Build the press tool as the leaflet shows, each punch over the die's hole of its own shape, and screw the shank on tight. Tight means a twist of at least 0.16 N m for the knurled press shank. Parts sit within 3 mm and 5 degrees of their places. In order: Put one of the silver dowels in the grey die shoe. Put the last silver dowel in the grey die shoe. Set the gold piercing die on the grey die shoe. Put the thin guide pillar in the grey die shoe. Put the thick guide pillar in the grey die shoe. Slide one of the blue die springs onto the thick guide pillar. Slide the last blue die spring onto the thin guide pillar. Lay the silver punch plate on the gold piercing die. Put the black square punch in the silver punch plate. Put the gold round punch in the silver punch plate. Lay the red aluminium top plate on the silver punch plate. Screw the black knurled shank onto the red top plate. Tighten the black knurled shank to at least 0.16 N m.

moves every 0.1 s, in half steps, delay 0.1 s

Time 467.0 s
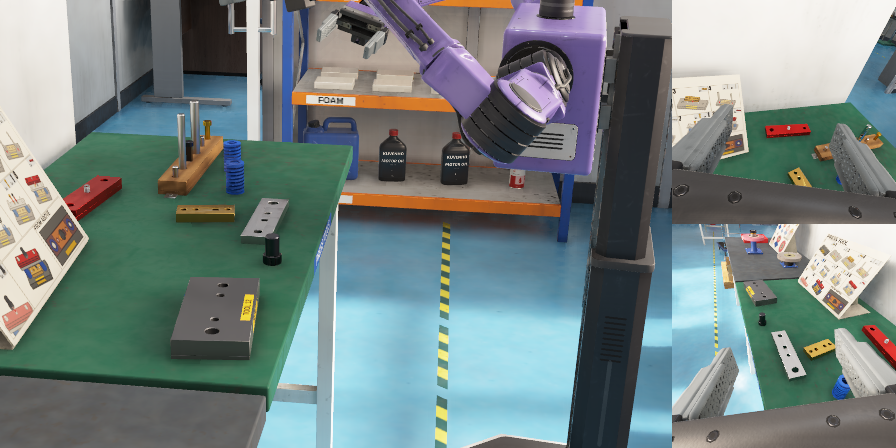C521 R504596761459528413410475535094e603567840 L461558659416527546548500588094e557588583

hold
B500500502
B500500507
B500500515
B500500524
L501500497 B500500532
L500500496 B500500539
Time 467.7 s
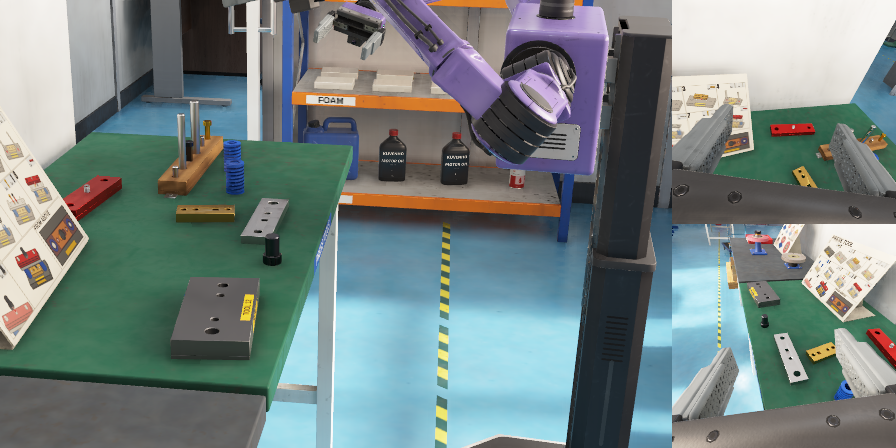C521 R502596757462528412408475532094e598567840 L463558654414527543545500589094e562588581

R499500498 B500500546
R499500498 B500500552
B500500558
L501500497 B500500564
R501498497 B500500570
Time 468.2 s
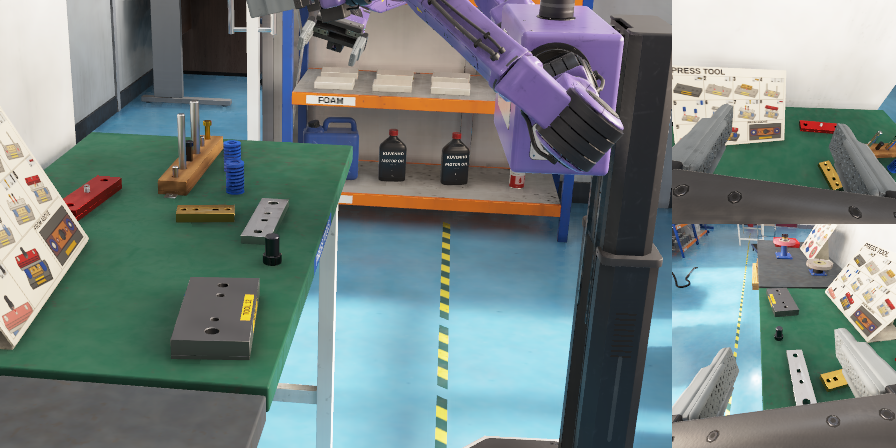C521 R495596738477528407404476516094e576567836 L474558630408527528529500596094e584588575

B500500574
B500500578
L502500499 B500500582
B500500585
B500500586
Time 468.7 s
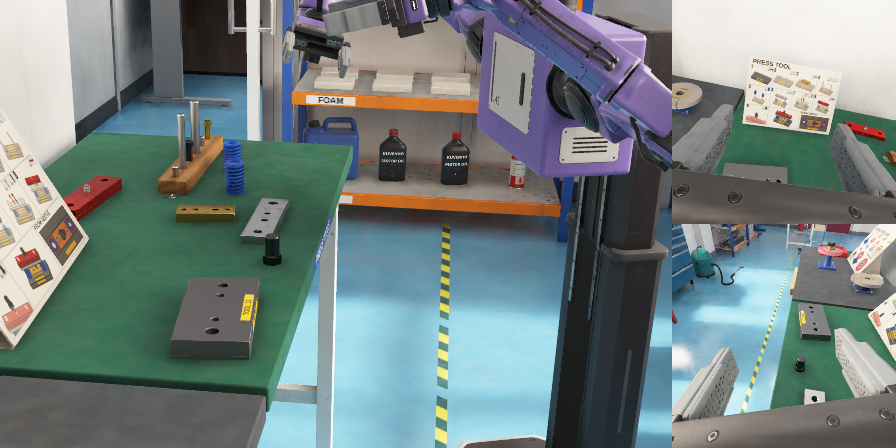C521 R491596705503529404404476490094e543567822 L500558596404527503503500600094e620588572

B500500588
R500500500 B500500589
L503498501 B500500589
B500500588
B500500586
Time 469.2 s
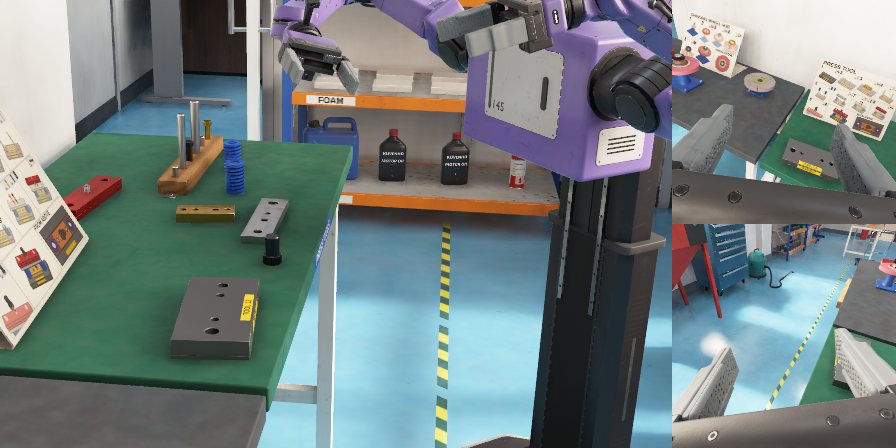C521 R498596668533529410412476460094e511567795 L541558567408527473472500596094e662588582

B500500584
B500500581
B500500578
L498500501 B500500574
B500500569
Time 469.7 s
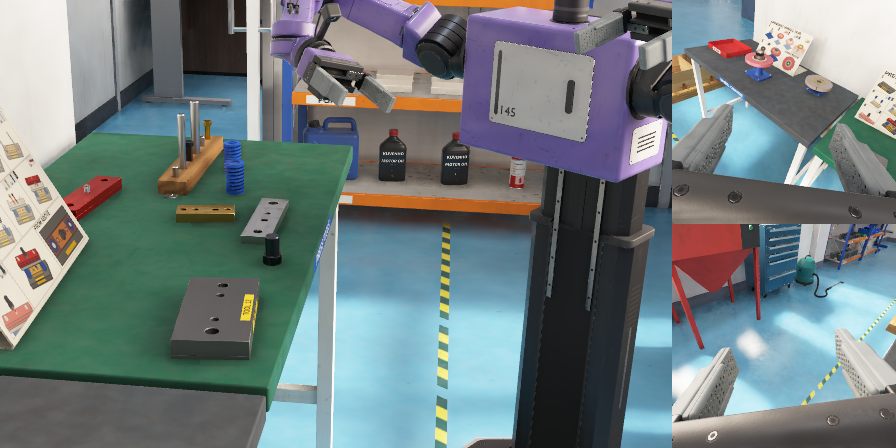C521 R515596637558529424427476436094e490567762 L586558552420527447445500583094e697589603

B500500563
B500500557
B500500551
L498500501 B500500544
R499500503 B500500537
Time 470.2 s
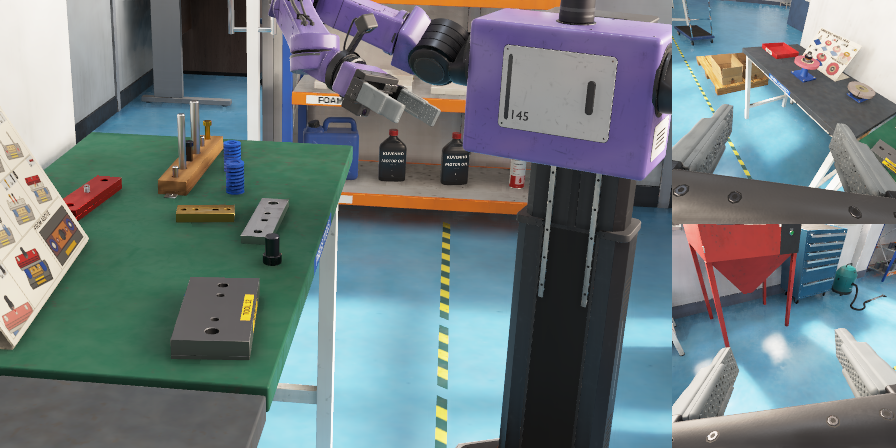C521 R533596617573529438443475421094e481567734 L620558551433527430428500569094e718588624

B500500530
B500500522
B500500514
R496500502 L496498500
B505500501
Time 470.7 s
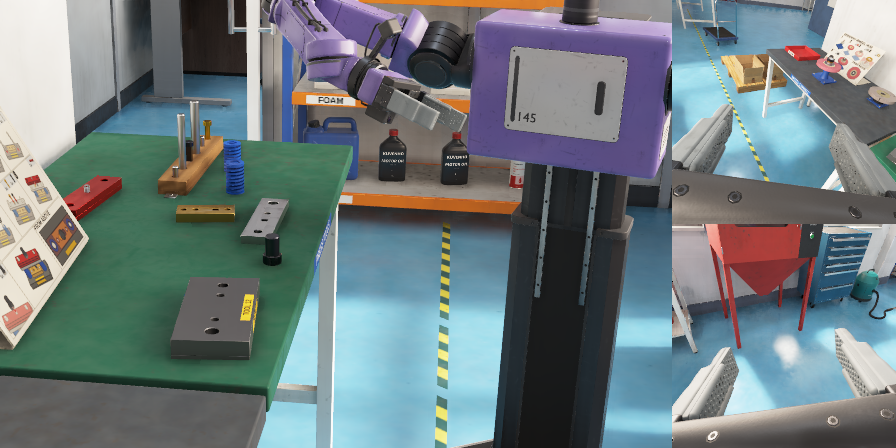C521 R542596610579529446451475416094e479567721 L636558552441527424421500562094e726588635

B516500499
B529500499
L495506489 B541500499
B551500499
B559500499
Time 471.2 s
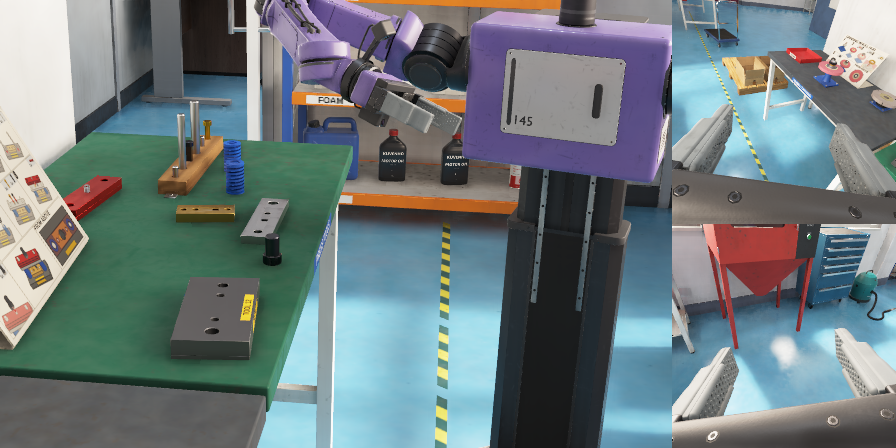C521 R538595602579528446451475416094e475567711 L632557544441527424421500561094e722588625

B565500499
R500500500 B568500499
B568500499
B566500499
B562500499
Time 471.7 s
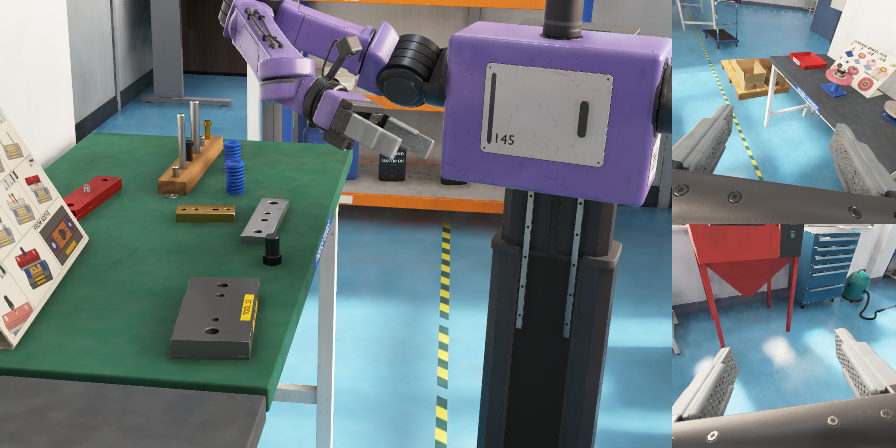C521 R525596571579529446451475416094e462567681 L618558512441527424421500562094e709588595

B555500499
B546500499
B535500499
B522500500
B509500500
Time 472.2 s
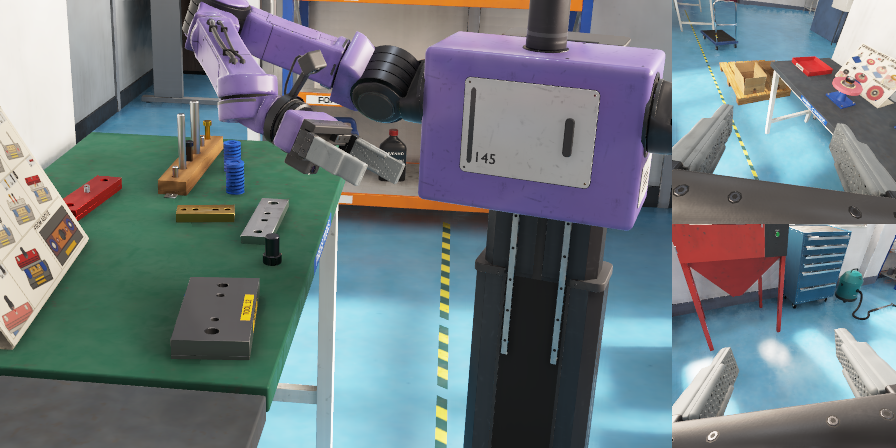C521 R514596546579529445451476416094e452567657 L607558487440527424422500562094e698588570

B502500495
B499500486
B499500475
L494502496 B500500464
R495502498 B500500454
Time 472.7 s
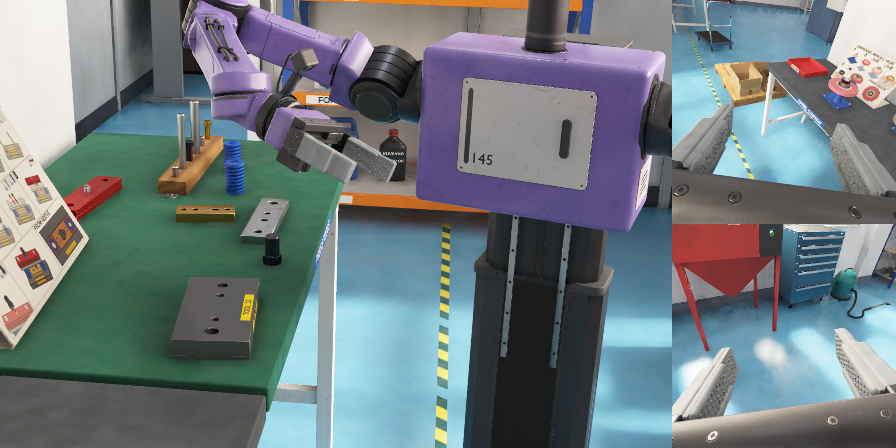C521 R511596547577529443448475418094e452567660 L602558485438527427424500565094e695588564

B500500445
L497498503 B500500438
R500498504 B500500431
R499500503 B500500425
B500500420
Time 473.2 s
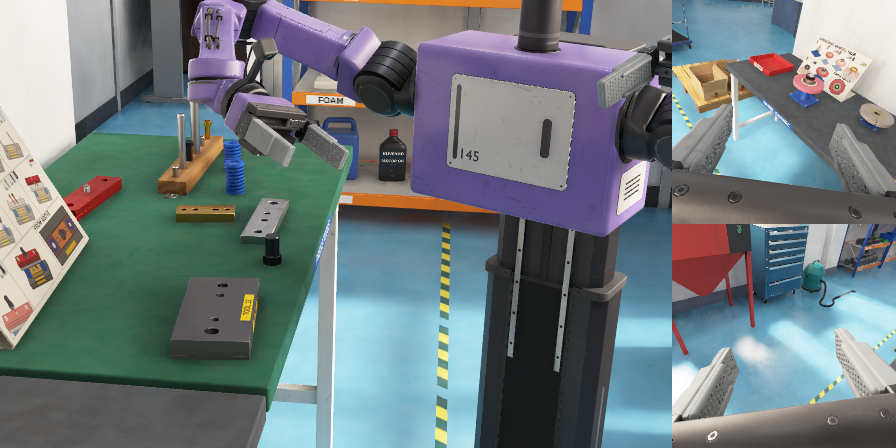C521 R493596563564529428433475430094e458567686 L569558485424527440438500579094e677588543

L498500501 B500500417
B500500416
B500500415
B500500416
B500500419
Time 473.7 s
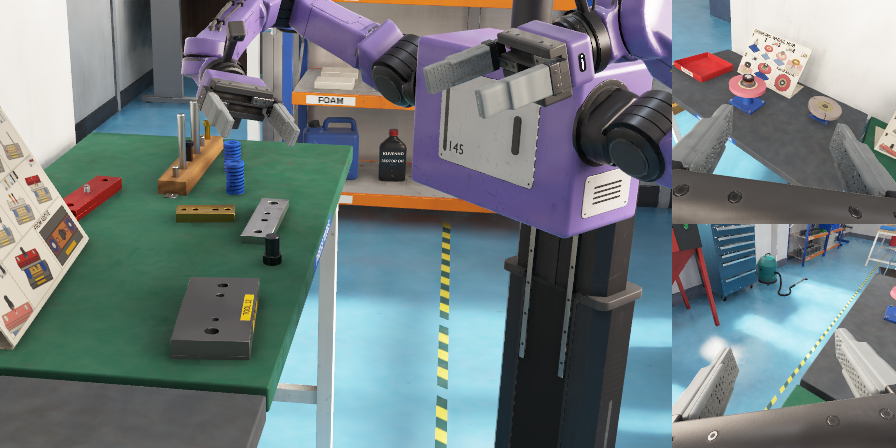C521 R474596593540528413415475453094e476567721 L524558496410527465464500593094e644588520

B500500423
B500500428
B500500434
B500500442
B500500451
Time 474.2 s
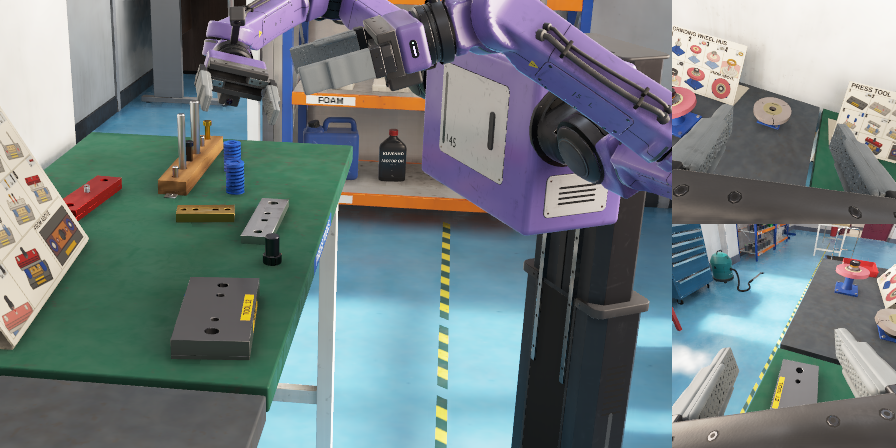C521 R465596625515528405406475477094e501567746 L487558517404527490490500600094e609588508

B500500460
R501500497 L503500497 B500500470
B500500481
B500500492
R500500496 L503500497
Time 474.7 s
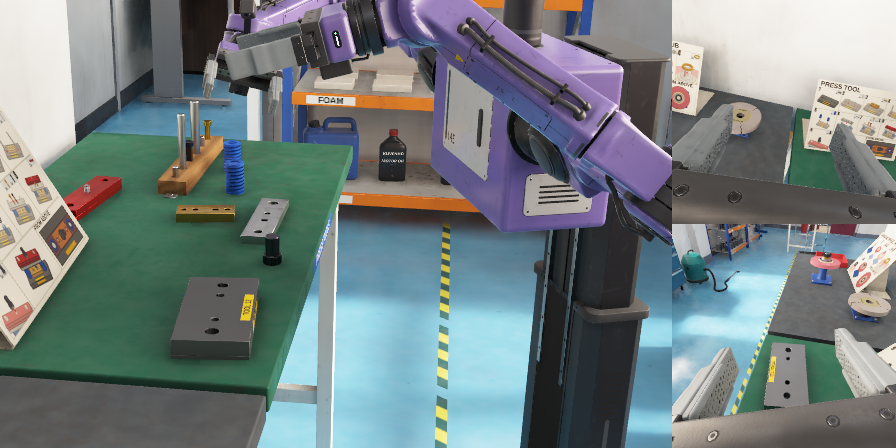C521 R463596640503528404404475490094e516567756 L471558531404527503503500600094e591588506

hold
hold
hold
hold
hold
R493494499496504500500
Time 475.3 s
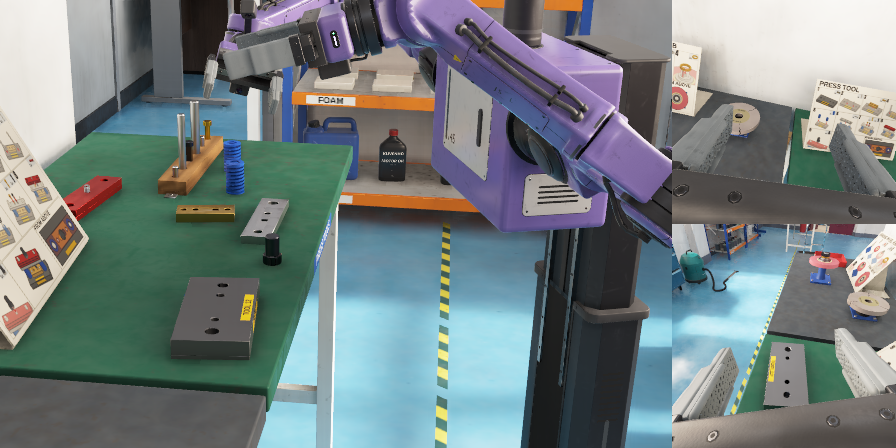C521 R463596640502528404404475490094e516567756 L471558531404527503504500600094e591588506

R479484496490510502500
R458470494483518501500
R436454496475530502500
R412444506468542500500e493540509
R387436525463554500500e498552516
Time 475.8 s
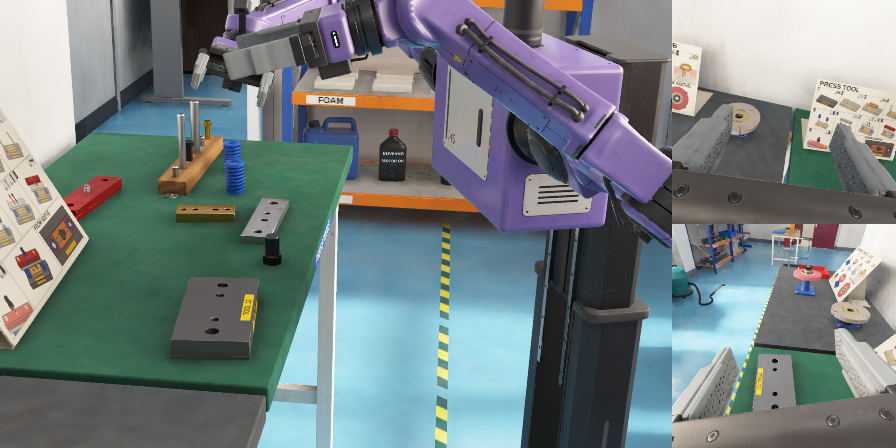C521 R457591639493520402403475502094e515569756 L471558531404527503504500600094e591588506

R364438552462568496500e501562519
R343448587464580491500e509566522
R330466627470590484500
R326492670477598477500
R338524710484604468500e536562528
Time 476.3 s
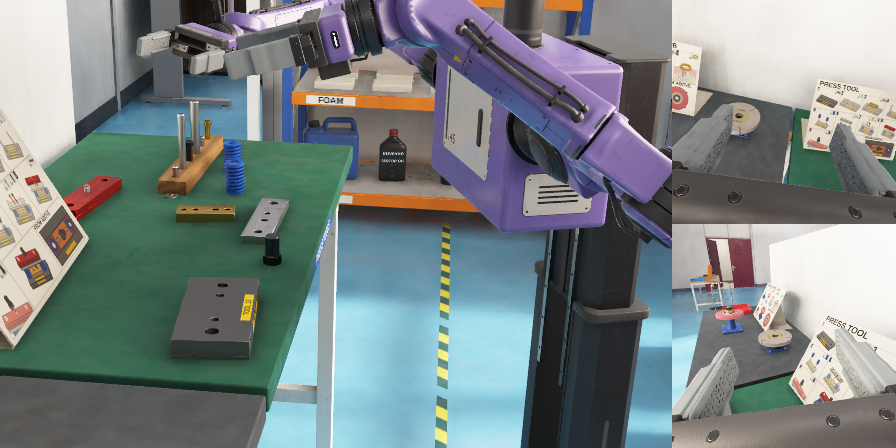C521 R430581652449500414415485551094e515579759 L471558531404527503504500600094e591588506

R361554744493606457500e545558531
R395586764502602447500e554552530
R438608773511594437500
R481620766514584429500
R522622746516574424500e561516522
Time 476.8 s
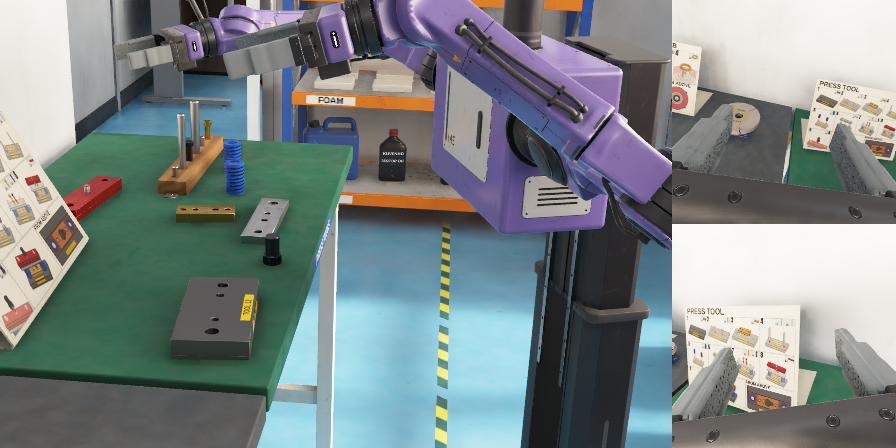C521 R406593697409521463463504593094e523589765 L471558531404527503504500600094e591588506

R556612719513562423500
R580598688512550424500
R594580654509538429500
R596562621507528434500
R590544591505520444500
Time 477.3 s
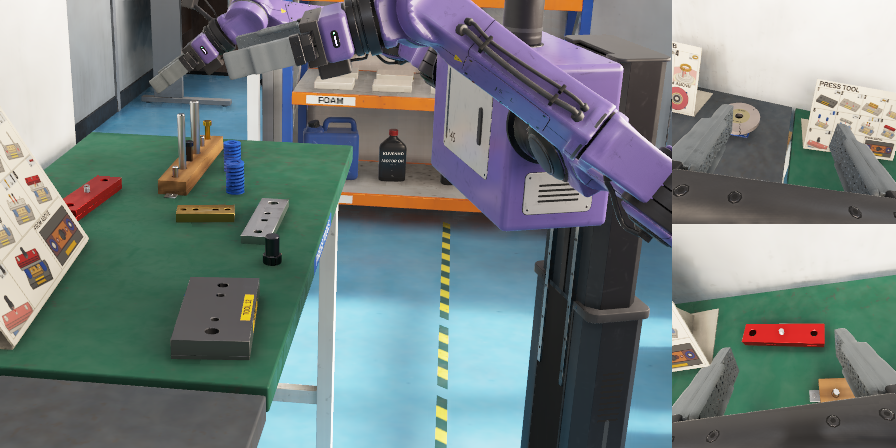C521 R417613736423564499501503600094e534593768 L471558531404527503504500600094e591588506

R578528563502514454500
R561518542501510465500e528432504 Le499500498
R540508524
R522506512
hold
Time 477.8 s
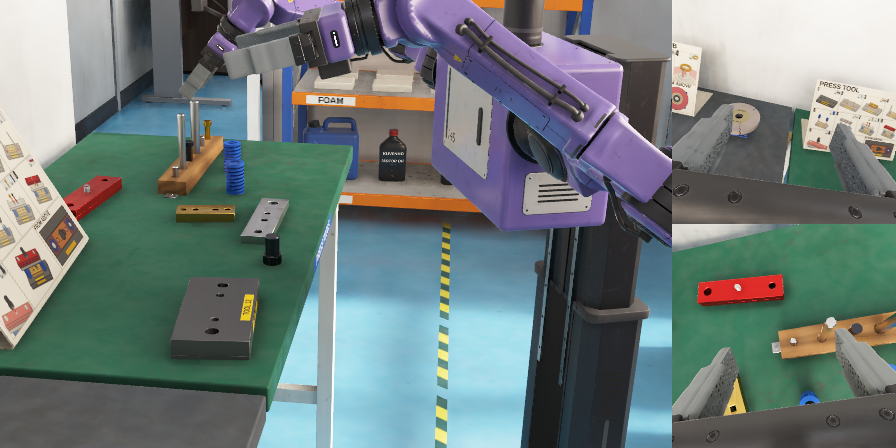C521 R429618748441580506510501599094e539593769 L471558531404527503504500600094e591588506

hold
hold
hold
hold
R498524501499500498460
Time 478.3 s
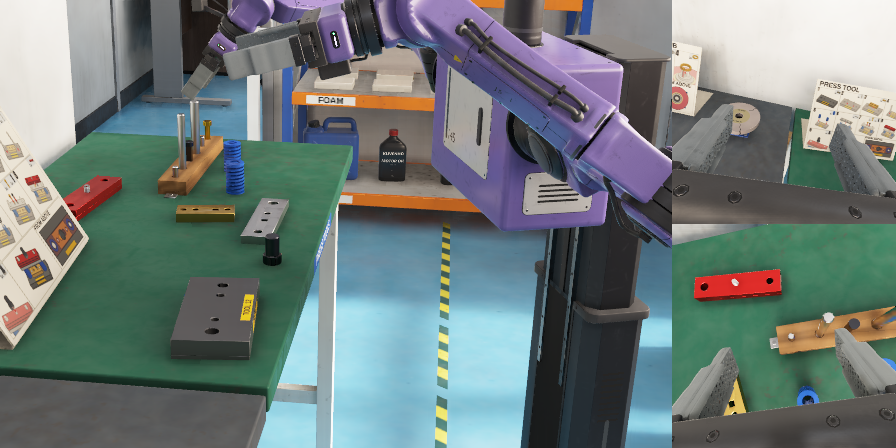C521 R430618747443582506510500599094e541585769 L471558531404527503504500600094e591588506

R498550501499500498460
R494586500499500498460
R492612501500500500476
R490628502
R488632503
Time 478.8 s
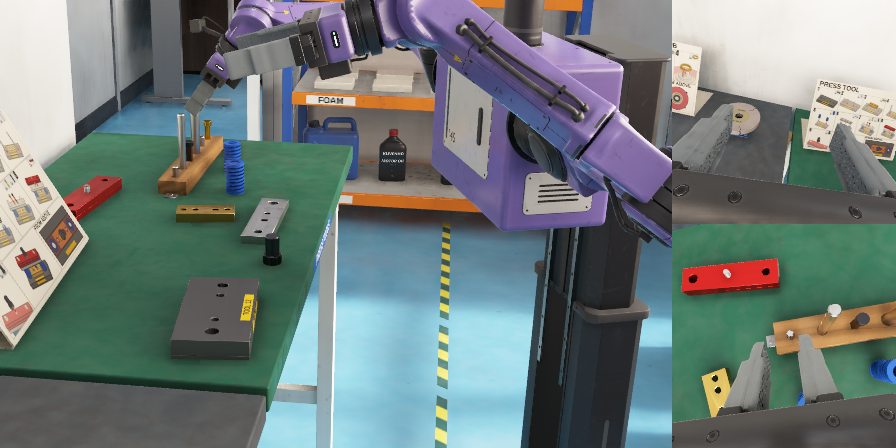C521 R429631748443582506510500599030e540586769 L471558531404527503504500600094e591588506

R487616501
R487592501
R491560499
hold
hold
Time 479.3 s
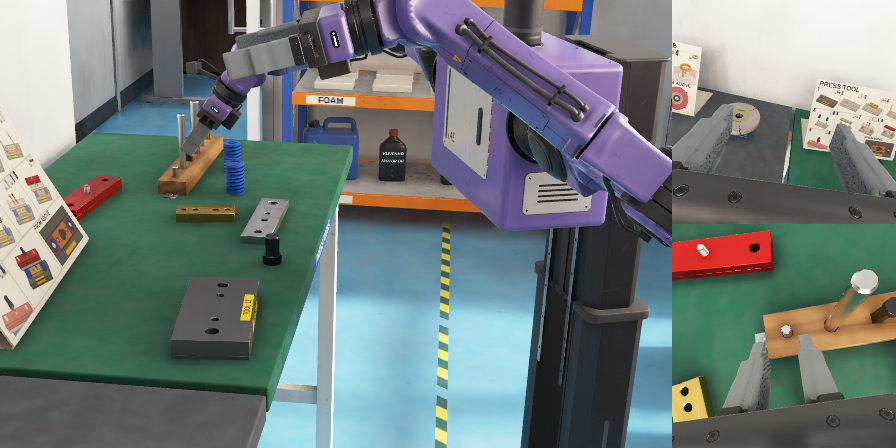C521 R426650748443582506511500599030e537589769 L471558531404527503504500600094e591588506

hold
hold
hold
R487512505
R473524509
R463538511
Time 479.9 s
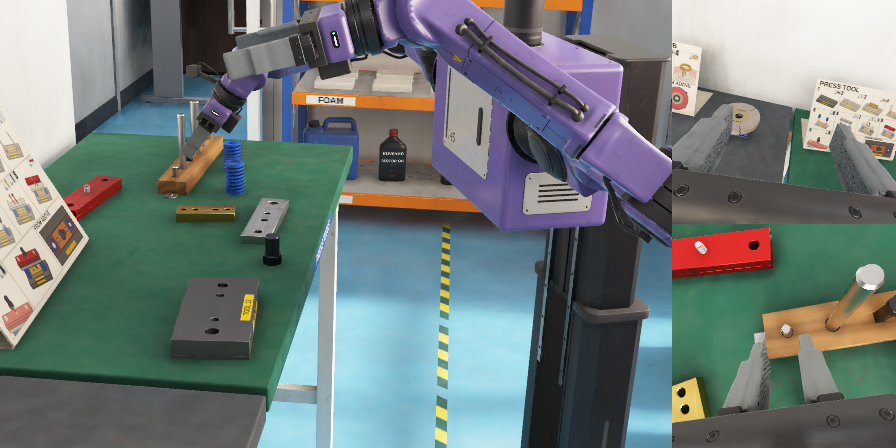C521 R426651748443582506511500599030e536589769 L471558531404527503504500600094e591588506

R460546508
R464548506
R467544503
R477532503
hold
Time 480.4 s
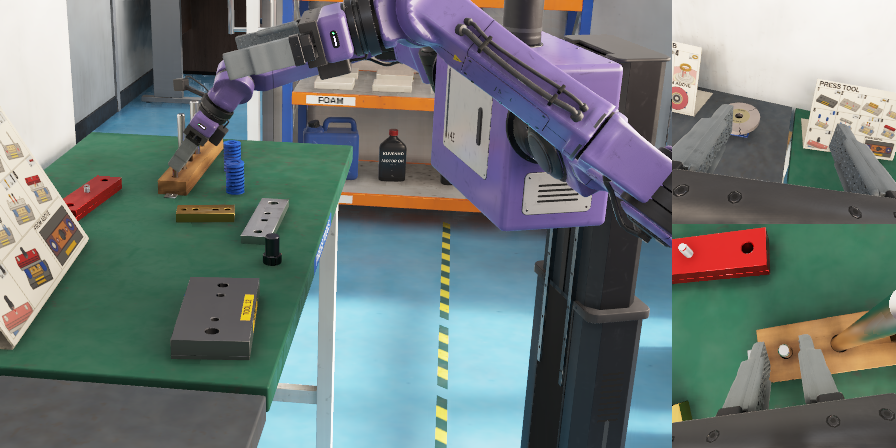C521 R419659749443582506510500599030e529593767 L471558531404527503504500600094e591588506

hold
hold
hold
R500500500502500499470 L508514492499500492500
R500496500 L517530484499500483500
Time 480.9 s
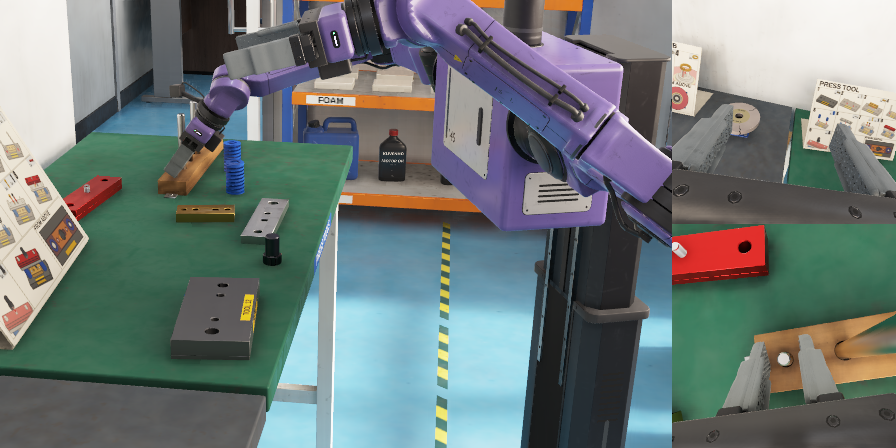C521 R417661750443582506510500599030e527594766 L471558531404527503504500600094e591588506

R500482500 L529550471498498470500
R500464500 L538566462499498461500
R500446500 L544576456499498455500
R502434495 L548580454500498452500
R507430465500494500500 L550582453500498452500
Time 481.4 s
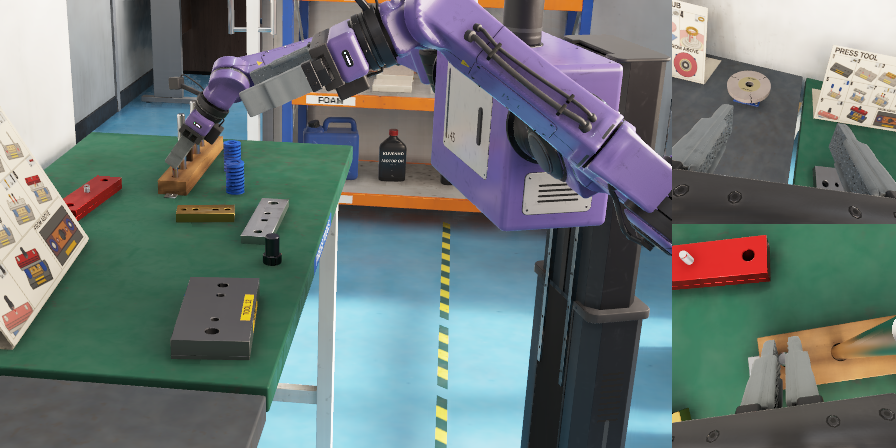C521 R417656750443582506511499599011e528593766 L477568525411546502503500600094e592590506

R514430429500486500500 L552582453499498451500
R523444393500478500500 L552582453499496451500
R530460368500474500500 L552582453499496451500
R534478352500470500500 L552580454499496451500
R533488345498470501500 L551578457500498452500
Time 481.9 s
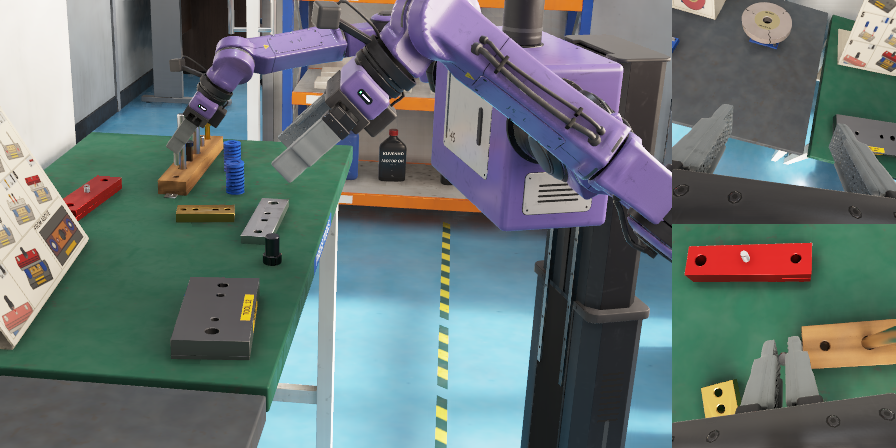C521 R421645734443582501500499600011e529591767 L487584516430572501501500600094e593593506

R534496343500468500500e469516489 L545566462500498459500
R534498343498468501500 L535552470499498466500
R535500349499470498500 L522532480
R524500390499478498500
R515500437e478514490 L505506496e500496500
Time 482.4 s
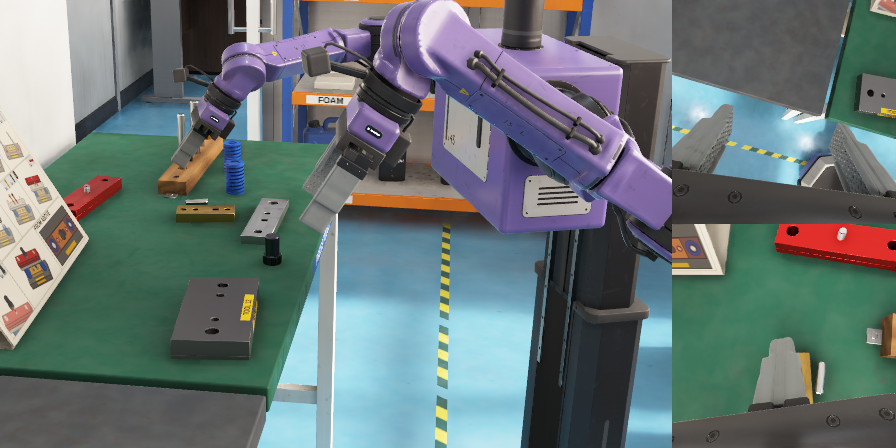C521 R428644704444582489480499598000e524594765 L494595509449586500500500600094e593593506

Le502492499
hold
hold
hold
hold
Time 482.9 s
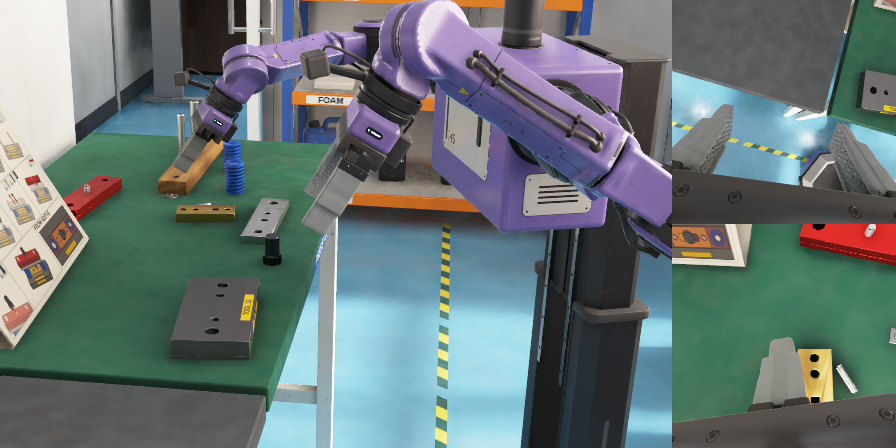C521 R429644699445582487476500597000e521595763 L495595509450586500500500600094e593592506

hold
R511504517501494502519
R524510536499488503500
R541518563500478504500
R553524580498472505500
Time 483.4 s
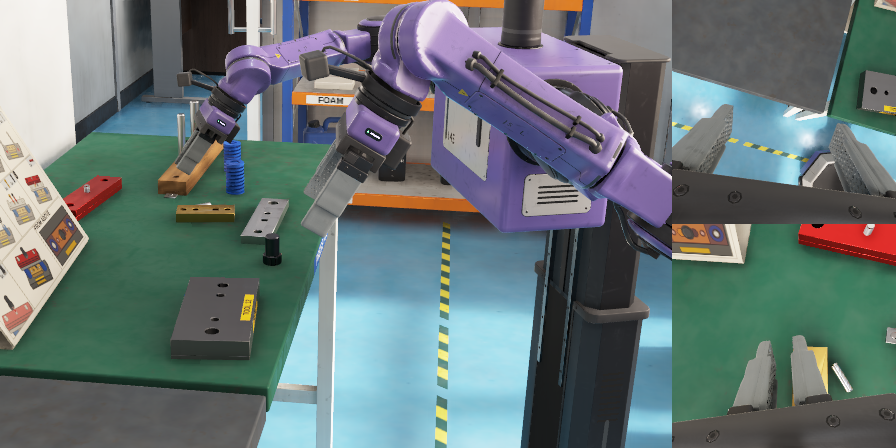C521 R431645702445582485473499596019e523594764 L494596509450586500500500600094e594592506

R561528594496466506500
R563530599496464506500
R560538598496464506500
R554546593496466506500
R533552569496472506500
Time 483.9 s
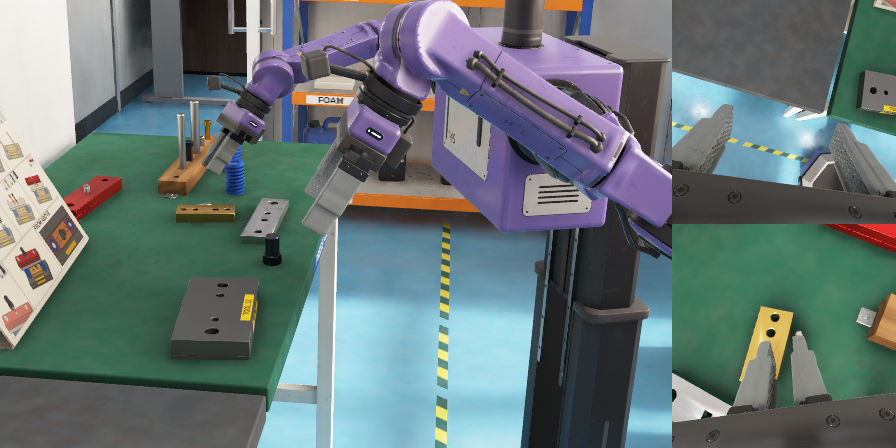C521 R442651719447580471452500588019e543587770 L495595509450586500500500600094e594592506

R514550544497480503500
R501538519499488503500
hold
hold
hold
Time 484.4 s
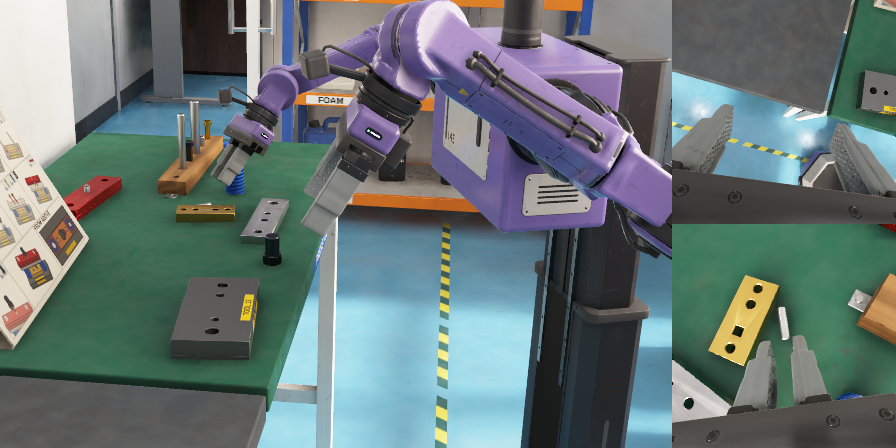C521 R444658727449578464442500582019e548586770 L494595509450586500500500600094e594592506

hold
hold
R491514495
R480528489
R473542481498498501500
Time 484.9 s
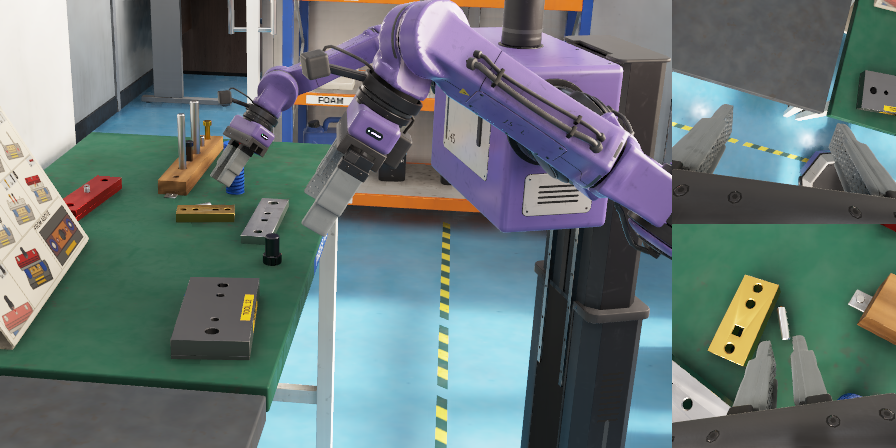C521 R444659726449578464442500582019e547586770 L495595509450586500500500600094e594592506

R467548479
R469548478
R473542481500500500500
R481528486
hold
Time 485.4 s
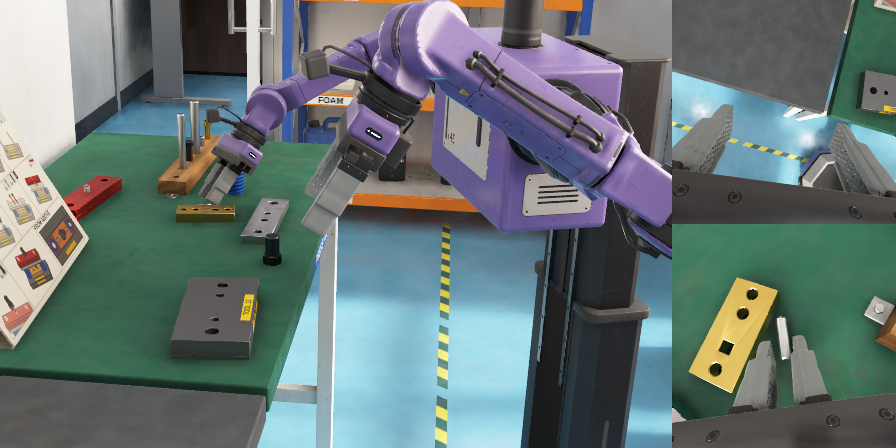C521 R438668722449577463442500581019e539590769 L494595509450586500500500600094e594592506

R497506497
hold
R500502500
hold
R500500500500500500481
R500500500
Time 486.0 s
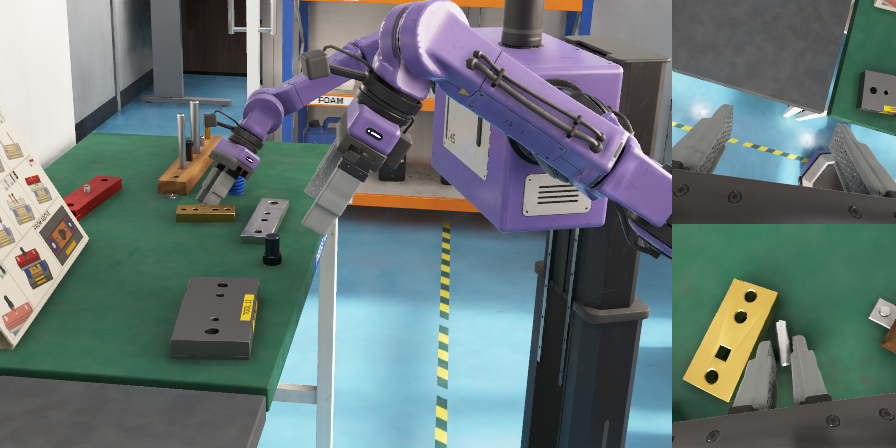C521 R437669722449578463442500581019e537591769 L495595509450586500500500600094e594592506

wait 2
R500496500
R500482500
R500466500
R500456500
R500452500
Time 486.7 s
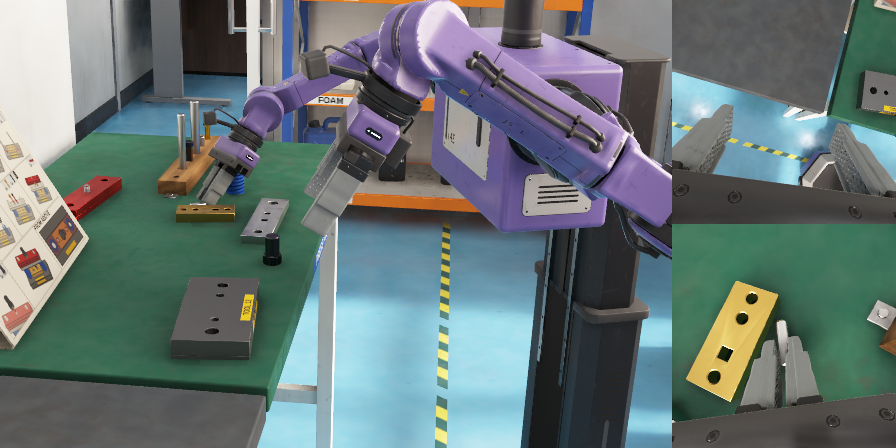C521 R437667722449578463442500581011e538591769 L494595509450586500500500600094e594592506

R500464500
hold
hold
hold
hold
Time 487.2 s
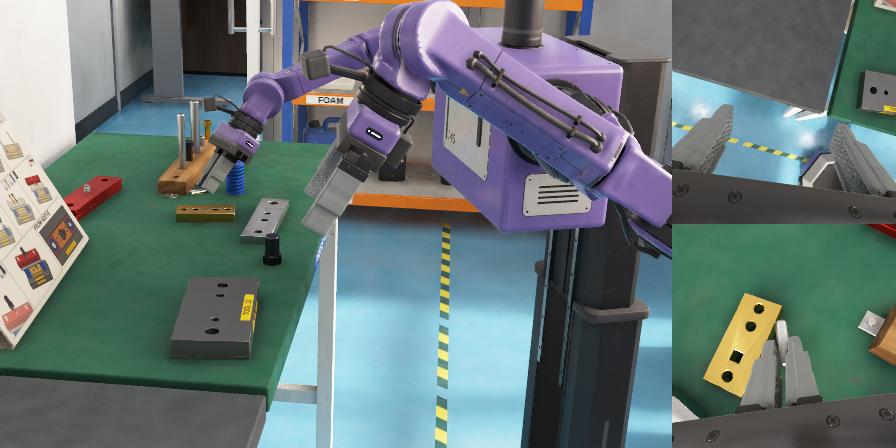C521 R437661722449578463442500581011e540590769 L495595509450586500500500600094e594592506

R502480488502506495500
R504464474505512491500
R508456456510520483500
R511462439514528477500
R513472427516536472500
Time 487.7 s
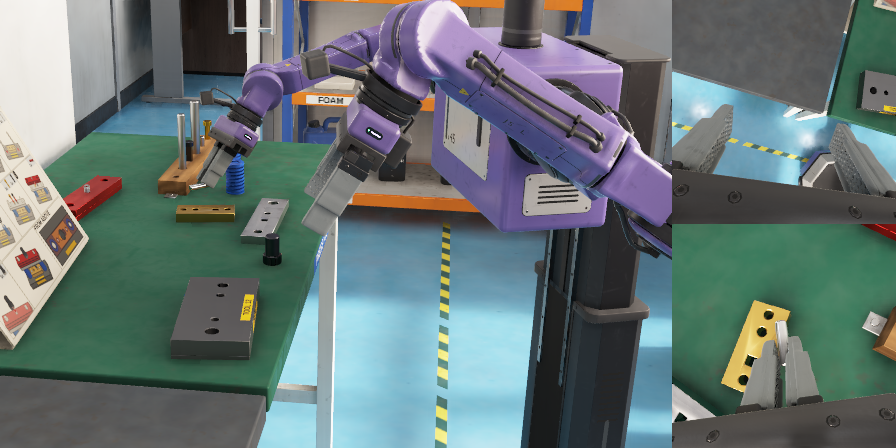C521 R438657718451581468447501585011e539590769 L495595509450586499500500600094e594592506

R512480424516540472500
R513486421516540470500
R515492420513540469500
R517494417510540468500e401532455
R517496417508540466500
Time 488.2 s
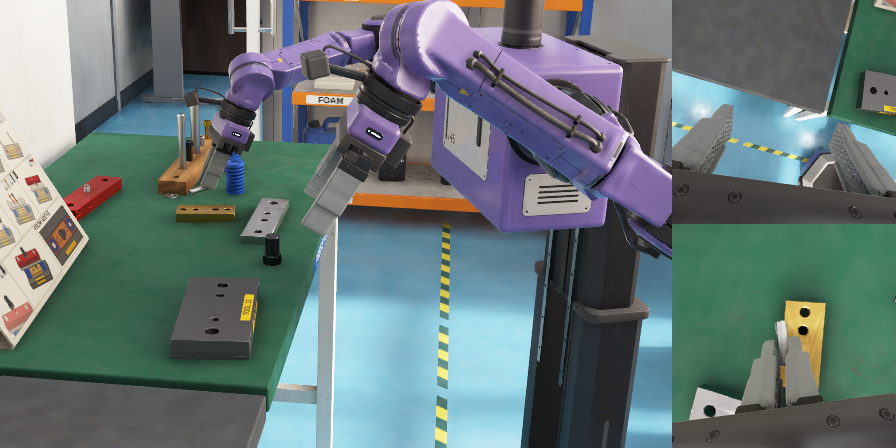C521 R441653703463592488470501595011e526593766 L495595509450586499500500600094e594592506

R519496416507540465500
R519496416505540465500
R520494414503538466500
R520496414502538464500
R521494411501538465500
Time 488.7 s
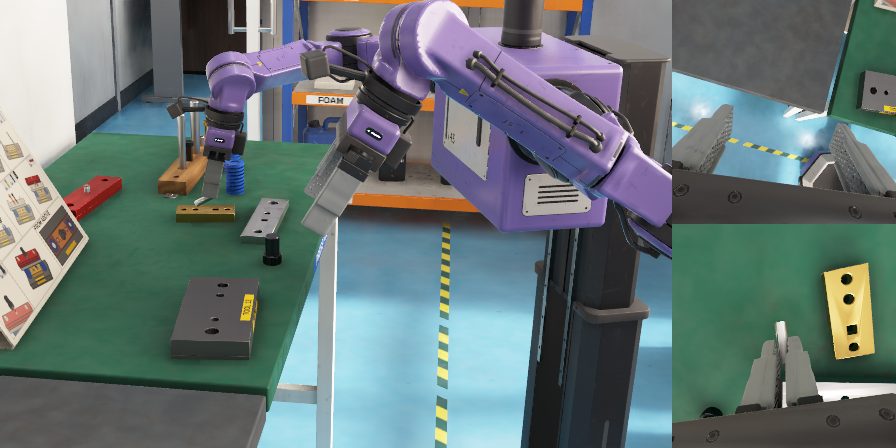C521 R444653687483599499496501600011e507598755 L494595509450586499500500600094e594592506

R520494412498538464500
R521494411496538465500
R519494410492538466500e447518429
R521494409491538467500e454522430
R518492408489540468500e462528434
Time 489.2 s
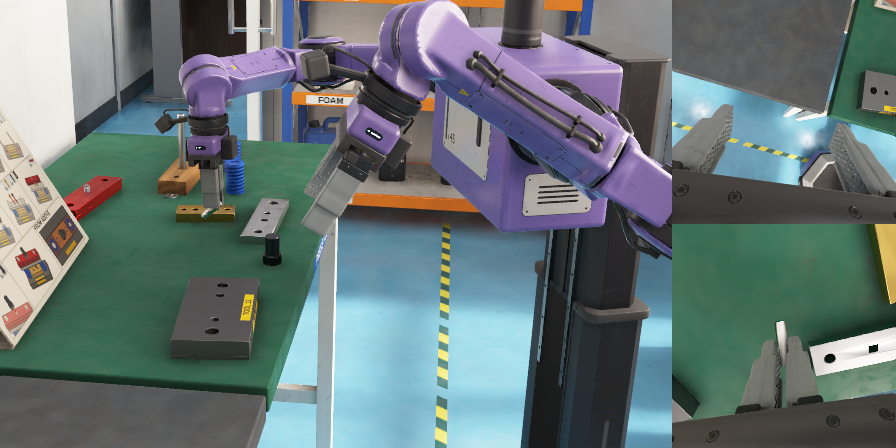C521 R448652670507600498522500598011e494600741 L494595509450586499500500600094e594592506

R520492407489540468500
R517492406487540469500
R517492406484538468500
R517492406482538468500
R517490406481538469500
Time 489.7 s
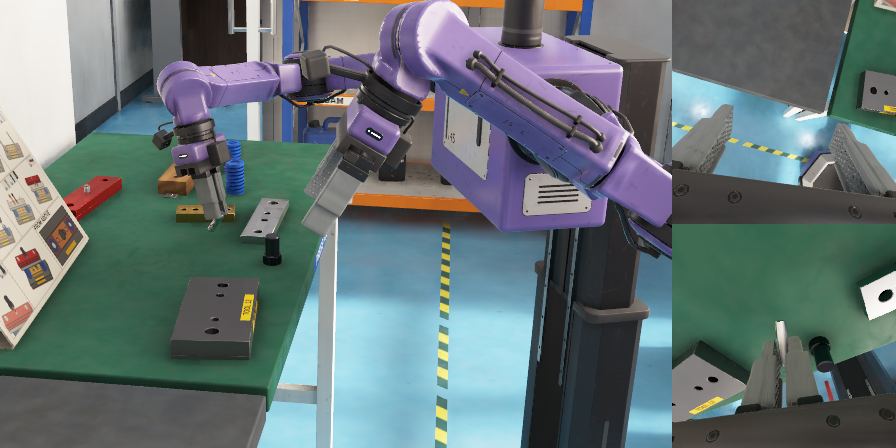C521 R452650652526596486547500589011e487605728 L495595509450586499500500600094e594592506

R517490404480540472500
R515490405478540472500
R514490403477540475500
R512490404475540476500
R511490402475538476500
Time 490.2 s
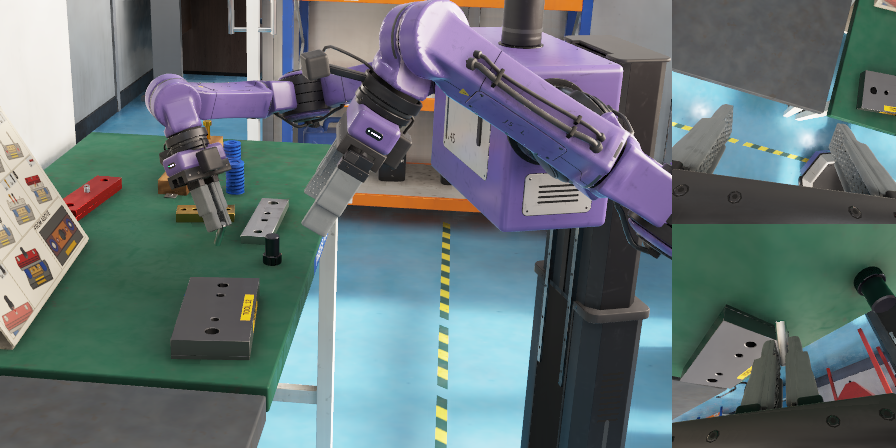C521 R455649634537586466568500574011e486613719 L495595509450586500500500600094e594592506

R509492403473538477500
R509494403472538479500
R508502404470540480500
R507510408471540482500e522554480
R506524422475534487500e521544489
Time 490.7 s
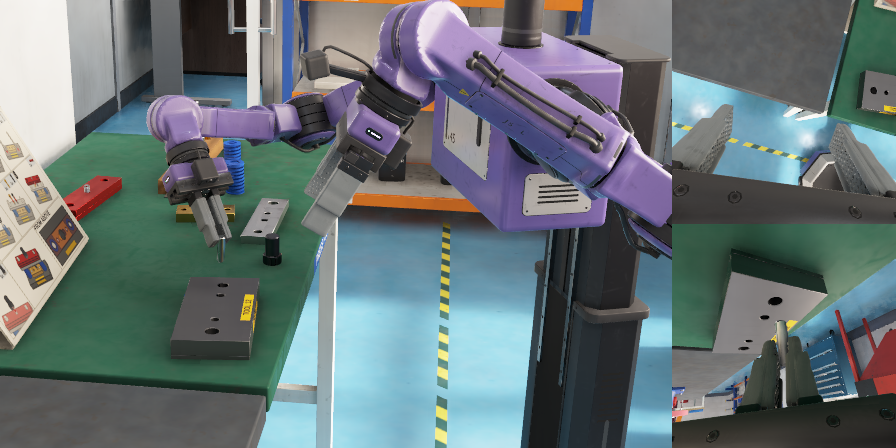C521 R457648615538572442584500554011e488623711 L494595509450586500500500600094e594592506

R503534440479526491500e517534495
R502530464
R501520482
hold
hold
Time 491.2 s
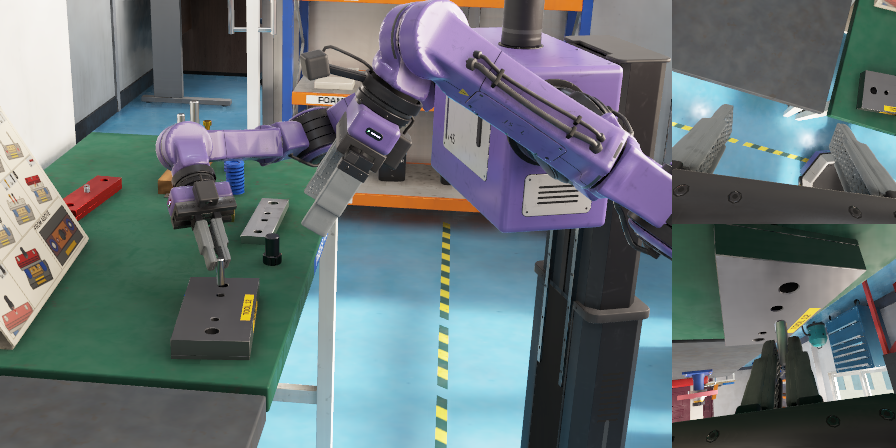C521 R458652605532563430591500542011e491629710 L494595509450586500500500600094e594592506

hold
hold
R500510500500500500504
R501520497
R501528497500502500500
R501530497
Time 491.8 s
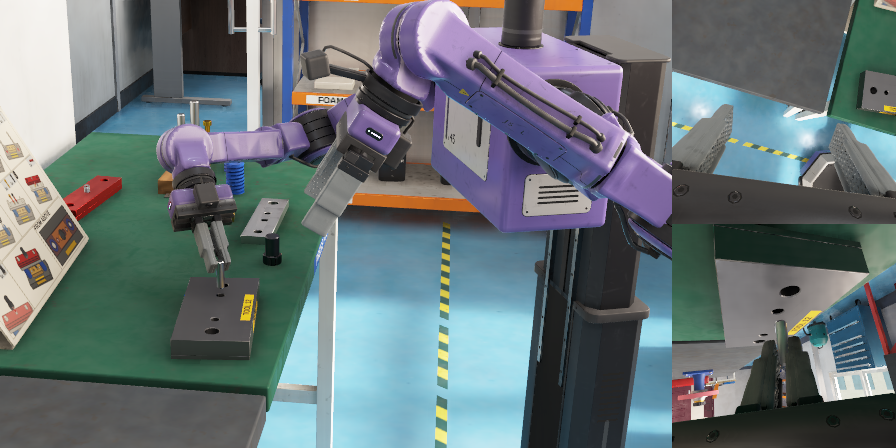C521 R458654605532563430591500542011e491630709 L495595509450586500500500600094e594592506

R500530500
R500530500501500502500
R501528502513500505500
R499522503527500513500
R499514503537500517500
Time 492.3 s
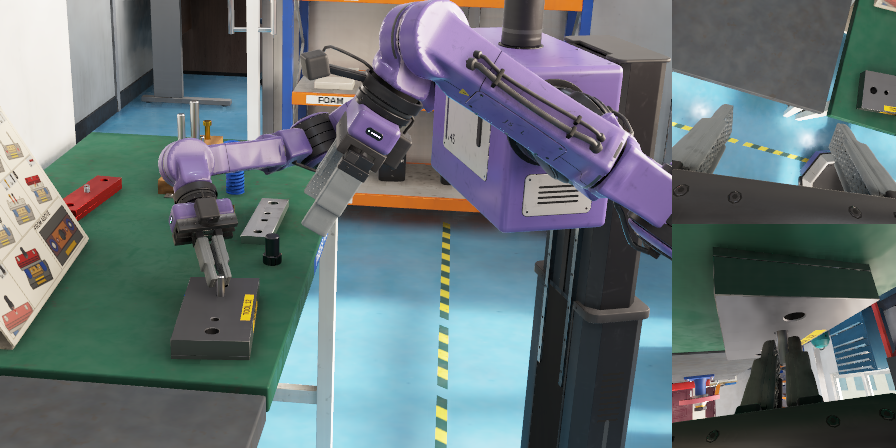C521 R458660605531564430591501541011e492632709 L494595509450586500500500600094e594592506

R498508505543500519500
R498506505545500520500
R498506505543500519500
R499504503532500515500
hold
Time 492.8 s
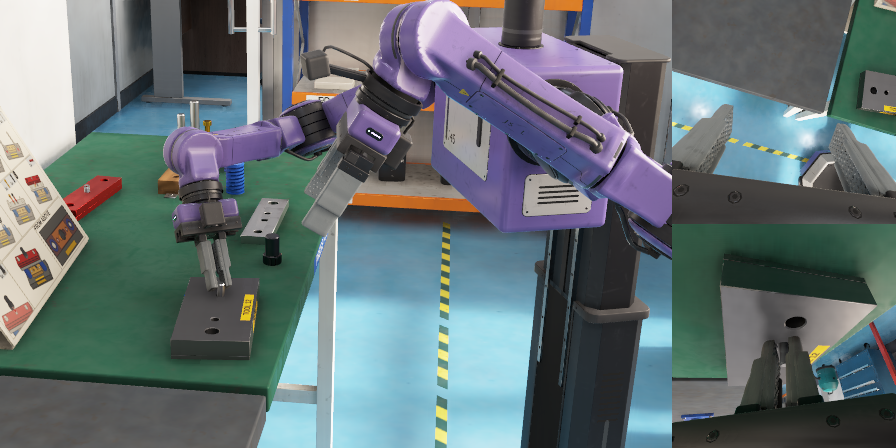C521 R458662605522583449591500541011e487624705 L495595509450586500500500600094e594592506

hold
hold
hold
R498504501502500499511
hold
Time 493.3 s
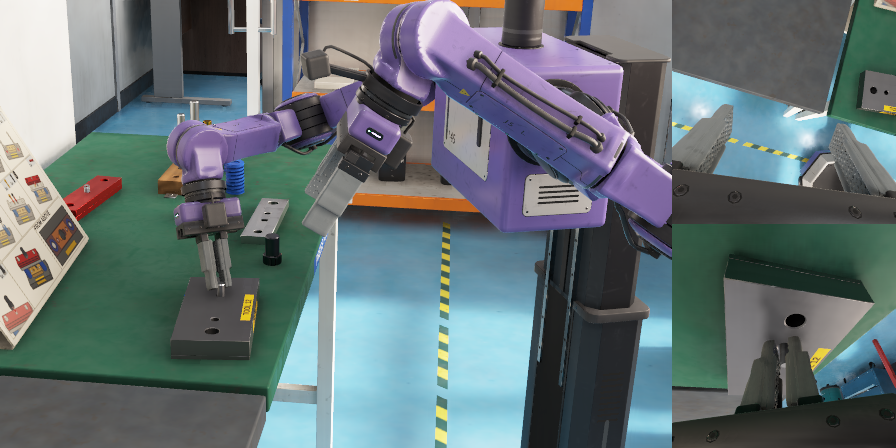C521 R458662605519588456591501541011e486621704 L495595509450586500500500600094e594592506

R500502500
hold
R501496502
R496474512
R490450528
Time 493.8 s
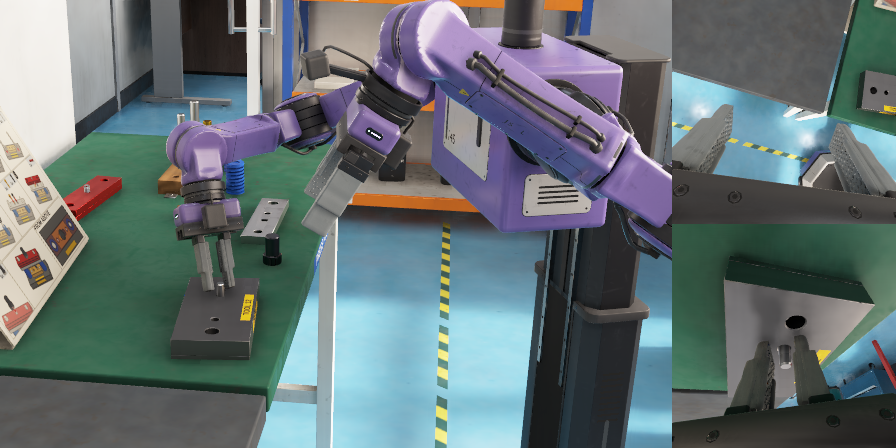C521 R458662606519588457591500541022e486621703 L495595509450586500500500600094e594592506

R485432558503496503500
R485430589506492504508
R487444620514486507500
R490464643518482508500
R494480656522478510500e520460600
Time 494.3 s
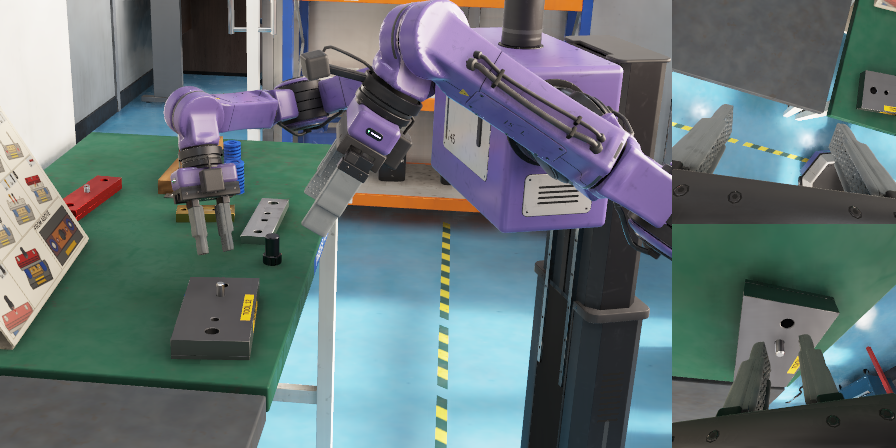C521 R455651619518590461589501545030e485615712 L495595509450586500500500600094e594592506

R495490665522476512500
R496496666522474512500
R496498668523474514500
R498500668523474514500
R498500668523474514500
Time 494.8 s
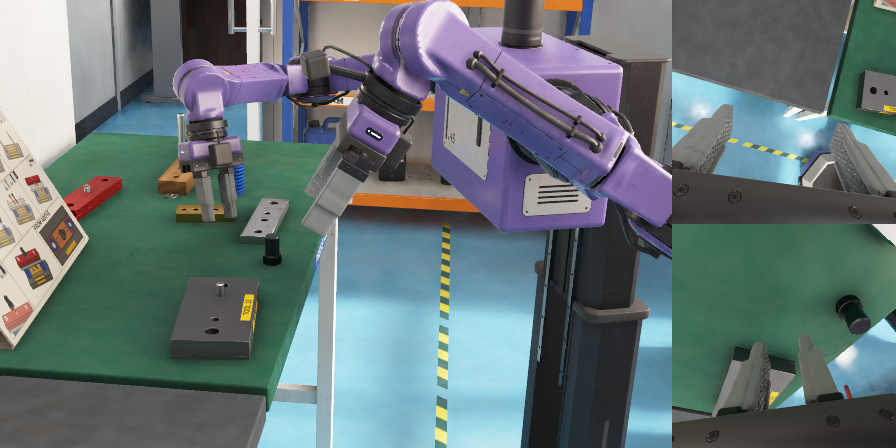C521 R453649650515596477581502558030e489607732 L494595509450586500500500600094e594592506

R496500666523474514500
R496498666522474517500
R494498667522474517500
R496498666520474518500
R496498666520474518500
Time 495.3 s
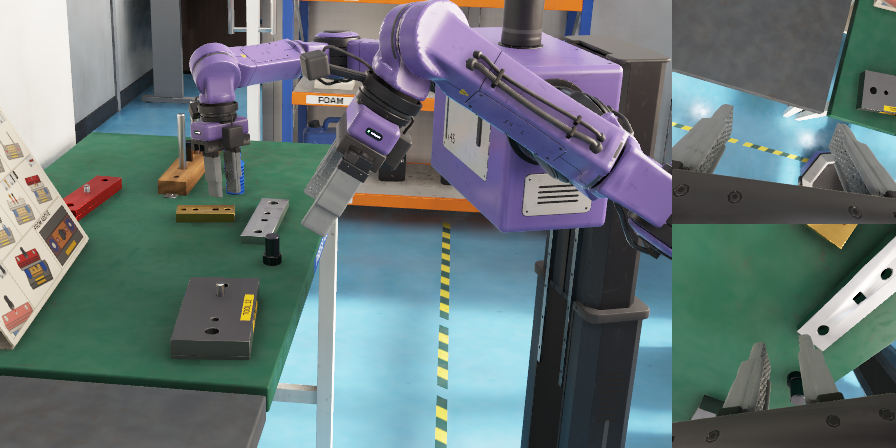C521 R452649682506599492570501571030e501599749 L494595509450586500500500600094e594592506

R496498666518474518500
R493498665519474520500
R493498665517476521500
R494498663517476521500
R494498663516476522500
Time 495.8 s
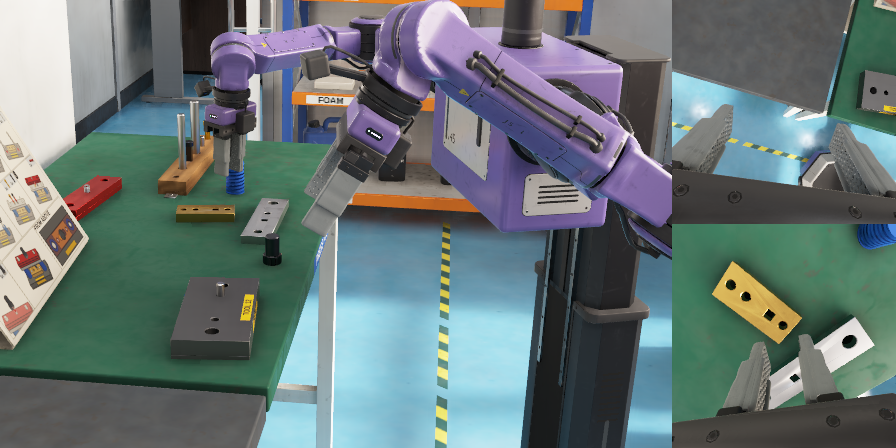C521 R450649713493600504557501582030e518593762 L495595509450586500500500600094e594592506

R494496663516476522500
R494496663514476524500e600478528 Le499500498
R493496661514476524500e595478519
R493496661513474525500e588476513
R491494662513474525500
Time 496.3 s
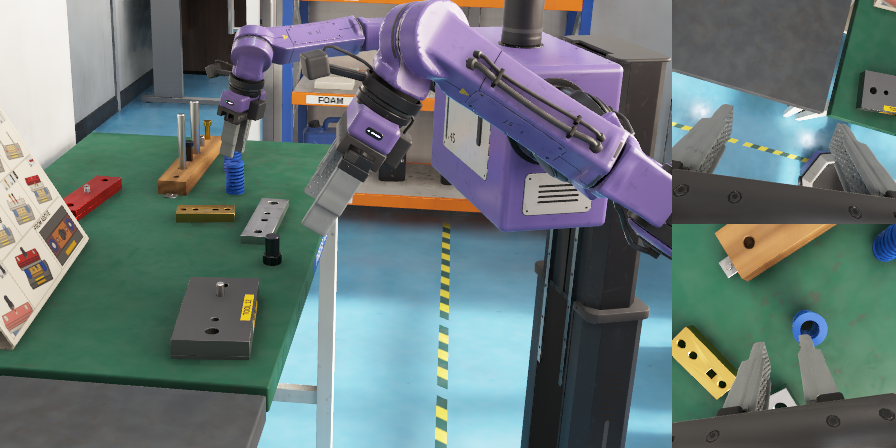C521 R449648744477597510543501590030e538590769 L495595509449586500500500600094e594592506

R491494662511476526500
R491494660511476526500
R491494660509476527500
R488496659509476527500
R484498658506476526500
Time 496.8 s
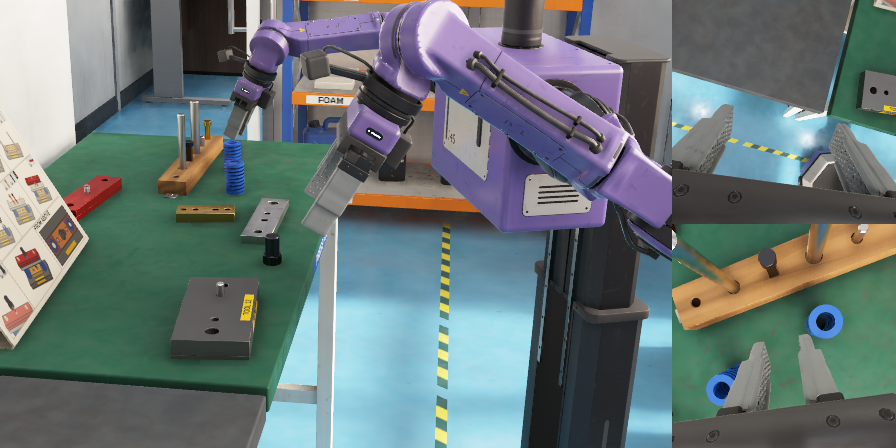C521 R447647775460591511527500596030e551588770 L495595509450586500500500600094e593592506

R473502654506476526500e496514500
R459508647506478526500e466516501
R433520619504484520500
R410532585504490514500
R405546548
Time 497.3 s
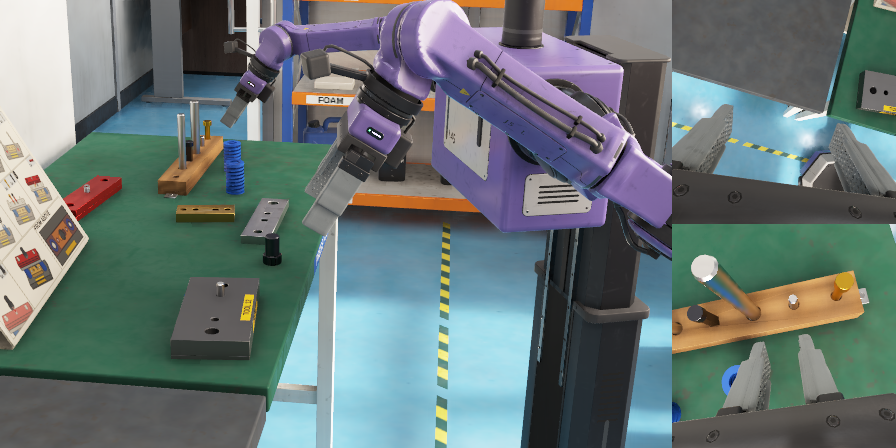C521 R439649802445583506512501599030e549590770 L495595509449586500500500600094e593592506

R415552525
R433556511
R450552504
R468540500501500502500
hold
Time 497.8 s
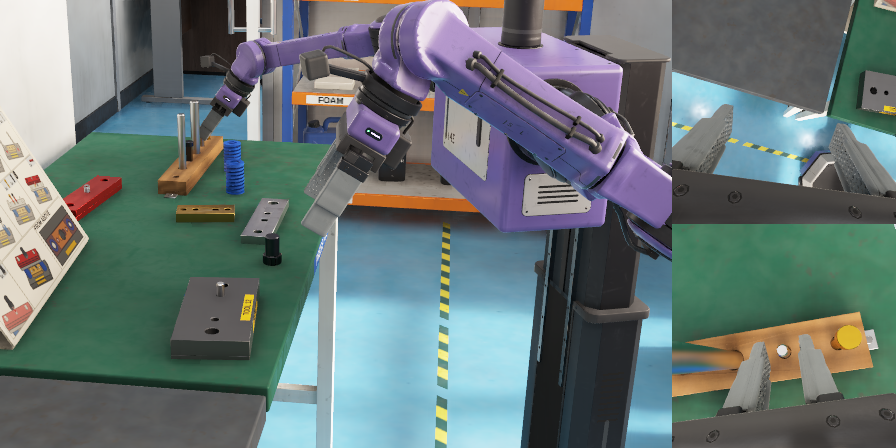C521 R425659807443582506511500599030e530593767 L494595509450586500500500600094e593592506

hold
hold
hold
hold
hold
hold
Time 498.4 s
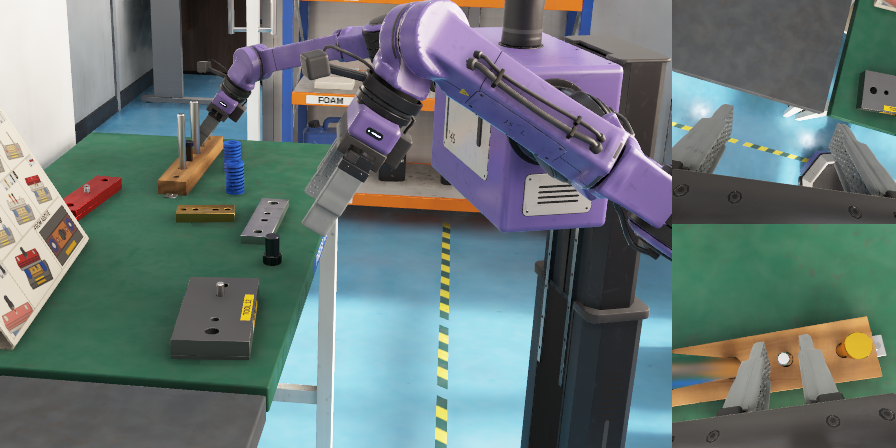C521 R424661807443582506511500599030e527594766 L495595509450586500500500600094e593592506

R500500500500500500470
hold
hold
hold
R500492500
R500476500
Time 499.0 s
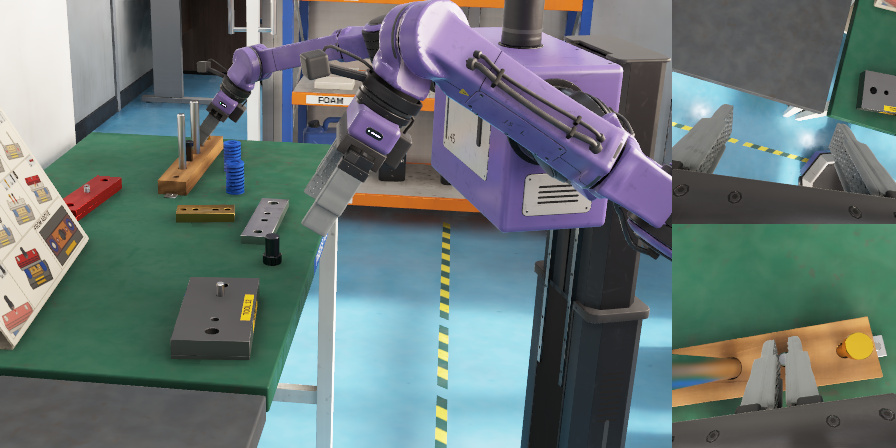C521 R424661807443582506511500599011e527594766 L495595509450586500500500600094e593592506

R500456500
R500440500
R519430494
R552426485500498500500
R584424467500496500500
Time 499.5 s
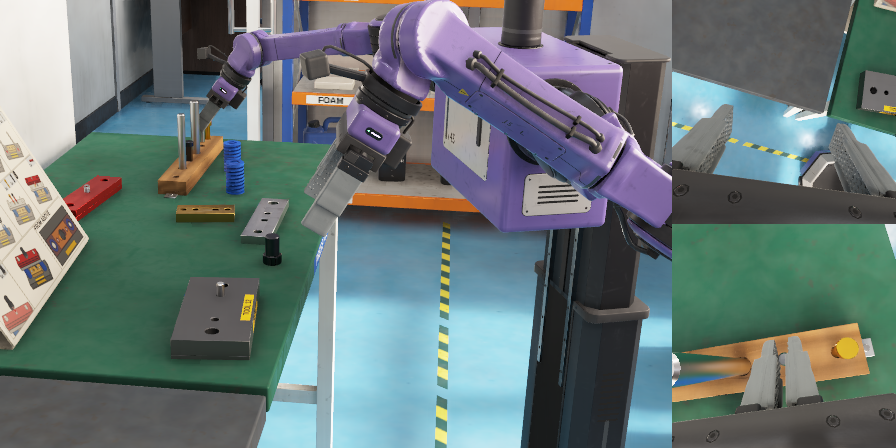C521 R425652807443582506511500599011e529593767 L494595509450586500500500600094e593592506

R604424448500494500500e636488519 Le499500498
R604430422500490500500e636488510
R593438396499486498500e622486501
R573452374499482498500e600488495
R556464358499478498500e579490493
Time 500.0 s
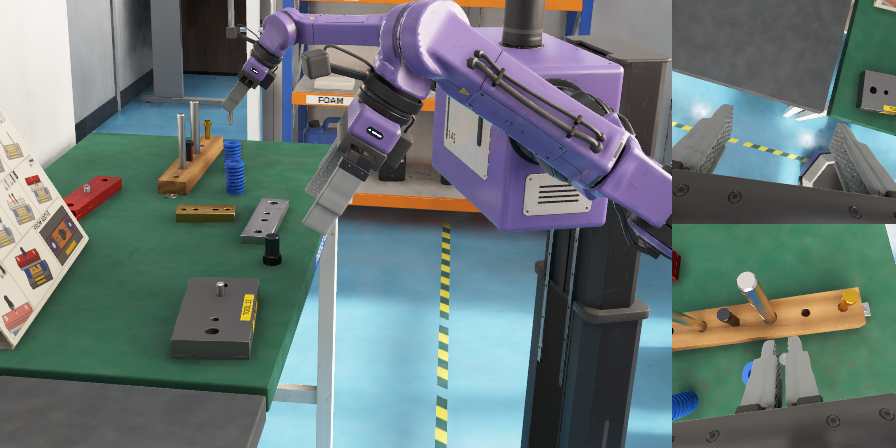C521 R443638795442582504506499600011e553591770 L495595509450586499500500600094e593592506

R540478347497476499500e555492492
R525486342497476499500e539496495
R516494340497476499500e518498497
R510498338497476499500e508496499
R507500335499474498500
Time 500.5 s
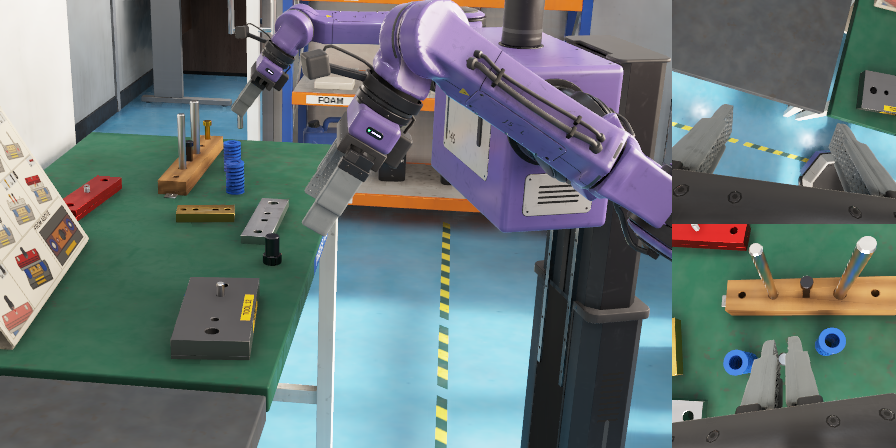C521 R449634766443582495491499600011e565590769 L495595509450586499500500600094e593592506

R505502335500474500500
R505502335500474500500
R506500337498474501500
R506500337498476501500
R506500337498476501500e439500504
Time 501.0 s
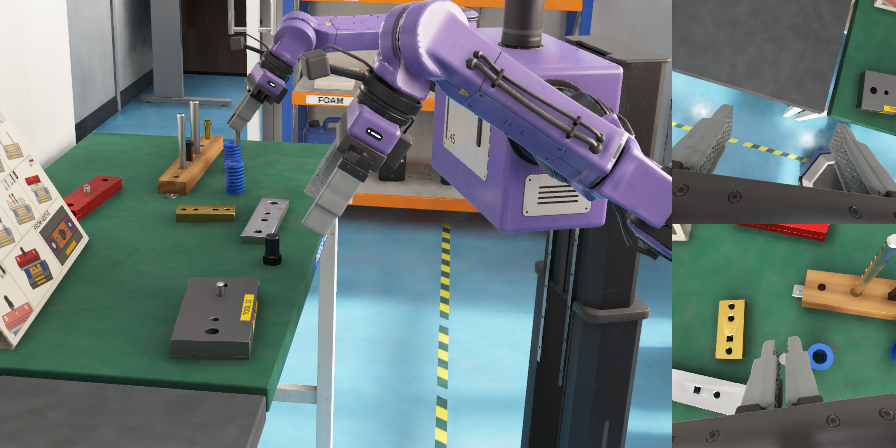C521 R451634735444582486475499597011e561590770 L495595509450586499500500600094e593593506

R504500338500476500500e424500504
R505500340499474498500e413496499
R505500340499474498500
R507500339498476501500
R507498339498476501500
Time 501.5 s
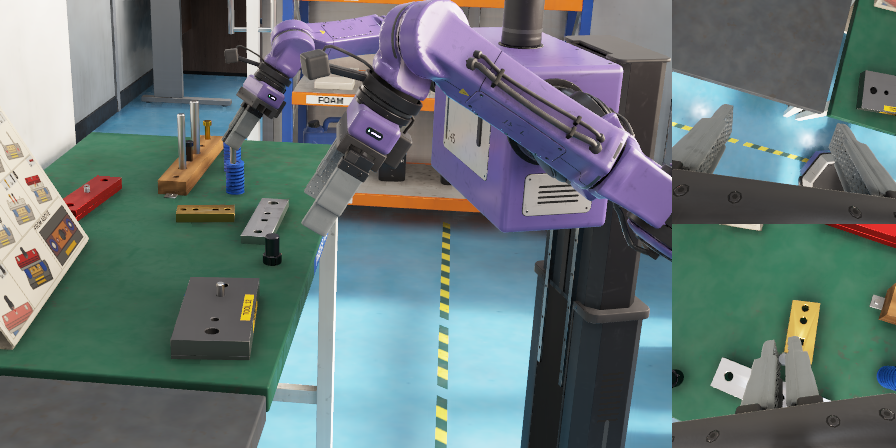C521 R451635704448582477460500591010e547590770 L495595509450586499500500600094e593592506

R507498339498476501500
R507498339500476500500
R507500339500476500500
R507500339500476500500
R508500341498476501500e373512423
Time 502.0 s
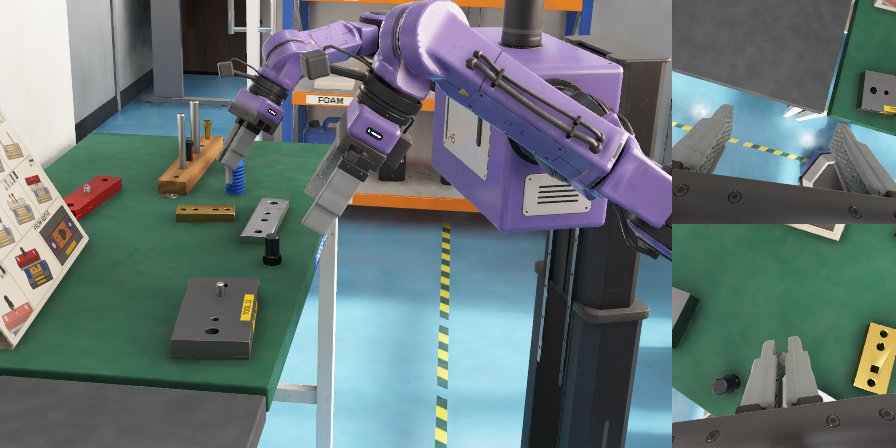C521 R453635673452582469446500584010e523591764 L495595509450586499500500600094e593592506

R508498341498474501500
R508498341498476501500
R507498339498474501500
R507500339498476501500
R507500339498476501500e411508379
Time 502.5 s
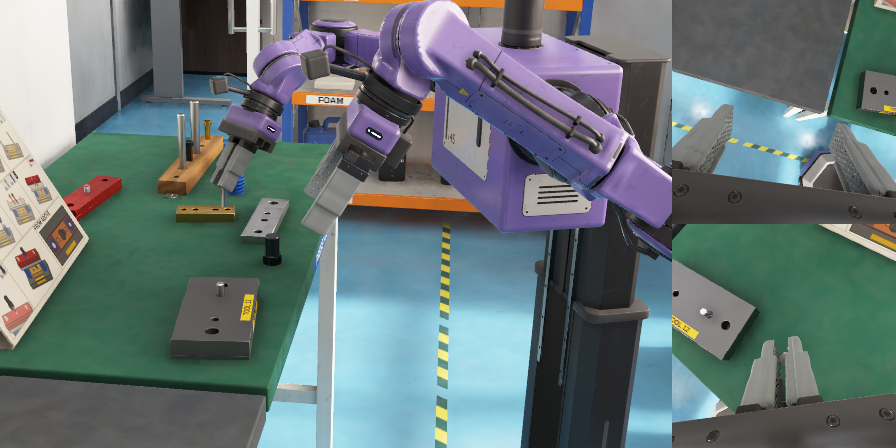C521 R454635643458582462433500574010e499593748 L494595509450586499500500600094e593593506

R508498341498476501500
R508500341498476501500
R508502341499476503500
R506508342499476503500
R506518344499476503500
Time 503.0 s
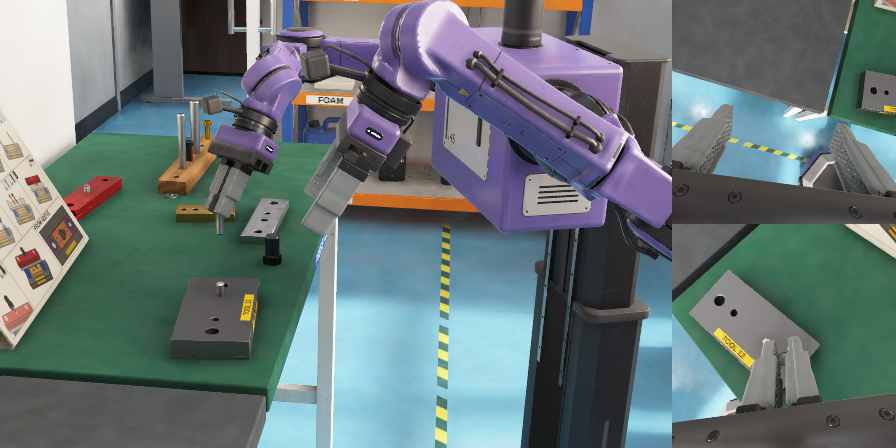C521 R456635612464582455422500563010e484594723 L494595509450586499500500600094e593592506

R505536351500476500500
R506560363500478500500e491542378
R505574387498482501500e499548399
R503582423498488501500e505552429
R502568458
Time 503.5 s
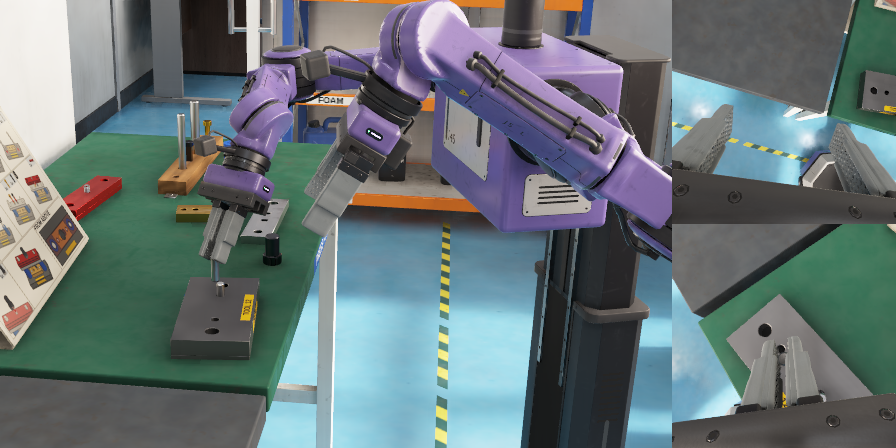C521 R457644585471582451414500551010e479598698 L495596509450586499500500600094e593592506

R499546483
hold
hold
hold
hold
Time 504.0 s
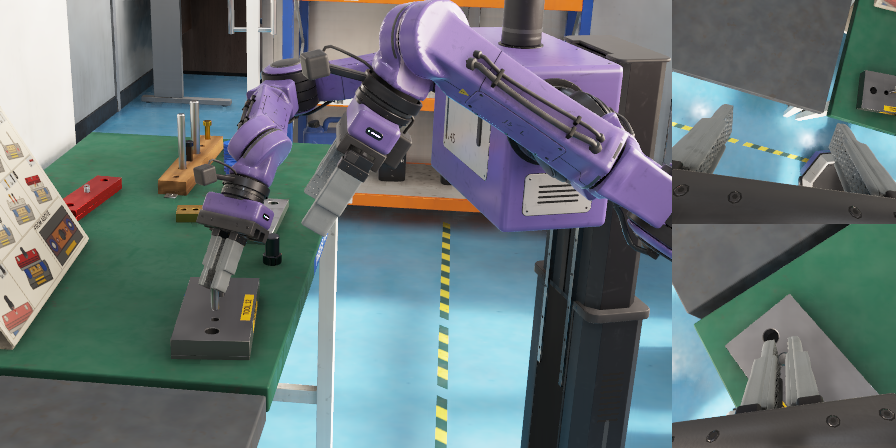C521 R457651582472582450413500549010e480603693 L495595509450586500500500600094e593592506

hold
R499508503
R499516503
R499524503
R500528500
R500532500
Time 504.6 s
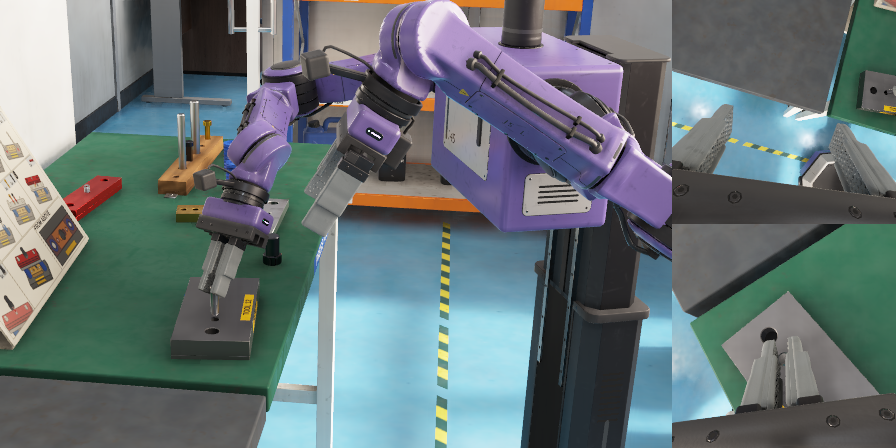C521 R457654582472582450413500549010e480604693 L495595509450586500500500600094e593592506

R500534500
R501536502
R501534502
R501524502
R500514500
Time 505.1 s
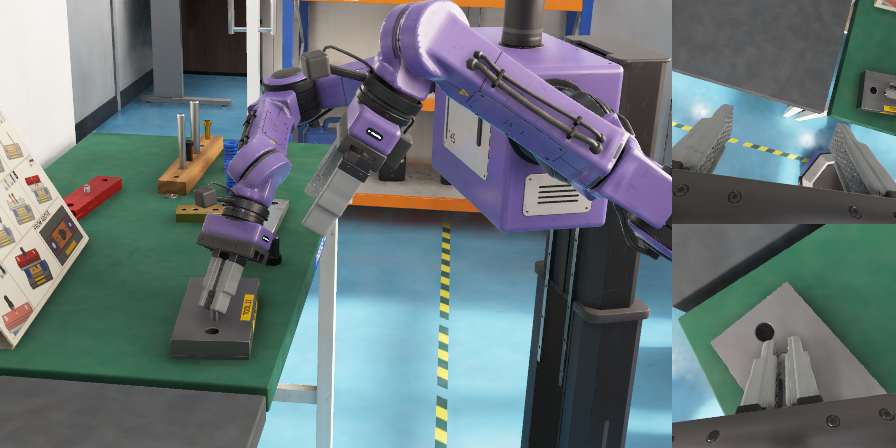C521 R457660582472582450413500549010e481607692 L495595509450586500500500600094e593592506

hold
hold
hold
R500502500500500500511
hold
hold
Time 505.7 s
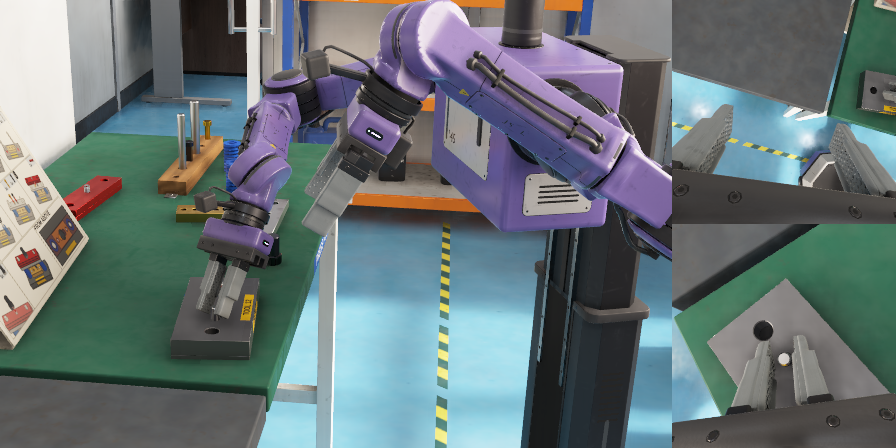C521 R457661582472582450413500549022e481608692 L495595509450586500500500600094e593592506

hold
R502496504
R508476514
R514454533
R519438561500504500500
R517436593500510500540
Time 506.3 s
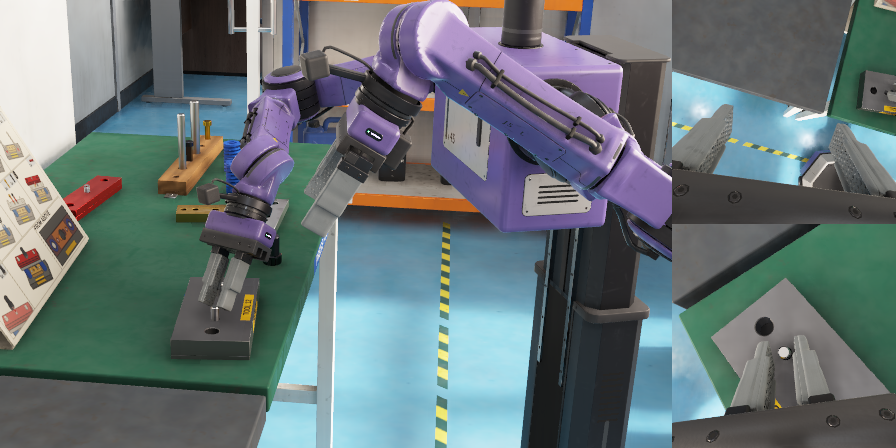C521 R458658584472582450413500549021e481607694 L494596509450586500500500600094e593592506

R509448620502520499540
R498468642503528497540
R490484654503534497517e524482626
R486494660503536497500e535490626
R485498662503538497500e545494624
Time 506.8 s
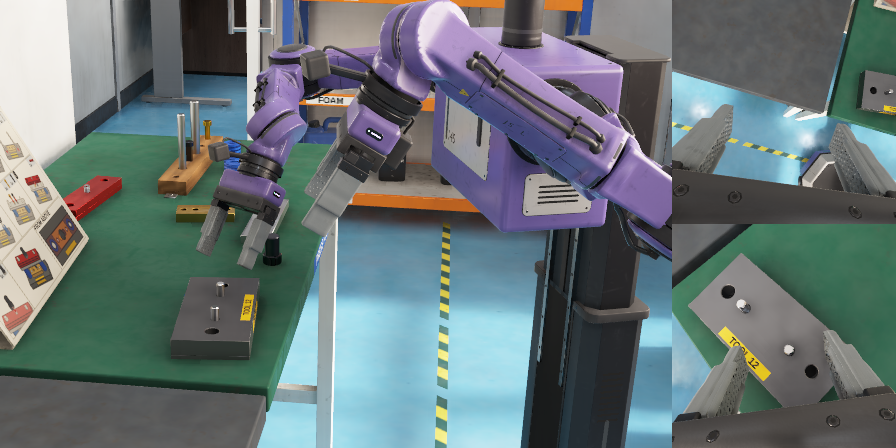C521 R459650608465582455421500562074e482600714 L495596509450586500500500600094e593592506

R486500664503538497500
R484502665505538496500
R484504665505538496500
R484504665505538496500
R486504664503540497500
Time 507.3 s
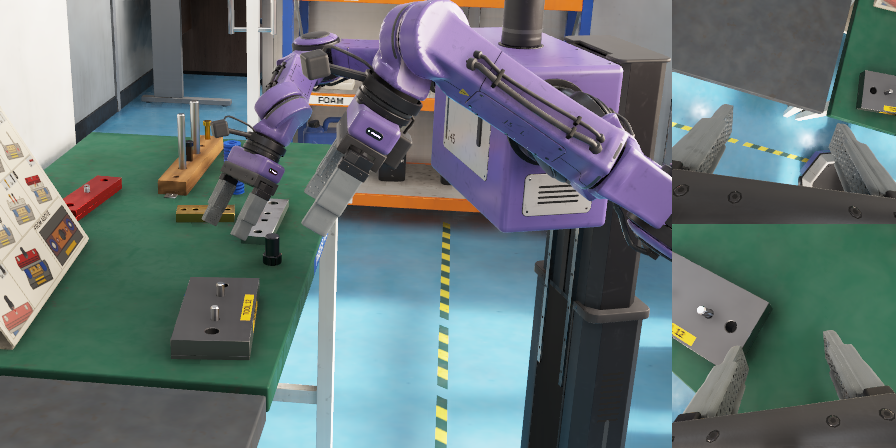C521 R456650639457584466438500579074e492599738 L495595509449586500500500600094e593593506

R486504664503540497500
R486504664503540497500
R484504665503538497500
R484504665503538497500
R484506665502538495500
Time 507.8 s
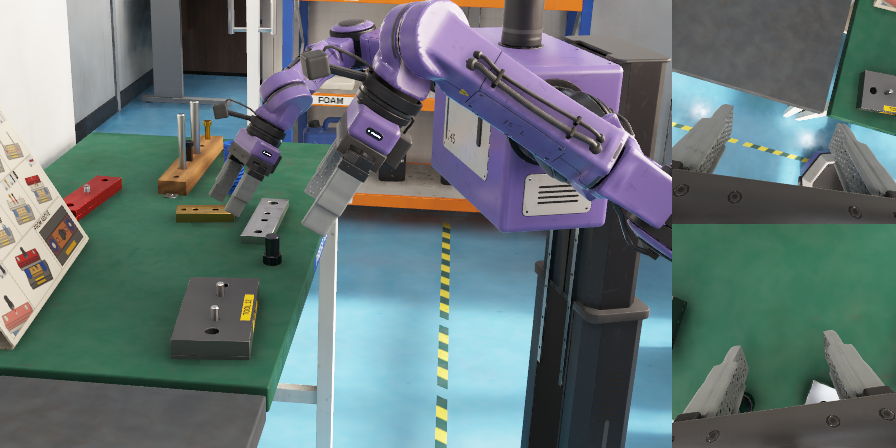C521 R452650670451585479460500592074e510595757 L495595509450586500500500600094e593593506

R483508663502538495500
R479514663502538495500
R476522655503536497500
R473532628501530497500
R472538594501524497500
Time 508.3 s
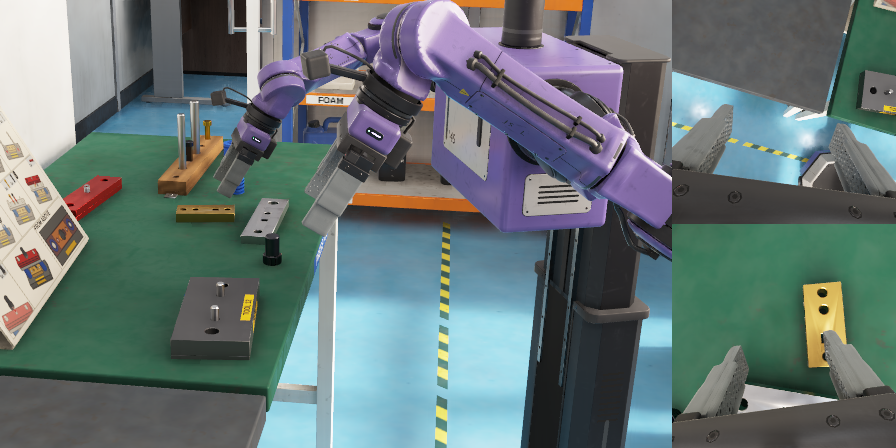C521 R448652700450586492484500599074e529593767 L495595509449586500500500600094e593593506

R480532556
hold
hold
hold
hold
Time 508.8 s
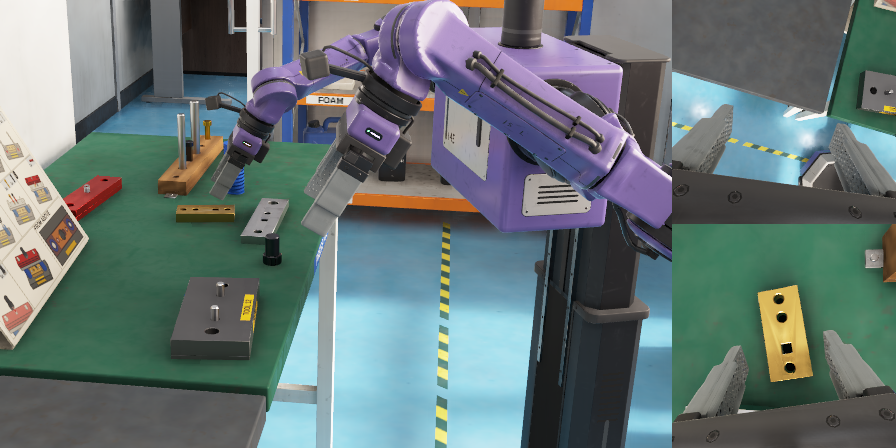C521 R445657709451587496492500600074e533593768 L494595509450586500500500600094e593593506

hold
R488516498
R480530498501500502500
R472546496
R471552497
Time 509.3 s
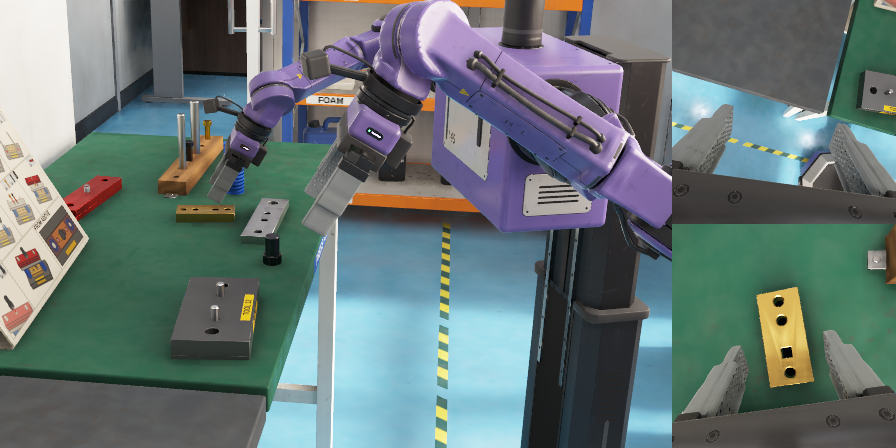C521 R443660709450587496492500600074e531593767 L495595509450586500500500600094e593593506

R469552498
R473548498
R482534499
hold
hold
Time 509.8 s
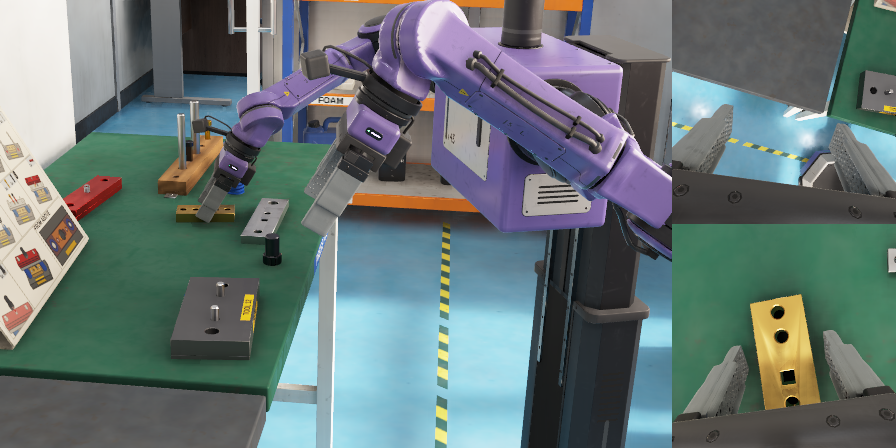C521 R438669709450587496492500600074e525595765 L494595509450586500500500600094e593593506

hold
hold
R500500500500500500460
R498500501500500500460
R500500500500500500460
R500500500500500500490
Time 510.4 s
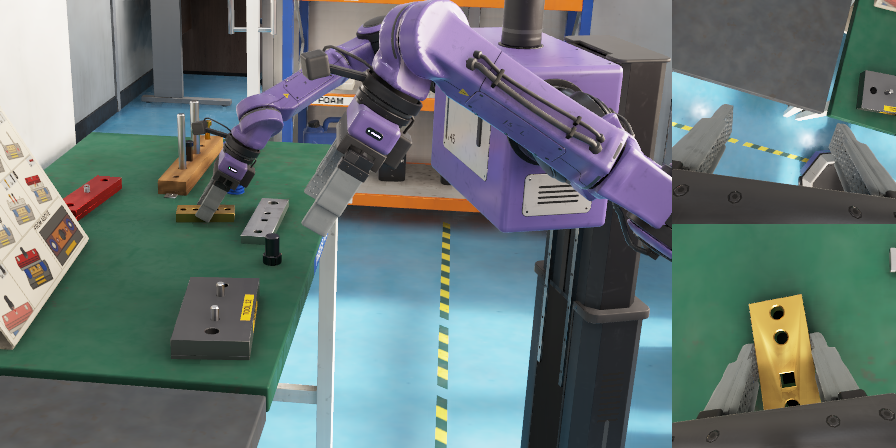C521 R438669709450586496492500600050e524595765 L495595509450586500500500600094e593593506

R500494500500500500490
R499474498500498500490
R502450488500496500500
R506432456500482500500
R514430418498468501500
R519440390499458503500
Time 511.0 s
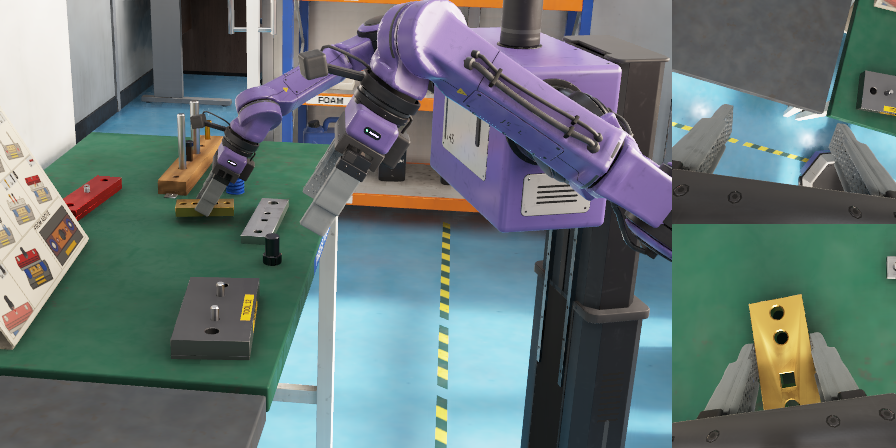C521 R438665707451587495490500599050e525594765 L494595509450586499500500600094e593592506

R519454375499452503500e462504481
R522466372500450500500e453508476
R522472372500448500500e446512470
R524476371500448500500
R525478373498448501500
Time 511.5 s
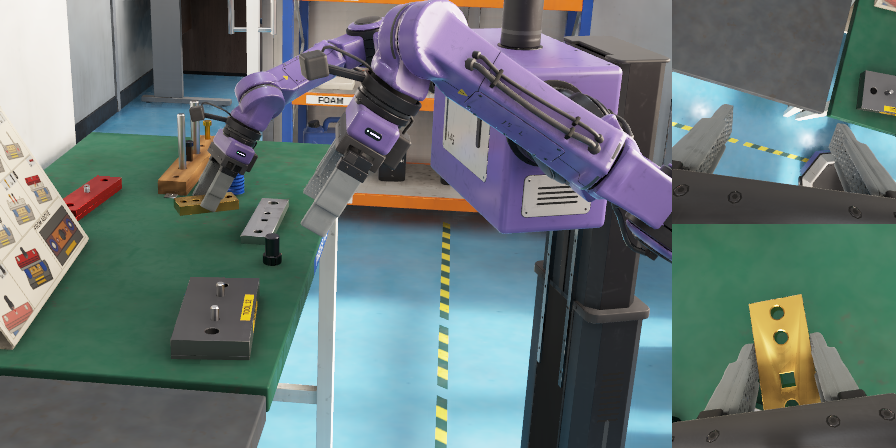C521 R442656685454587480460500592050e517595762 L494595509450586500500500600094e593593506

R525478373498448501500
R525478373499448503500
R523478373501448502500
R525478373501448502500
R525476373500448500500
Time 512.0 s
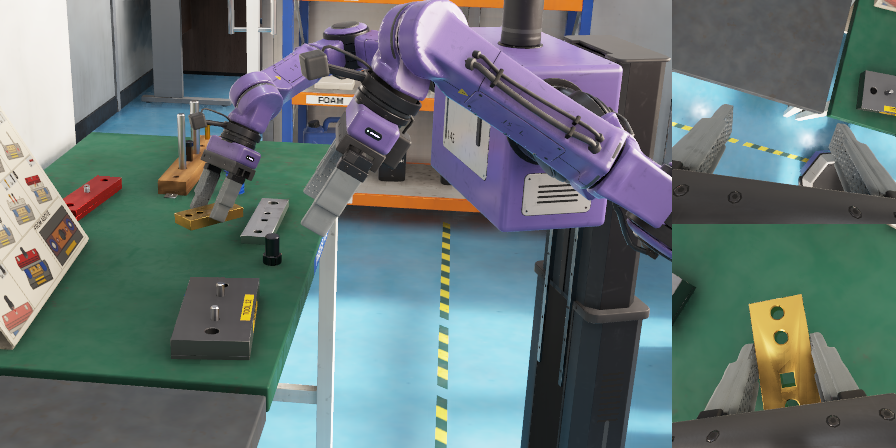C521 R446653661464587466431500573050e505596753 L494595509450586499500500600094e593592506

R526476374498448501500
R526478374498448501500
R526478374498448501500e440504419
R528480374498450501500
R527482372498450501500
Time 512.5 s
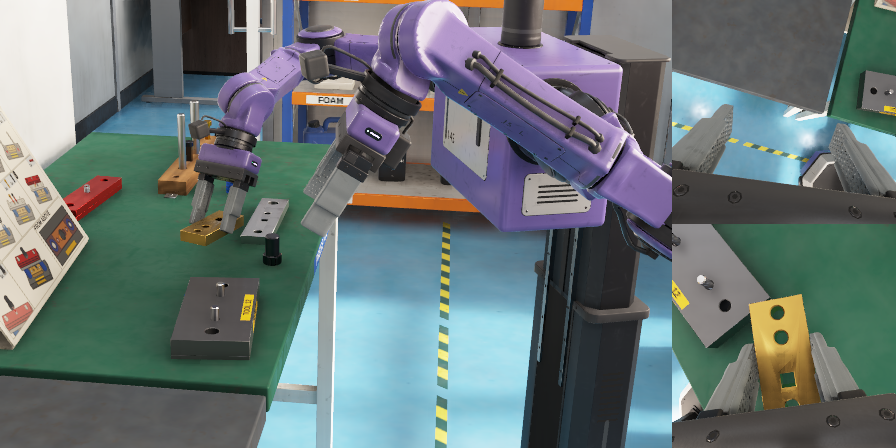C521 R451650636478587456411500545050e492596739 L494596509450586499500500600094e593592506

R528486365498450501500
R527492361498450501500
R525502357498454501500
R522512359498460501500
R517520378501472502500
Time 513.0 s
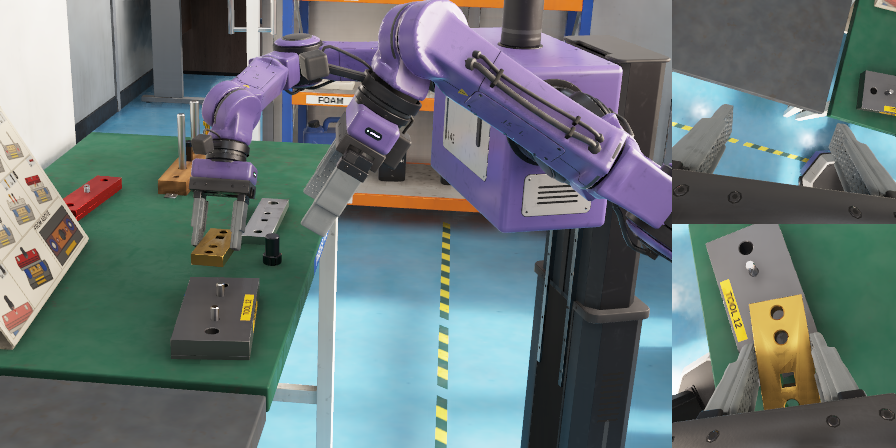C521 R456648610494587450401500513050e482597718 L494595509450586499500500600094e593592506

R510522405501482502500
R506516441
R503508471498496501500
hold
hold
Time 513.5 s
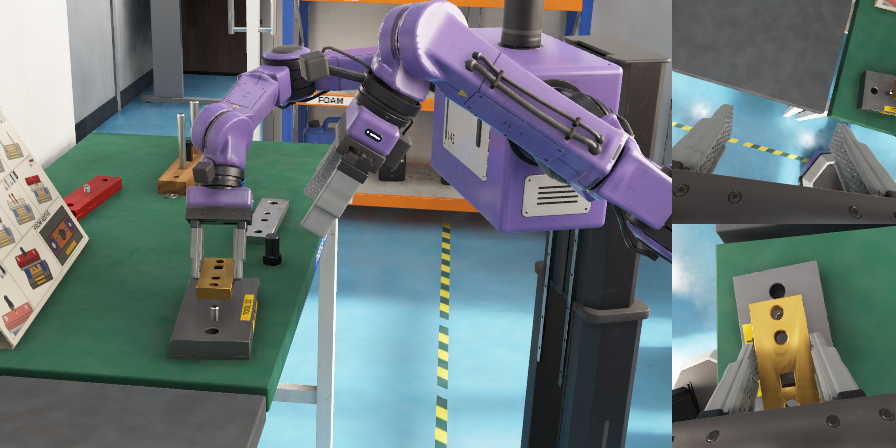C521 R458653592500587451400500499050e480599701 L494596509450586500500500600094e593593506

hold
hold
R501504502
R501510502
R502518504497500499500
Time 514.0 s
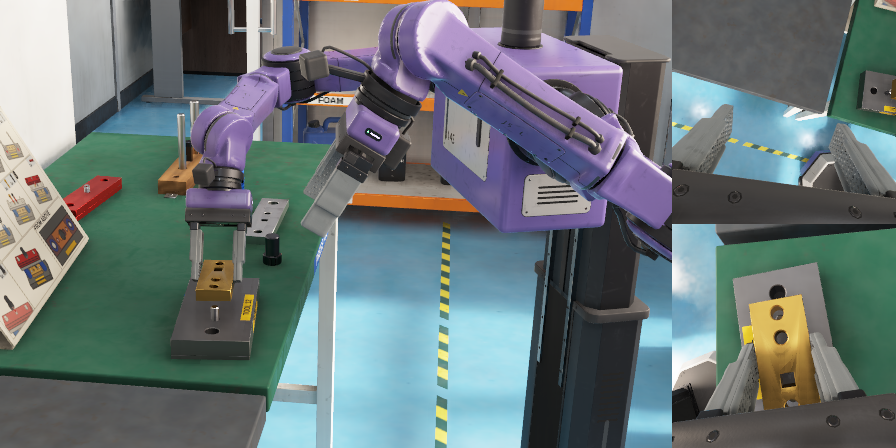C521 R458653592500587450400500499050e480599701 L494596509450586500500500600094e593593506

R501522502
R501524502
R501526502
R501526502
R501526502
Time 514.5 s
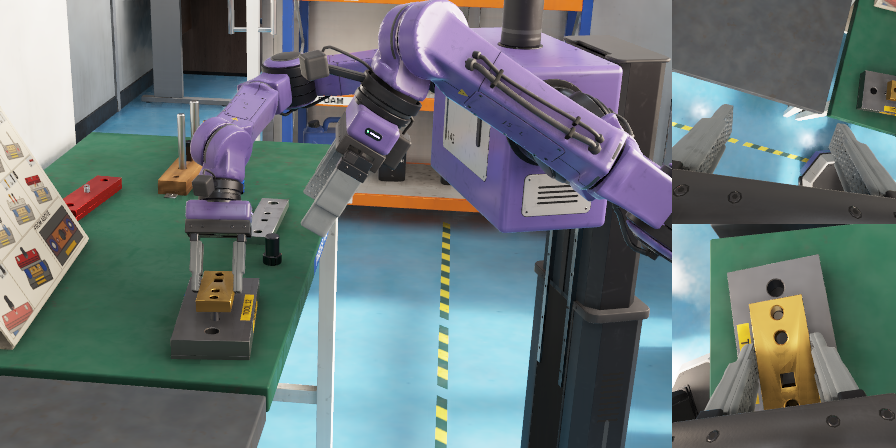C521 R458658592501586449400500499050e480602701 L494596509450586500500500600094e593593506

R501518502
hold
hold
hold
hold
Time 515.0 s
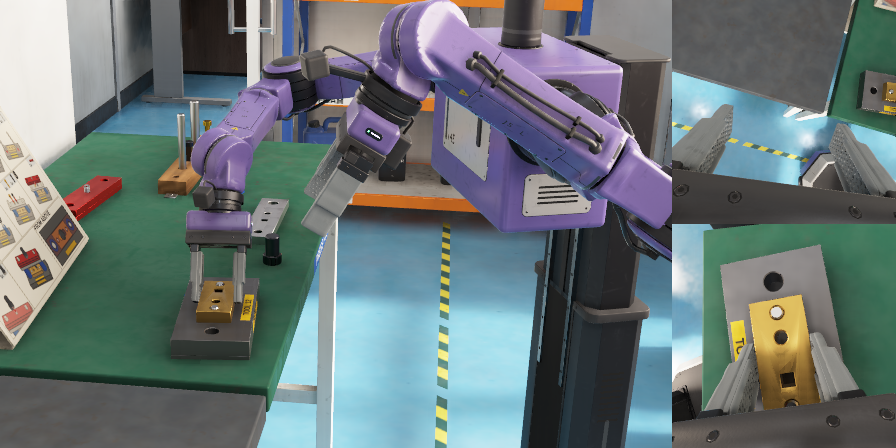C521 R458662592500586449400500499050e480603700 L494596509450586500500500600094e593593506

R501502502500502500514
hold
hold
R502502499500500500500
R501498502
R501478513e501494517
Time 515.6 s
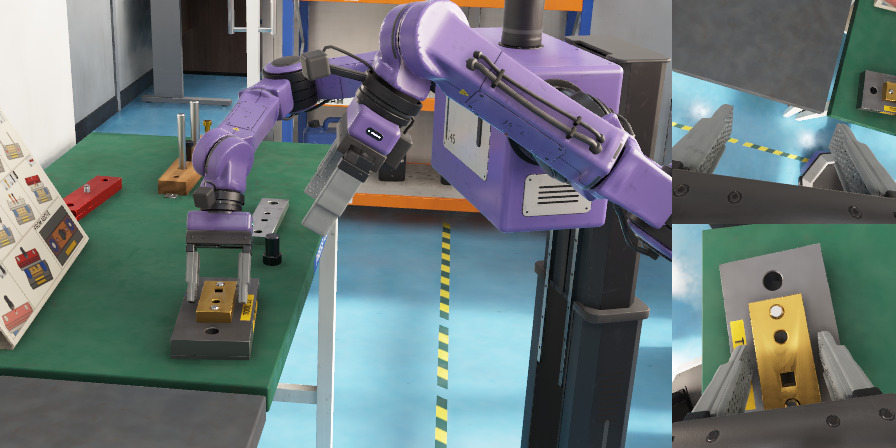C521 R458662592500586449400500500064e480604700 L495595509450586500500500600094e593593506

R500452530e500486530
R499426550500502500500e501468556
R497414571500506500472e505458574
R491422597500516500500e513460594
R483438620500528500500e525470611
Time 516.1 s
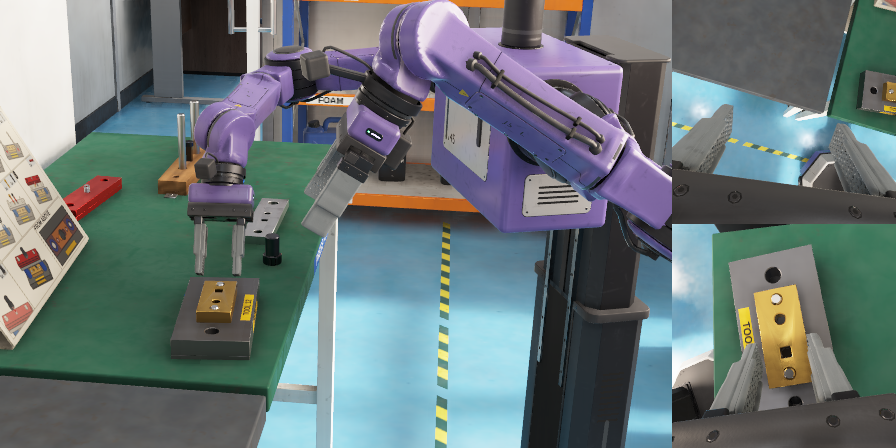C521 R458651600499586449400499501035e480600707 L495596509450586500500500600094e593593506

R477456637500536500500
R473468648499542498500
R472476652501544497500
R473478654501546497500
R473480654502546499500
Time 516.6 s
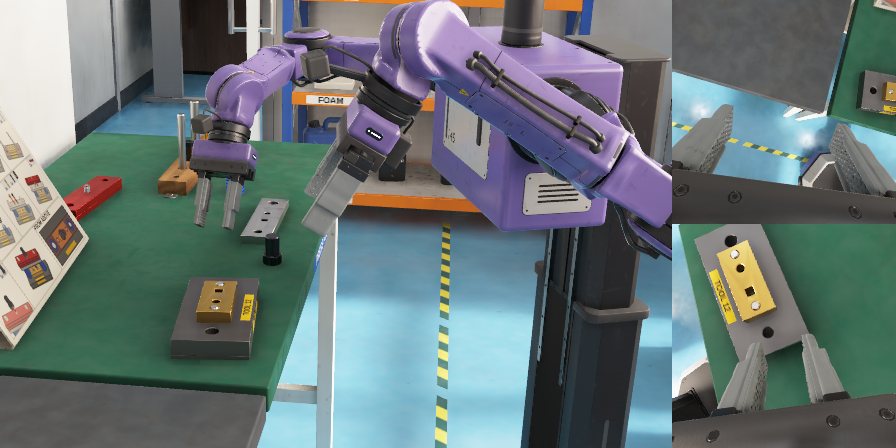C521 R453643626487586450403500525036e487595730 L494595509450586500500500600094e593592506

R471482655500546500500
R471482655500546500500
R472482657500546500500
R472482657502548499500
R472482657501548497500
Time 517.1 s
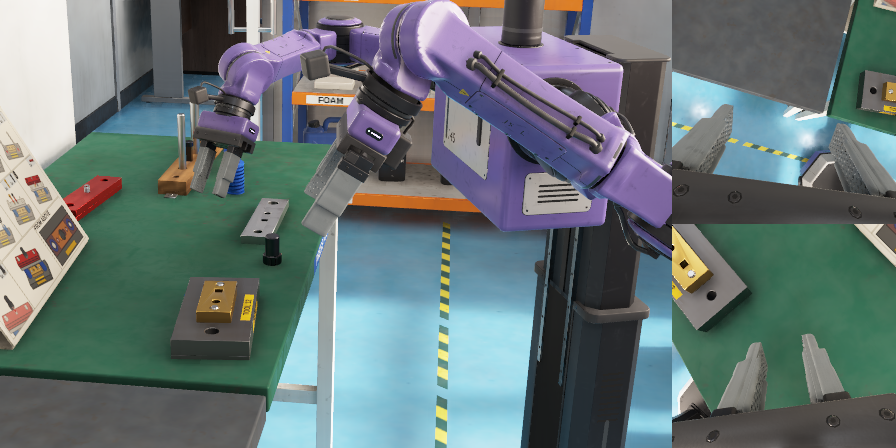C521 R447639655472586456415500553036e502592751 L495595509450586500500500600094e594592506

R472482657501548497500
R472482657499546498500
R472482657500546500500
R474482656500548500500
R475480658500548500500
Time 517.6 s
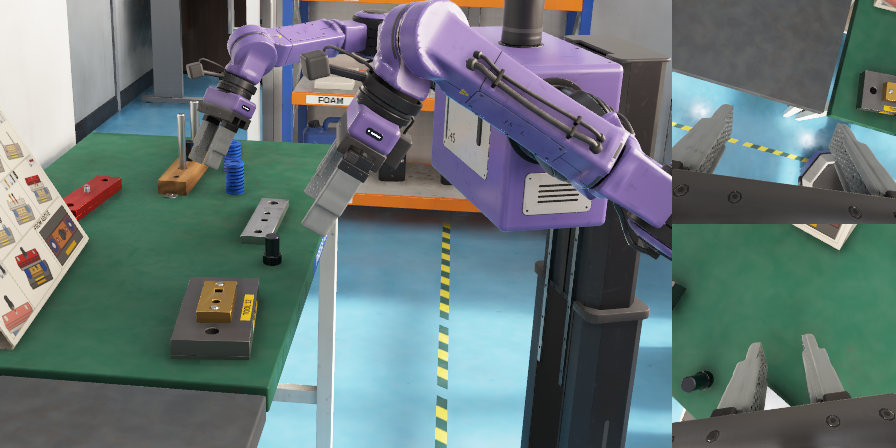C521 R441636685461586467435500576036e520591763 L495595509450586500500500600094e593592506

R475482658502548499500
R475482658502546499500
R474482656502546499500
R475482658500546500500
R475480658500546500500
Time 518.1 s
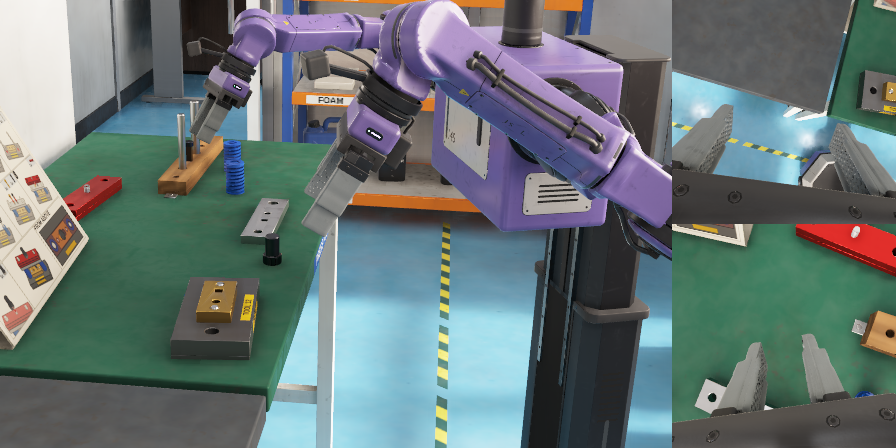C521 R436632715453586480462500592036e533591768 L495595509450586500500500600094e593592506

R475482658500546500500
R475482658500546500500
R474486656503548501500e514494503 Le499500498
R473490654503546501500
R466508638502542499500
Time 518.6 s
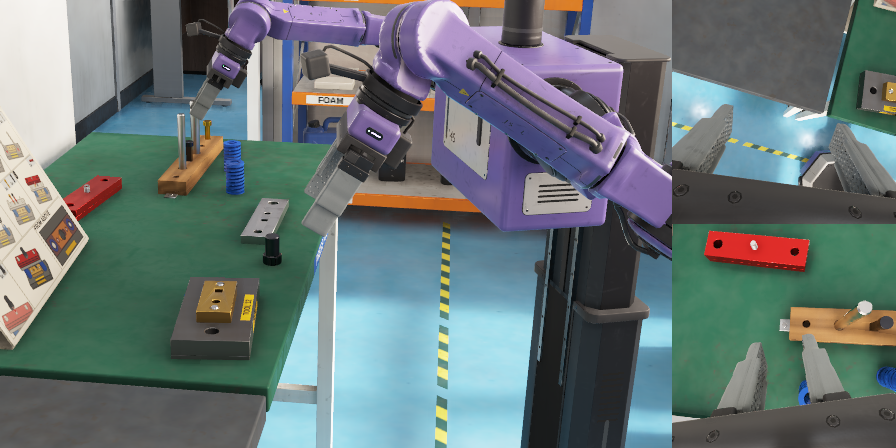C521 R431629745449586495492501600036e539592769 L495595509449586500500500600094e593592506

R460526616500534500500
R457544579500522500500
R456558544
R458562520
R464560506503502501500
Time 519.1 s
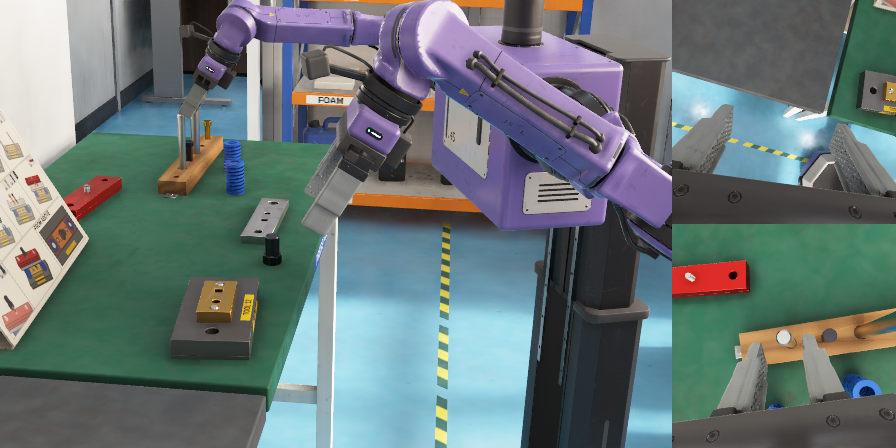C521 R423635763449586504510501600036e536591769 L494595509450586499500500600094e593592506

R475542502
hold
hold
hold
R499502498
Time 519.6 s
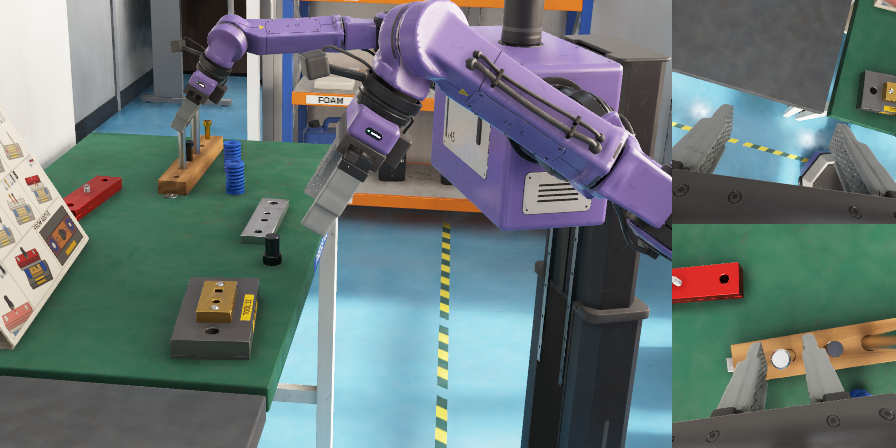C521 R419641764449586506510500599036e531591767 L495595509450586500500500600094e593592506

hold
R499502498500500500464
R500500500
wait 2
R500496500
R500482500
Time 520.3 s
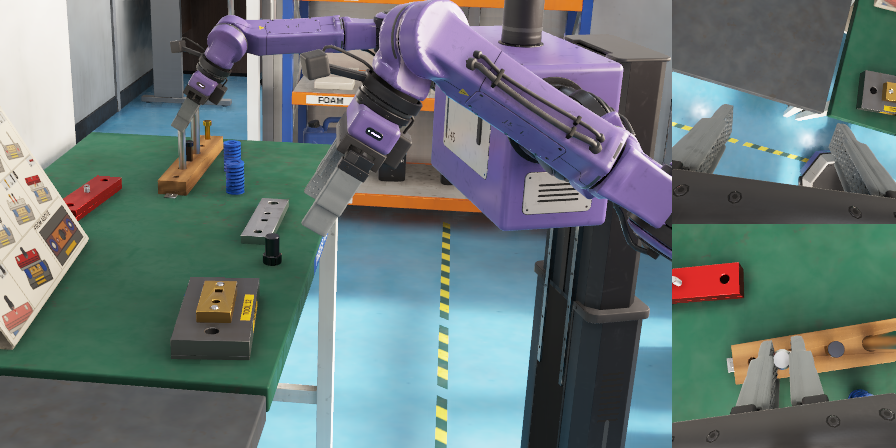C521 R419642764449586505510500599016e531591767 L494595509450586500500500600094e593592506

R500464500
R500446500
R502434495
R508426466500496500500
R515428433500492500500
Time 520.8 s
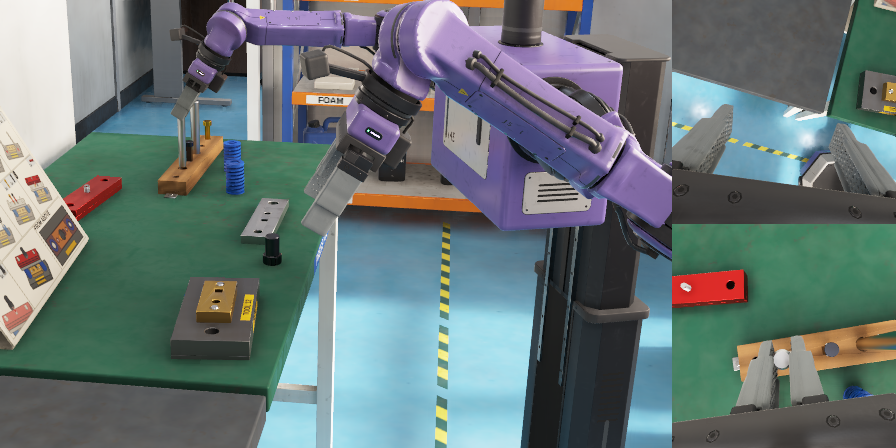C521 R419634764449586505510500599016e531591767 L494595509450586499500500600094e593592506

R524440397500488500500
R531458372500484500500
R535474355500482500500
R537484348500482500500
R537492348498482501500
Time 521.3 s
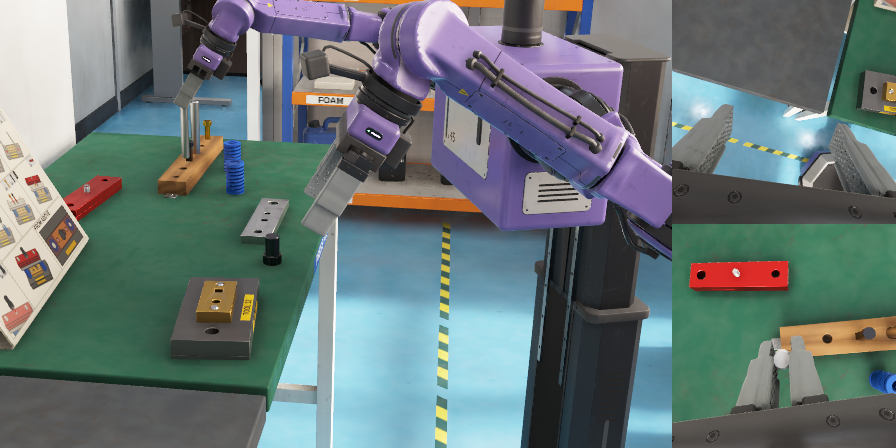C521 R424625743449586501502500600016e532590768 L494595509450586499500500600094e593592506

R536496346498480501500
R536500346500480500500
R538500346500480500500e460498486
R538500348500482500500e449500482
R538500348500482500500e442502476
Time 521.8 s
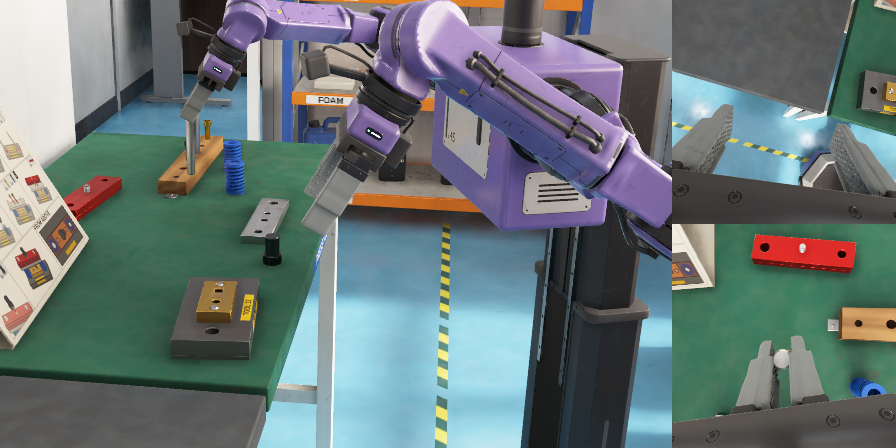C521 R431624714449586495489499599016e527590766 L494595509450586499500500600094e593592506

R538498348500480500500e436500470 Le503496501
R537500348500480500500
R538500348497480499500
R537500348497482499500
R538498348498482501500
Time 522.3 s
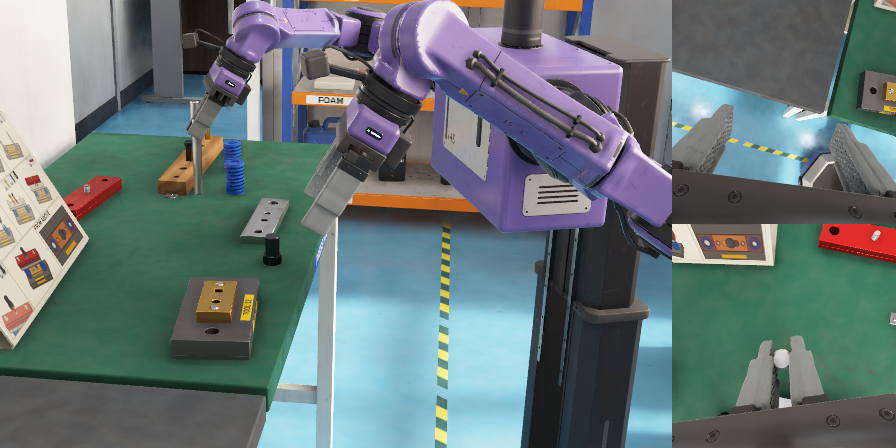C521 R438624685450586489477500597016e515589760 L494595509450586499500500600094e593592506

R537498348500482500500
R538498348500480500500
R538498348500480500500e415496414
R539500349500480500500
R539500349498482501500
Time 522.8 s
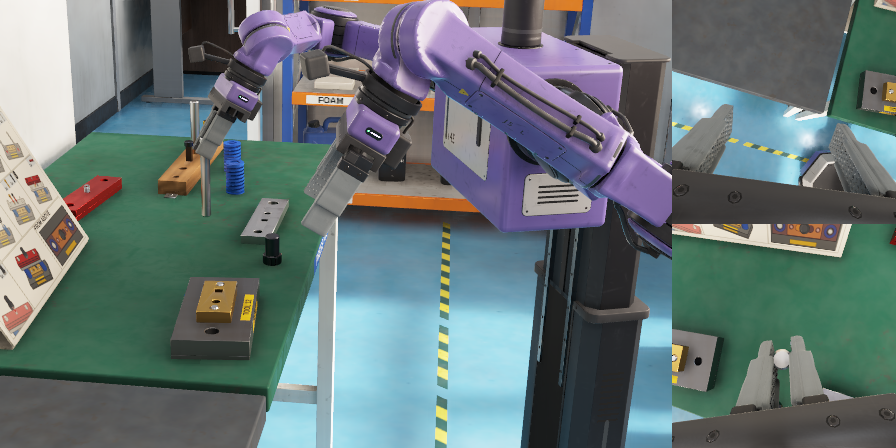C521 R446624656452586483465500594016e499587747 L494595509450586499500500600094e594592506

R539504349498482501500
R539506349498482501500
R537514350500482500500
R536522357500482500500
R529534382500484500500
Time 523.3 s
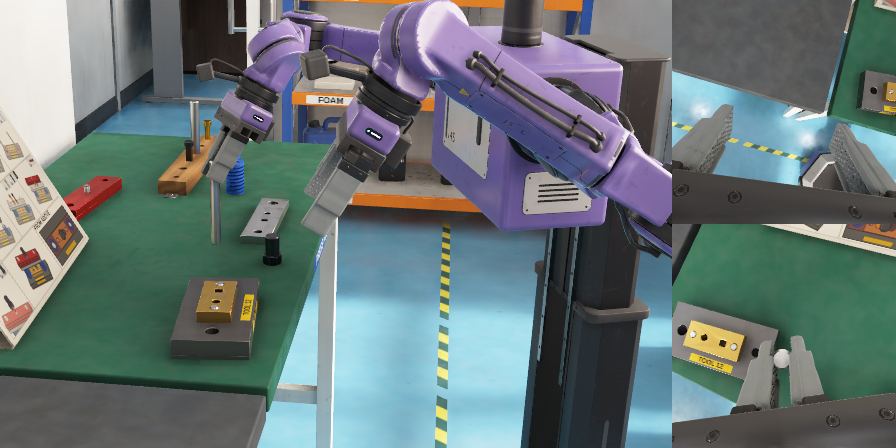C521 R453626627455586477455500589016e485586726 L494595509450586499500500600094e594592506

R522540413498488501500
R513532449
hold
hold
R502502499
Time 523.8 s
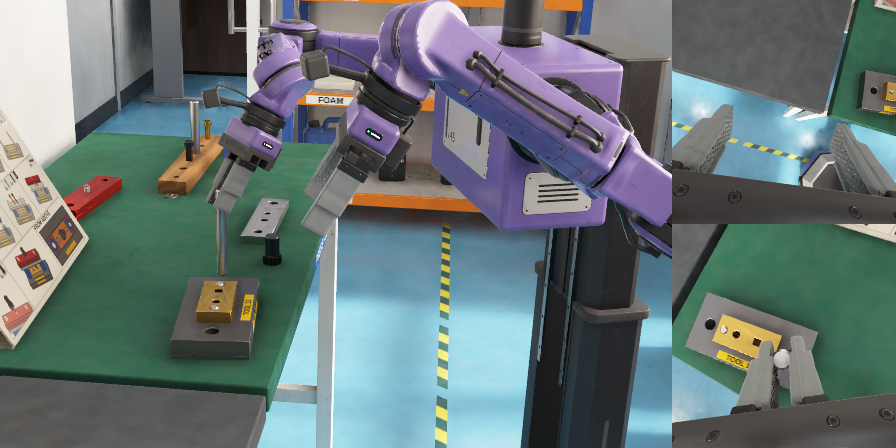C521 R456632613456586474449500586016e481588711 L494596509450586500500500600094e594592506

hold
hold
R501508502
R499518503
R500526504
R501528502
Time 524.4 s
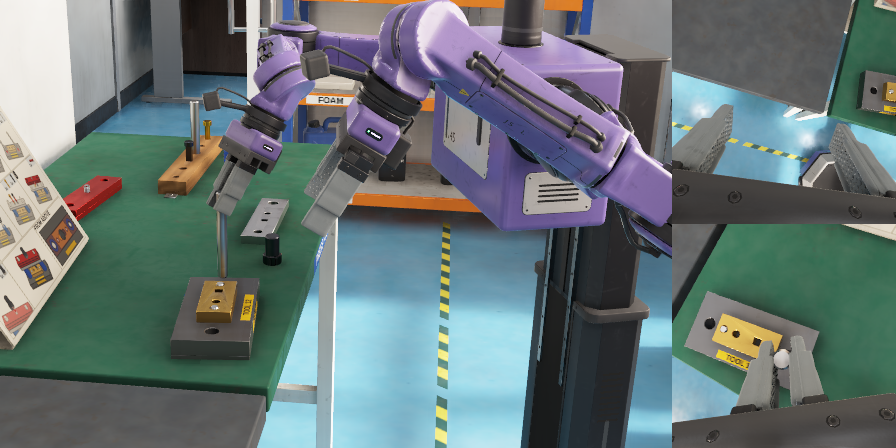C521 R457633613456586474449500586016e481589711 L494595509450586500500500600094e594592506

R501530502
R503534501
R501536502
R500534500e500524496
R500524500
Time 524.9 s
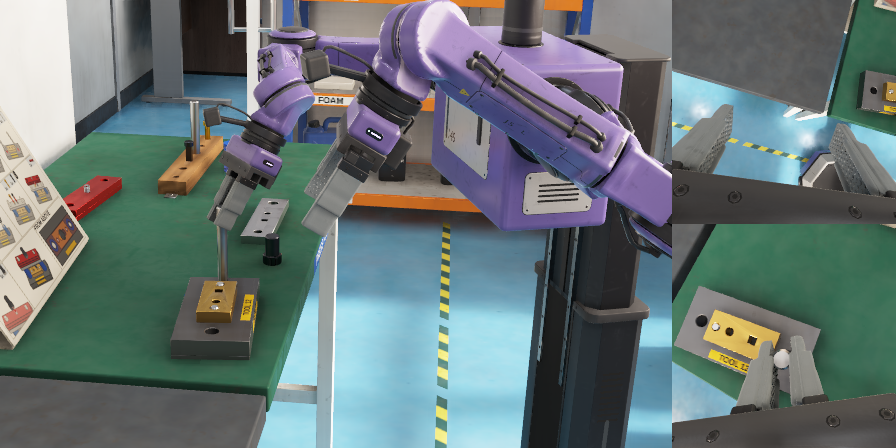C521 R457639613456586473449500586016e481592712 L495595509450586500500500600094e594592506

hold
hold
hold
hold
R498504501502500499512
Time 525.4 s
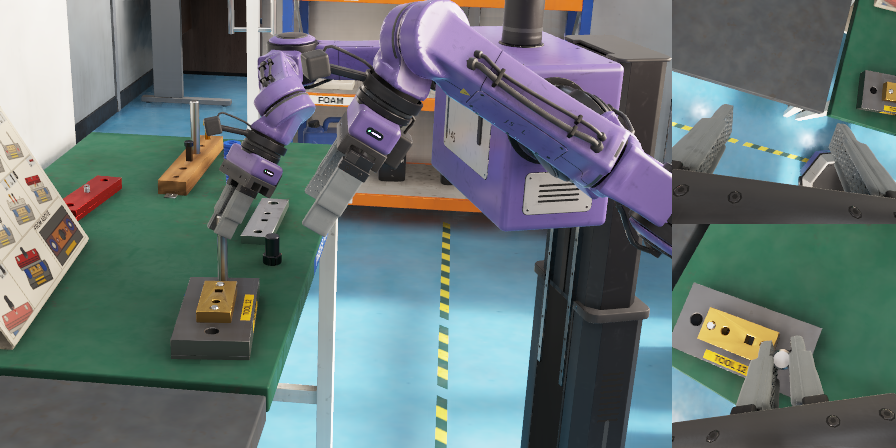C521 R457642613456586474449500586016e481594712 L495595509449586500500500600094e594592506

hold
R500502500
hold
R503494503
R512476508
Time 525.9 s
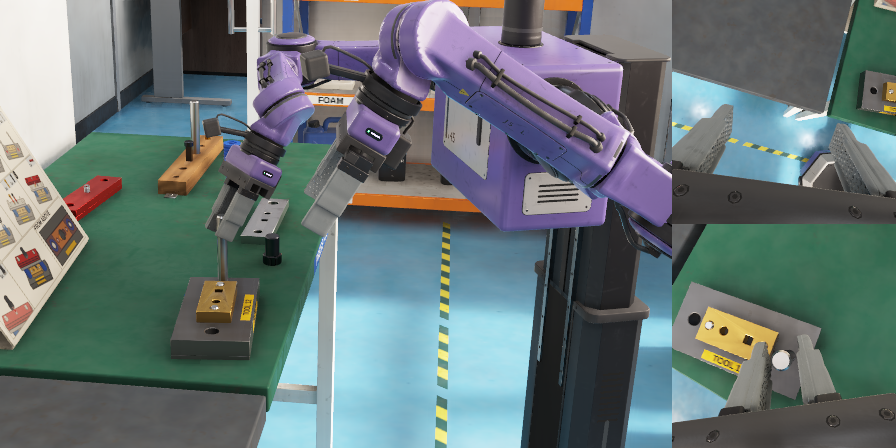C521 R456643613456586474449500586028e481594711 L494595509450586500500500600094e594592506

R522452517
R535428531
R540416548500502500512
R527428582500506500500
R509450615500510500500
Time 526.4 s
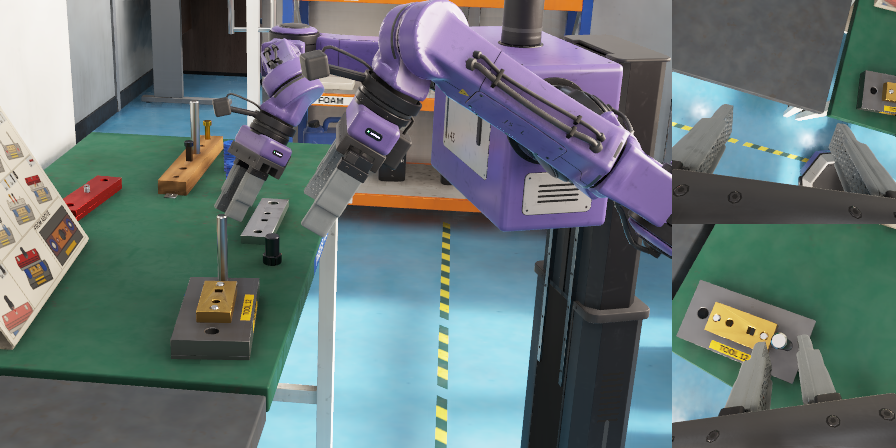C521 R461634617456586474449500586038e481590715 L494596509450586500500500600094e594592506

R491474640500514500500
R480488651498516501500
R476494655498516501500e582512629
R476496655501516502500e593512626
R476500655501518502500e604512619
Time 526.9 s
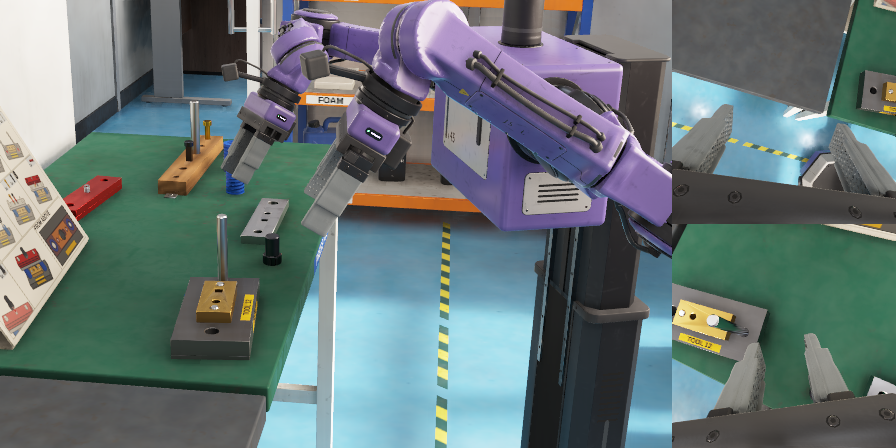C521 R460627641453585477456500590040e491587737 L494595509450586500500500600094e594592506

R474500656501518502500e613510609
R472500657500518500500e619508598
R473500659500518500500e622510586
R475502658501516502500
R474500656501516502500
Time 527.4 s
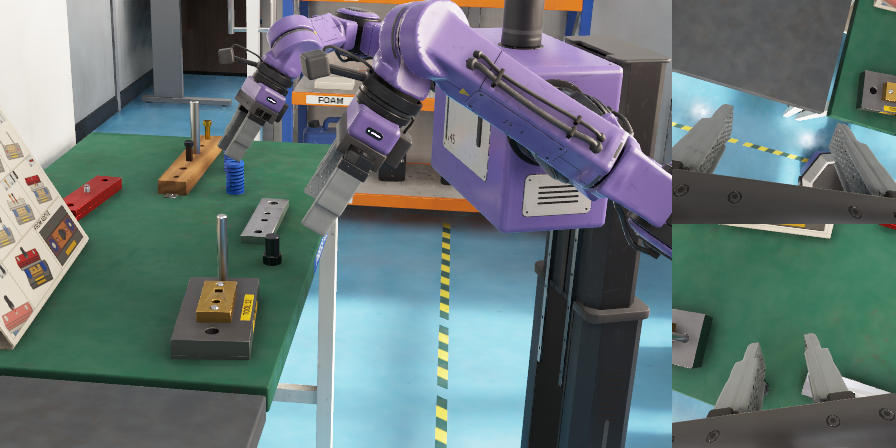C521 R454627671450585482466500594040e512589759 L495595509450586500500500600094e594592506

R473500654501516502500
R473500654501518502500
R474500656501518502500
R474500656501518502500
R474500656501518502500
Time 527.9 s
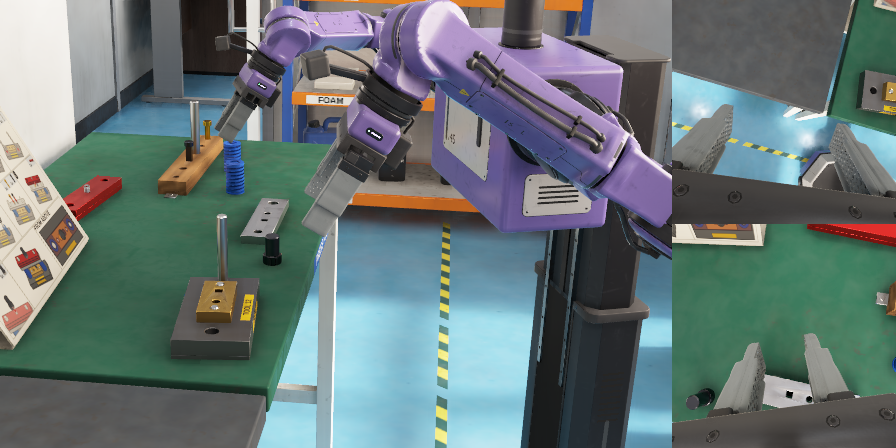C521 R449627700447584487477500597040e535591768 L495595509450586500500500600094e594592506

R476500655501516502500e569502510
R476500655501516502500e559500506
R476500655501516502500e547498504
R474498656501518502500e536500502
R474498656501518502500e527500502
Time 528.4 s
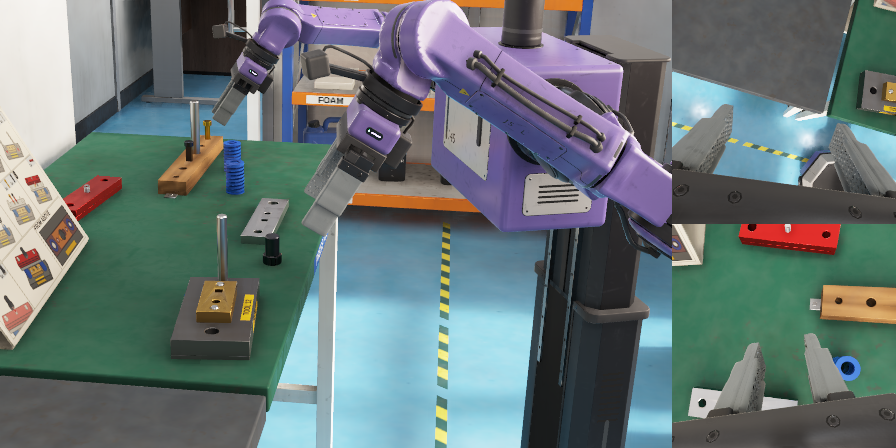C521 R444627730445583493487500599040e549592770 L495595509450586500500500600094e594592506

R474498656499518503500e518500501
R475500653499516503500e509500501
R475502653501516502500e498500501
R473502654501516502500e487500501
R471504655501518502500e478500498
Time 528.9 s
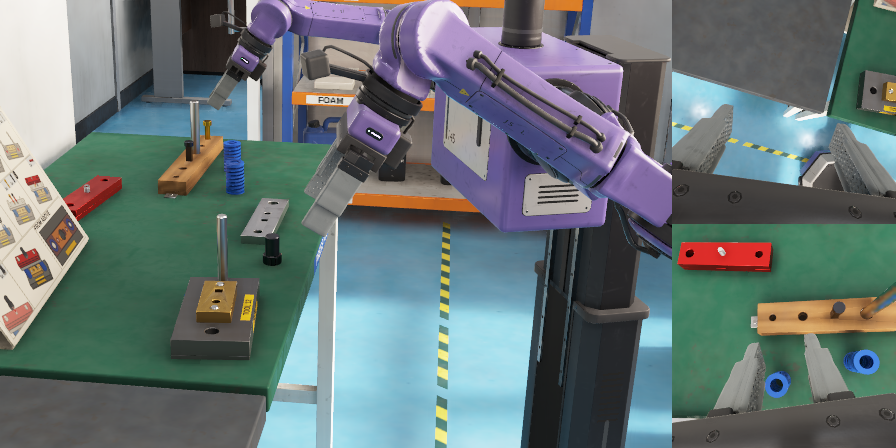C521 R438627759444583498498501600040e552592770 L495595509449586500500500600094e594592506

R469508649501518502500e467500499
R463522635502516504500e455500497
R456536614501512502500
R452550576503508501500
R451558544
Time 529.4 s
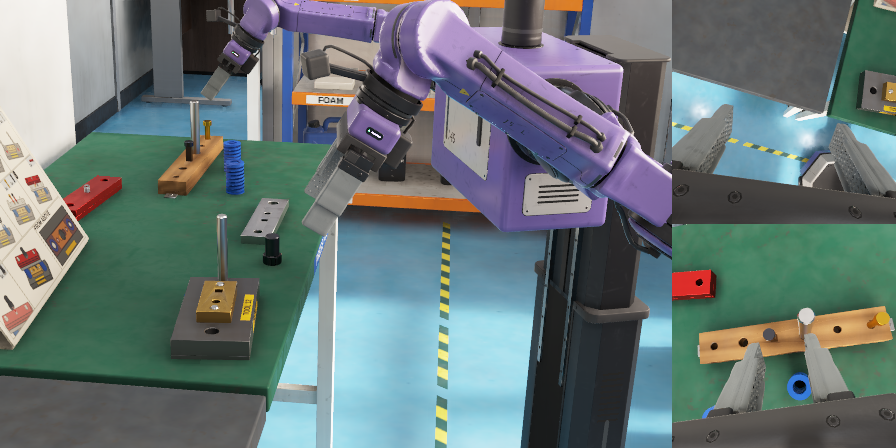C521 R432630787443582504508501600040e545592770 L495595509449586500500500600094e594592506

R454562519503502501500
R459556506
R470540502
hold
hold
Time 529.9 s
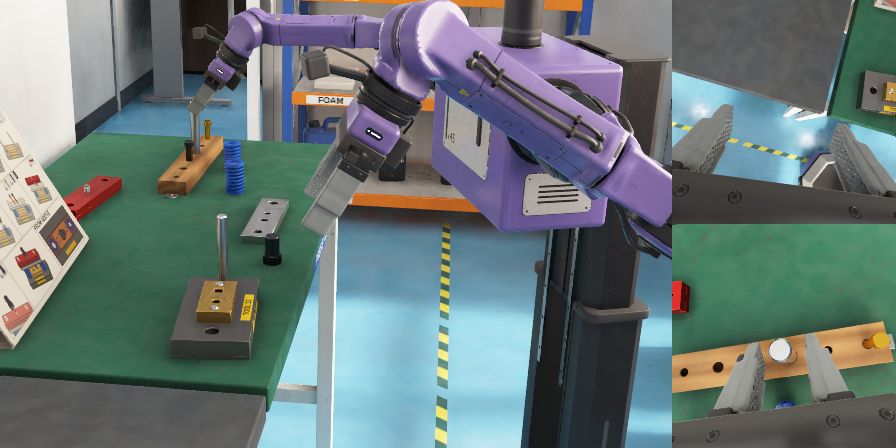C521 R423640793443582506510500599040e536592769 L494595509450586500500500600094e594592506

hold
hold
hold
hold
R499500498500500500460
hold
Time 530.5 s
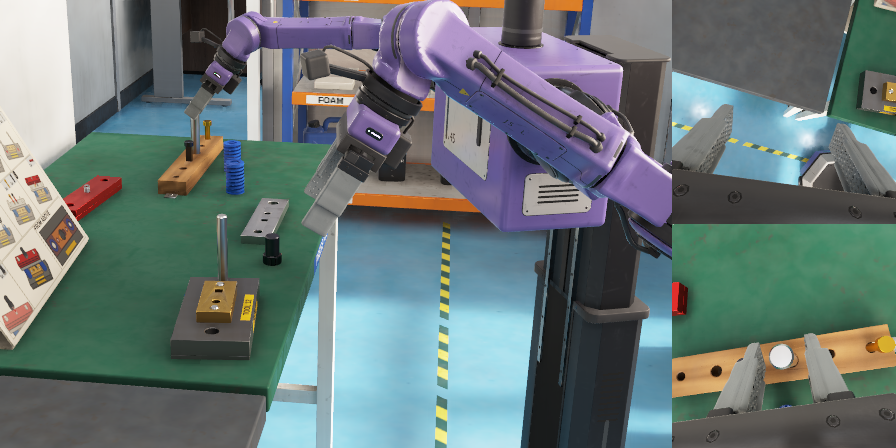C521 R422641793443582506510500599040e535592768 L494595509450586500500500600094e594592506

R500500500
R500500500
R500492500
R500476500
R500456500
R500436500
R513418490
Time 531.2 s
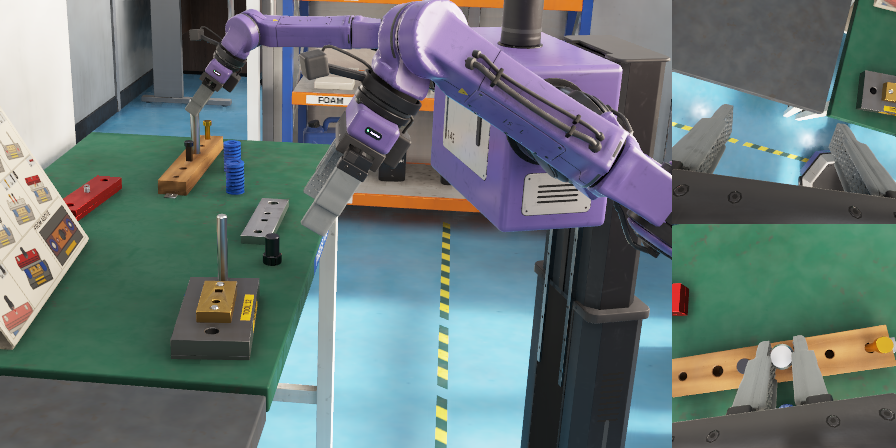C521 R422639793443582506510500599020e535592768 L494595509450586499500500600094e594592506

R535406475500496500500
R548402448500492500500
R551406414500486500500
R542422383499480503500
R530442360499474503500
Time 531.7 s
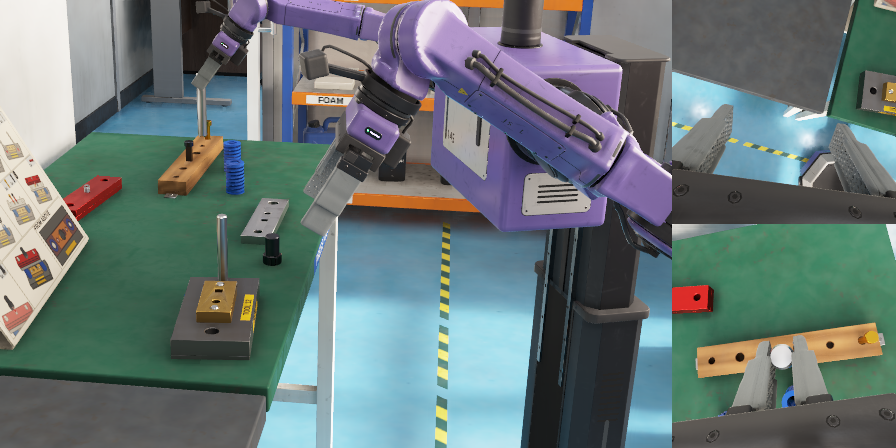C521 R428623787443582504507500600020e541592770 L494595509450586499500500600094e594592506

R516462346498472501500e516496502
R507476339500470500500
R499486336500470500500
R496494335500470500500
R496496335500470500500
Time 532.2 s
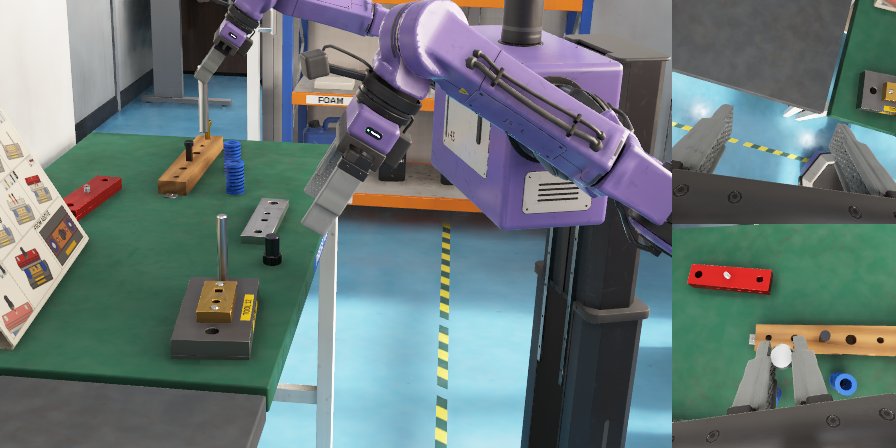C521 R431615759443582494490500599020e544591770 L494595509450586499500500600094e594592506

R496496335500470500500
R498498334500470500500
R501498335500470500500
R503498336500470500500
R506496337498470501500e436494481
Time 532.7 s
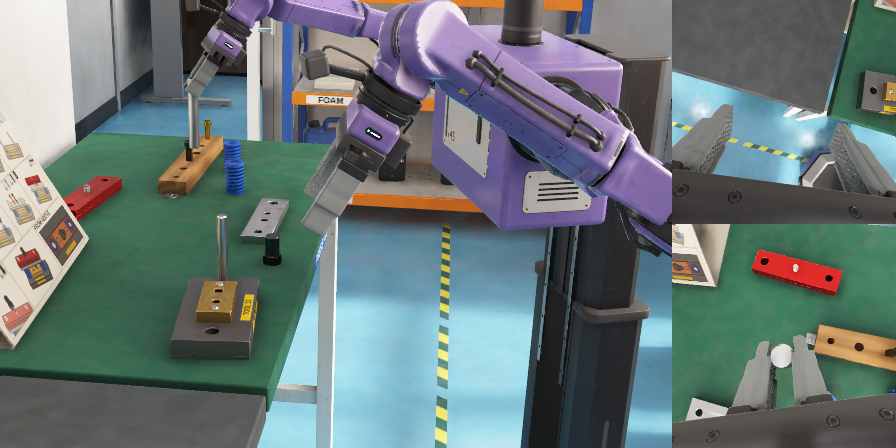C521 R431615728445582484471500596020e536590769 L494595509450586499500500600094e594592506

R508496336498470501500e431494479
R510498338498470501500e423494471
R510498338500470500500e420494468
R513498339500470500500
R518498339500472500500
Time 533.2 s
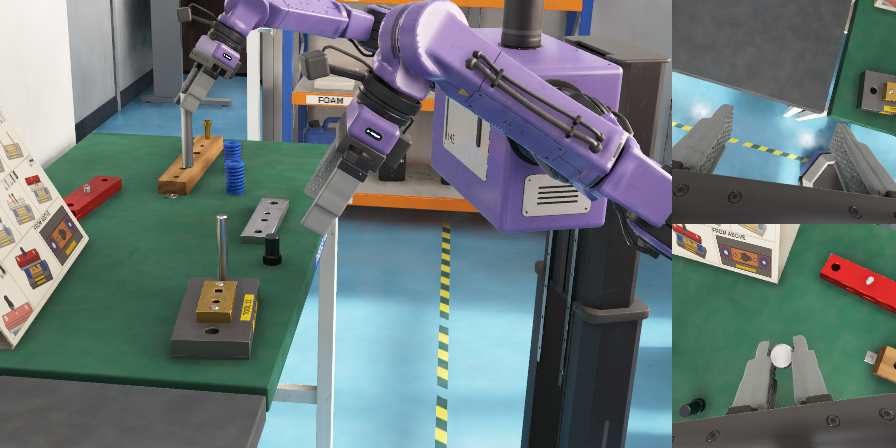C521 R432615696450582473453500588020e522589764 L494595509450586499500500600094e593592506

R519496338498472501500
R522496339498472501500
R525496340498472501500
R527498341500472500500e414494423
R529498341500472500500
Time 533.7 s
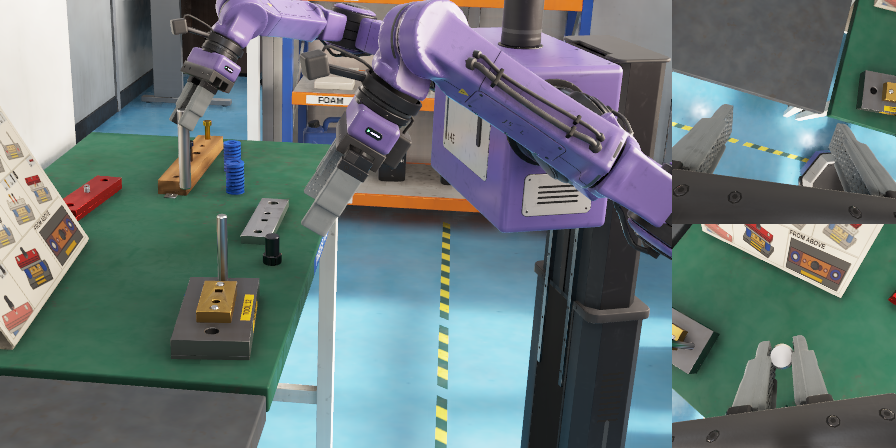C521 R435615665456582464437500578020e506587754 L494595509450586499500500600094e594592506

R532498342500472500500
R534496341498472501500
R537496344499474503500
R539496343499474503500
R540496345499474503500
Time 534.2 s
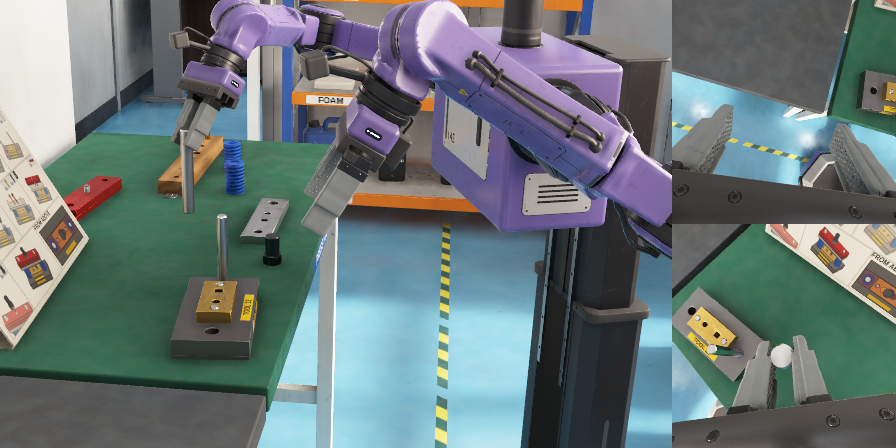C521 R441615635463582456424500565020e491585736 L494596509450586499500500600094e594592506

R540498345500474500500
R540498345500474500500
R540500345500474500500
R540506347498474501500e476506374
R541516349498474501500e484516372
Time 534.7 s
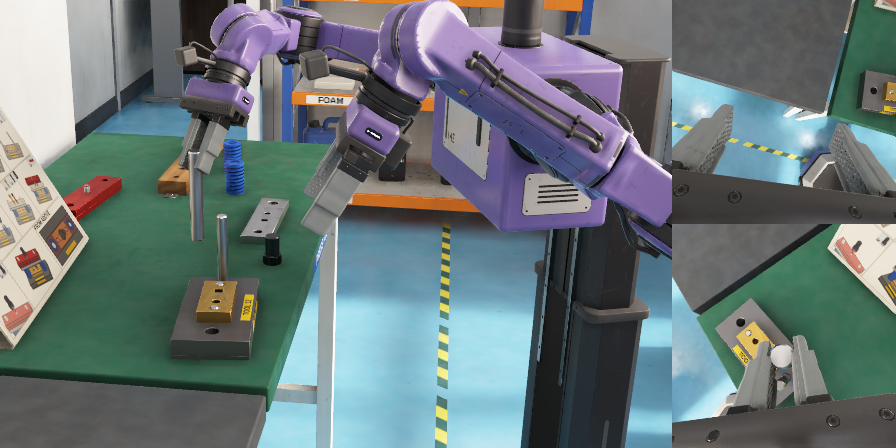C521 R449615605472582451414500551020e481583713 L494596509450586499500500600094e594592506

R539534354498474501500
R536556364499476503500
R528574391499482503500
R521580424498488501500
R511568459
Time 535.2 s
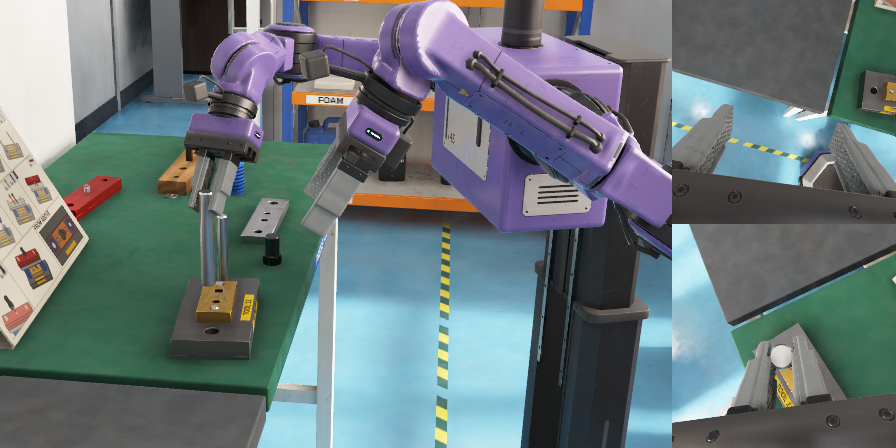C521 R457623578480582447407500536020e480587690 L494596509450586499500500600094e594592506

R505544485500496500500
hold
hold
hold
R500500500
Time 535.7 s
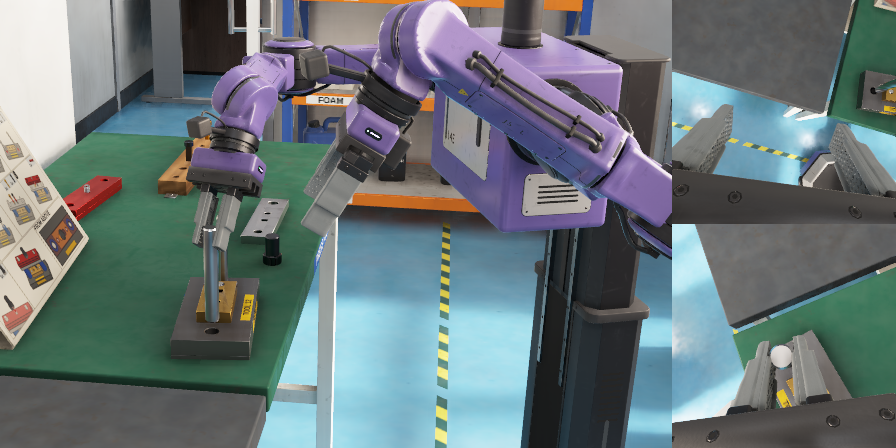C521 R458632572481582446405500533020e480592685 L494595509450586500500500600094e594592506

hold
R500504500
R500512500498500501500
R500520500
R500526500
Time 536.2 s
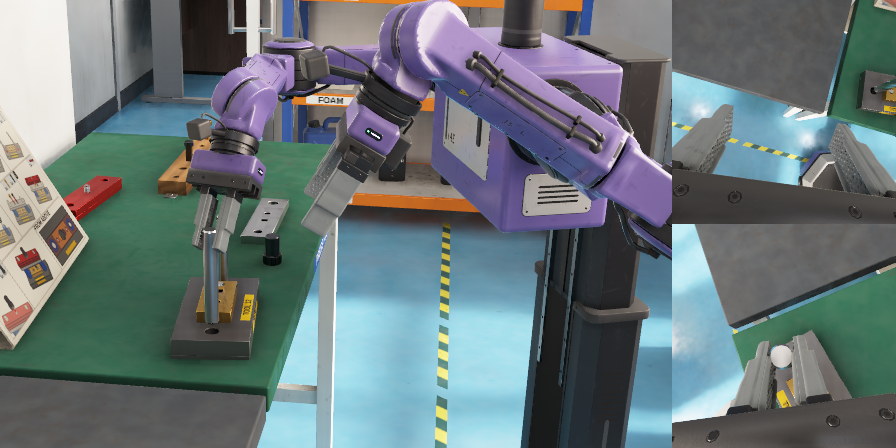C521 R458633572481582446405500533020e480592685 L494596509450586500500500600094e594592506

R501528502
R501532502
R501532502
R500534500
R501528502
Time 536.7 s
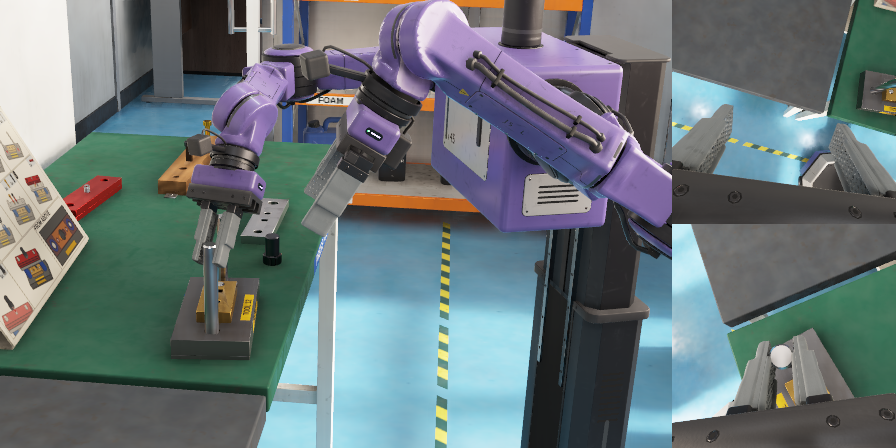C521 R458639572481582446405500533020e480595685 L494595509450586500500500600094e594592506

R501518502
hold
hold
hold
hold
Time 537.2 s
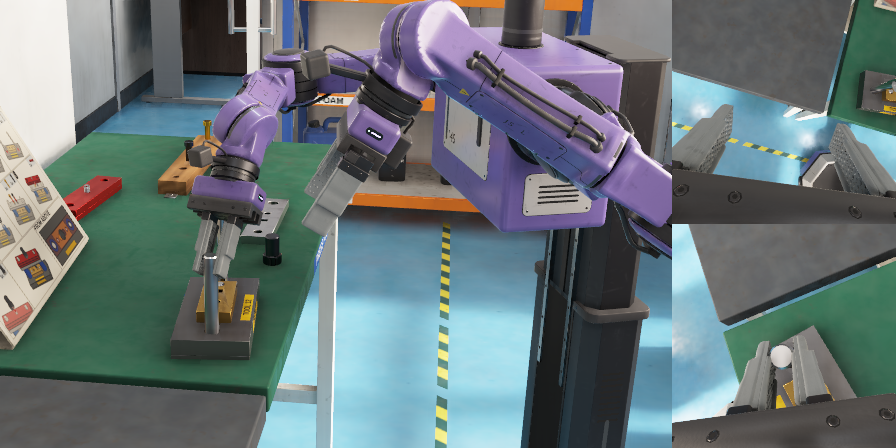C521 R458642572481581445405500533020e480597686 L495595509449586500500500600094e594592506

R500504500500502500512
hold
hold
hold
R502496504
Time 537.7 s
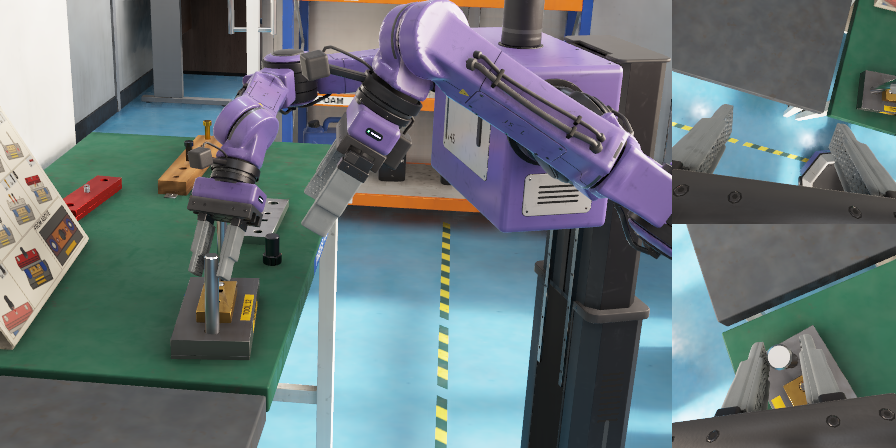C521 R458642572481581445406500533032e480597686 L494596509450586500500500600094e594592506

R506478515
R510454530
R512424549500502500500
R513408568500506500530
R502414592502520499500
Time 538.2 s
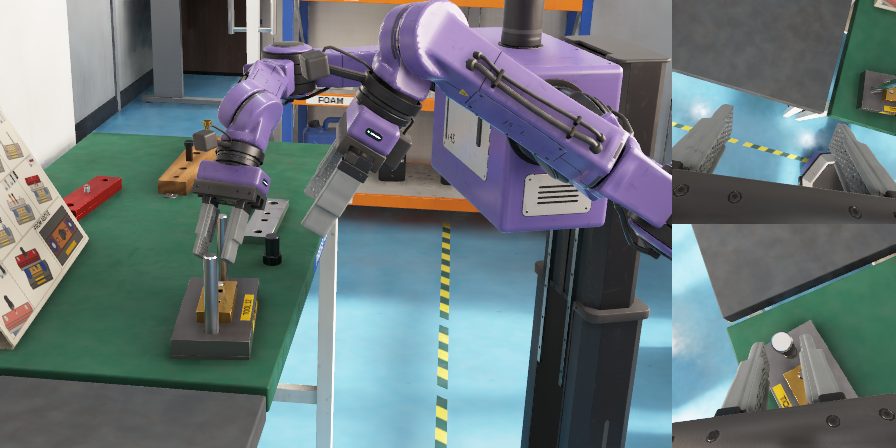C521 R459636577480581445406500534033e480594689 L494596509450586500500500600094e594592506

R491432614502534499500
R478456630501544497500
R473474637499550498500
R469486639500554500500e518488601
R468494637502554499500
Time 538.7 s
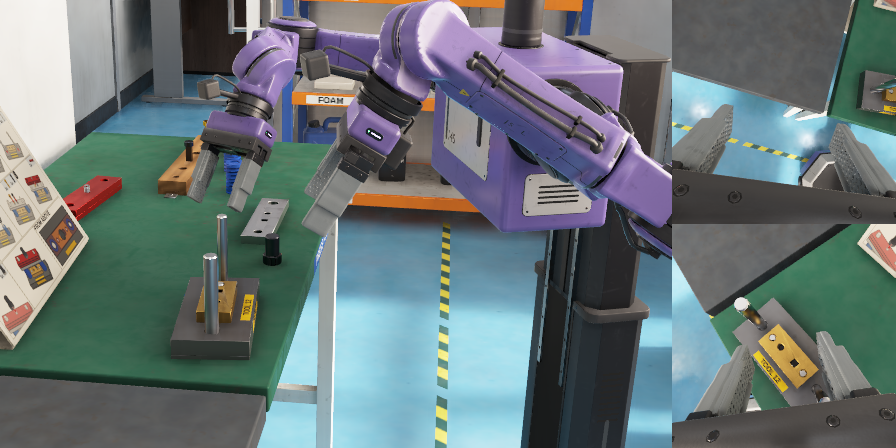C521 R457624599468581451416500555062e480586707 L495595509450586500500500600094e594592506

R470498636502556499500
R469500634502556499500
R474500634502556499500
R476500636500554500500
R481500636500554500500
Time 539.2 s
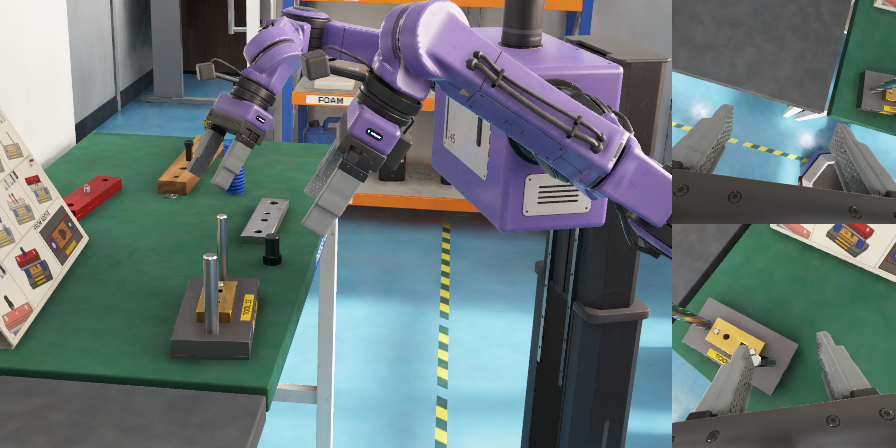C521 R451624624453582466441500581062e485585725 L495595509450586500500500600094e594592506

R483502635502554499500
R486502634502556499500
R488500633502556499500
R494502632502556499500
R497500633500556500500e551504561
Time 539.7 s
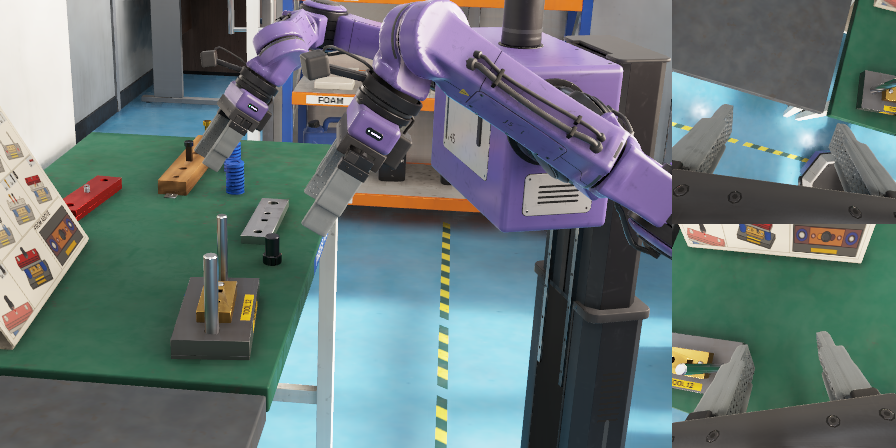C521 R448624650444582484473500596062e493583740 L495595509450586500500500600094e594592506

R503500633500556500500e552510558
R508500633500556500500
R511500632502556499500
R516502632502556499500
R520500630502556499500
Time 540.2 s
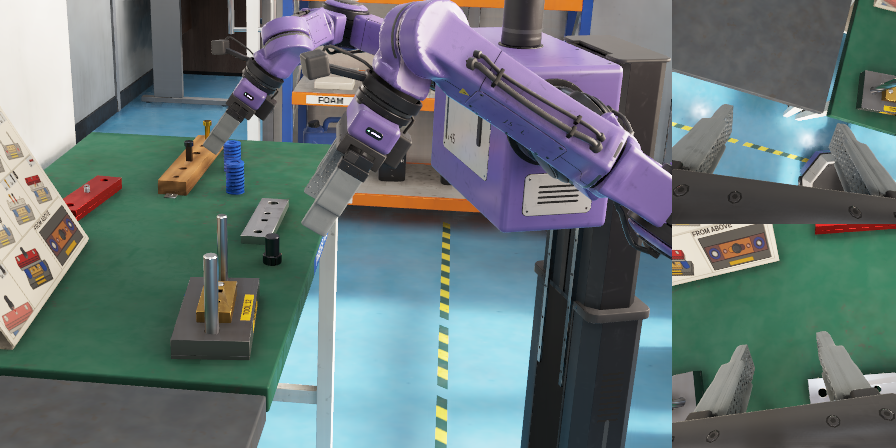C521 R448624675442582504508501600062e504584752 L494595509450586500500500600094e594592506

R525500628502556499500
R531500628501556497500
R533502627499556498500
R534504629500556500500
R535510631500556500500
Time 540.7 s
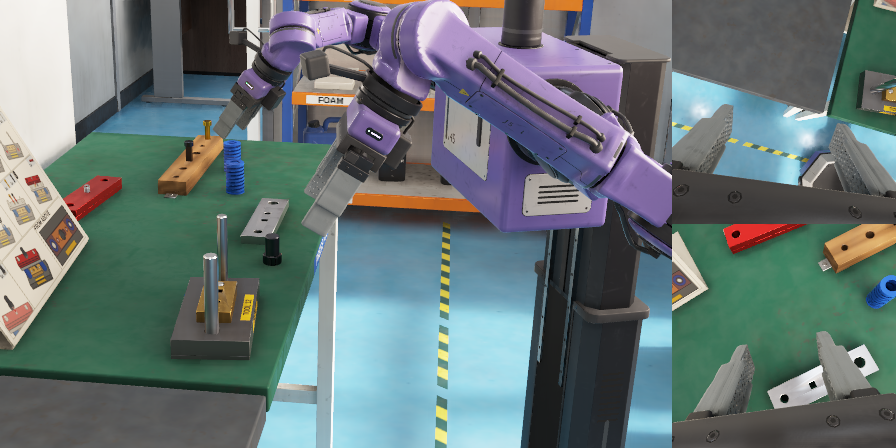C521 R453624699448582524543501590062e516586761 L495595509450586500500500600094e594592506

R531522637502554499500
R525538639501554497500
R516558638501550497500
R506578634502544499500
R492596622502534499500
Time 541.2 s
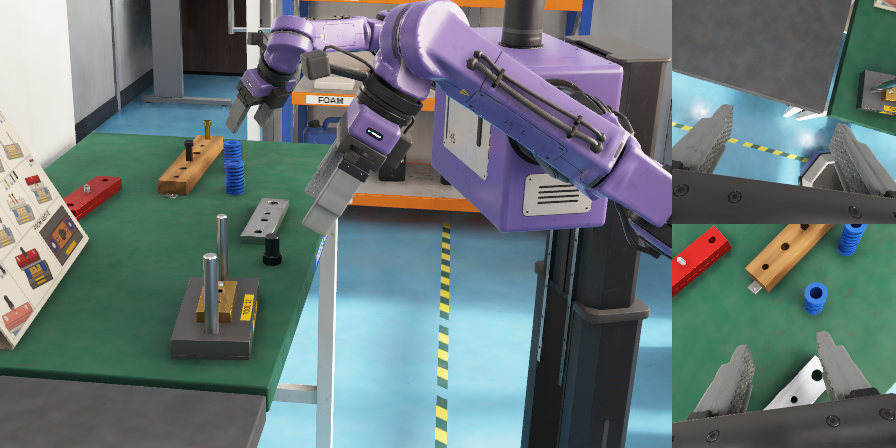C521 R458630725460582540571501570062e531591767 L495595509450586500500500600094e594592506

R484606606502524499500
R479602585502516499500
R478588561
R484560539
hold
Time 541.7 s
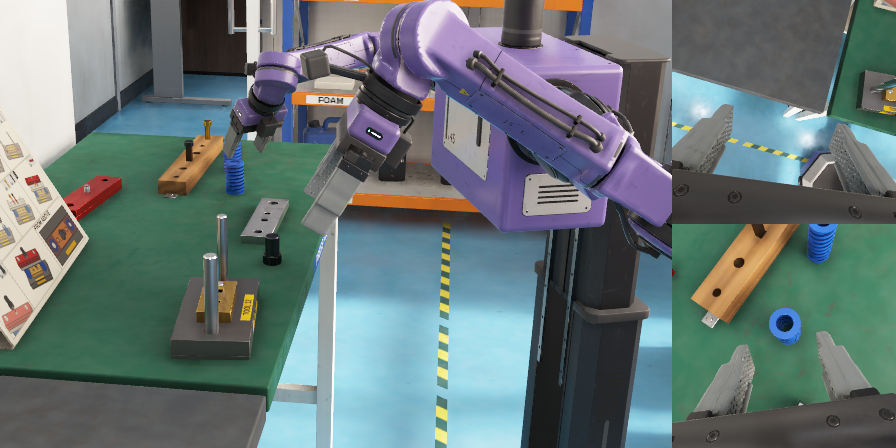C521 R454648742466582546580500560062e538595769 L494595509450586500500500600094e594592506

hold
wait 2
R500500500
R498502501
R494514507
R489528515
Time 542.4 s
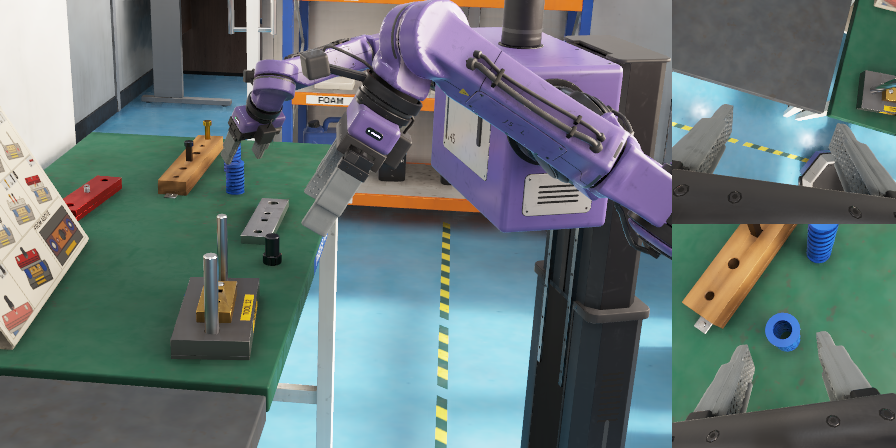C521 R453651744466582546580500559062e538595769 L494595509450586500500500600094e594592506

R484542524
R481550527
R481550527
R482544525
R487530516499500503500
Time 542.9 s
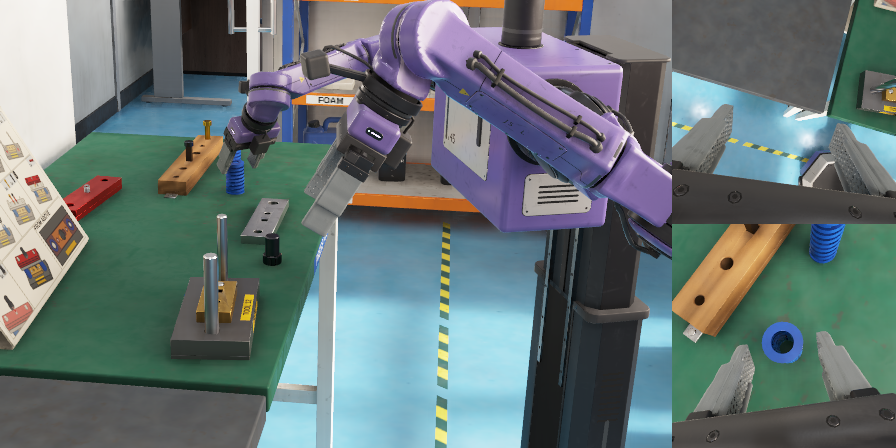C521 R451658748466582546580499559062e537595769 L494595509450586500500500600094e594592506

hold
hold
hold
hold
R500500500500500500460
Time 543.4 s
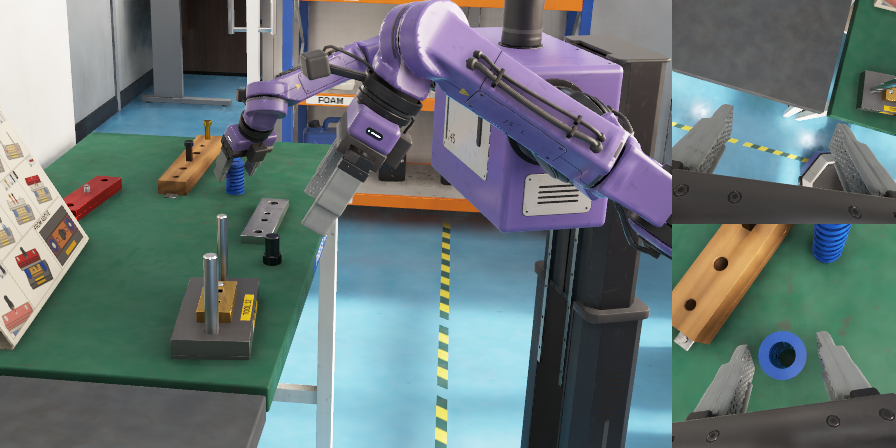C521 R449662750466582546581501559062e536595769 L495595509450586500500500600094e594592506

R500500500500500500460
R500500500500500500460
R500500500500500500490
R500494500500500500490
R500472496500498500490
R498446486500494500500
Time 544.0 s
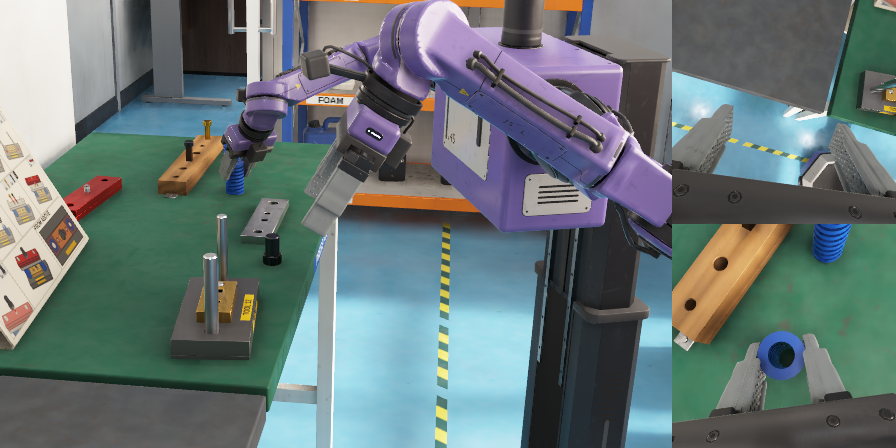C521 R449662750466582546580500559037e536595769 L494595509450586500500500600094e594592506

R492430456500480500500
R486426419500466500500
R481436391502454499500
R477446377502450499500
R477456373500446500500
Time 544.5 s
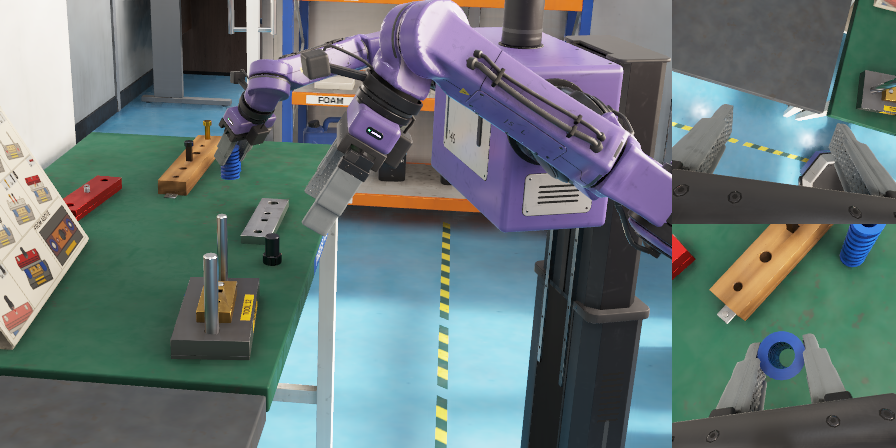C521 R447650738458582539569500572037e536595769 L495595509450586499500500600094e594592506

R479460370500446500500
R480462370500446500500
R485464370500446500500
R485466370498444501500
R489466368498444501500
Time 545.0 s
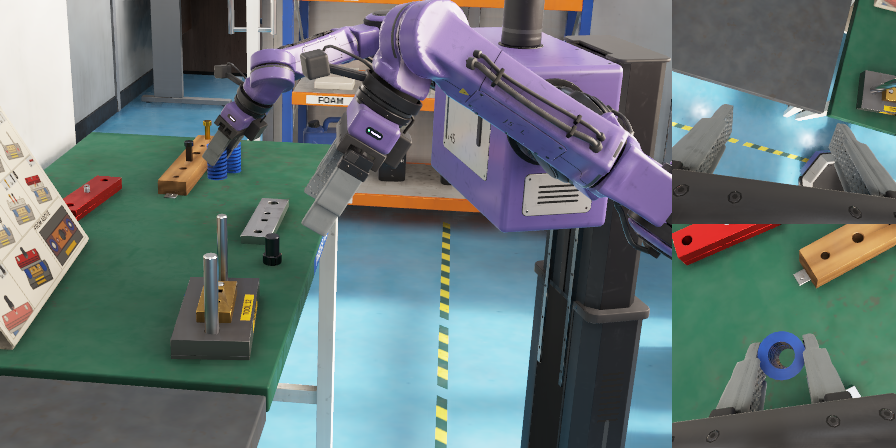C521 R443643713448582523540499592037e526591766 L494595509450586499500500600094e594592506

R492466367498444501500e444486475
R495466368500446500500
R499466366500446500500
R502466365498446501500
R507466365498444501500
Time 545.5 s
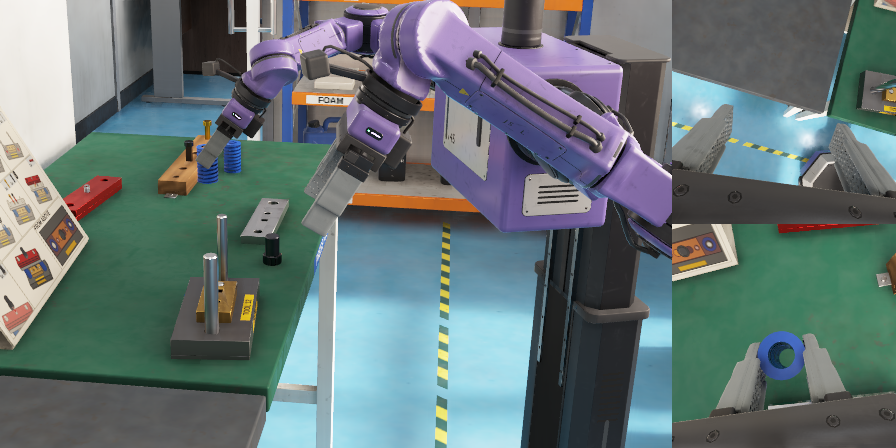C521 R442636688443582503504499600037e515588760 L494595509450586499500500600094e594592506

R511466365498444501500
R515466364498444501500
R519464362498446501500
R525464362498446501500
R529464362498446501500
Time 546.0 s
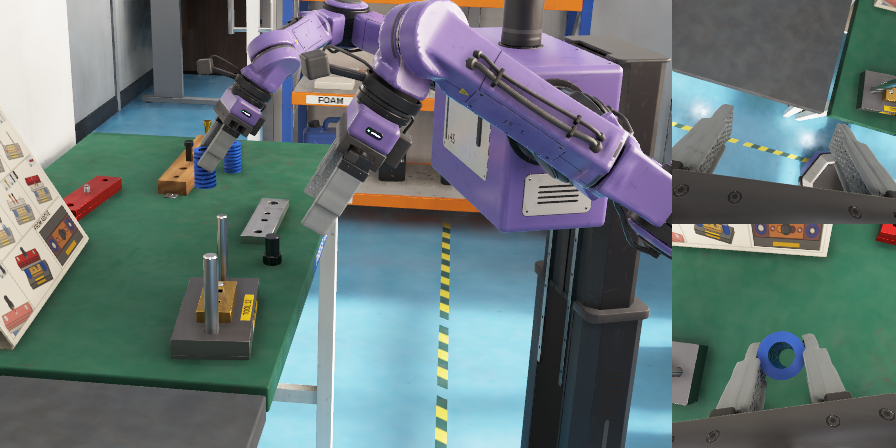C521 R445630662446582482468500595037e504583752 L494595509450586499500500600094e594592506

R534466362498444501500
R538466363500444500500e446486432
R542464361498444501500
R546466360498446501500
R547466357498446501500
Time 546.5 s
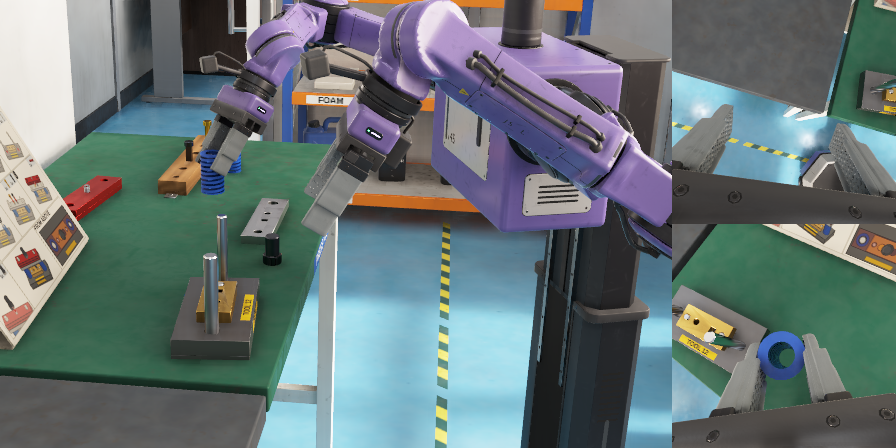C521 R452624636456582464436500577037e494579739 L494595509450586499500500600094e594592506

R546468355498446501500
R541472349498448501500
R535476345497450499500
R525486342497454499500
R516494340497460499500
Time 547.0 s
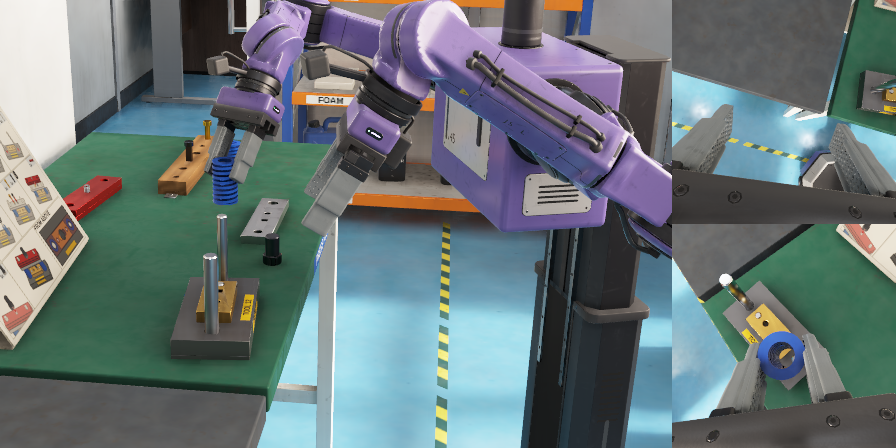C521 R460619608471582451414500551037e485576721 L495595509450586499500500600094e594592506

R501504341498468501500
R490512346498476501500
R482518369498484501500
R480518396
R483512433
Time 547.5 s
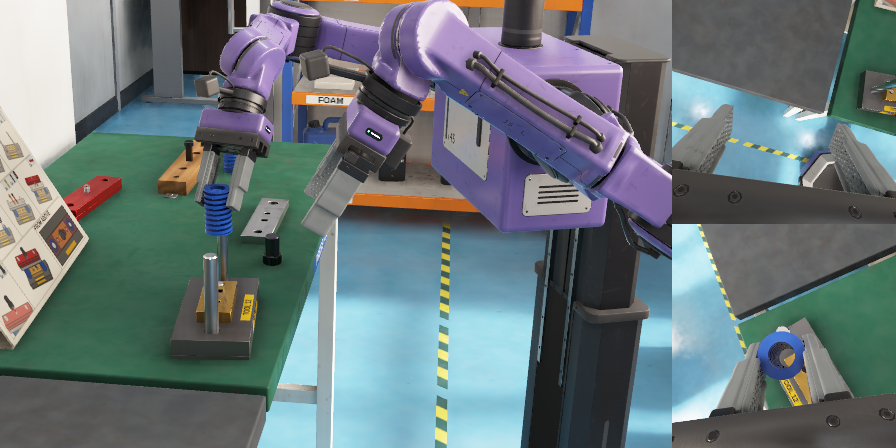C521 R460620579481582447406501534037e481578694 L494596509450586499500500600094e594592506

hold
hold
R497500499
hold
hold
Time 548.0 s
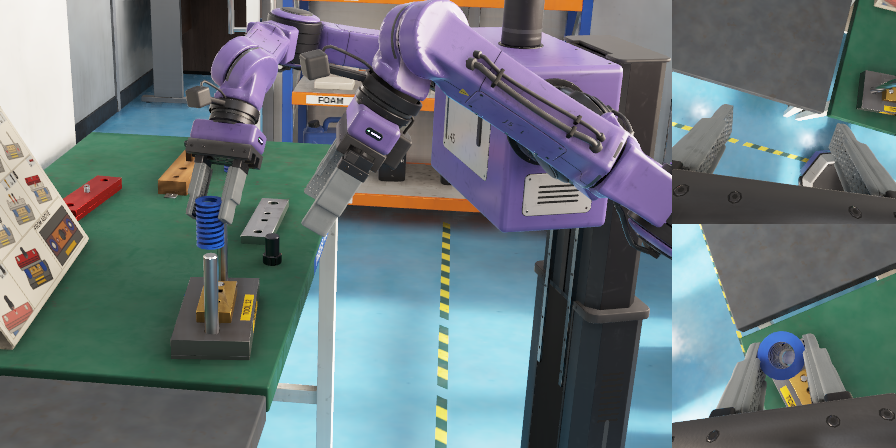C521 R458622573482582446406501533037e481579685 L494595509450586499500500600094e594592506

R499508498500500500504
R498516501
R498524501
R498530501
R500540500
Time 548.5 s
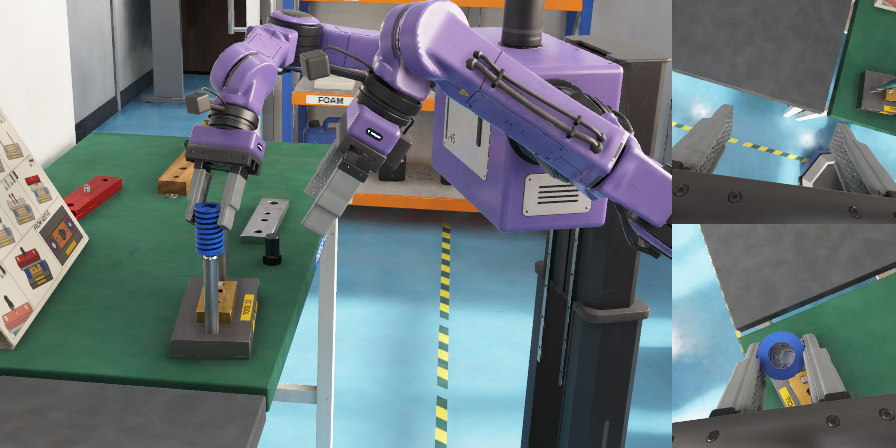C521 R458624572482582446406501533037e481580685 L494595509450586500500500600094e594592506

R500552500
R503568501
R501580502
R501586502
R501590502
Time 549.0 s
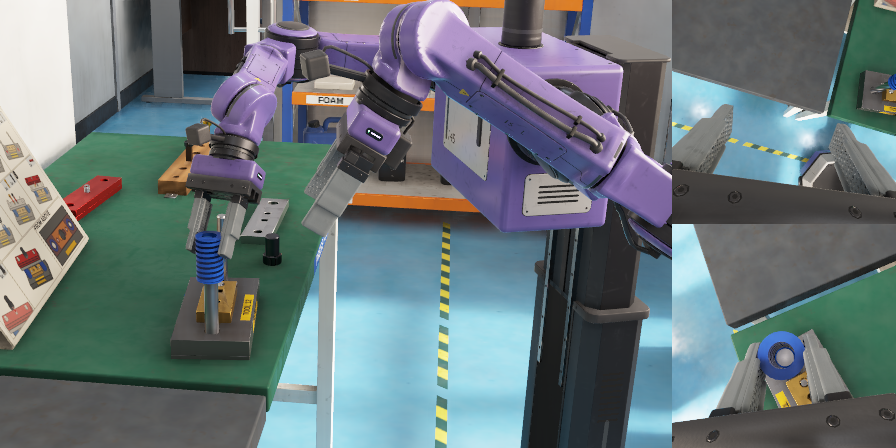C521 R458636572482582446406501533037e481586685 L495595509450586500500500600094e594592506

R501588502
R501584502
R501570502
R501552502
R500530500
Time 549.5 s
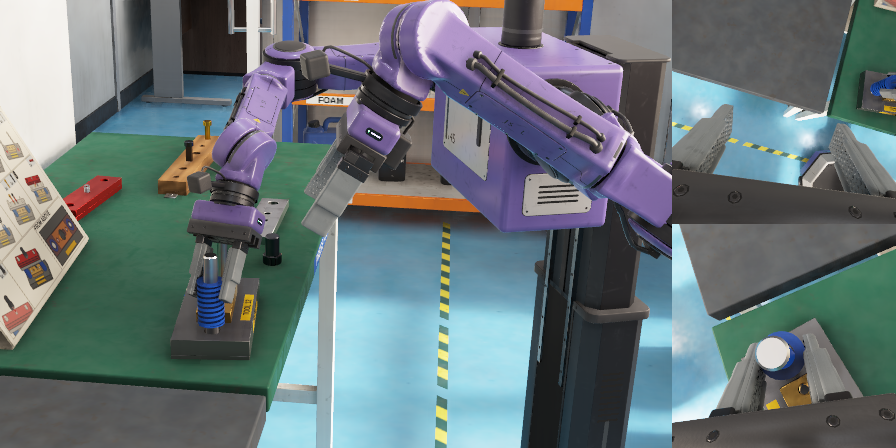C521 R458652572482582446406501533037e480594684 L494595509450586500500500600094e594592506

hold
hold
R501504502
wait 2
R500504500500500500515
hold
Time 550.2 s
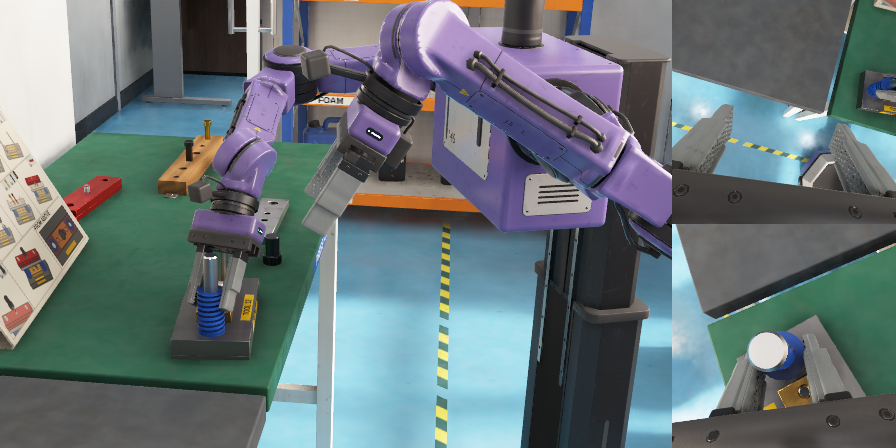C521 R458654572482582445406501533037e481596684 L495595509450586500500500600094e594592506

hold
R500500500
R502496504
R507476517e496496517
R510452530e494480537
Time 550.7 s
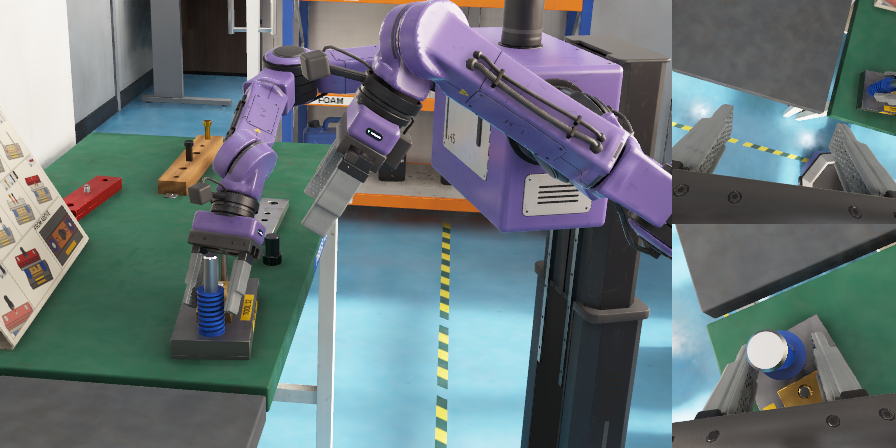C521 R458655573482582445406501533052e481596684 L495595509450586500500500600094e594592506

R513418542
R514394548500502500500
R512382564502508499500
R507382584502516499510
R502398610502526499500
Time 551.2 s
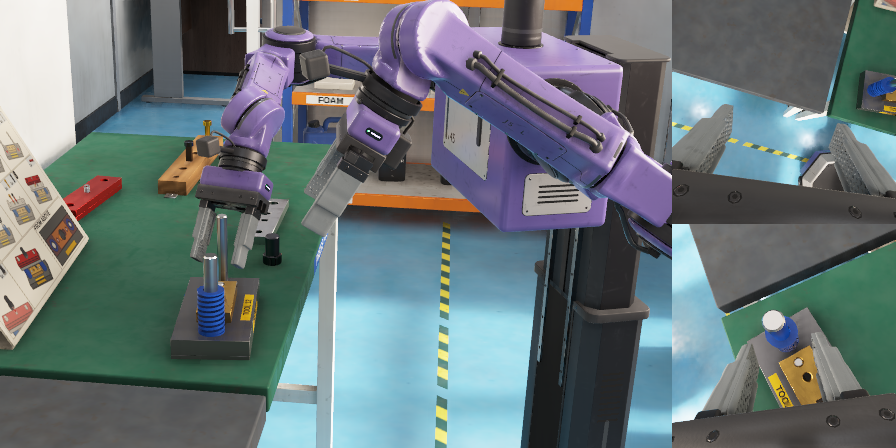C521 R460638581480582446406500535054e479589693 L494595509450586500500500600094e594592506

R498420631502534499500
R494444648502540499500
R494464656502544499500
R491480662503546497500
R492490664503548497500
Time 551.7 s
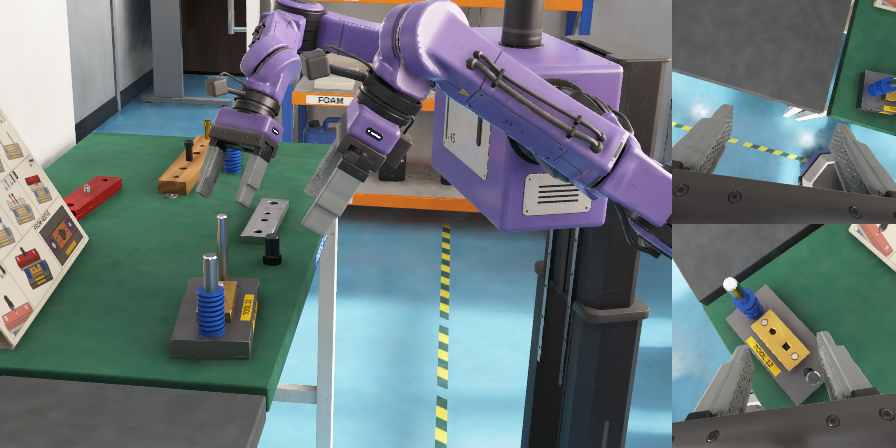C521 R459625607468582452417500556062e482579714 L495595509450586500500500600094e594592506

R490496664503548497500
R491500666504550498500
R491500666504550498500
R491502666504550498500e578520610
R491500666501550497500
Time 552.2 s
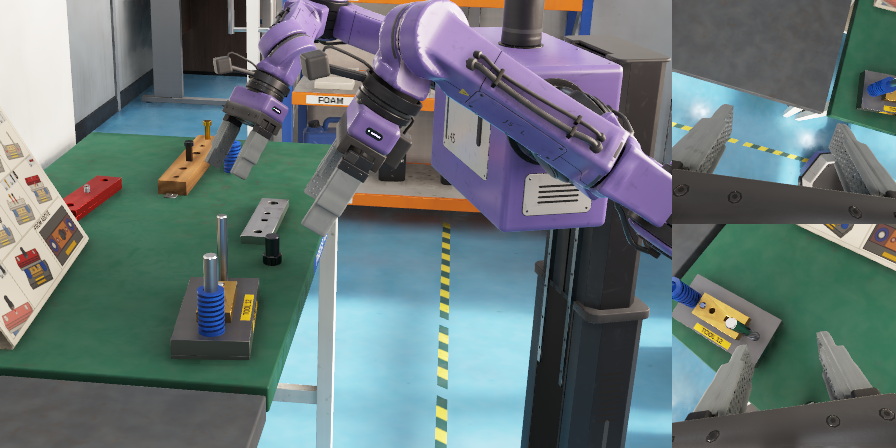C521 R457624638456583465438500579062e493577738 L494595509450586500500500600094e594592506

R494502667501548497500
R492502668501550497500
R494502667503550497500
R494502667503550497500
R494502667503550497500
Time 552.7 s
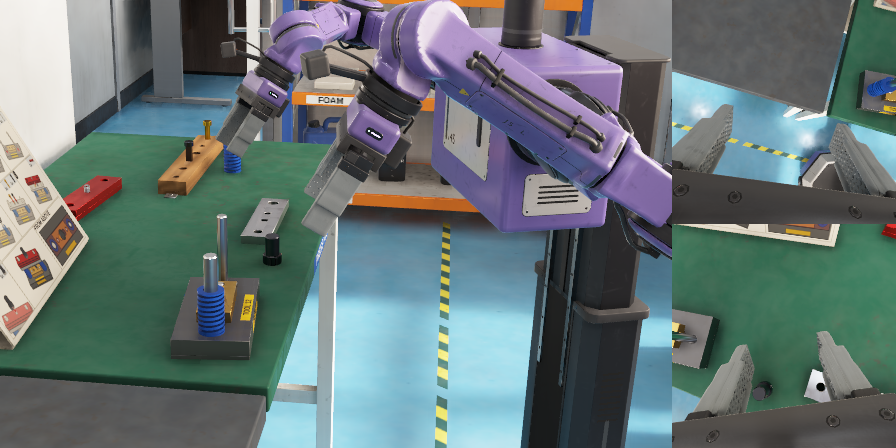C521 R455624670448583481466501594062e511583757 L495595509450586500500500600094e594592506

R496504668503550497500
R494502669501550497500
R496502668501550497500
R496502668501550497500
R496502668501550497500
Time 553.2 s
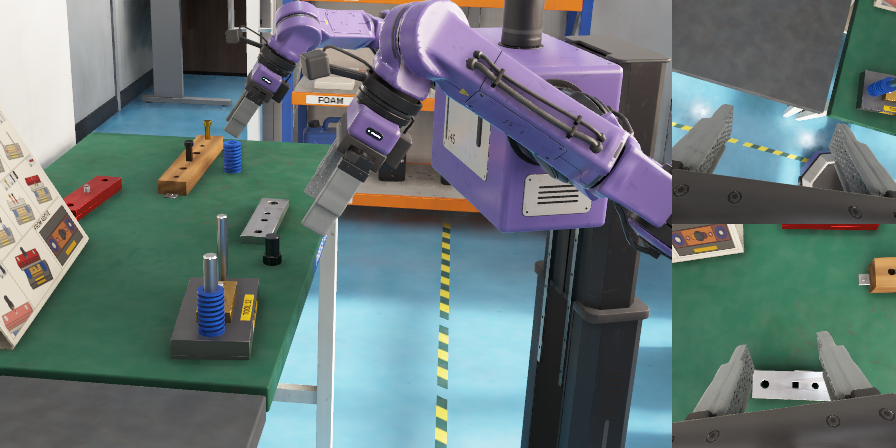C521 R453624701446584498498501600062e531592767 L495595509450586500500500600094e594592506

R496502668501550497500e578528511
R498502668501550497500
R499502669501550497500
R499504669501550497500
R499506669501550497500
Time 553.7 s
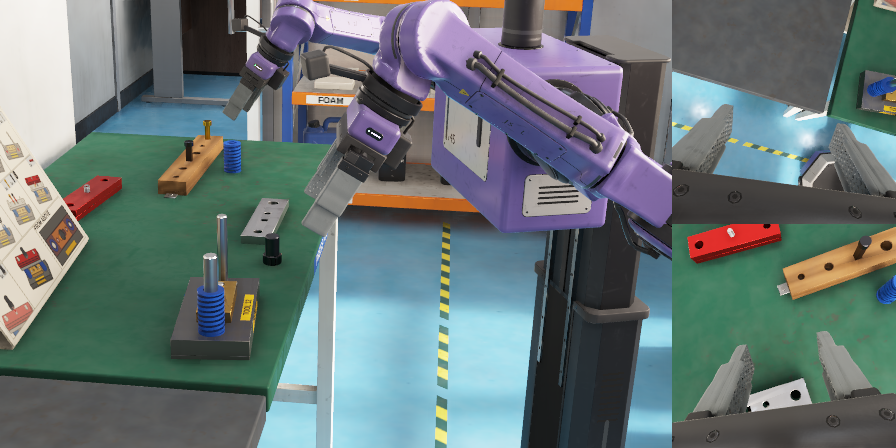C521 R452624733449585515530501596062e547598770 L495595509450586500500500600094e594592506

R498514668501548497500
R497526664501548497500
R494546658501544497500
R494566648501542497500
R491592629501534497500
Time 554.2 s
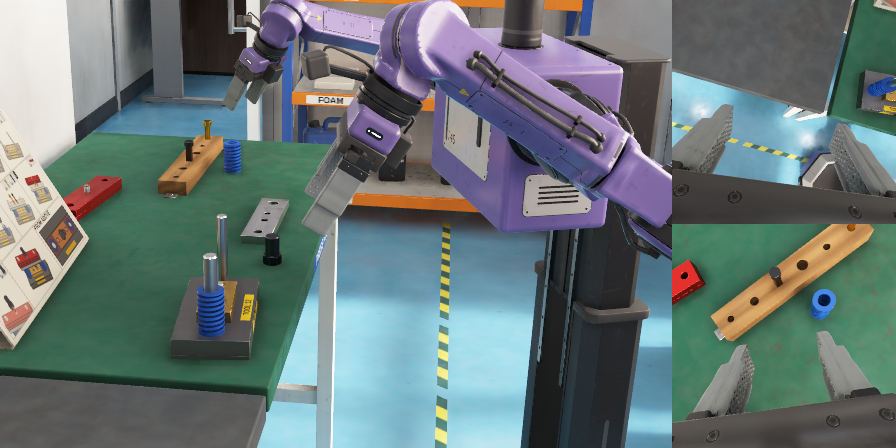C521 R451628763457585529557501582062e553600770 L495595509449586500500500600094e594592506

R489610604500528500500
R489612574500518500500
R491598547500512500500
R495566524
hold
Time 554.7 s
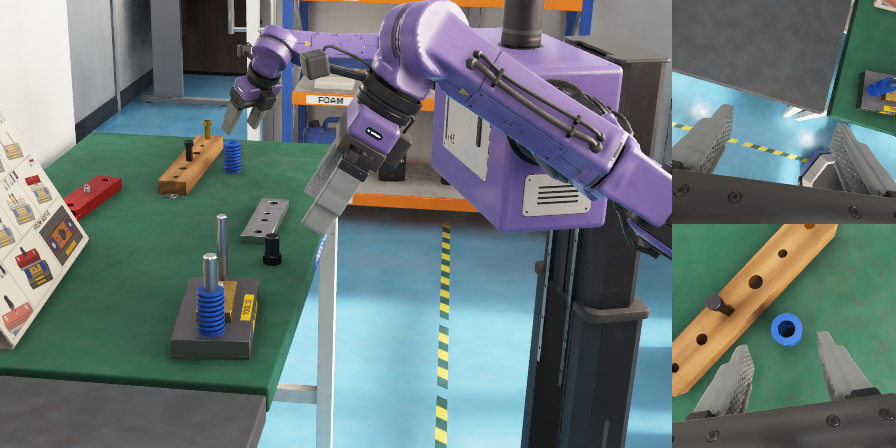C521 R449647780463586535569500572062e553602770 L494595509450586500500500600094e594592506

hold
R501506502
hold
hold
R494516507
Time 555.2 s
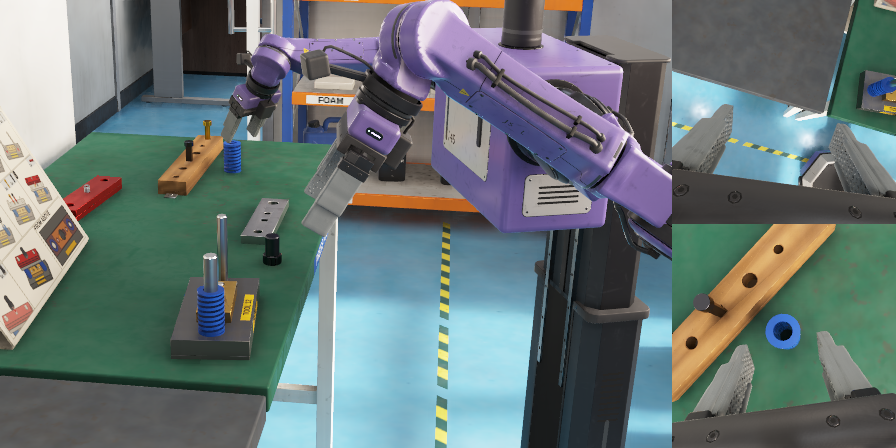C521 R449650781463586536570500572062e553602770 L495595509450586500500500600094e594592506

R488530514
R482546518
R479552522e477490501
R479552522
R480546519
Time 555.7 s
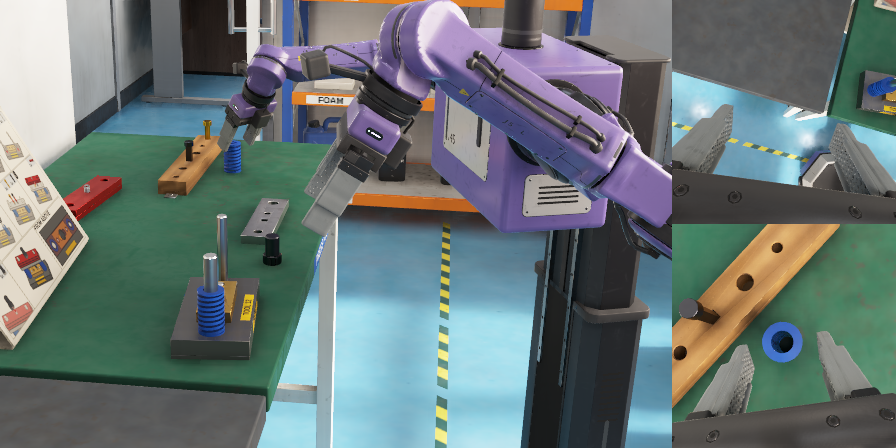C521 R446657784463586536570500572062e550602770 L495595509450586500500500600094e594592506

R486532514
hold
hold
hold
hold
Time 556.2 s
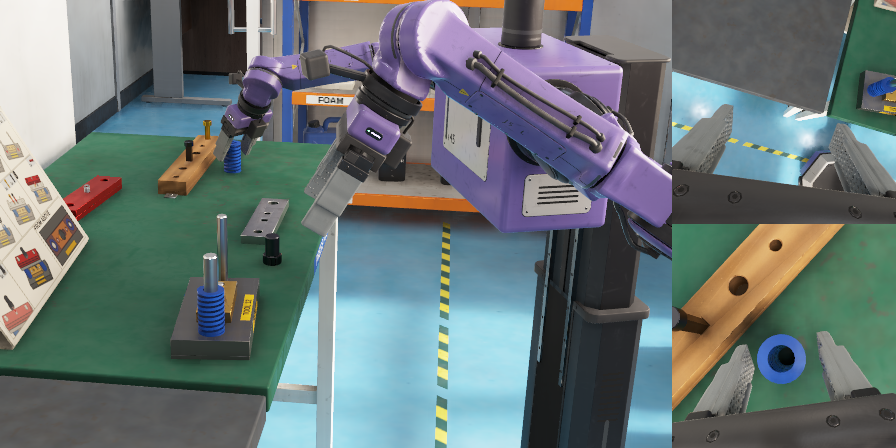C521 R444662786463586536570500572062e547600770 L494595509450586500500500600094e594592506

R500500500503500501460
R500500500503500501460
R500500500500500500460
R500500500500500500490
R500496500500500500490
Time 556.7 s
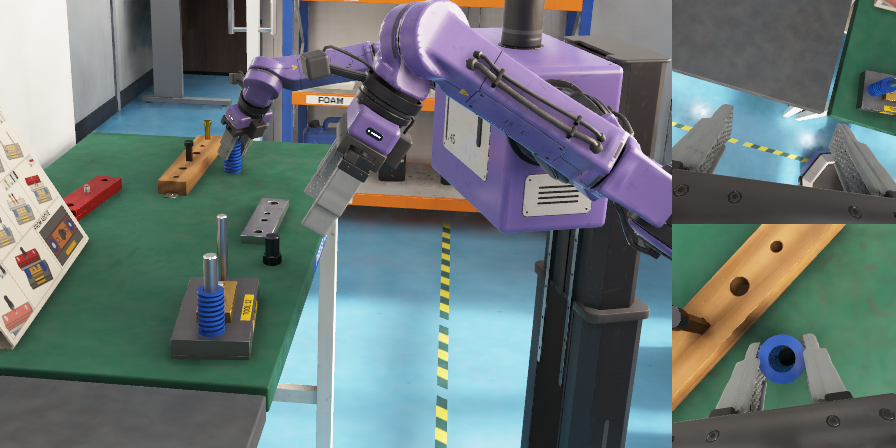C521 R444662786463586536570500572037e547601770 L495595509450586500500500600094e594592506

R500474496500498500490
R500448485
R503430449500490500500
R505426407500484500500
R508436373500476500500
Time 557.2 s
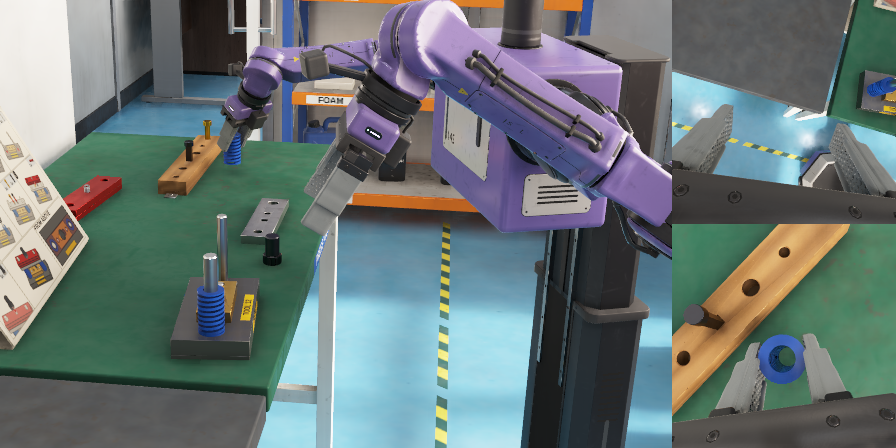C521 R444655782462586535568500573037e548601770 L494595509450586499500500600094e594592506

R509444355500474500500
R509454349500470500500
R509458345500470500500
R508464343500470500500
R510464342500470500500
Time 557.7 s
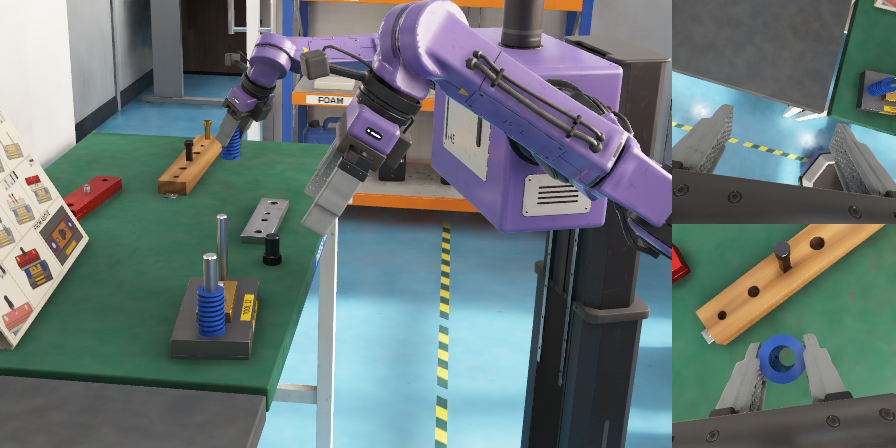C521 R446645755456585528554500584037e549600770 L494595509450586499500500600094e594592506

R510464342499470498500
R509464340499470498500
R509464340499470498500
R509464340500470500500
R510466342498470501500
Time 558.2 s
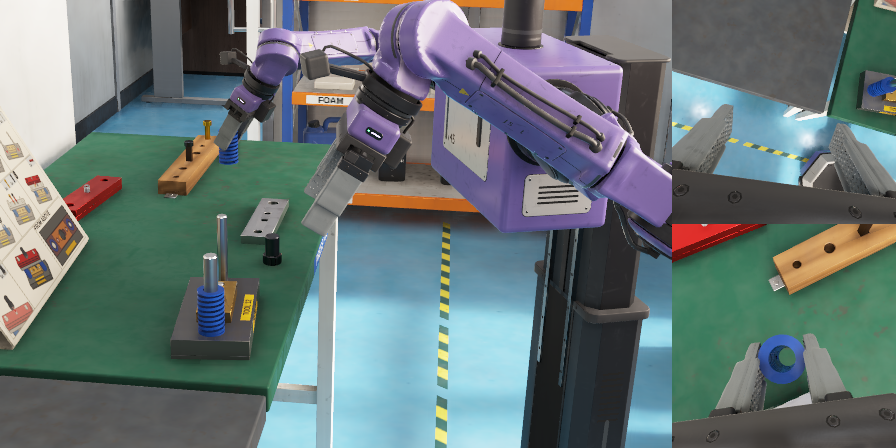C521 R448639725452586519537500593037e539596769 L494595509450586499500500600094e594592506

R510464342498470501500
R512464341498470501500
R512464341500470500500
R512466341500470500500
R512466341500470500500e394448433
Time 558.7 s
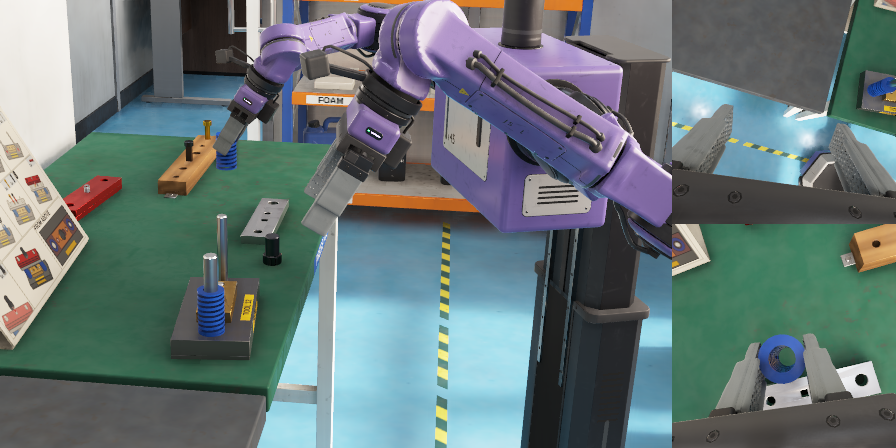C521 R450632695449586510518500598037e522588764 L494595509450586499500500600094e594592506

R512464341498468501500e401448424
R512464341497468499500e404454414
R512464341497468499500
R512464341498470501500
R513464339498470501500
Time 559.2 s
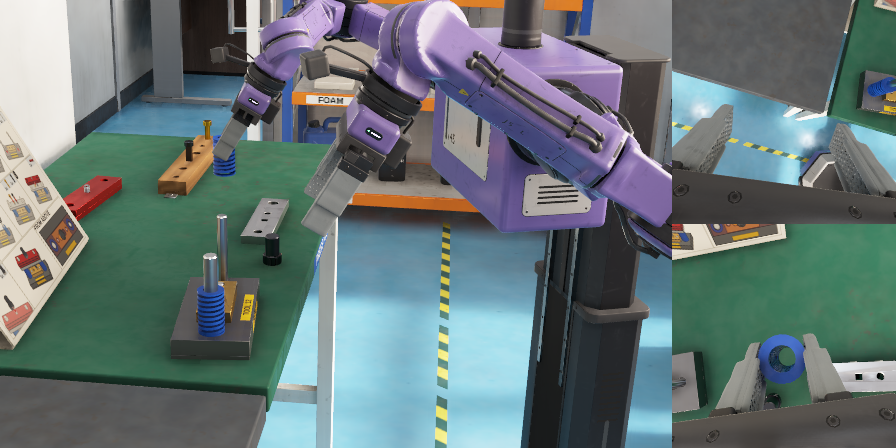C521 R452626666449586499498500600037e503577749 L494595509450586499500500600094e594592506

R513466339498470501500
R513468339500470500500
R514470340500470500500
R514478340498470501500
R513486343498470501500
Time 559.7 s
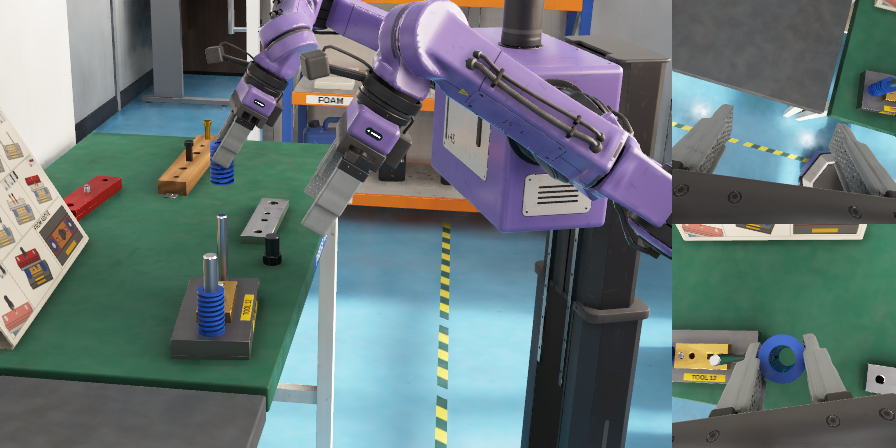C521 R454620635450586490479499598037e489570727 L494595509450586499500500600094e594592506

R512504367498474501500
R510518398498480501500
R505522439
hold
R500506489
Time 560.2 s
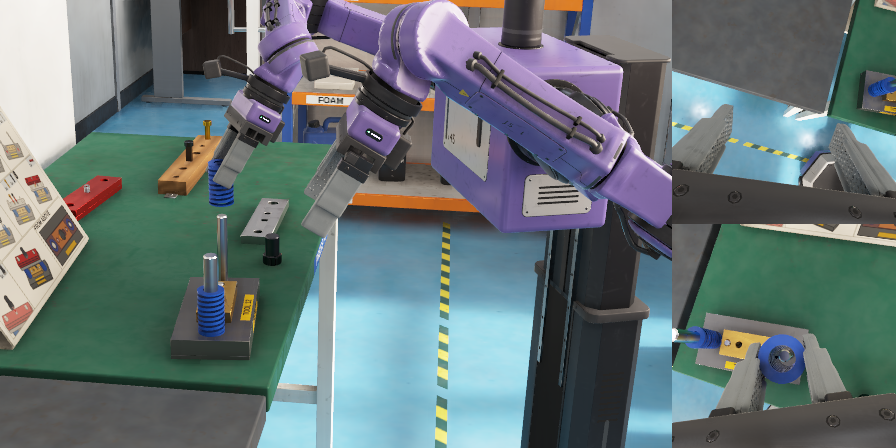C521 R456622614452586483465500594037e484569708 L494596509450586500500500600094e594592506

hold
hold
hold
R502508499500498500504
R502516499
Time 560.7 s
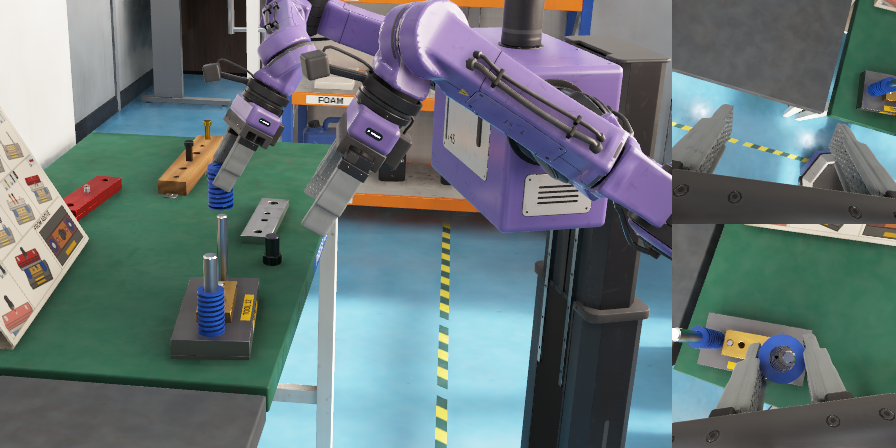C521 R456622613452586482465500594037e483570707 L494596509450586500500500600094e594592506

R503526501
R503530501
R503542501498500501500
R500554500
R500568500
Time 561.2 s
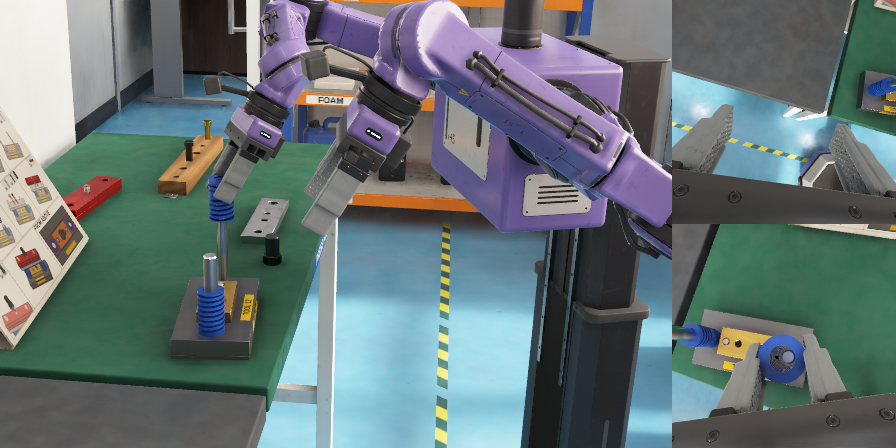C521 R457628613452586481464500593038e482572707 L494595509450586500500500600094e594592506

R500578500e490544496
R503586501
R503588501
R503586501
R503580501
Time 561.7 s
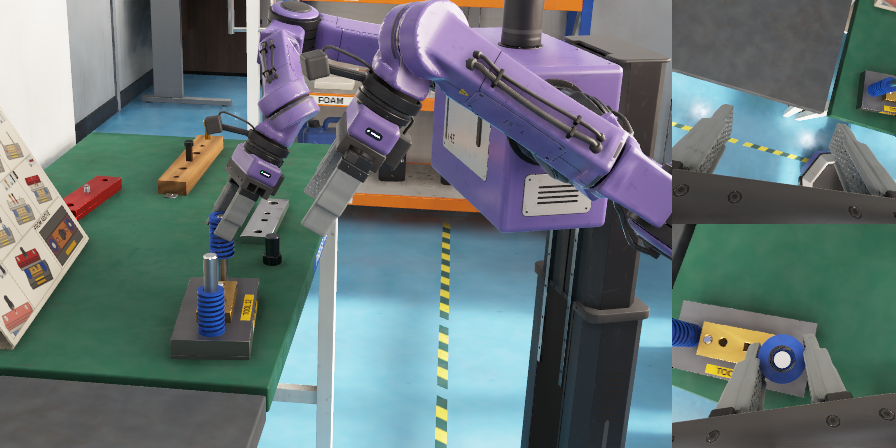C521 R456643613452586481464501593038e481580706 L494595509450586500500500600094e594592506

R501568502
R501552502
R501532502
hold
hold
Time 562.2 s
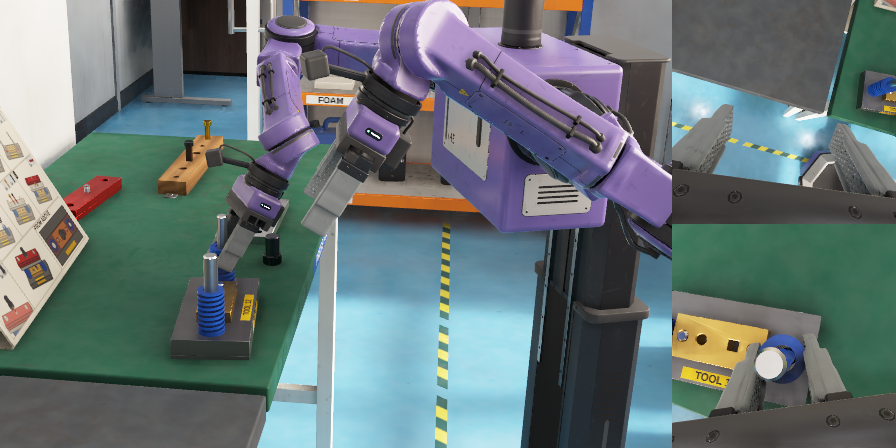C521 R456655613452586481464501593038e480586705 L494595509450586500500500600094e594592506

hold
hold
R502504499500500500514
hold
R500502500500500500500
hold
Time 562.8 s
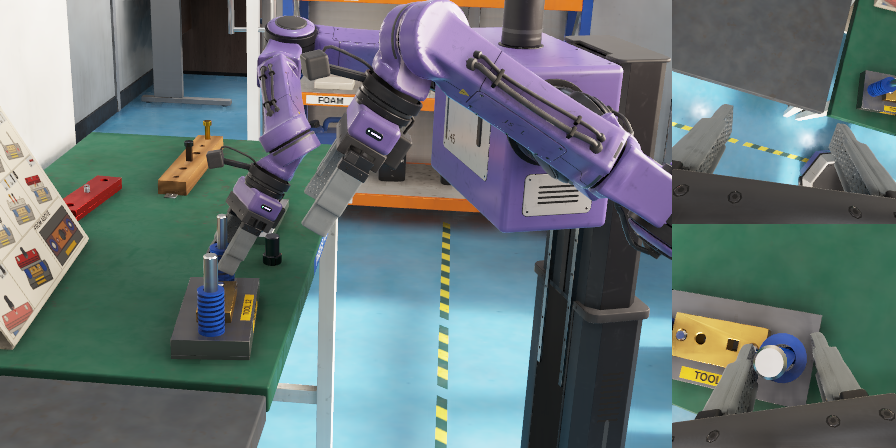C521 R457655613452585481464500593052e480587705 L495596509450586500500500600094e594592506

R501496502
R513476505
R529454512
R555434523
R576428536500504500500
R583438554502518499500
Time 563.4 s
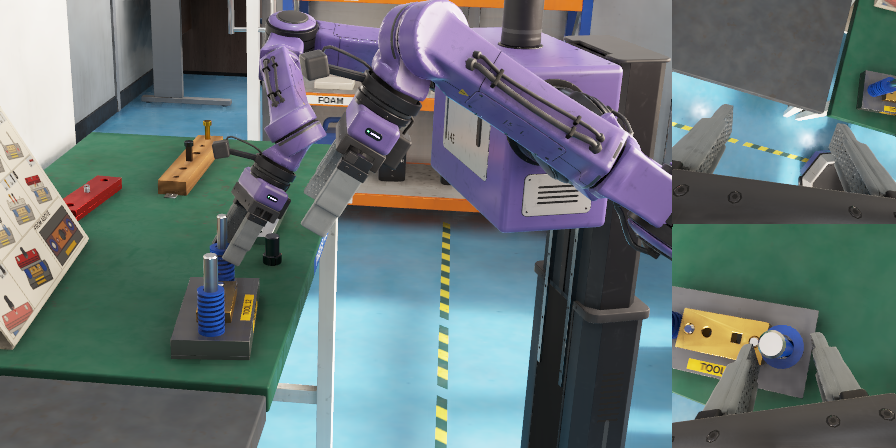C521 R460650615452586481464500593052e480583707 L494596509450586500500500600094e594592506

R576456573501532497526
R555474581501544497500
R535488583501550497500
R516498580501552497500
R504504576501554497500
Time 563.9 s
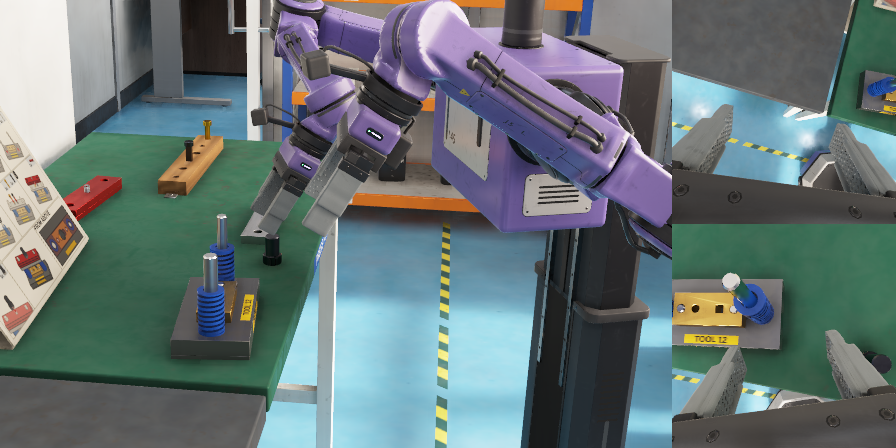C521 R473641627450586490482501598078e482576712 L495595509450586500500500600094e594592506

R497508575501554497500
R493508572501556497500
R492510570501554497500
R492510570501554497500
R492510570501554497500
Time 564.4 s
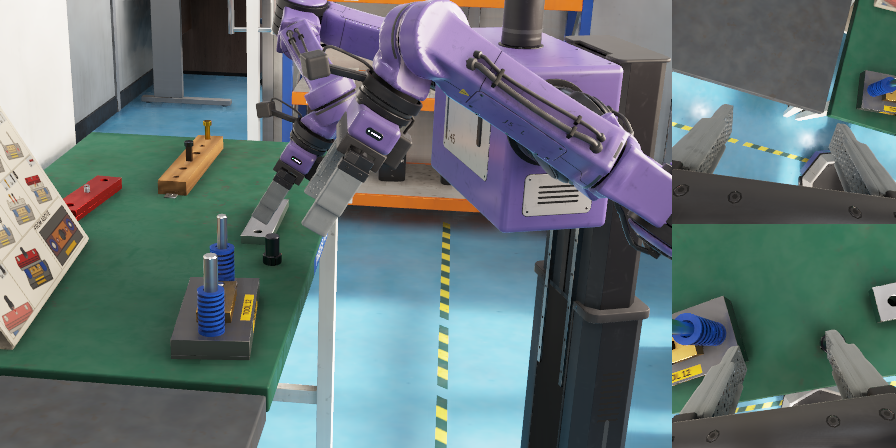C521 R473642641451587508518501598078e484575717 L495595509450586500500500600094e594592506

R494508570501554497500
R494508570501554497500
R494508570499554498500
R494510570499554498500
R494510570499554498500
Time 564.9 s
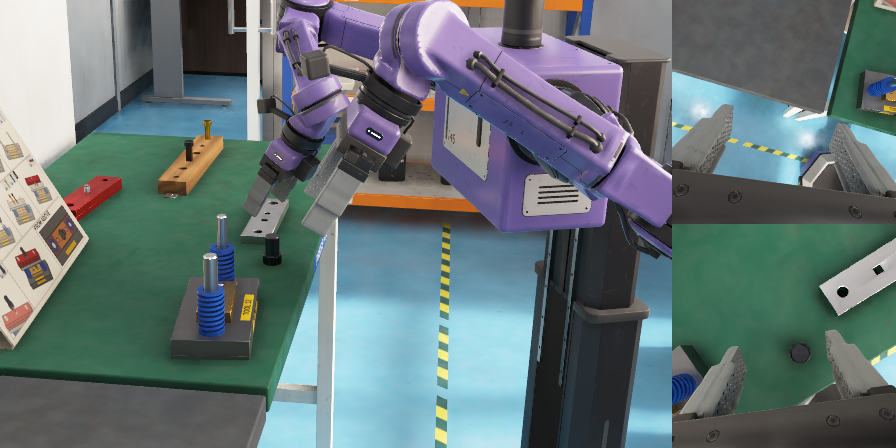C521 R471644654458588524551500586078e485576722 L495595509450586500500500600094e594592506

R496510569499554498500
R495510567499554498500
R497510566499552498500
R495510567499552498500
R495508567499552498500
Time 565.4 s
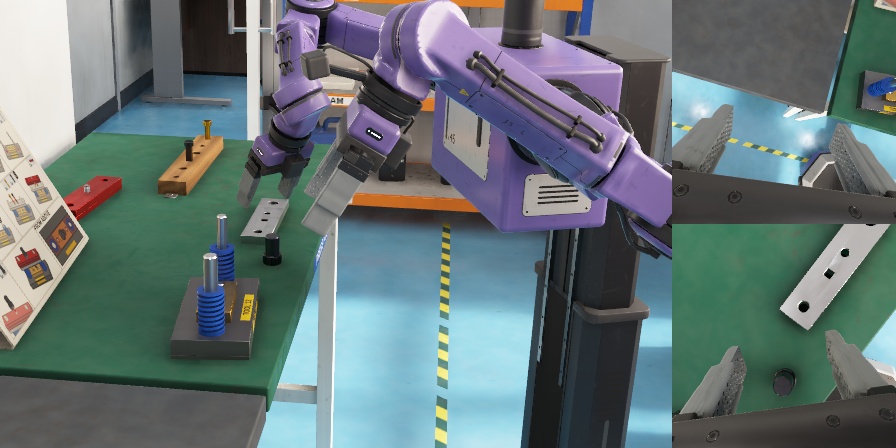C521 R470646668470588536578500562078e488578729 L495595509450586500500500600094e594592506

R495508567499554498500
R497508566497554499500
R497510566497554499500
R497512566497554499500
R497516566497554499500
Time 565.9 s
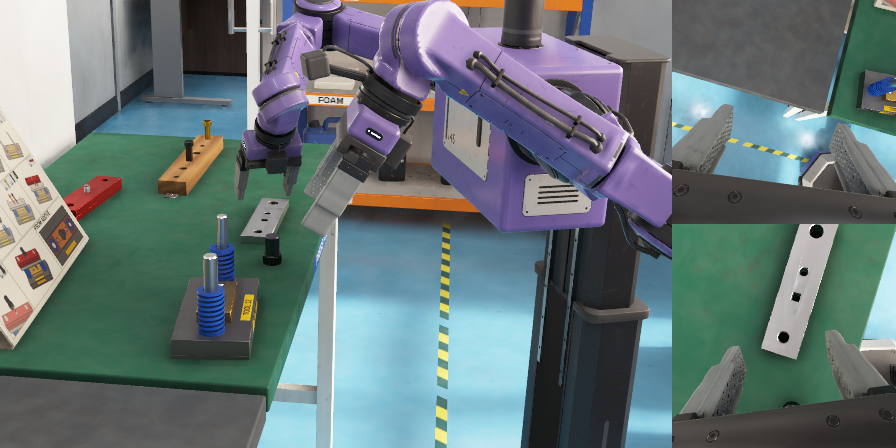C521 R469648680486589543595500531078e492581737 L494595509450586500500500600094e594592506

R498522568498552501500
R499530570500550500500
R499538565500542500500
R500544558500532500500
R501536539500520500500
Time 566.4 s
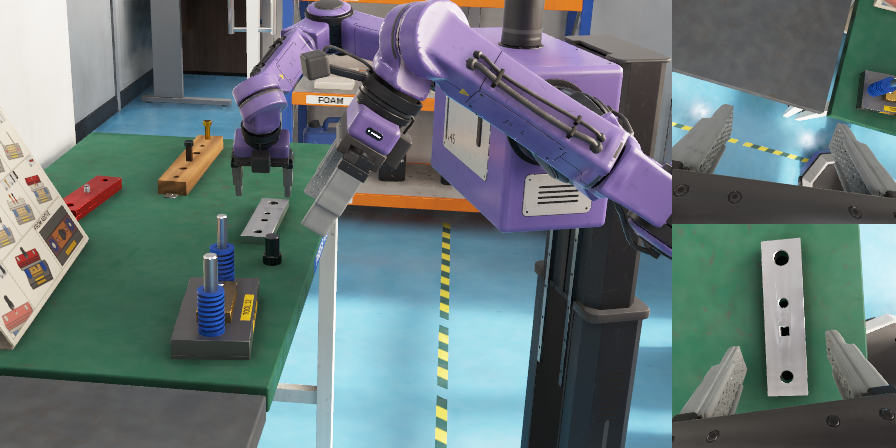C521 R469652693501590544600500498078e498585745 L495595509450586500500500600094e594592506

hold
R501508508
hold
hold
hold
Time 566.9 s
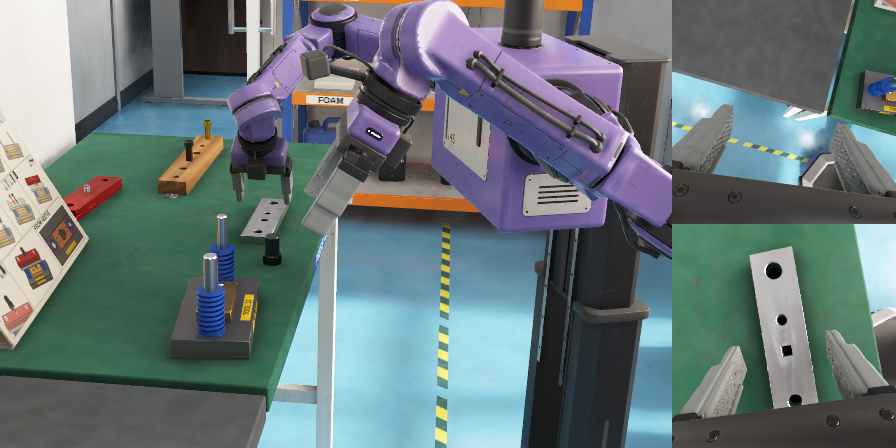C521 R469657698505590544599500489078e500587748 L495595509450586500500500600094e594592506

R501516508
R502532514
R503548523
R502554525
R503554527
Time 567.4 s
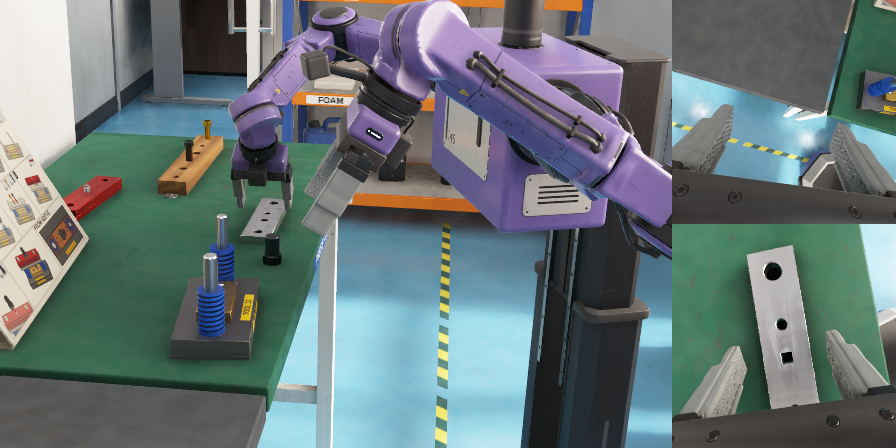C521 R469662700505590544599500489078e500589749 L495595509450586500500500600094e594592506

R504548524
R502534516
hold
hold
hold
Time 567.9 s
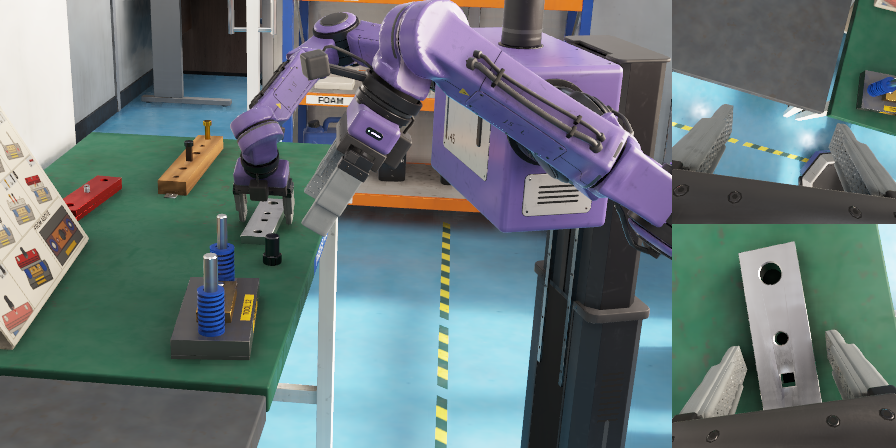C521 R469669704505590544599500489078e502592751 L495595509450586500500500600094e594592506

hold
R501500502500500500460
R501500502500500500460
R500500500500500500460
R500500500500500500490
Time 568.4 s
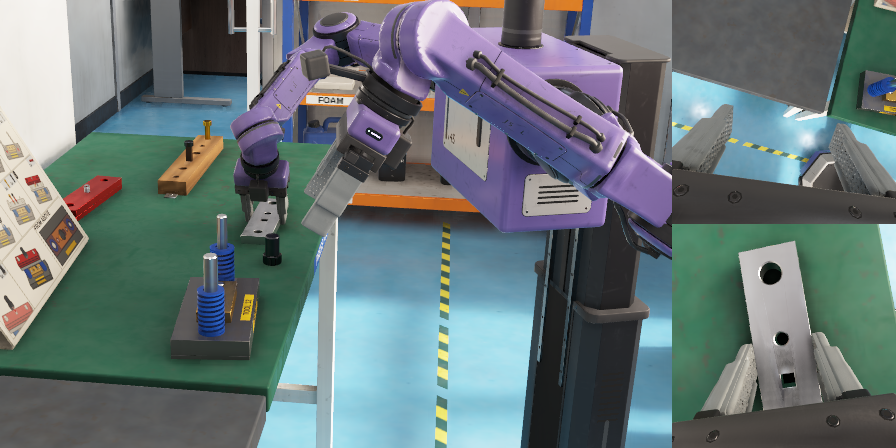C521 R469669704505590544599500489054e502592751 L494595509450586500500500600094e594592506

R500496500500500500490
R499472498500498500490
R498450496
R498444496500496500500
R500456496
R502468495
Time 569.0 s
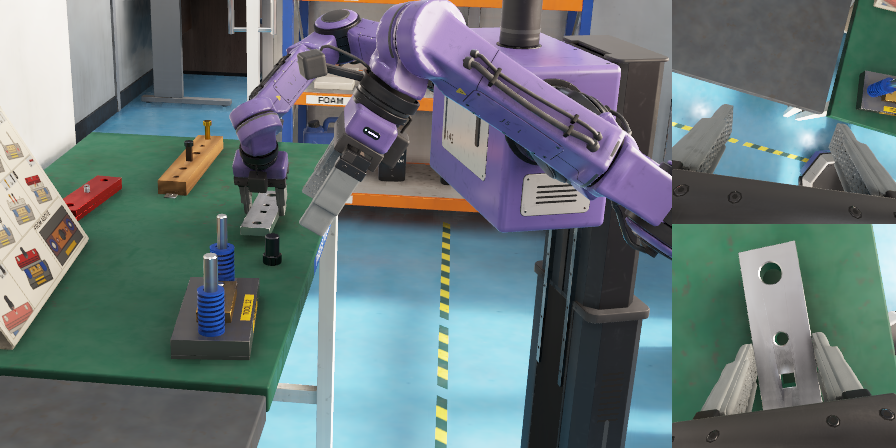C521 R469664704504590543600500490054e503590751 L494595509450586499500500600094e594592506

R500480496500500500500
hold
hold
R491476484500484500500e492500492
R483460470501468502500e489492489
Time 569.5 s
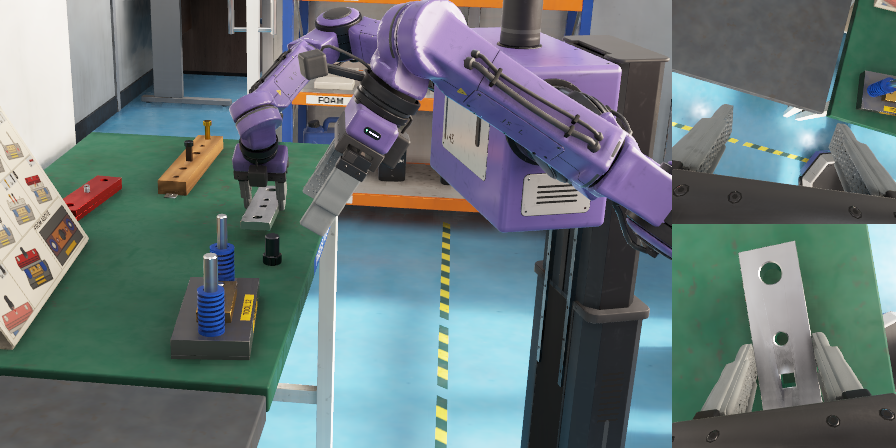C521 R469662704504590543600500491054e503589752 L494595509450586499500500600094e594592506

R475452456501454502500e482484482
R471454451501450502500e477478475
R469460450500448500500e477478475
R469466452500446500500e479480476
R471468451500446500500e483482479
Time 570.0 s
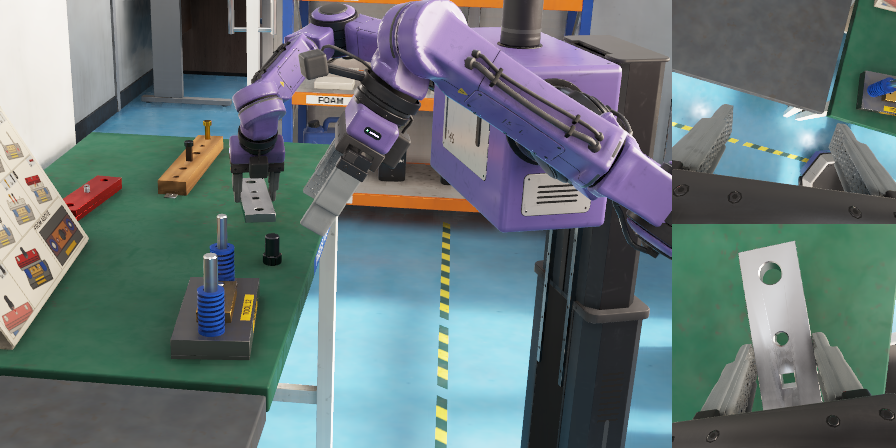C521 R463656696491590543598500521054e500587749 L494595509450586500500500600094e594592506

R471470451501446502500e482484477
R473468451501448502500e485482480
R473468451501448502500e486484482
R475470450500448500500e489484483
R475470450500446500500e490486487
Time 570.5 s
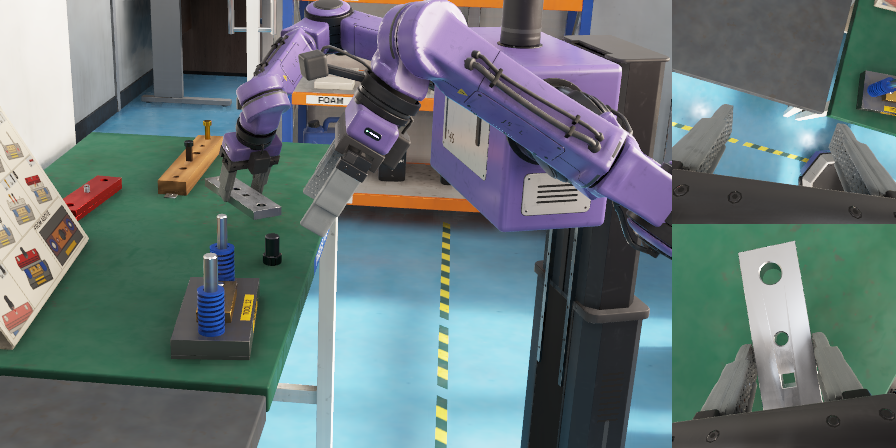C521 R458651687476590537584500554054e497584745 L494596509450586499500500600094e594592506

R477470449500446500500e492484486
R477468449501446502500
R479468448501448502500
R481468449501448502500
R483468449501448502500
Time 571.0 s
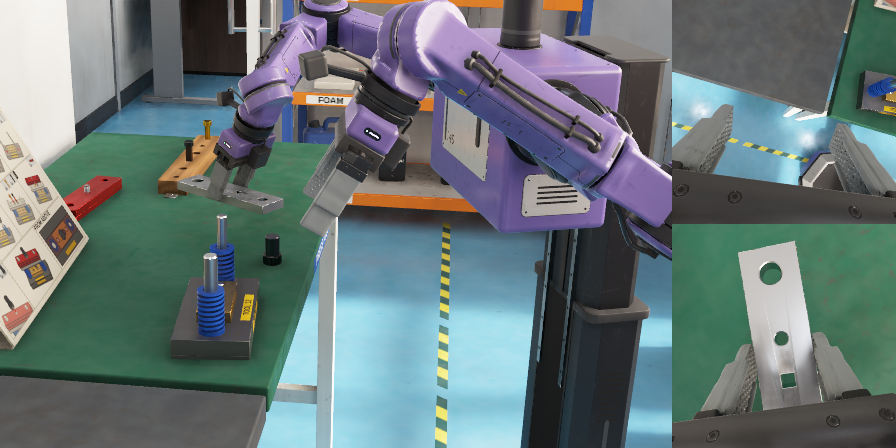C521 R452647677465590526559500580054e495582742 L494596509450586499500500600094e594592506

R485470448501446502500
R486470450501446502500
R487470449500446500500
R489468448501448502500
R491468447501448502500
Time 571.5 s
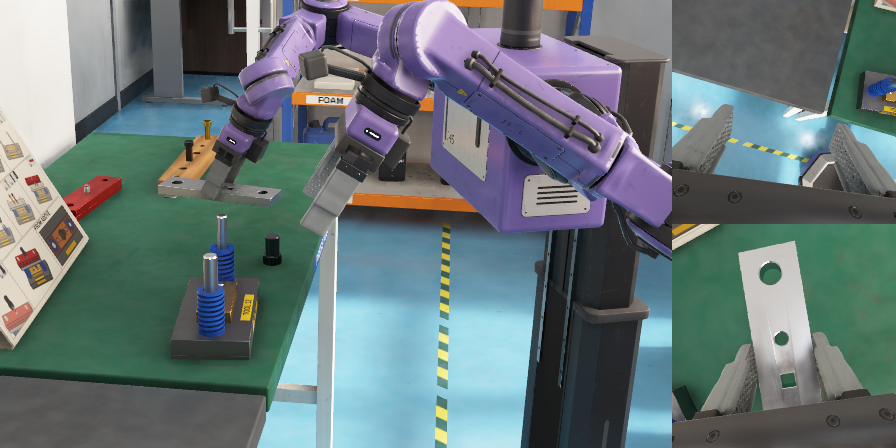C521 R449643667458590512527500596054e495580741 L494596509450586499500500600094e593592506

R494468448501448502500
R496468448500446500500
R496468448498446501500
R497468447499448503500
R500468448499448503500
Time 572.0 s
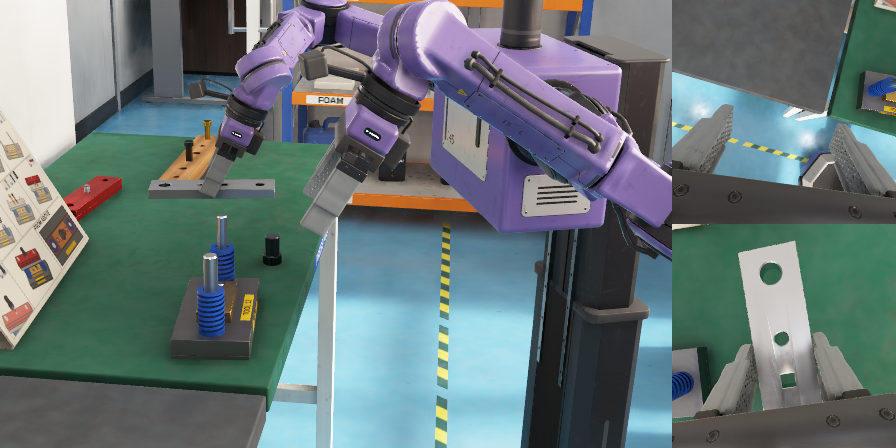C521 R447639657457590496491500600054e494579740 L494596509450586500500500600094e593592506

R503470449501448502500
R505468448501446502500
R507468449499446503500
R509468449499448503500
R512470450498448501500
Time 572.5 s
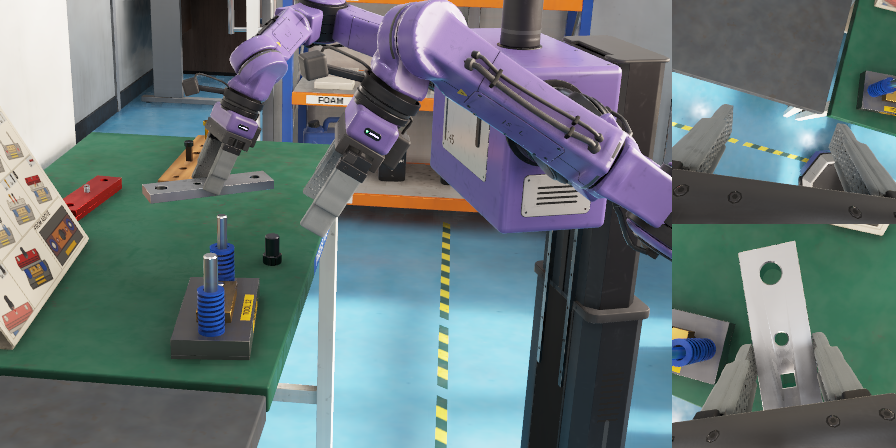C521 R447635647461590481456500590054e493579738 L494596509450586500500500600094e593592506

R515468448500448500500
R518468449500448500500
R518468449499448503500
R521468450499446503500
R521470450499446503500
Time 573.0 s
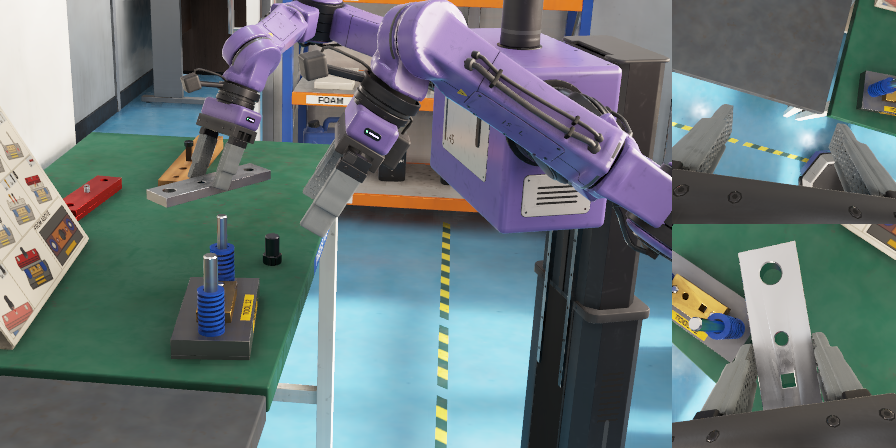C521 R450630637470590468428500569054e491578735 L494596509450586500500500600094e593592506

R523470451500446500500
R521470450498448501500
R522470448498448501500
R522472443498448501500
R522474432499448503500e475506450
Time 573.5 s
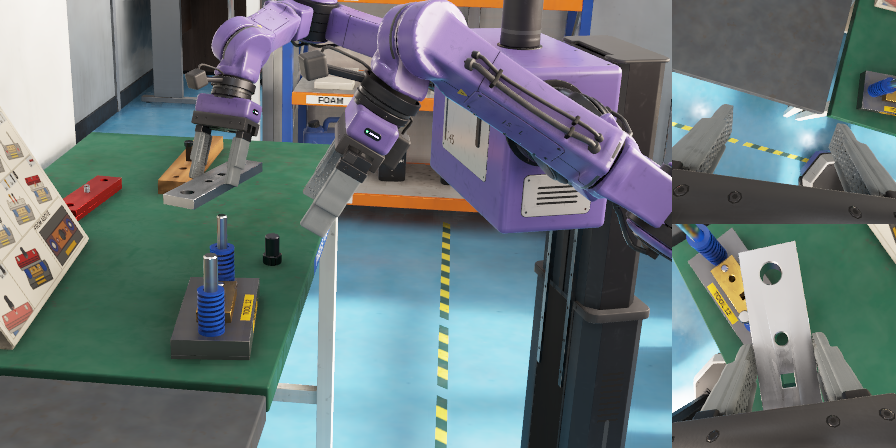C521 R453626627483590460408500538054e489577730 L494596509450586500500500600094e593592506

R520480414500448500500e468508429
R520490392500450500500e465506404
R518500371498458501500e465508385
R516510361498468501500e472508375
R512514374499480503500e481506380
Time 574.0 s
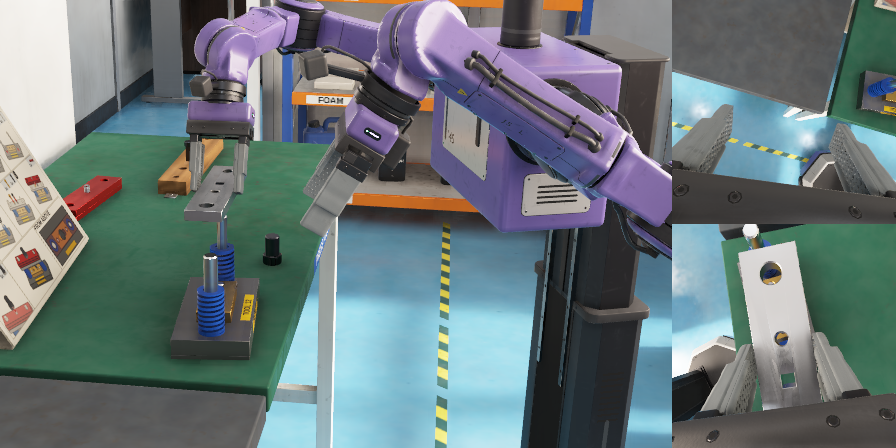C521 R457625608498590457400500506054e483578715 L494596509450586499500500600094e594592506

R510514398e488506399
R506508437e495506435
R504500468498498501500e498506470
Re500500489
hold
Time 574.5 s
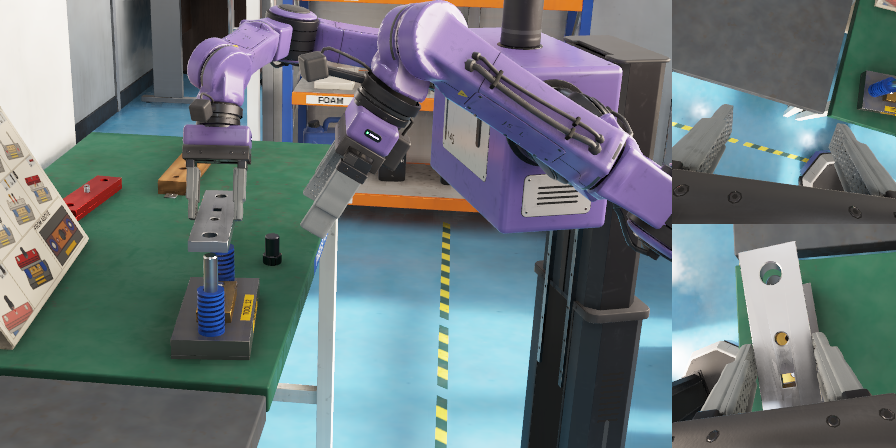C521 R458629592500590457400500499054e480580697 L494596509450586500500500600094e594592506

hold
hold
hold
hold
R504490505
hold
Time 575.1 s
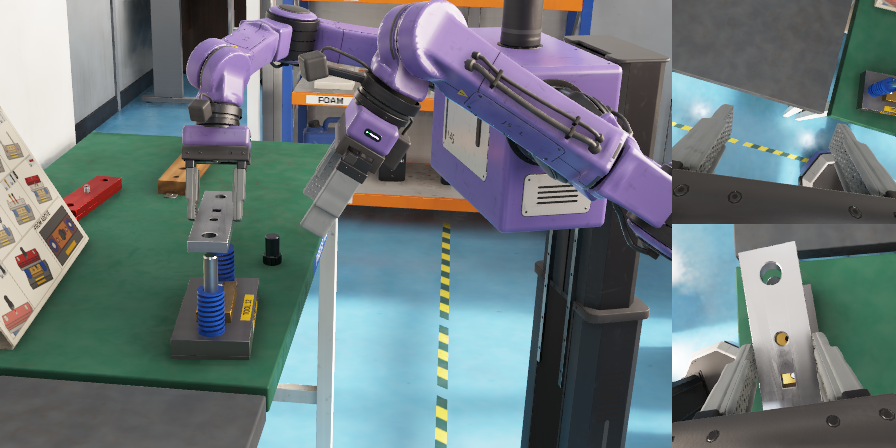C521 R458629592501590456400500499054e480580697 L494596509450586500500500600094e594592506

R504488505
hold
R503490503
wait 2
R503498503498500501500
R503506503
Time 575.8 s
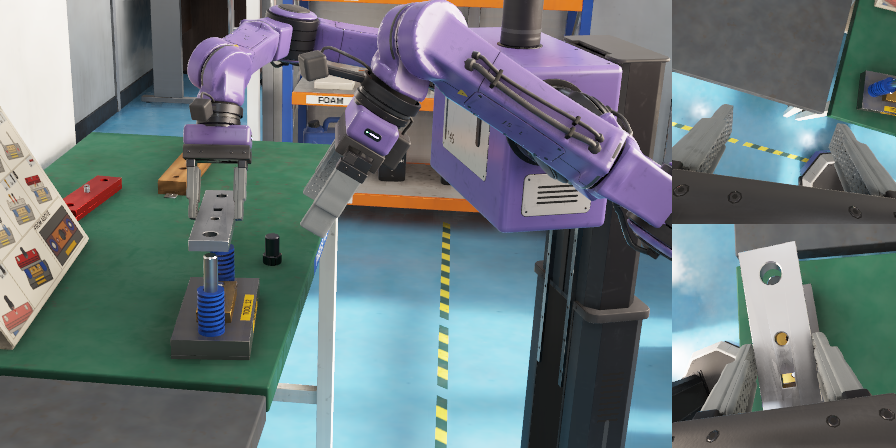C521 R458629592501590456400500499054e480580697 L494596509450586500500500600094e594592506

R502514504
R502518504
R501522502
R503526501
R503530501
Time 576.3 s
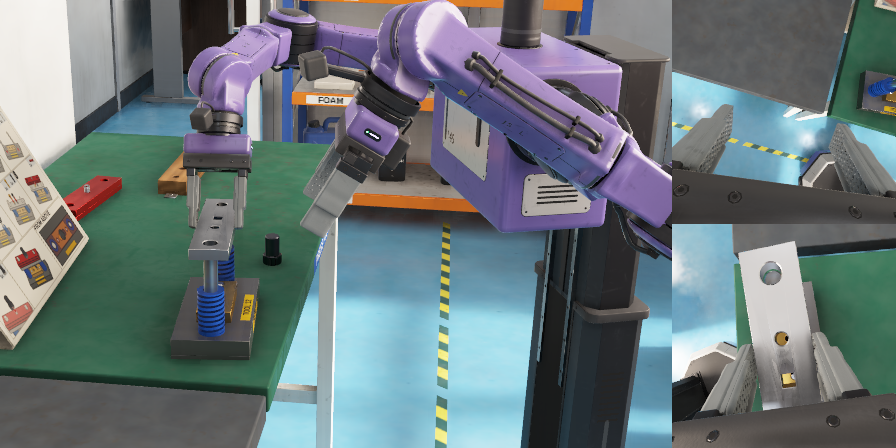C521 R458633592500590456400500499054e480582698 L494596509450586500500500600094e594592506

R503536503
R503538503
R503540503
R503534503
R503528503
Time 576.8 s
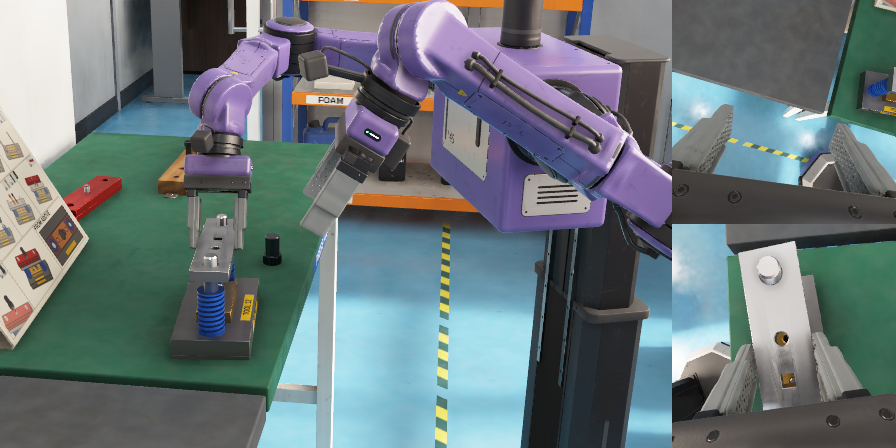C521 R458641592500590456400500499054e479586698 L494596509450586500500500600094e594592506

R503514503
R503504503
hold
hold
R503502501500500500514
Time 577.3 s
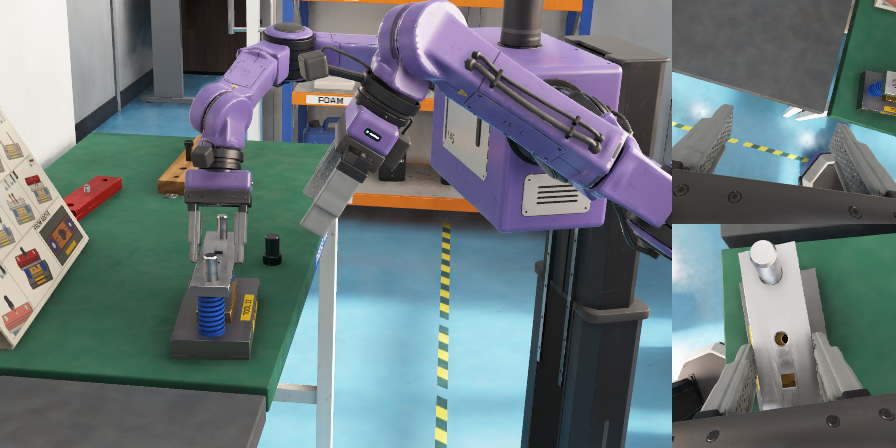C521 R458646592500590456400500499054e479588697 L494596509450586500500500600094e594592506

hold
hold
hold
R499498503
R499476513
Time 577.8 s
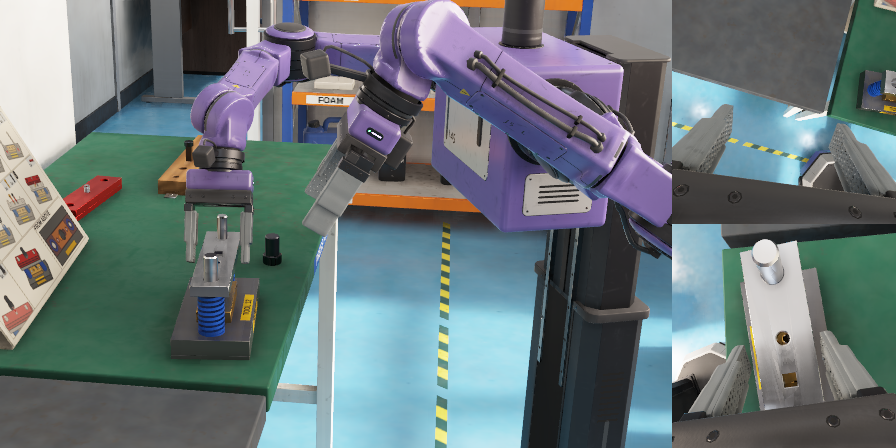C521 R459646592500590456400500499068e479588697 L495596509450586500500500600094e594592506

R501448528
R499420550
R499404572
R495404597499506498500
R493412618499510498466
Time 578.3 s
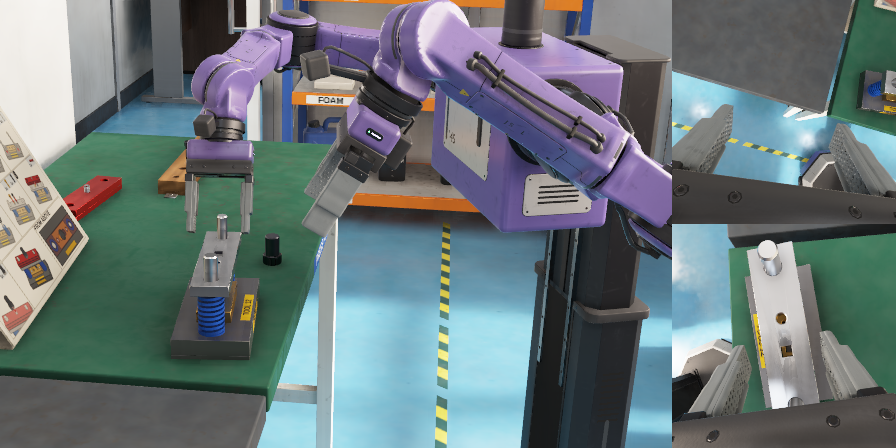C521 R458634599500590456400499499068e480583704 L495596509450586500500500600094e594592506

R490428636499516498500
R485444647500522500500
R482460655500526500500
R478472656500530500500
R477484659499532498500
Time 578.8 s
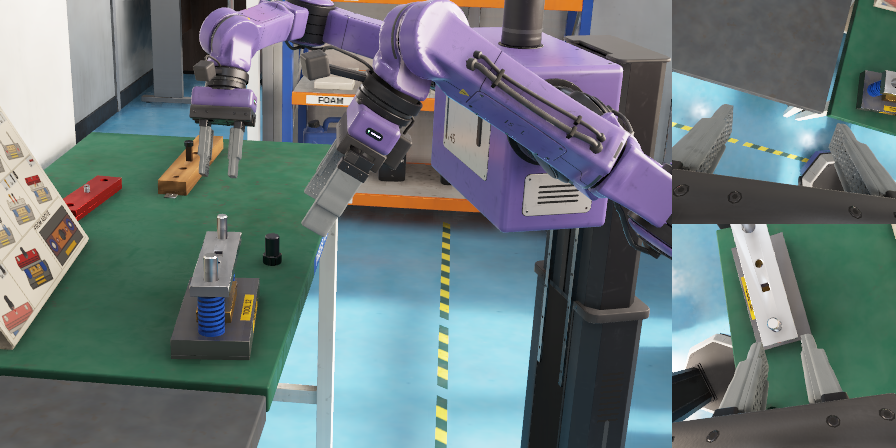C521 R455622626494589455401499512034e487578727 L495595509450586500500500600094e594592506

R477490659497534499500
R475496660497536499500
R475498660499536498500
R474502662499538498500
R474502660500538500500
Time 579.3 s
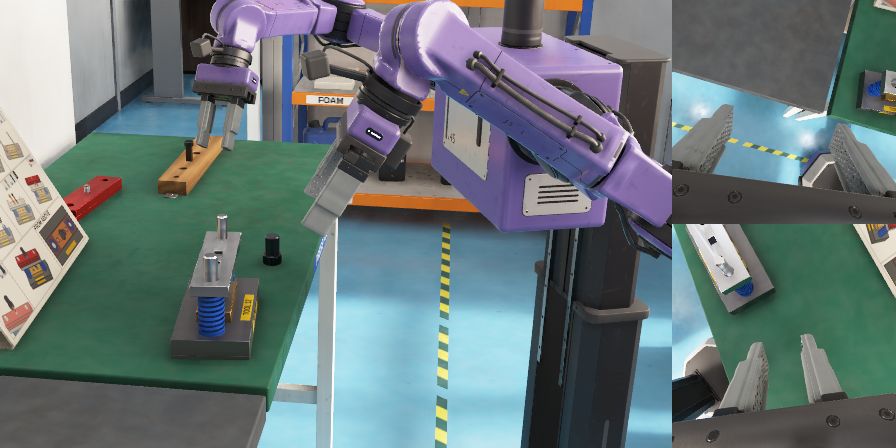C521 R450620656484588456406500534034e502581749 L495595509450586500500500600094e594592506

R474502662500538500500
R474502662500536500500
R474502662500536500500
R474502662500536500500
R474502662500538500500
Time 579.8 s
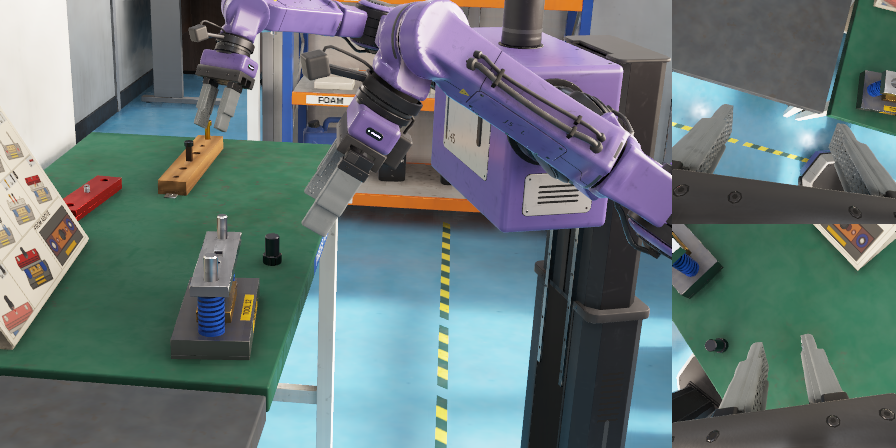C521 R445620686473588460417500555034e520586763 L495595509450586500500500600094e594592506

R472502663498538501500
R475502664498538501500
R473500665498538501500
R475502664500538500500
R475502664501538502500
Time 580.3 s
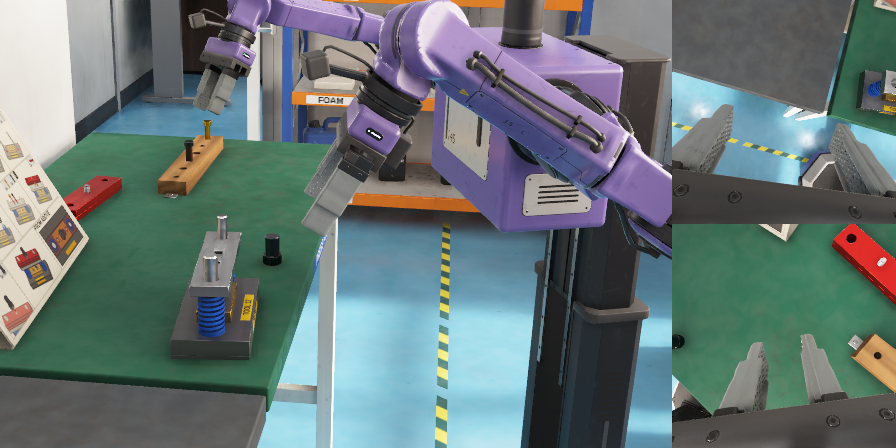C521 R440620717464587466433501574034e533592768 L495595509450586500500500600094e594592506

R475502664501538502500
R475500664501536502500
R475502664501536502500e515500505
R474508662501536502500e507496501
R474516662501538502500
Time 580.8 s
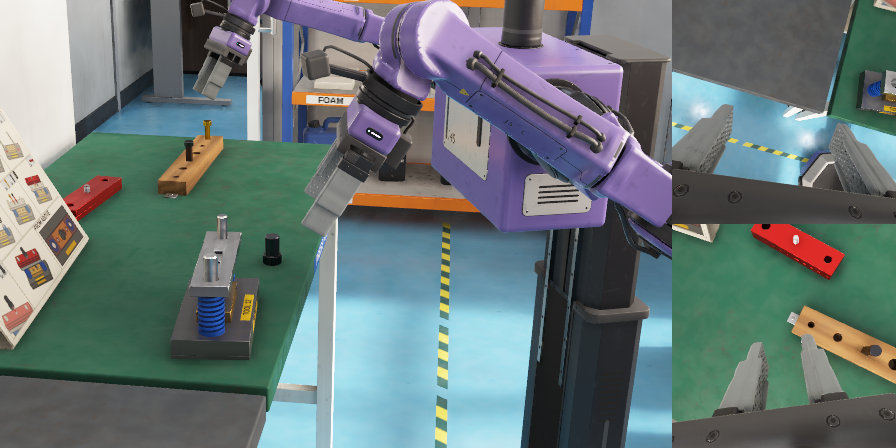C521 R434620748456586476452500588034e539595769 L495595509449586500500500600094e594592506

R473528659501538502500
R471552644501534502500
R470580621501528502500
R471608581501520502500
R471624545
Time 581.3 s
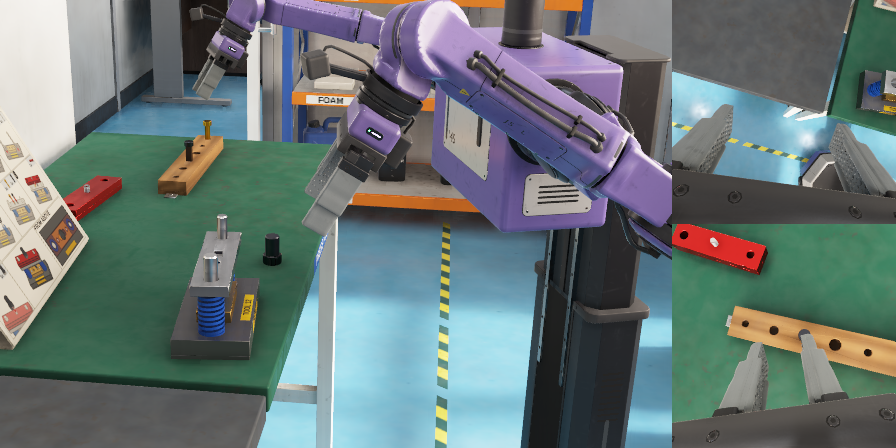C521 R429628775451586485472501596034e538594769 L495595509449586500500500600094e594592506

R471618514
R470604500
R467584494
R466570492
R475548493
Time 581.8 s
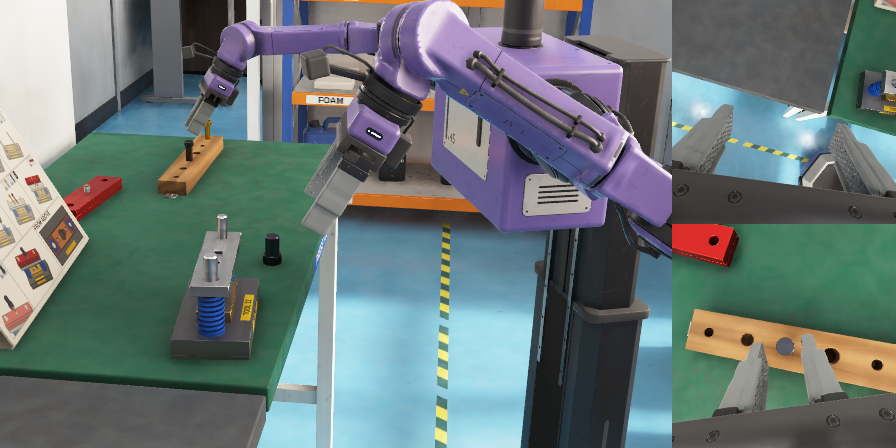C521 R423649778450586487476500597034e533594768 L495595509450586500500500600094e594592506

R485526495
hold
hold
hold
hold
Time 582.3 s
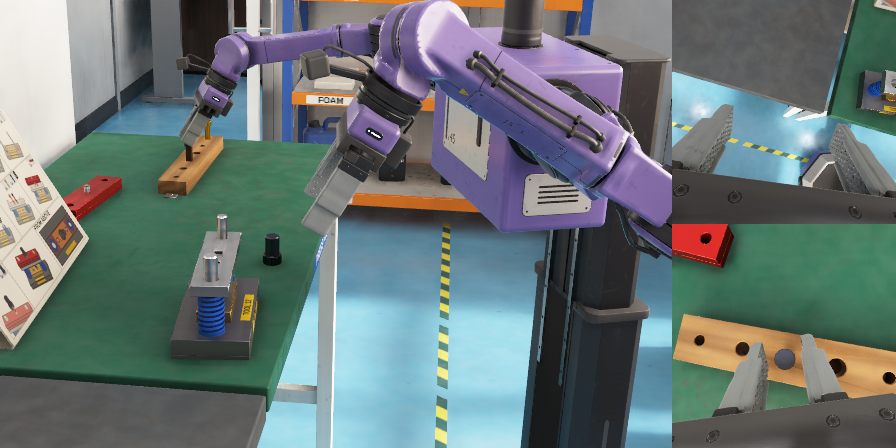C521 R421653778450585487476500597034e529593767 L495595509450586500500500600094e594592506

hold
hold
R499502498
R497502497
hold
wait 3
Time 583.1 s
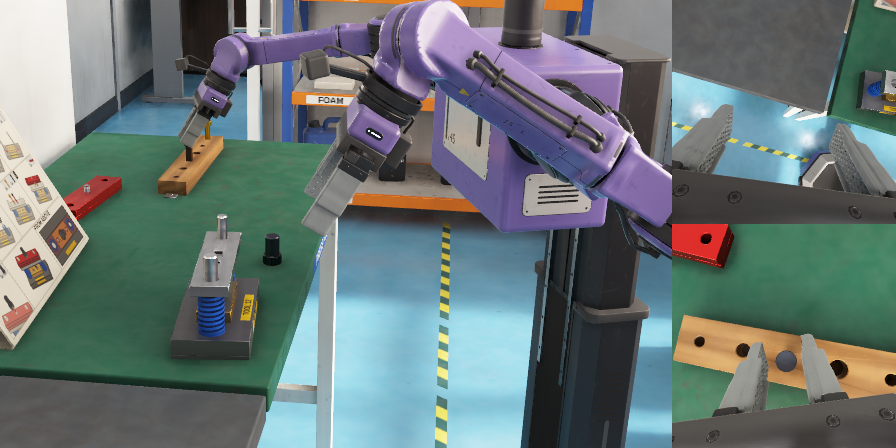C521 R420654777450586487476500597034e529593767 L494595509450586500500500600094e594592506

R500500500500500500466
hold
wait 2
R500498500
R500484500
R500468500
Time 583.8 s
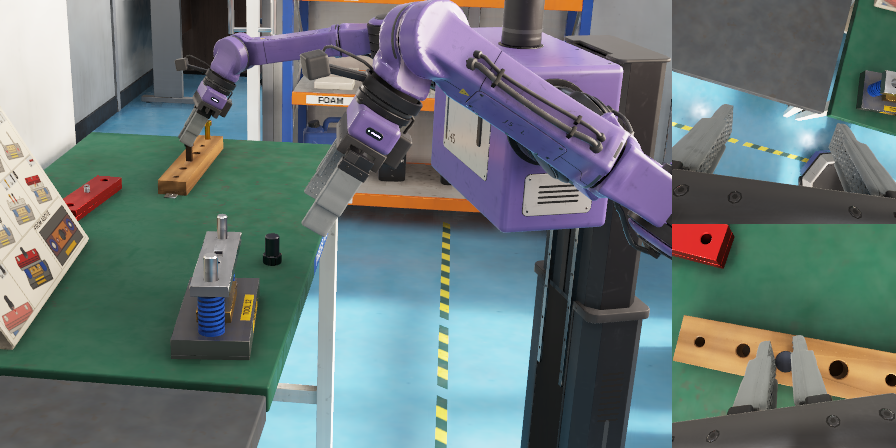C521 R420654777450586487476500597019e529593767 L495595509450586500500500600094e594592506

R500448500
R503436497
R510424472
R521422441500498500500
R532430404
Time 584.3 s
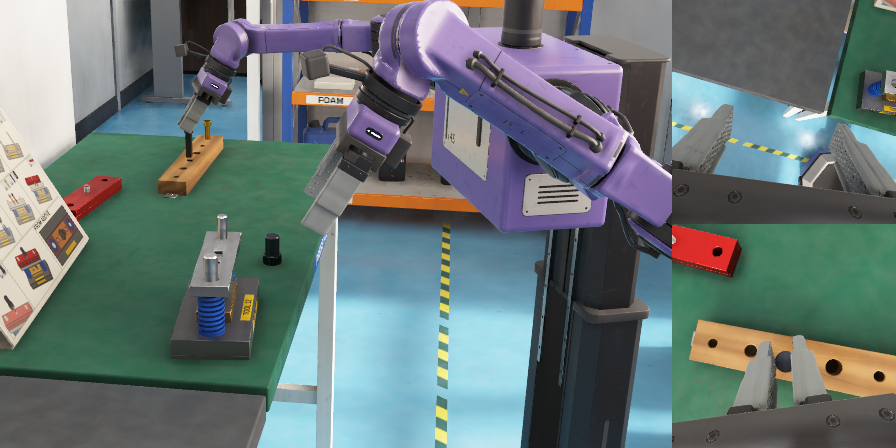C521 R420645777450586488476500597019e530593767 L494595509450586500500500600094e594592506

R543442378
R546456362499498498500
R550466354499496498500e534506508
R550476349
R552480349500496500500
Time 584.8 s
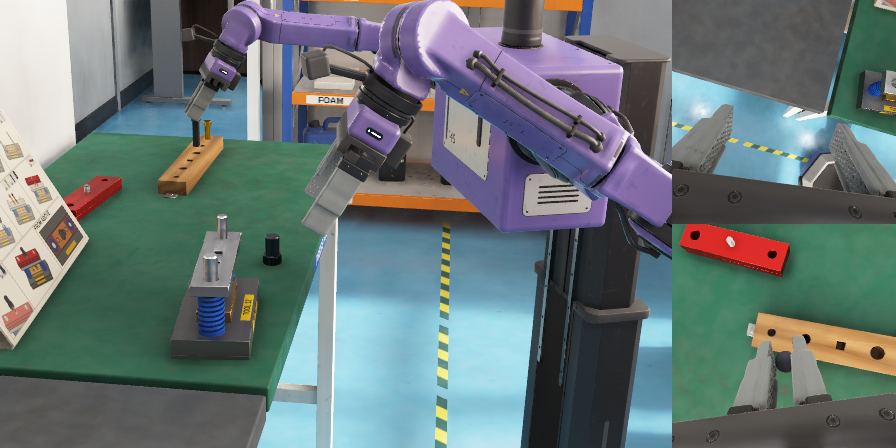C521 R428634755450586487475500597019e538595769 L495595509450586500500500600094e594592506

R552482349
R552482349498496501500
R552484349
R551484347497496499500
R552484349499496498500
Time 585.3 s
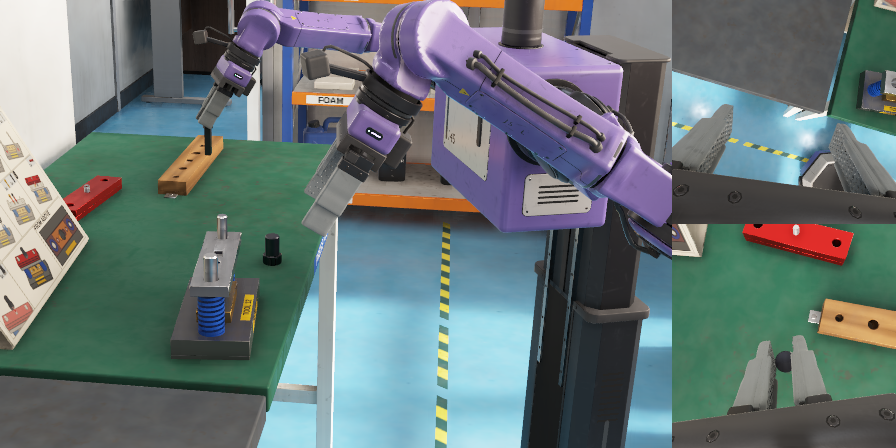C521 R437630727450585486473499596019e540595769 L495595509450586499500500600094e594592506

R552484349
R552484349500496500500
R552484349500496500500
R553484350
R553484350500496500500
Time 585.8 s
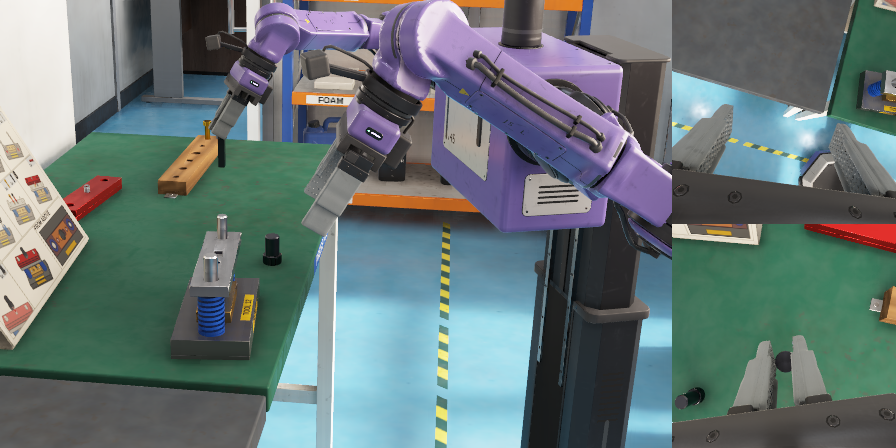C521 R447627698450586485471500596019e531591767 L495595509450586499500500600094e594592506

R551482351
R551484351498496501500e393452436
R551482351498496501500e390452422
R553484350e388454408
R553482350499496498500
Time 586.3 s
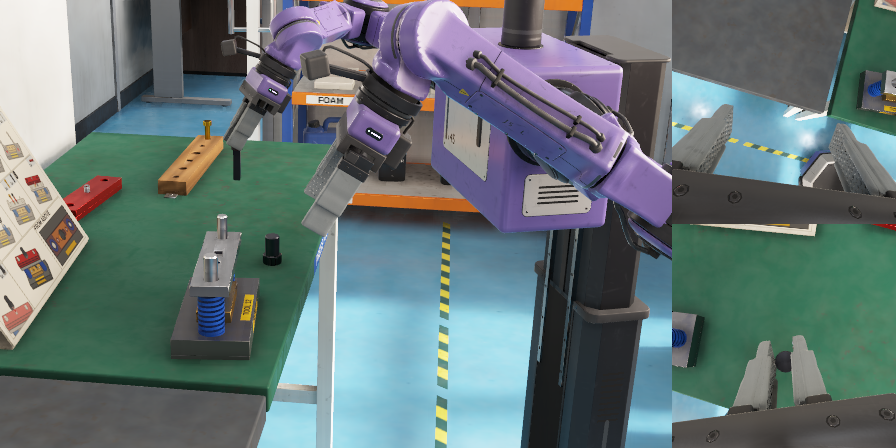C521 R457624669451586485469499595019e511582757 L494596509450586499500500600094e594592506

R553484350
R550484349499496498500
R550484349498496501500
R543486348498496501500
R533488345498496501500
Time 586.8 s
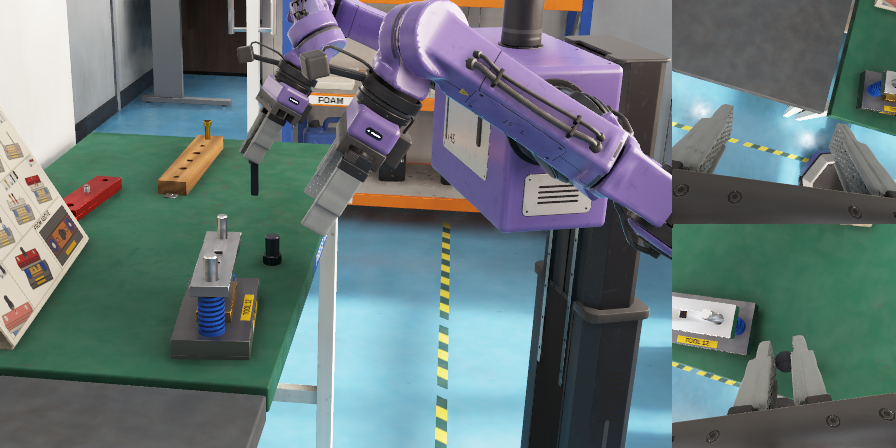C521 R467621641452586484468499595019e492572734 L494595509450586499500500600094e594592506

R512494346498496501500
R490502346
R458512357498496501500
R432520372
R419524404
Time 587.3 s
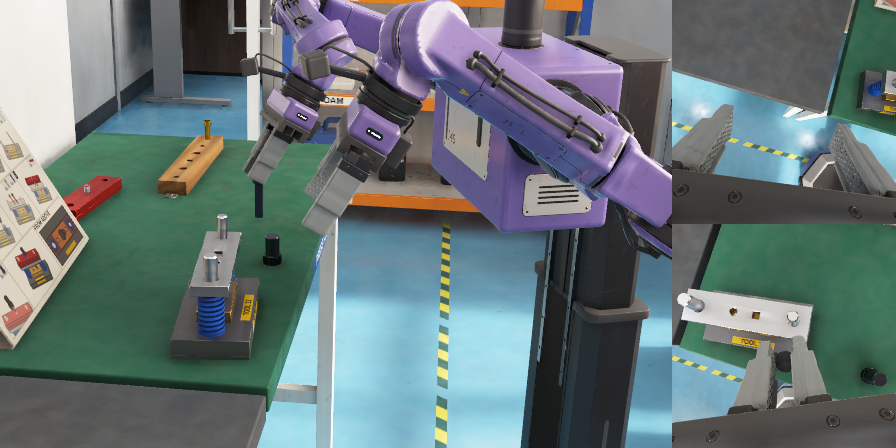C521 R469620612452586483466500594019e483568704 L495595509450586499500500600094e594592506

R419524434
R439518463
hold
hold
hold
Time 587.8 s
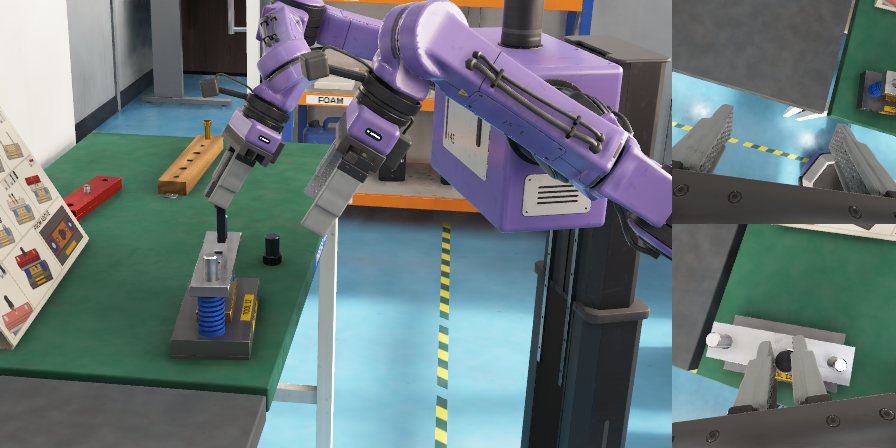C521 R457624598452586482465500594019e482572691 L494596509450586499500500600094e594592506

hold
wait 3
R499498503
hold
hold
hold
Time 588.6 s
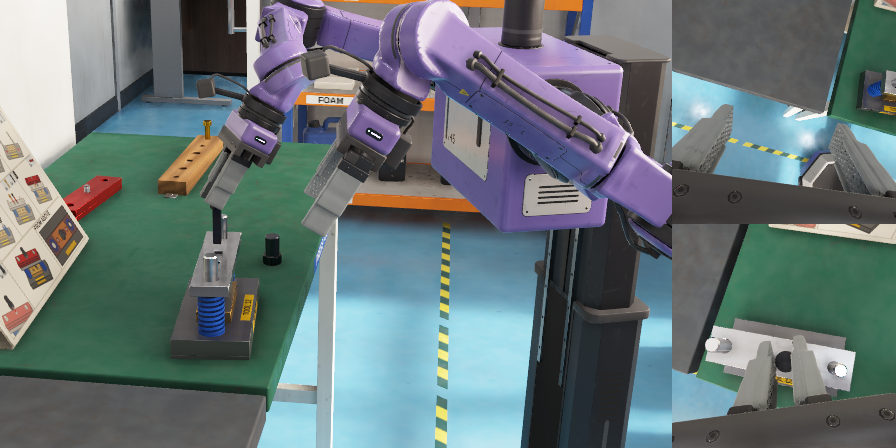C521 R456624598452586482465500594019e482572692 L495595509450586500500500600094e594592506

R501508502500502500504
R501516502
R503524501
R503528501
R500532500
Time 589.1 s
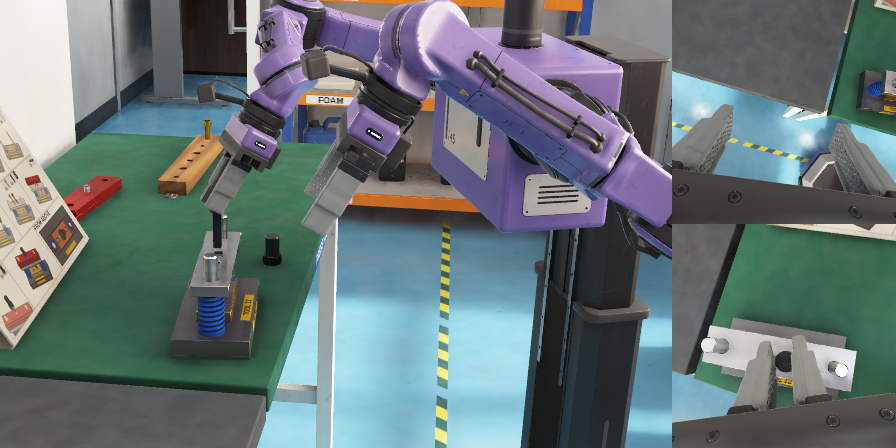C521 R456627598451586482466500594019e482573692 L495595509450586500500500600094e594592506

R500536500
R500542500
R501548502
R501548502
R501550502
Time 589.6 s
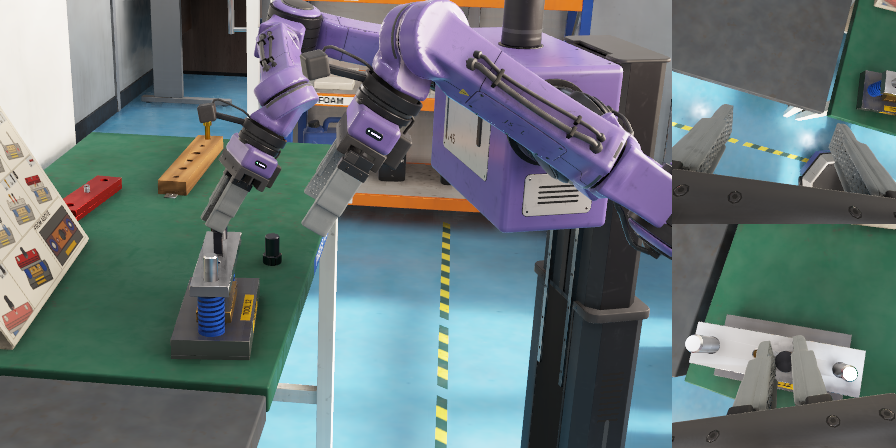C521 R456634598451586482466500594019e481577691 L495595509450586500500500600094e594592506

R501544502
R501538502
R501526502
hold
hold
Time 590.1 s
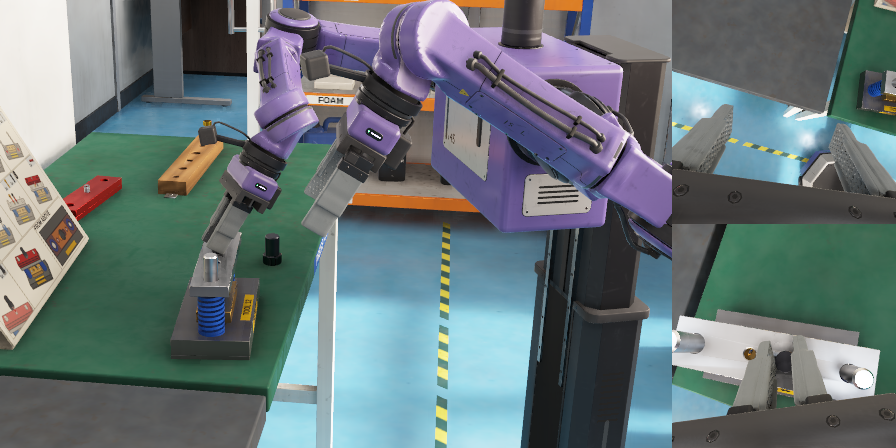C521 R456642598451585482466500594019e480581691 L494596509450586500500500600094e594592506

hold
hold
R501504502502500499510
R501504502502500499508
hold
hold
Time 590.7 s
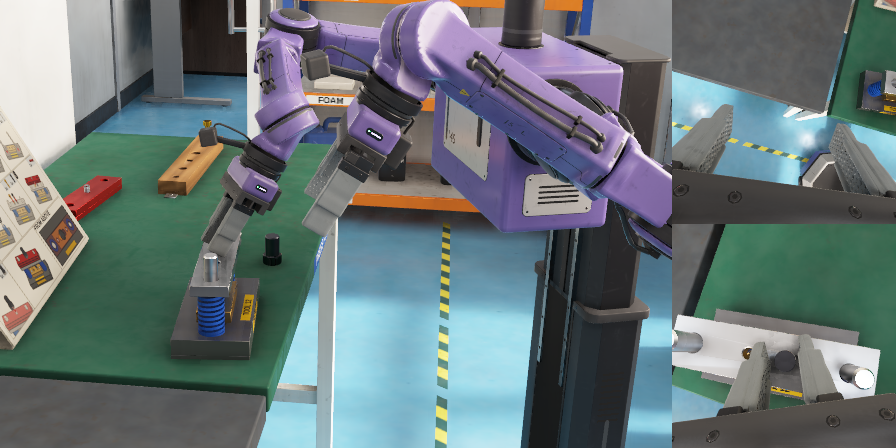C521 R456642598451585482466500594028e480581690 L495595509450586500500500600094e594592506

R501498502
R513480505e500494506
R531458513
R563446526
R592448544500502500500
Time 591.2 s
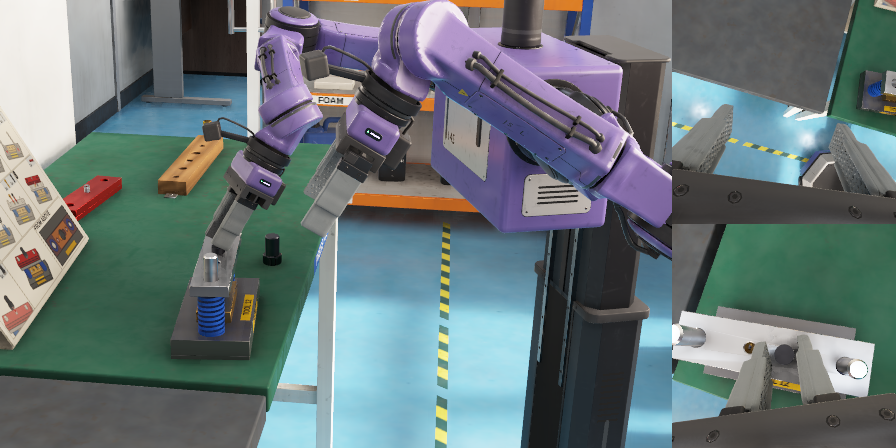C521 R458639599451586482466500594027e480580691 L494596509450586500500500600094e594592506

R605458569500504500500
R598466596500508500507
R572476622500510500500
R541482639500514500500
R506490649500516500500
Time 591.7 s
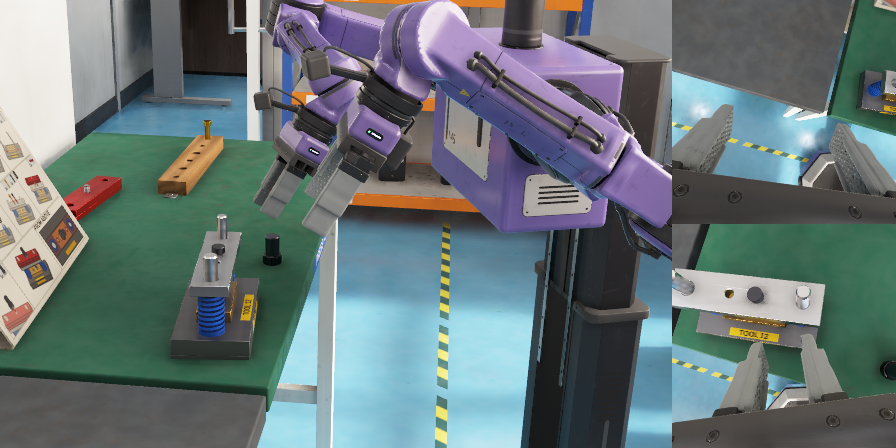C521 R475631614450585483469500595034e482573702 L495596509449586500500500600094e594592506

R481496653500516500500
R461500651502518499500
R447504650502518499500
R440504646502518499500
R437506645500518500500
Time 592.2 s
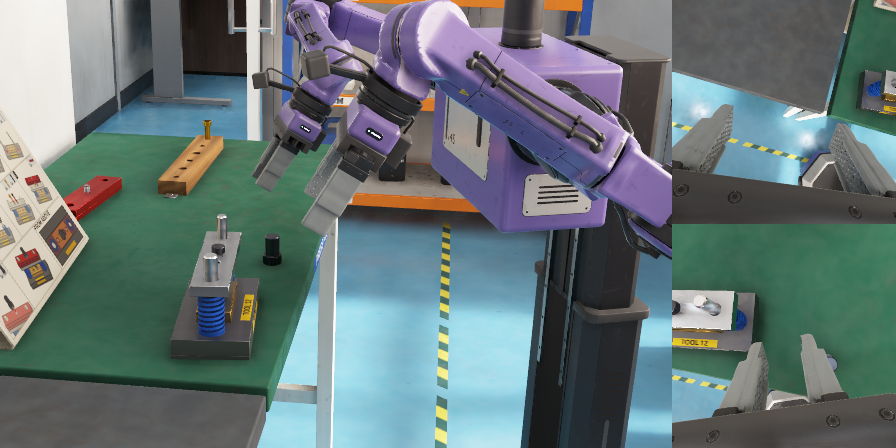C521 R470631643448585488479501598034e489574729 L495595509449586500500500600094e594592506

R435506646501518502500
R435506646501518502500
R438506647503518501500
R438506647501518502500
R440506648501518502500
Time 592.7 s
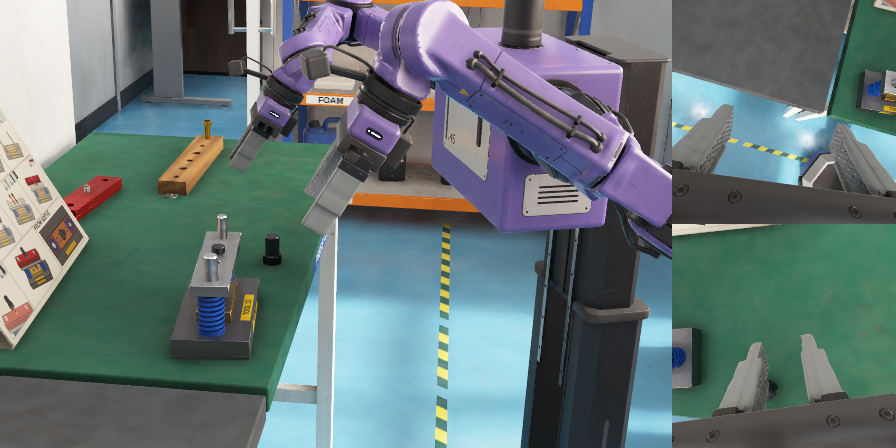C521 R457632670447585494490500600034e506580753 L495595509449586500500500600094e594592506

R441506650501520502500
R446506650501520502500
R446506650501520502500
R447506650501520502500
R450506651503520501500
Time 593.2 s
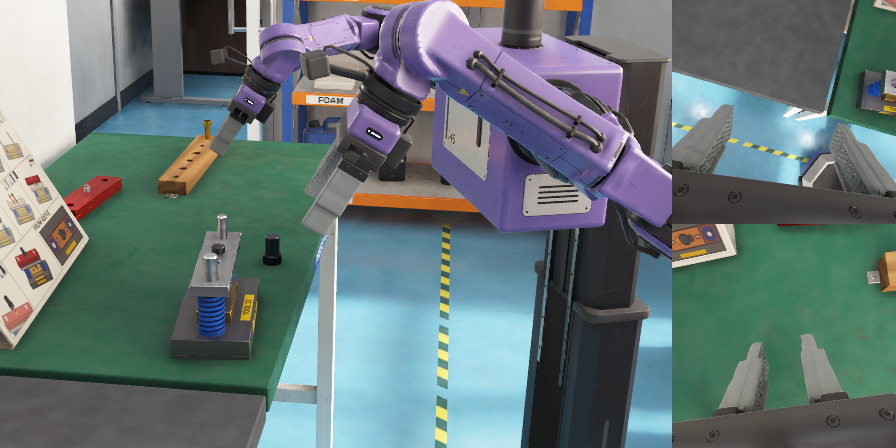C521 R446633698446584501502501600034e524589765 L495595509450586500500500600094e594592506

R453508652503520501500
R457508652503520501500
R460508653501520502500
R462506654501522502500e539510510
R467506655501522502500e533506506
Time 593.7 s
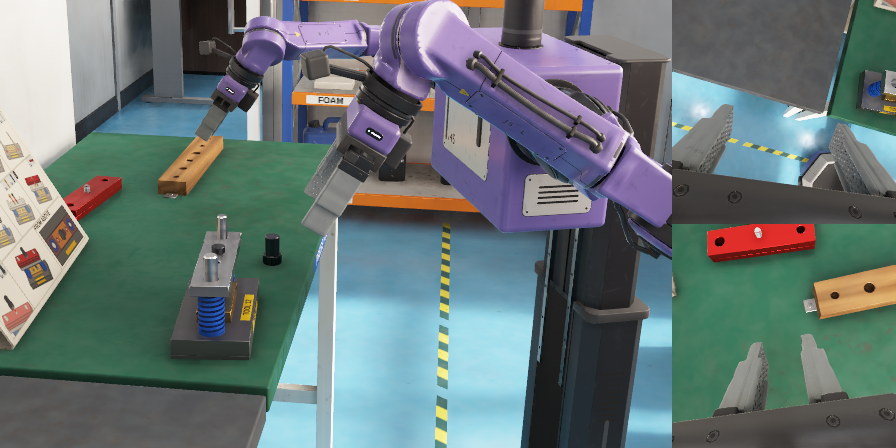C521 R437634727446584508515500599034e535595768 L495595509450586500500500600094e594592506

R472506657501522502500e528506504
R476506657501522502500
R481506657501522502500
R490508658501524502500
R496506658502524504500
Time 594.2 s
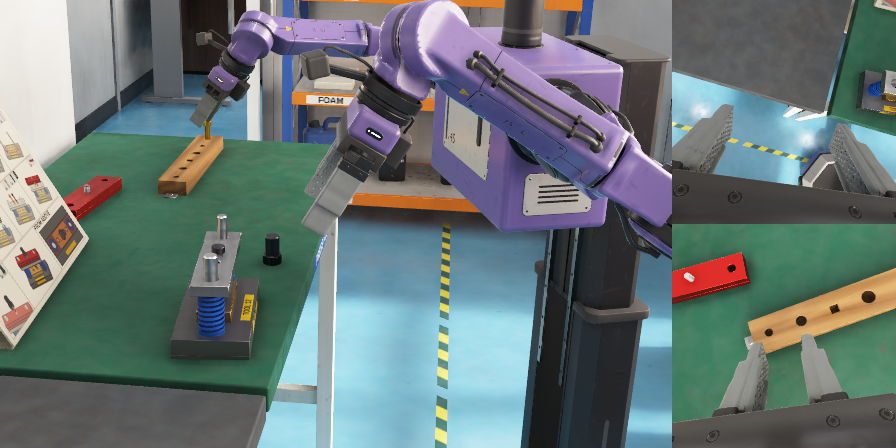C521 R431635757447583516529500596034e541596769 L495595509450586500500500600094e594592506

R503508659502526504500
R508506659503526503500
R510508658503526501500
R510508658503526501500
R509512657501526502500
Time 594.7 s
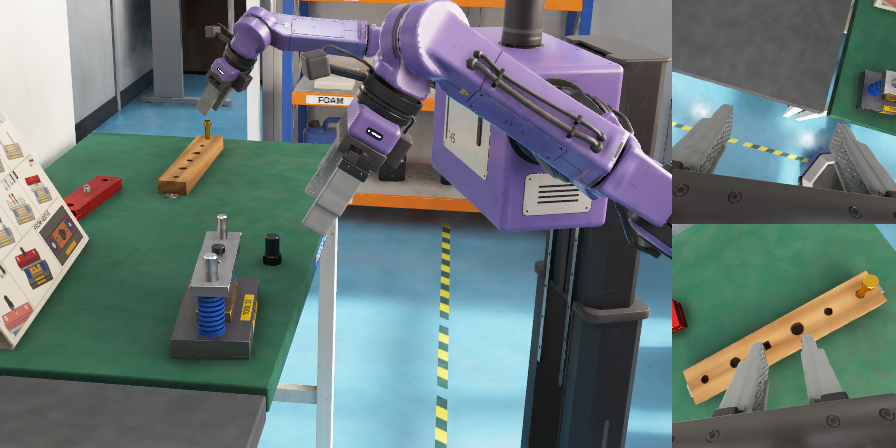C521 R432637787450583525545500590034e543598770 L495595509449586500500500600094e594592506

R506516656501524502500
R498528642501522502500
R488540626503518501500
R476552594
R469558565
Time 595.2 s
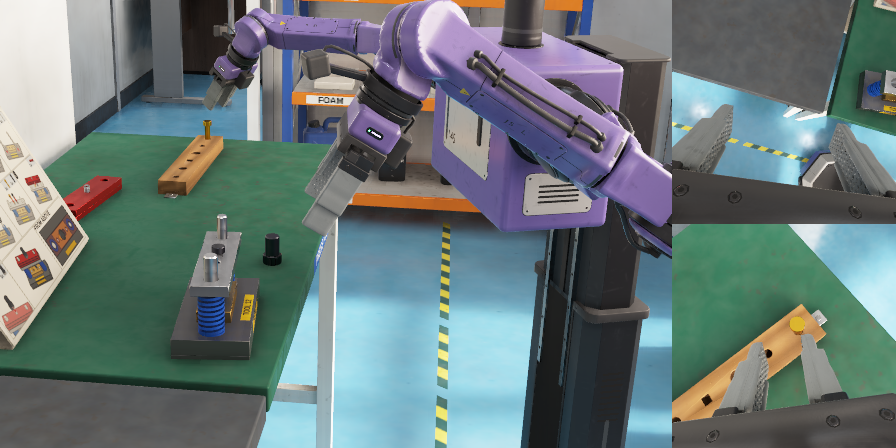C521 R431642815453583532557501582034e537596769 L495595509449586500500500600094e594592506

R465558541503504501500
R467554529
R475536517
R484520509
hold
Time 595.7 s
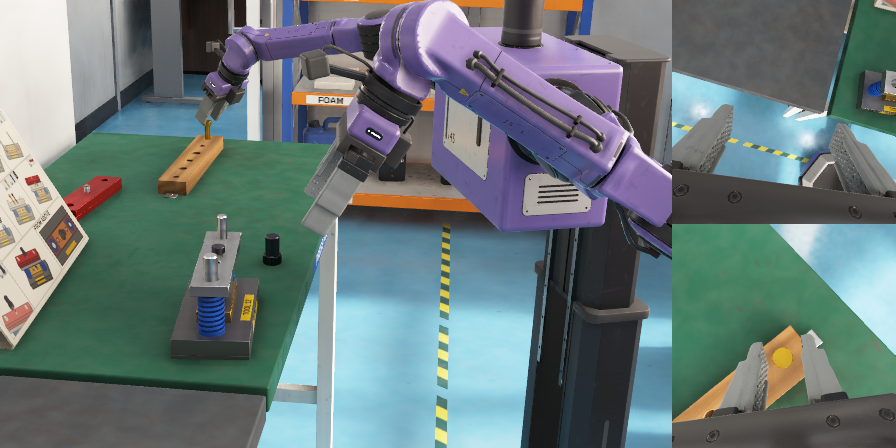C521 R426652823454582534559500581034e524592765 L494595509450586500500500600094e594592506

hold
R499500498
hold
hold
R499502498
R498502496501500502500
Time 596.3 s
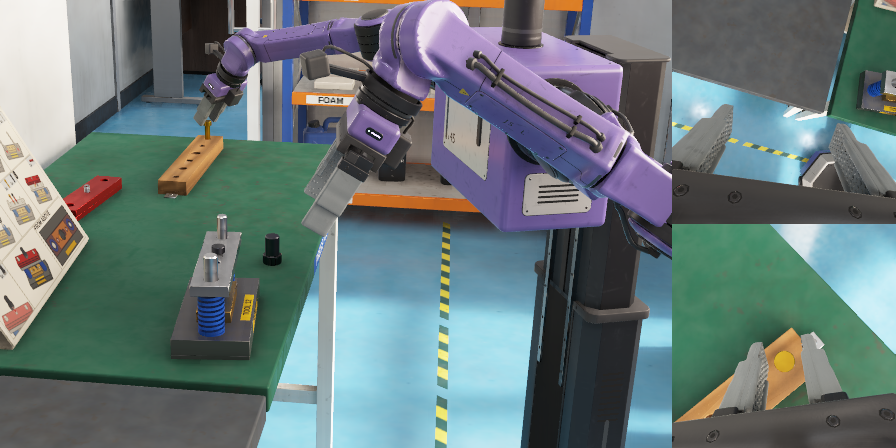C521 R425653823454582534559500581034e523591764 L494595509450586500500500600094e594592506

hold
hold
hold
hold
R500500500500500500466
hold
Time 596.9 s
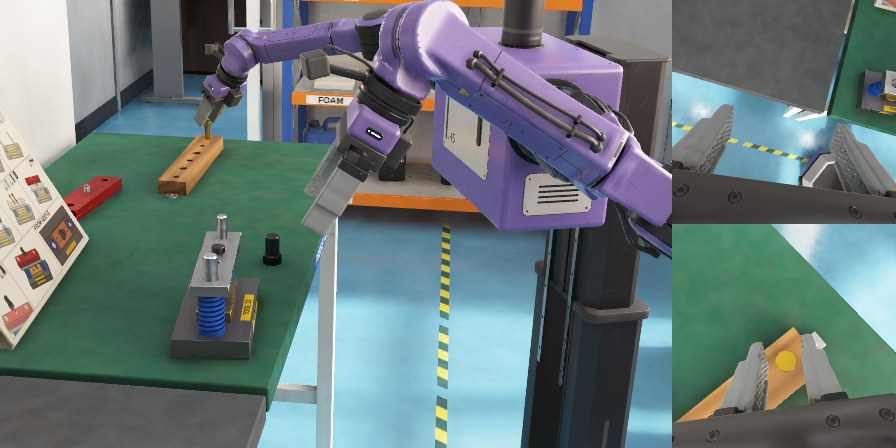C521 R425653823453582534559500581034e523592764 L495595509450586500500500600094e594592506

hold
hold
R500498500
R500484500
R500466500
R500446500
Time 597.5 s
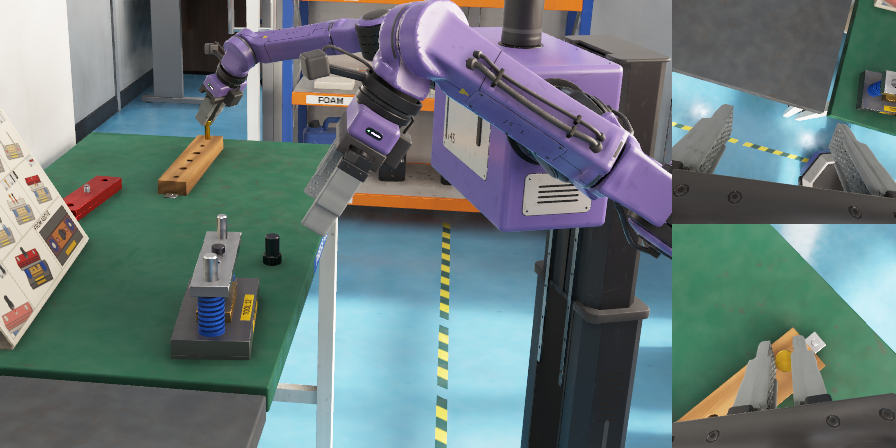C521 R425653823453582534559500581019e523592764 L494595509450586500500500600094e594592506

R500434494500498500500
R495426467500492500500
R488424434500484500500
R481434397500476500500
R477446371500470500500
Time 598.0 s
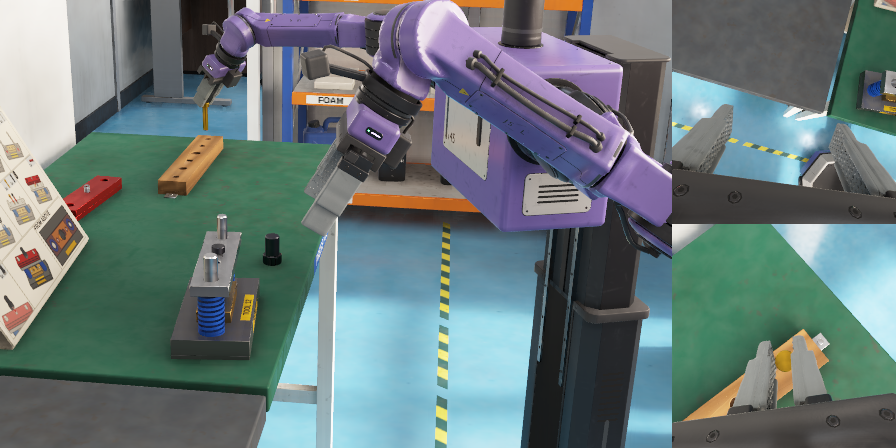C521 R424640817452582532555500583019e527591766 L494595509450586499500500600094e594592506

R474460355500466500500
R473470347500464500500
R472476343498462501500
R473482340497462499500
R474484340499462498500
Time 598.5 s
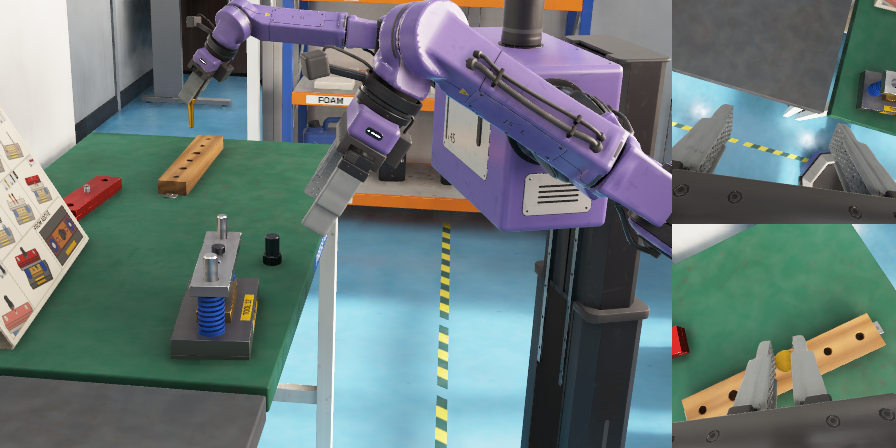C521 R419633790446581521536500593019e532593768 L494595509450586499500500600094e594592506

R478484338500462500500
R483486338500462500500
R487486339498464501500
R492488339497464499500
R494488340499464498500
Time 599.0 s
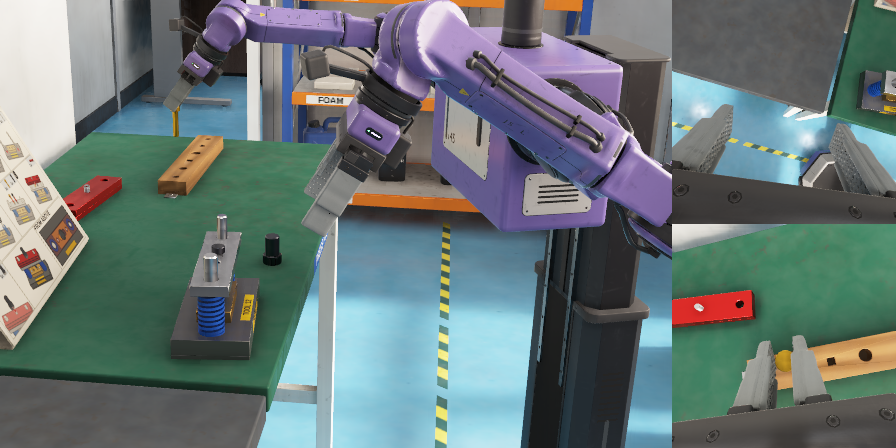C521 R416630760443581507512500599019e531592767 L494595509450586499500500600094e594592506

R498486338500464500500
R501486346500466500500
R503490386500474500500
R503494434
hold
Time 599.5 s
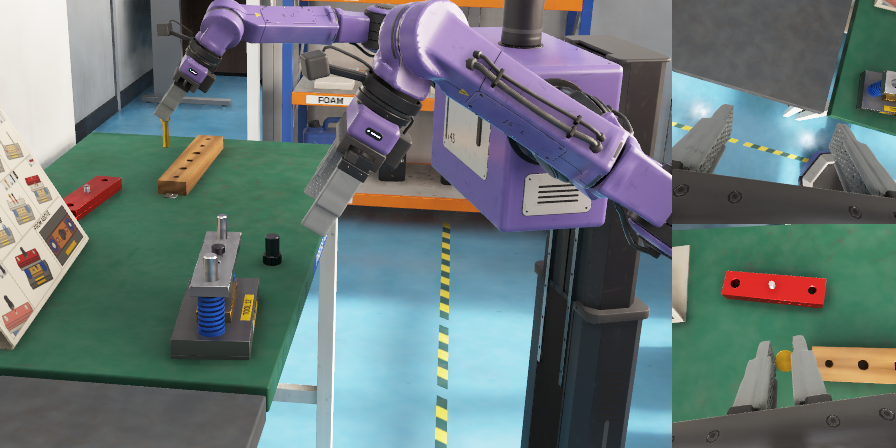C521 R415628732443582495491499600019e525589765 L494596509450586500500500600094e594592506

R501500493
hold
hold
hold
hold
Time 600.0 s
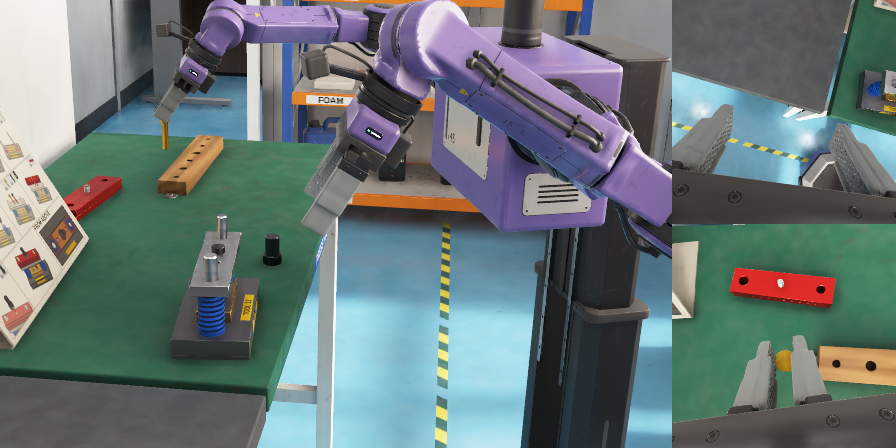C521 R416628730443582494489500599019e525588765 L494595509450586500500500600094e594592506

R502500499
hold
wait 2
R503494451500490500500
R508490404500480500500e475492491
R512488363500472500500
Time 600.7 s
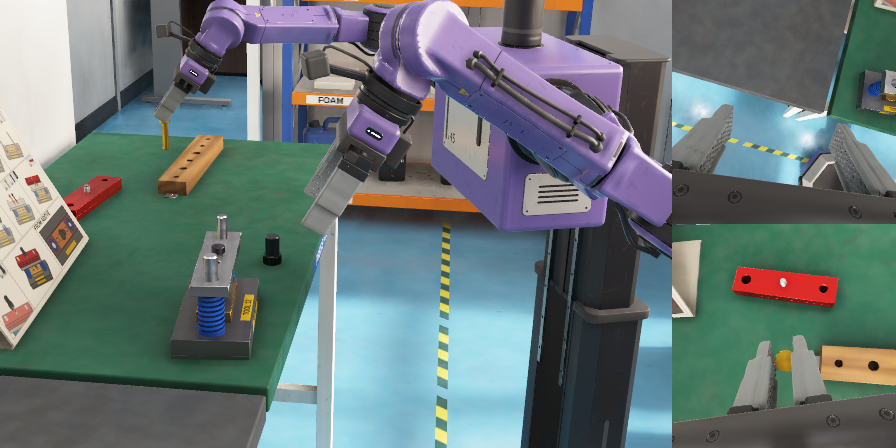C521 R416627727443582493487500599019e525588765 L495595509450586499500500600094e594592506

R517488348500470500500
R522486344498468501500
R525486342498468501500
R529486345498468501500
R531488346500468500500
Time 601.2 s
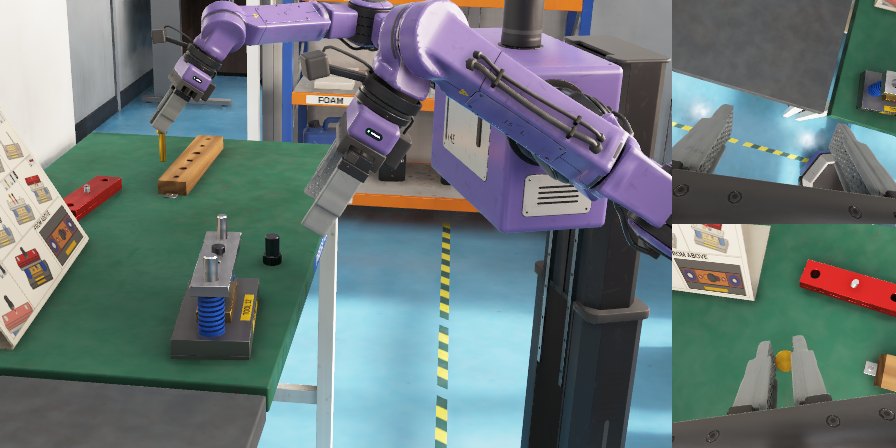C521 R420625698445582482468499595019e517584761 L494595509450586499500500600094e594592506

R536488346500468500500
R540488345499470498500
R543488348499470498500
R546486349498472501500
R550488349498472501500e444474439
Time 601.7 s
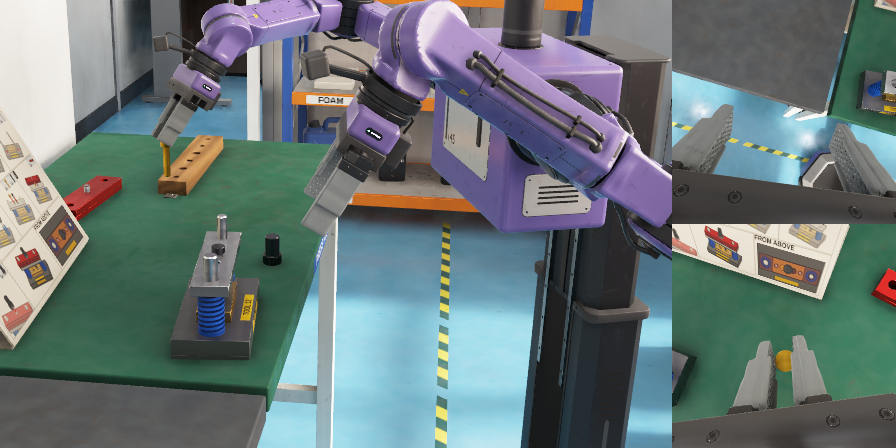C521 R427623669451582471449500586019e506578752 L494595509450586499500500600094e594592506

R553488350498472501500e445478434
R555488351500472500500e444478428
R555488351500472500500
R555488351500472500500
R555490351500472500500
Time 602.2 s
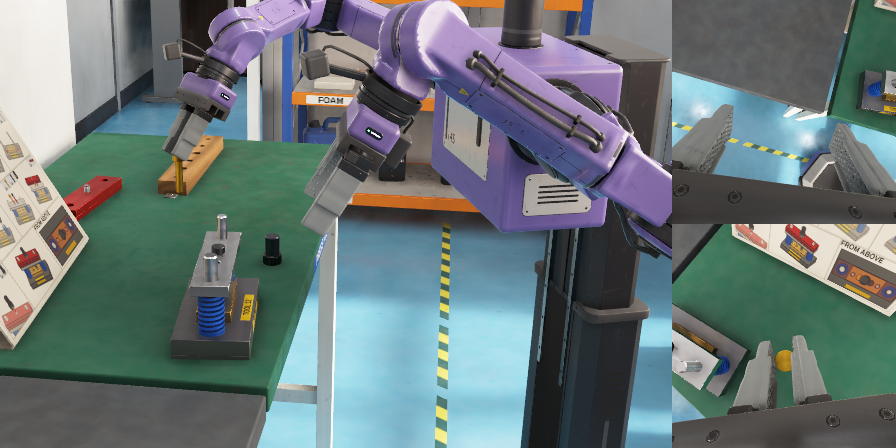C521 R437621640457582463435500576019e495573739 L494595509450586499500500600094e594592506

R555488351498472501500
R556488353498472501500
R556490353498472501500
R556496353500472500500
R554502354500472500500
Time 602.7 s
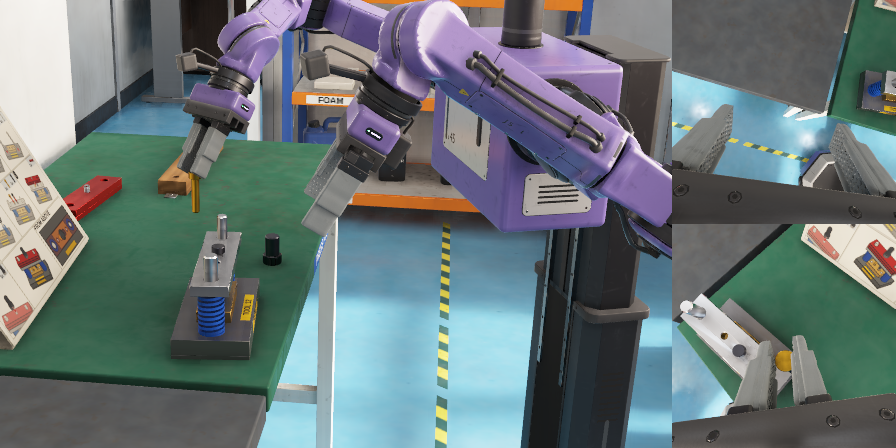C521 R447619612464582456422500562019e487569720 L494595509450586499500500600094e594592506

R552512359498474501500
R545526384498478501500
R534534414498484501500
R521530450
hold
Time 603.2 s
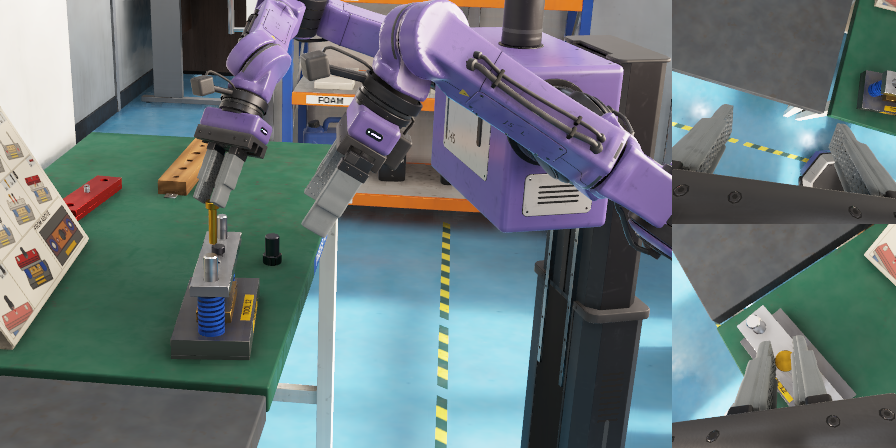C521 R457623589471582451413500550019e483569700 L495596509450586500500500600094e594592506

hold
hold
R500500500
hold
R500500500500500500504
R500508500
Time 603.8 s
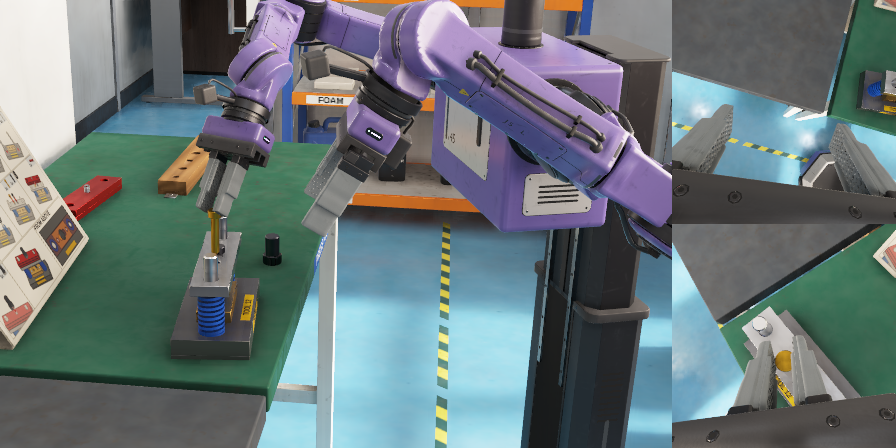C521 R457624587472582450413500549019e482571697 L495595509450586500500500600094e594592506

R498516501
R498524501
R498526501
R500530500
R501536502
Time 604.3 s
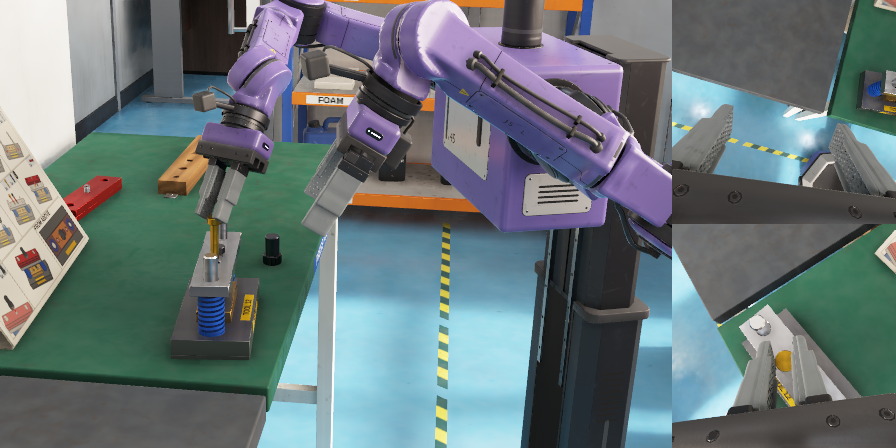C521 R457627587472582450413500549019e482572697 L495595509450586500500500600094e594592506

R501542502
R501548502
R500550500
R500550500
R500544500
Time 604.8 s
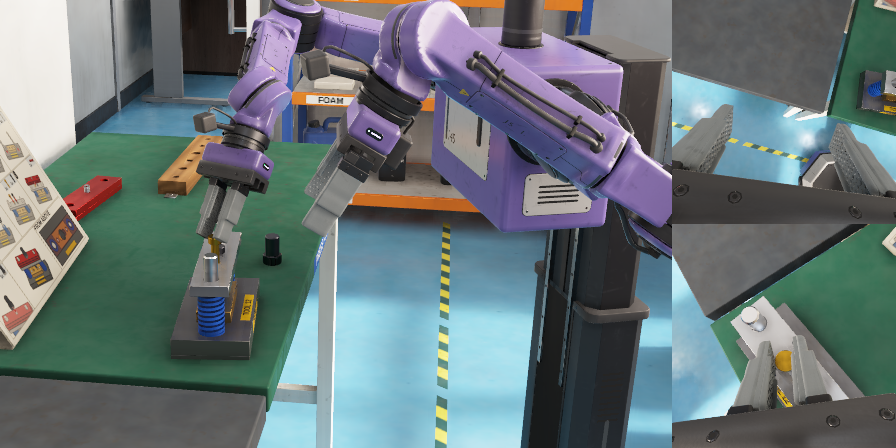C521 R457635587472582450413500549019e481576697 L495595509450586500500500600094e594592506

R501538502
hold
R500514500
hold
hold
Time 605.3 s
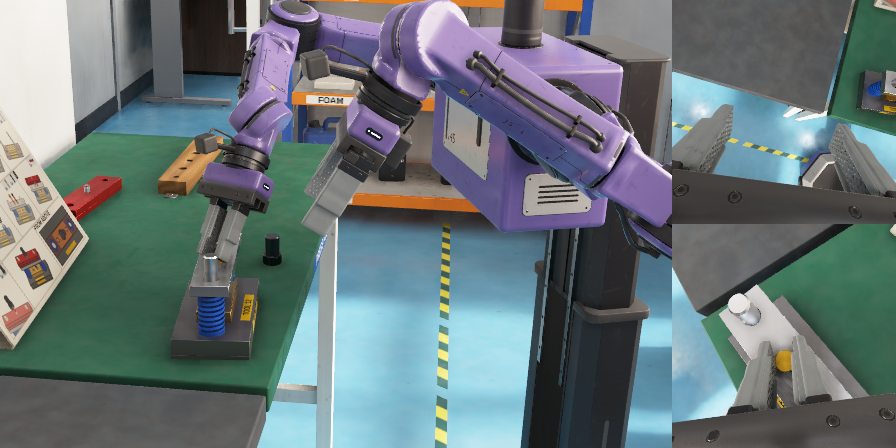C521 R457642587472582450413500549019e480579696 L494595509450586500500500600094e594592506

hold
hold
R500504500499500498510
R500504500499500498508
hold
hold
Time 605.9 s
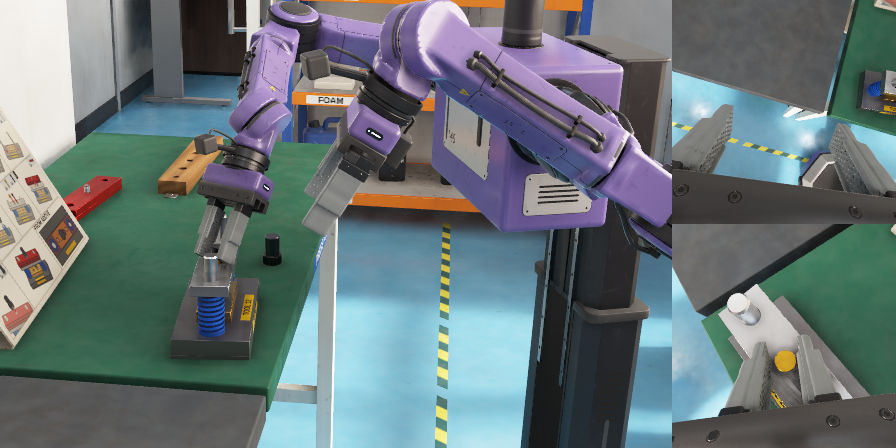C521 R457642587472582450413500549027e480579696 L495595509450586500500500600094e594592506

R502494506
R507480512
R510460520
R514440524
R511432521
R507436512
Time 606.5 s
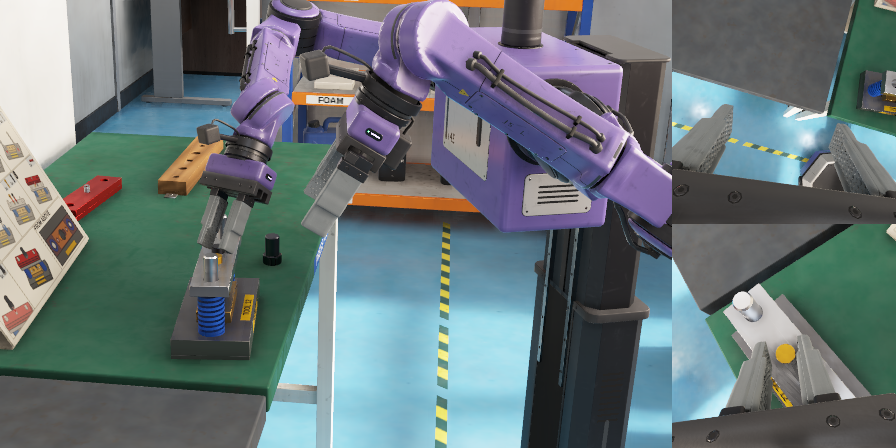C521 R458638589472582449413501549027e481577699 L494596509450586500500500600094e594592506

R502452506
R500470500
hold
hold
hold
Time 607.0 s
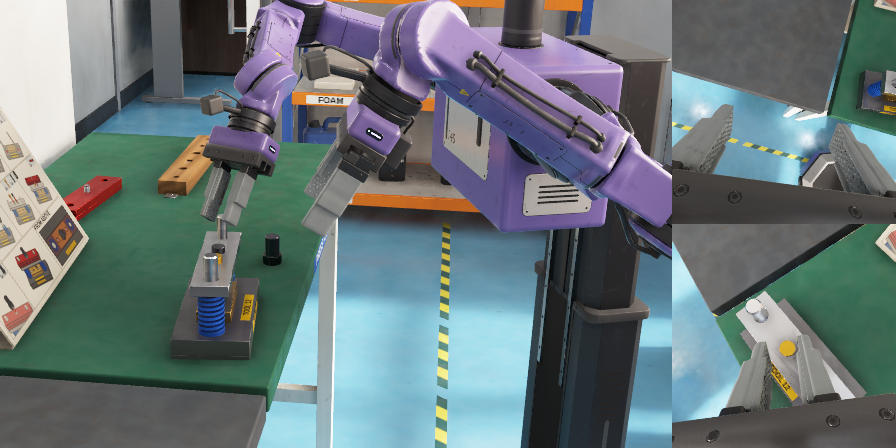C521 R459629591472582450413501549027e482572701 L495595509450586500500500600094e594592506

hold
B501500500
B508500496
B522500491
B538499484
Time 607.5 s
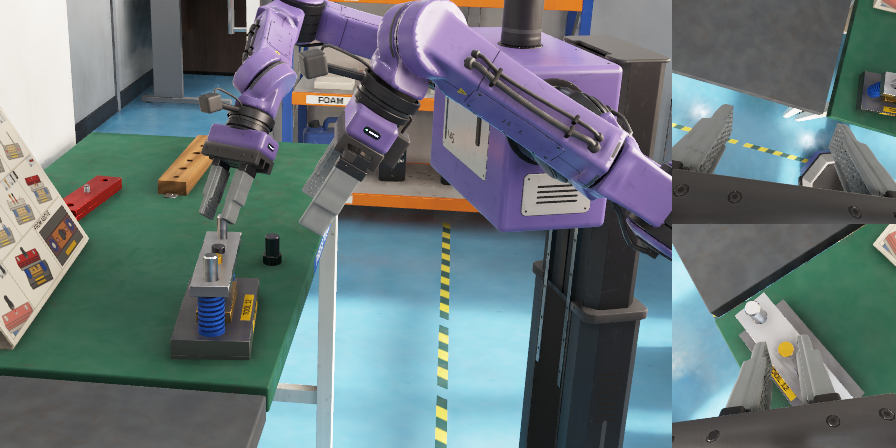C521 R458628591471582450413500550027e481572701 L493595509449586500500500600094e592592506

B550499479
L483506501 B558499475
B561499475
B558499475
B549499479
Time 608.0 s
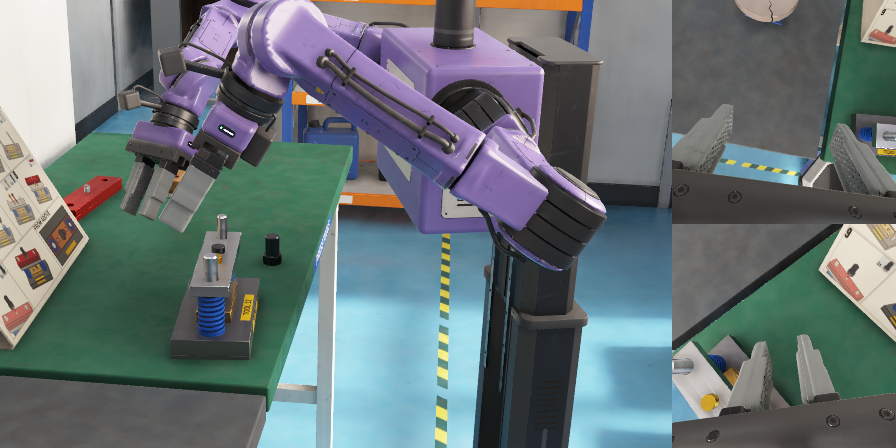C521 R426629596468582452417501556027e461572704 L454596512450586504508500600094e558592501

B537499484
L509496501 B523500490
L511496500
R511494500501500502500
hold
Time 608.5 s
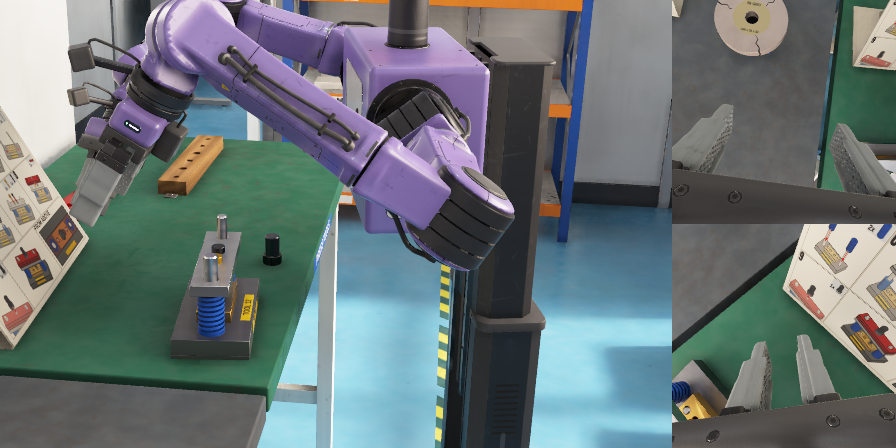C521 R411629600466582453420501560027e448572707 L435596514450587506512500599094e534592499

hold
hold
R494504500
hold
hold
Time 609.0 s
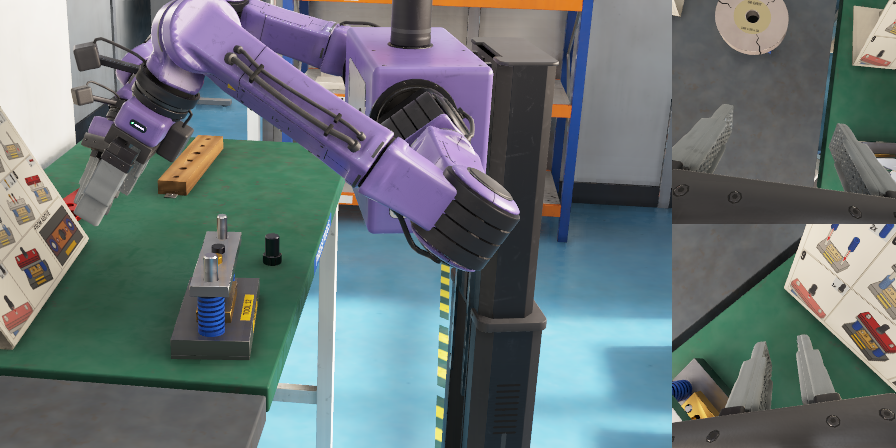C521 R411629599466582454420500559027e448572706 L436596514450586506512500599094e535592499

R498502527500498500540
R488508555500496500540
R478516594502492499534
R473520622501490497500
R473522637501488497500
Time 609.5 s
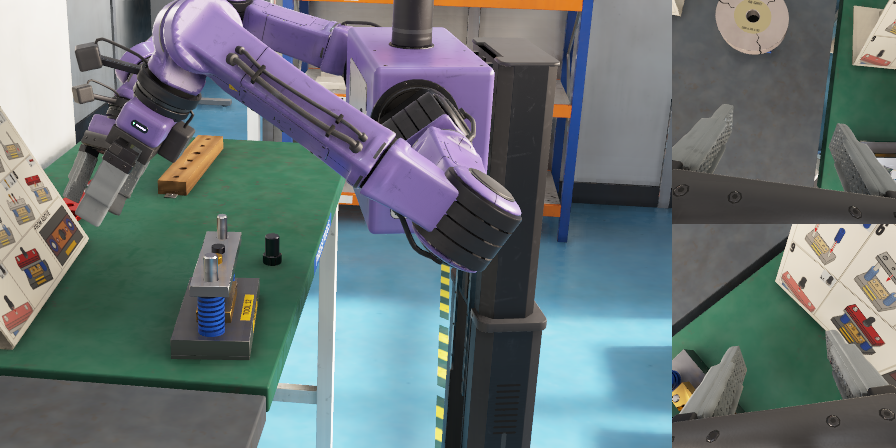C521 R410630608467582453418500557078e449573712 L436596514450586506512500599094e535592499

R471524644501488497500
R472524646504486498500
R470526647504486498500
R470526647504486498500
R470526647504488498500
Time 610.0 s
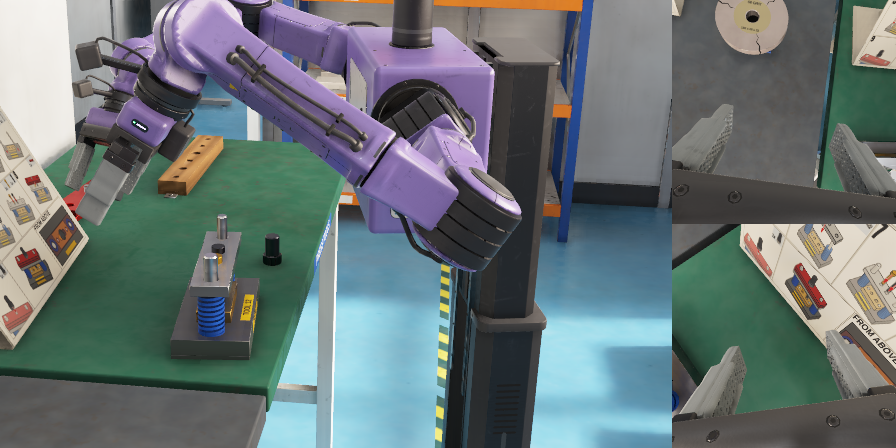C521 R404634635472583452413500550078e458578734 L437596514450586506512500599094e535592499

R470524647504488498500
R470524647504488498500
R470524647503486497500
R468524648503486497500
R471526649501486497500
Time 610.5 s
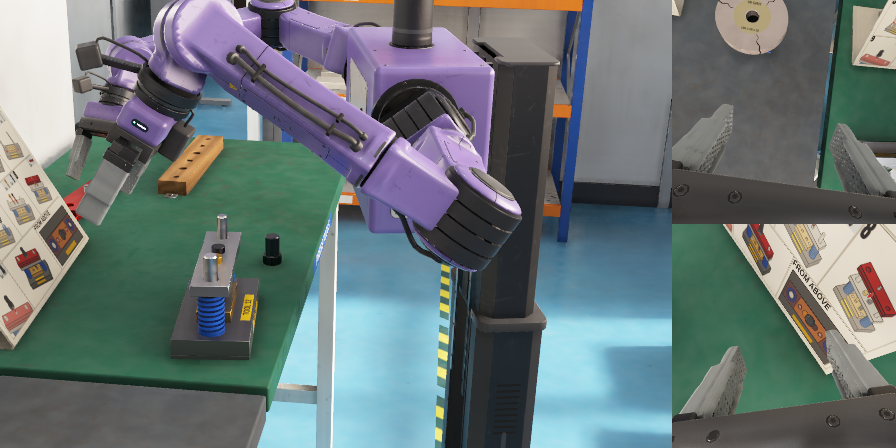C521 R398639663477584451410500543078e469583748 L437595514450586506512500599094e535592499

R471524649502488499500
R471524649502488499500
R470524647504488500500
R470524647504486498500
R470526647504486498500
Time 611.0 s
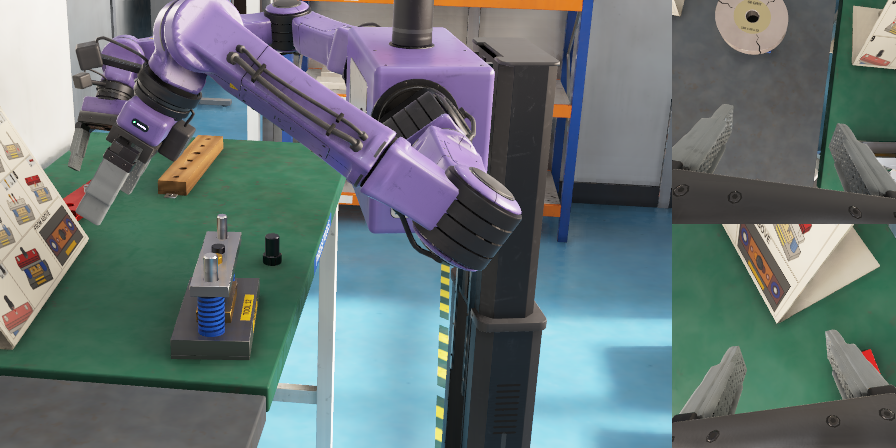C521 R392644692482585450406500535078e477586754 L437595514450586506512500599094e535592499

R468526648504486498500
R467530646504488500500
R467536644504488500500
R469544634503488501500
R470550606503488501500
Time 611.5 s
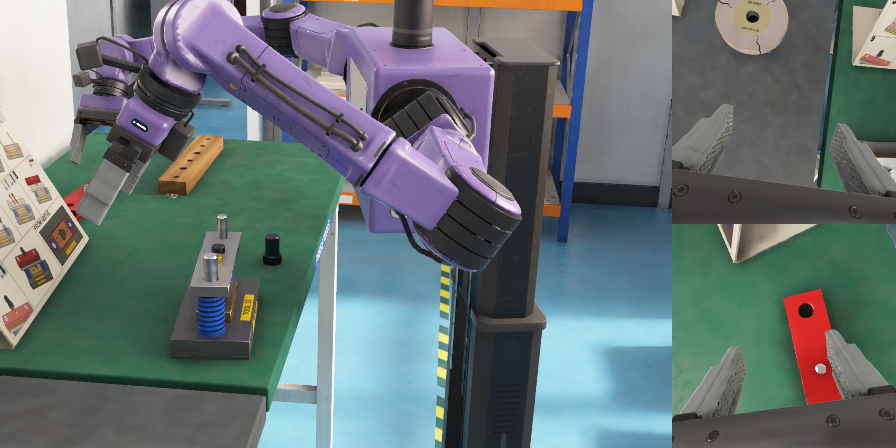C521 R385649720487586451404500526078e476588754 L437595514450586506512500599094e535592499

R476552573
R483540537
R492524516502498499500
hold
hold
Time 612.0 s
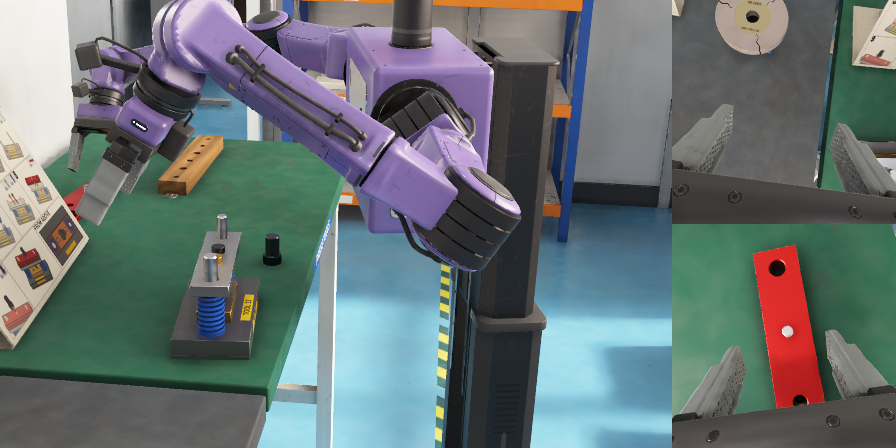C521 R381657731489586450402500522078e469591748 L436595514450586506512500599094e535592499

hold
hold
R492514492
R487528484503498501500
R485544474
R488550470
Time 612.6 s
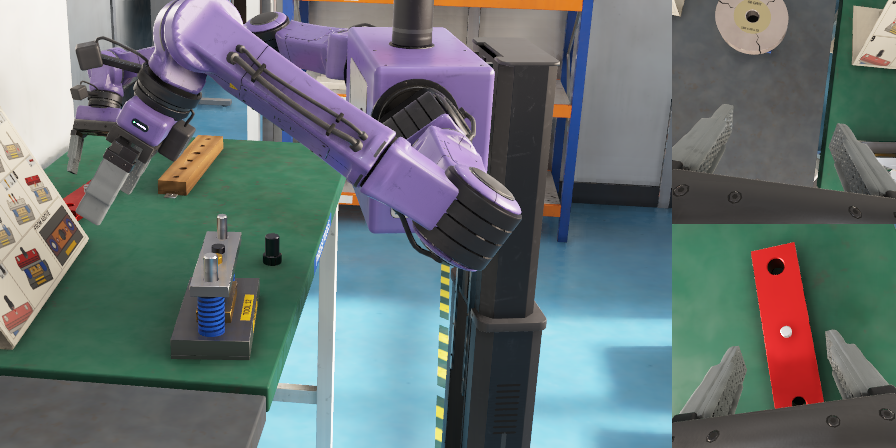C521 R381659731489586451402500522078e468592747 L437595514450586506512500599094e535592499

R490552470
R494546474
R495532483
R498518490
hold
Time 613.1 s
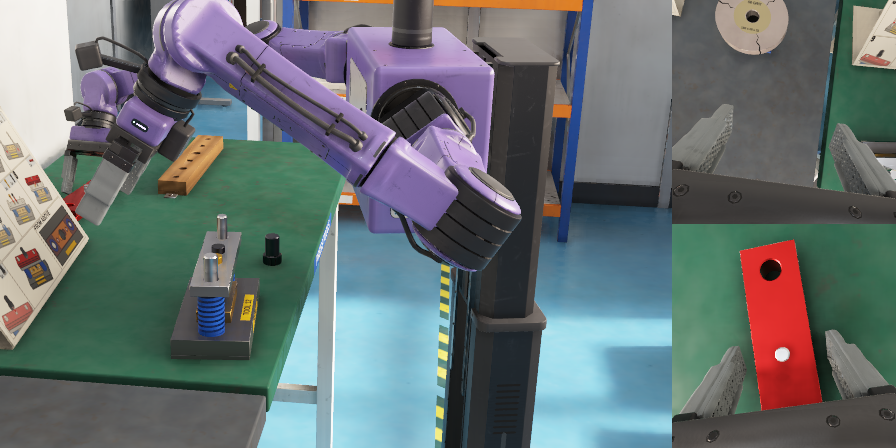C521 R379668725490587451402500521078e464596744 L437595514450586506512500599094e535592499

hold
hold
hold
R500500500500500500460
R500500500500500500460
R500500500500500500460
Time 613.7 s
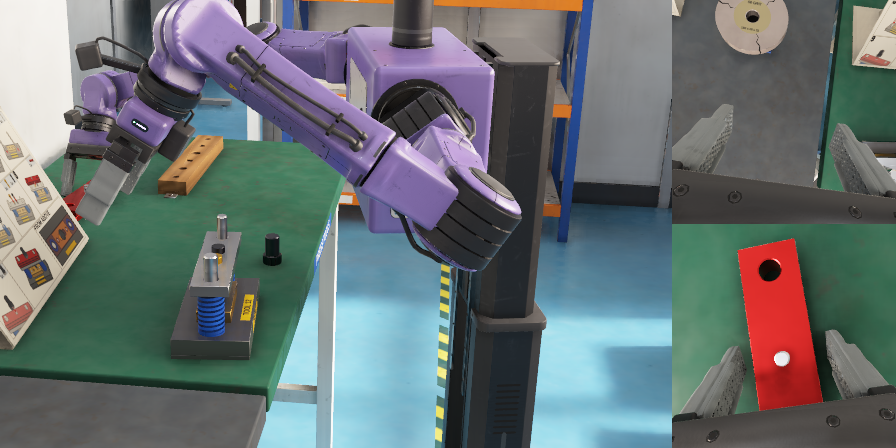C521 R378669725489587452402500521067e464596744 L437595514450586506512500599094e535592499

R500500500500500500490
R503488507500500500490
R509466522500500500490
R527442517
R552418489498498501500
R574412450498496501500
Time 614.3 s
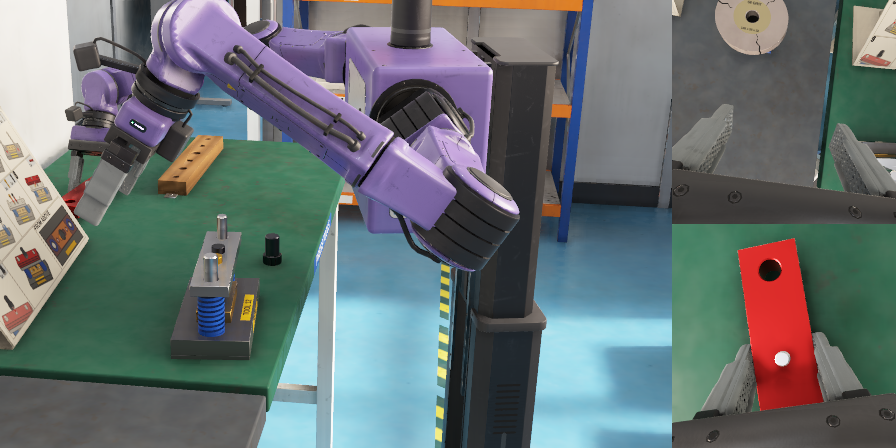C521 R379666727490587452402500521054e466595746 L436596514450586506512500599094e535592499

R587418412498494501500
R588430388498492501500
R586444373498492501500
R581450367497492499500
R580452365497492499500
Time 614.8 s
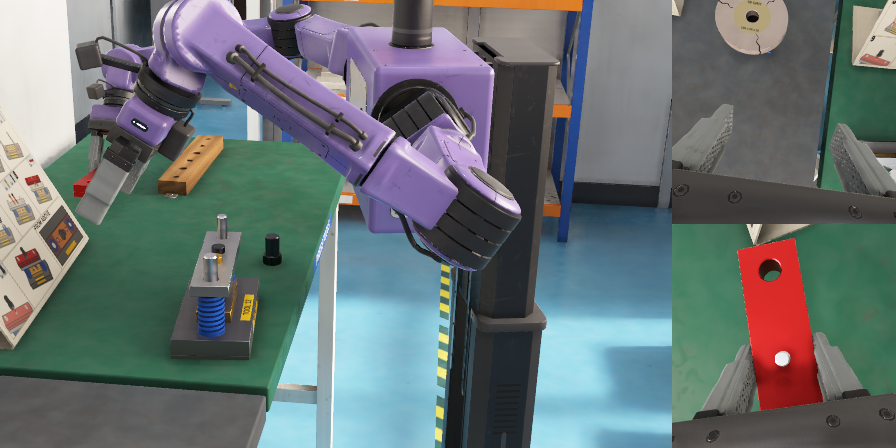C521 R394653713491587452402499518054e480588757 L436595514450586506512500599094e535592499

R581452362497492499500
R581454362498492501500e511498506
R581456362498492501500
R579456363500492500500
R579456363500492500500
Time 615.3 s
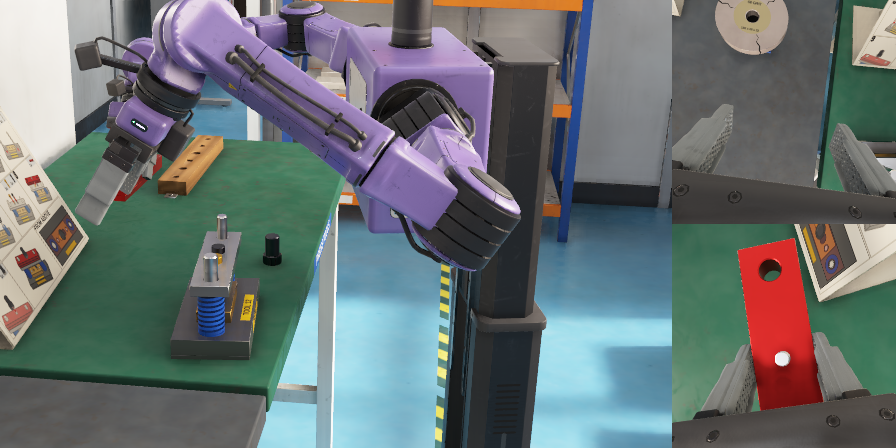C521 R409645687493587451401500514054e484587759 L436595514450586506512500599094e534592499

R579454363500492500500
R582456364498492501500
R582456364498492501500
R580456365498492501500
R580456365498492501500
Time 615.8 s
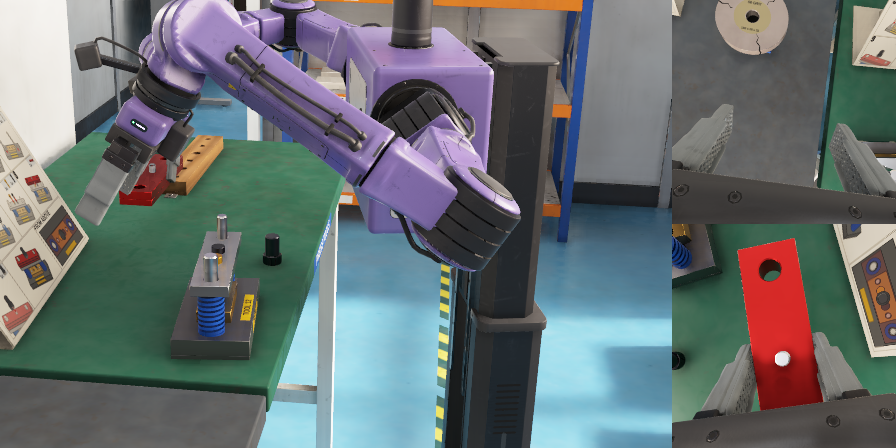C521 R424637661495587451400500509054e478584755 L436596514450586506512500599094e534592499

R580456365498492501500
R580458365498492501500e429468428
R579458363498492501500
R579460363499492498500
R577464362
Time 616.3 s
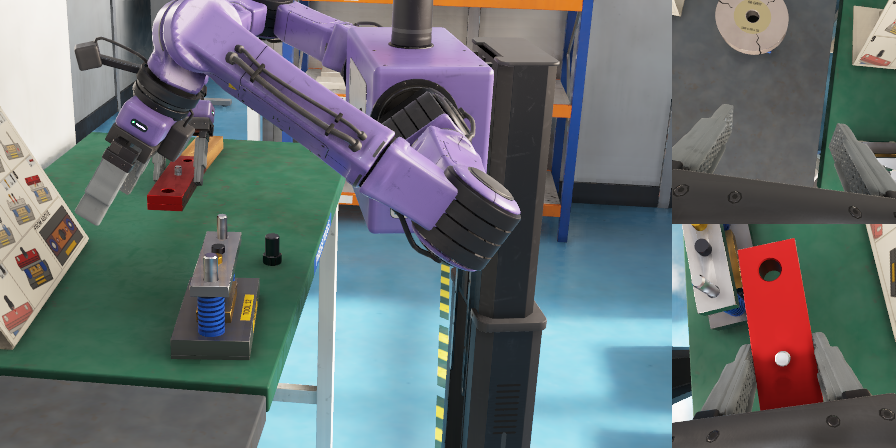C521 R439630636497587451400499505054e465577743 L436595514450586506512500599094e535592499

R575468358497494499500
R570476356498494501500
R565488354498494501500
R553500363498494501500
R540514382
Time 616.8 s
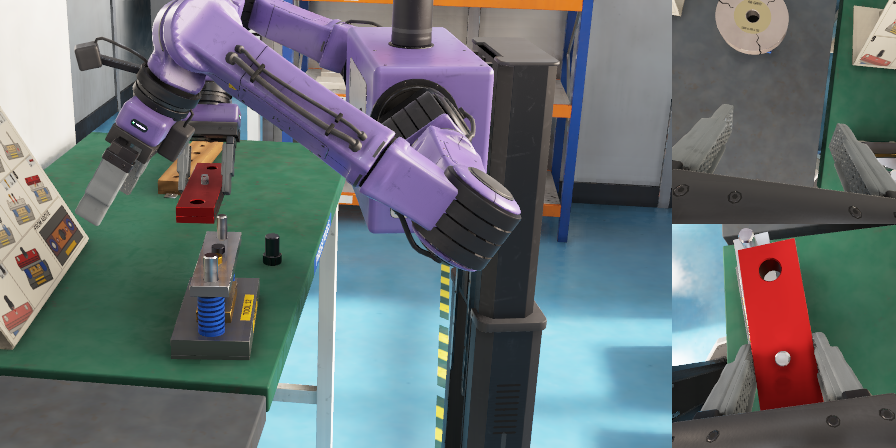C521 R453625609499587451400500501054e453570720 L436596514450586506512500599094e535592499

R525516414
R512510450
hold
hold
hold
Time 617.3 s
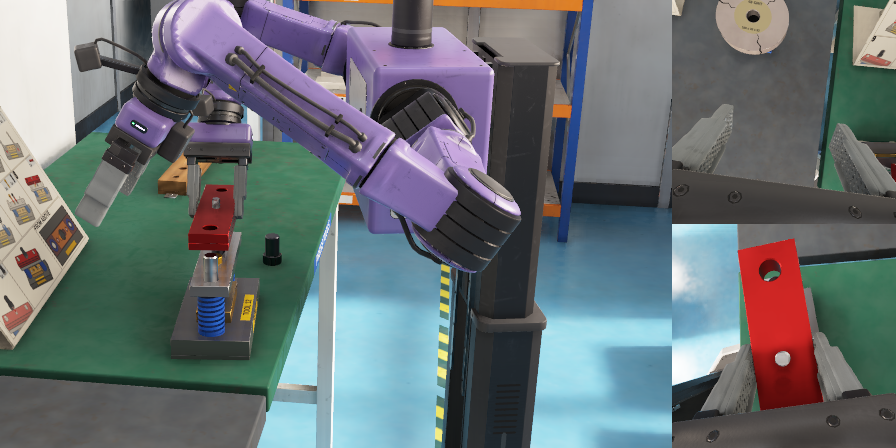C521 R458628593500587451400500499054e448570703 L436596514450586506512500599094e535592499

R502496499
hold
R502502499
R500508500
R500516500
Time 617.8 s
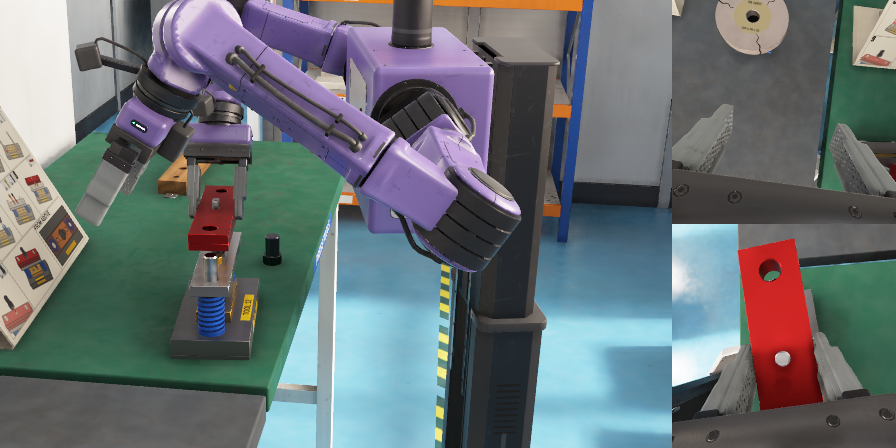C521 R458628592500587450400500499054e448570703 L436596514450586506512500599094e535592499

R500520500
R500524500
R501528502
R501532502
R501538502
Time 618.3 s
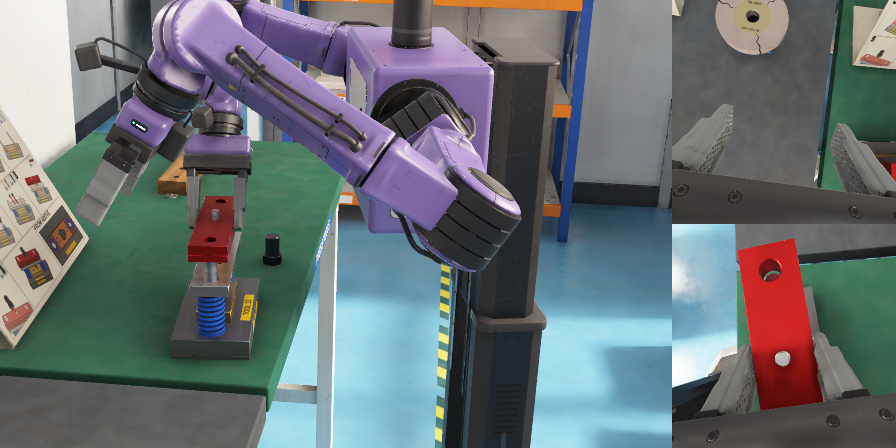C521 R458633592500587450400500499054e448572702 L436596514450586506512500599094e535592499

R501538502
R500534500
R501526502
hold
hold
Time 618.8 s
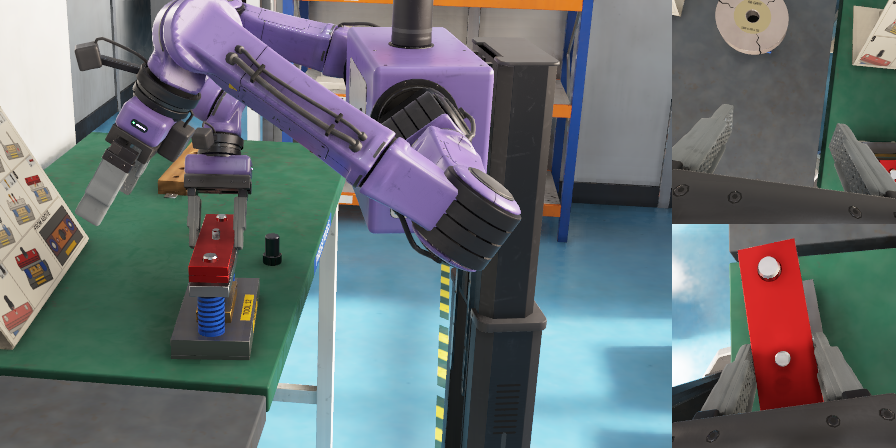C521 R458641592500587450400500499054e447575701 L436596514450586506512500599094e535592499

hold
hold
R502502499500500500514
hold
hold
hold
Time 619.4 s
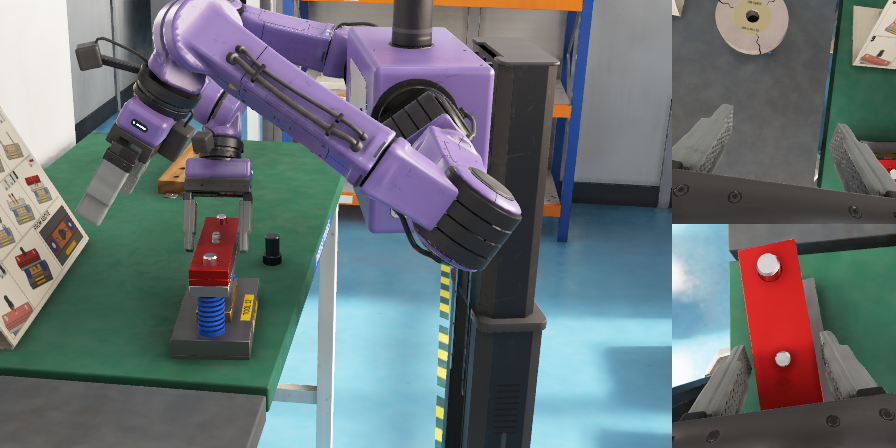C521 R458641592500587450400500499068e446575701 L437595514450586506512500599094e535592499

L504502514499498498460
L510506539500494496460
R499486509 L520512574499488492461
R499464524 L529516607499482487500
R496436543 L536520628498480486500
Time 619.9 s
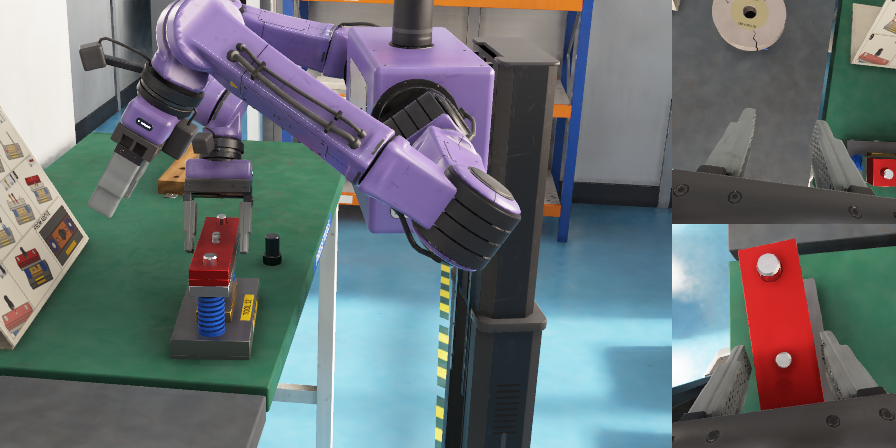C521 R458641592500587451400500499068e447575701 L438596518451587505510500600048e534592499

R494418563500504500500 L541520641500478485500
R480420586500510500500 L543522645499476483500
R463440609500522500500 L544524646501476482500
R445464629500530500500 L544524646501476482500
R435482640502538499500 L542526647504476483500
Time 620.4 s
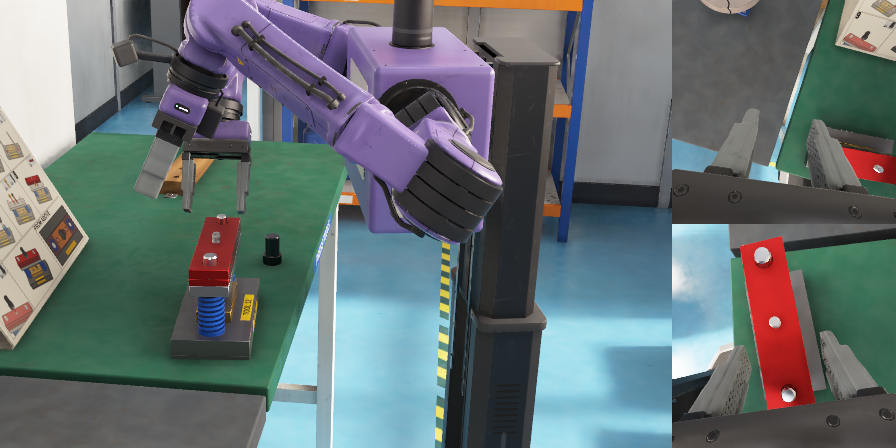C521 R456628604498587450400499503068e451570715 L445600544460592497495501600048e528583499

R430492644502540499500 L542524649504476483500
R428498645502542499500 L542524649504476483500
R426500645500542500500 L542524649506476482500
R426502645500542500500 L544524648506476482500
R427502647500542500500 L542524649506478482500e384434581
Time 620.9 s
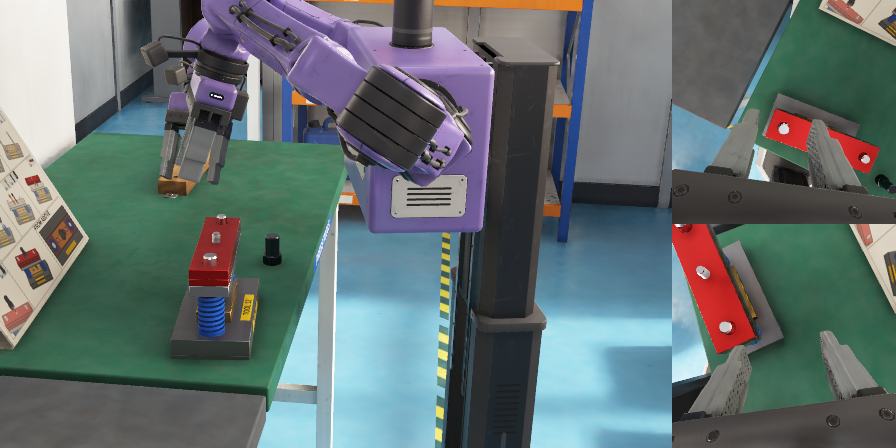C521 R442626631485587452404500529068e464572740 L452605572471595493479501598048e512565506

R427502647502542499500 L543524651508478482500
R427502647502544499500 L543524651508478484500
R427504647502544499500 L543526651508476484500
R427504647500544500500 L543530651509476485500
R428504649500542500500 L541534652509476485500
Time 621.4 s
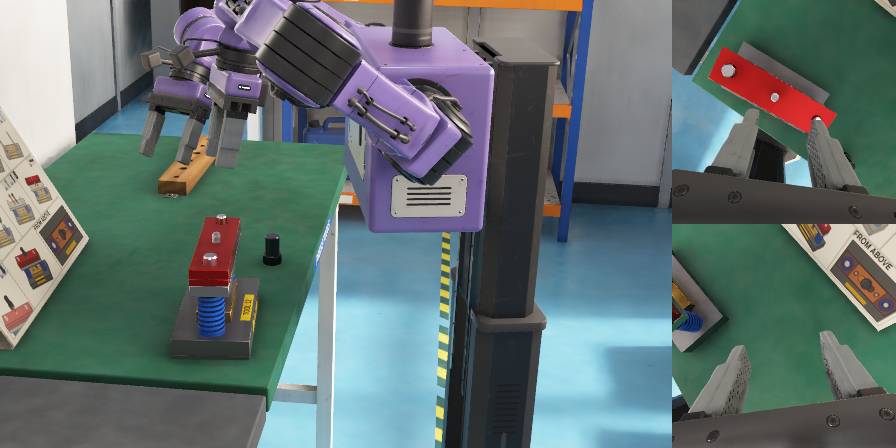C521 R428626658473586458416500554068e481579756 L460609600482598492464501593048e490554523

R432502639500540500500 L541540650511478485500
R441502620502534499500 L540548648511478485500
R458502587502526499500 L539558642511480485500
R474502552 L538568638510482487500
L536582628511484489500
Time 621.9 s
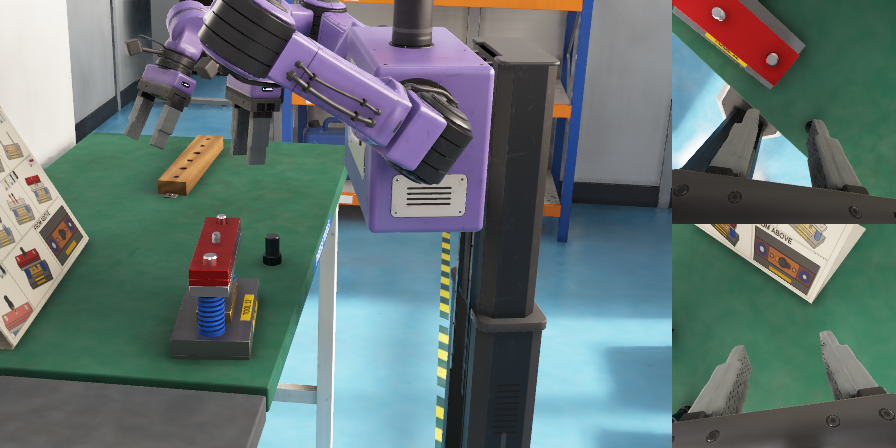C521 R416626683464586465431500573068e493585762 L467617629493600495450501586048e472554548

L534596618509484490500
L529610601508488492500
L521624582507492495500
L516624560
L511612543504498498500
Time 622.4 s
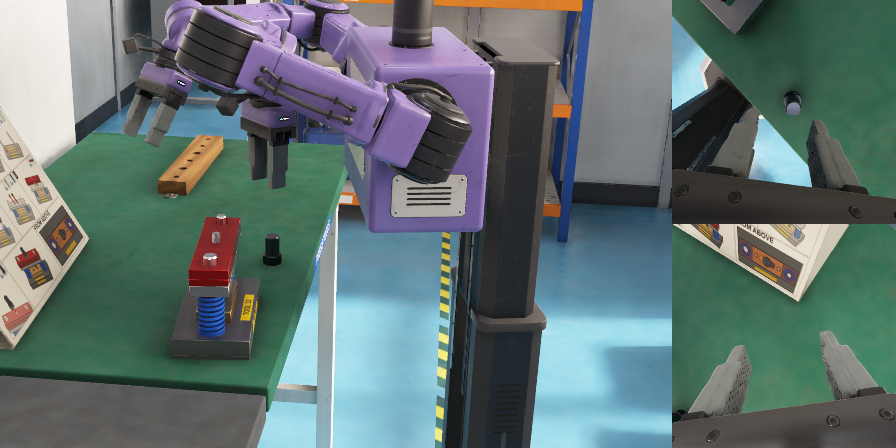C521 R414627686463587467434500575068e494586763 L473636650499600498442501581048e462564569

L507584527
hold
L500524506
hold
hold
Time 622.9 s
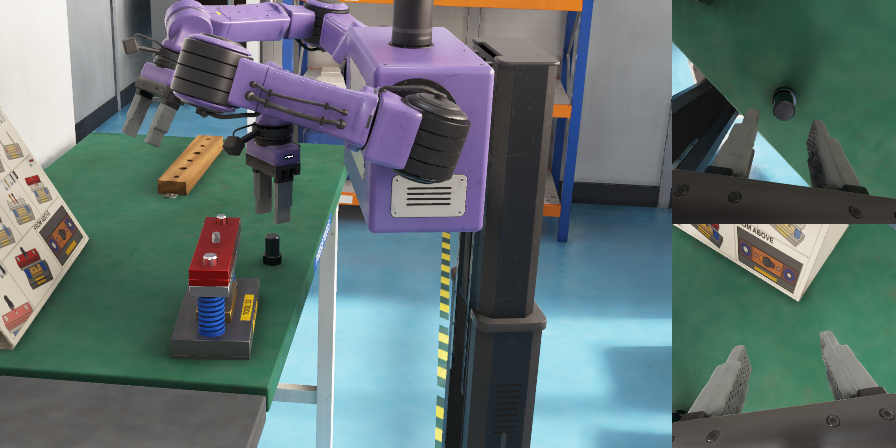C521 R414627686463587467434500575068e494586763 L475651656500600500441500581048e460572577

L500500500
hold
L500508500
L499526498
L499546498
L499558498
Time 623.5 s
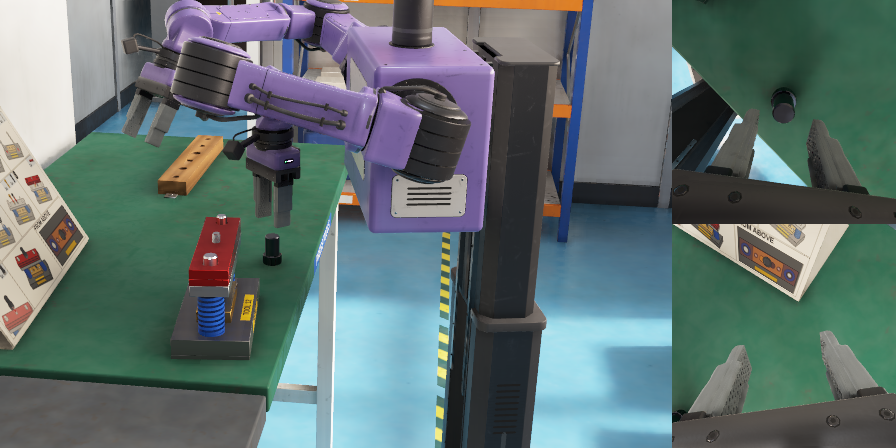C521 R414627686462587467434500575068e494586763 L475653656500600500441500581048e460573577

L499562498
L500558500
L500548500
hold
hold
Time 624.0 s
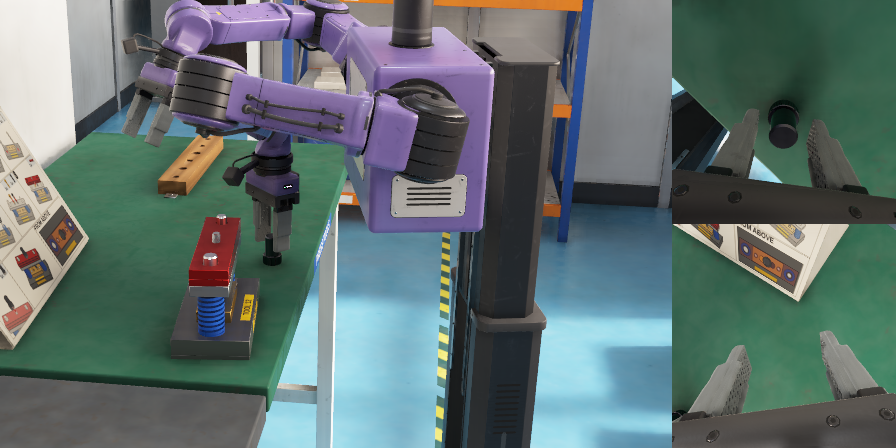C521 R414627686463587467434500575068e494586763 L475664656500600500441500581048e458579579

hold
hold
hold
L500500500500498500460
L500500500500498500460
L500500500500500500460
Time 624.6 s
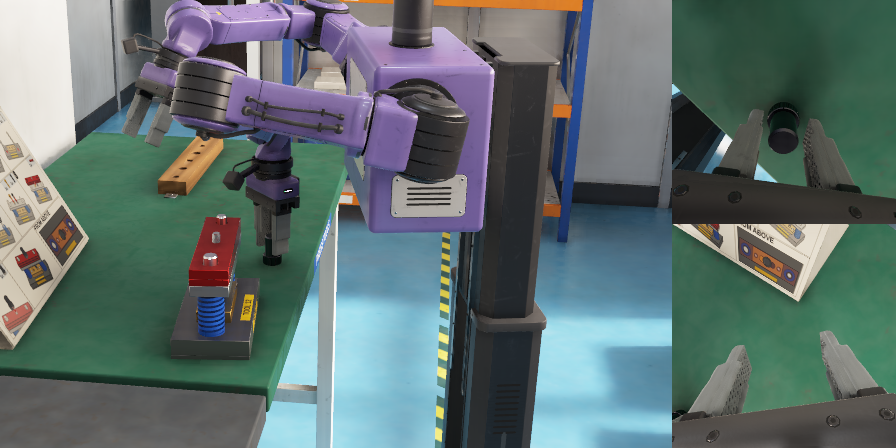C521 R414627686463587467434500575068e494586763 L475665656500600500441500580026e458580579

L500500500500500500500
L499488498
L501464497
L506436482500494500500
L514414460500484500500
L523404430500472500500e513442421
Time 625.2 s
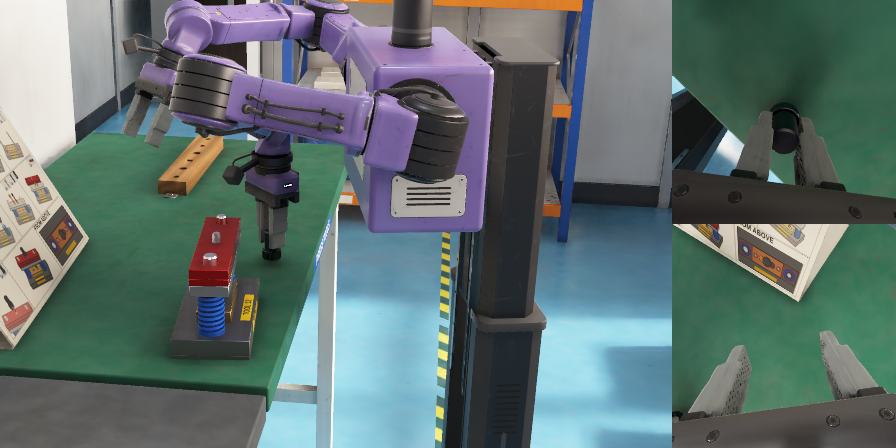C521 R414627686463587467434500575068e494586763 L475661655500600500440500580024e459578578

L529406408500464500500e518442402
L529410393500460500500
L524416386500458500500
L509420381499456498500
L493424379497456499500
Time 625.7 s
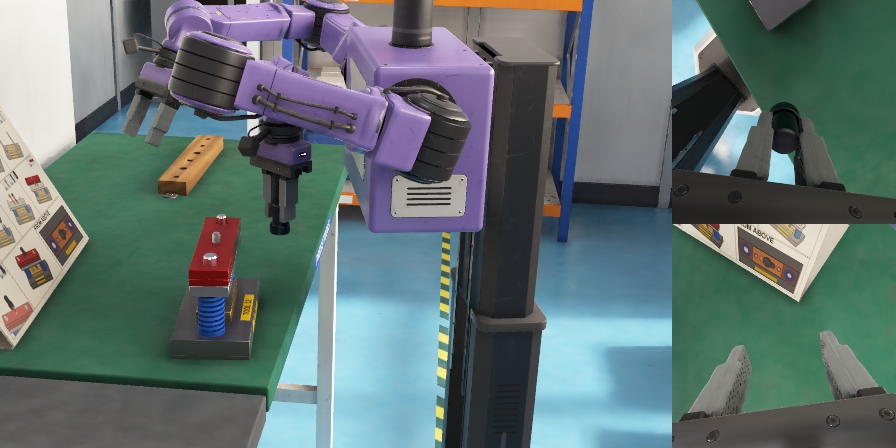C521 R414627686463587467434500575068e494586763 L479644639499600501424499565024e462568559

L474426381497456499500
L458430383497458499500
L445432389497460499500
L435436391500462500500
L427442392500464500500
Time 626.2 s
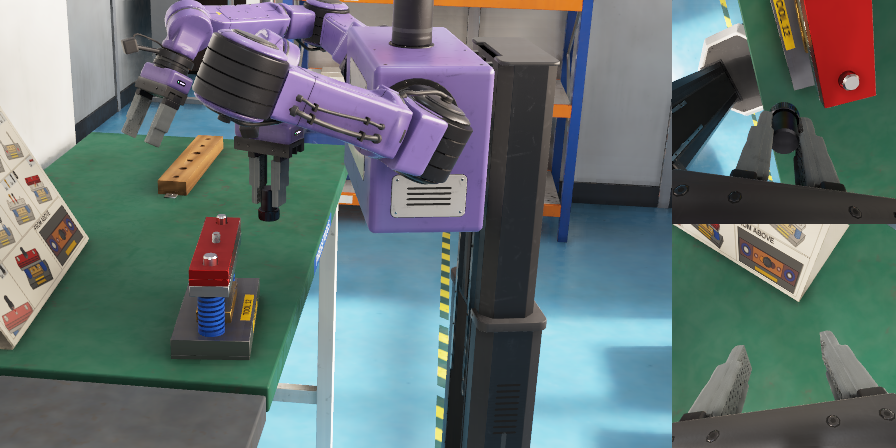C521 R414627686463587467434500575068e494586763 L474630617500600500409500542024e474564533

L421452392500464500500
L427472403498468501500
L442498422497474499500
L461512449498482501500
L478514472
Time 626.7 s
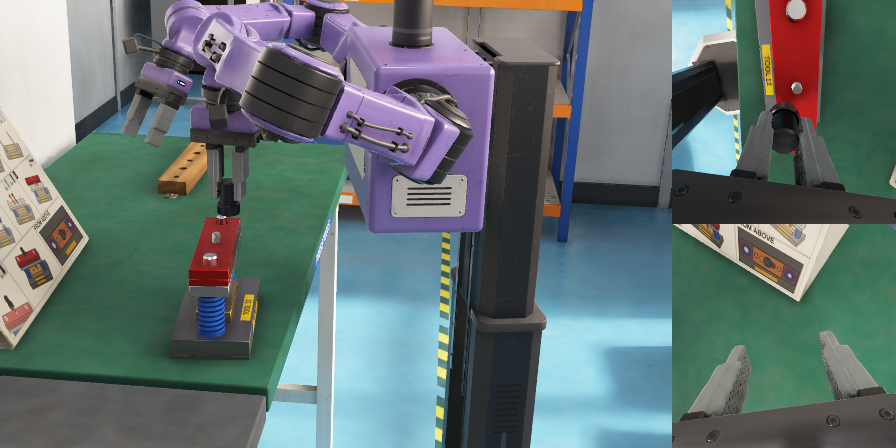C521 R414627686463587467434500575068e494585763 L461622597500600501402500520024e489565518

hold
hold
hold
hold
L499508498
L499516498499500498500
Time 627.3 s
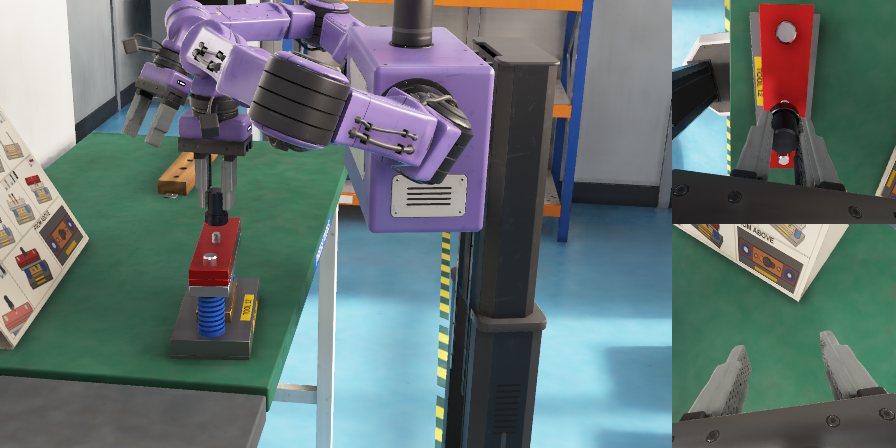C521 R414627686463587467434500575068e494585763 L458624594499600500401499516024e490566516

L499524498
L499526498
L499526498
L500524500
L502518499
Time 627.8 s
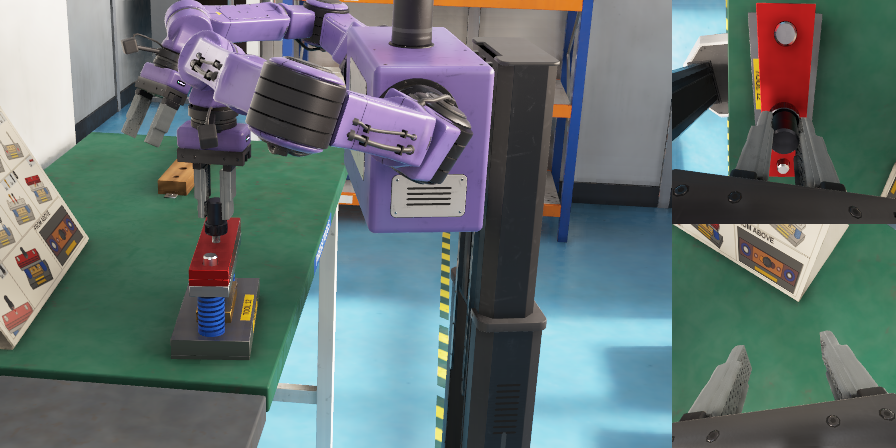C521 R414627686463587467434500575068e494585763 L458629594500600500401500516024e489567516

hold
hold
hold
L502506499500544500500
L502506499500588500500
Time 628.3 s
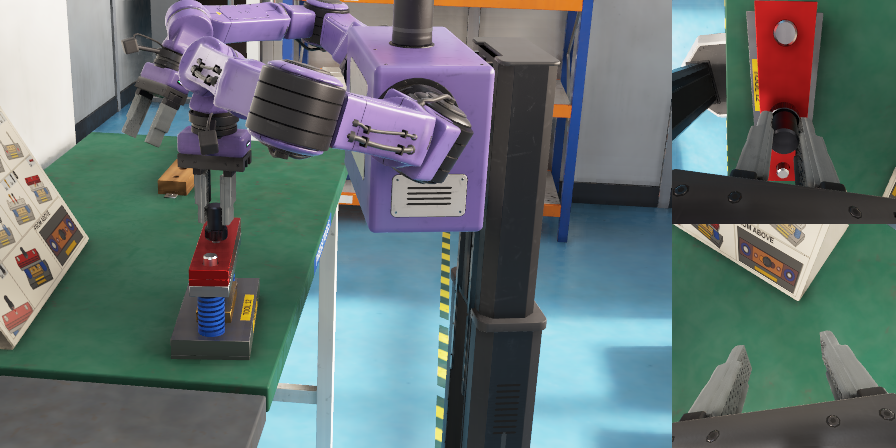C521 R414627686462587467434500575068e494585763 L458630594500600500401500516024e489568516

L502506499500624500500
L502506499500640500500
L502506499500646500500
L502506499500648500500
L502506499500648500500
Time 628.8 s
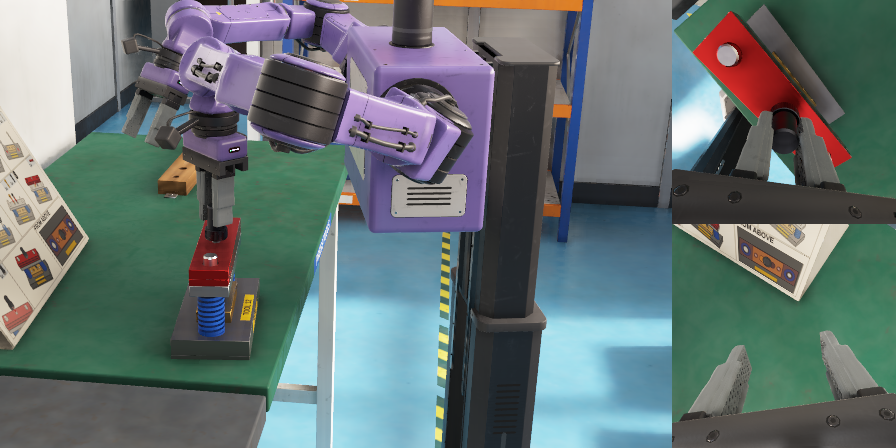C521 R414627686463587467434500575068e494585763 L458630594500600500443500582024e490566516

L502506499500648500500
L502506499500648500500
L502506499500648500500
L502506499500648500500
L502506499500648500500
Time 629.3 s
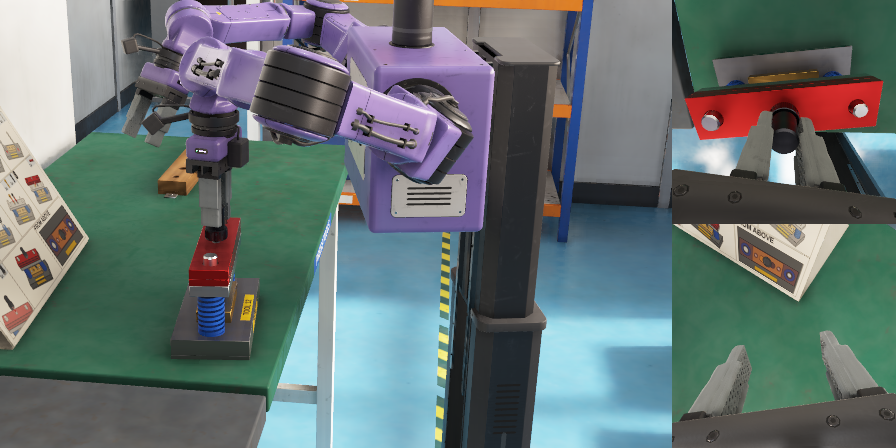C521 R414627686462587467434500575068e494585763 L458630594500600500536500593024e490564517

L502506499500648500500
L502506499500648500500
L502506499500648500500e499500503
L502504499500648500500
L502504499500648500500
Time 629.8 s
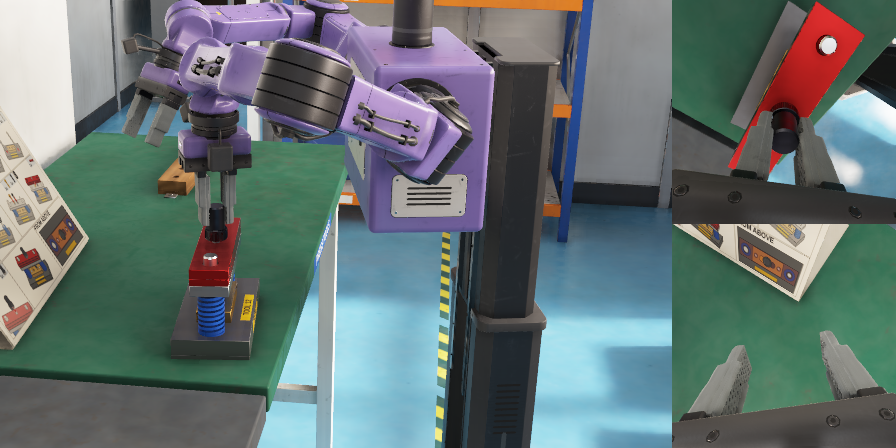C521 R414627686463587467434500575068e494585763 L458630594500600500597500523024e491563517

L502504499500648500500
L502504499500648500500
L502504499500648500500
L502504499500648500500
L502504499500648500500
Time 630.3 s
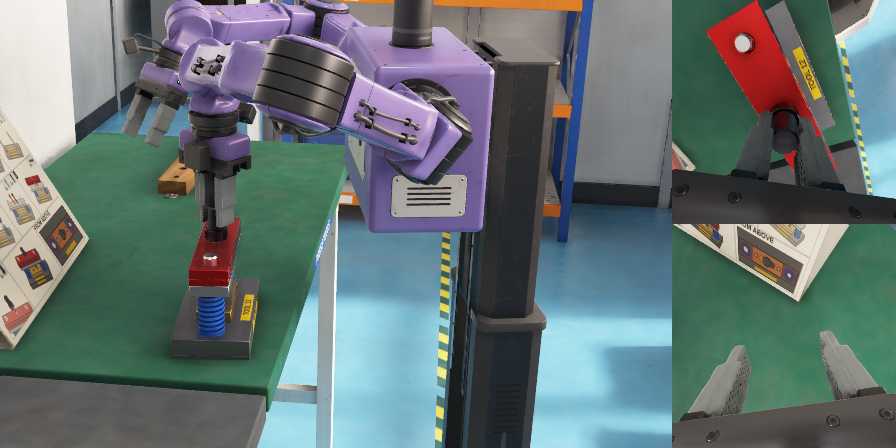C521 R414627686463587467434500575068e494586763 L458630594500600500574500433024e491562518

L502504499500648500500
L502504499500648500500
L502504499500648500500
L502504499500642500500
L502504499500606500500
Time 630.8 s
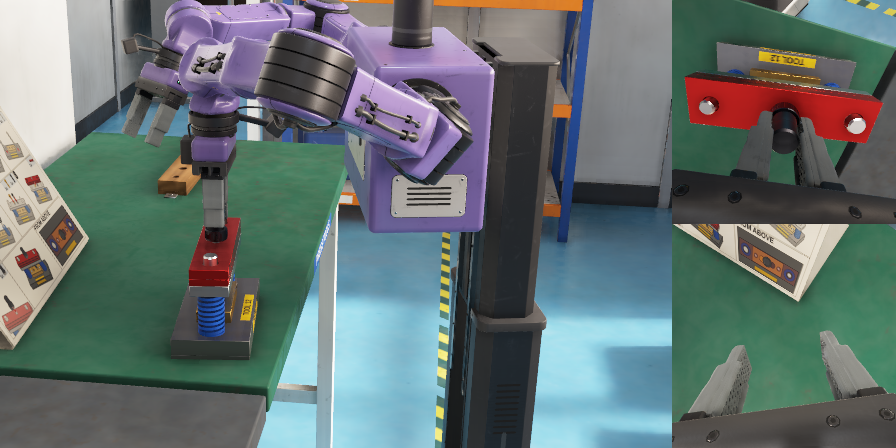C521 R414627686463587467434500575068e494586763 L458630594500600500486500401024e491560518

hold
L502504499500528500500
hold
hold
hold
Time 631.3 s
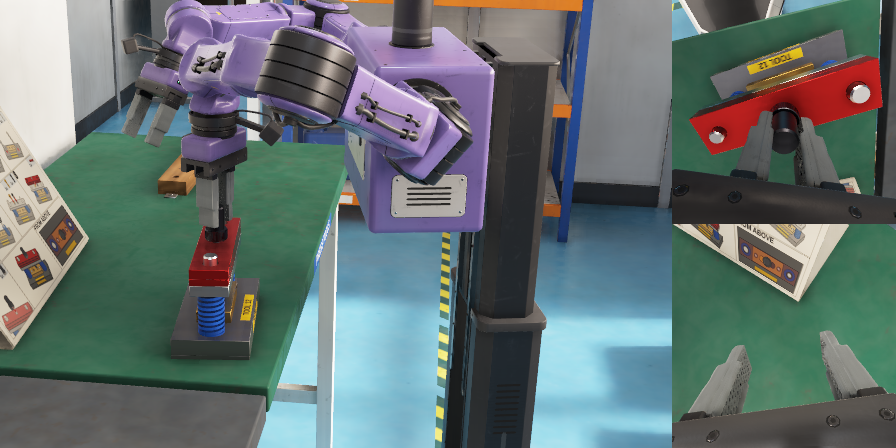C521 R414627686463587467434500575068e494586763 L458630594500600500452500412024e492560518

L502504499500500500512
hold
hold
hold
L500500500500494500500
L500500500500456500500
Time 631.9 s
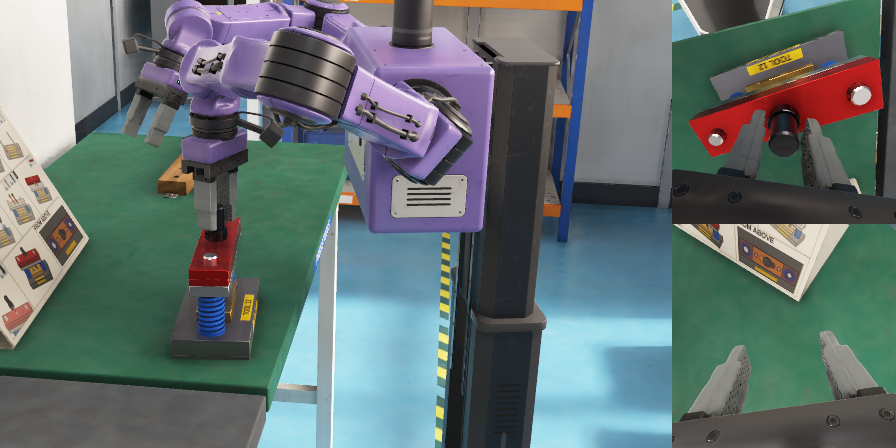C521 R414627686463587467434500575068e494586763 L458631594500600500452500412036e492560518

L500500500500414500500
L500500500500378500500e497510497
L500500500500360500500
L500500500500354500500
L500500500500352500500
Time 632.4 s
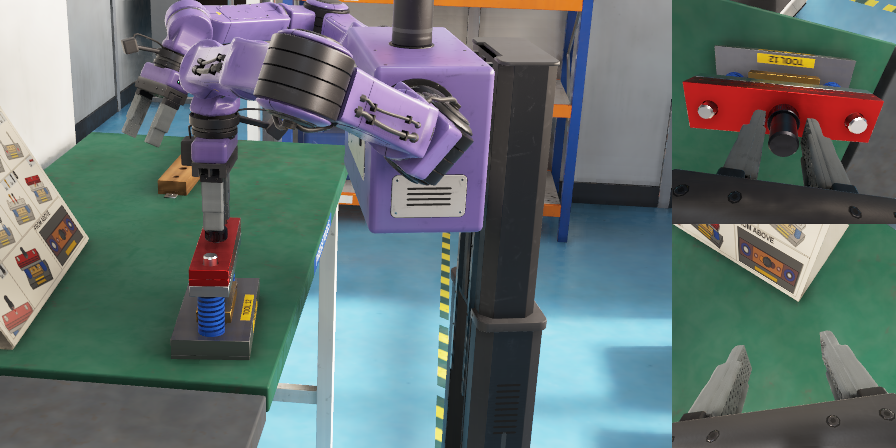C521 R414627686463587467434500575068e494586763 L458631594500600500502500400036e491561518

L499500498500350500500
L499500498500350500500
L500500500500350500500
L500500500500350500500
L500500500500350500500
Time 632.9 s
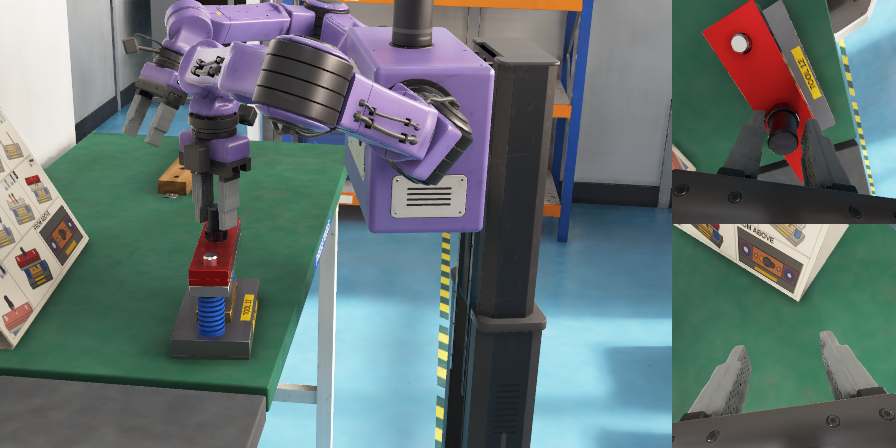C521 R414627686463587467434500575068e494586763 L458631593500600500585500447036e491562518

L500500500500350500500
L500500500500352500500
L500500500498352501500e496512495
L500500500498350501500
L500500500498350501500
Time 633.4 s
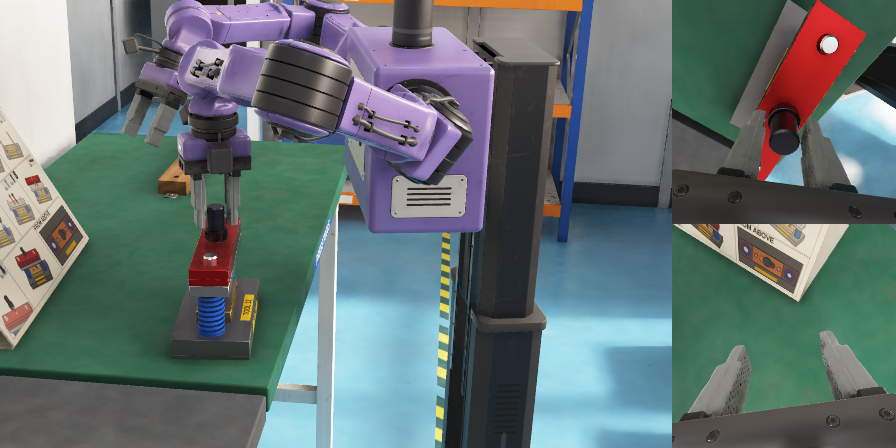C521 R414627686463587467434500575068e494586763 L458631593501600500591499542036e491563517

L500500500500350500500
L500500500501350502500
L500500500500350500500
L500500500500350500500
L500500500500350500500
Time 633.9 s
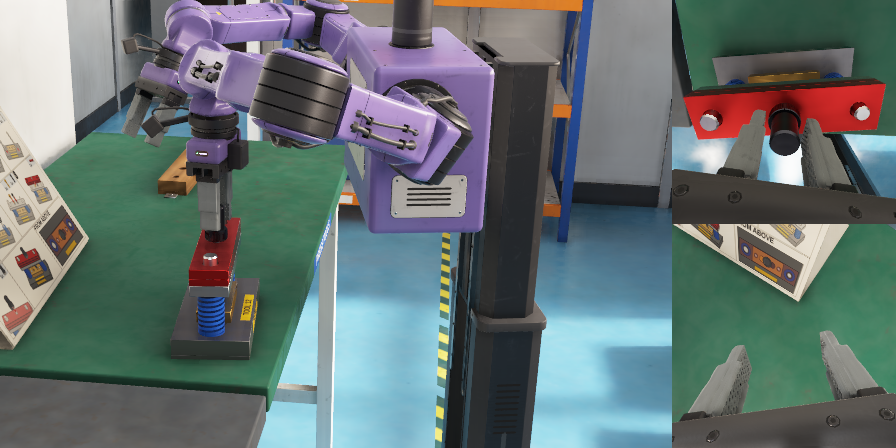C521 R414627686463587467434500575068e494586763 L458631593500600500515500599036e490565517

L500500500500350500500
L500500500498352501500
L502500499500352500500
L502500499500350500500
L500500500500358500500
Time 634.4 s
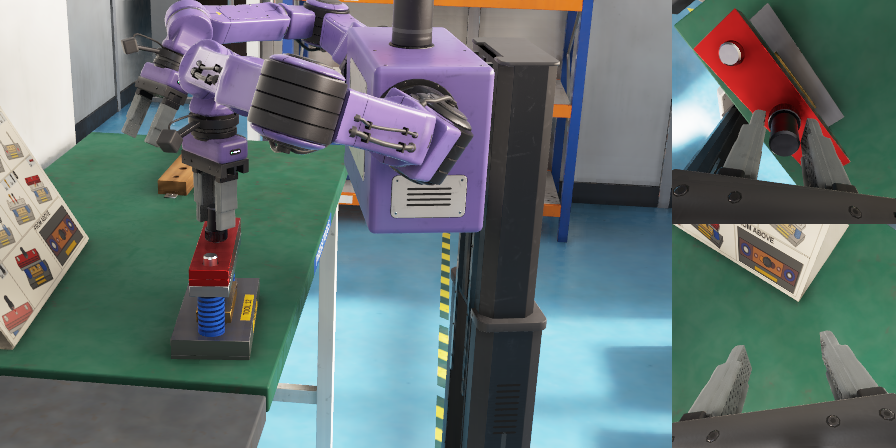C521 R414627686463587467434500575068e494586763 L458631593500600500425500567036e490567516

L500500500500394500500
hold
L500500500500472500500
hold
hold
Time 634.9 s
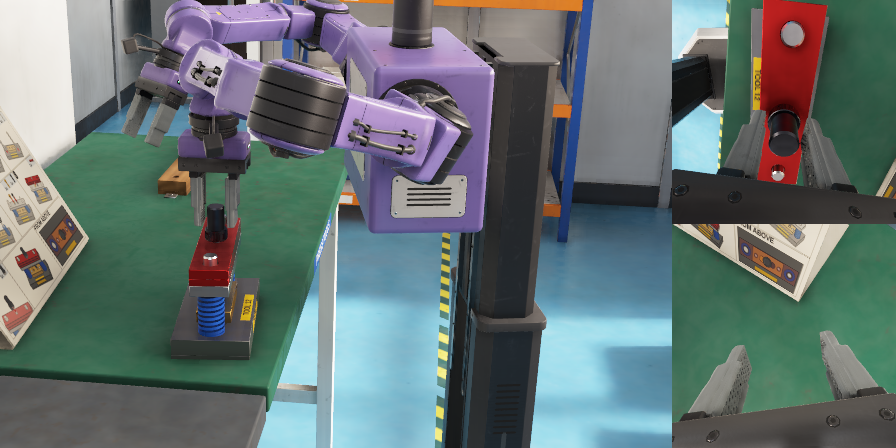C521 R414627686463587467434500575068e494586763 L458631593500600500400500507036e489568516

hold
hold
L501500502500500500464
hold
hold
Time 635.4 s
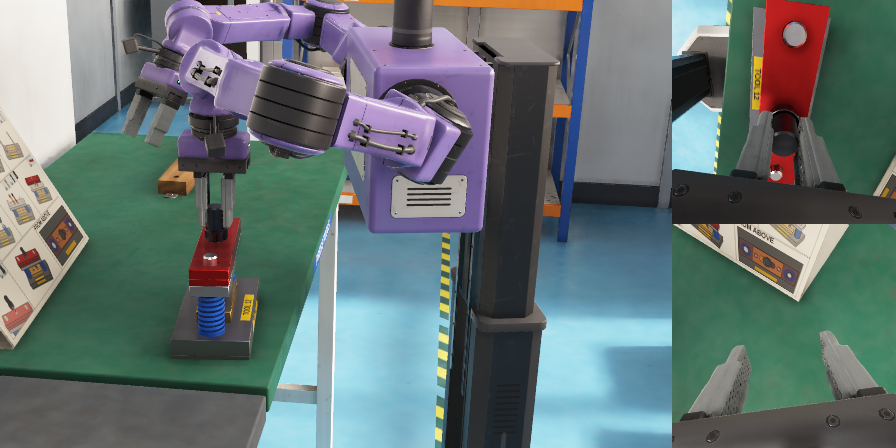C521 R414627686463587467434500575068e494586763 L458631593500600500400500506024e489568516

hold
L500500500500508500500
L500500500500546500500e499504498
L500500500500588500500
L500500500500624500500
L502500499500640500500
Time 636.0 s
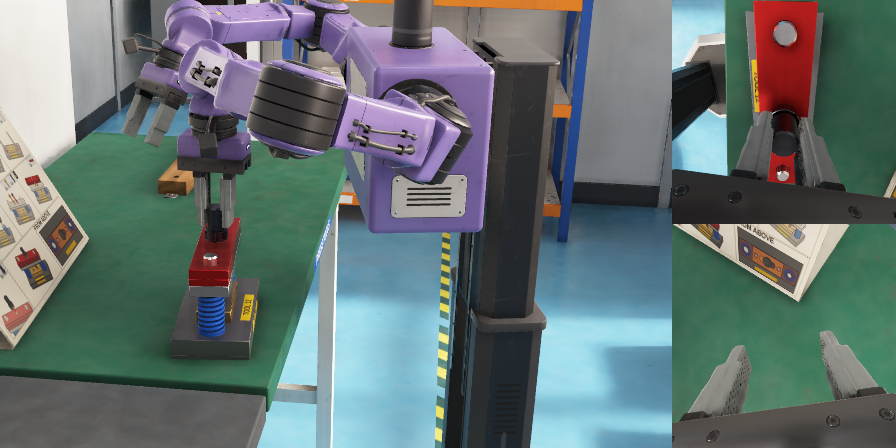C521 R414627686462587467434500575068e494586763 L458631593500600500403500523024e489568516

L502500499500646500500
L502500499500650500500
L502500499500650500500
L502500499500650500500
L502500499500650500500
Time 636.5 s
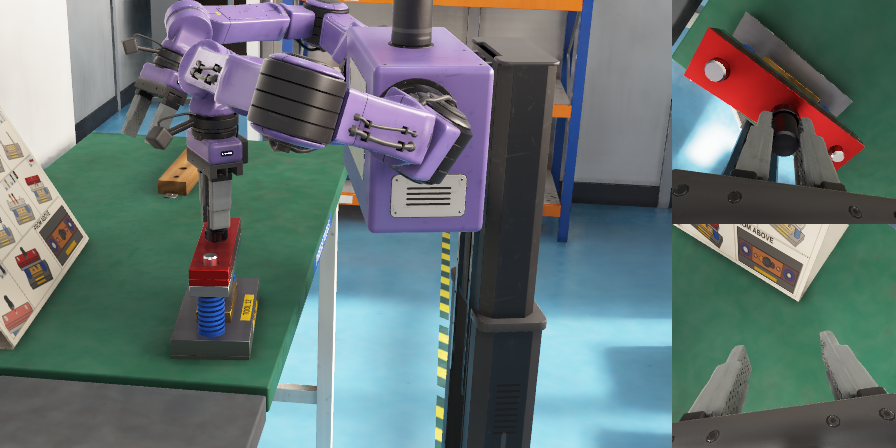C521 R414627686463587467434500575068e494586763 L458631594500600500462500593024e490566516

L502500499500650500500
L502500499500650500500
L502500499500650500500
L502500499500652500500
L502500499500652500500
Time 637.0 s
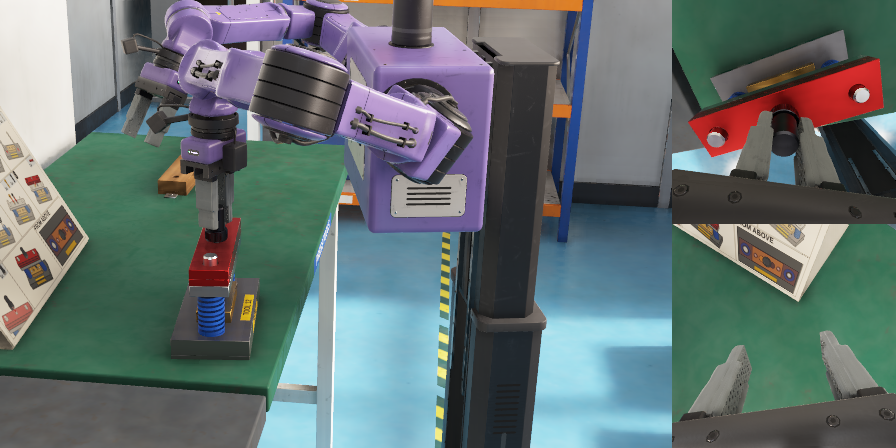C521 R414627686463587467434500575068e494585763 L458631594500600500557500582024e490564517

L501500497500650500500
L501500497500650500500
L501500497500650500500e502498499
L501500497500650500500
L501500497500650500500
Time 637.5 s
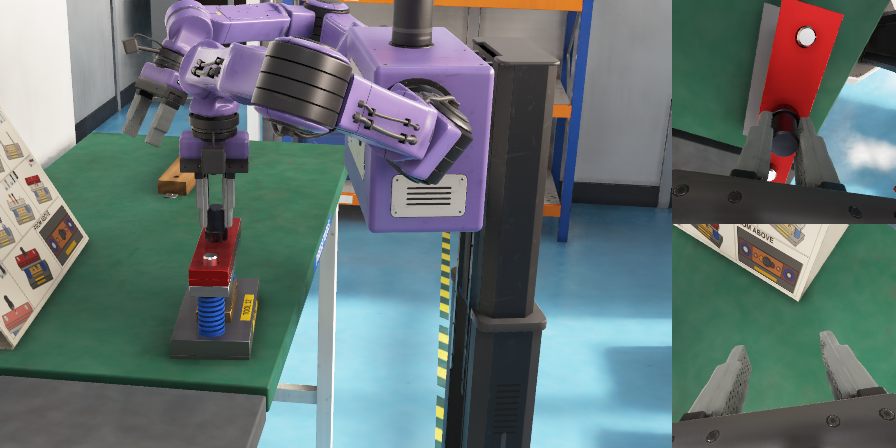C521 R414627686463587467434500575068e494585763 L458631594500600500600500496024e491562517

L499500498500650500500
L499500498500650500500
L499500498500652500500
L499500498500652500500
L499500498500652500500
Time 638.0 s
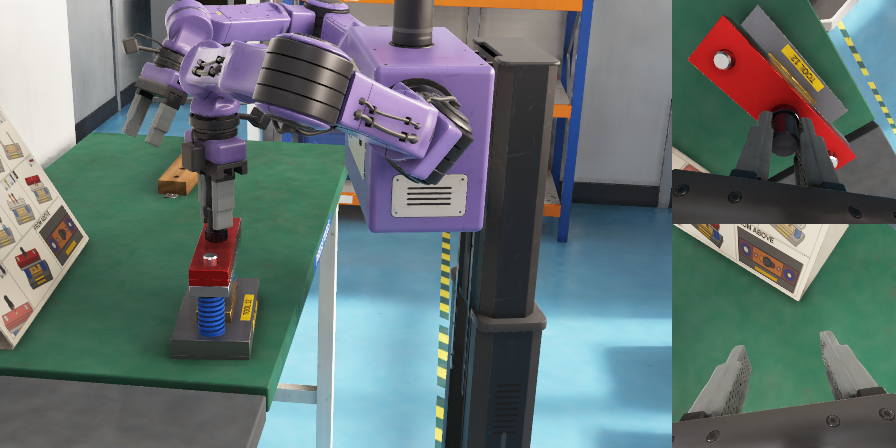C521 R414627686462587467434500575068e494585763 L458631594500600500551500414024e491561518

L499500498500650500500
L499500498500642500500
L499500498500606500500
hold
L500500500500528500500
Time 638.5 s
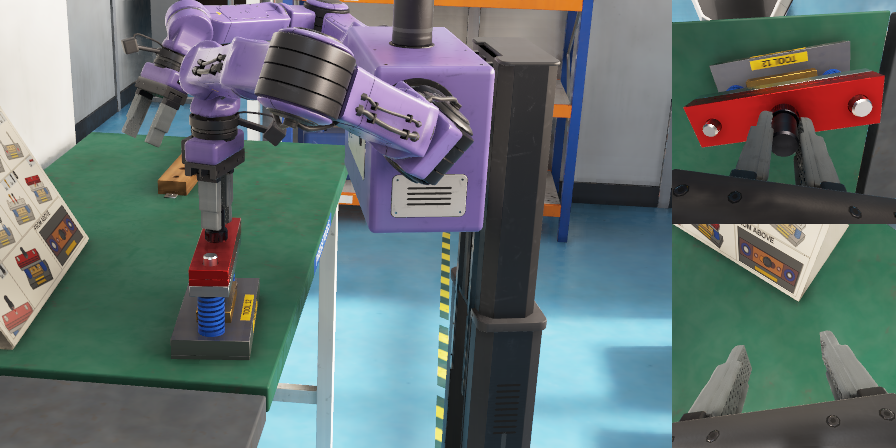C521 R414627686462587467434500575068e494585763 L458631594500600500460500408024e491560518

hold
hold
hold
L500500500500500500511
hold
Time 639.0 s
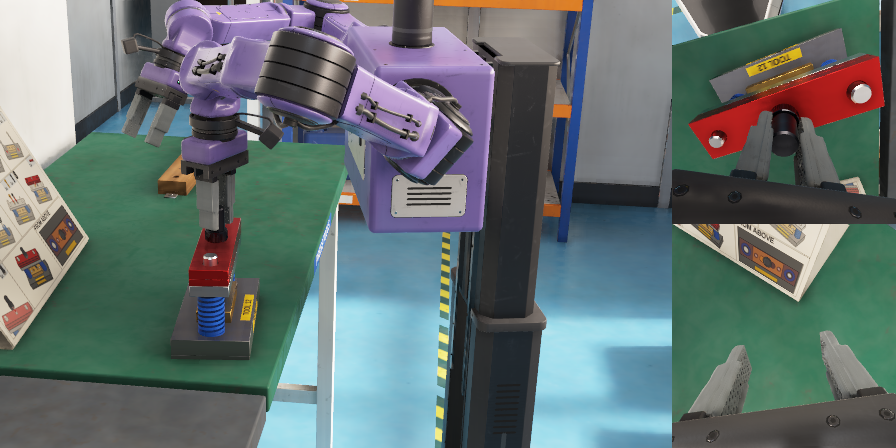C521 R414627686463587467434500575068e494585763 L458631593500600500449500414024e492560518

hold
hold
L500500500500492500500
L500500500500456500500
L500500500500412500500
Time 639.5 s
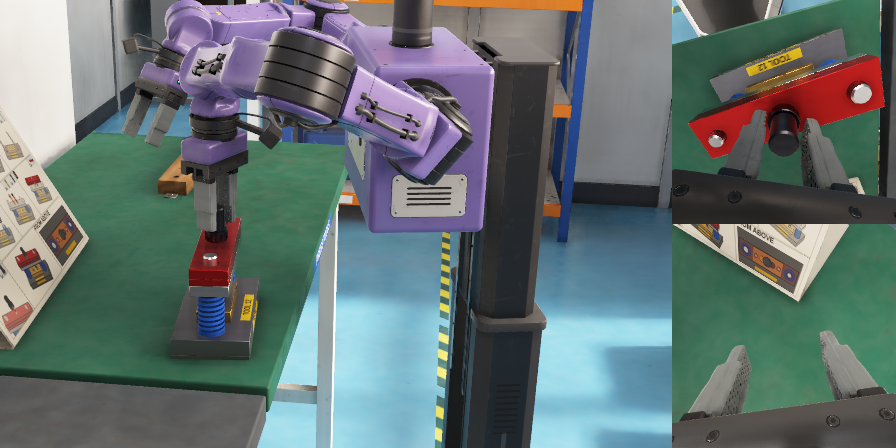C521 R414627686463587467434500575068e494585763 L458631594500600500451500413035e491560518

L500500500500378500500
L500500500500360500500e497512497
L500500500500354500500
L500500500500350500500
L500500500500350500500
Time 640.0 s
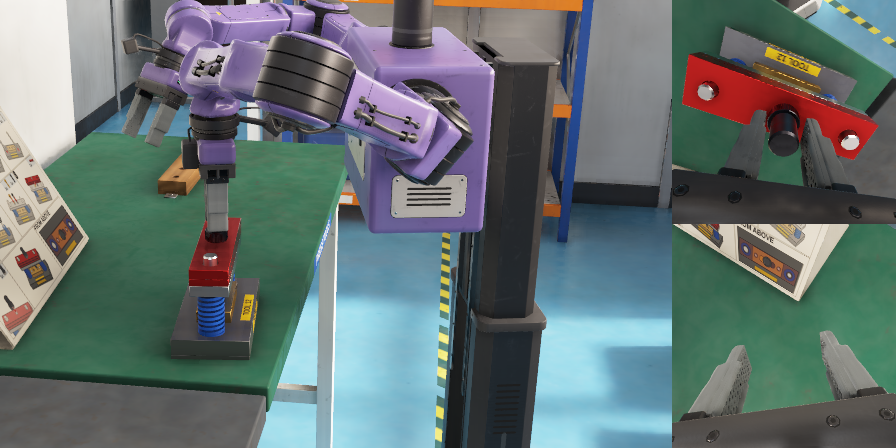C521 R414627686463587467434500575068e494586763 L458631594500600500529500404035e491561518

L500500500500350500500
L500500500500350500500
L500500500500350500500
L500500500500350500500
L500500500500350500500
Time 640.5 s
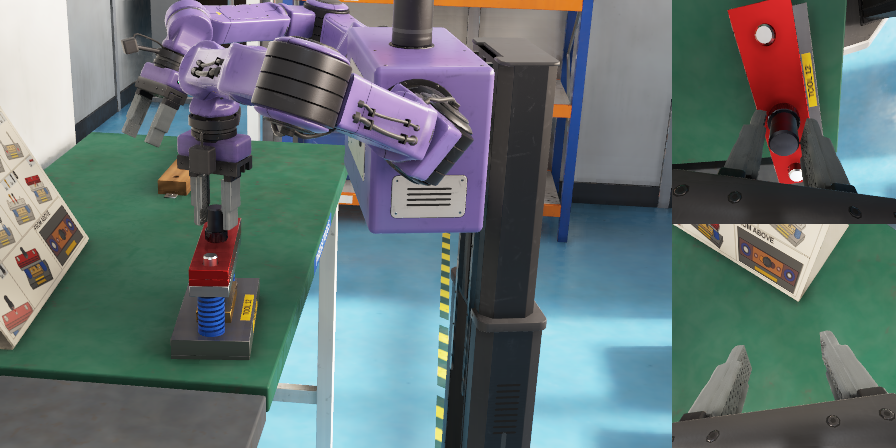C521 R414627686463587467434500575068e494586763 L458631594500600500596500472035e491562518

L500500500500350500500
L500500500500350500500
L500500500498350501500
L500500500498350501500e496512495
L500500500498350501500
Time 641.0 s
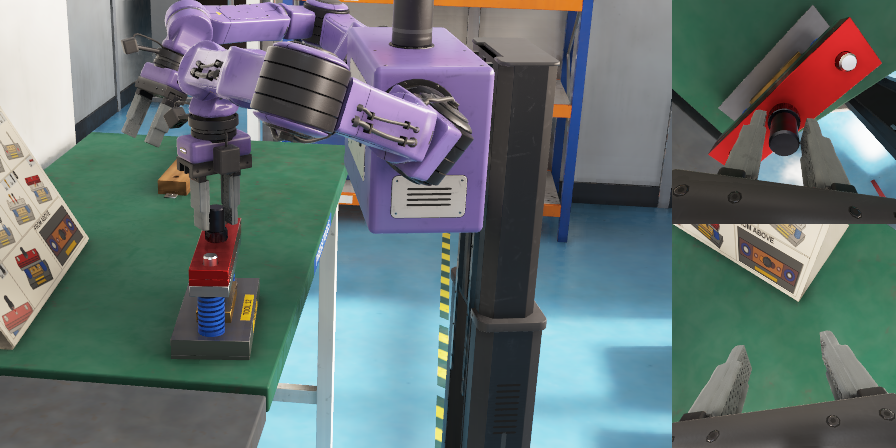C521 R414627686463587467434500575068e494586763 L458631594501600500576500565035e490563517

L500500500500348500500
L500500500501350502500
L502500499500350500500
L502500499500350500500
L500498500500350500500
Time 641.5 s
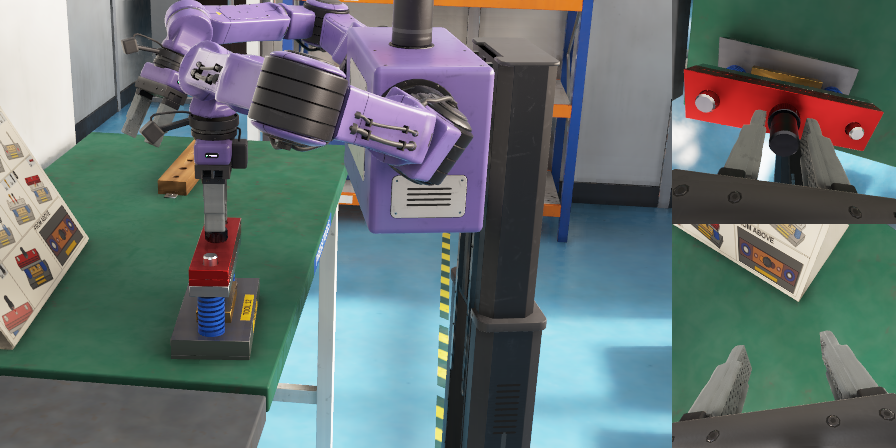C521 R414627686463587467434500575068e494586763 L458631594500600500486500599035e490566517

L500500500500350500500
L500500500500350500500
L500500500500350500500
L500500500500356500500
L500500500500394500500
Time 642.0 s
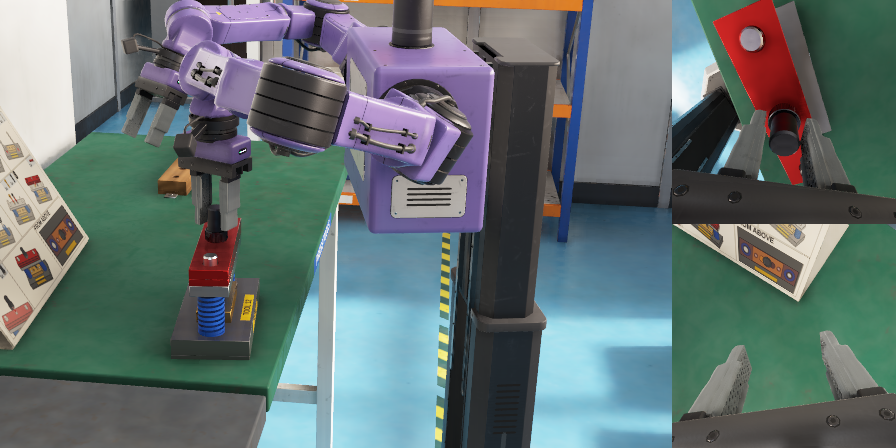C521 R414627686463587467434500575068e494586763 L458631594500600500409500542035e489567516

L500500500500436500500
hold
hold
hold
hold
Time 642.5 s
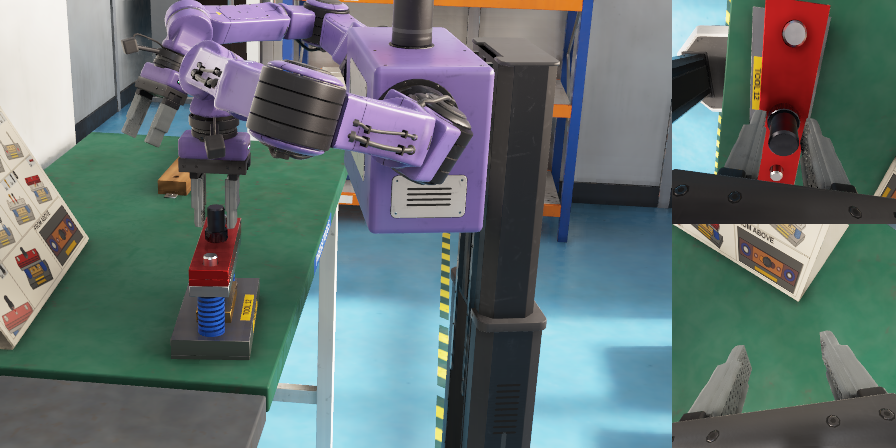C521 R414627686463587467434500575068e494586763 L458631594500600500400500506035e489568516

L502500499499500498464
hold
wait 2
L500500500500508500500
L500500500500544500500
L500500500500588500500
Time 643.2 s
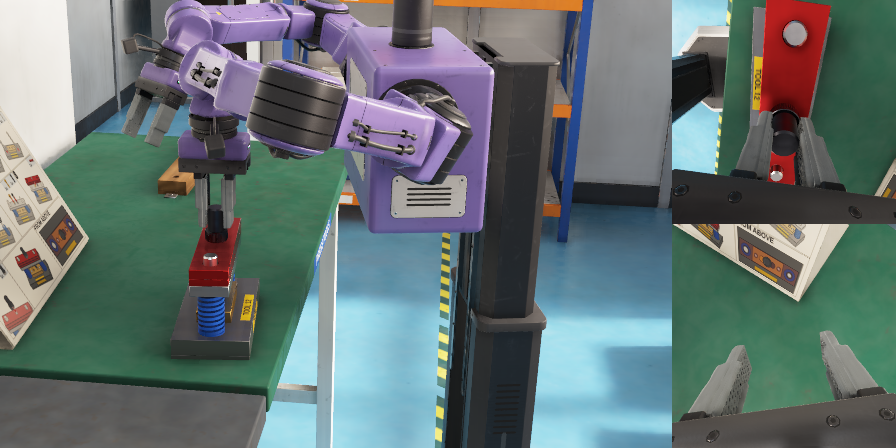C521 R414627686463587467434500575068e494586763 L458631594500600500400500507024e489568516

L500500500500624500500e501496502
L500500500500640500500
L500500500500646500500
L500500500500650500500
L500500500500650500500
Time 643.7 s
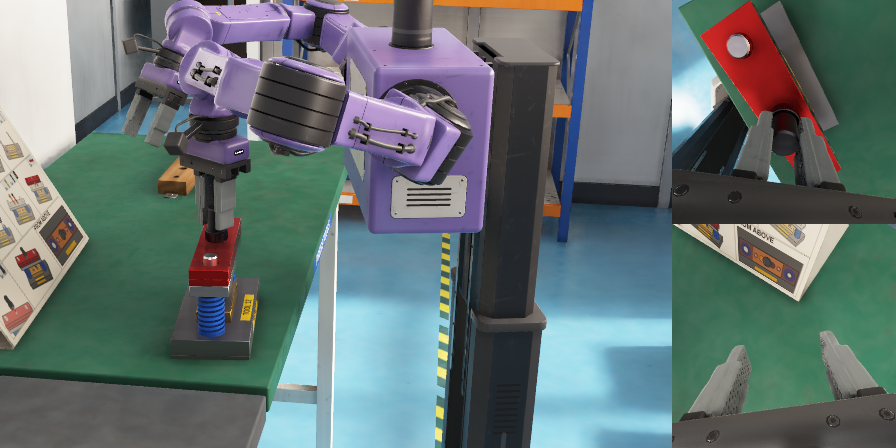C521 R414627686463587467434500575068e494586763 L458631594500600500429500571024e489567516

L500500500500650500500
L500500500500650500500
L502500499500650500500
L502500499500652500500
L502500499500652500500
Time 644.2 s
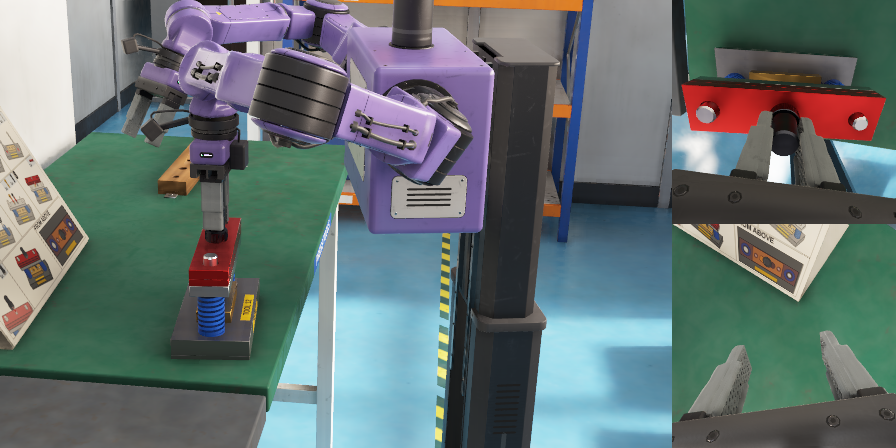C521 R414627686463587467434500575068e494586763 L458631594500600500521500598024e490565517

L502500499500650500500
L502500499500650500500
L500500500500650500500
L500500500500650500500
L500500500500650500500
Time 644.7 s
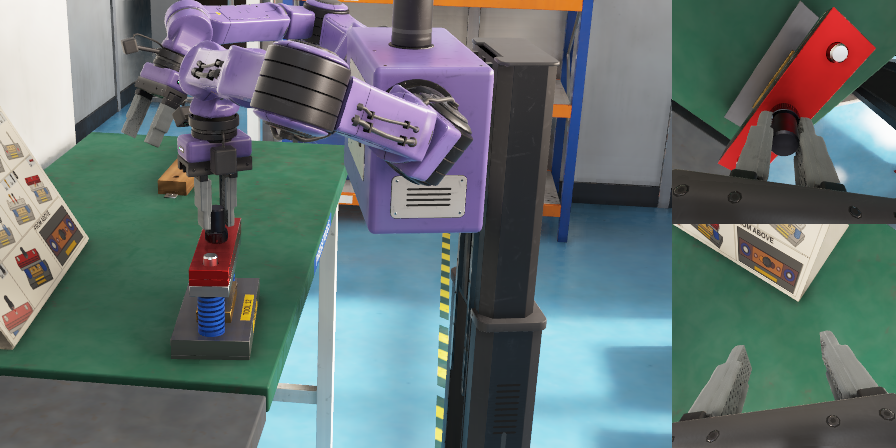C521 R414627686463587467434500575068e494586763 L458631594500600500594500535024e491563517

L500500500500650500500
L499500498500652500500e500500500
L499500498500652500500
L499500498500650500500
L499500498500650500500
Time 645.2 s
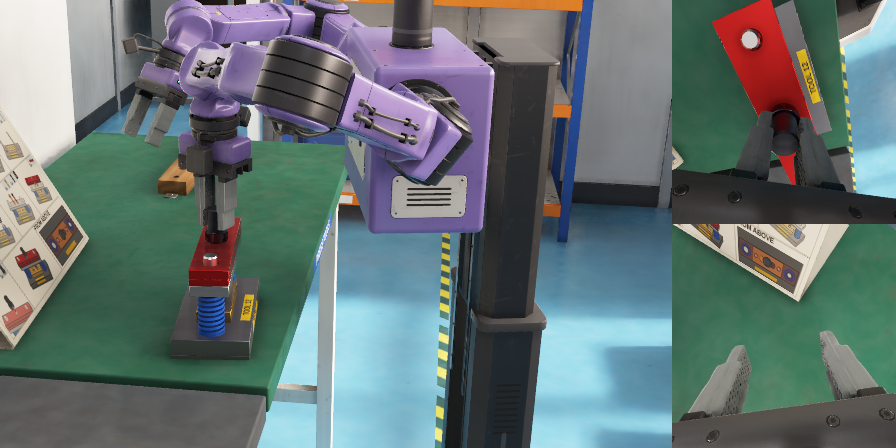C521 R414627686462587467434500575068e494586763 L458632594500600500580500440024e491562518

L500500500500650500500
L500500500500650500500
L500500500500650500500
L500500500500644500500
L500500500500606500500
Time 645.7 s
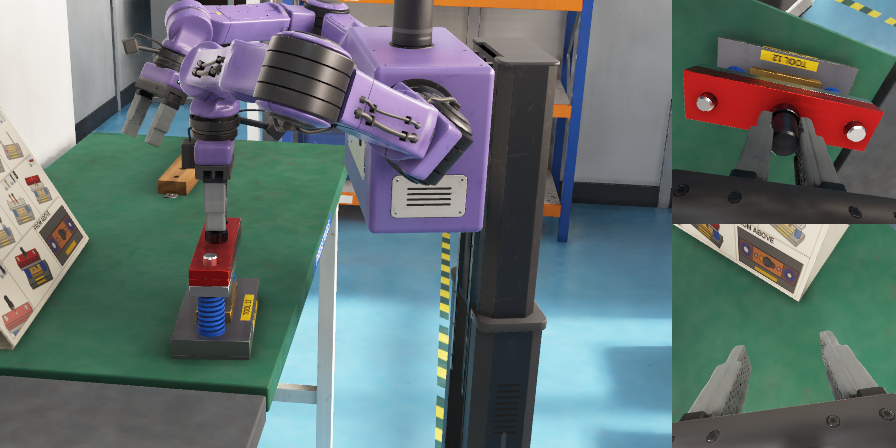C521 R414627686463587467434500575068e494586763 L458632594500600500494500400024e491561518

L500500500500564500500
hold
hold
hold
hold
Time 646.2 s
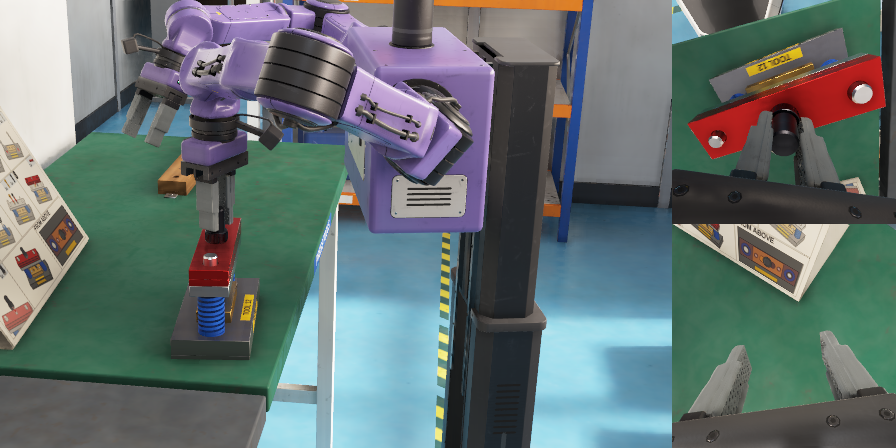C521 R414627686463587467434500575068e494586763 L458632594500600500449500414024e491560518

L500500500500500500511
hold
hold
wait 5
L500500500500492500500
L500500500500456500500
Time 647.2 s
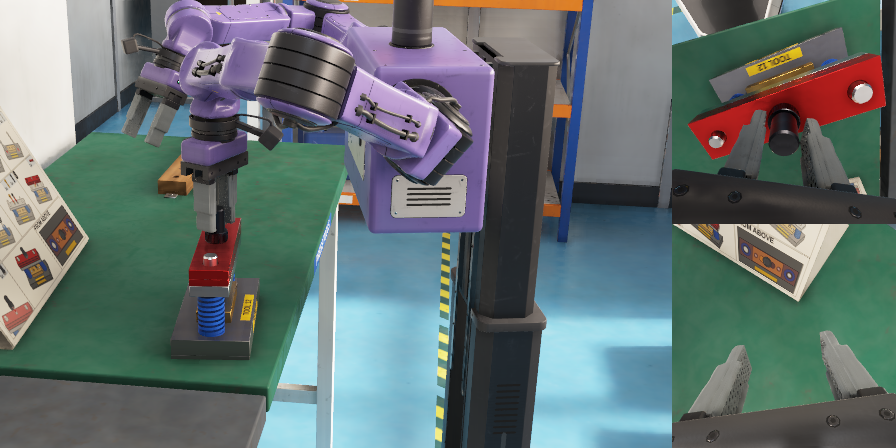C521 R414627686463587467434500575068e494586763 L458632594500600500449500414035e491560518

L500500500500412500500
L500500500500378500500
L500500500500360500500
L500500500500354500500
L500500500500350500500
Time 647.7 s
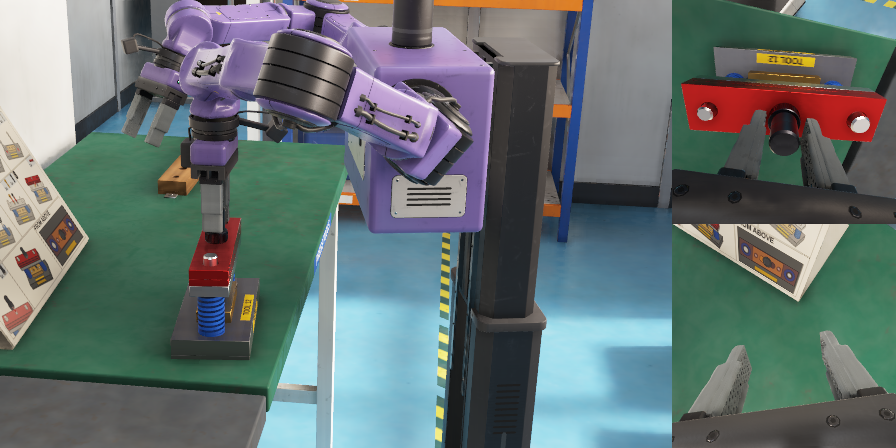C521 R414627686463587467434500575068e494586763 L458632594500600500500500400035e491560518

L500500500500350500500e498512494
L500500500500350500500
L500498500500350500500
L499498498500350500500
L502500499500350500500
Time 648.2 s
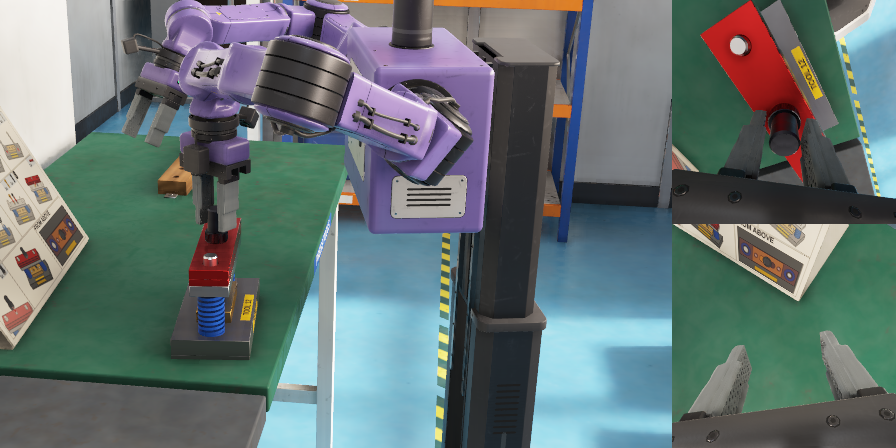C521 R414627686463587467434500575068e494586763 L458632594500600500583500445035e491562518

L502500499500350500500
L500500500500350500500
L500500500500350500500
L500500500500350500500
L500500500498350501500
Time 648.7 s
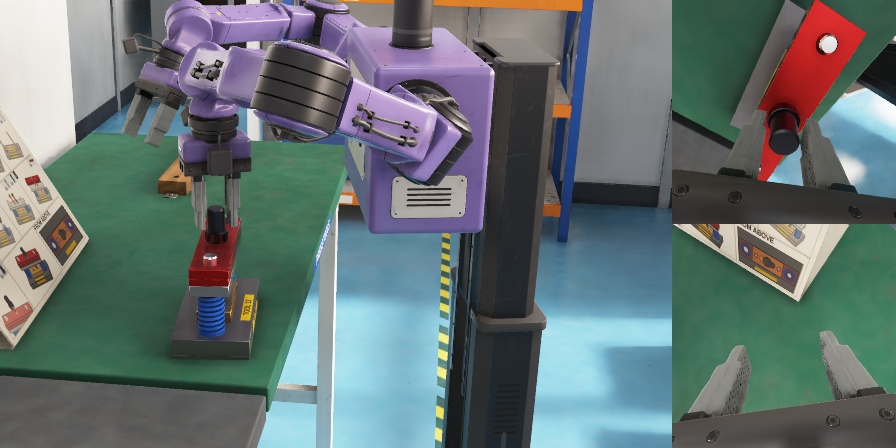C521 R414627686463587467434500575068e494586763 L458632594501600500592499540035e490563517

L500500500498350501500
L500500500498348501500e494514496
L500500500500348500500
L500500500500350500500
L500500500500350500500
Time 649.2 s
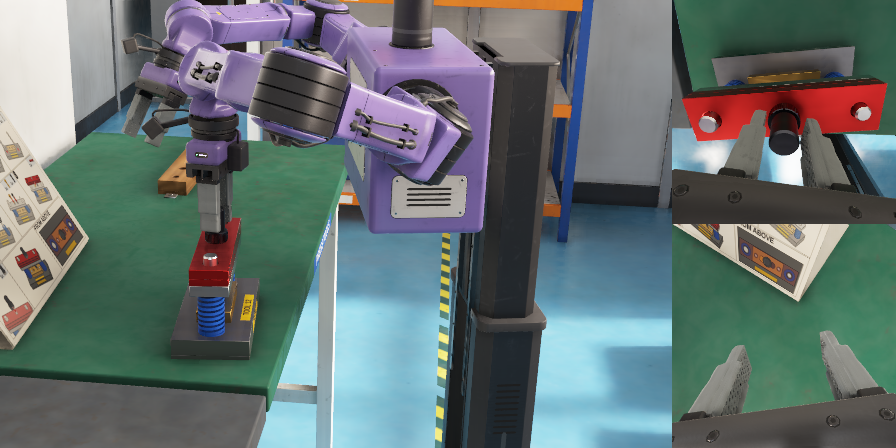C521 R414627686462587467434500575068e494586763 L458632594500600500516500599035e490565517

L500500500500350500500
L500500500498350501500
L502500499498350501500
L500500500498350501500
L500500500500356500500
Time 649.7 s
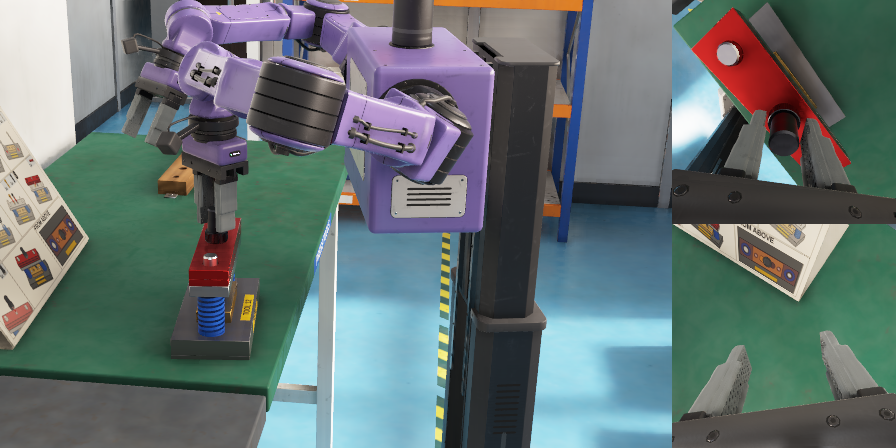C521 R414627686463587467434500575068e494586763 L458632594500600500426500567035e489567516

L500500500500394500500
L500500500500436500500
hold
hold
hold
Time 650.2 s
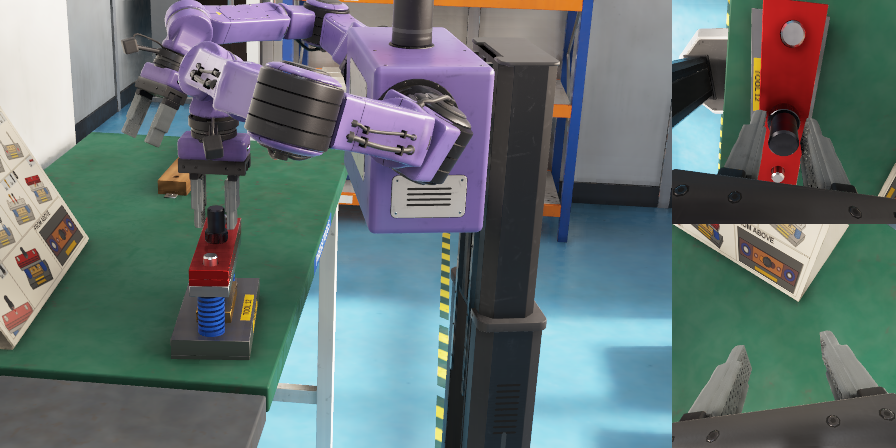C521 R414627686463587467434500575068e494586763 L458632594500600500400500507035e489568516

hold
L502500499500502500464
hold
hold
L500500500500500500500
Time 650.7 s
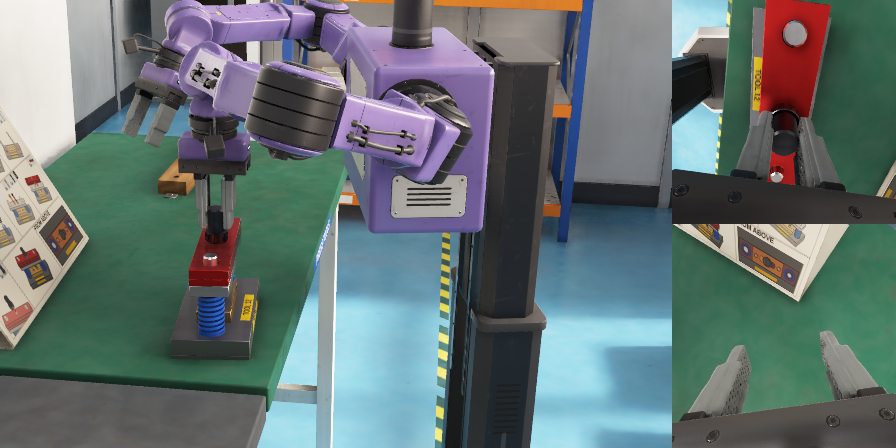C521 R414627686463587467434500575068e494586763 L458632594500600500400500507024e489568516

L500500500500506500500
L500500500500544500500
L500500500500588500500
L500500500500624500500
L500500500500640500500
L500500500500646500500
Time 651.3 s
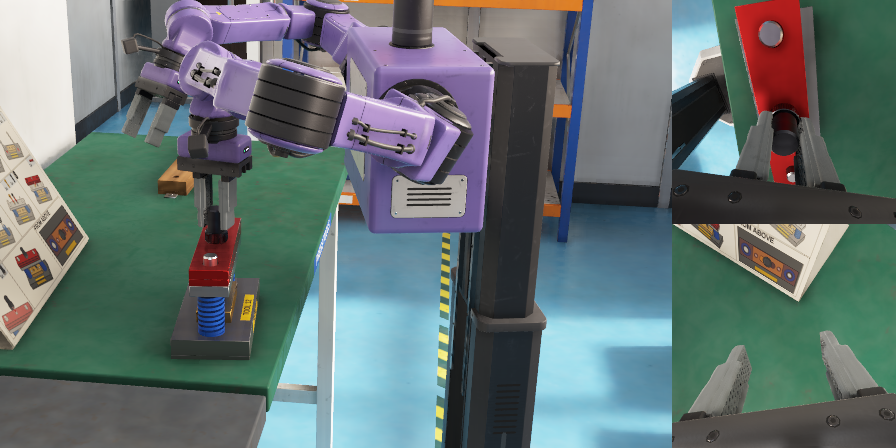C521 R414627686463587467434500575068e494586763 L458632594500600500408500540024e489567516

L500500500500648500500
L500500500500650500500
L500500500500650500500
L500500500500650500500
L500500500499650498500e501498497
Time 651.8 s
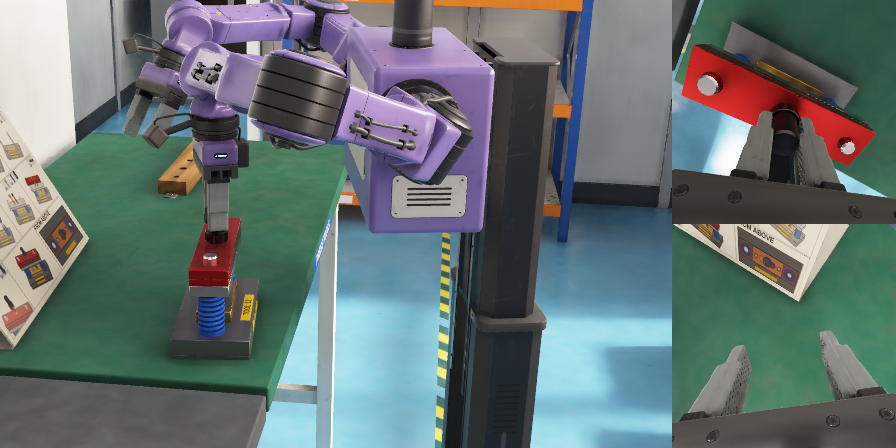C521 R414627686463587467434500575068e494586763 L458632594500600500482500598024e490565517

L500500500499652498500
L500500500499652498500
L500500500499652498500
L500500500499650498500
L500500500500650500500
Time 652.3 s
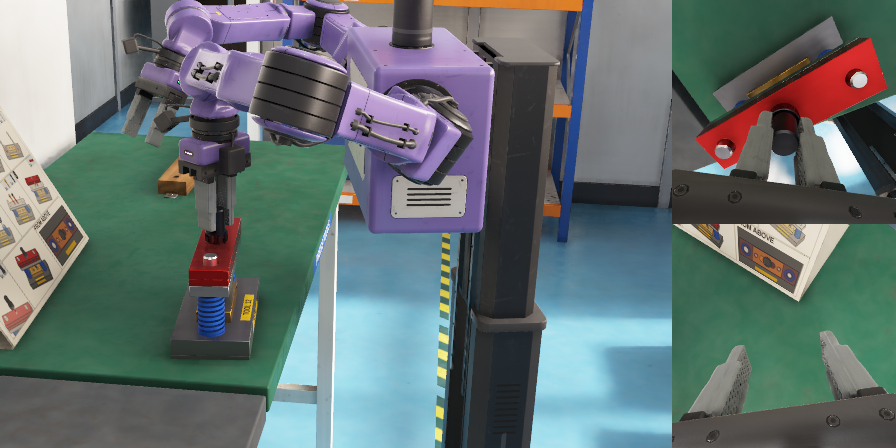C521 R414627686463587467434500575068e494586763 L458632594500600500573500568024e490564517

L500500500500650500500
L500500500500650500500
L500500500500650500500
L500500500500650500500
L500500500500650500500
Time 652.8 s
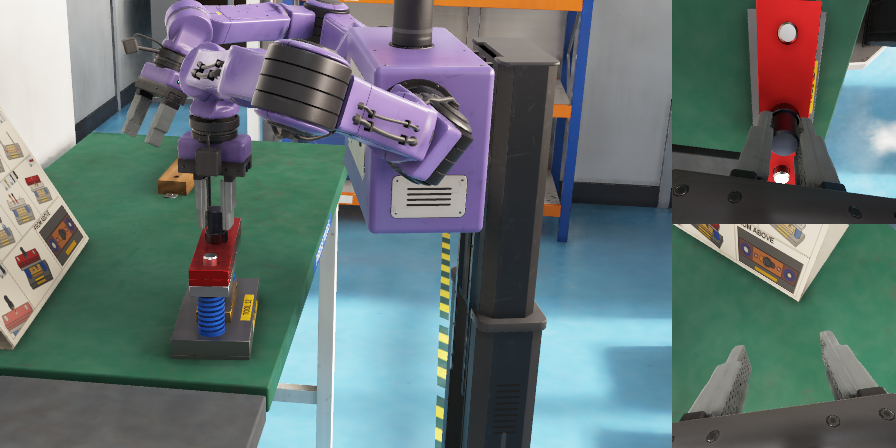C521 R414627686463587467434500575068e494586763 L458632594500600500597500476024e491563517

L500500500500650500500
L500500500500652500500
L500500500500652500500
L500500500500652500500
L500500500500650500500
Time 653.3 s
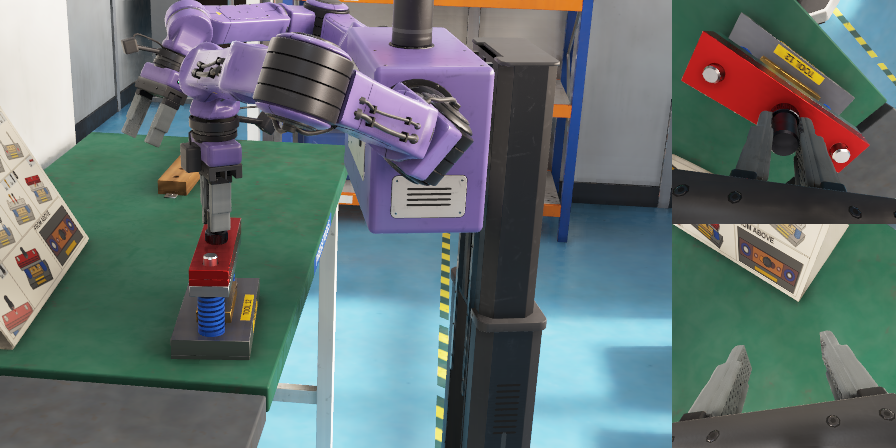C521 R414627686463587467434500575068e494586763 L458632594500600500533500405024e491561518

L500500500500642500500
L500500500500606500500
hold
L500500500500528500500
hold
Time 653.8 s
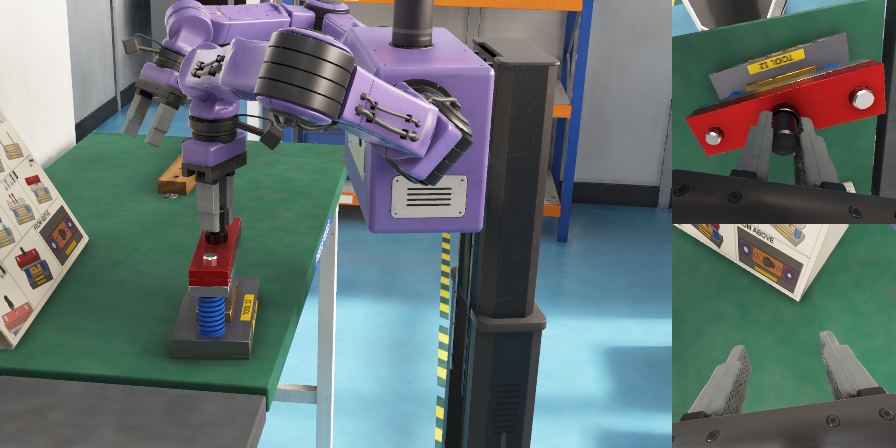C521 R414627686463587467434500575068e494586763 L458632594500600500453500412024e491560518

hold
hold
L500500500500500500512
hold
hold
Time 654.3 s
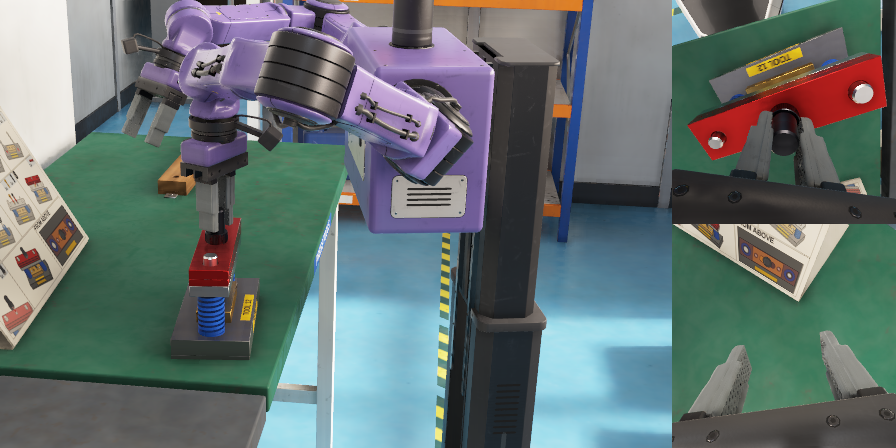C521 R414627686463587467434500575068e494586763 L458632594500600500449500414035e491560518

hold
L500500500500492500500
L500500500500456500500
L500500500500412500500
L500500500500378500500e497510497
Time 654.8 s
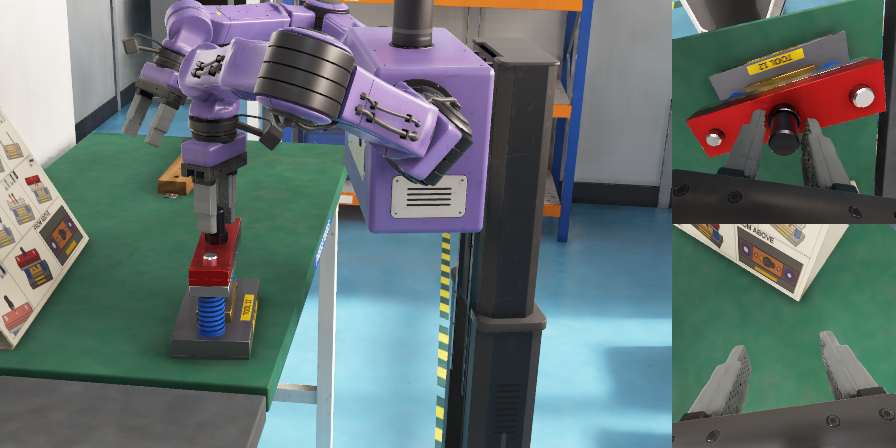C521 R414627686463587467434500575068e494586763 L458632594500600500458500409036e491560518

L502500499500360500500
L502500499500354500500
L501500497500350500500
L500500500500350500500
L500498500500350500500
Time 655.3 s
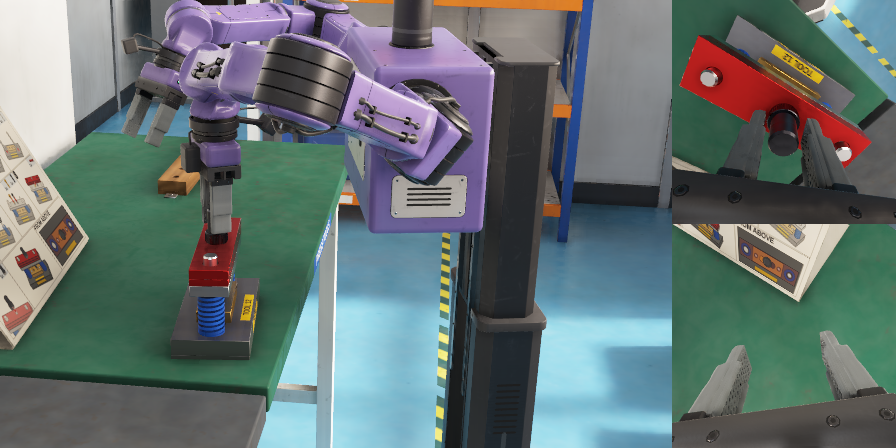C521 R414627686463587467434500575068e494586763 L458632593500600500547500412036e491561518

L500500500500350500500
L500500500500350500500
L500500500500350500500
L500500500500350500500
L500500500500350500500
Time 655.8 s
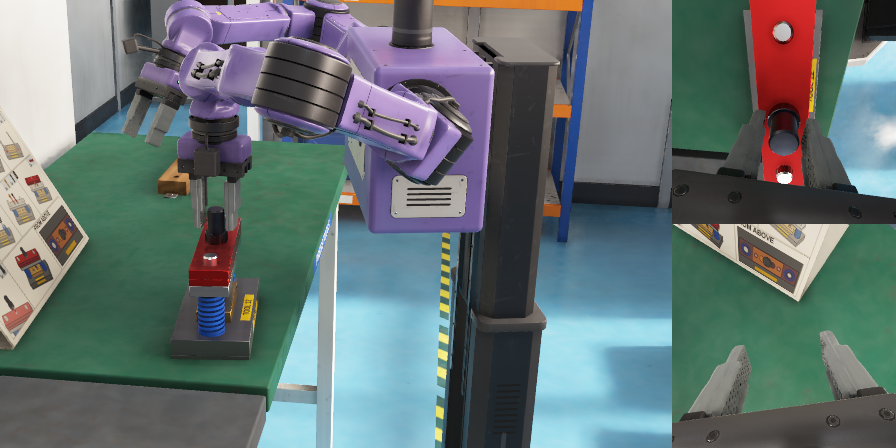C521 R414627686463587467434500575068e494586763 L458632594500600500600500491036e491562518

L500500500500350500500e495514498
L500500500500350500500
L500500500500350500500
L500500500500348500500
L500500500498348501500
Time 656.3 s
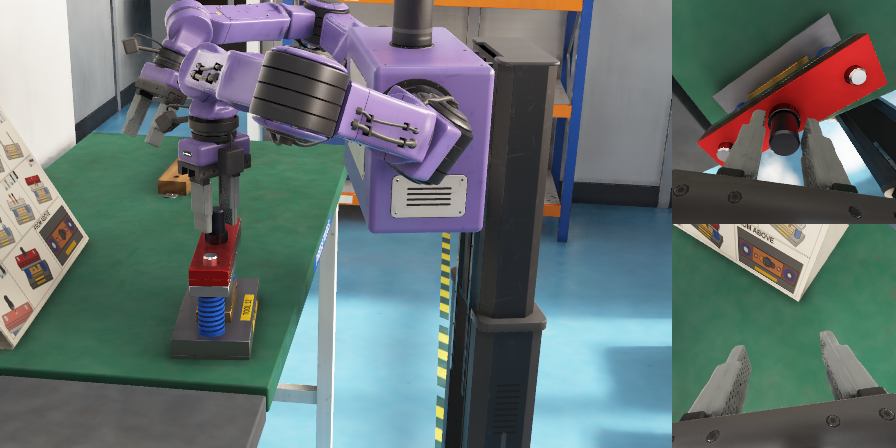C521 R414627686463587467434500575068e494586763 L458632594500600500562500579036e490564517

L500500500498350501500
L500500500500350500500
L500500500500350500500
L502500499500350500500
L502500499500350500500
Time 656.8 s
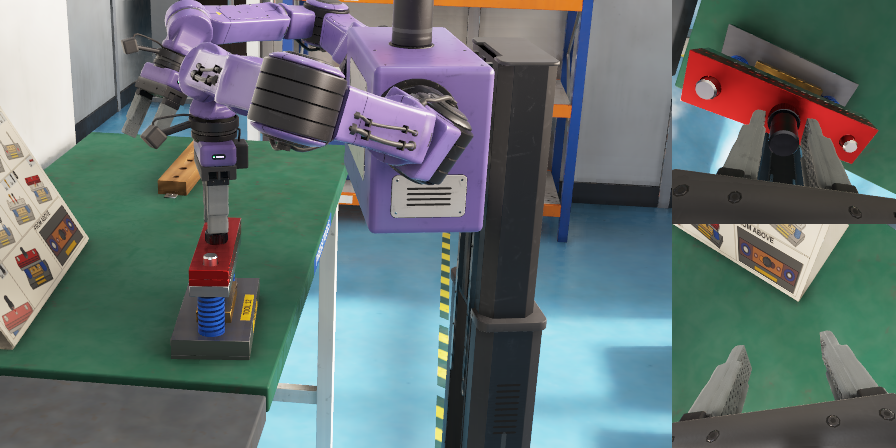C521 R414627686463587467434500575068e494586763 L458632594500600500467500594036e490566517

L500500500500350500500
L500500500500350500500
L500500500500356500500
L500500500500394500500
L500500500500436500500
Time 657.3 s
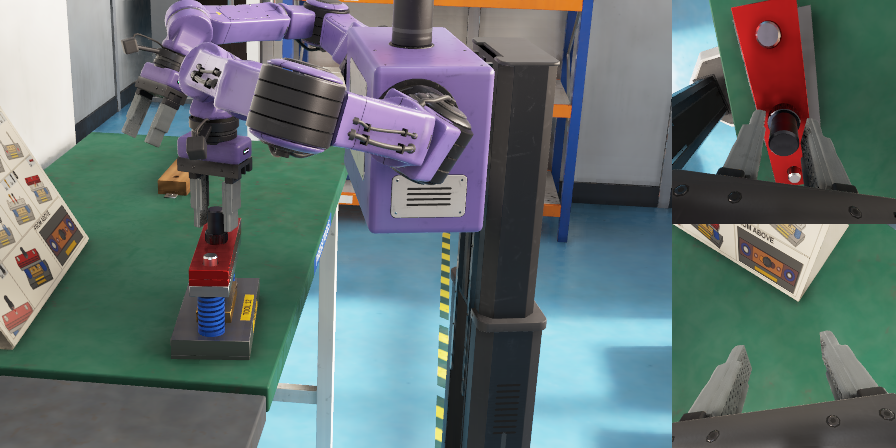C521 R414627686463587467434500575068e494586763 L458632594500600500403500525036e489568516

hold
hold
hold
hold
L502500499500502500464
hold
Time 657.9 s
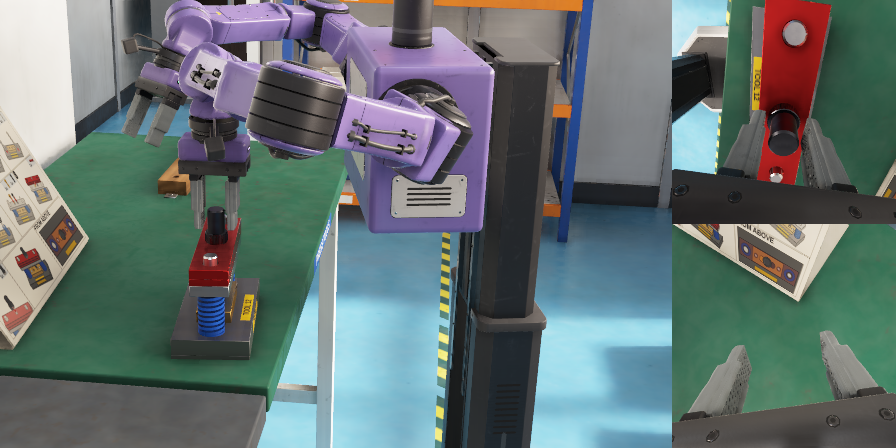C521 R414627686463587467434500575068e494586763 L458632594500600500400500506036e489568516

hold
L500500500500500500500
L500500500500506500500
L500500500500542500500e498504501
L500500500500586500500
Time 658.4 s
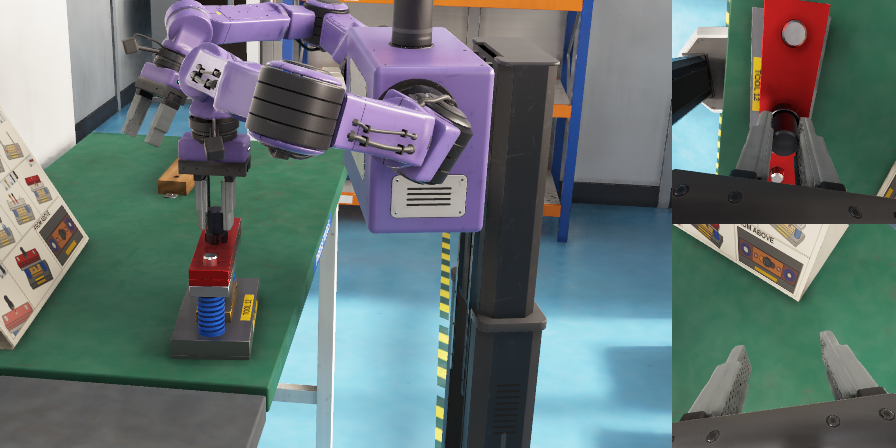C521 R414627686463587467434500575068e494586763 L458632594500600500400500508024e489568516

L500500500500622500500
L500500500500638500500
L500500500500644500500
L500500500500646500500
L500500500500648500500
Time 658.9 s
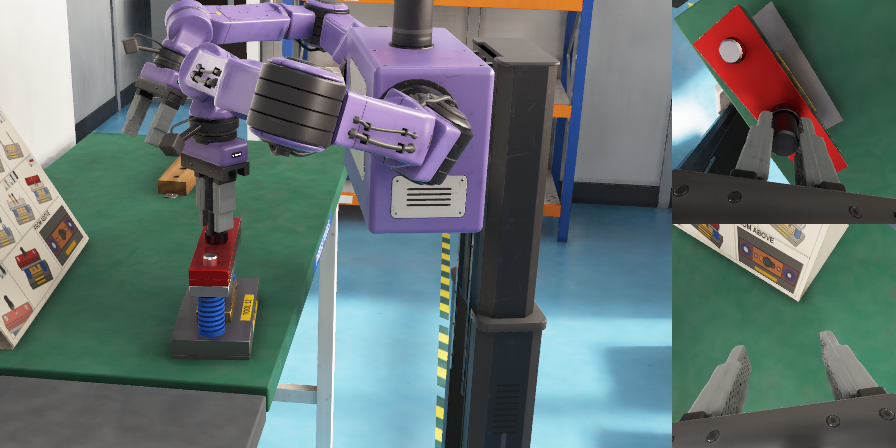C521 R414627686463587467434500575068e494586763 L458632594500600500436500577024e489567516

L502500499500648500500
L502500499500648500500
L502500499500648500500
L502500499500648500500
L502500499500648500500
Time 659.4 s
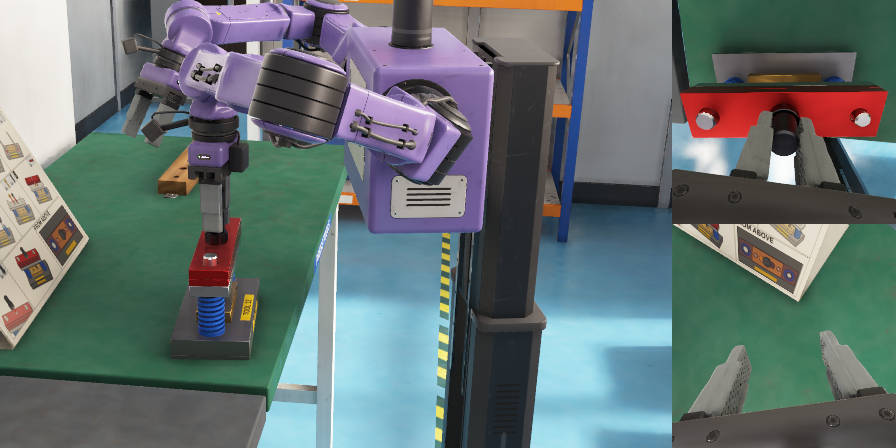C521 R414627686463587467434500575068e494586763 L458632594500600500528500596024e490565517

L502500499500648500500
L502500499500648500500
L500500500500648500500
L500500500500648500500
L500500500500648500500
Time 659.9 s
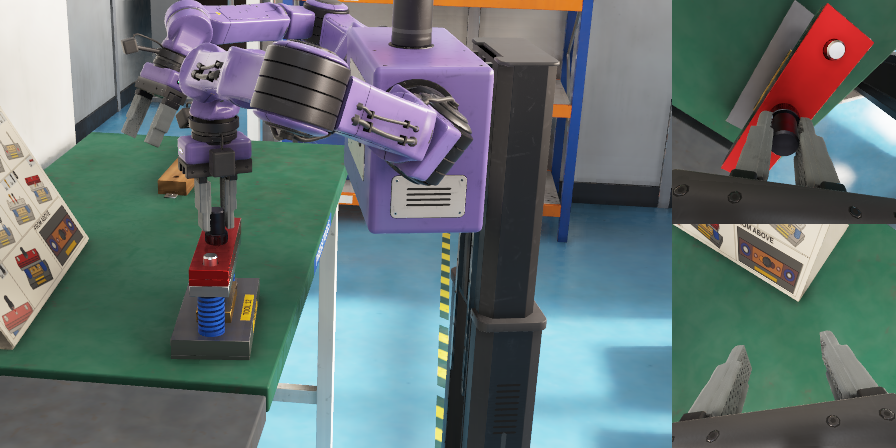C521 R414627686463587467434500575068e494586763 L458632594500600500595500530024e490563517

L500500500500648500500
L499500498500648500500
L499500498500648500500e500500500
L499500498500648500500
L499500498500644500500
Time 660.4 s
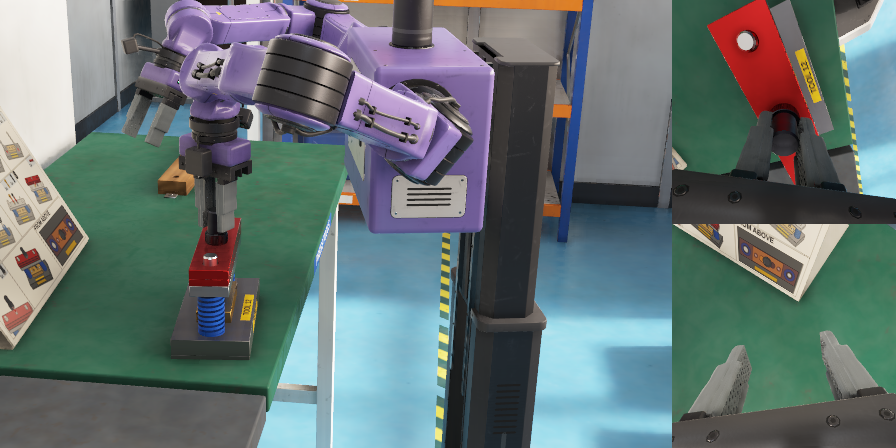C521 R414627686462587467434500575068e494586763 L458632594500600500578500437024e491562518

L500500500500628500500
L500500500500610500500
L500500500500596500500
L500500500500588500500
L500500500500584500500
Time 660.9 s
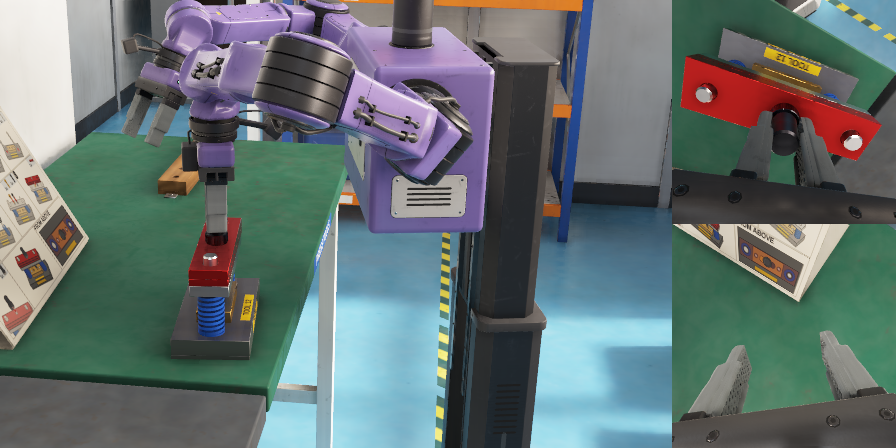C521 R414627686463587467434500575068e494586763 L458632594500600500511500401024e491561518

L500500500500584500500
L502500499500584500500
L502500499500580500500
L501500497500560500500
hold
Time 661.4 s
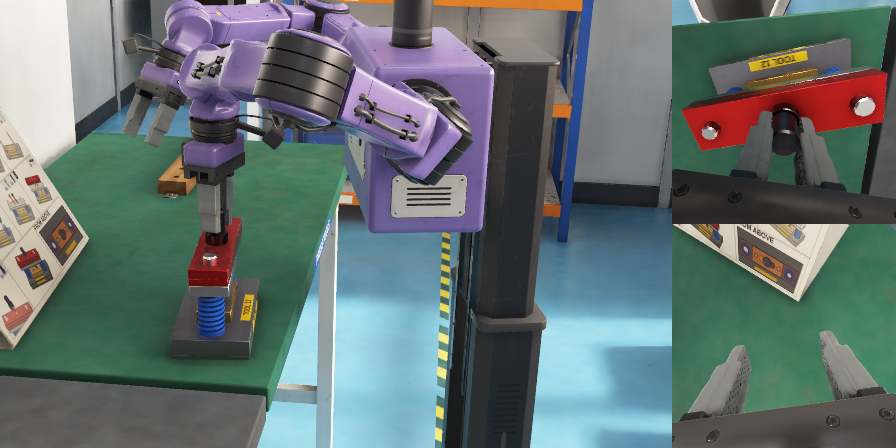C521 R414627686463587467434500575068e494586763 L458632594500600500459500409024e491560518

hold
hold
hold
hold
L500500500500502500513
hold
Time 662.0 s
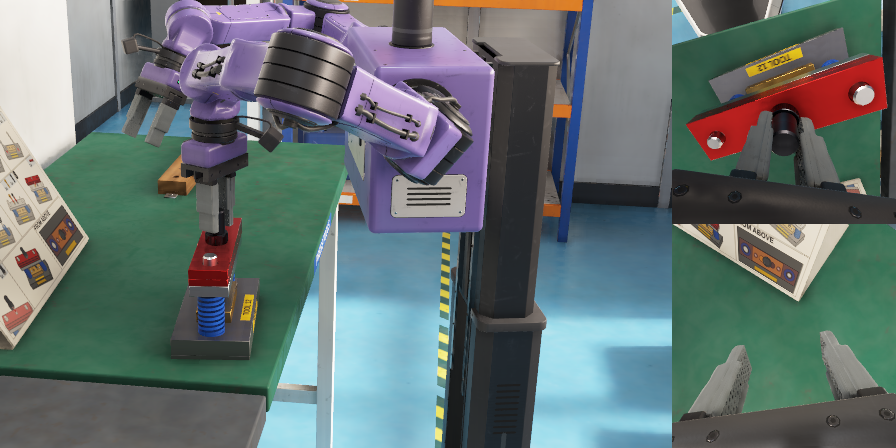C521 R414627686462587467434500575068e494586763 L458632594500600500449500414024e491560518

hold
hold
hold
hold
L500474500
L499448498500496500500
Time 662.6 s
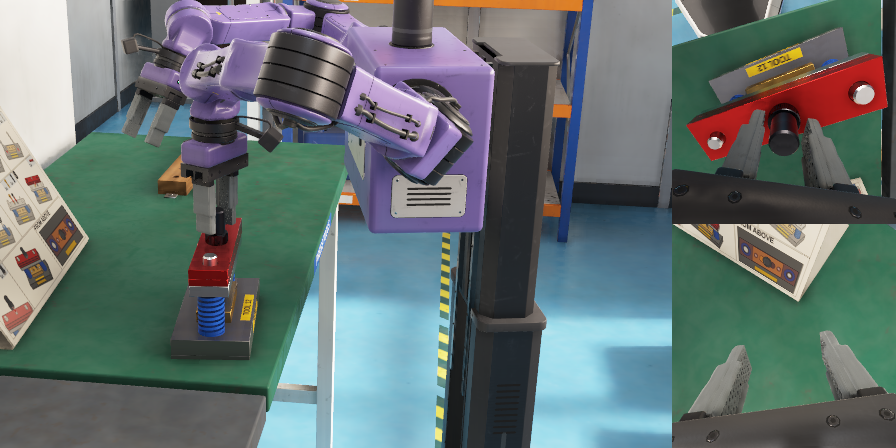C521 R414627686463587467434500575068e494586763 L458632594500600500448500414037e491560518

L497416488500484500500
L497400471500468500500
L493410436500454500500
L488432403500448500500
L485456376499446498500
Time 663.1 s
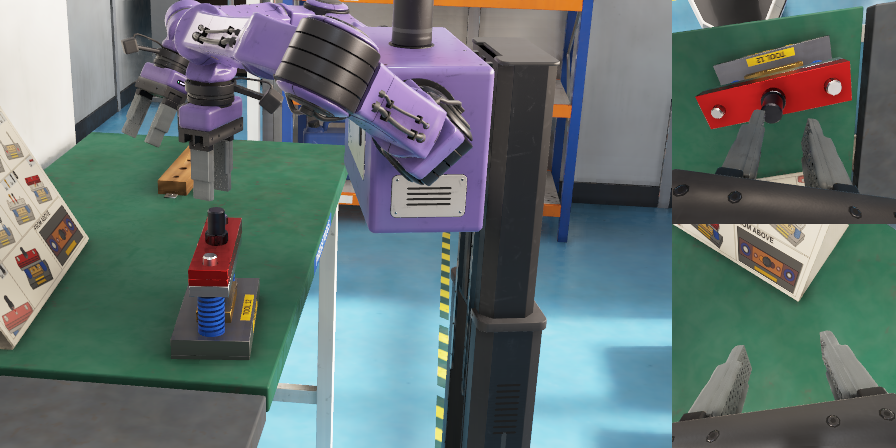C521 R414627686463587467434500575068e494586763 L457617588500600500463500407037e497557516

L483470366499446498500
L484478379499444498500
L488484403497446499500
L494490438497460499500
hold
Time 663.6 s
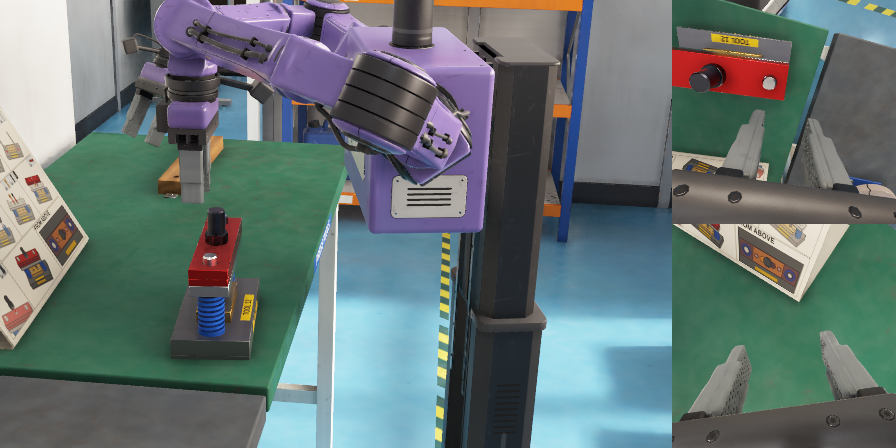C521 R414627686463587467434500575068e494586763 L455611566500600501498501400037e512564507

L498500486
hold
hold
hold
hold
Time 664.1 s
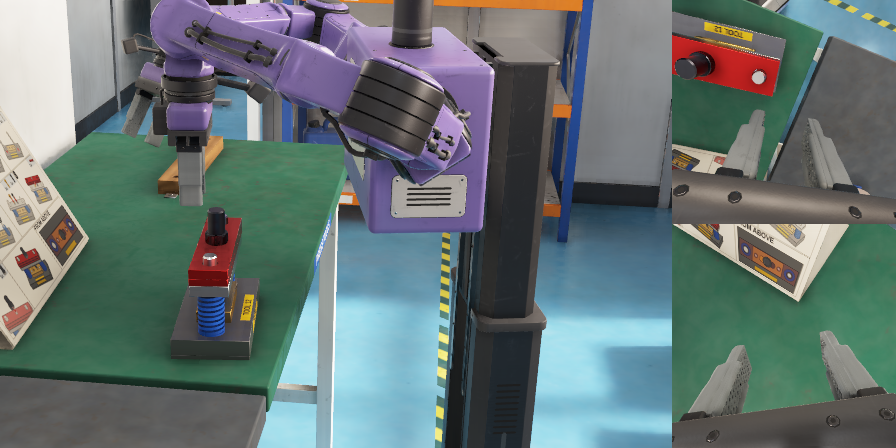C521 R414627686463587467434500575068e494586763 L454611563500600500505500400037e514565505

hold
hold
hold
hold
hold
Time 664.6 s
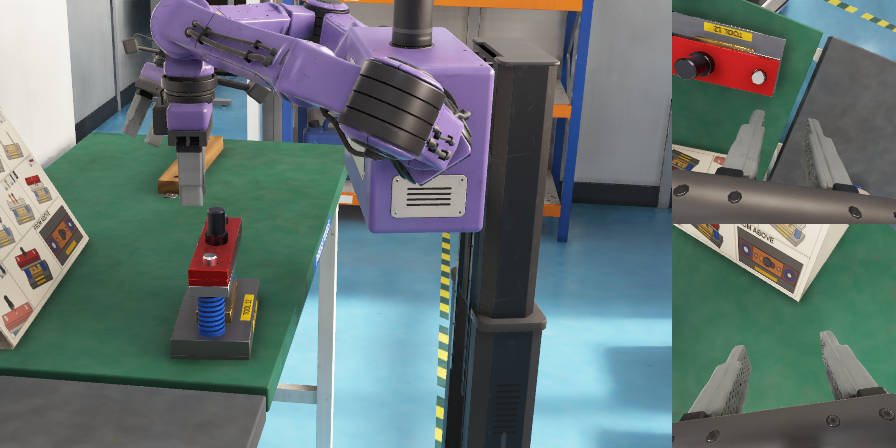C521 R414627686463587467434500575068e494586763 L454611563500600500505500400037e514565506

done
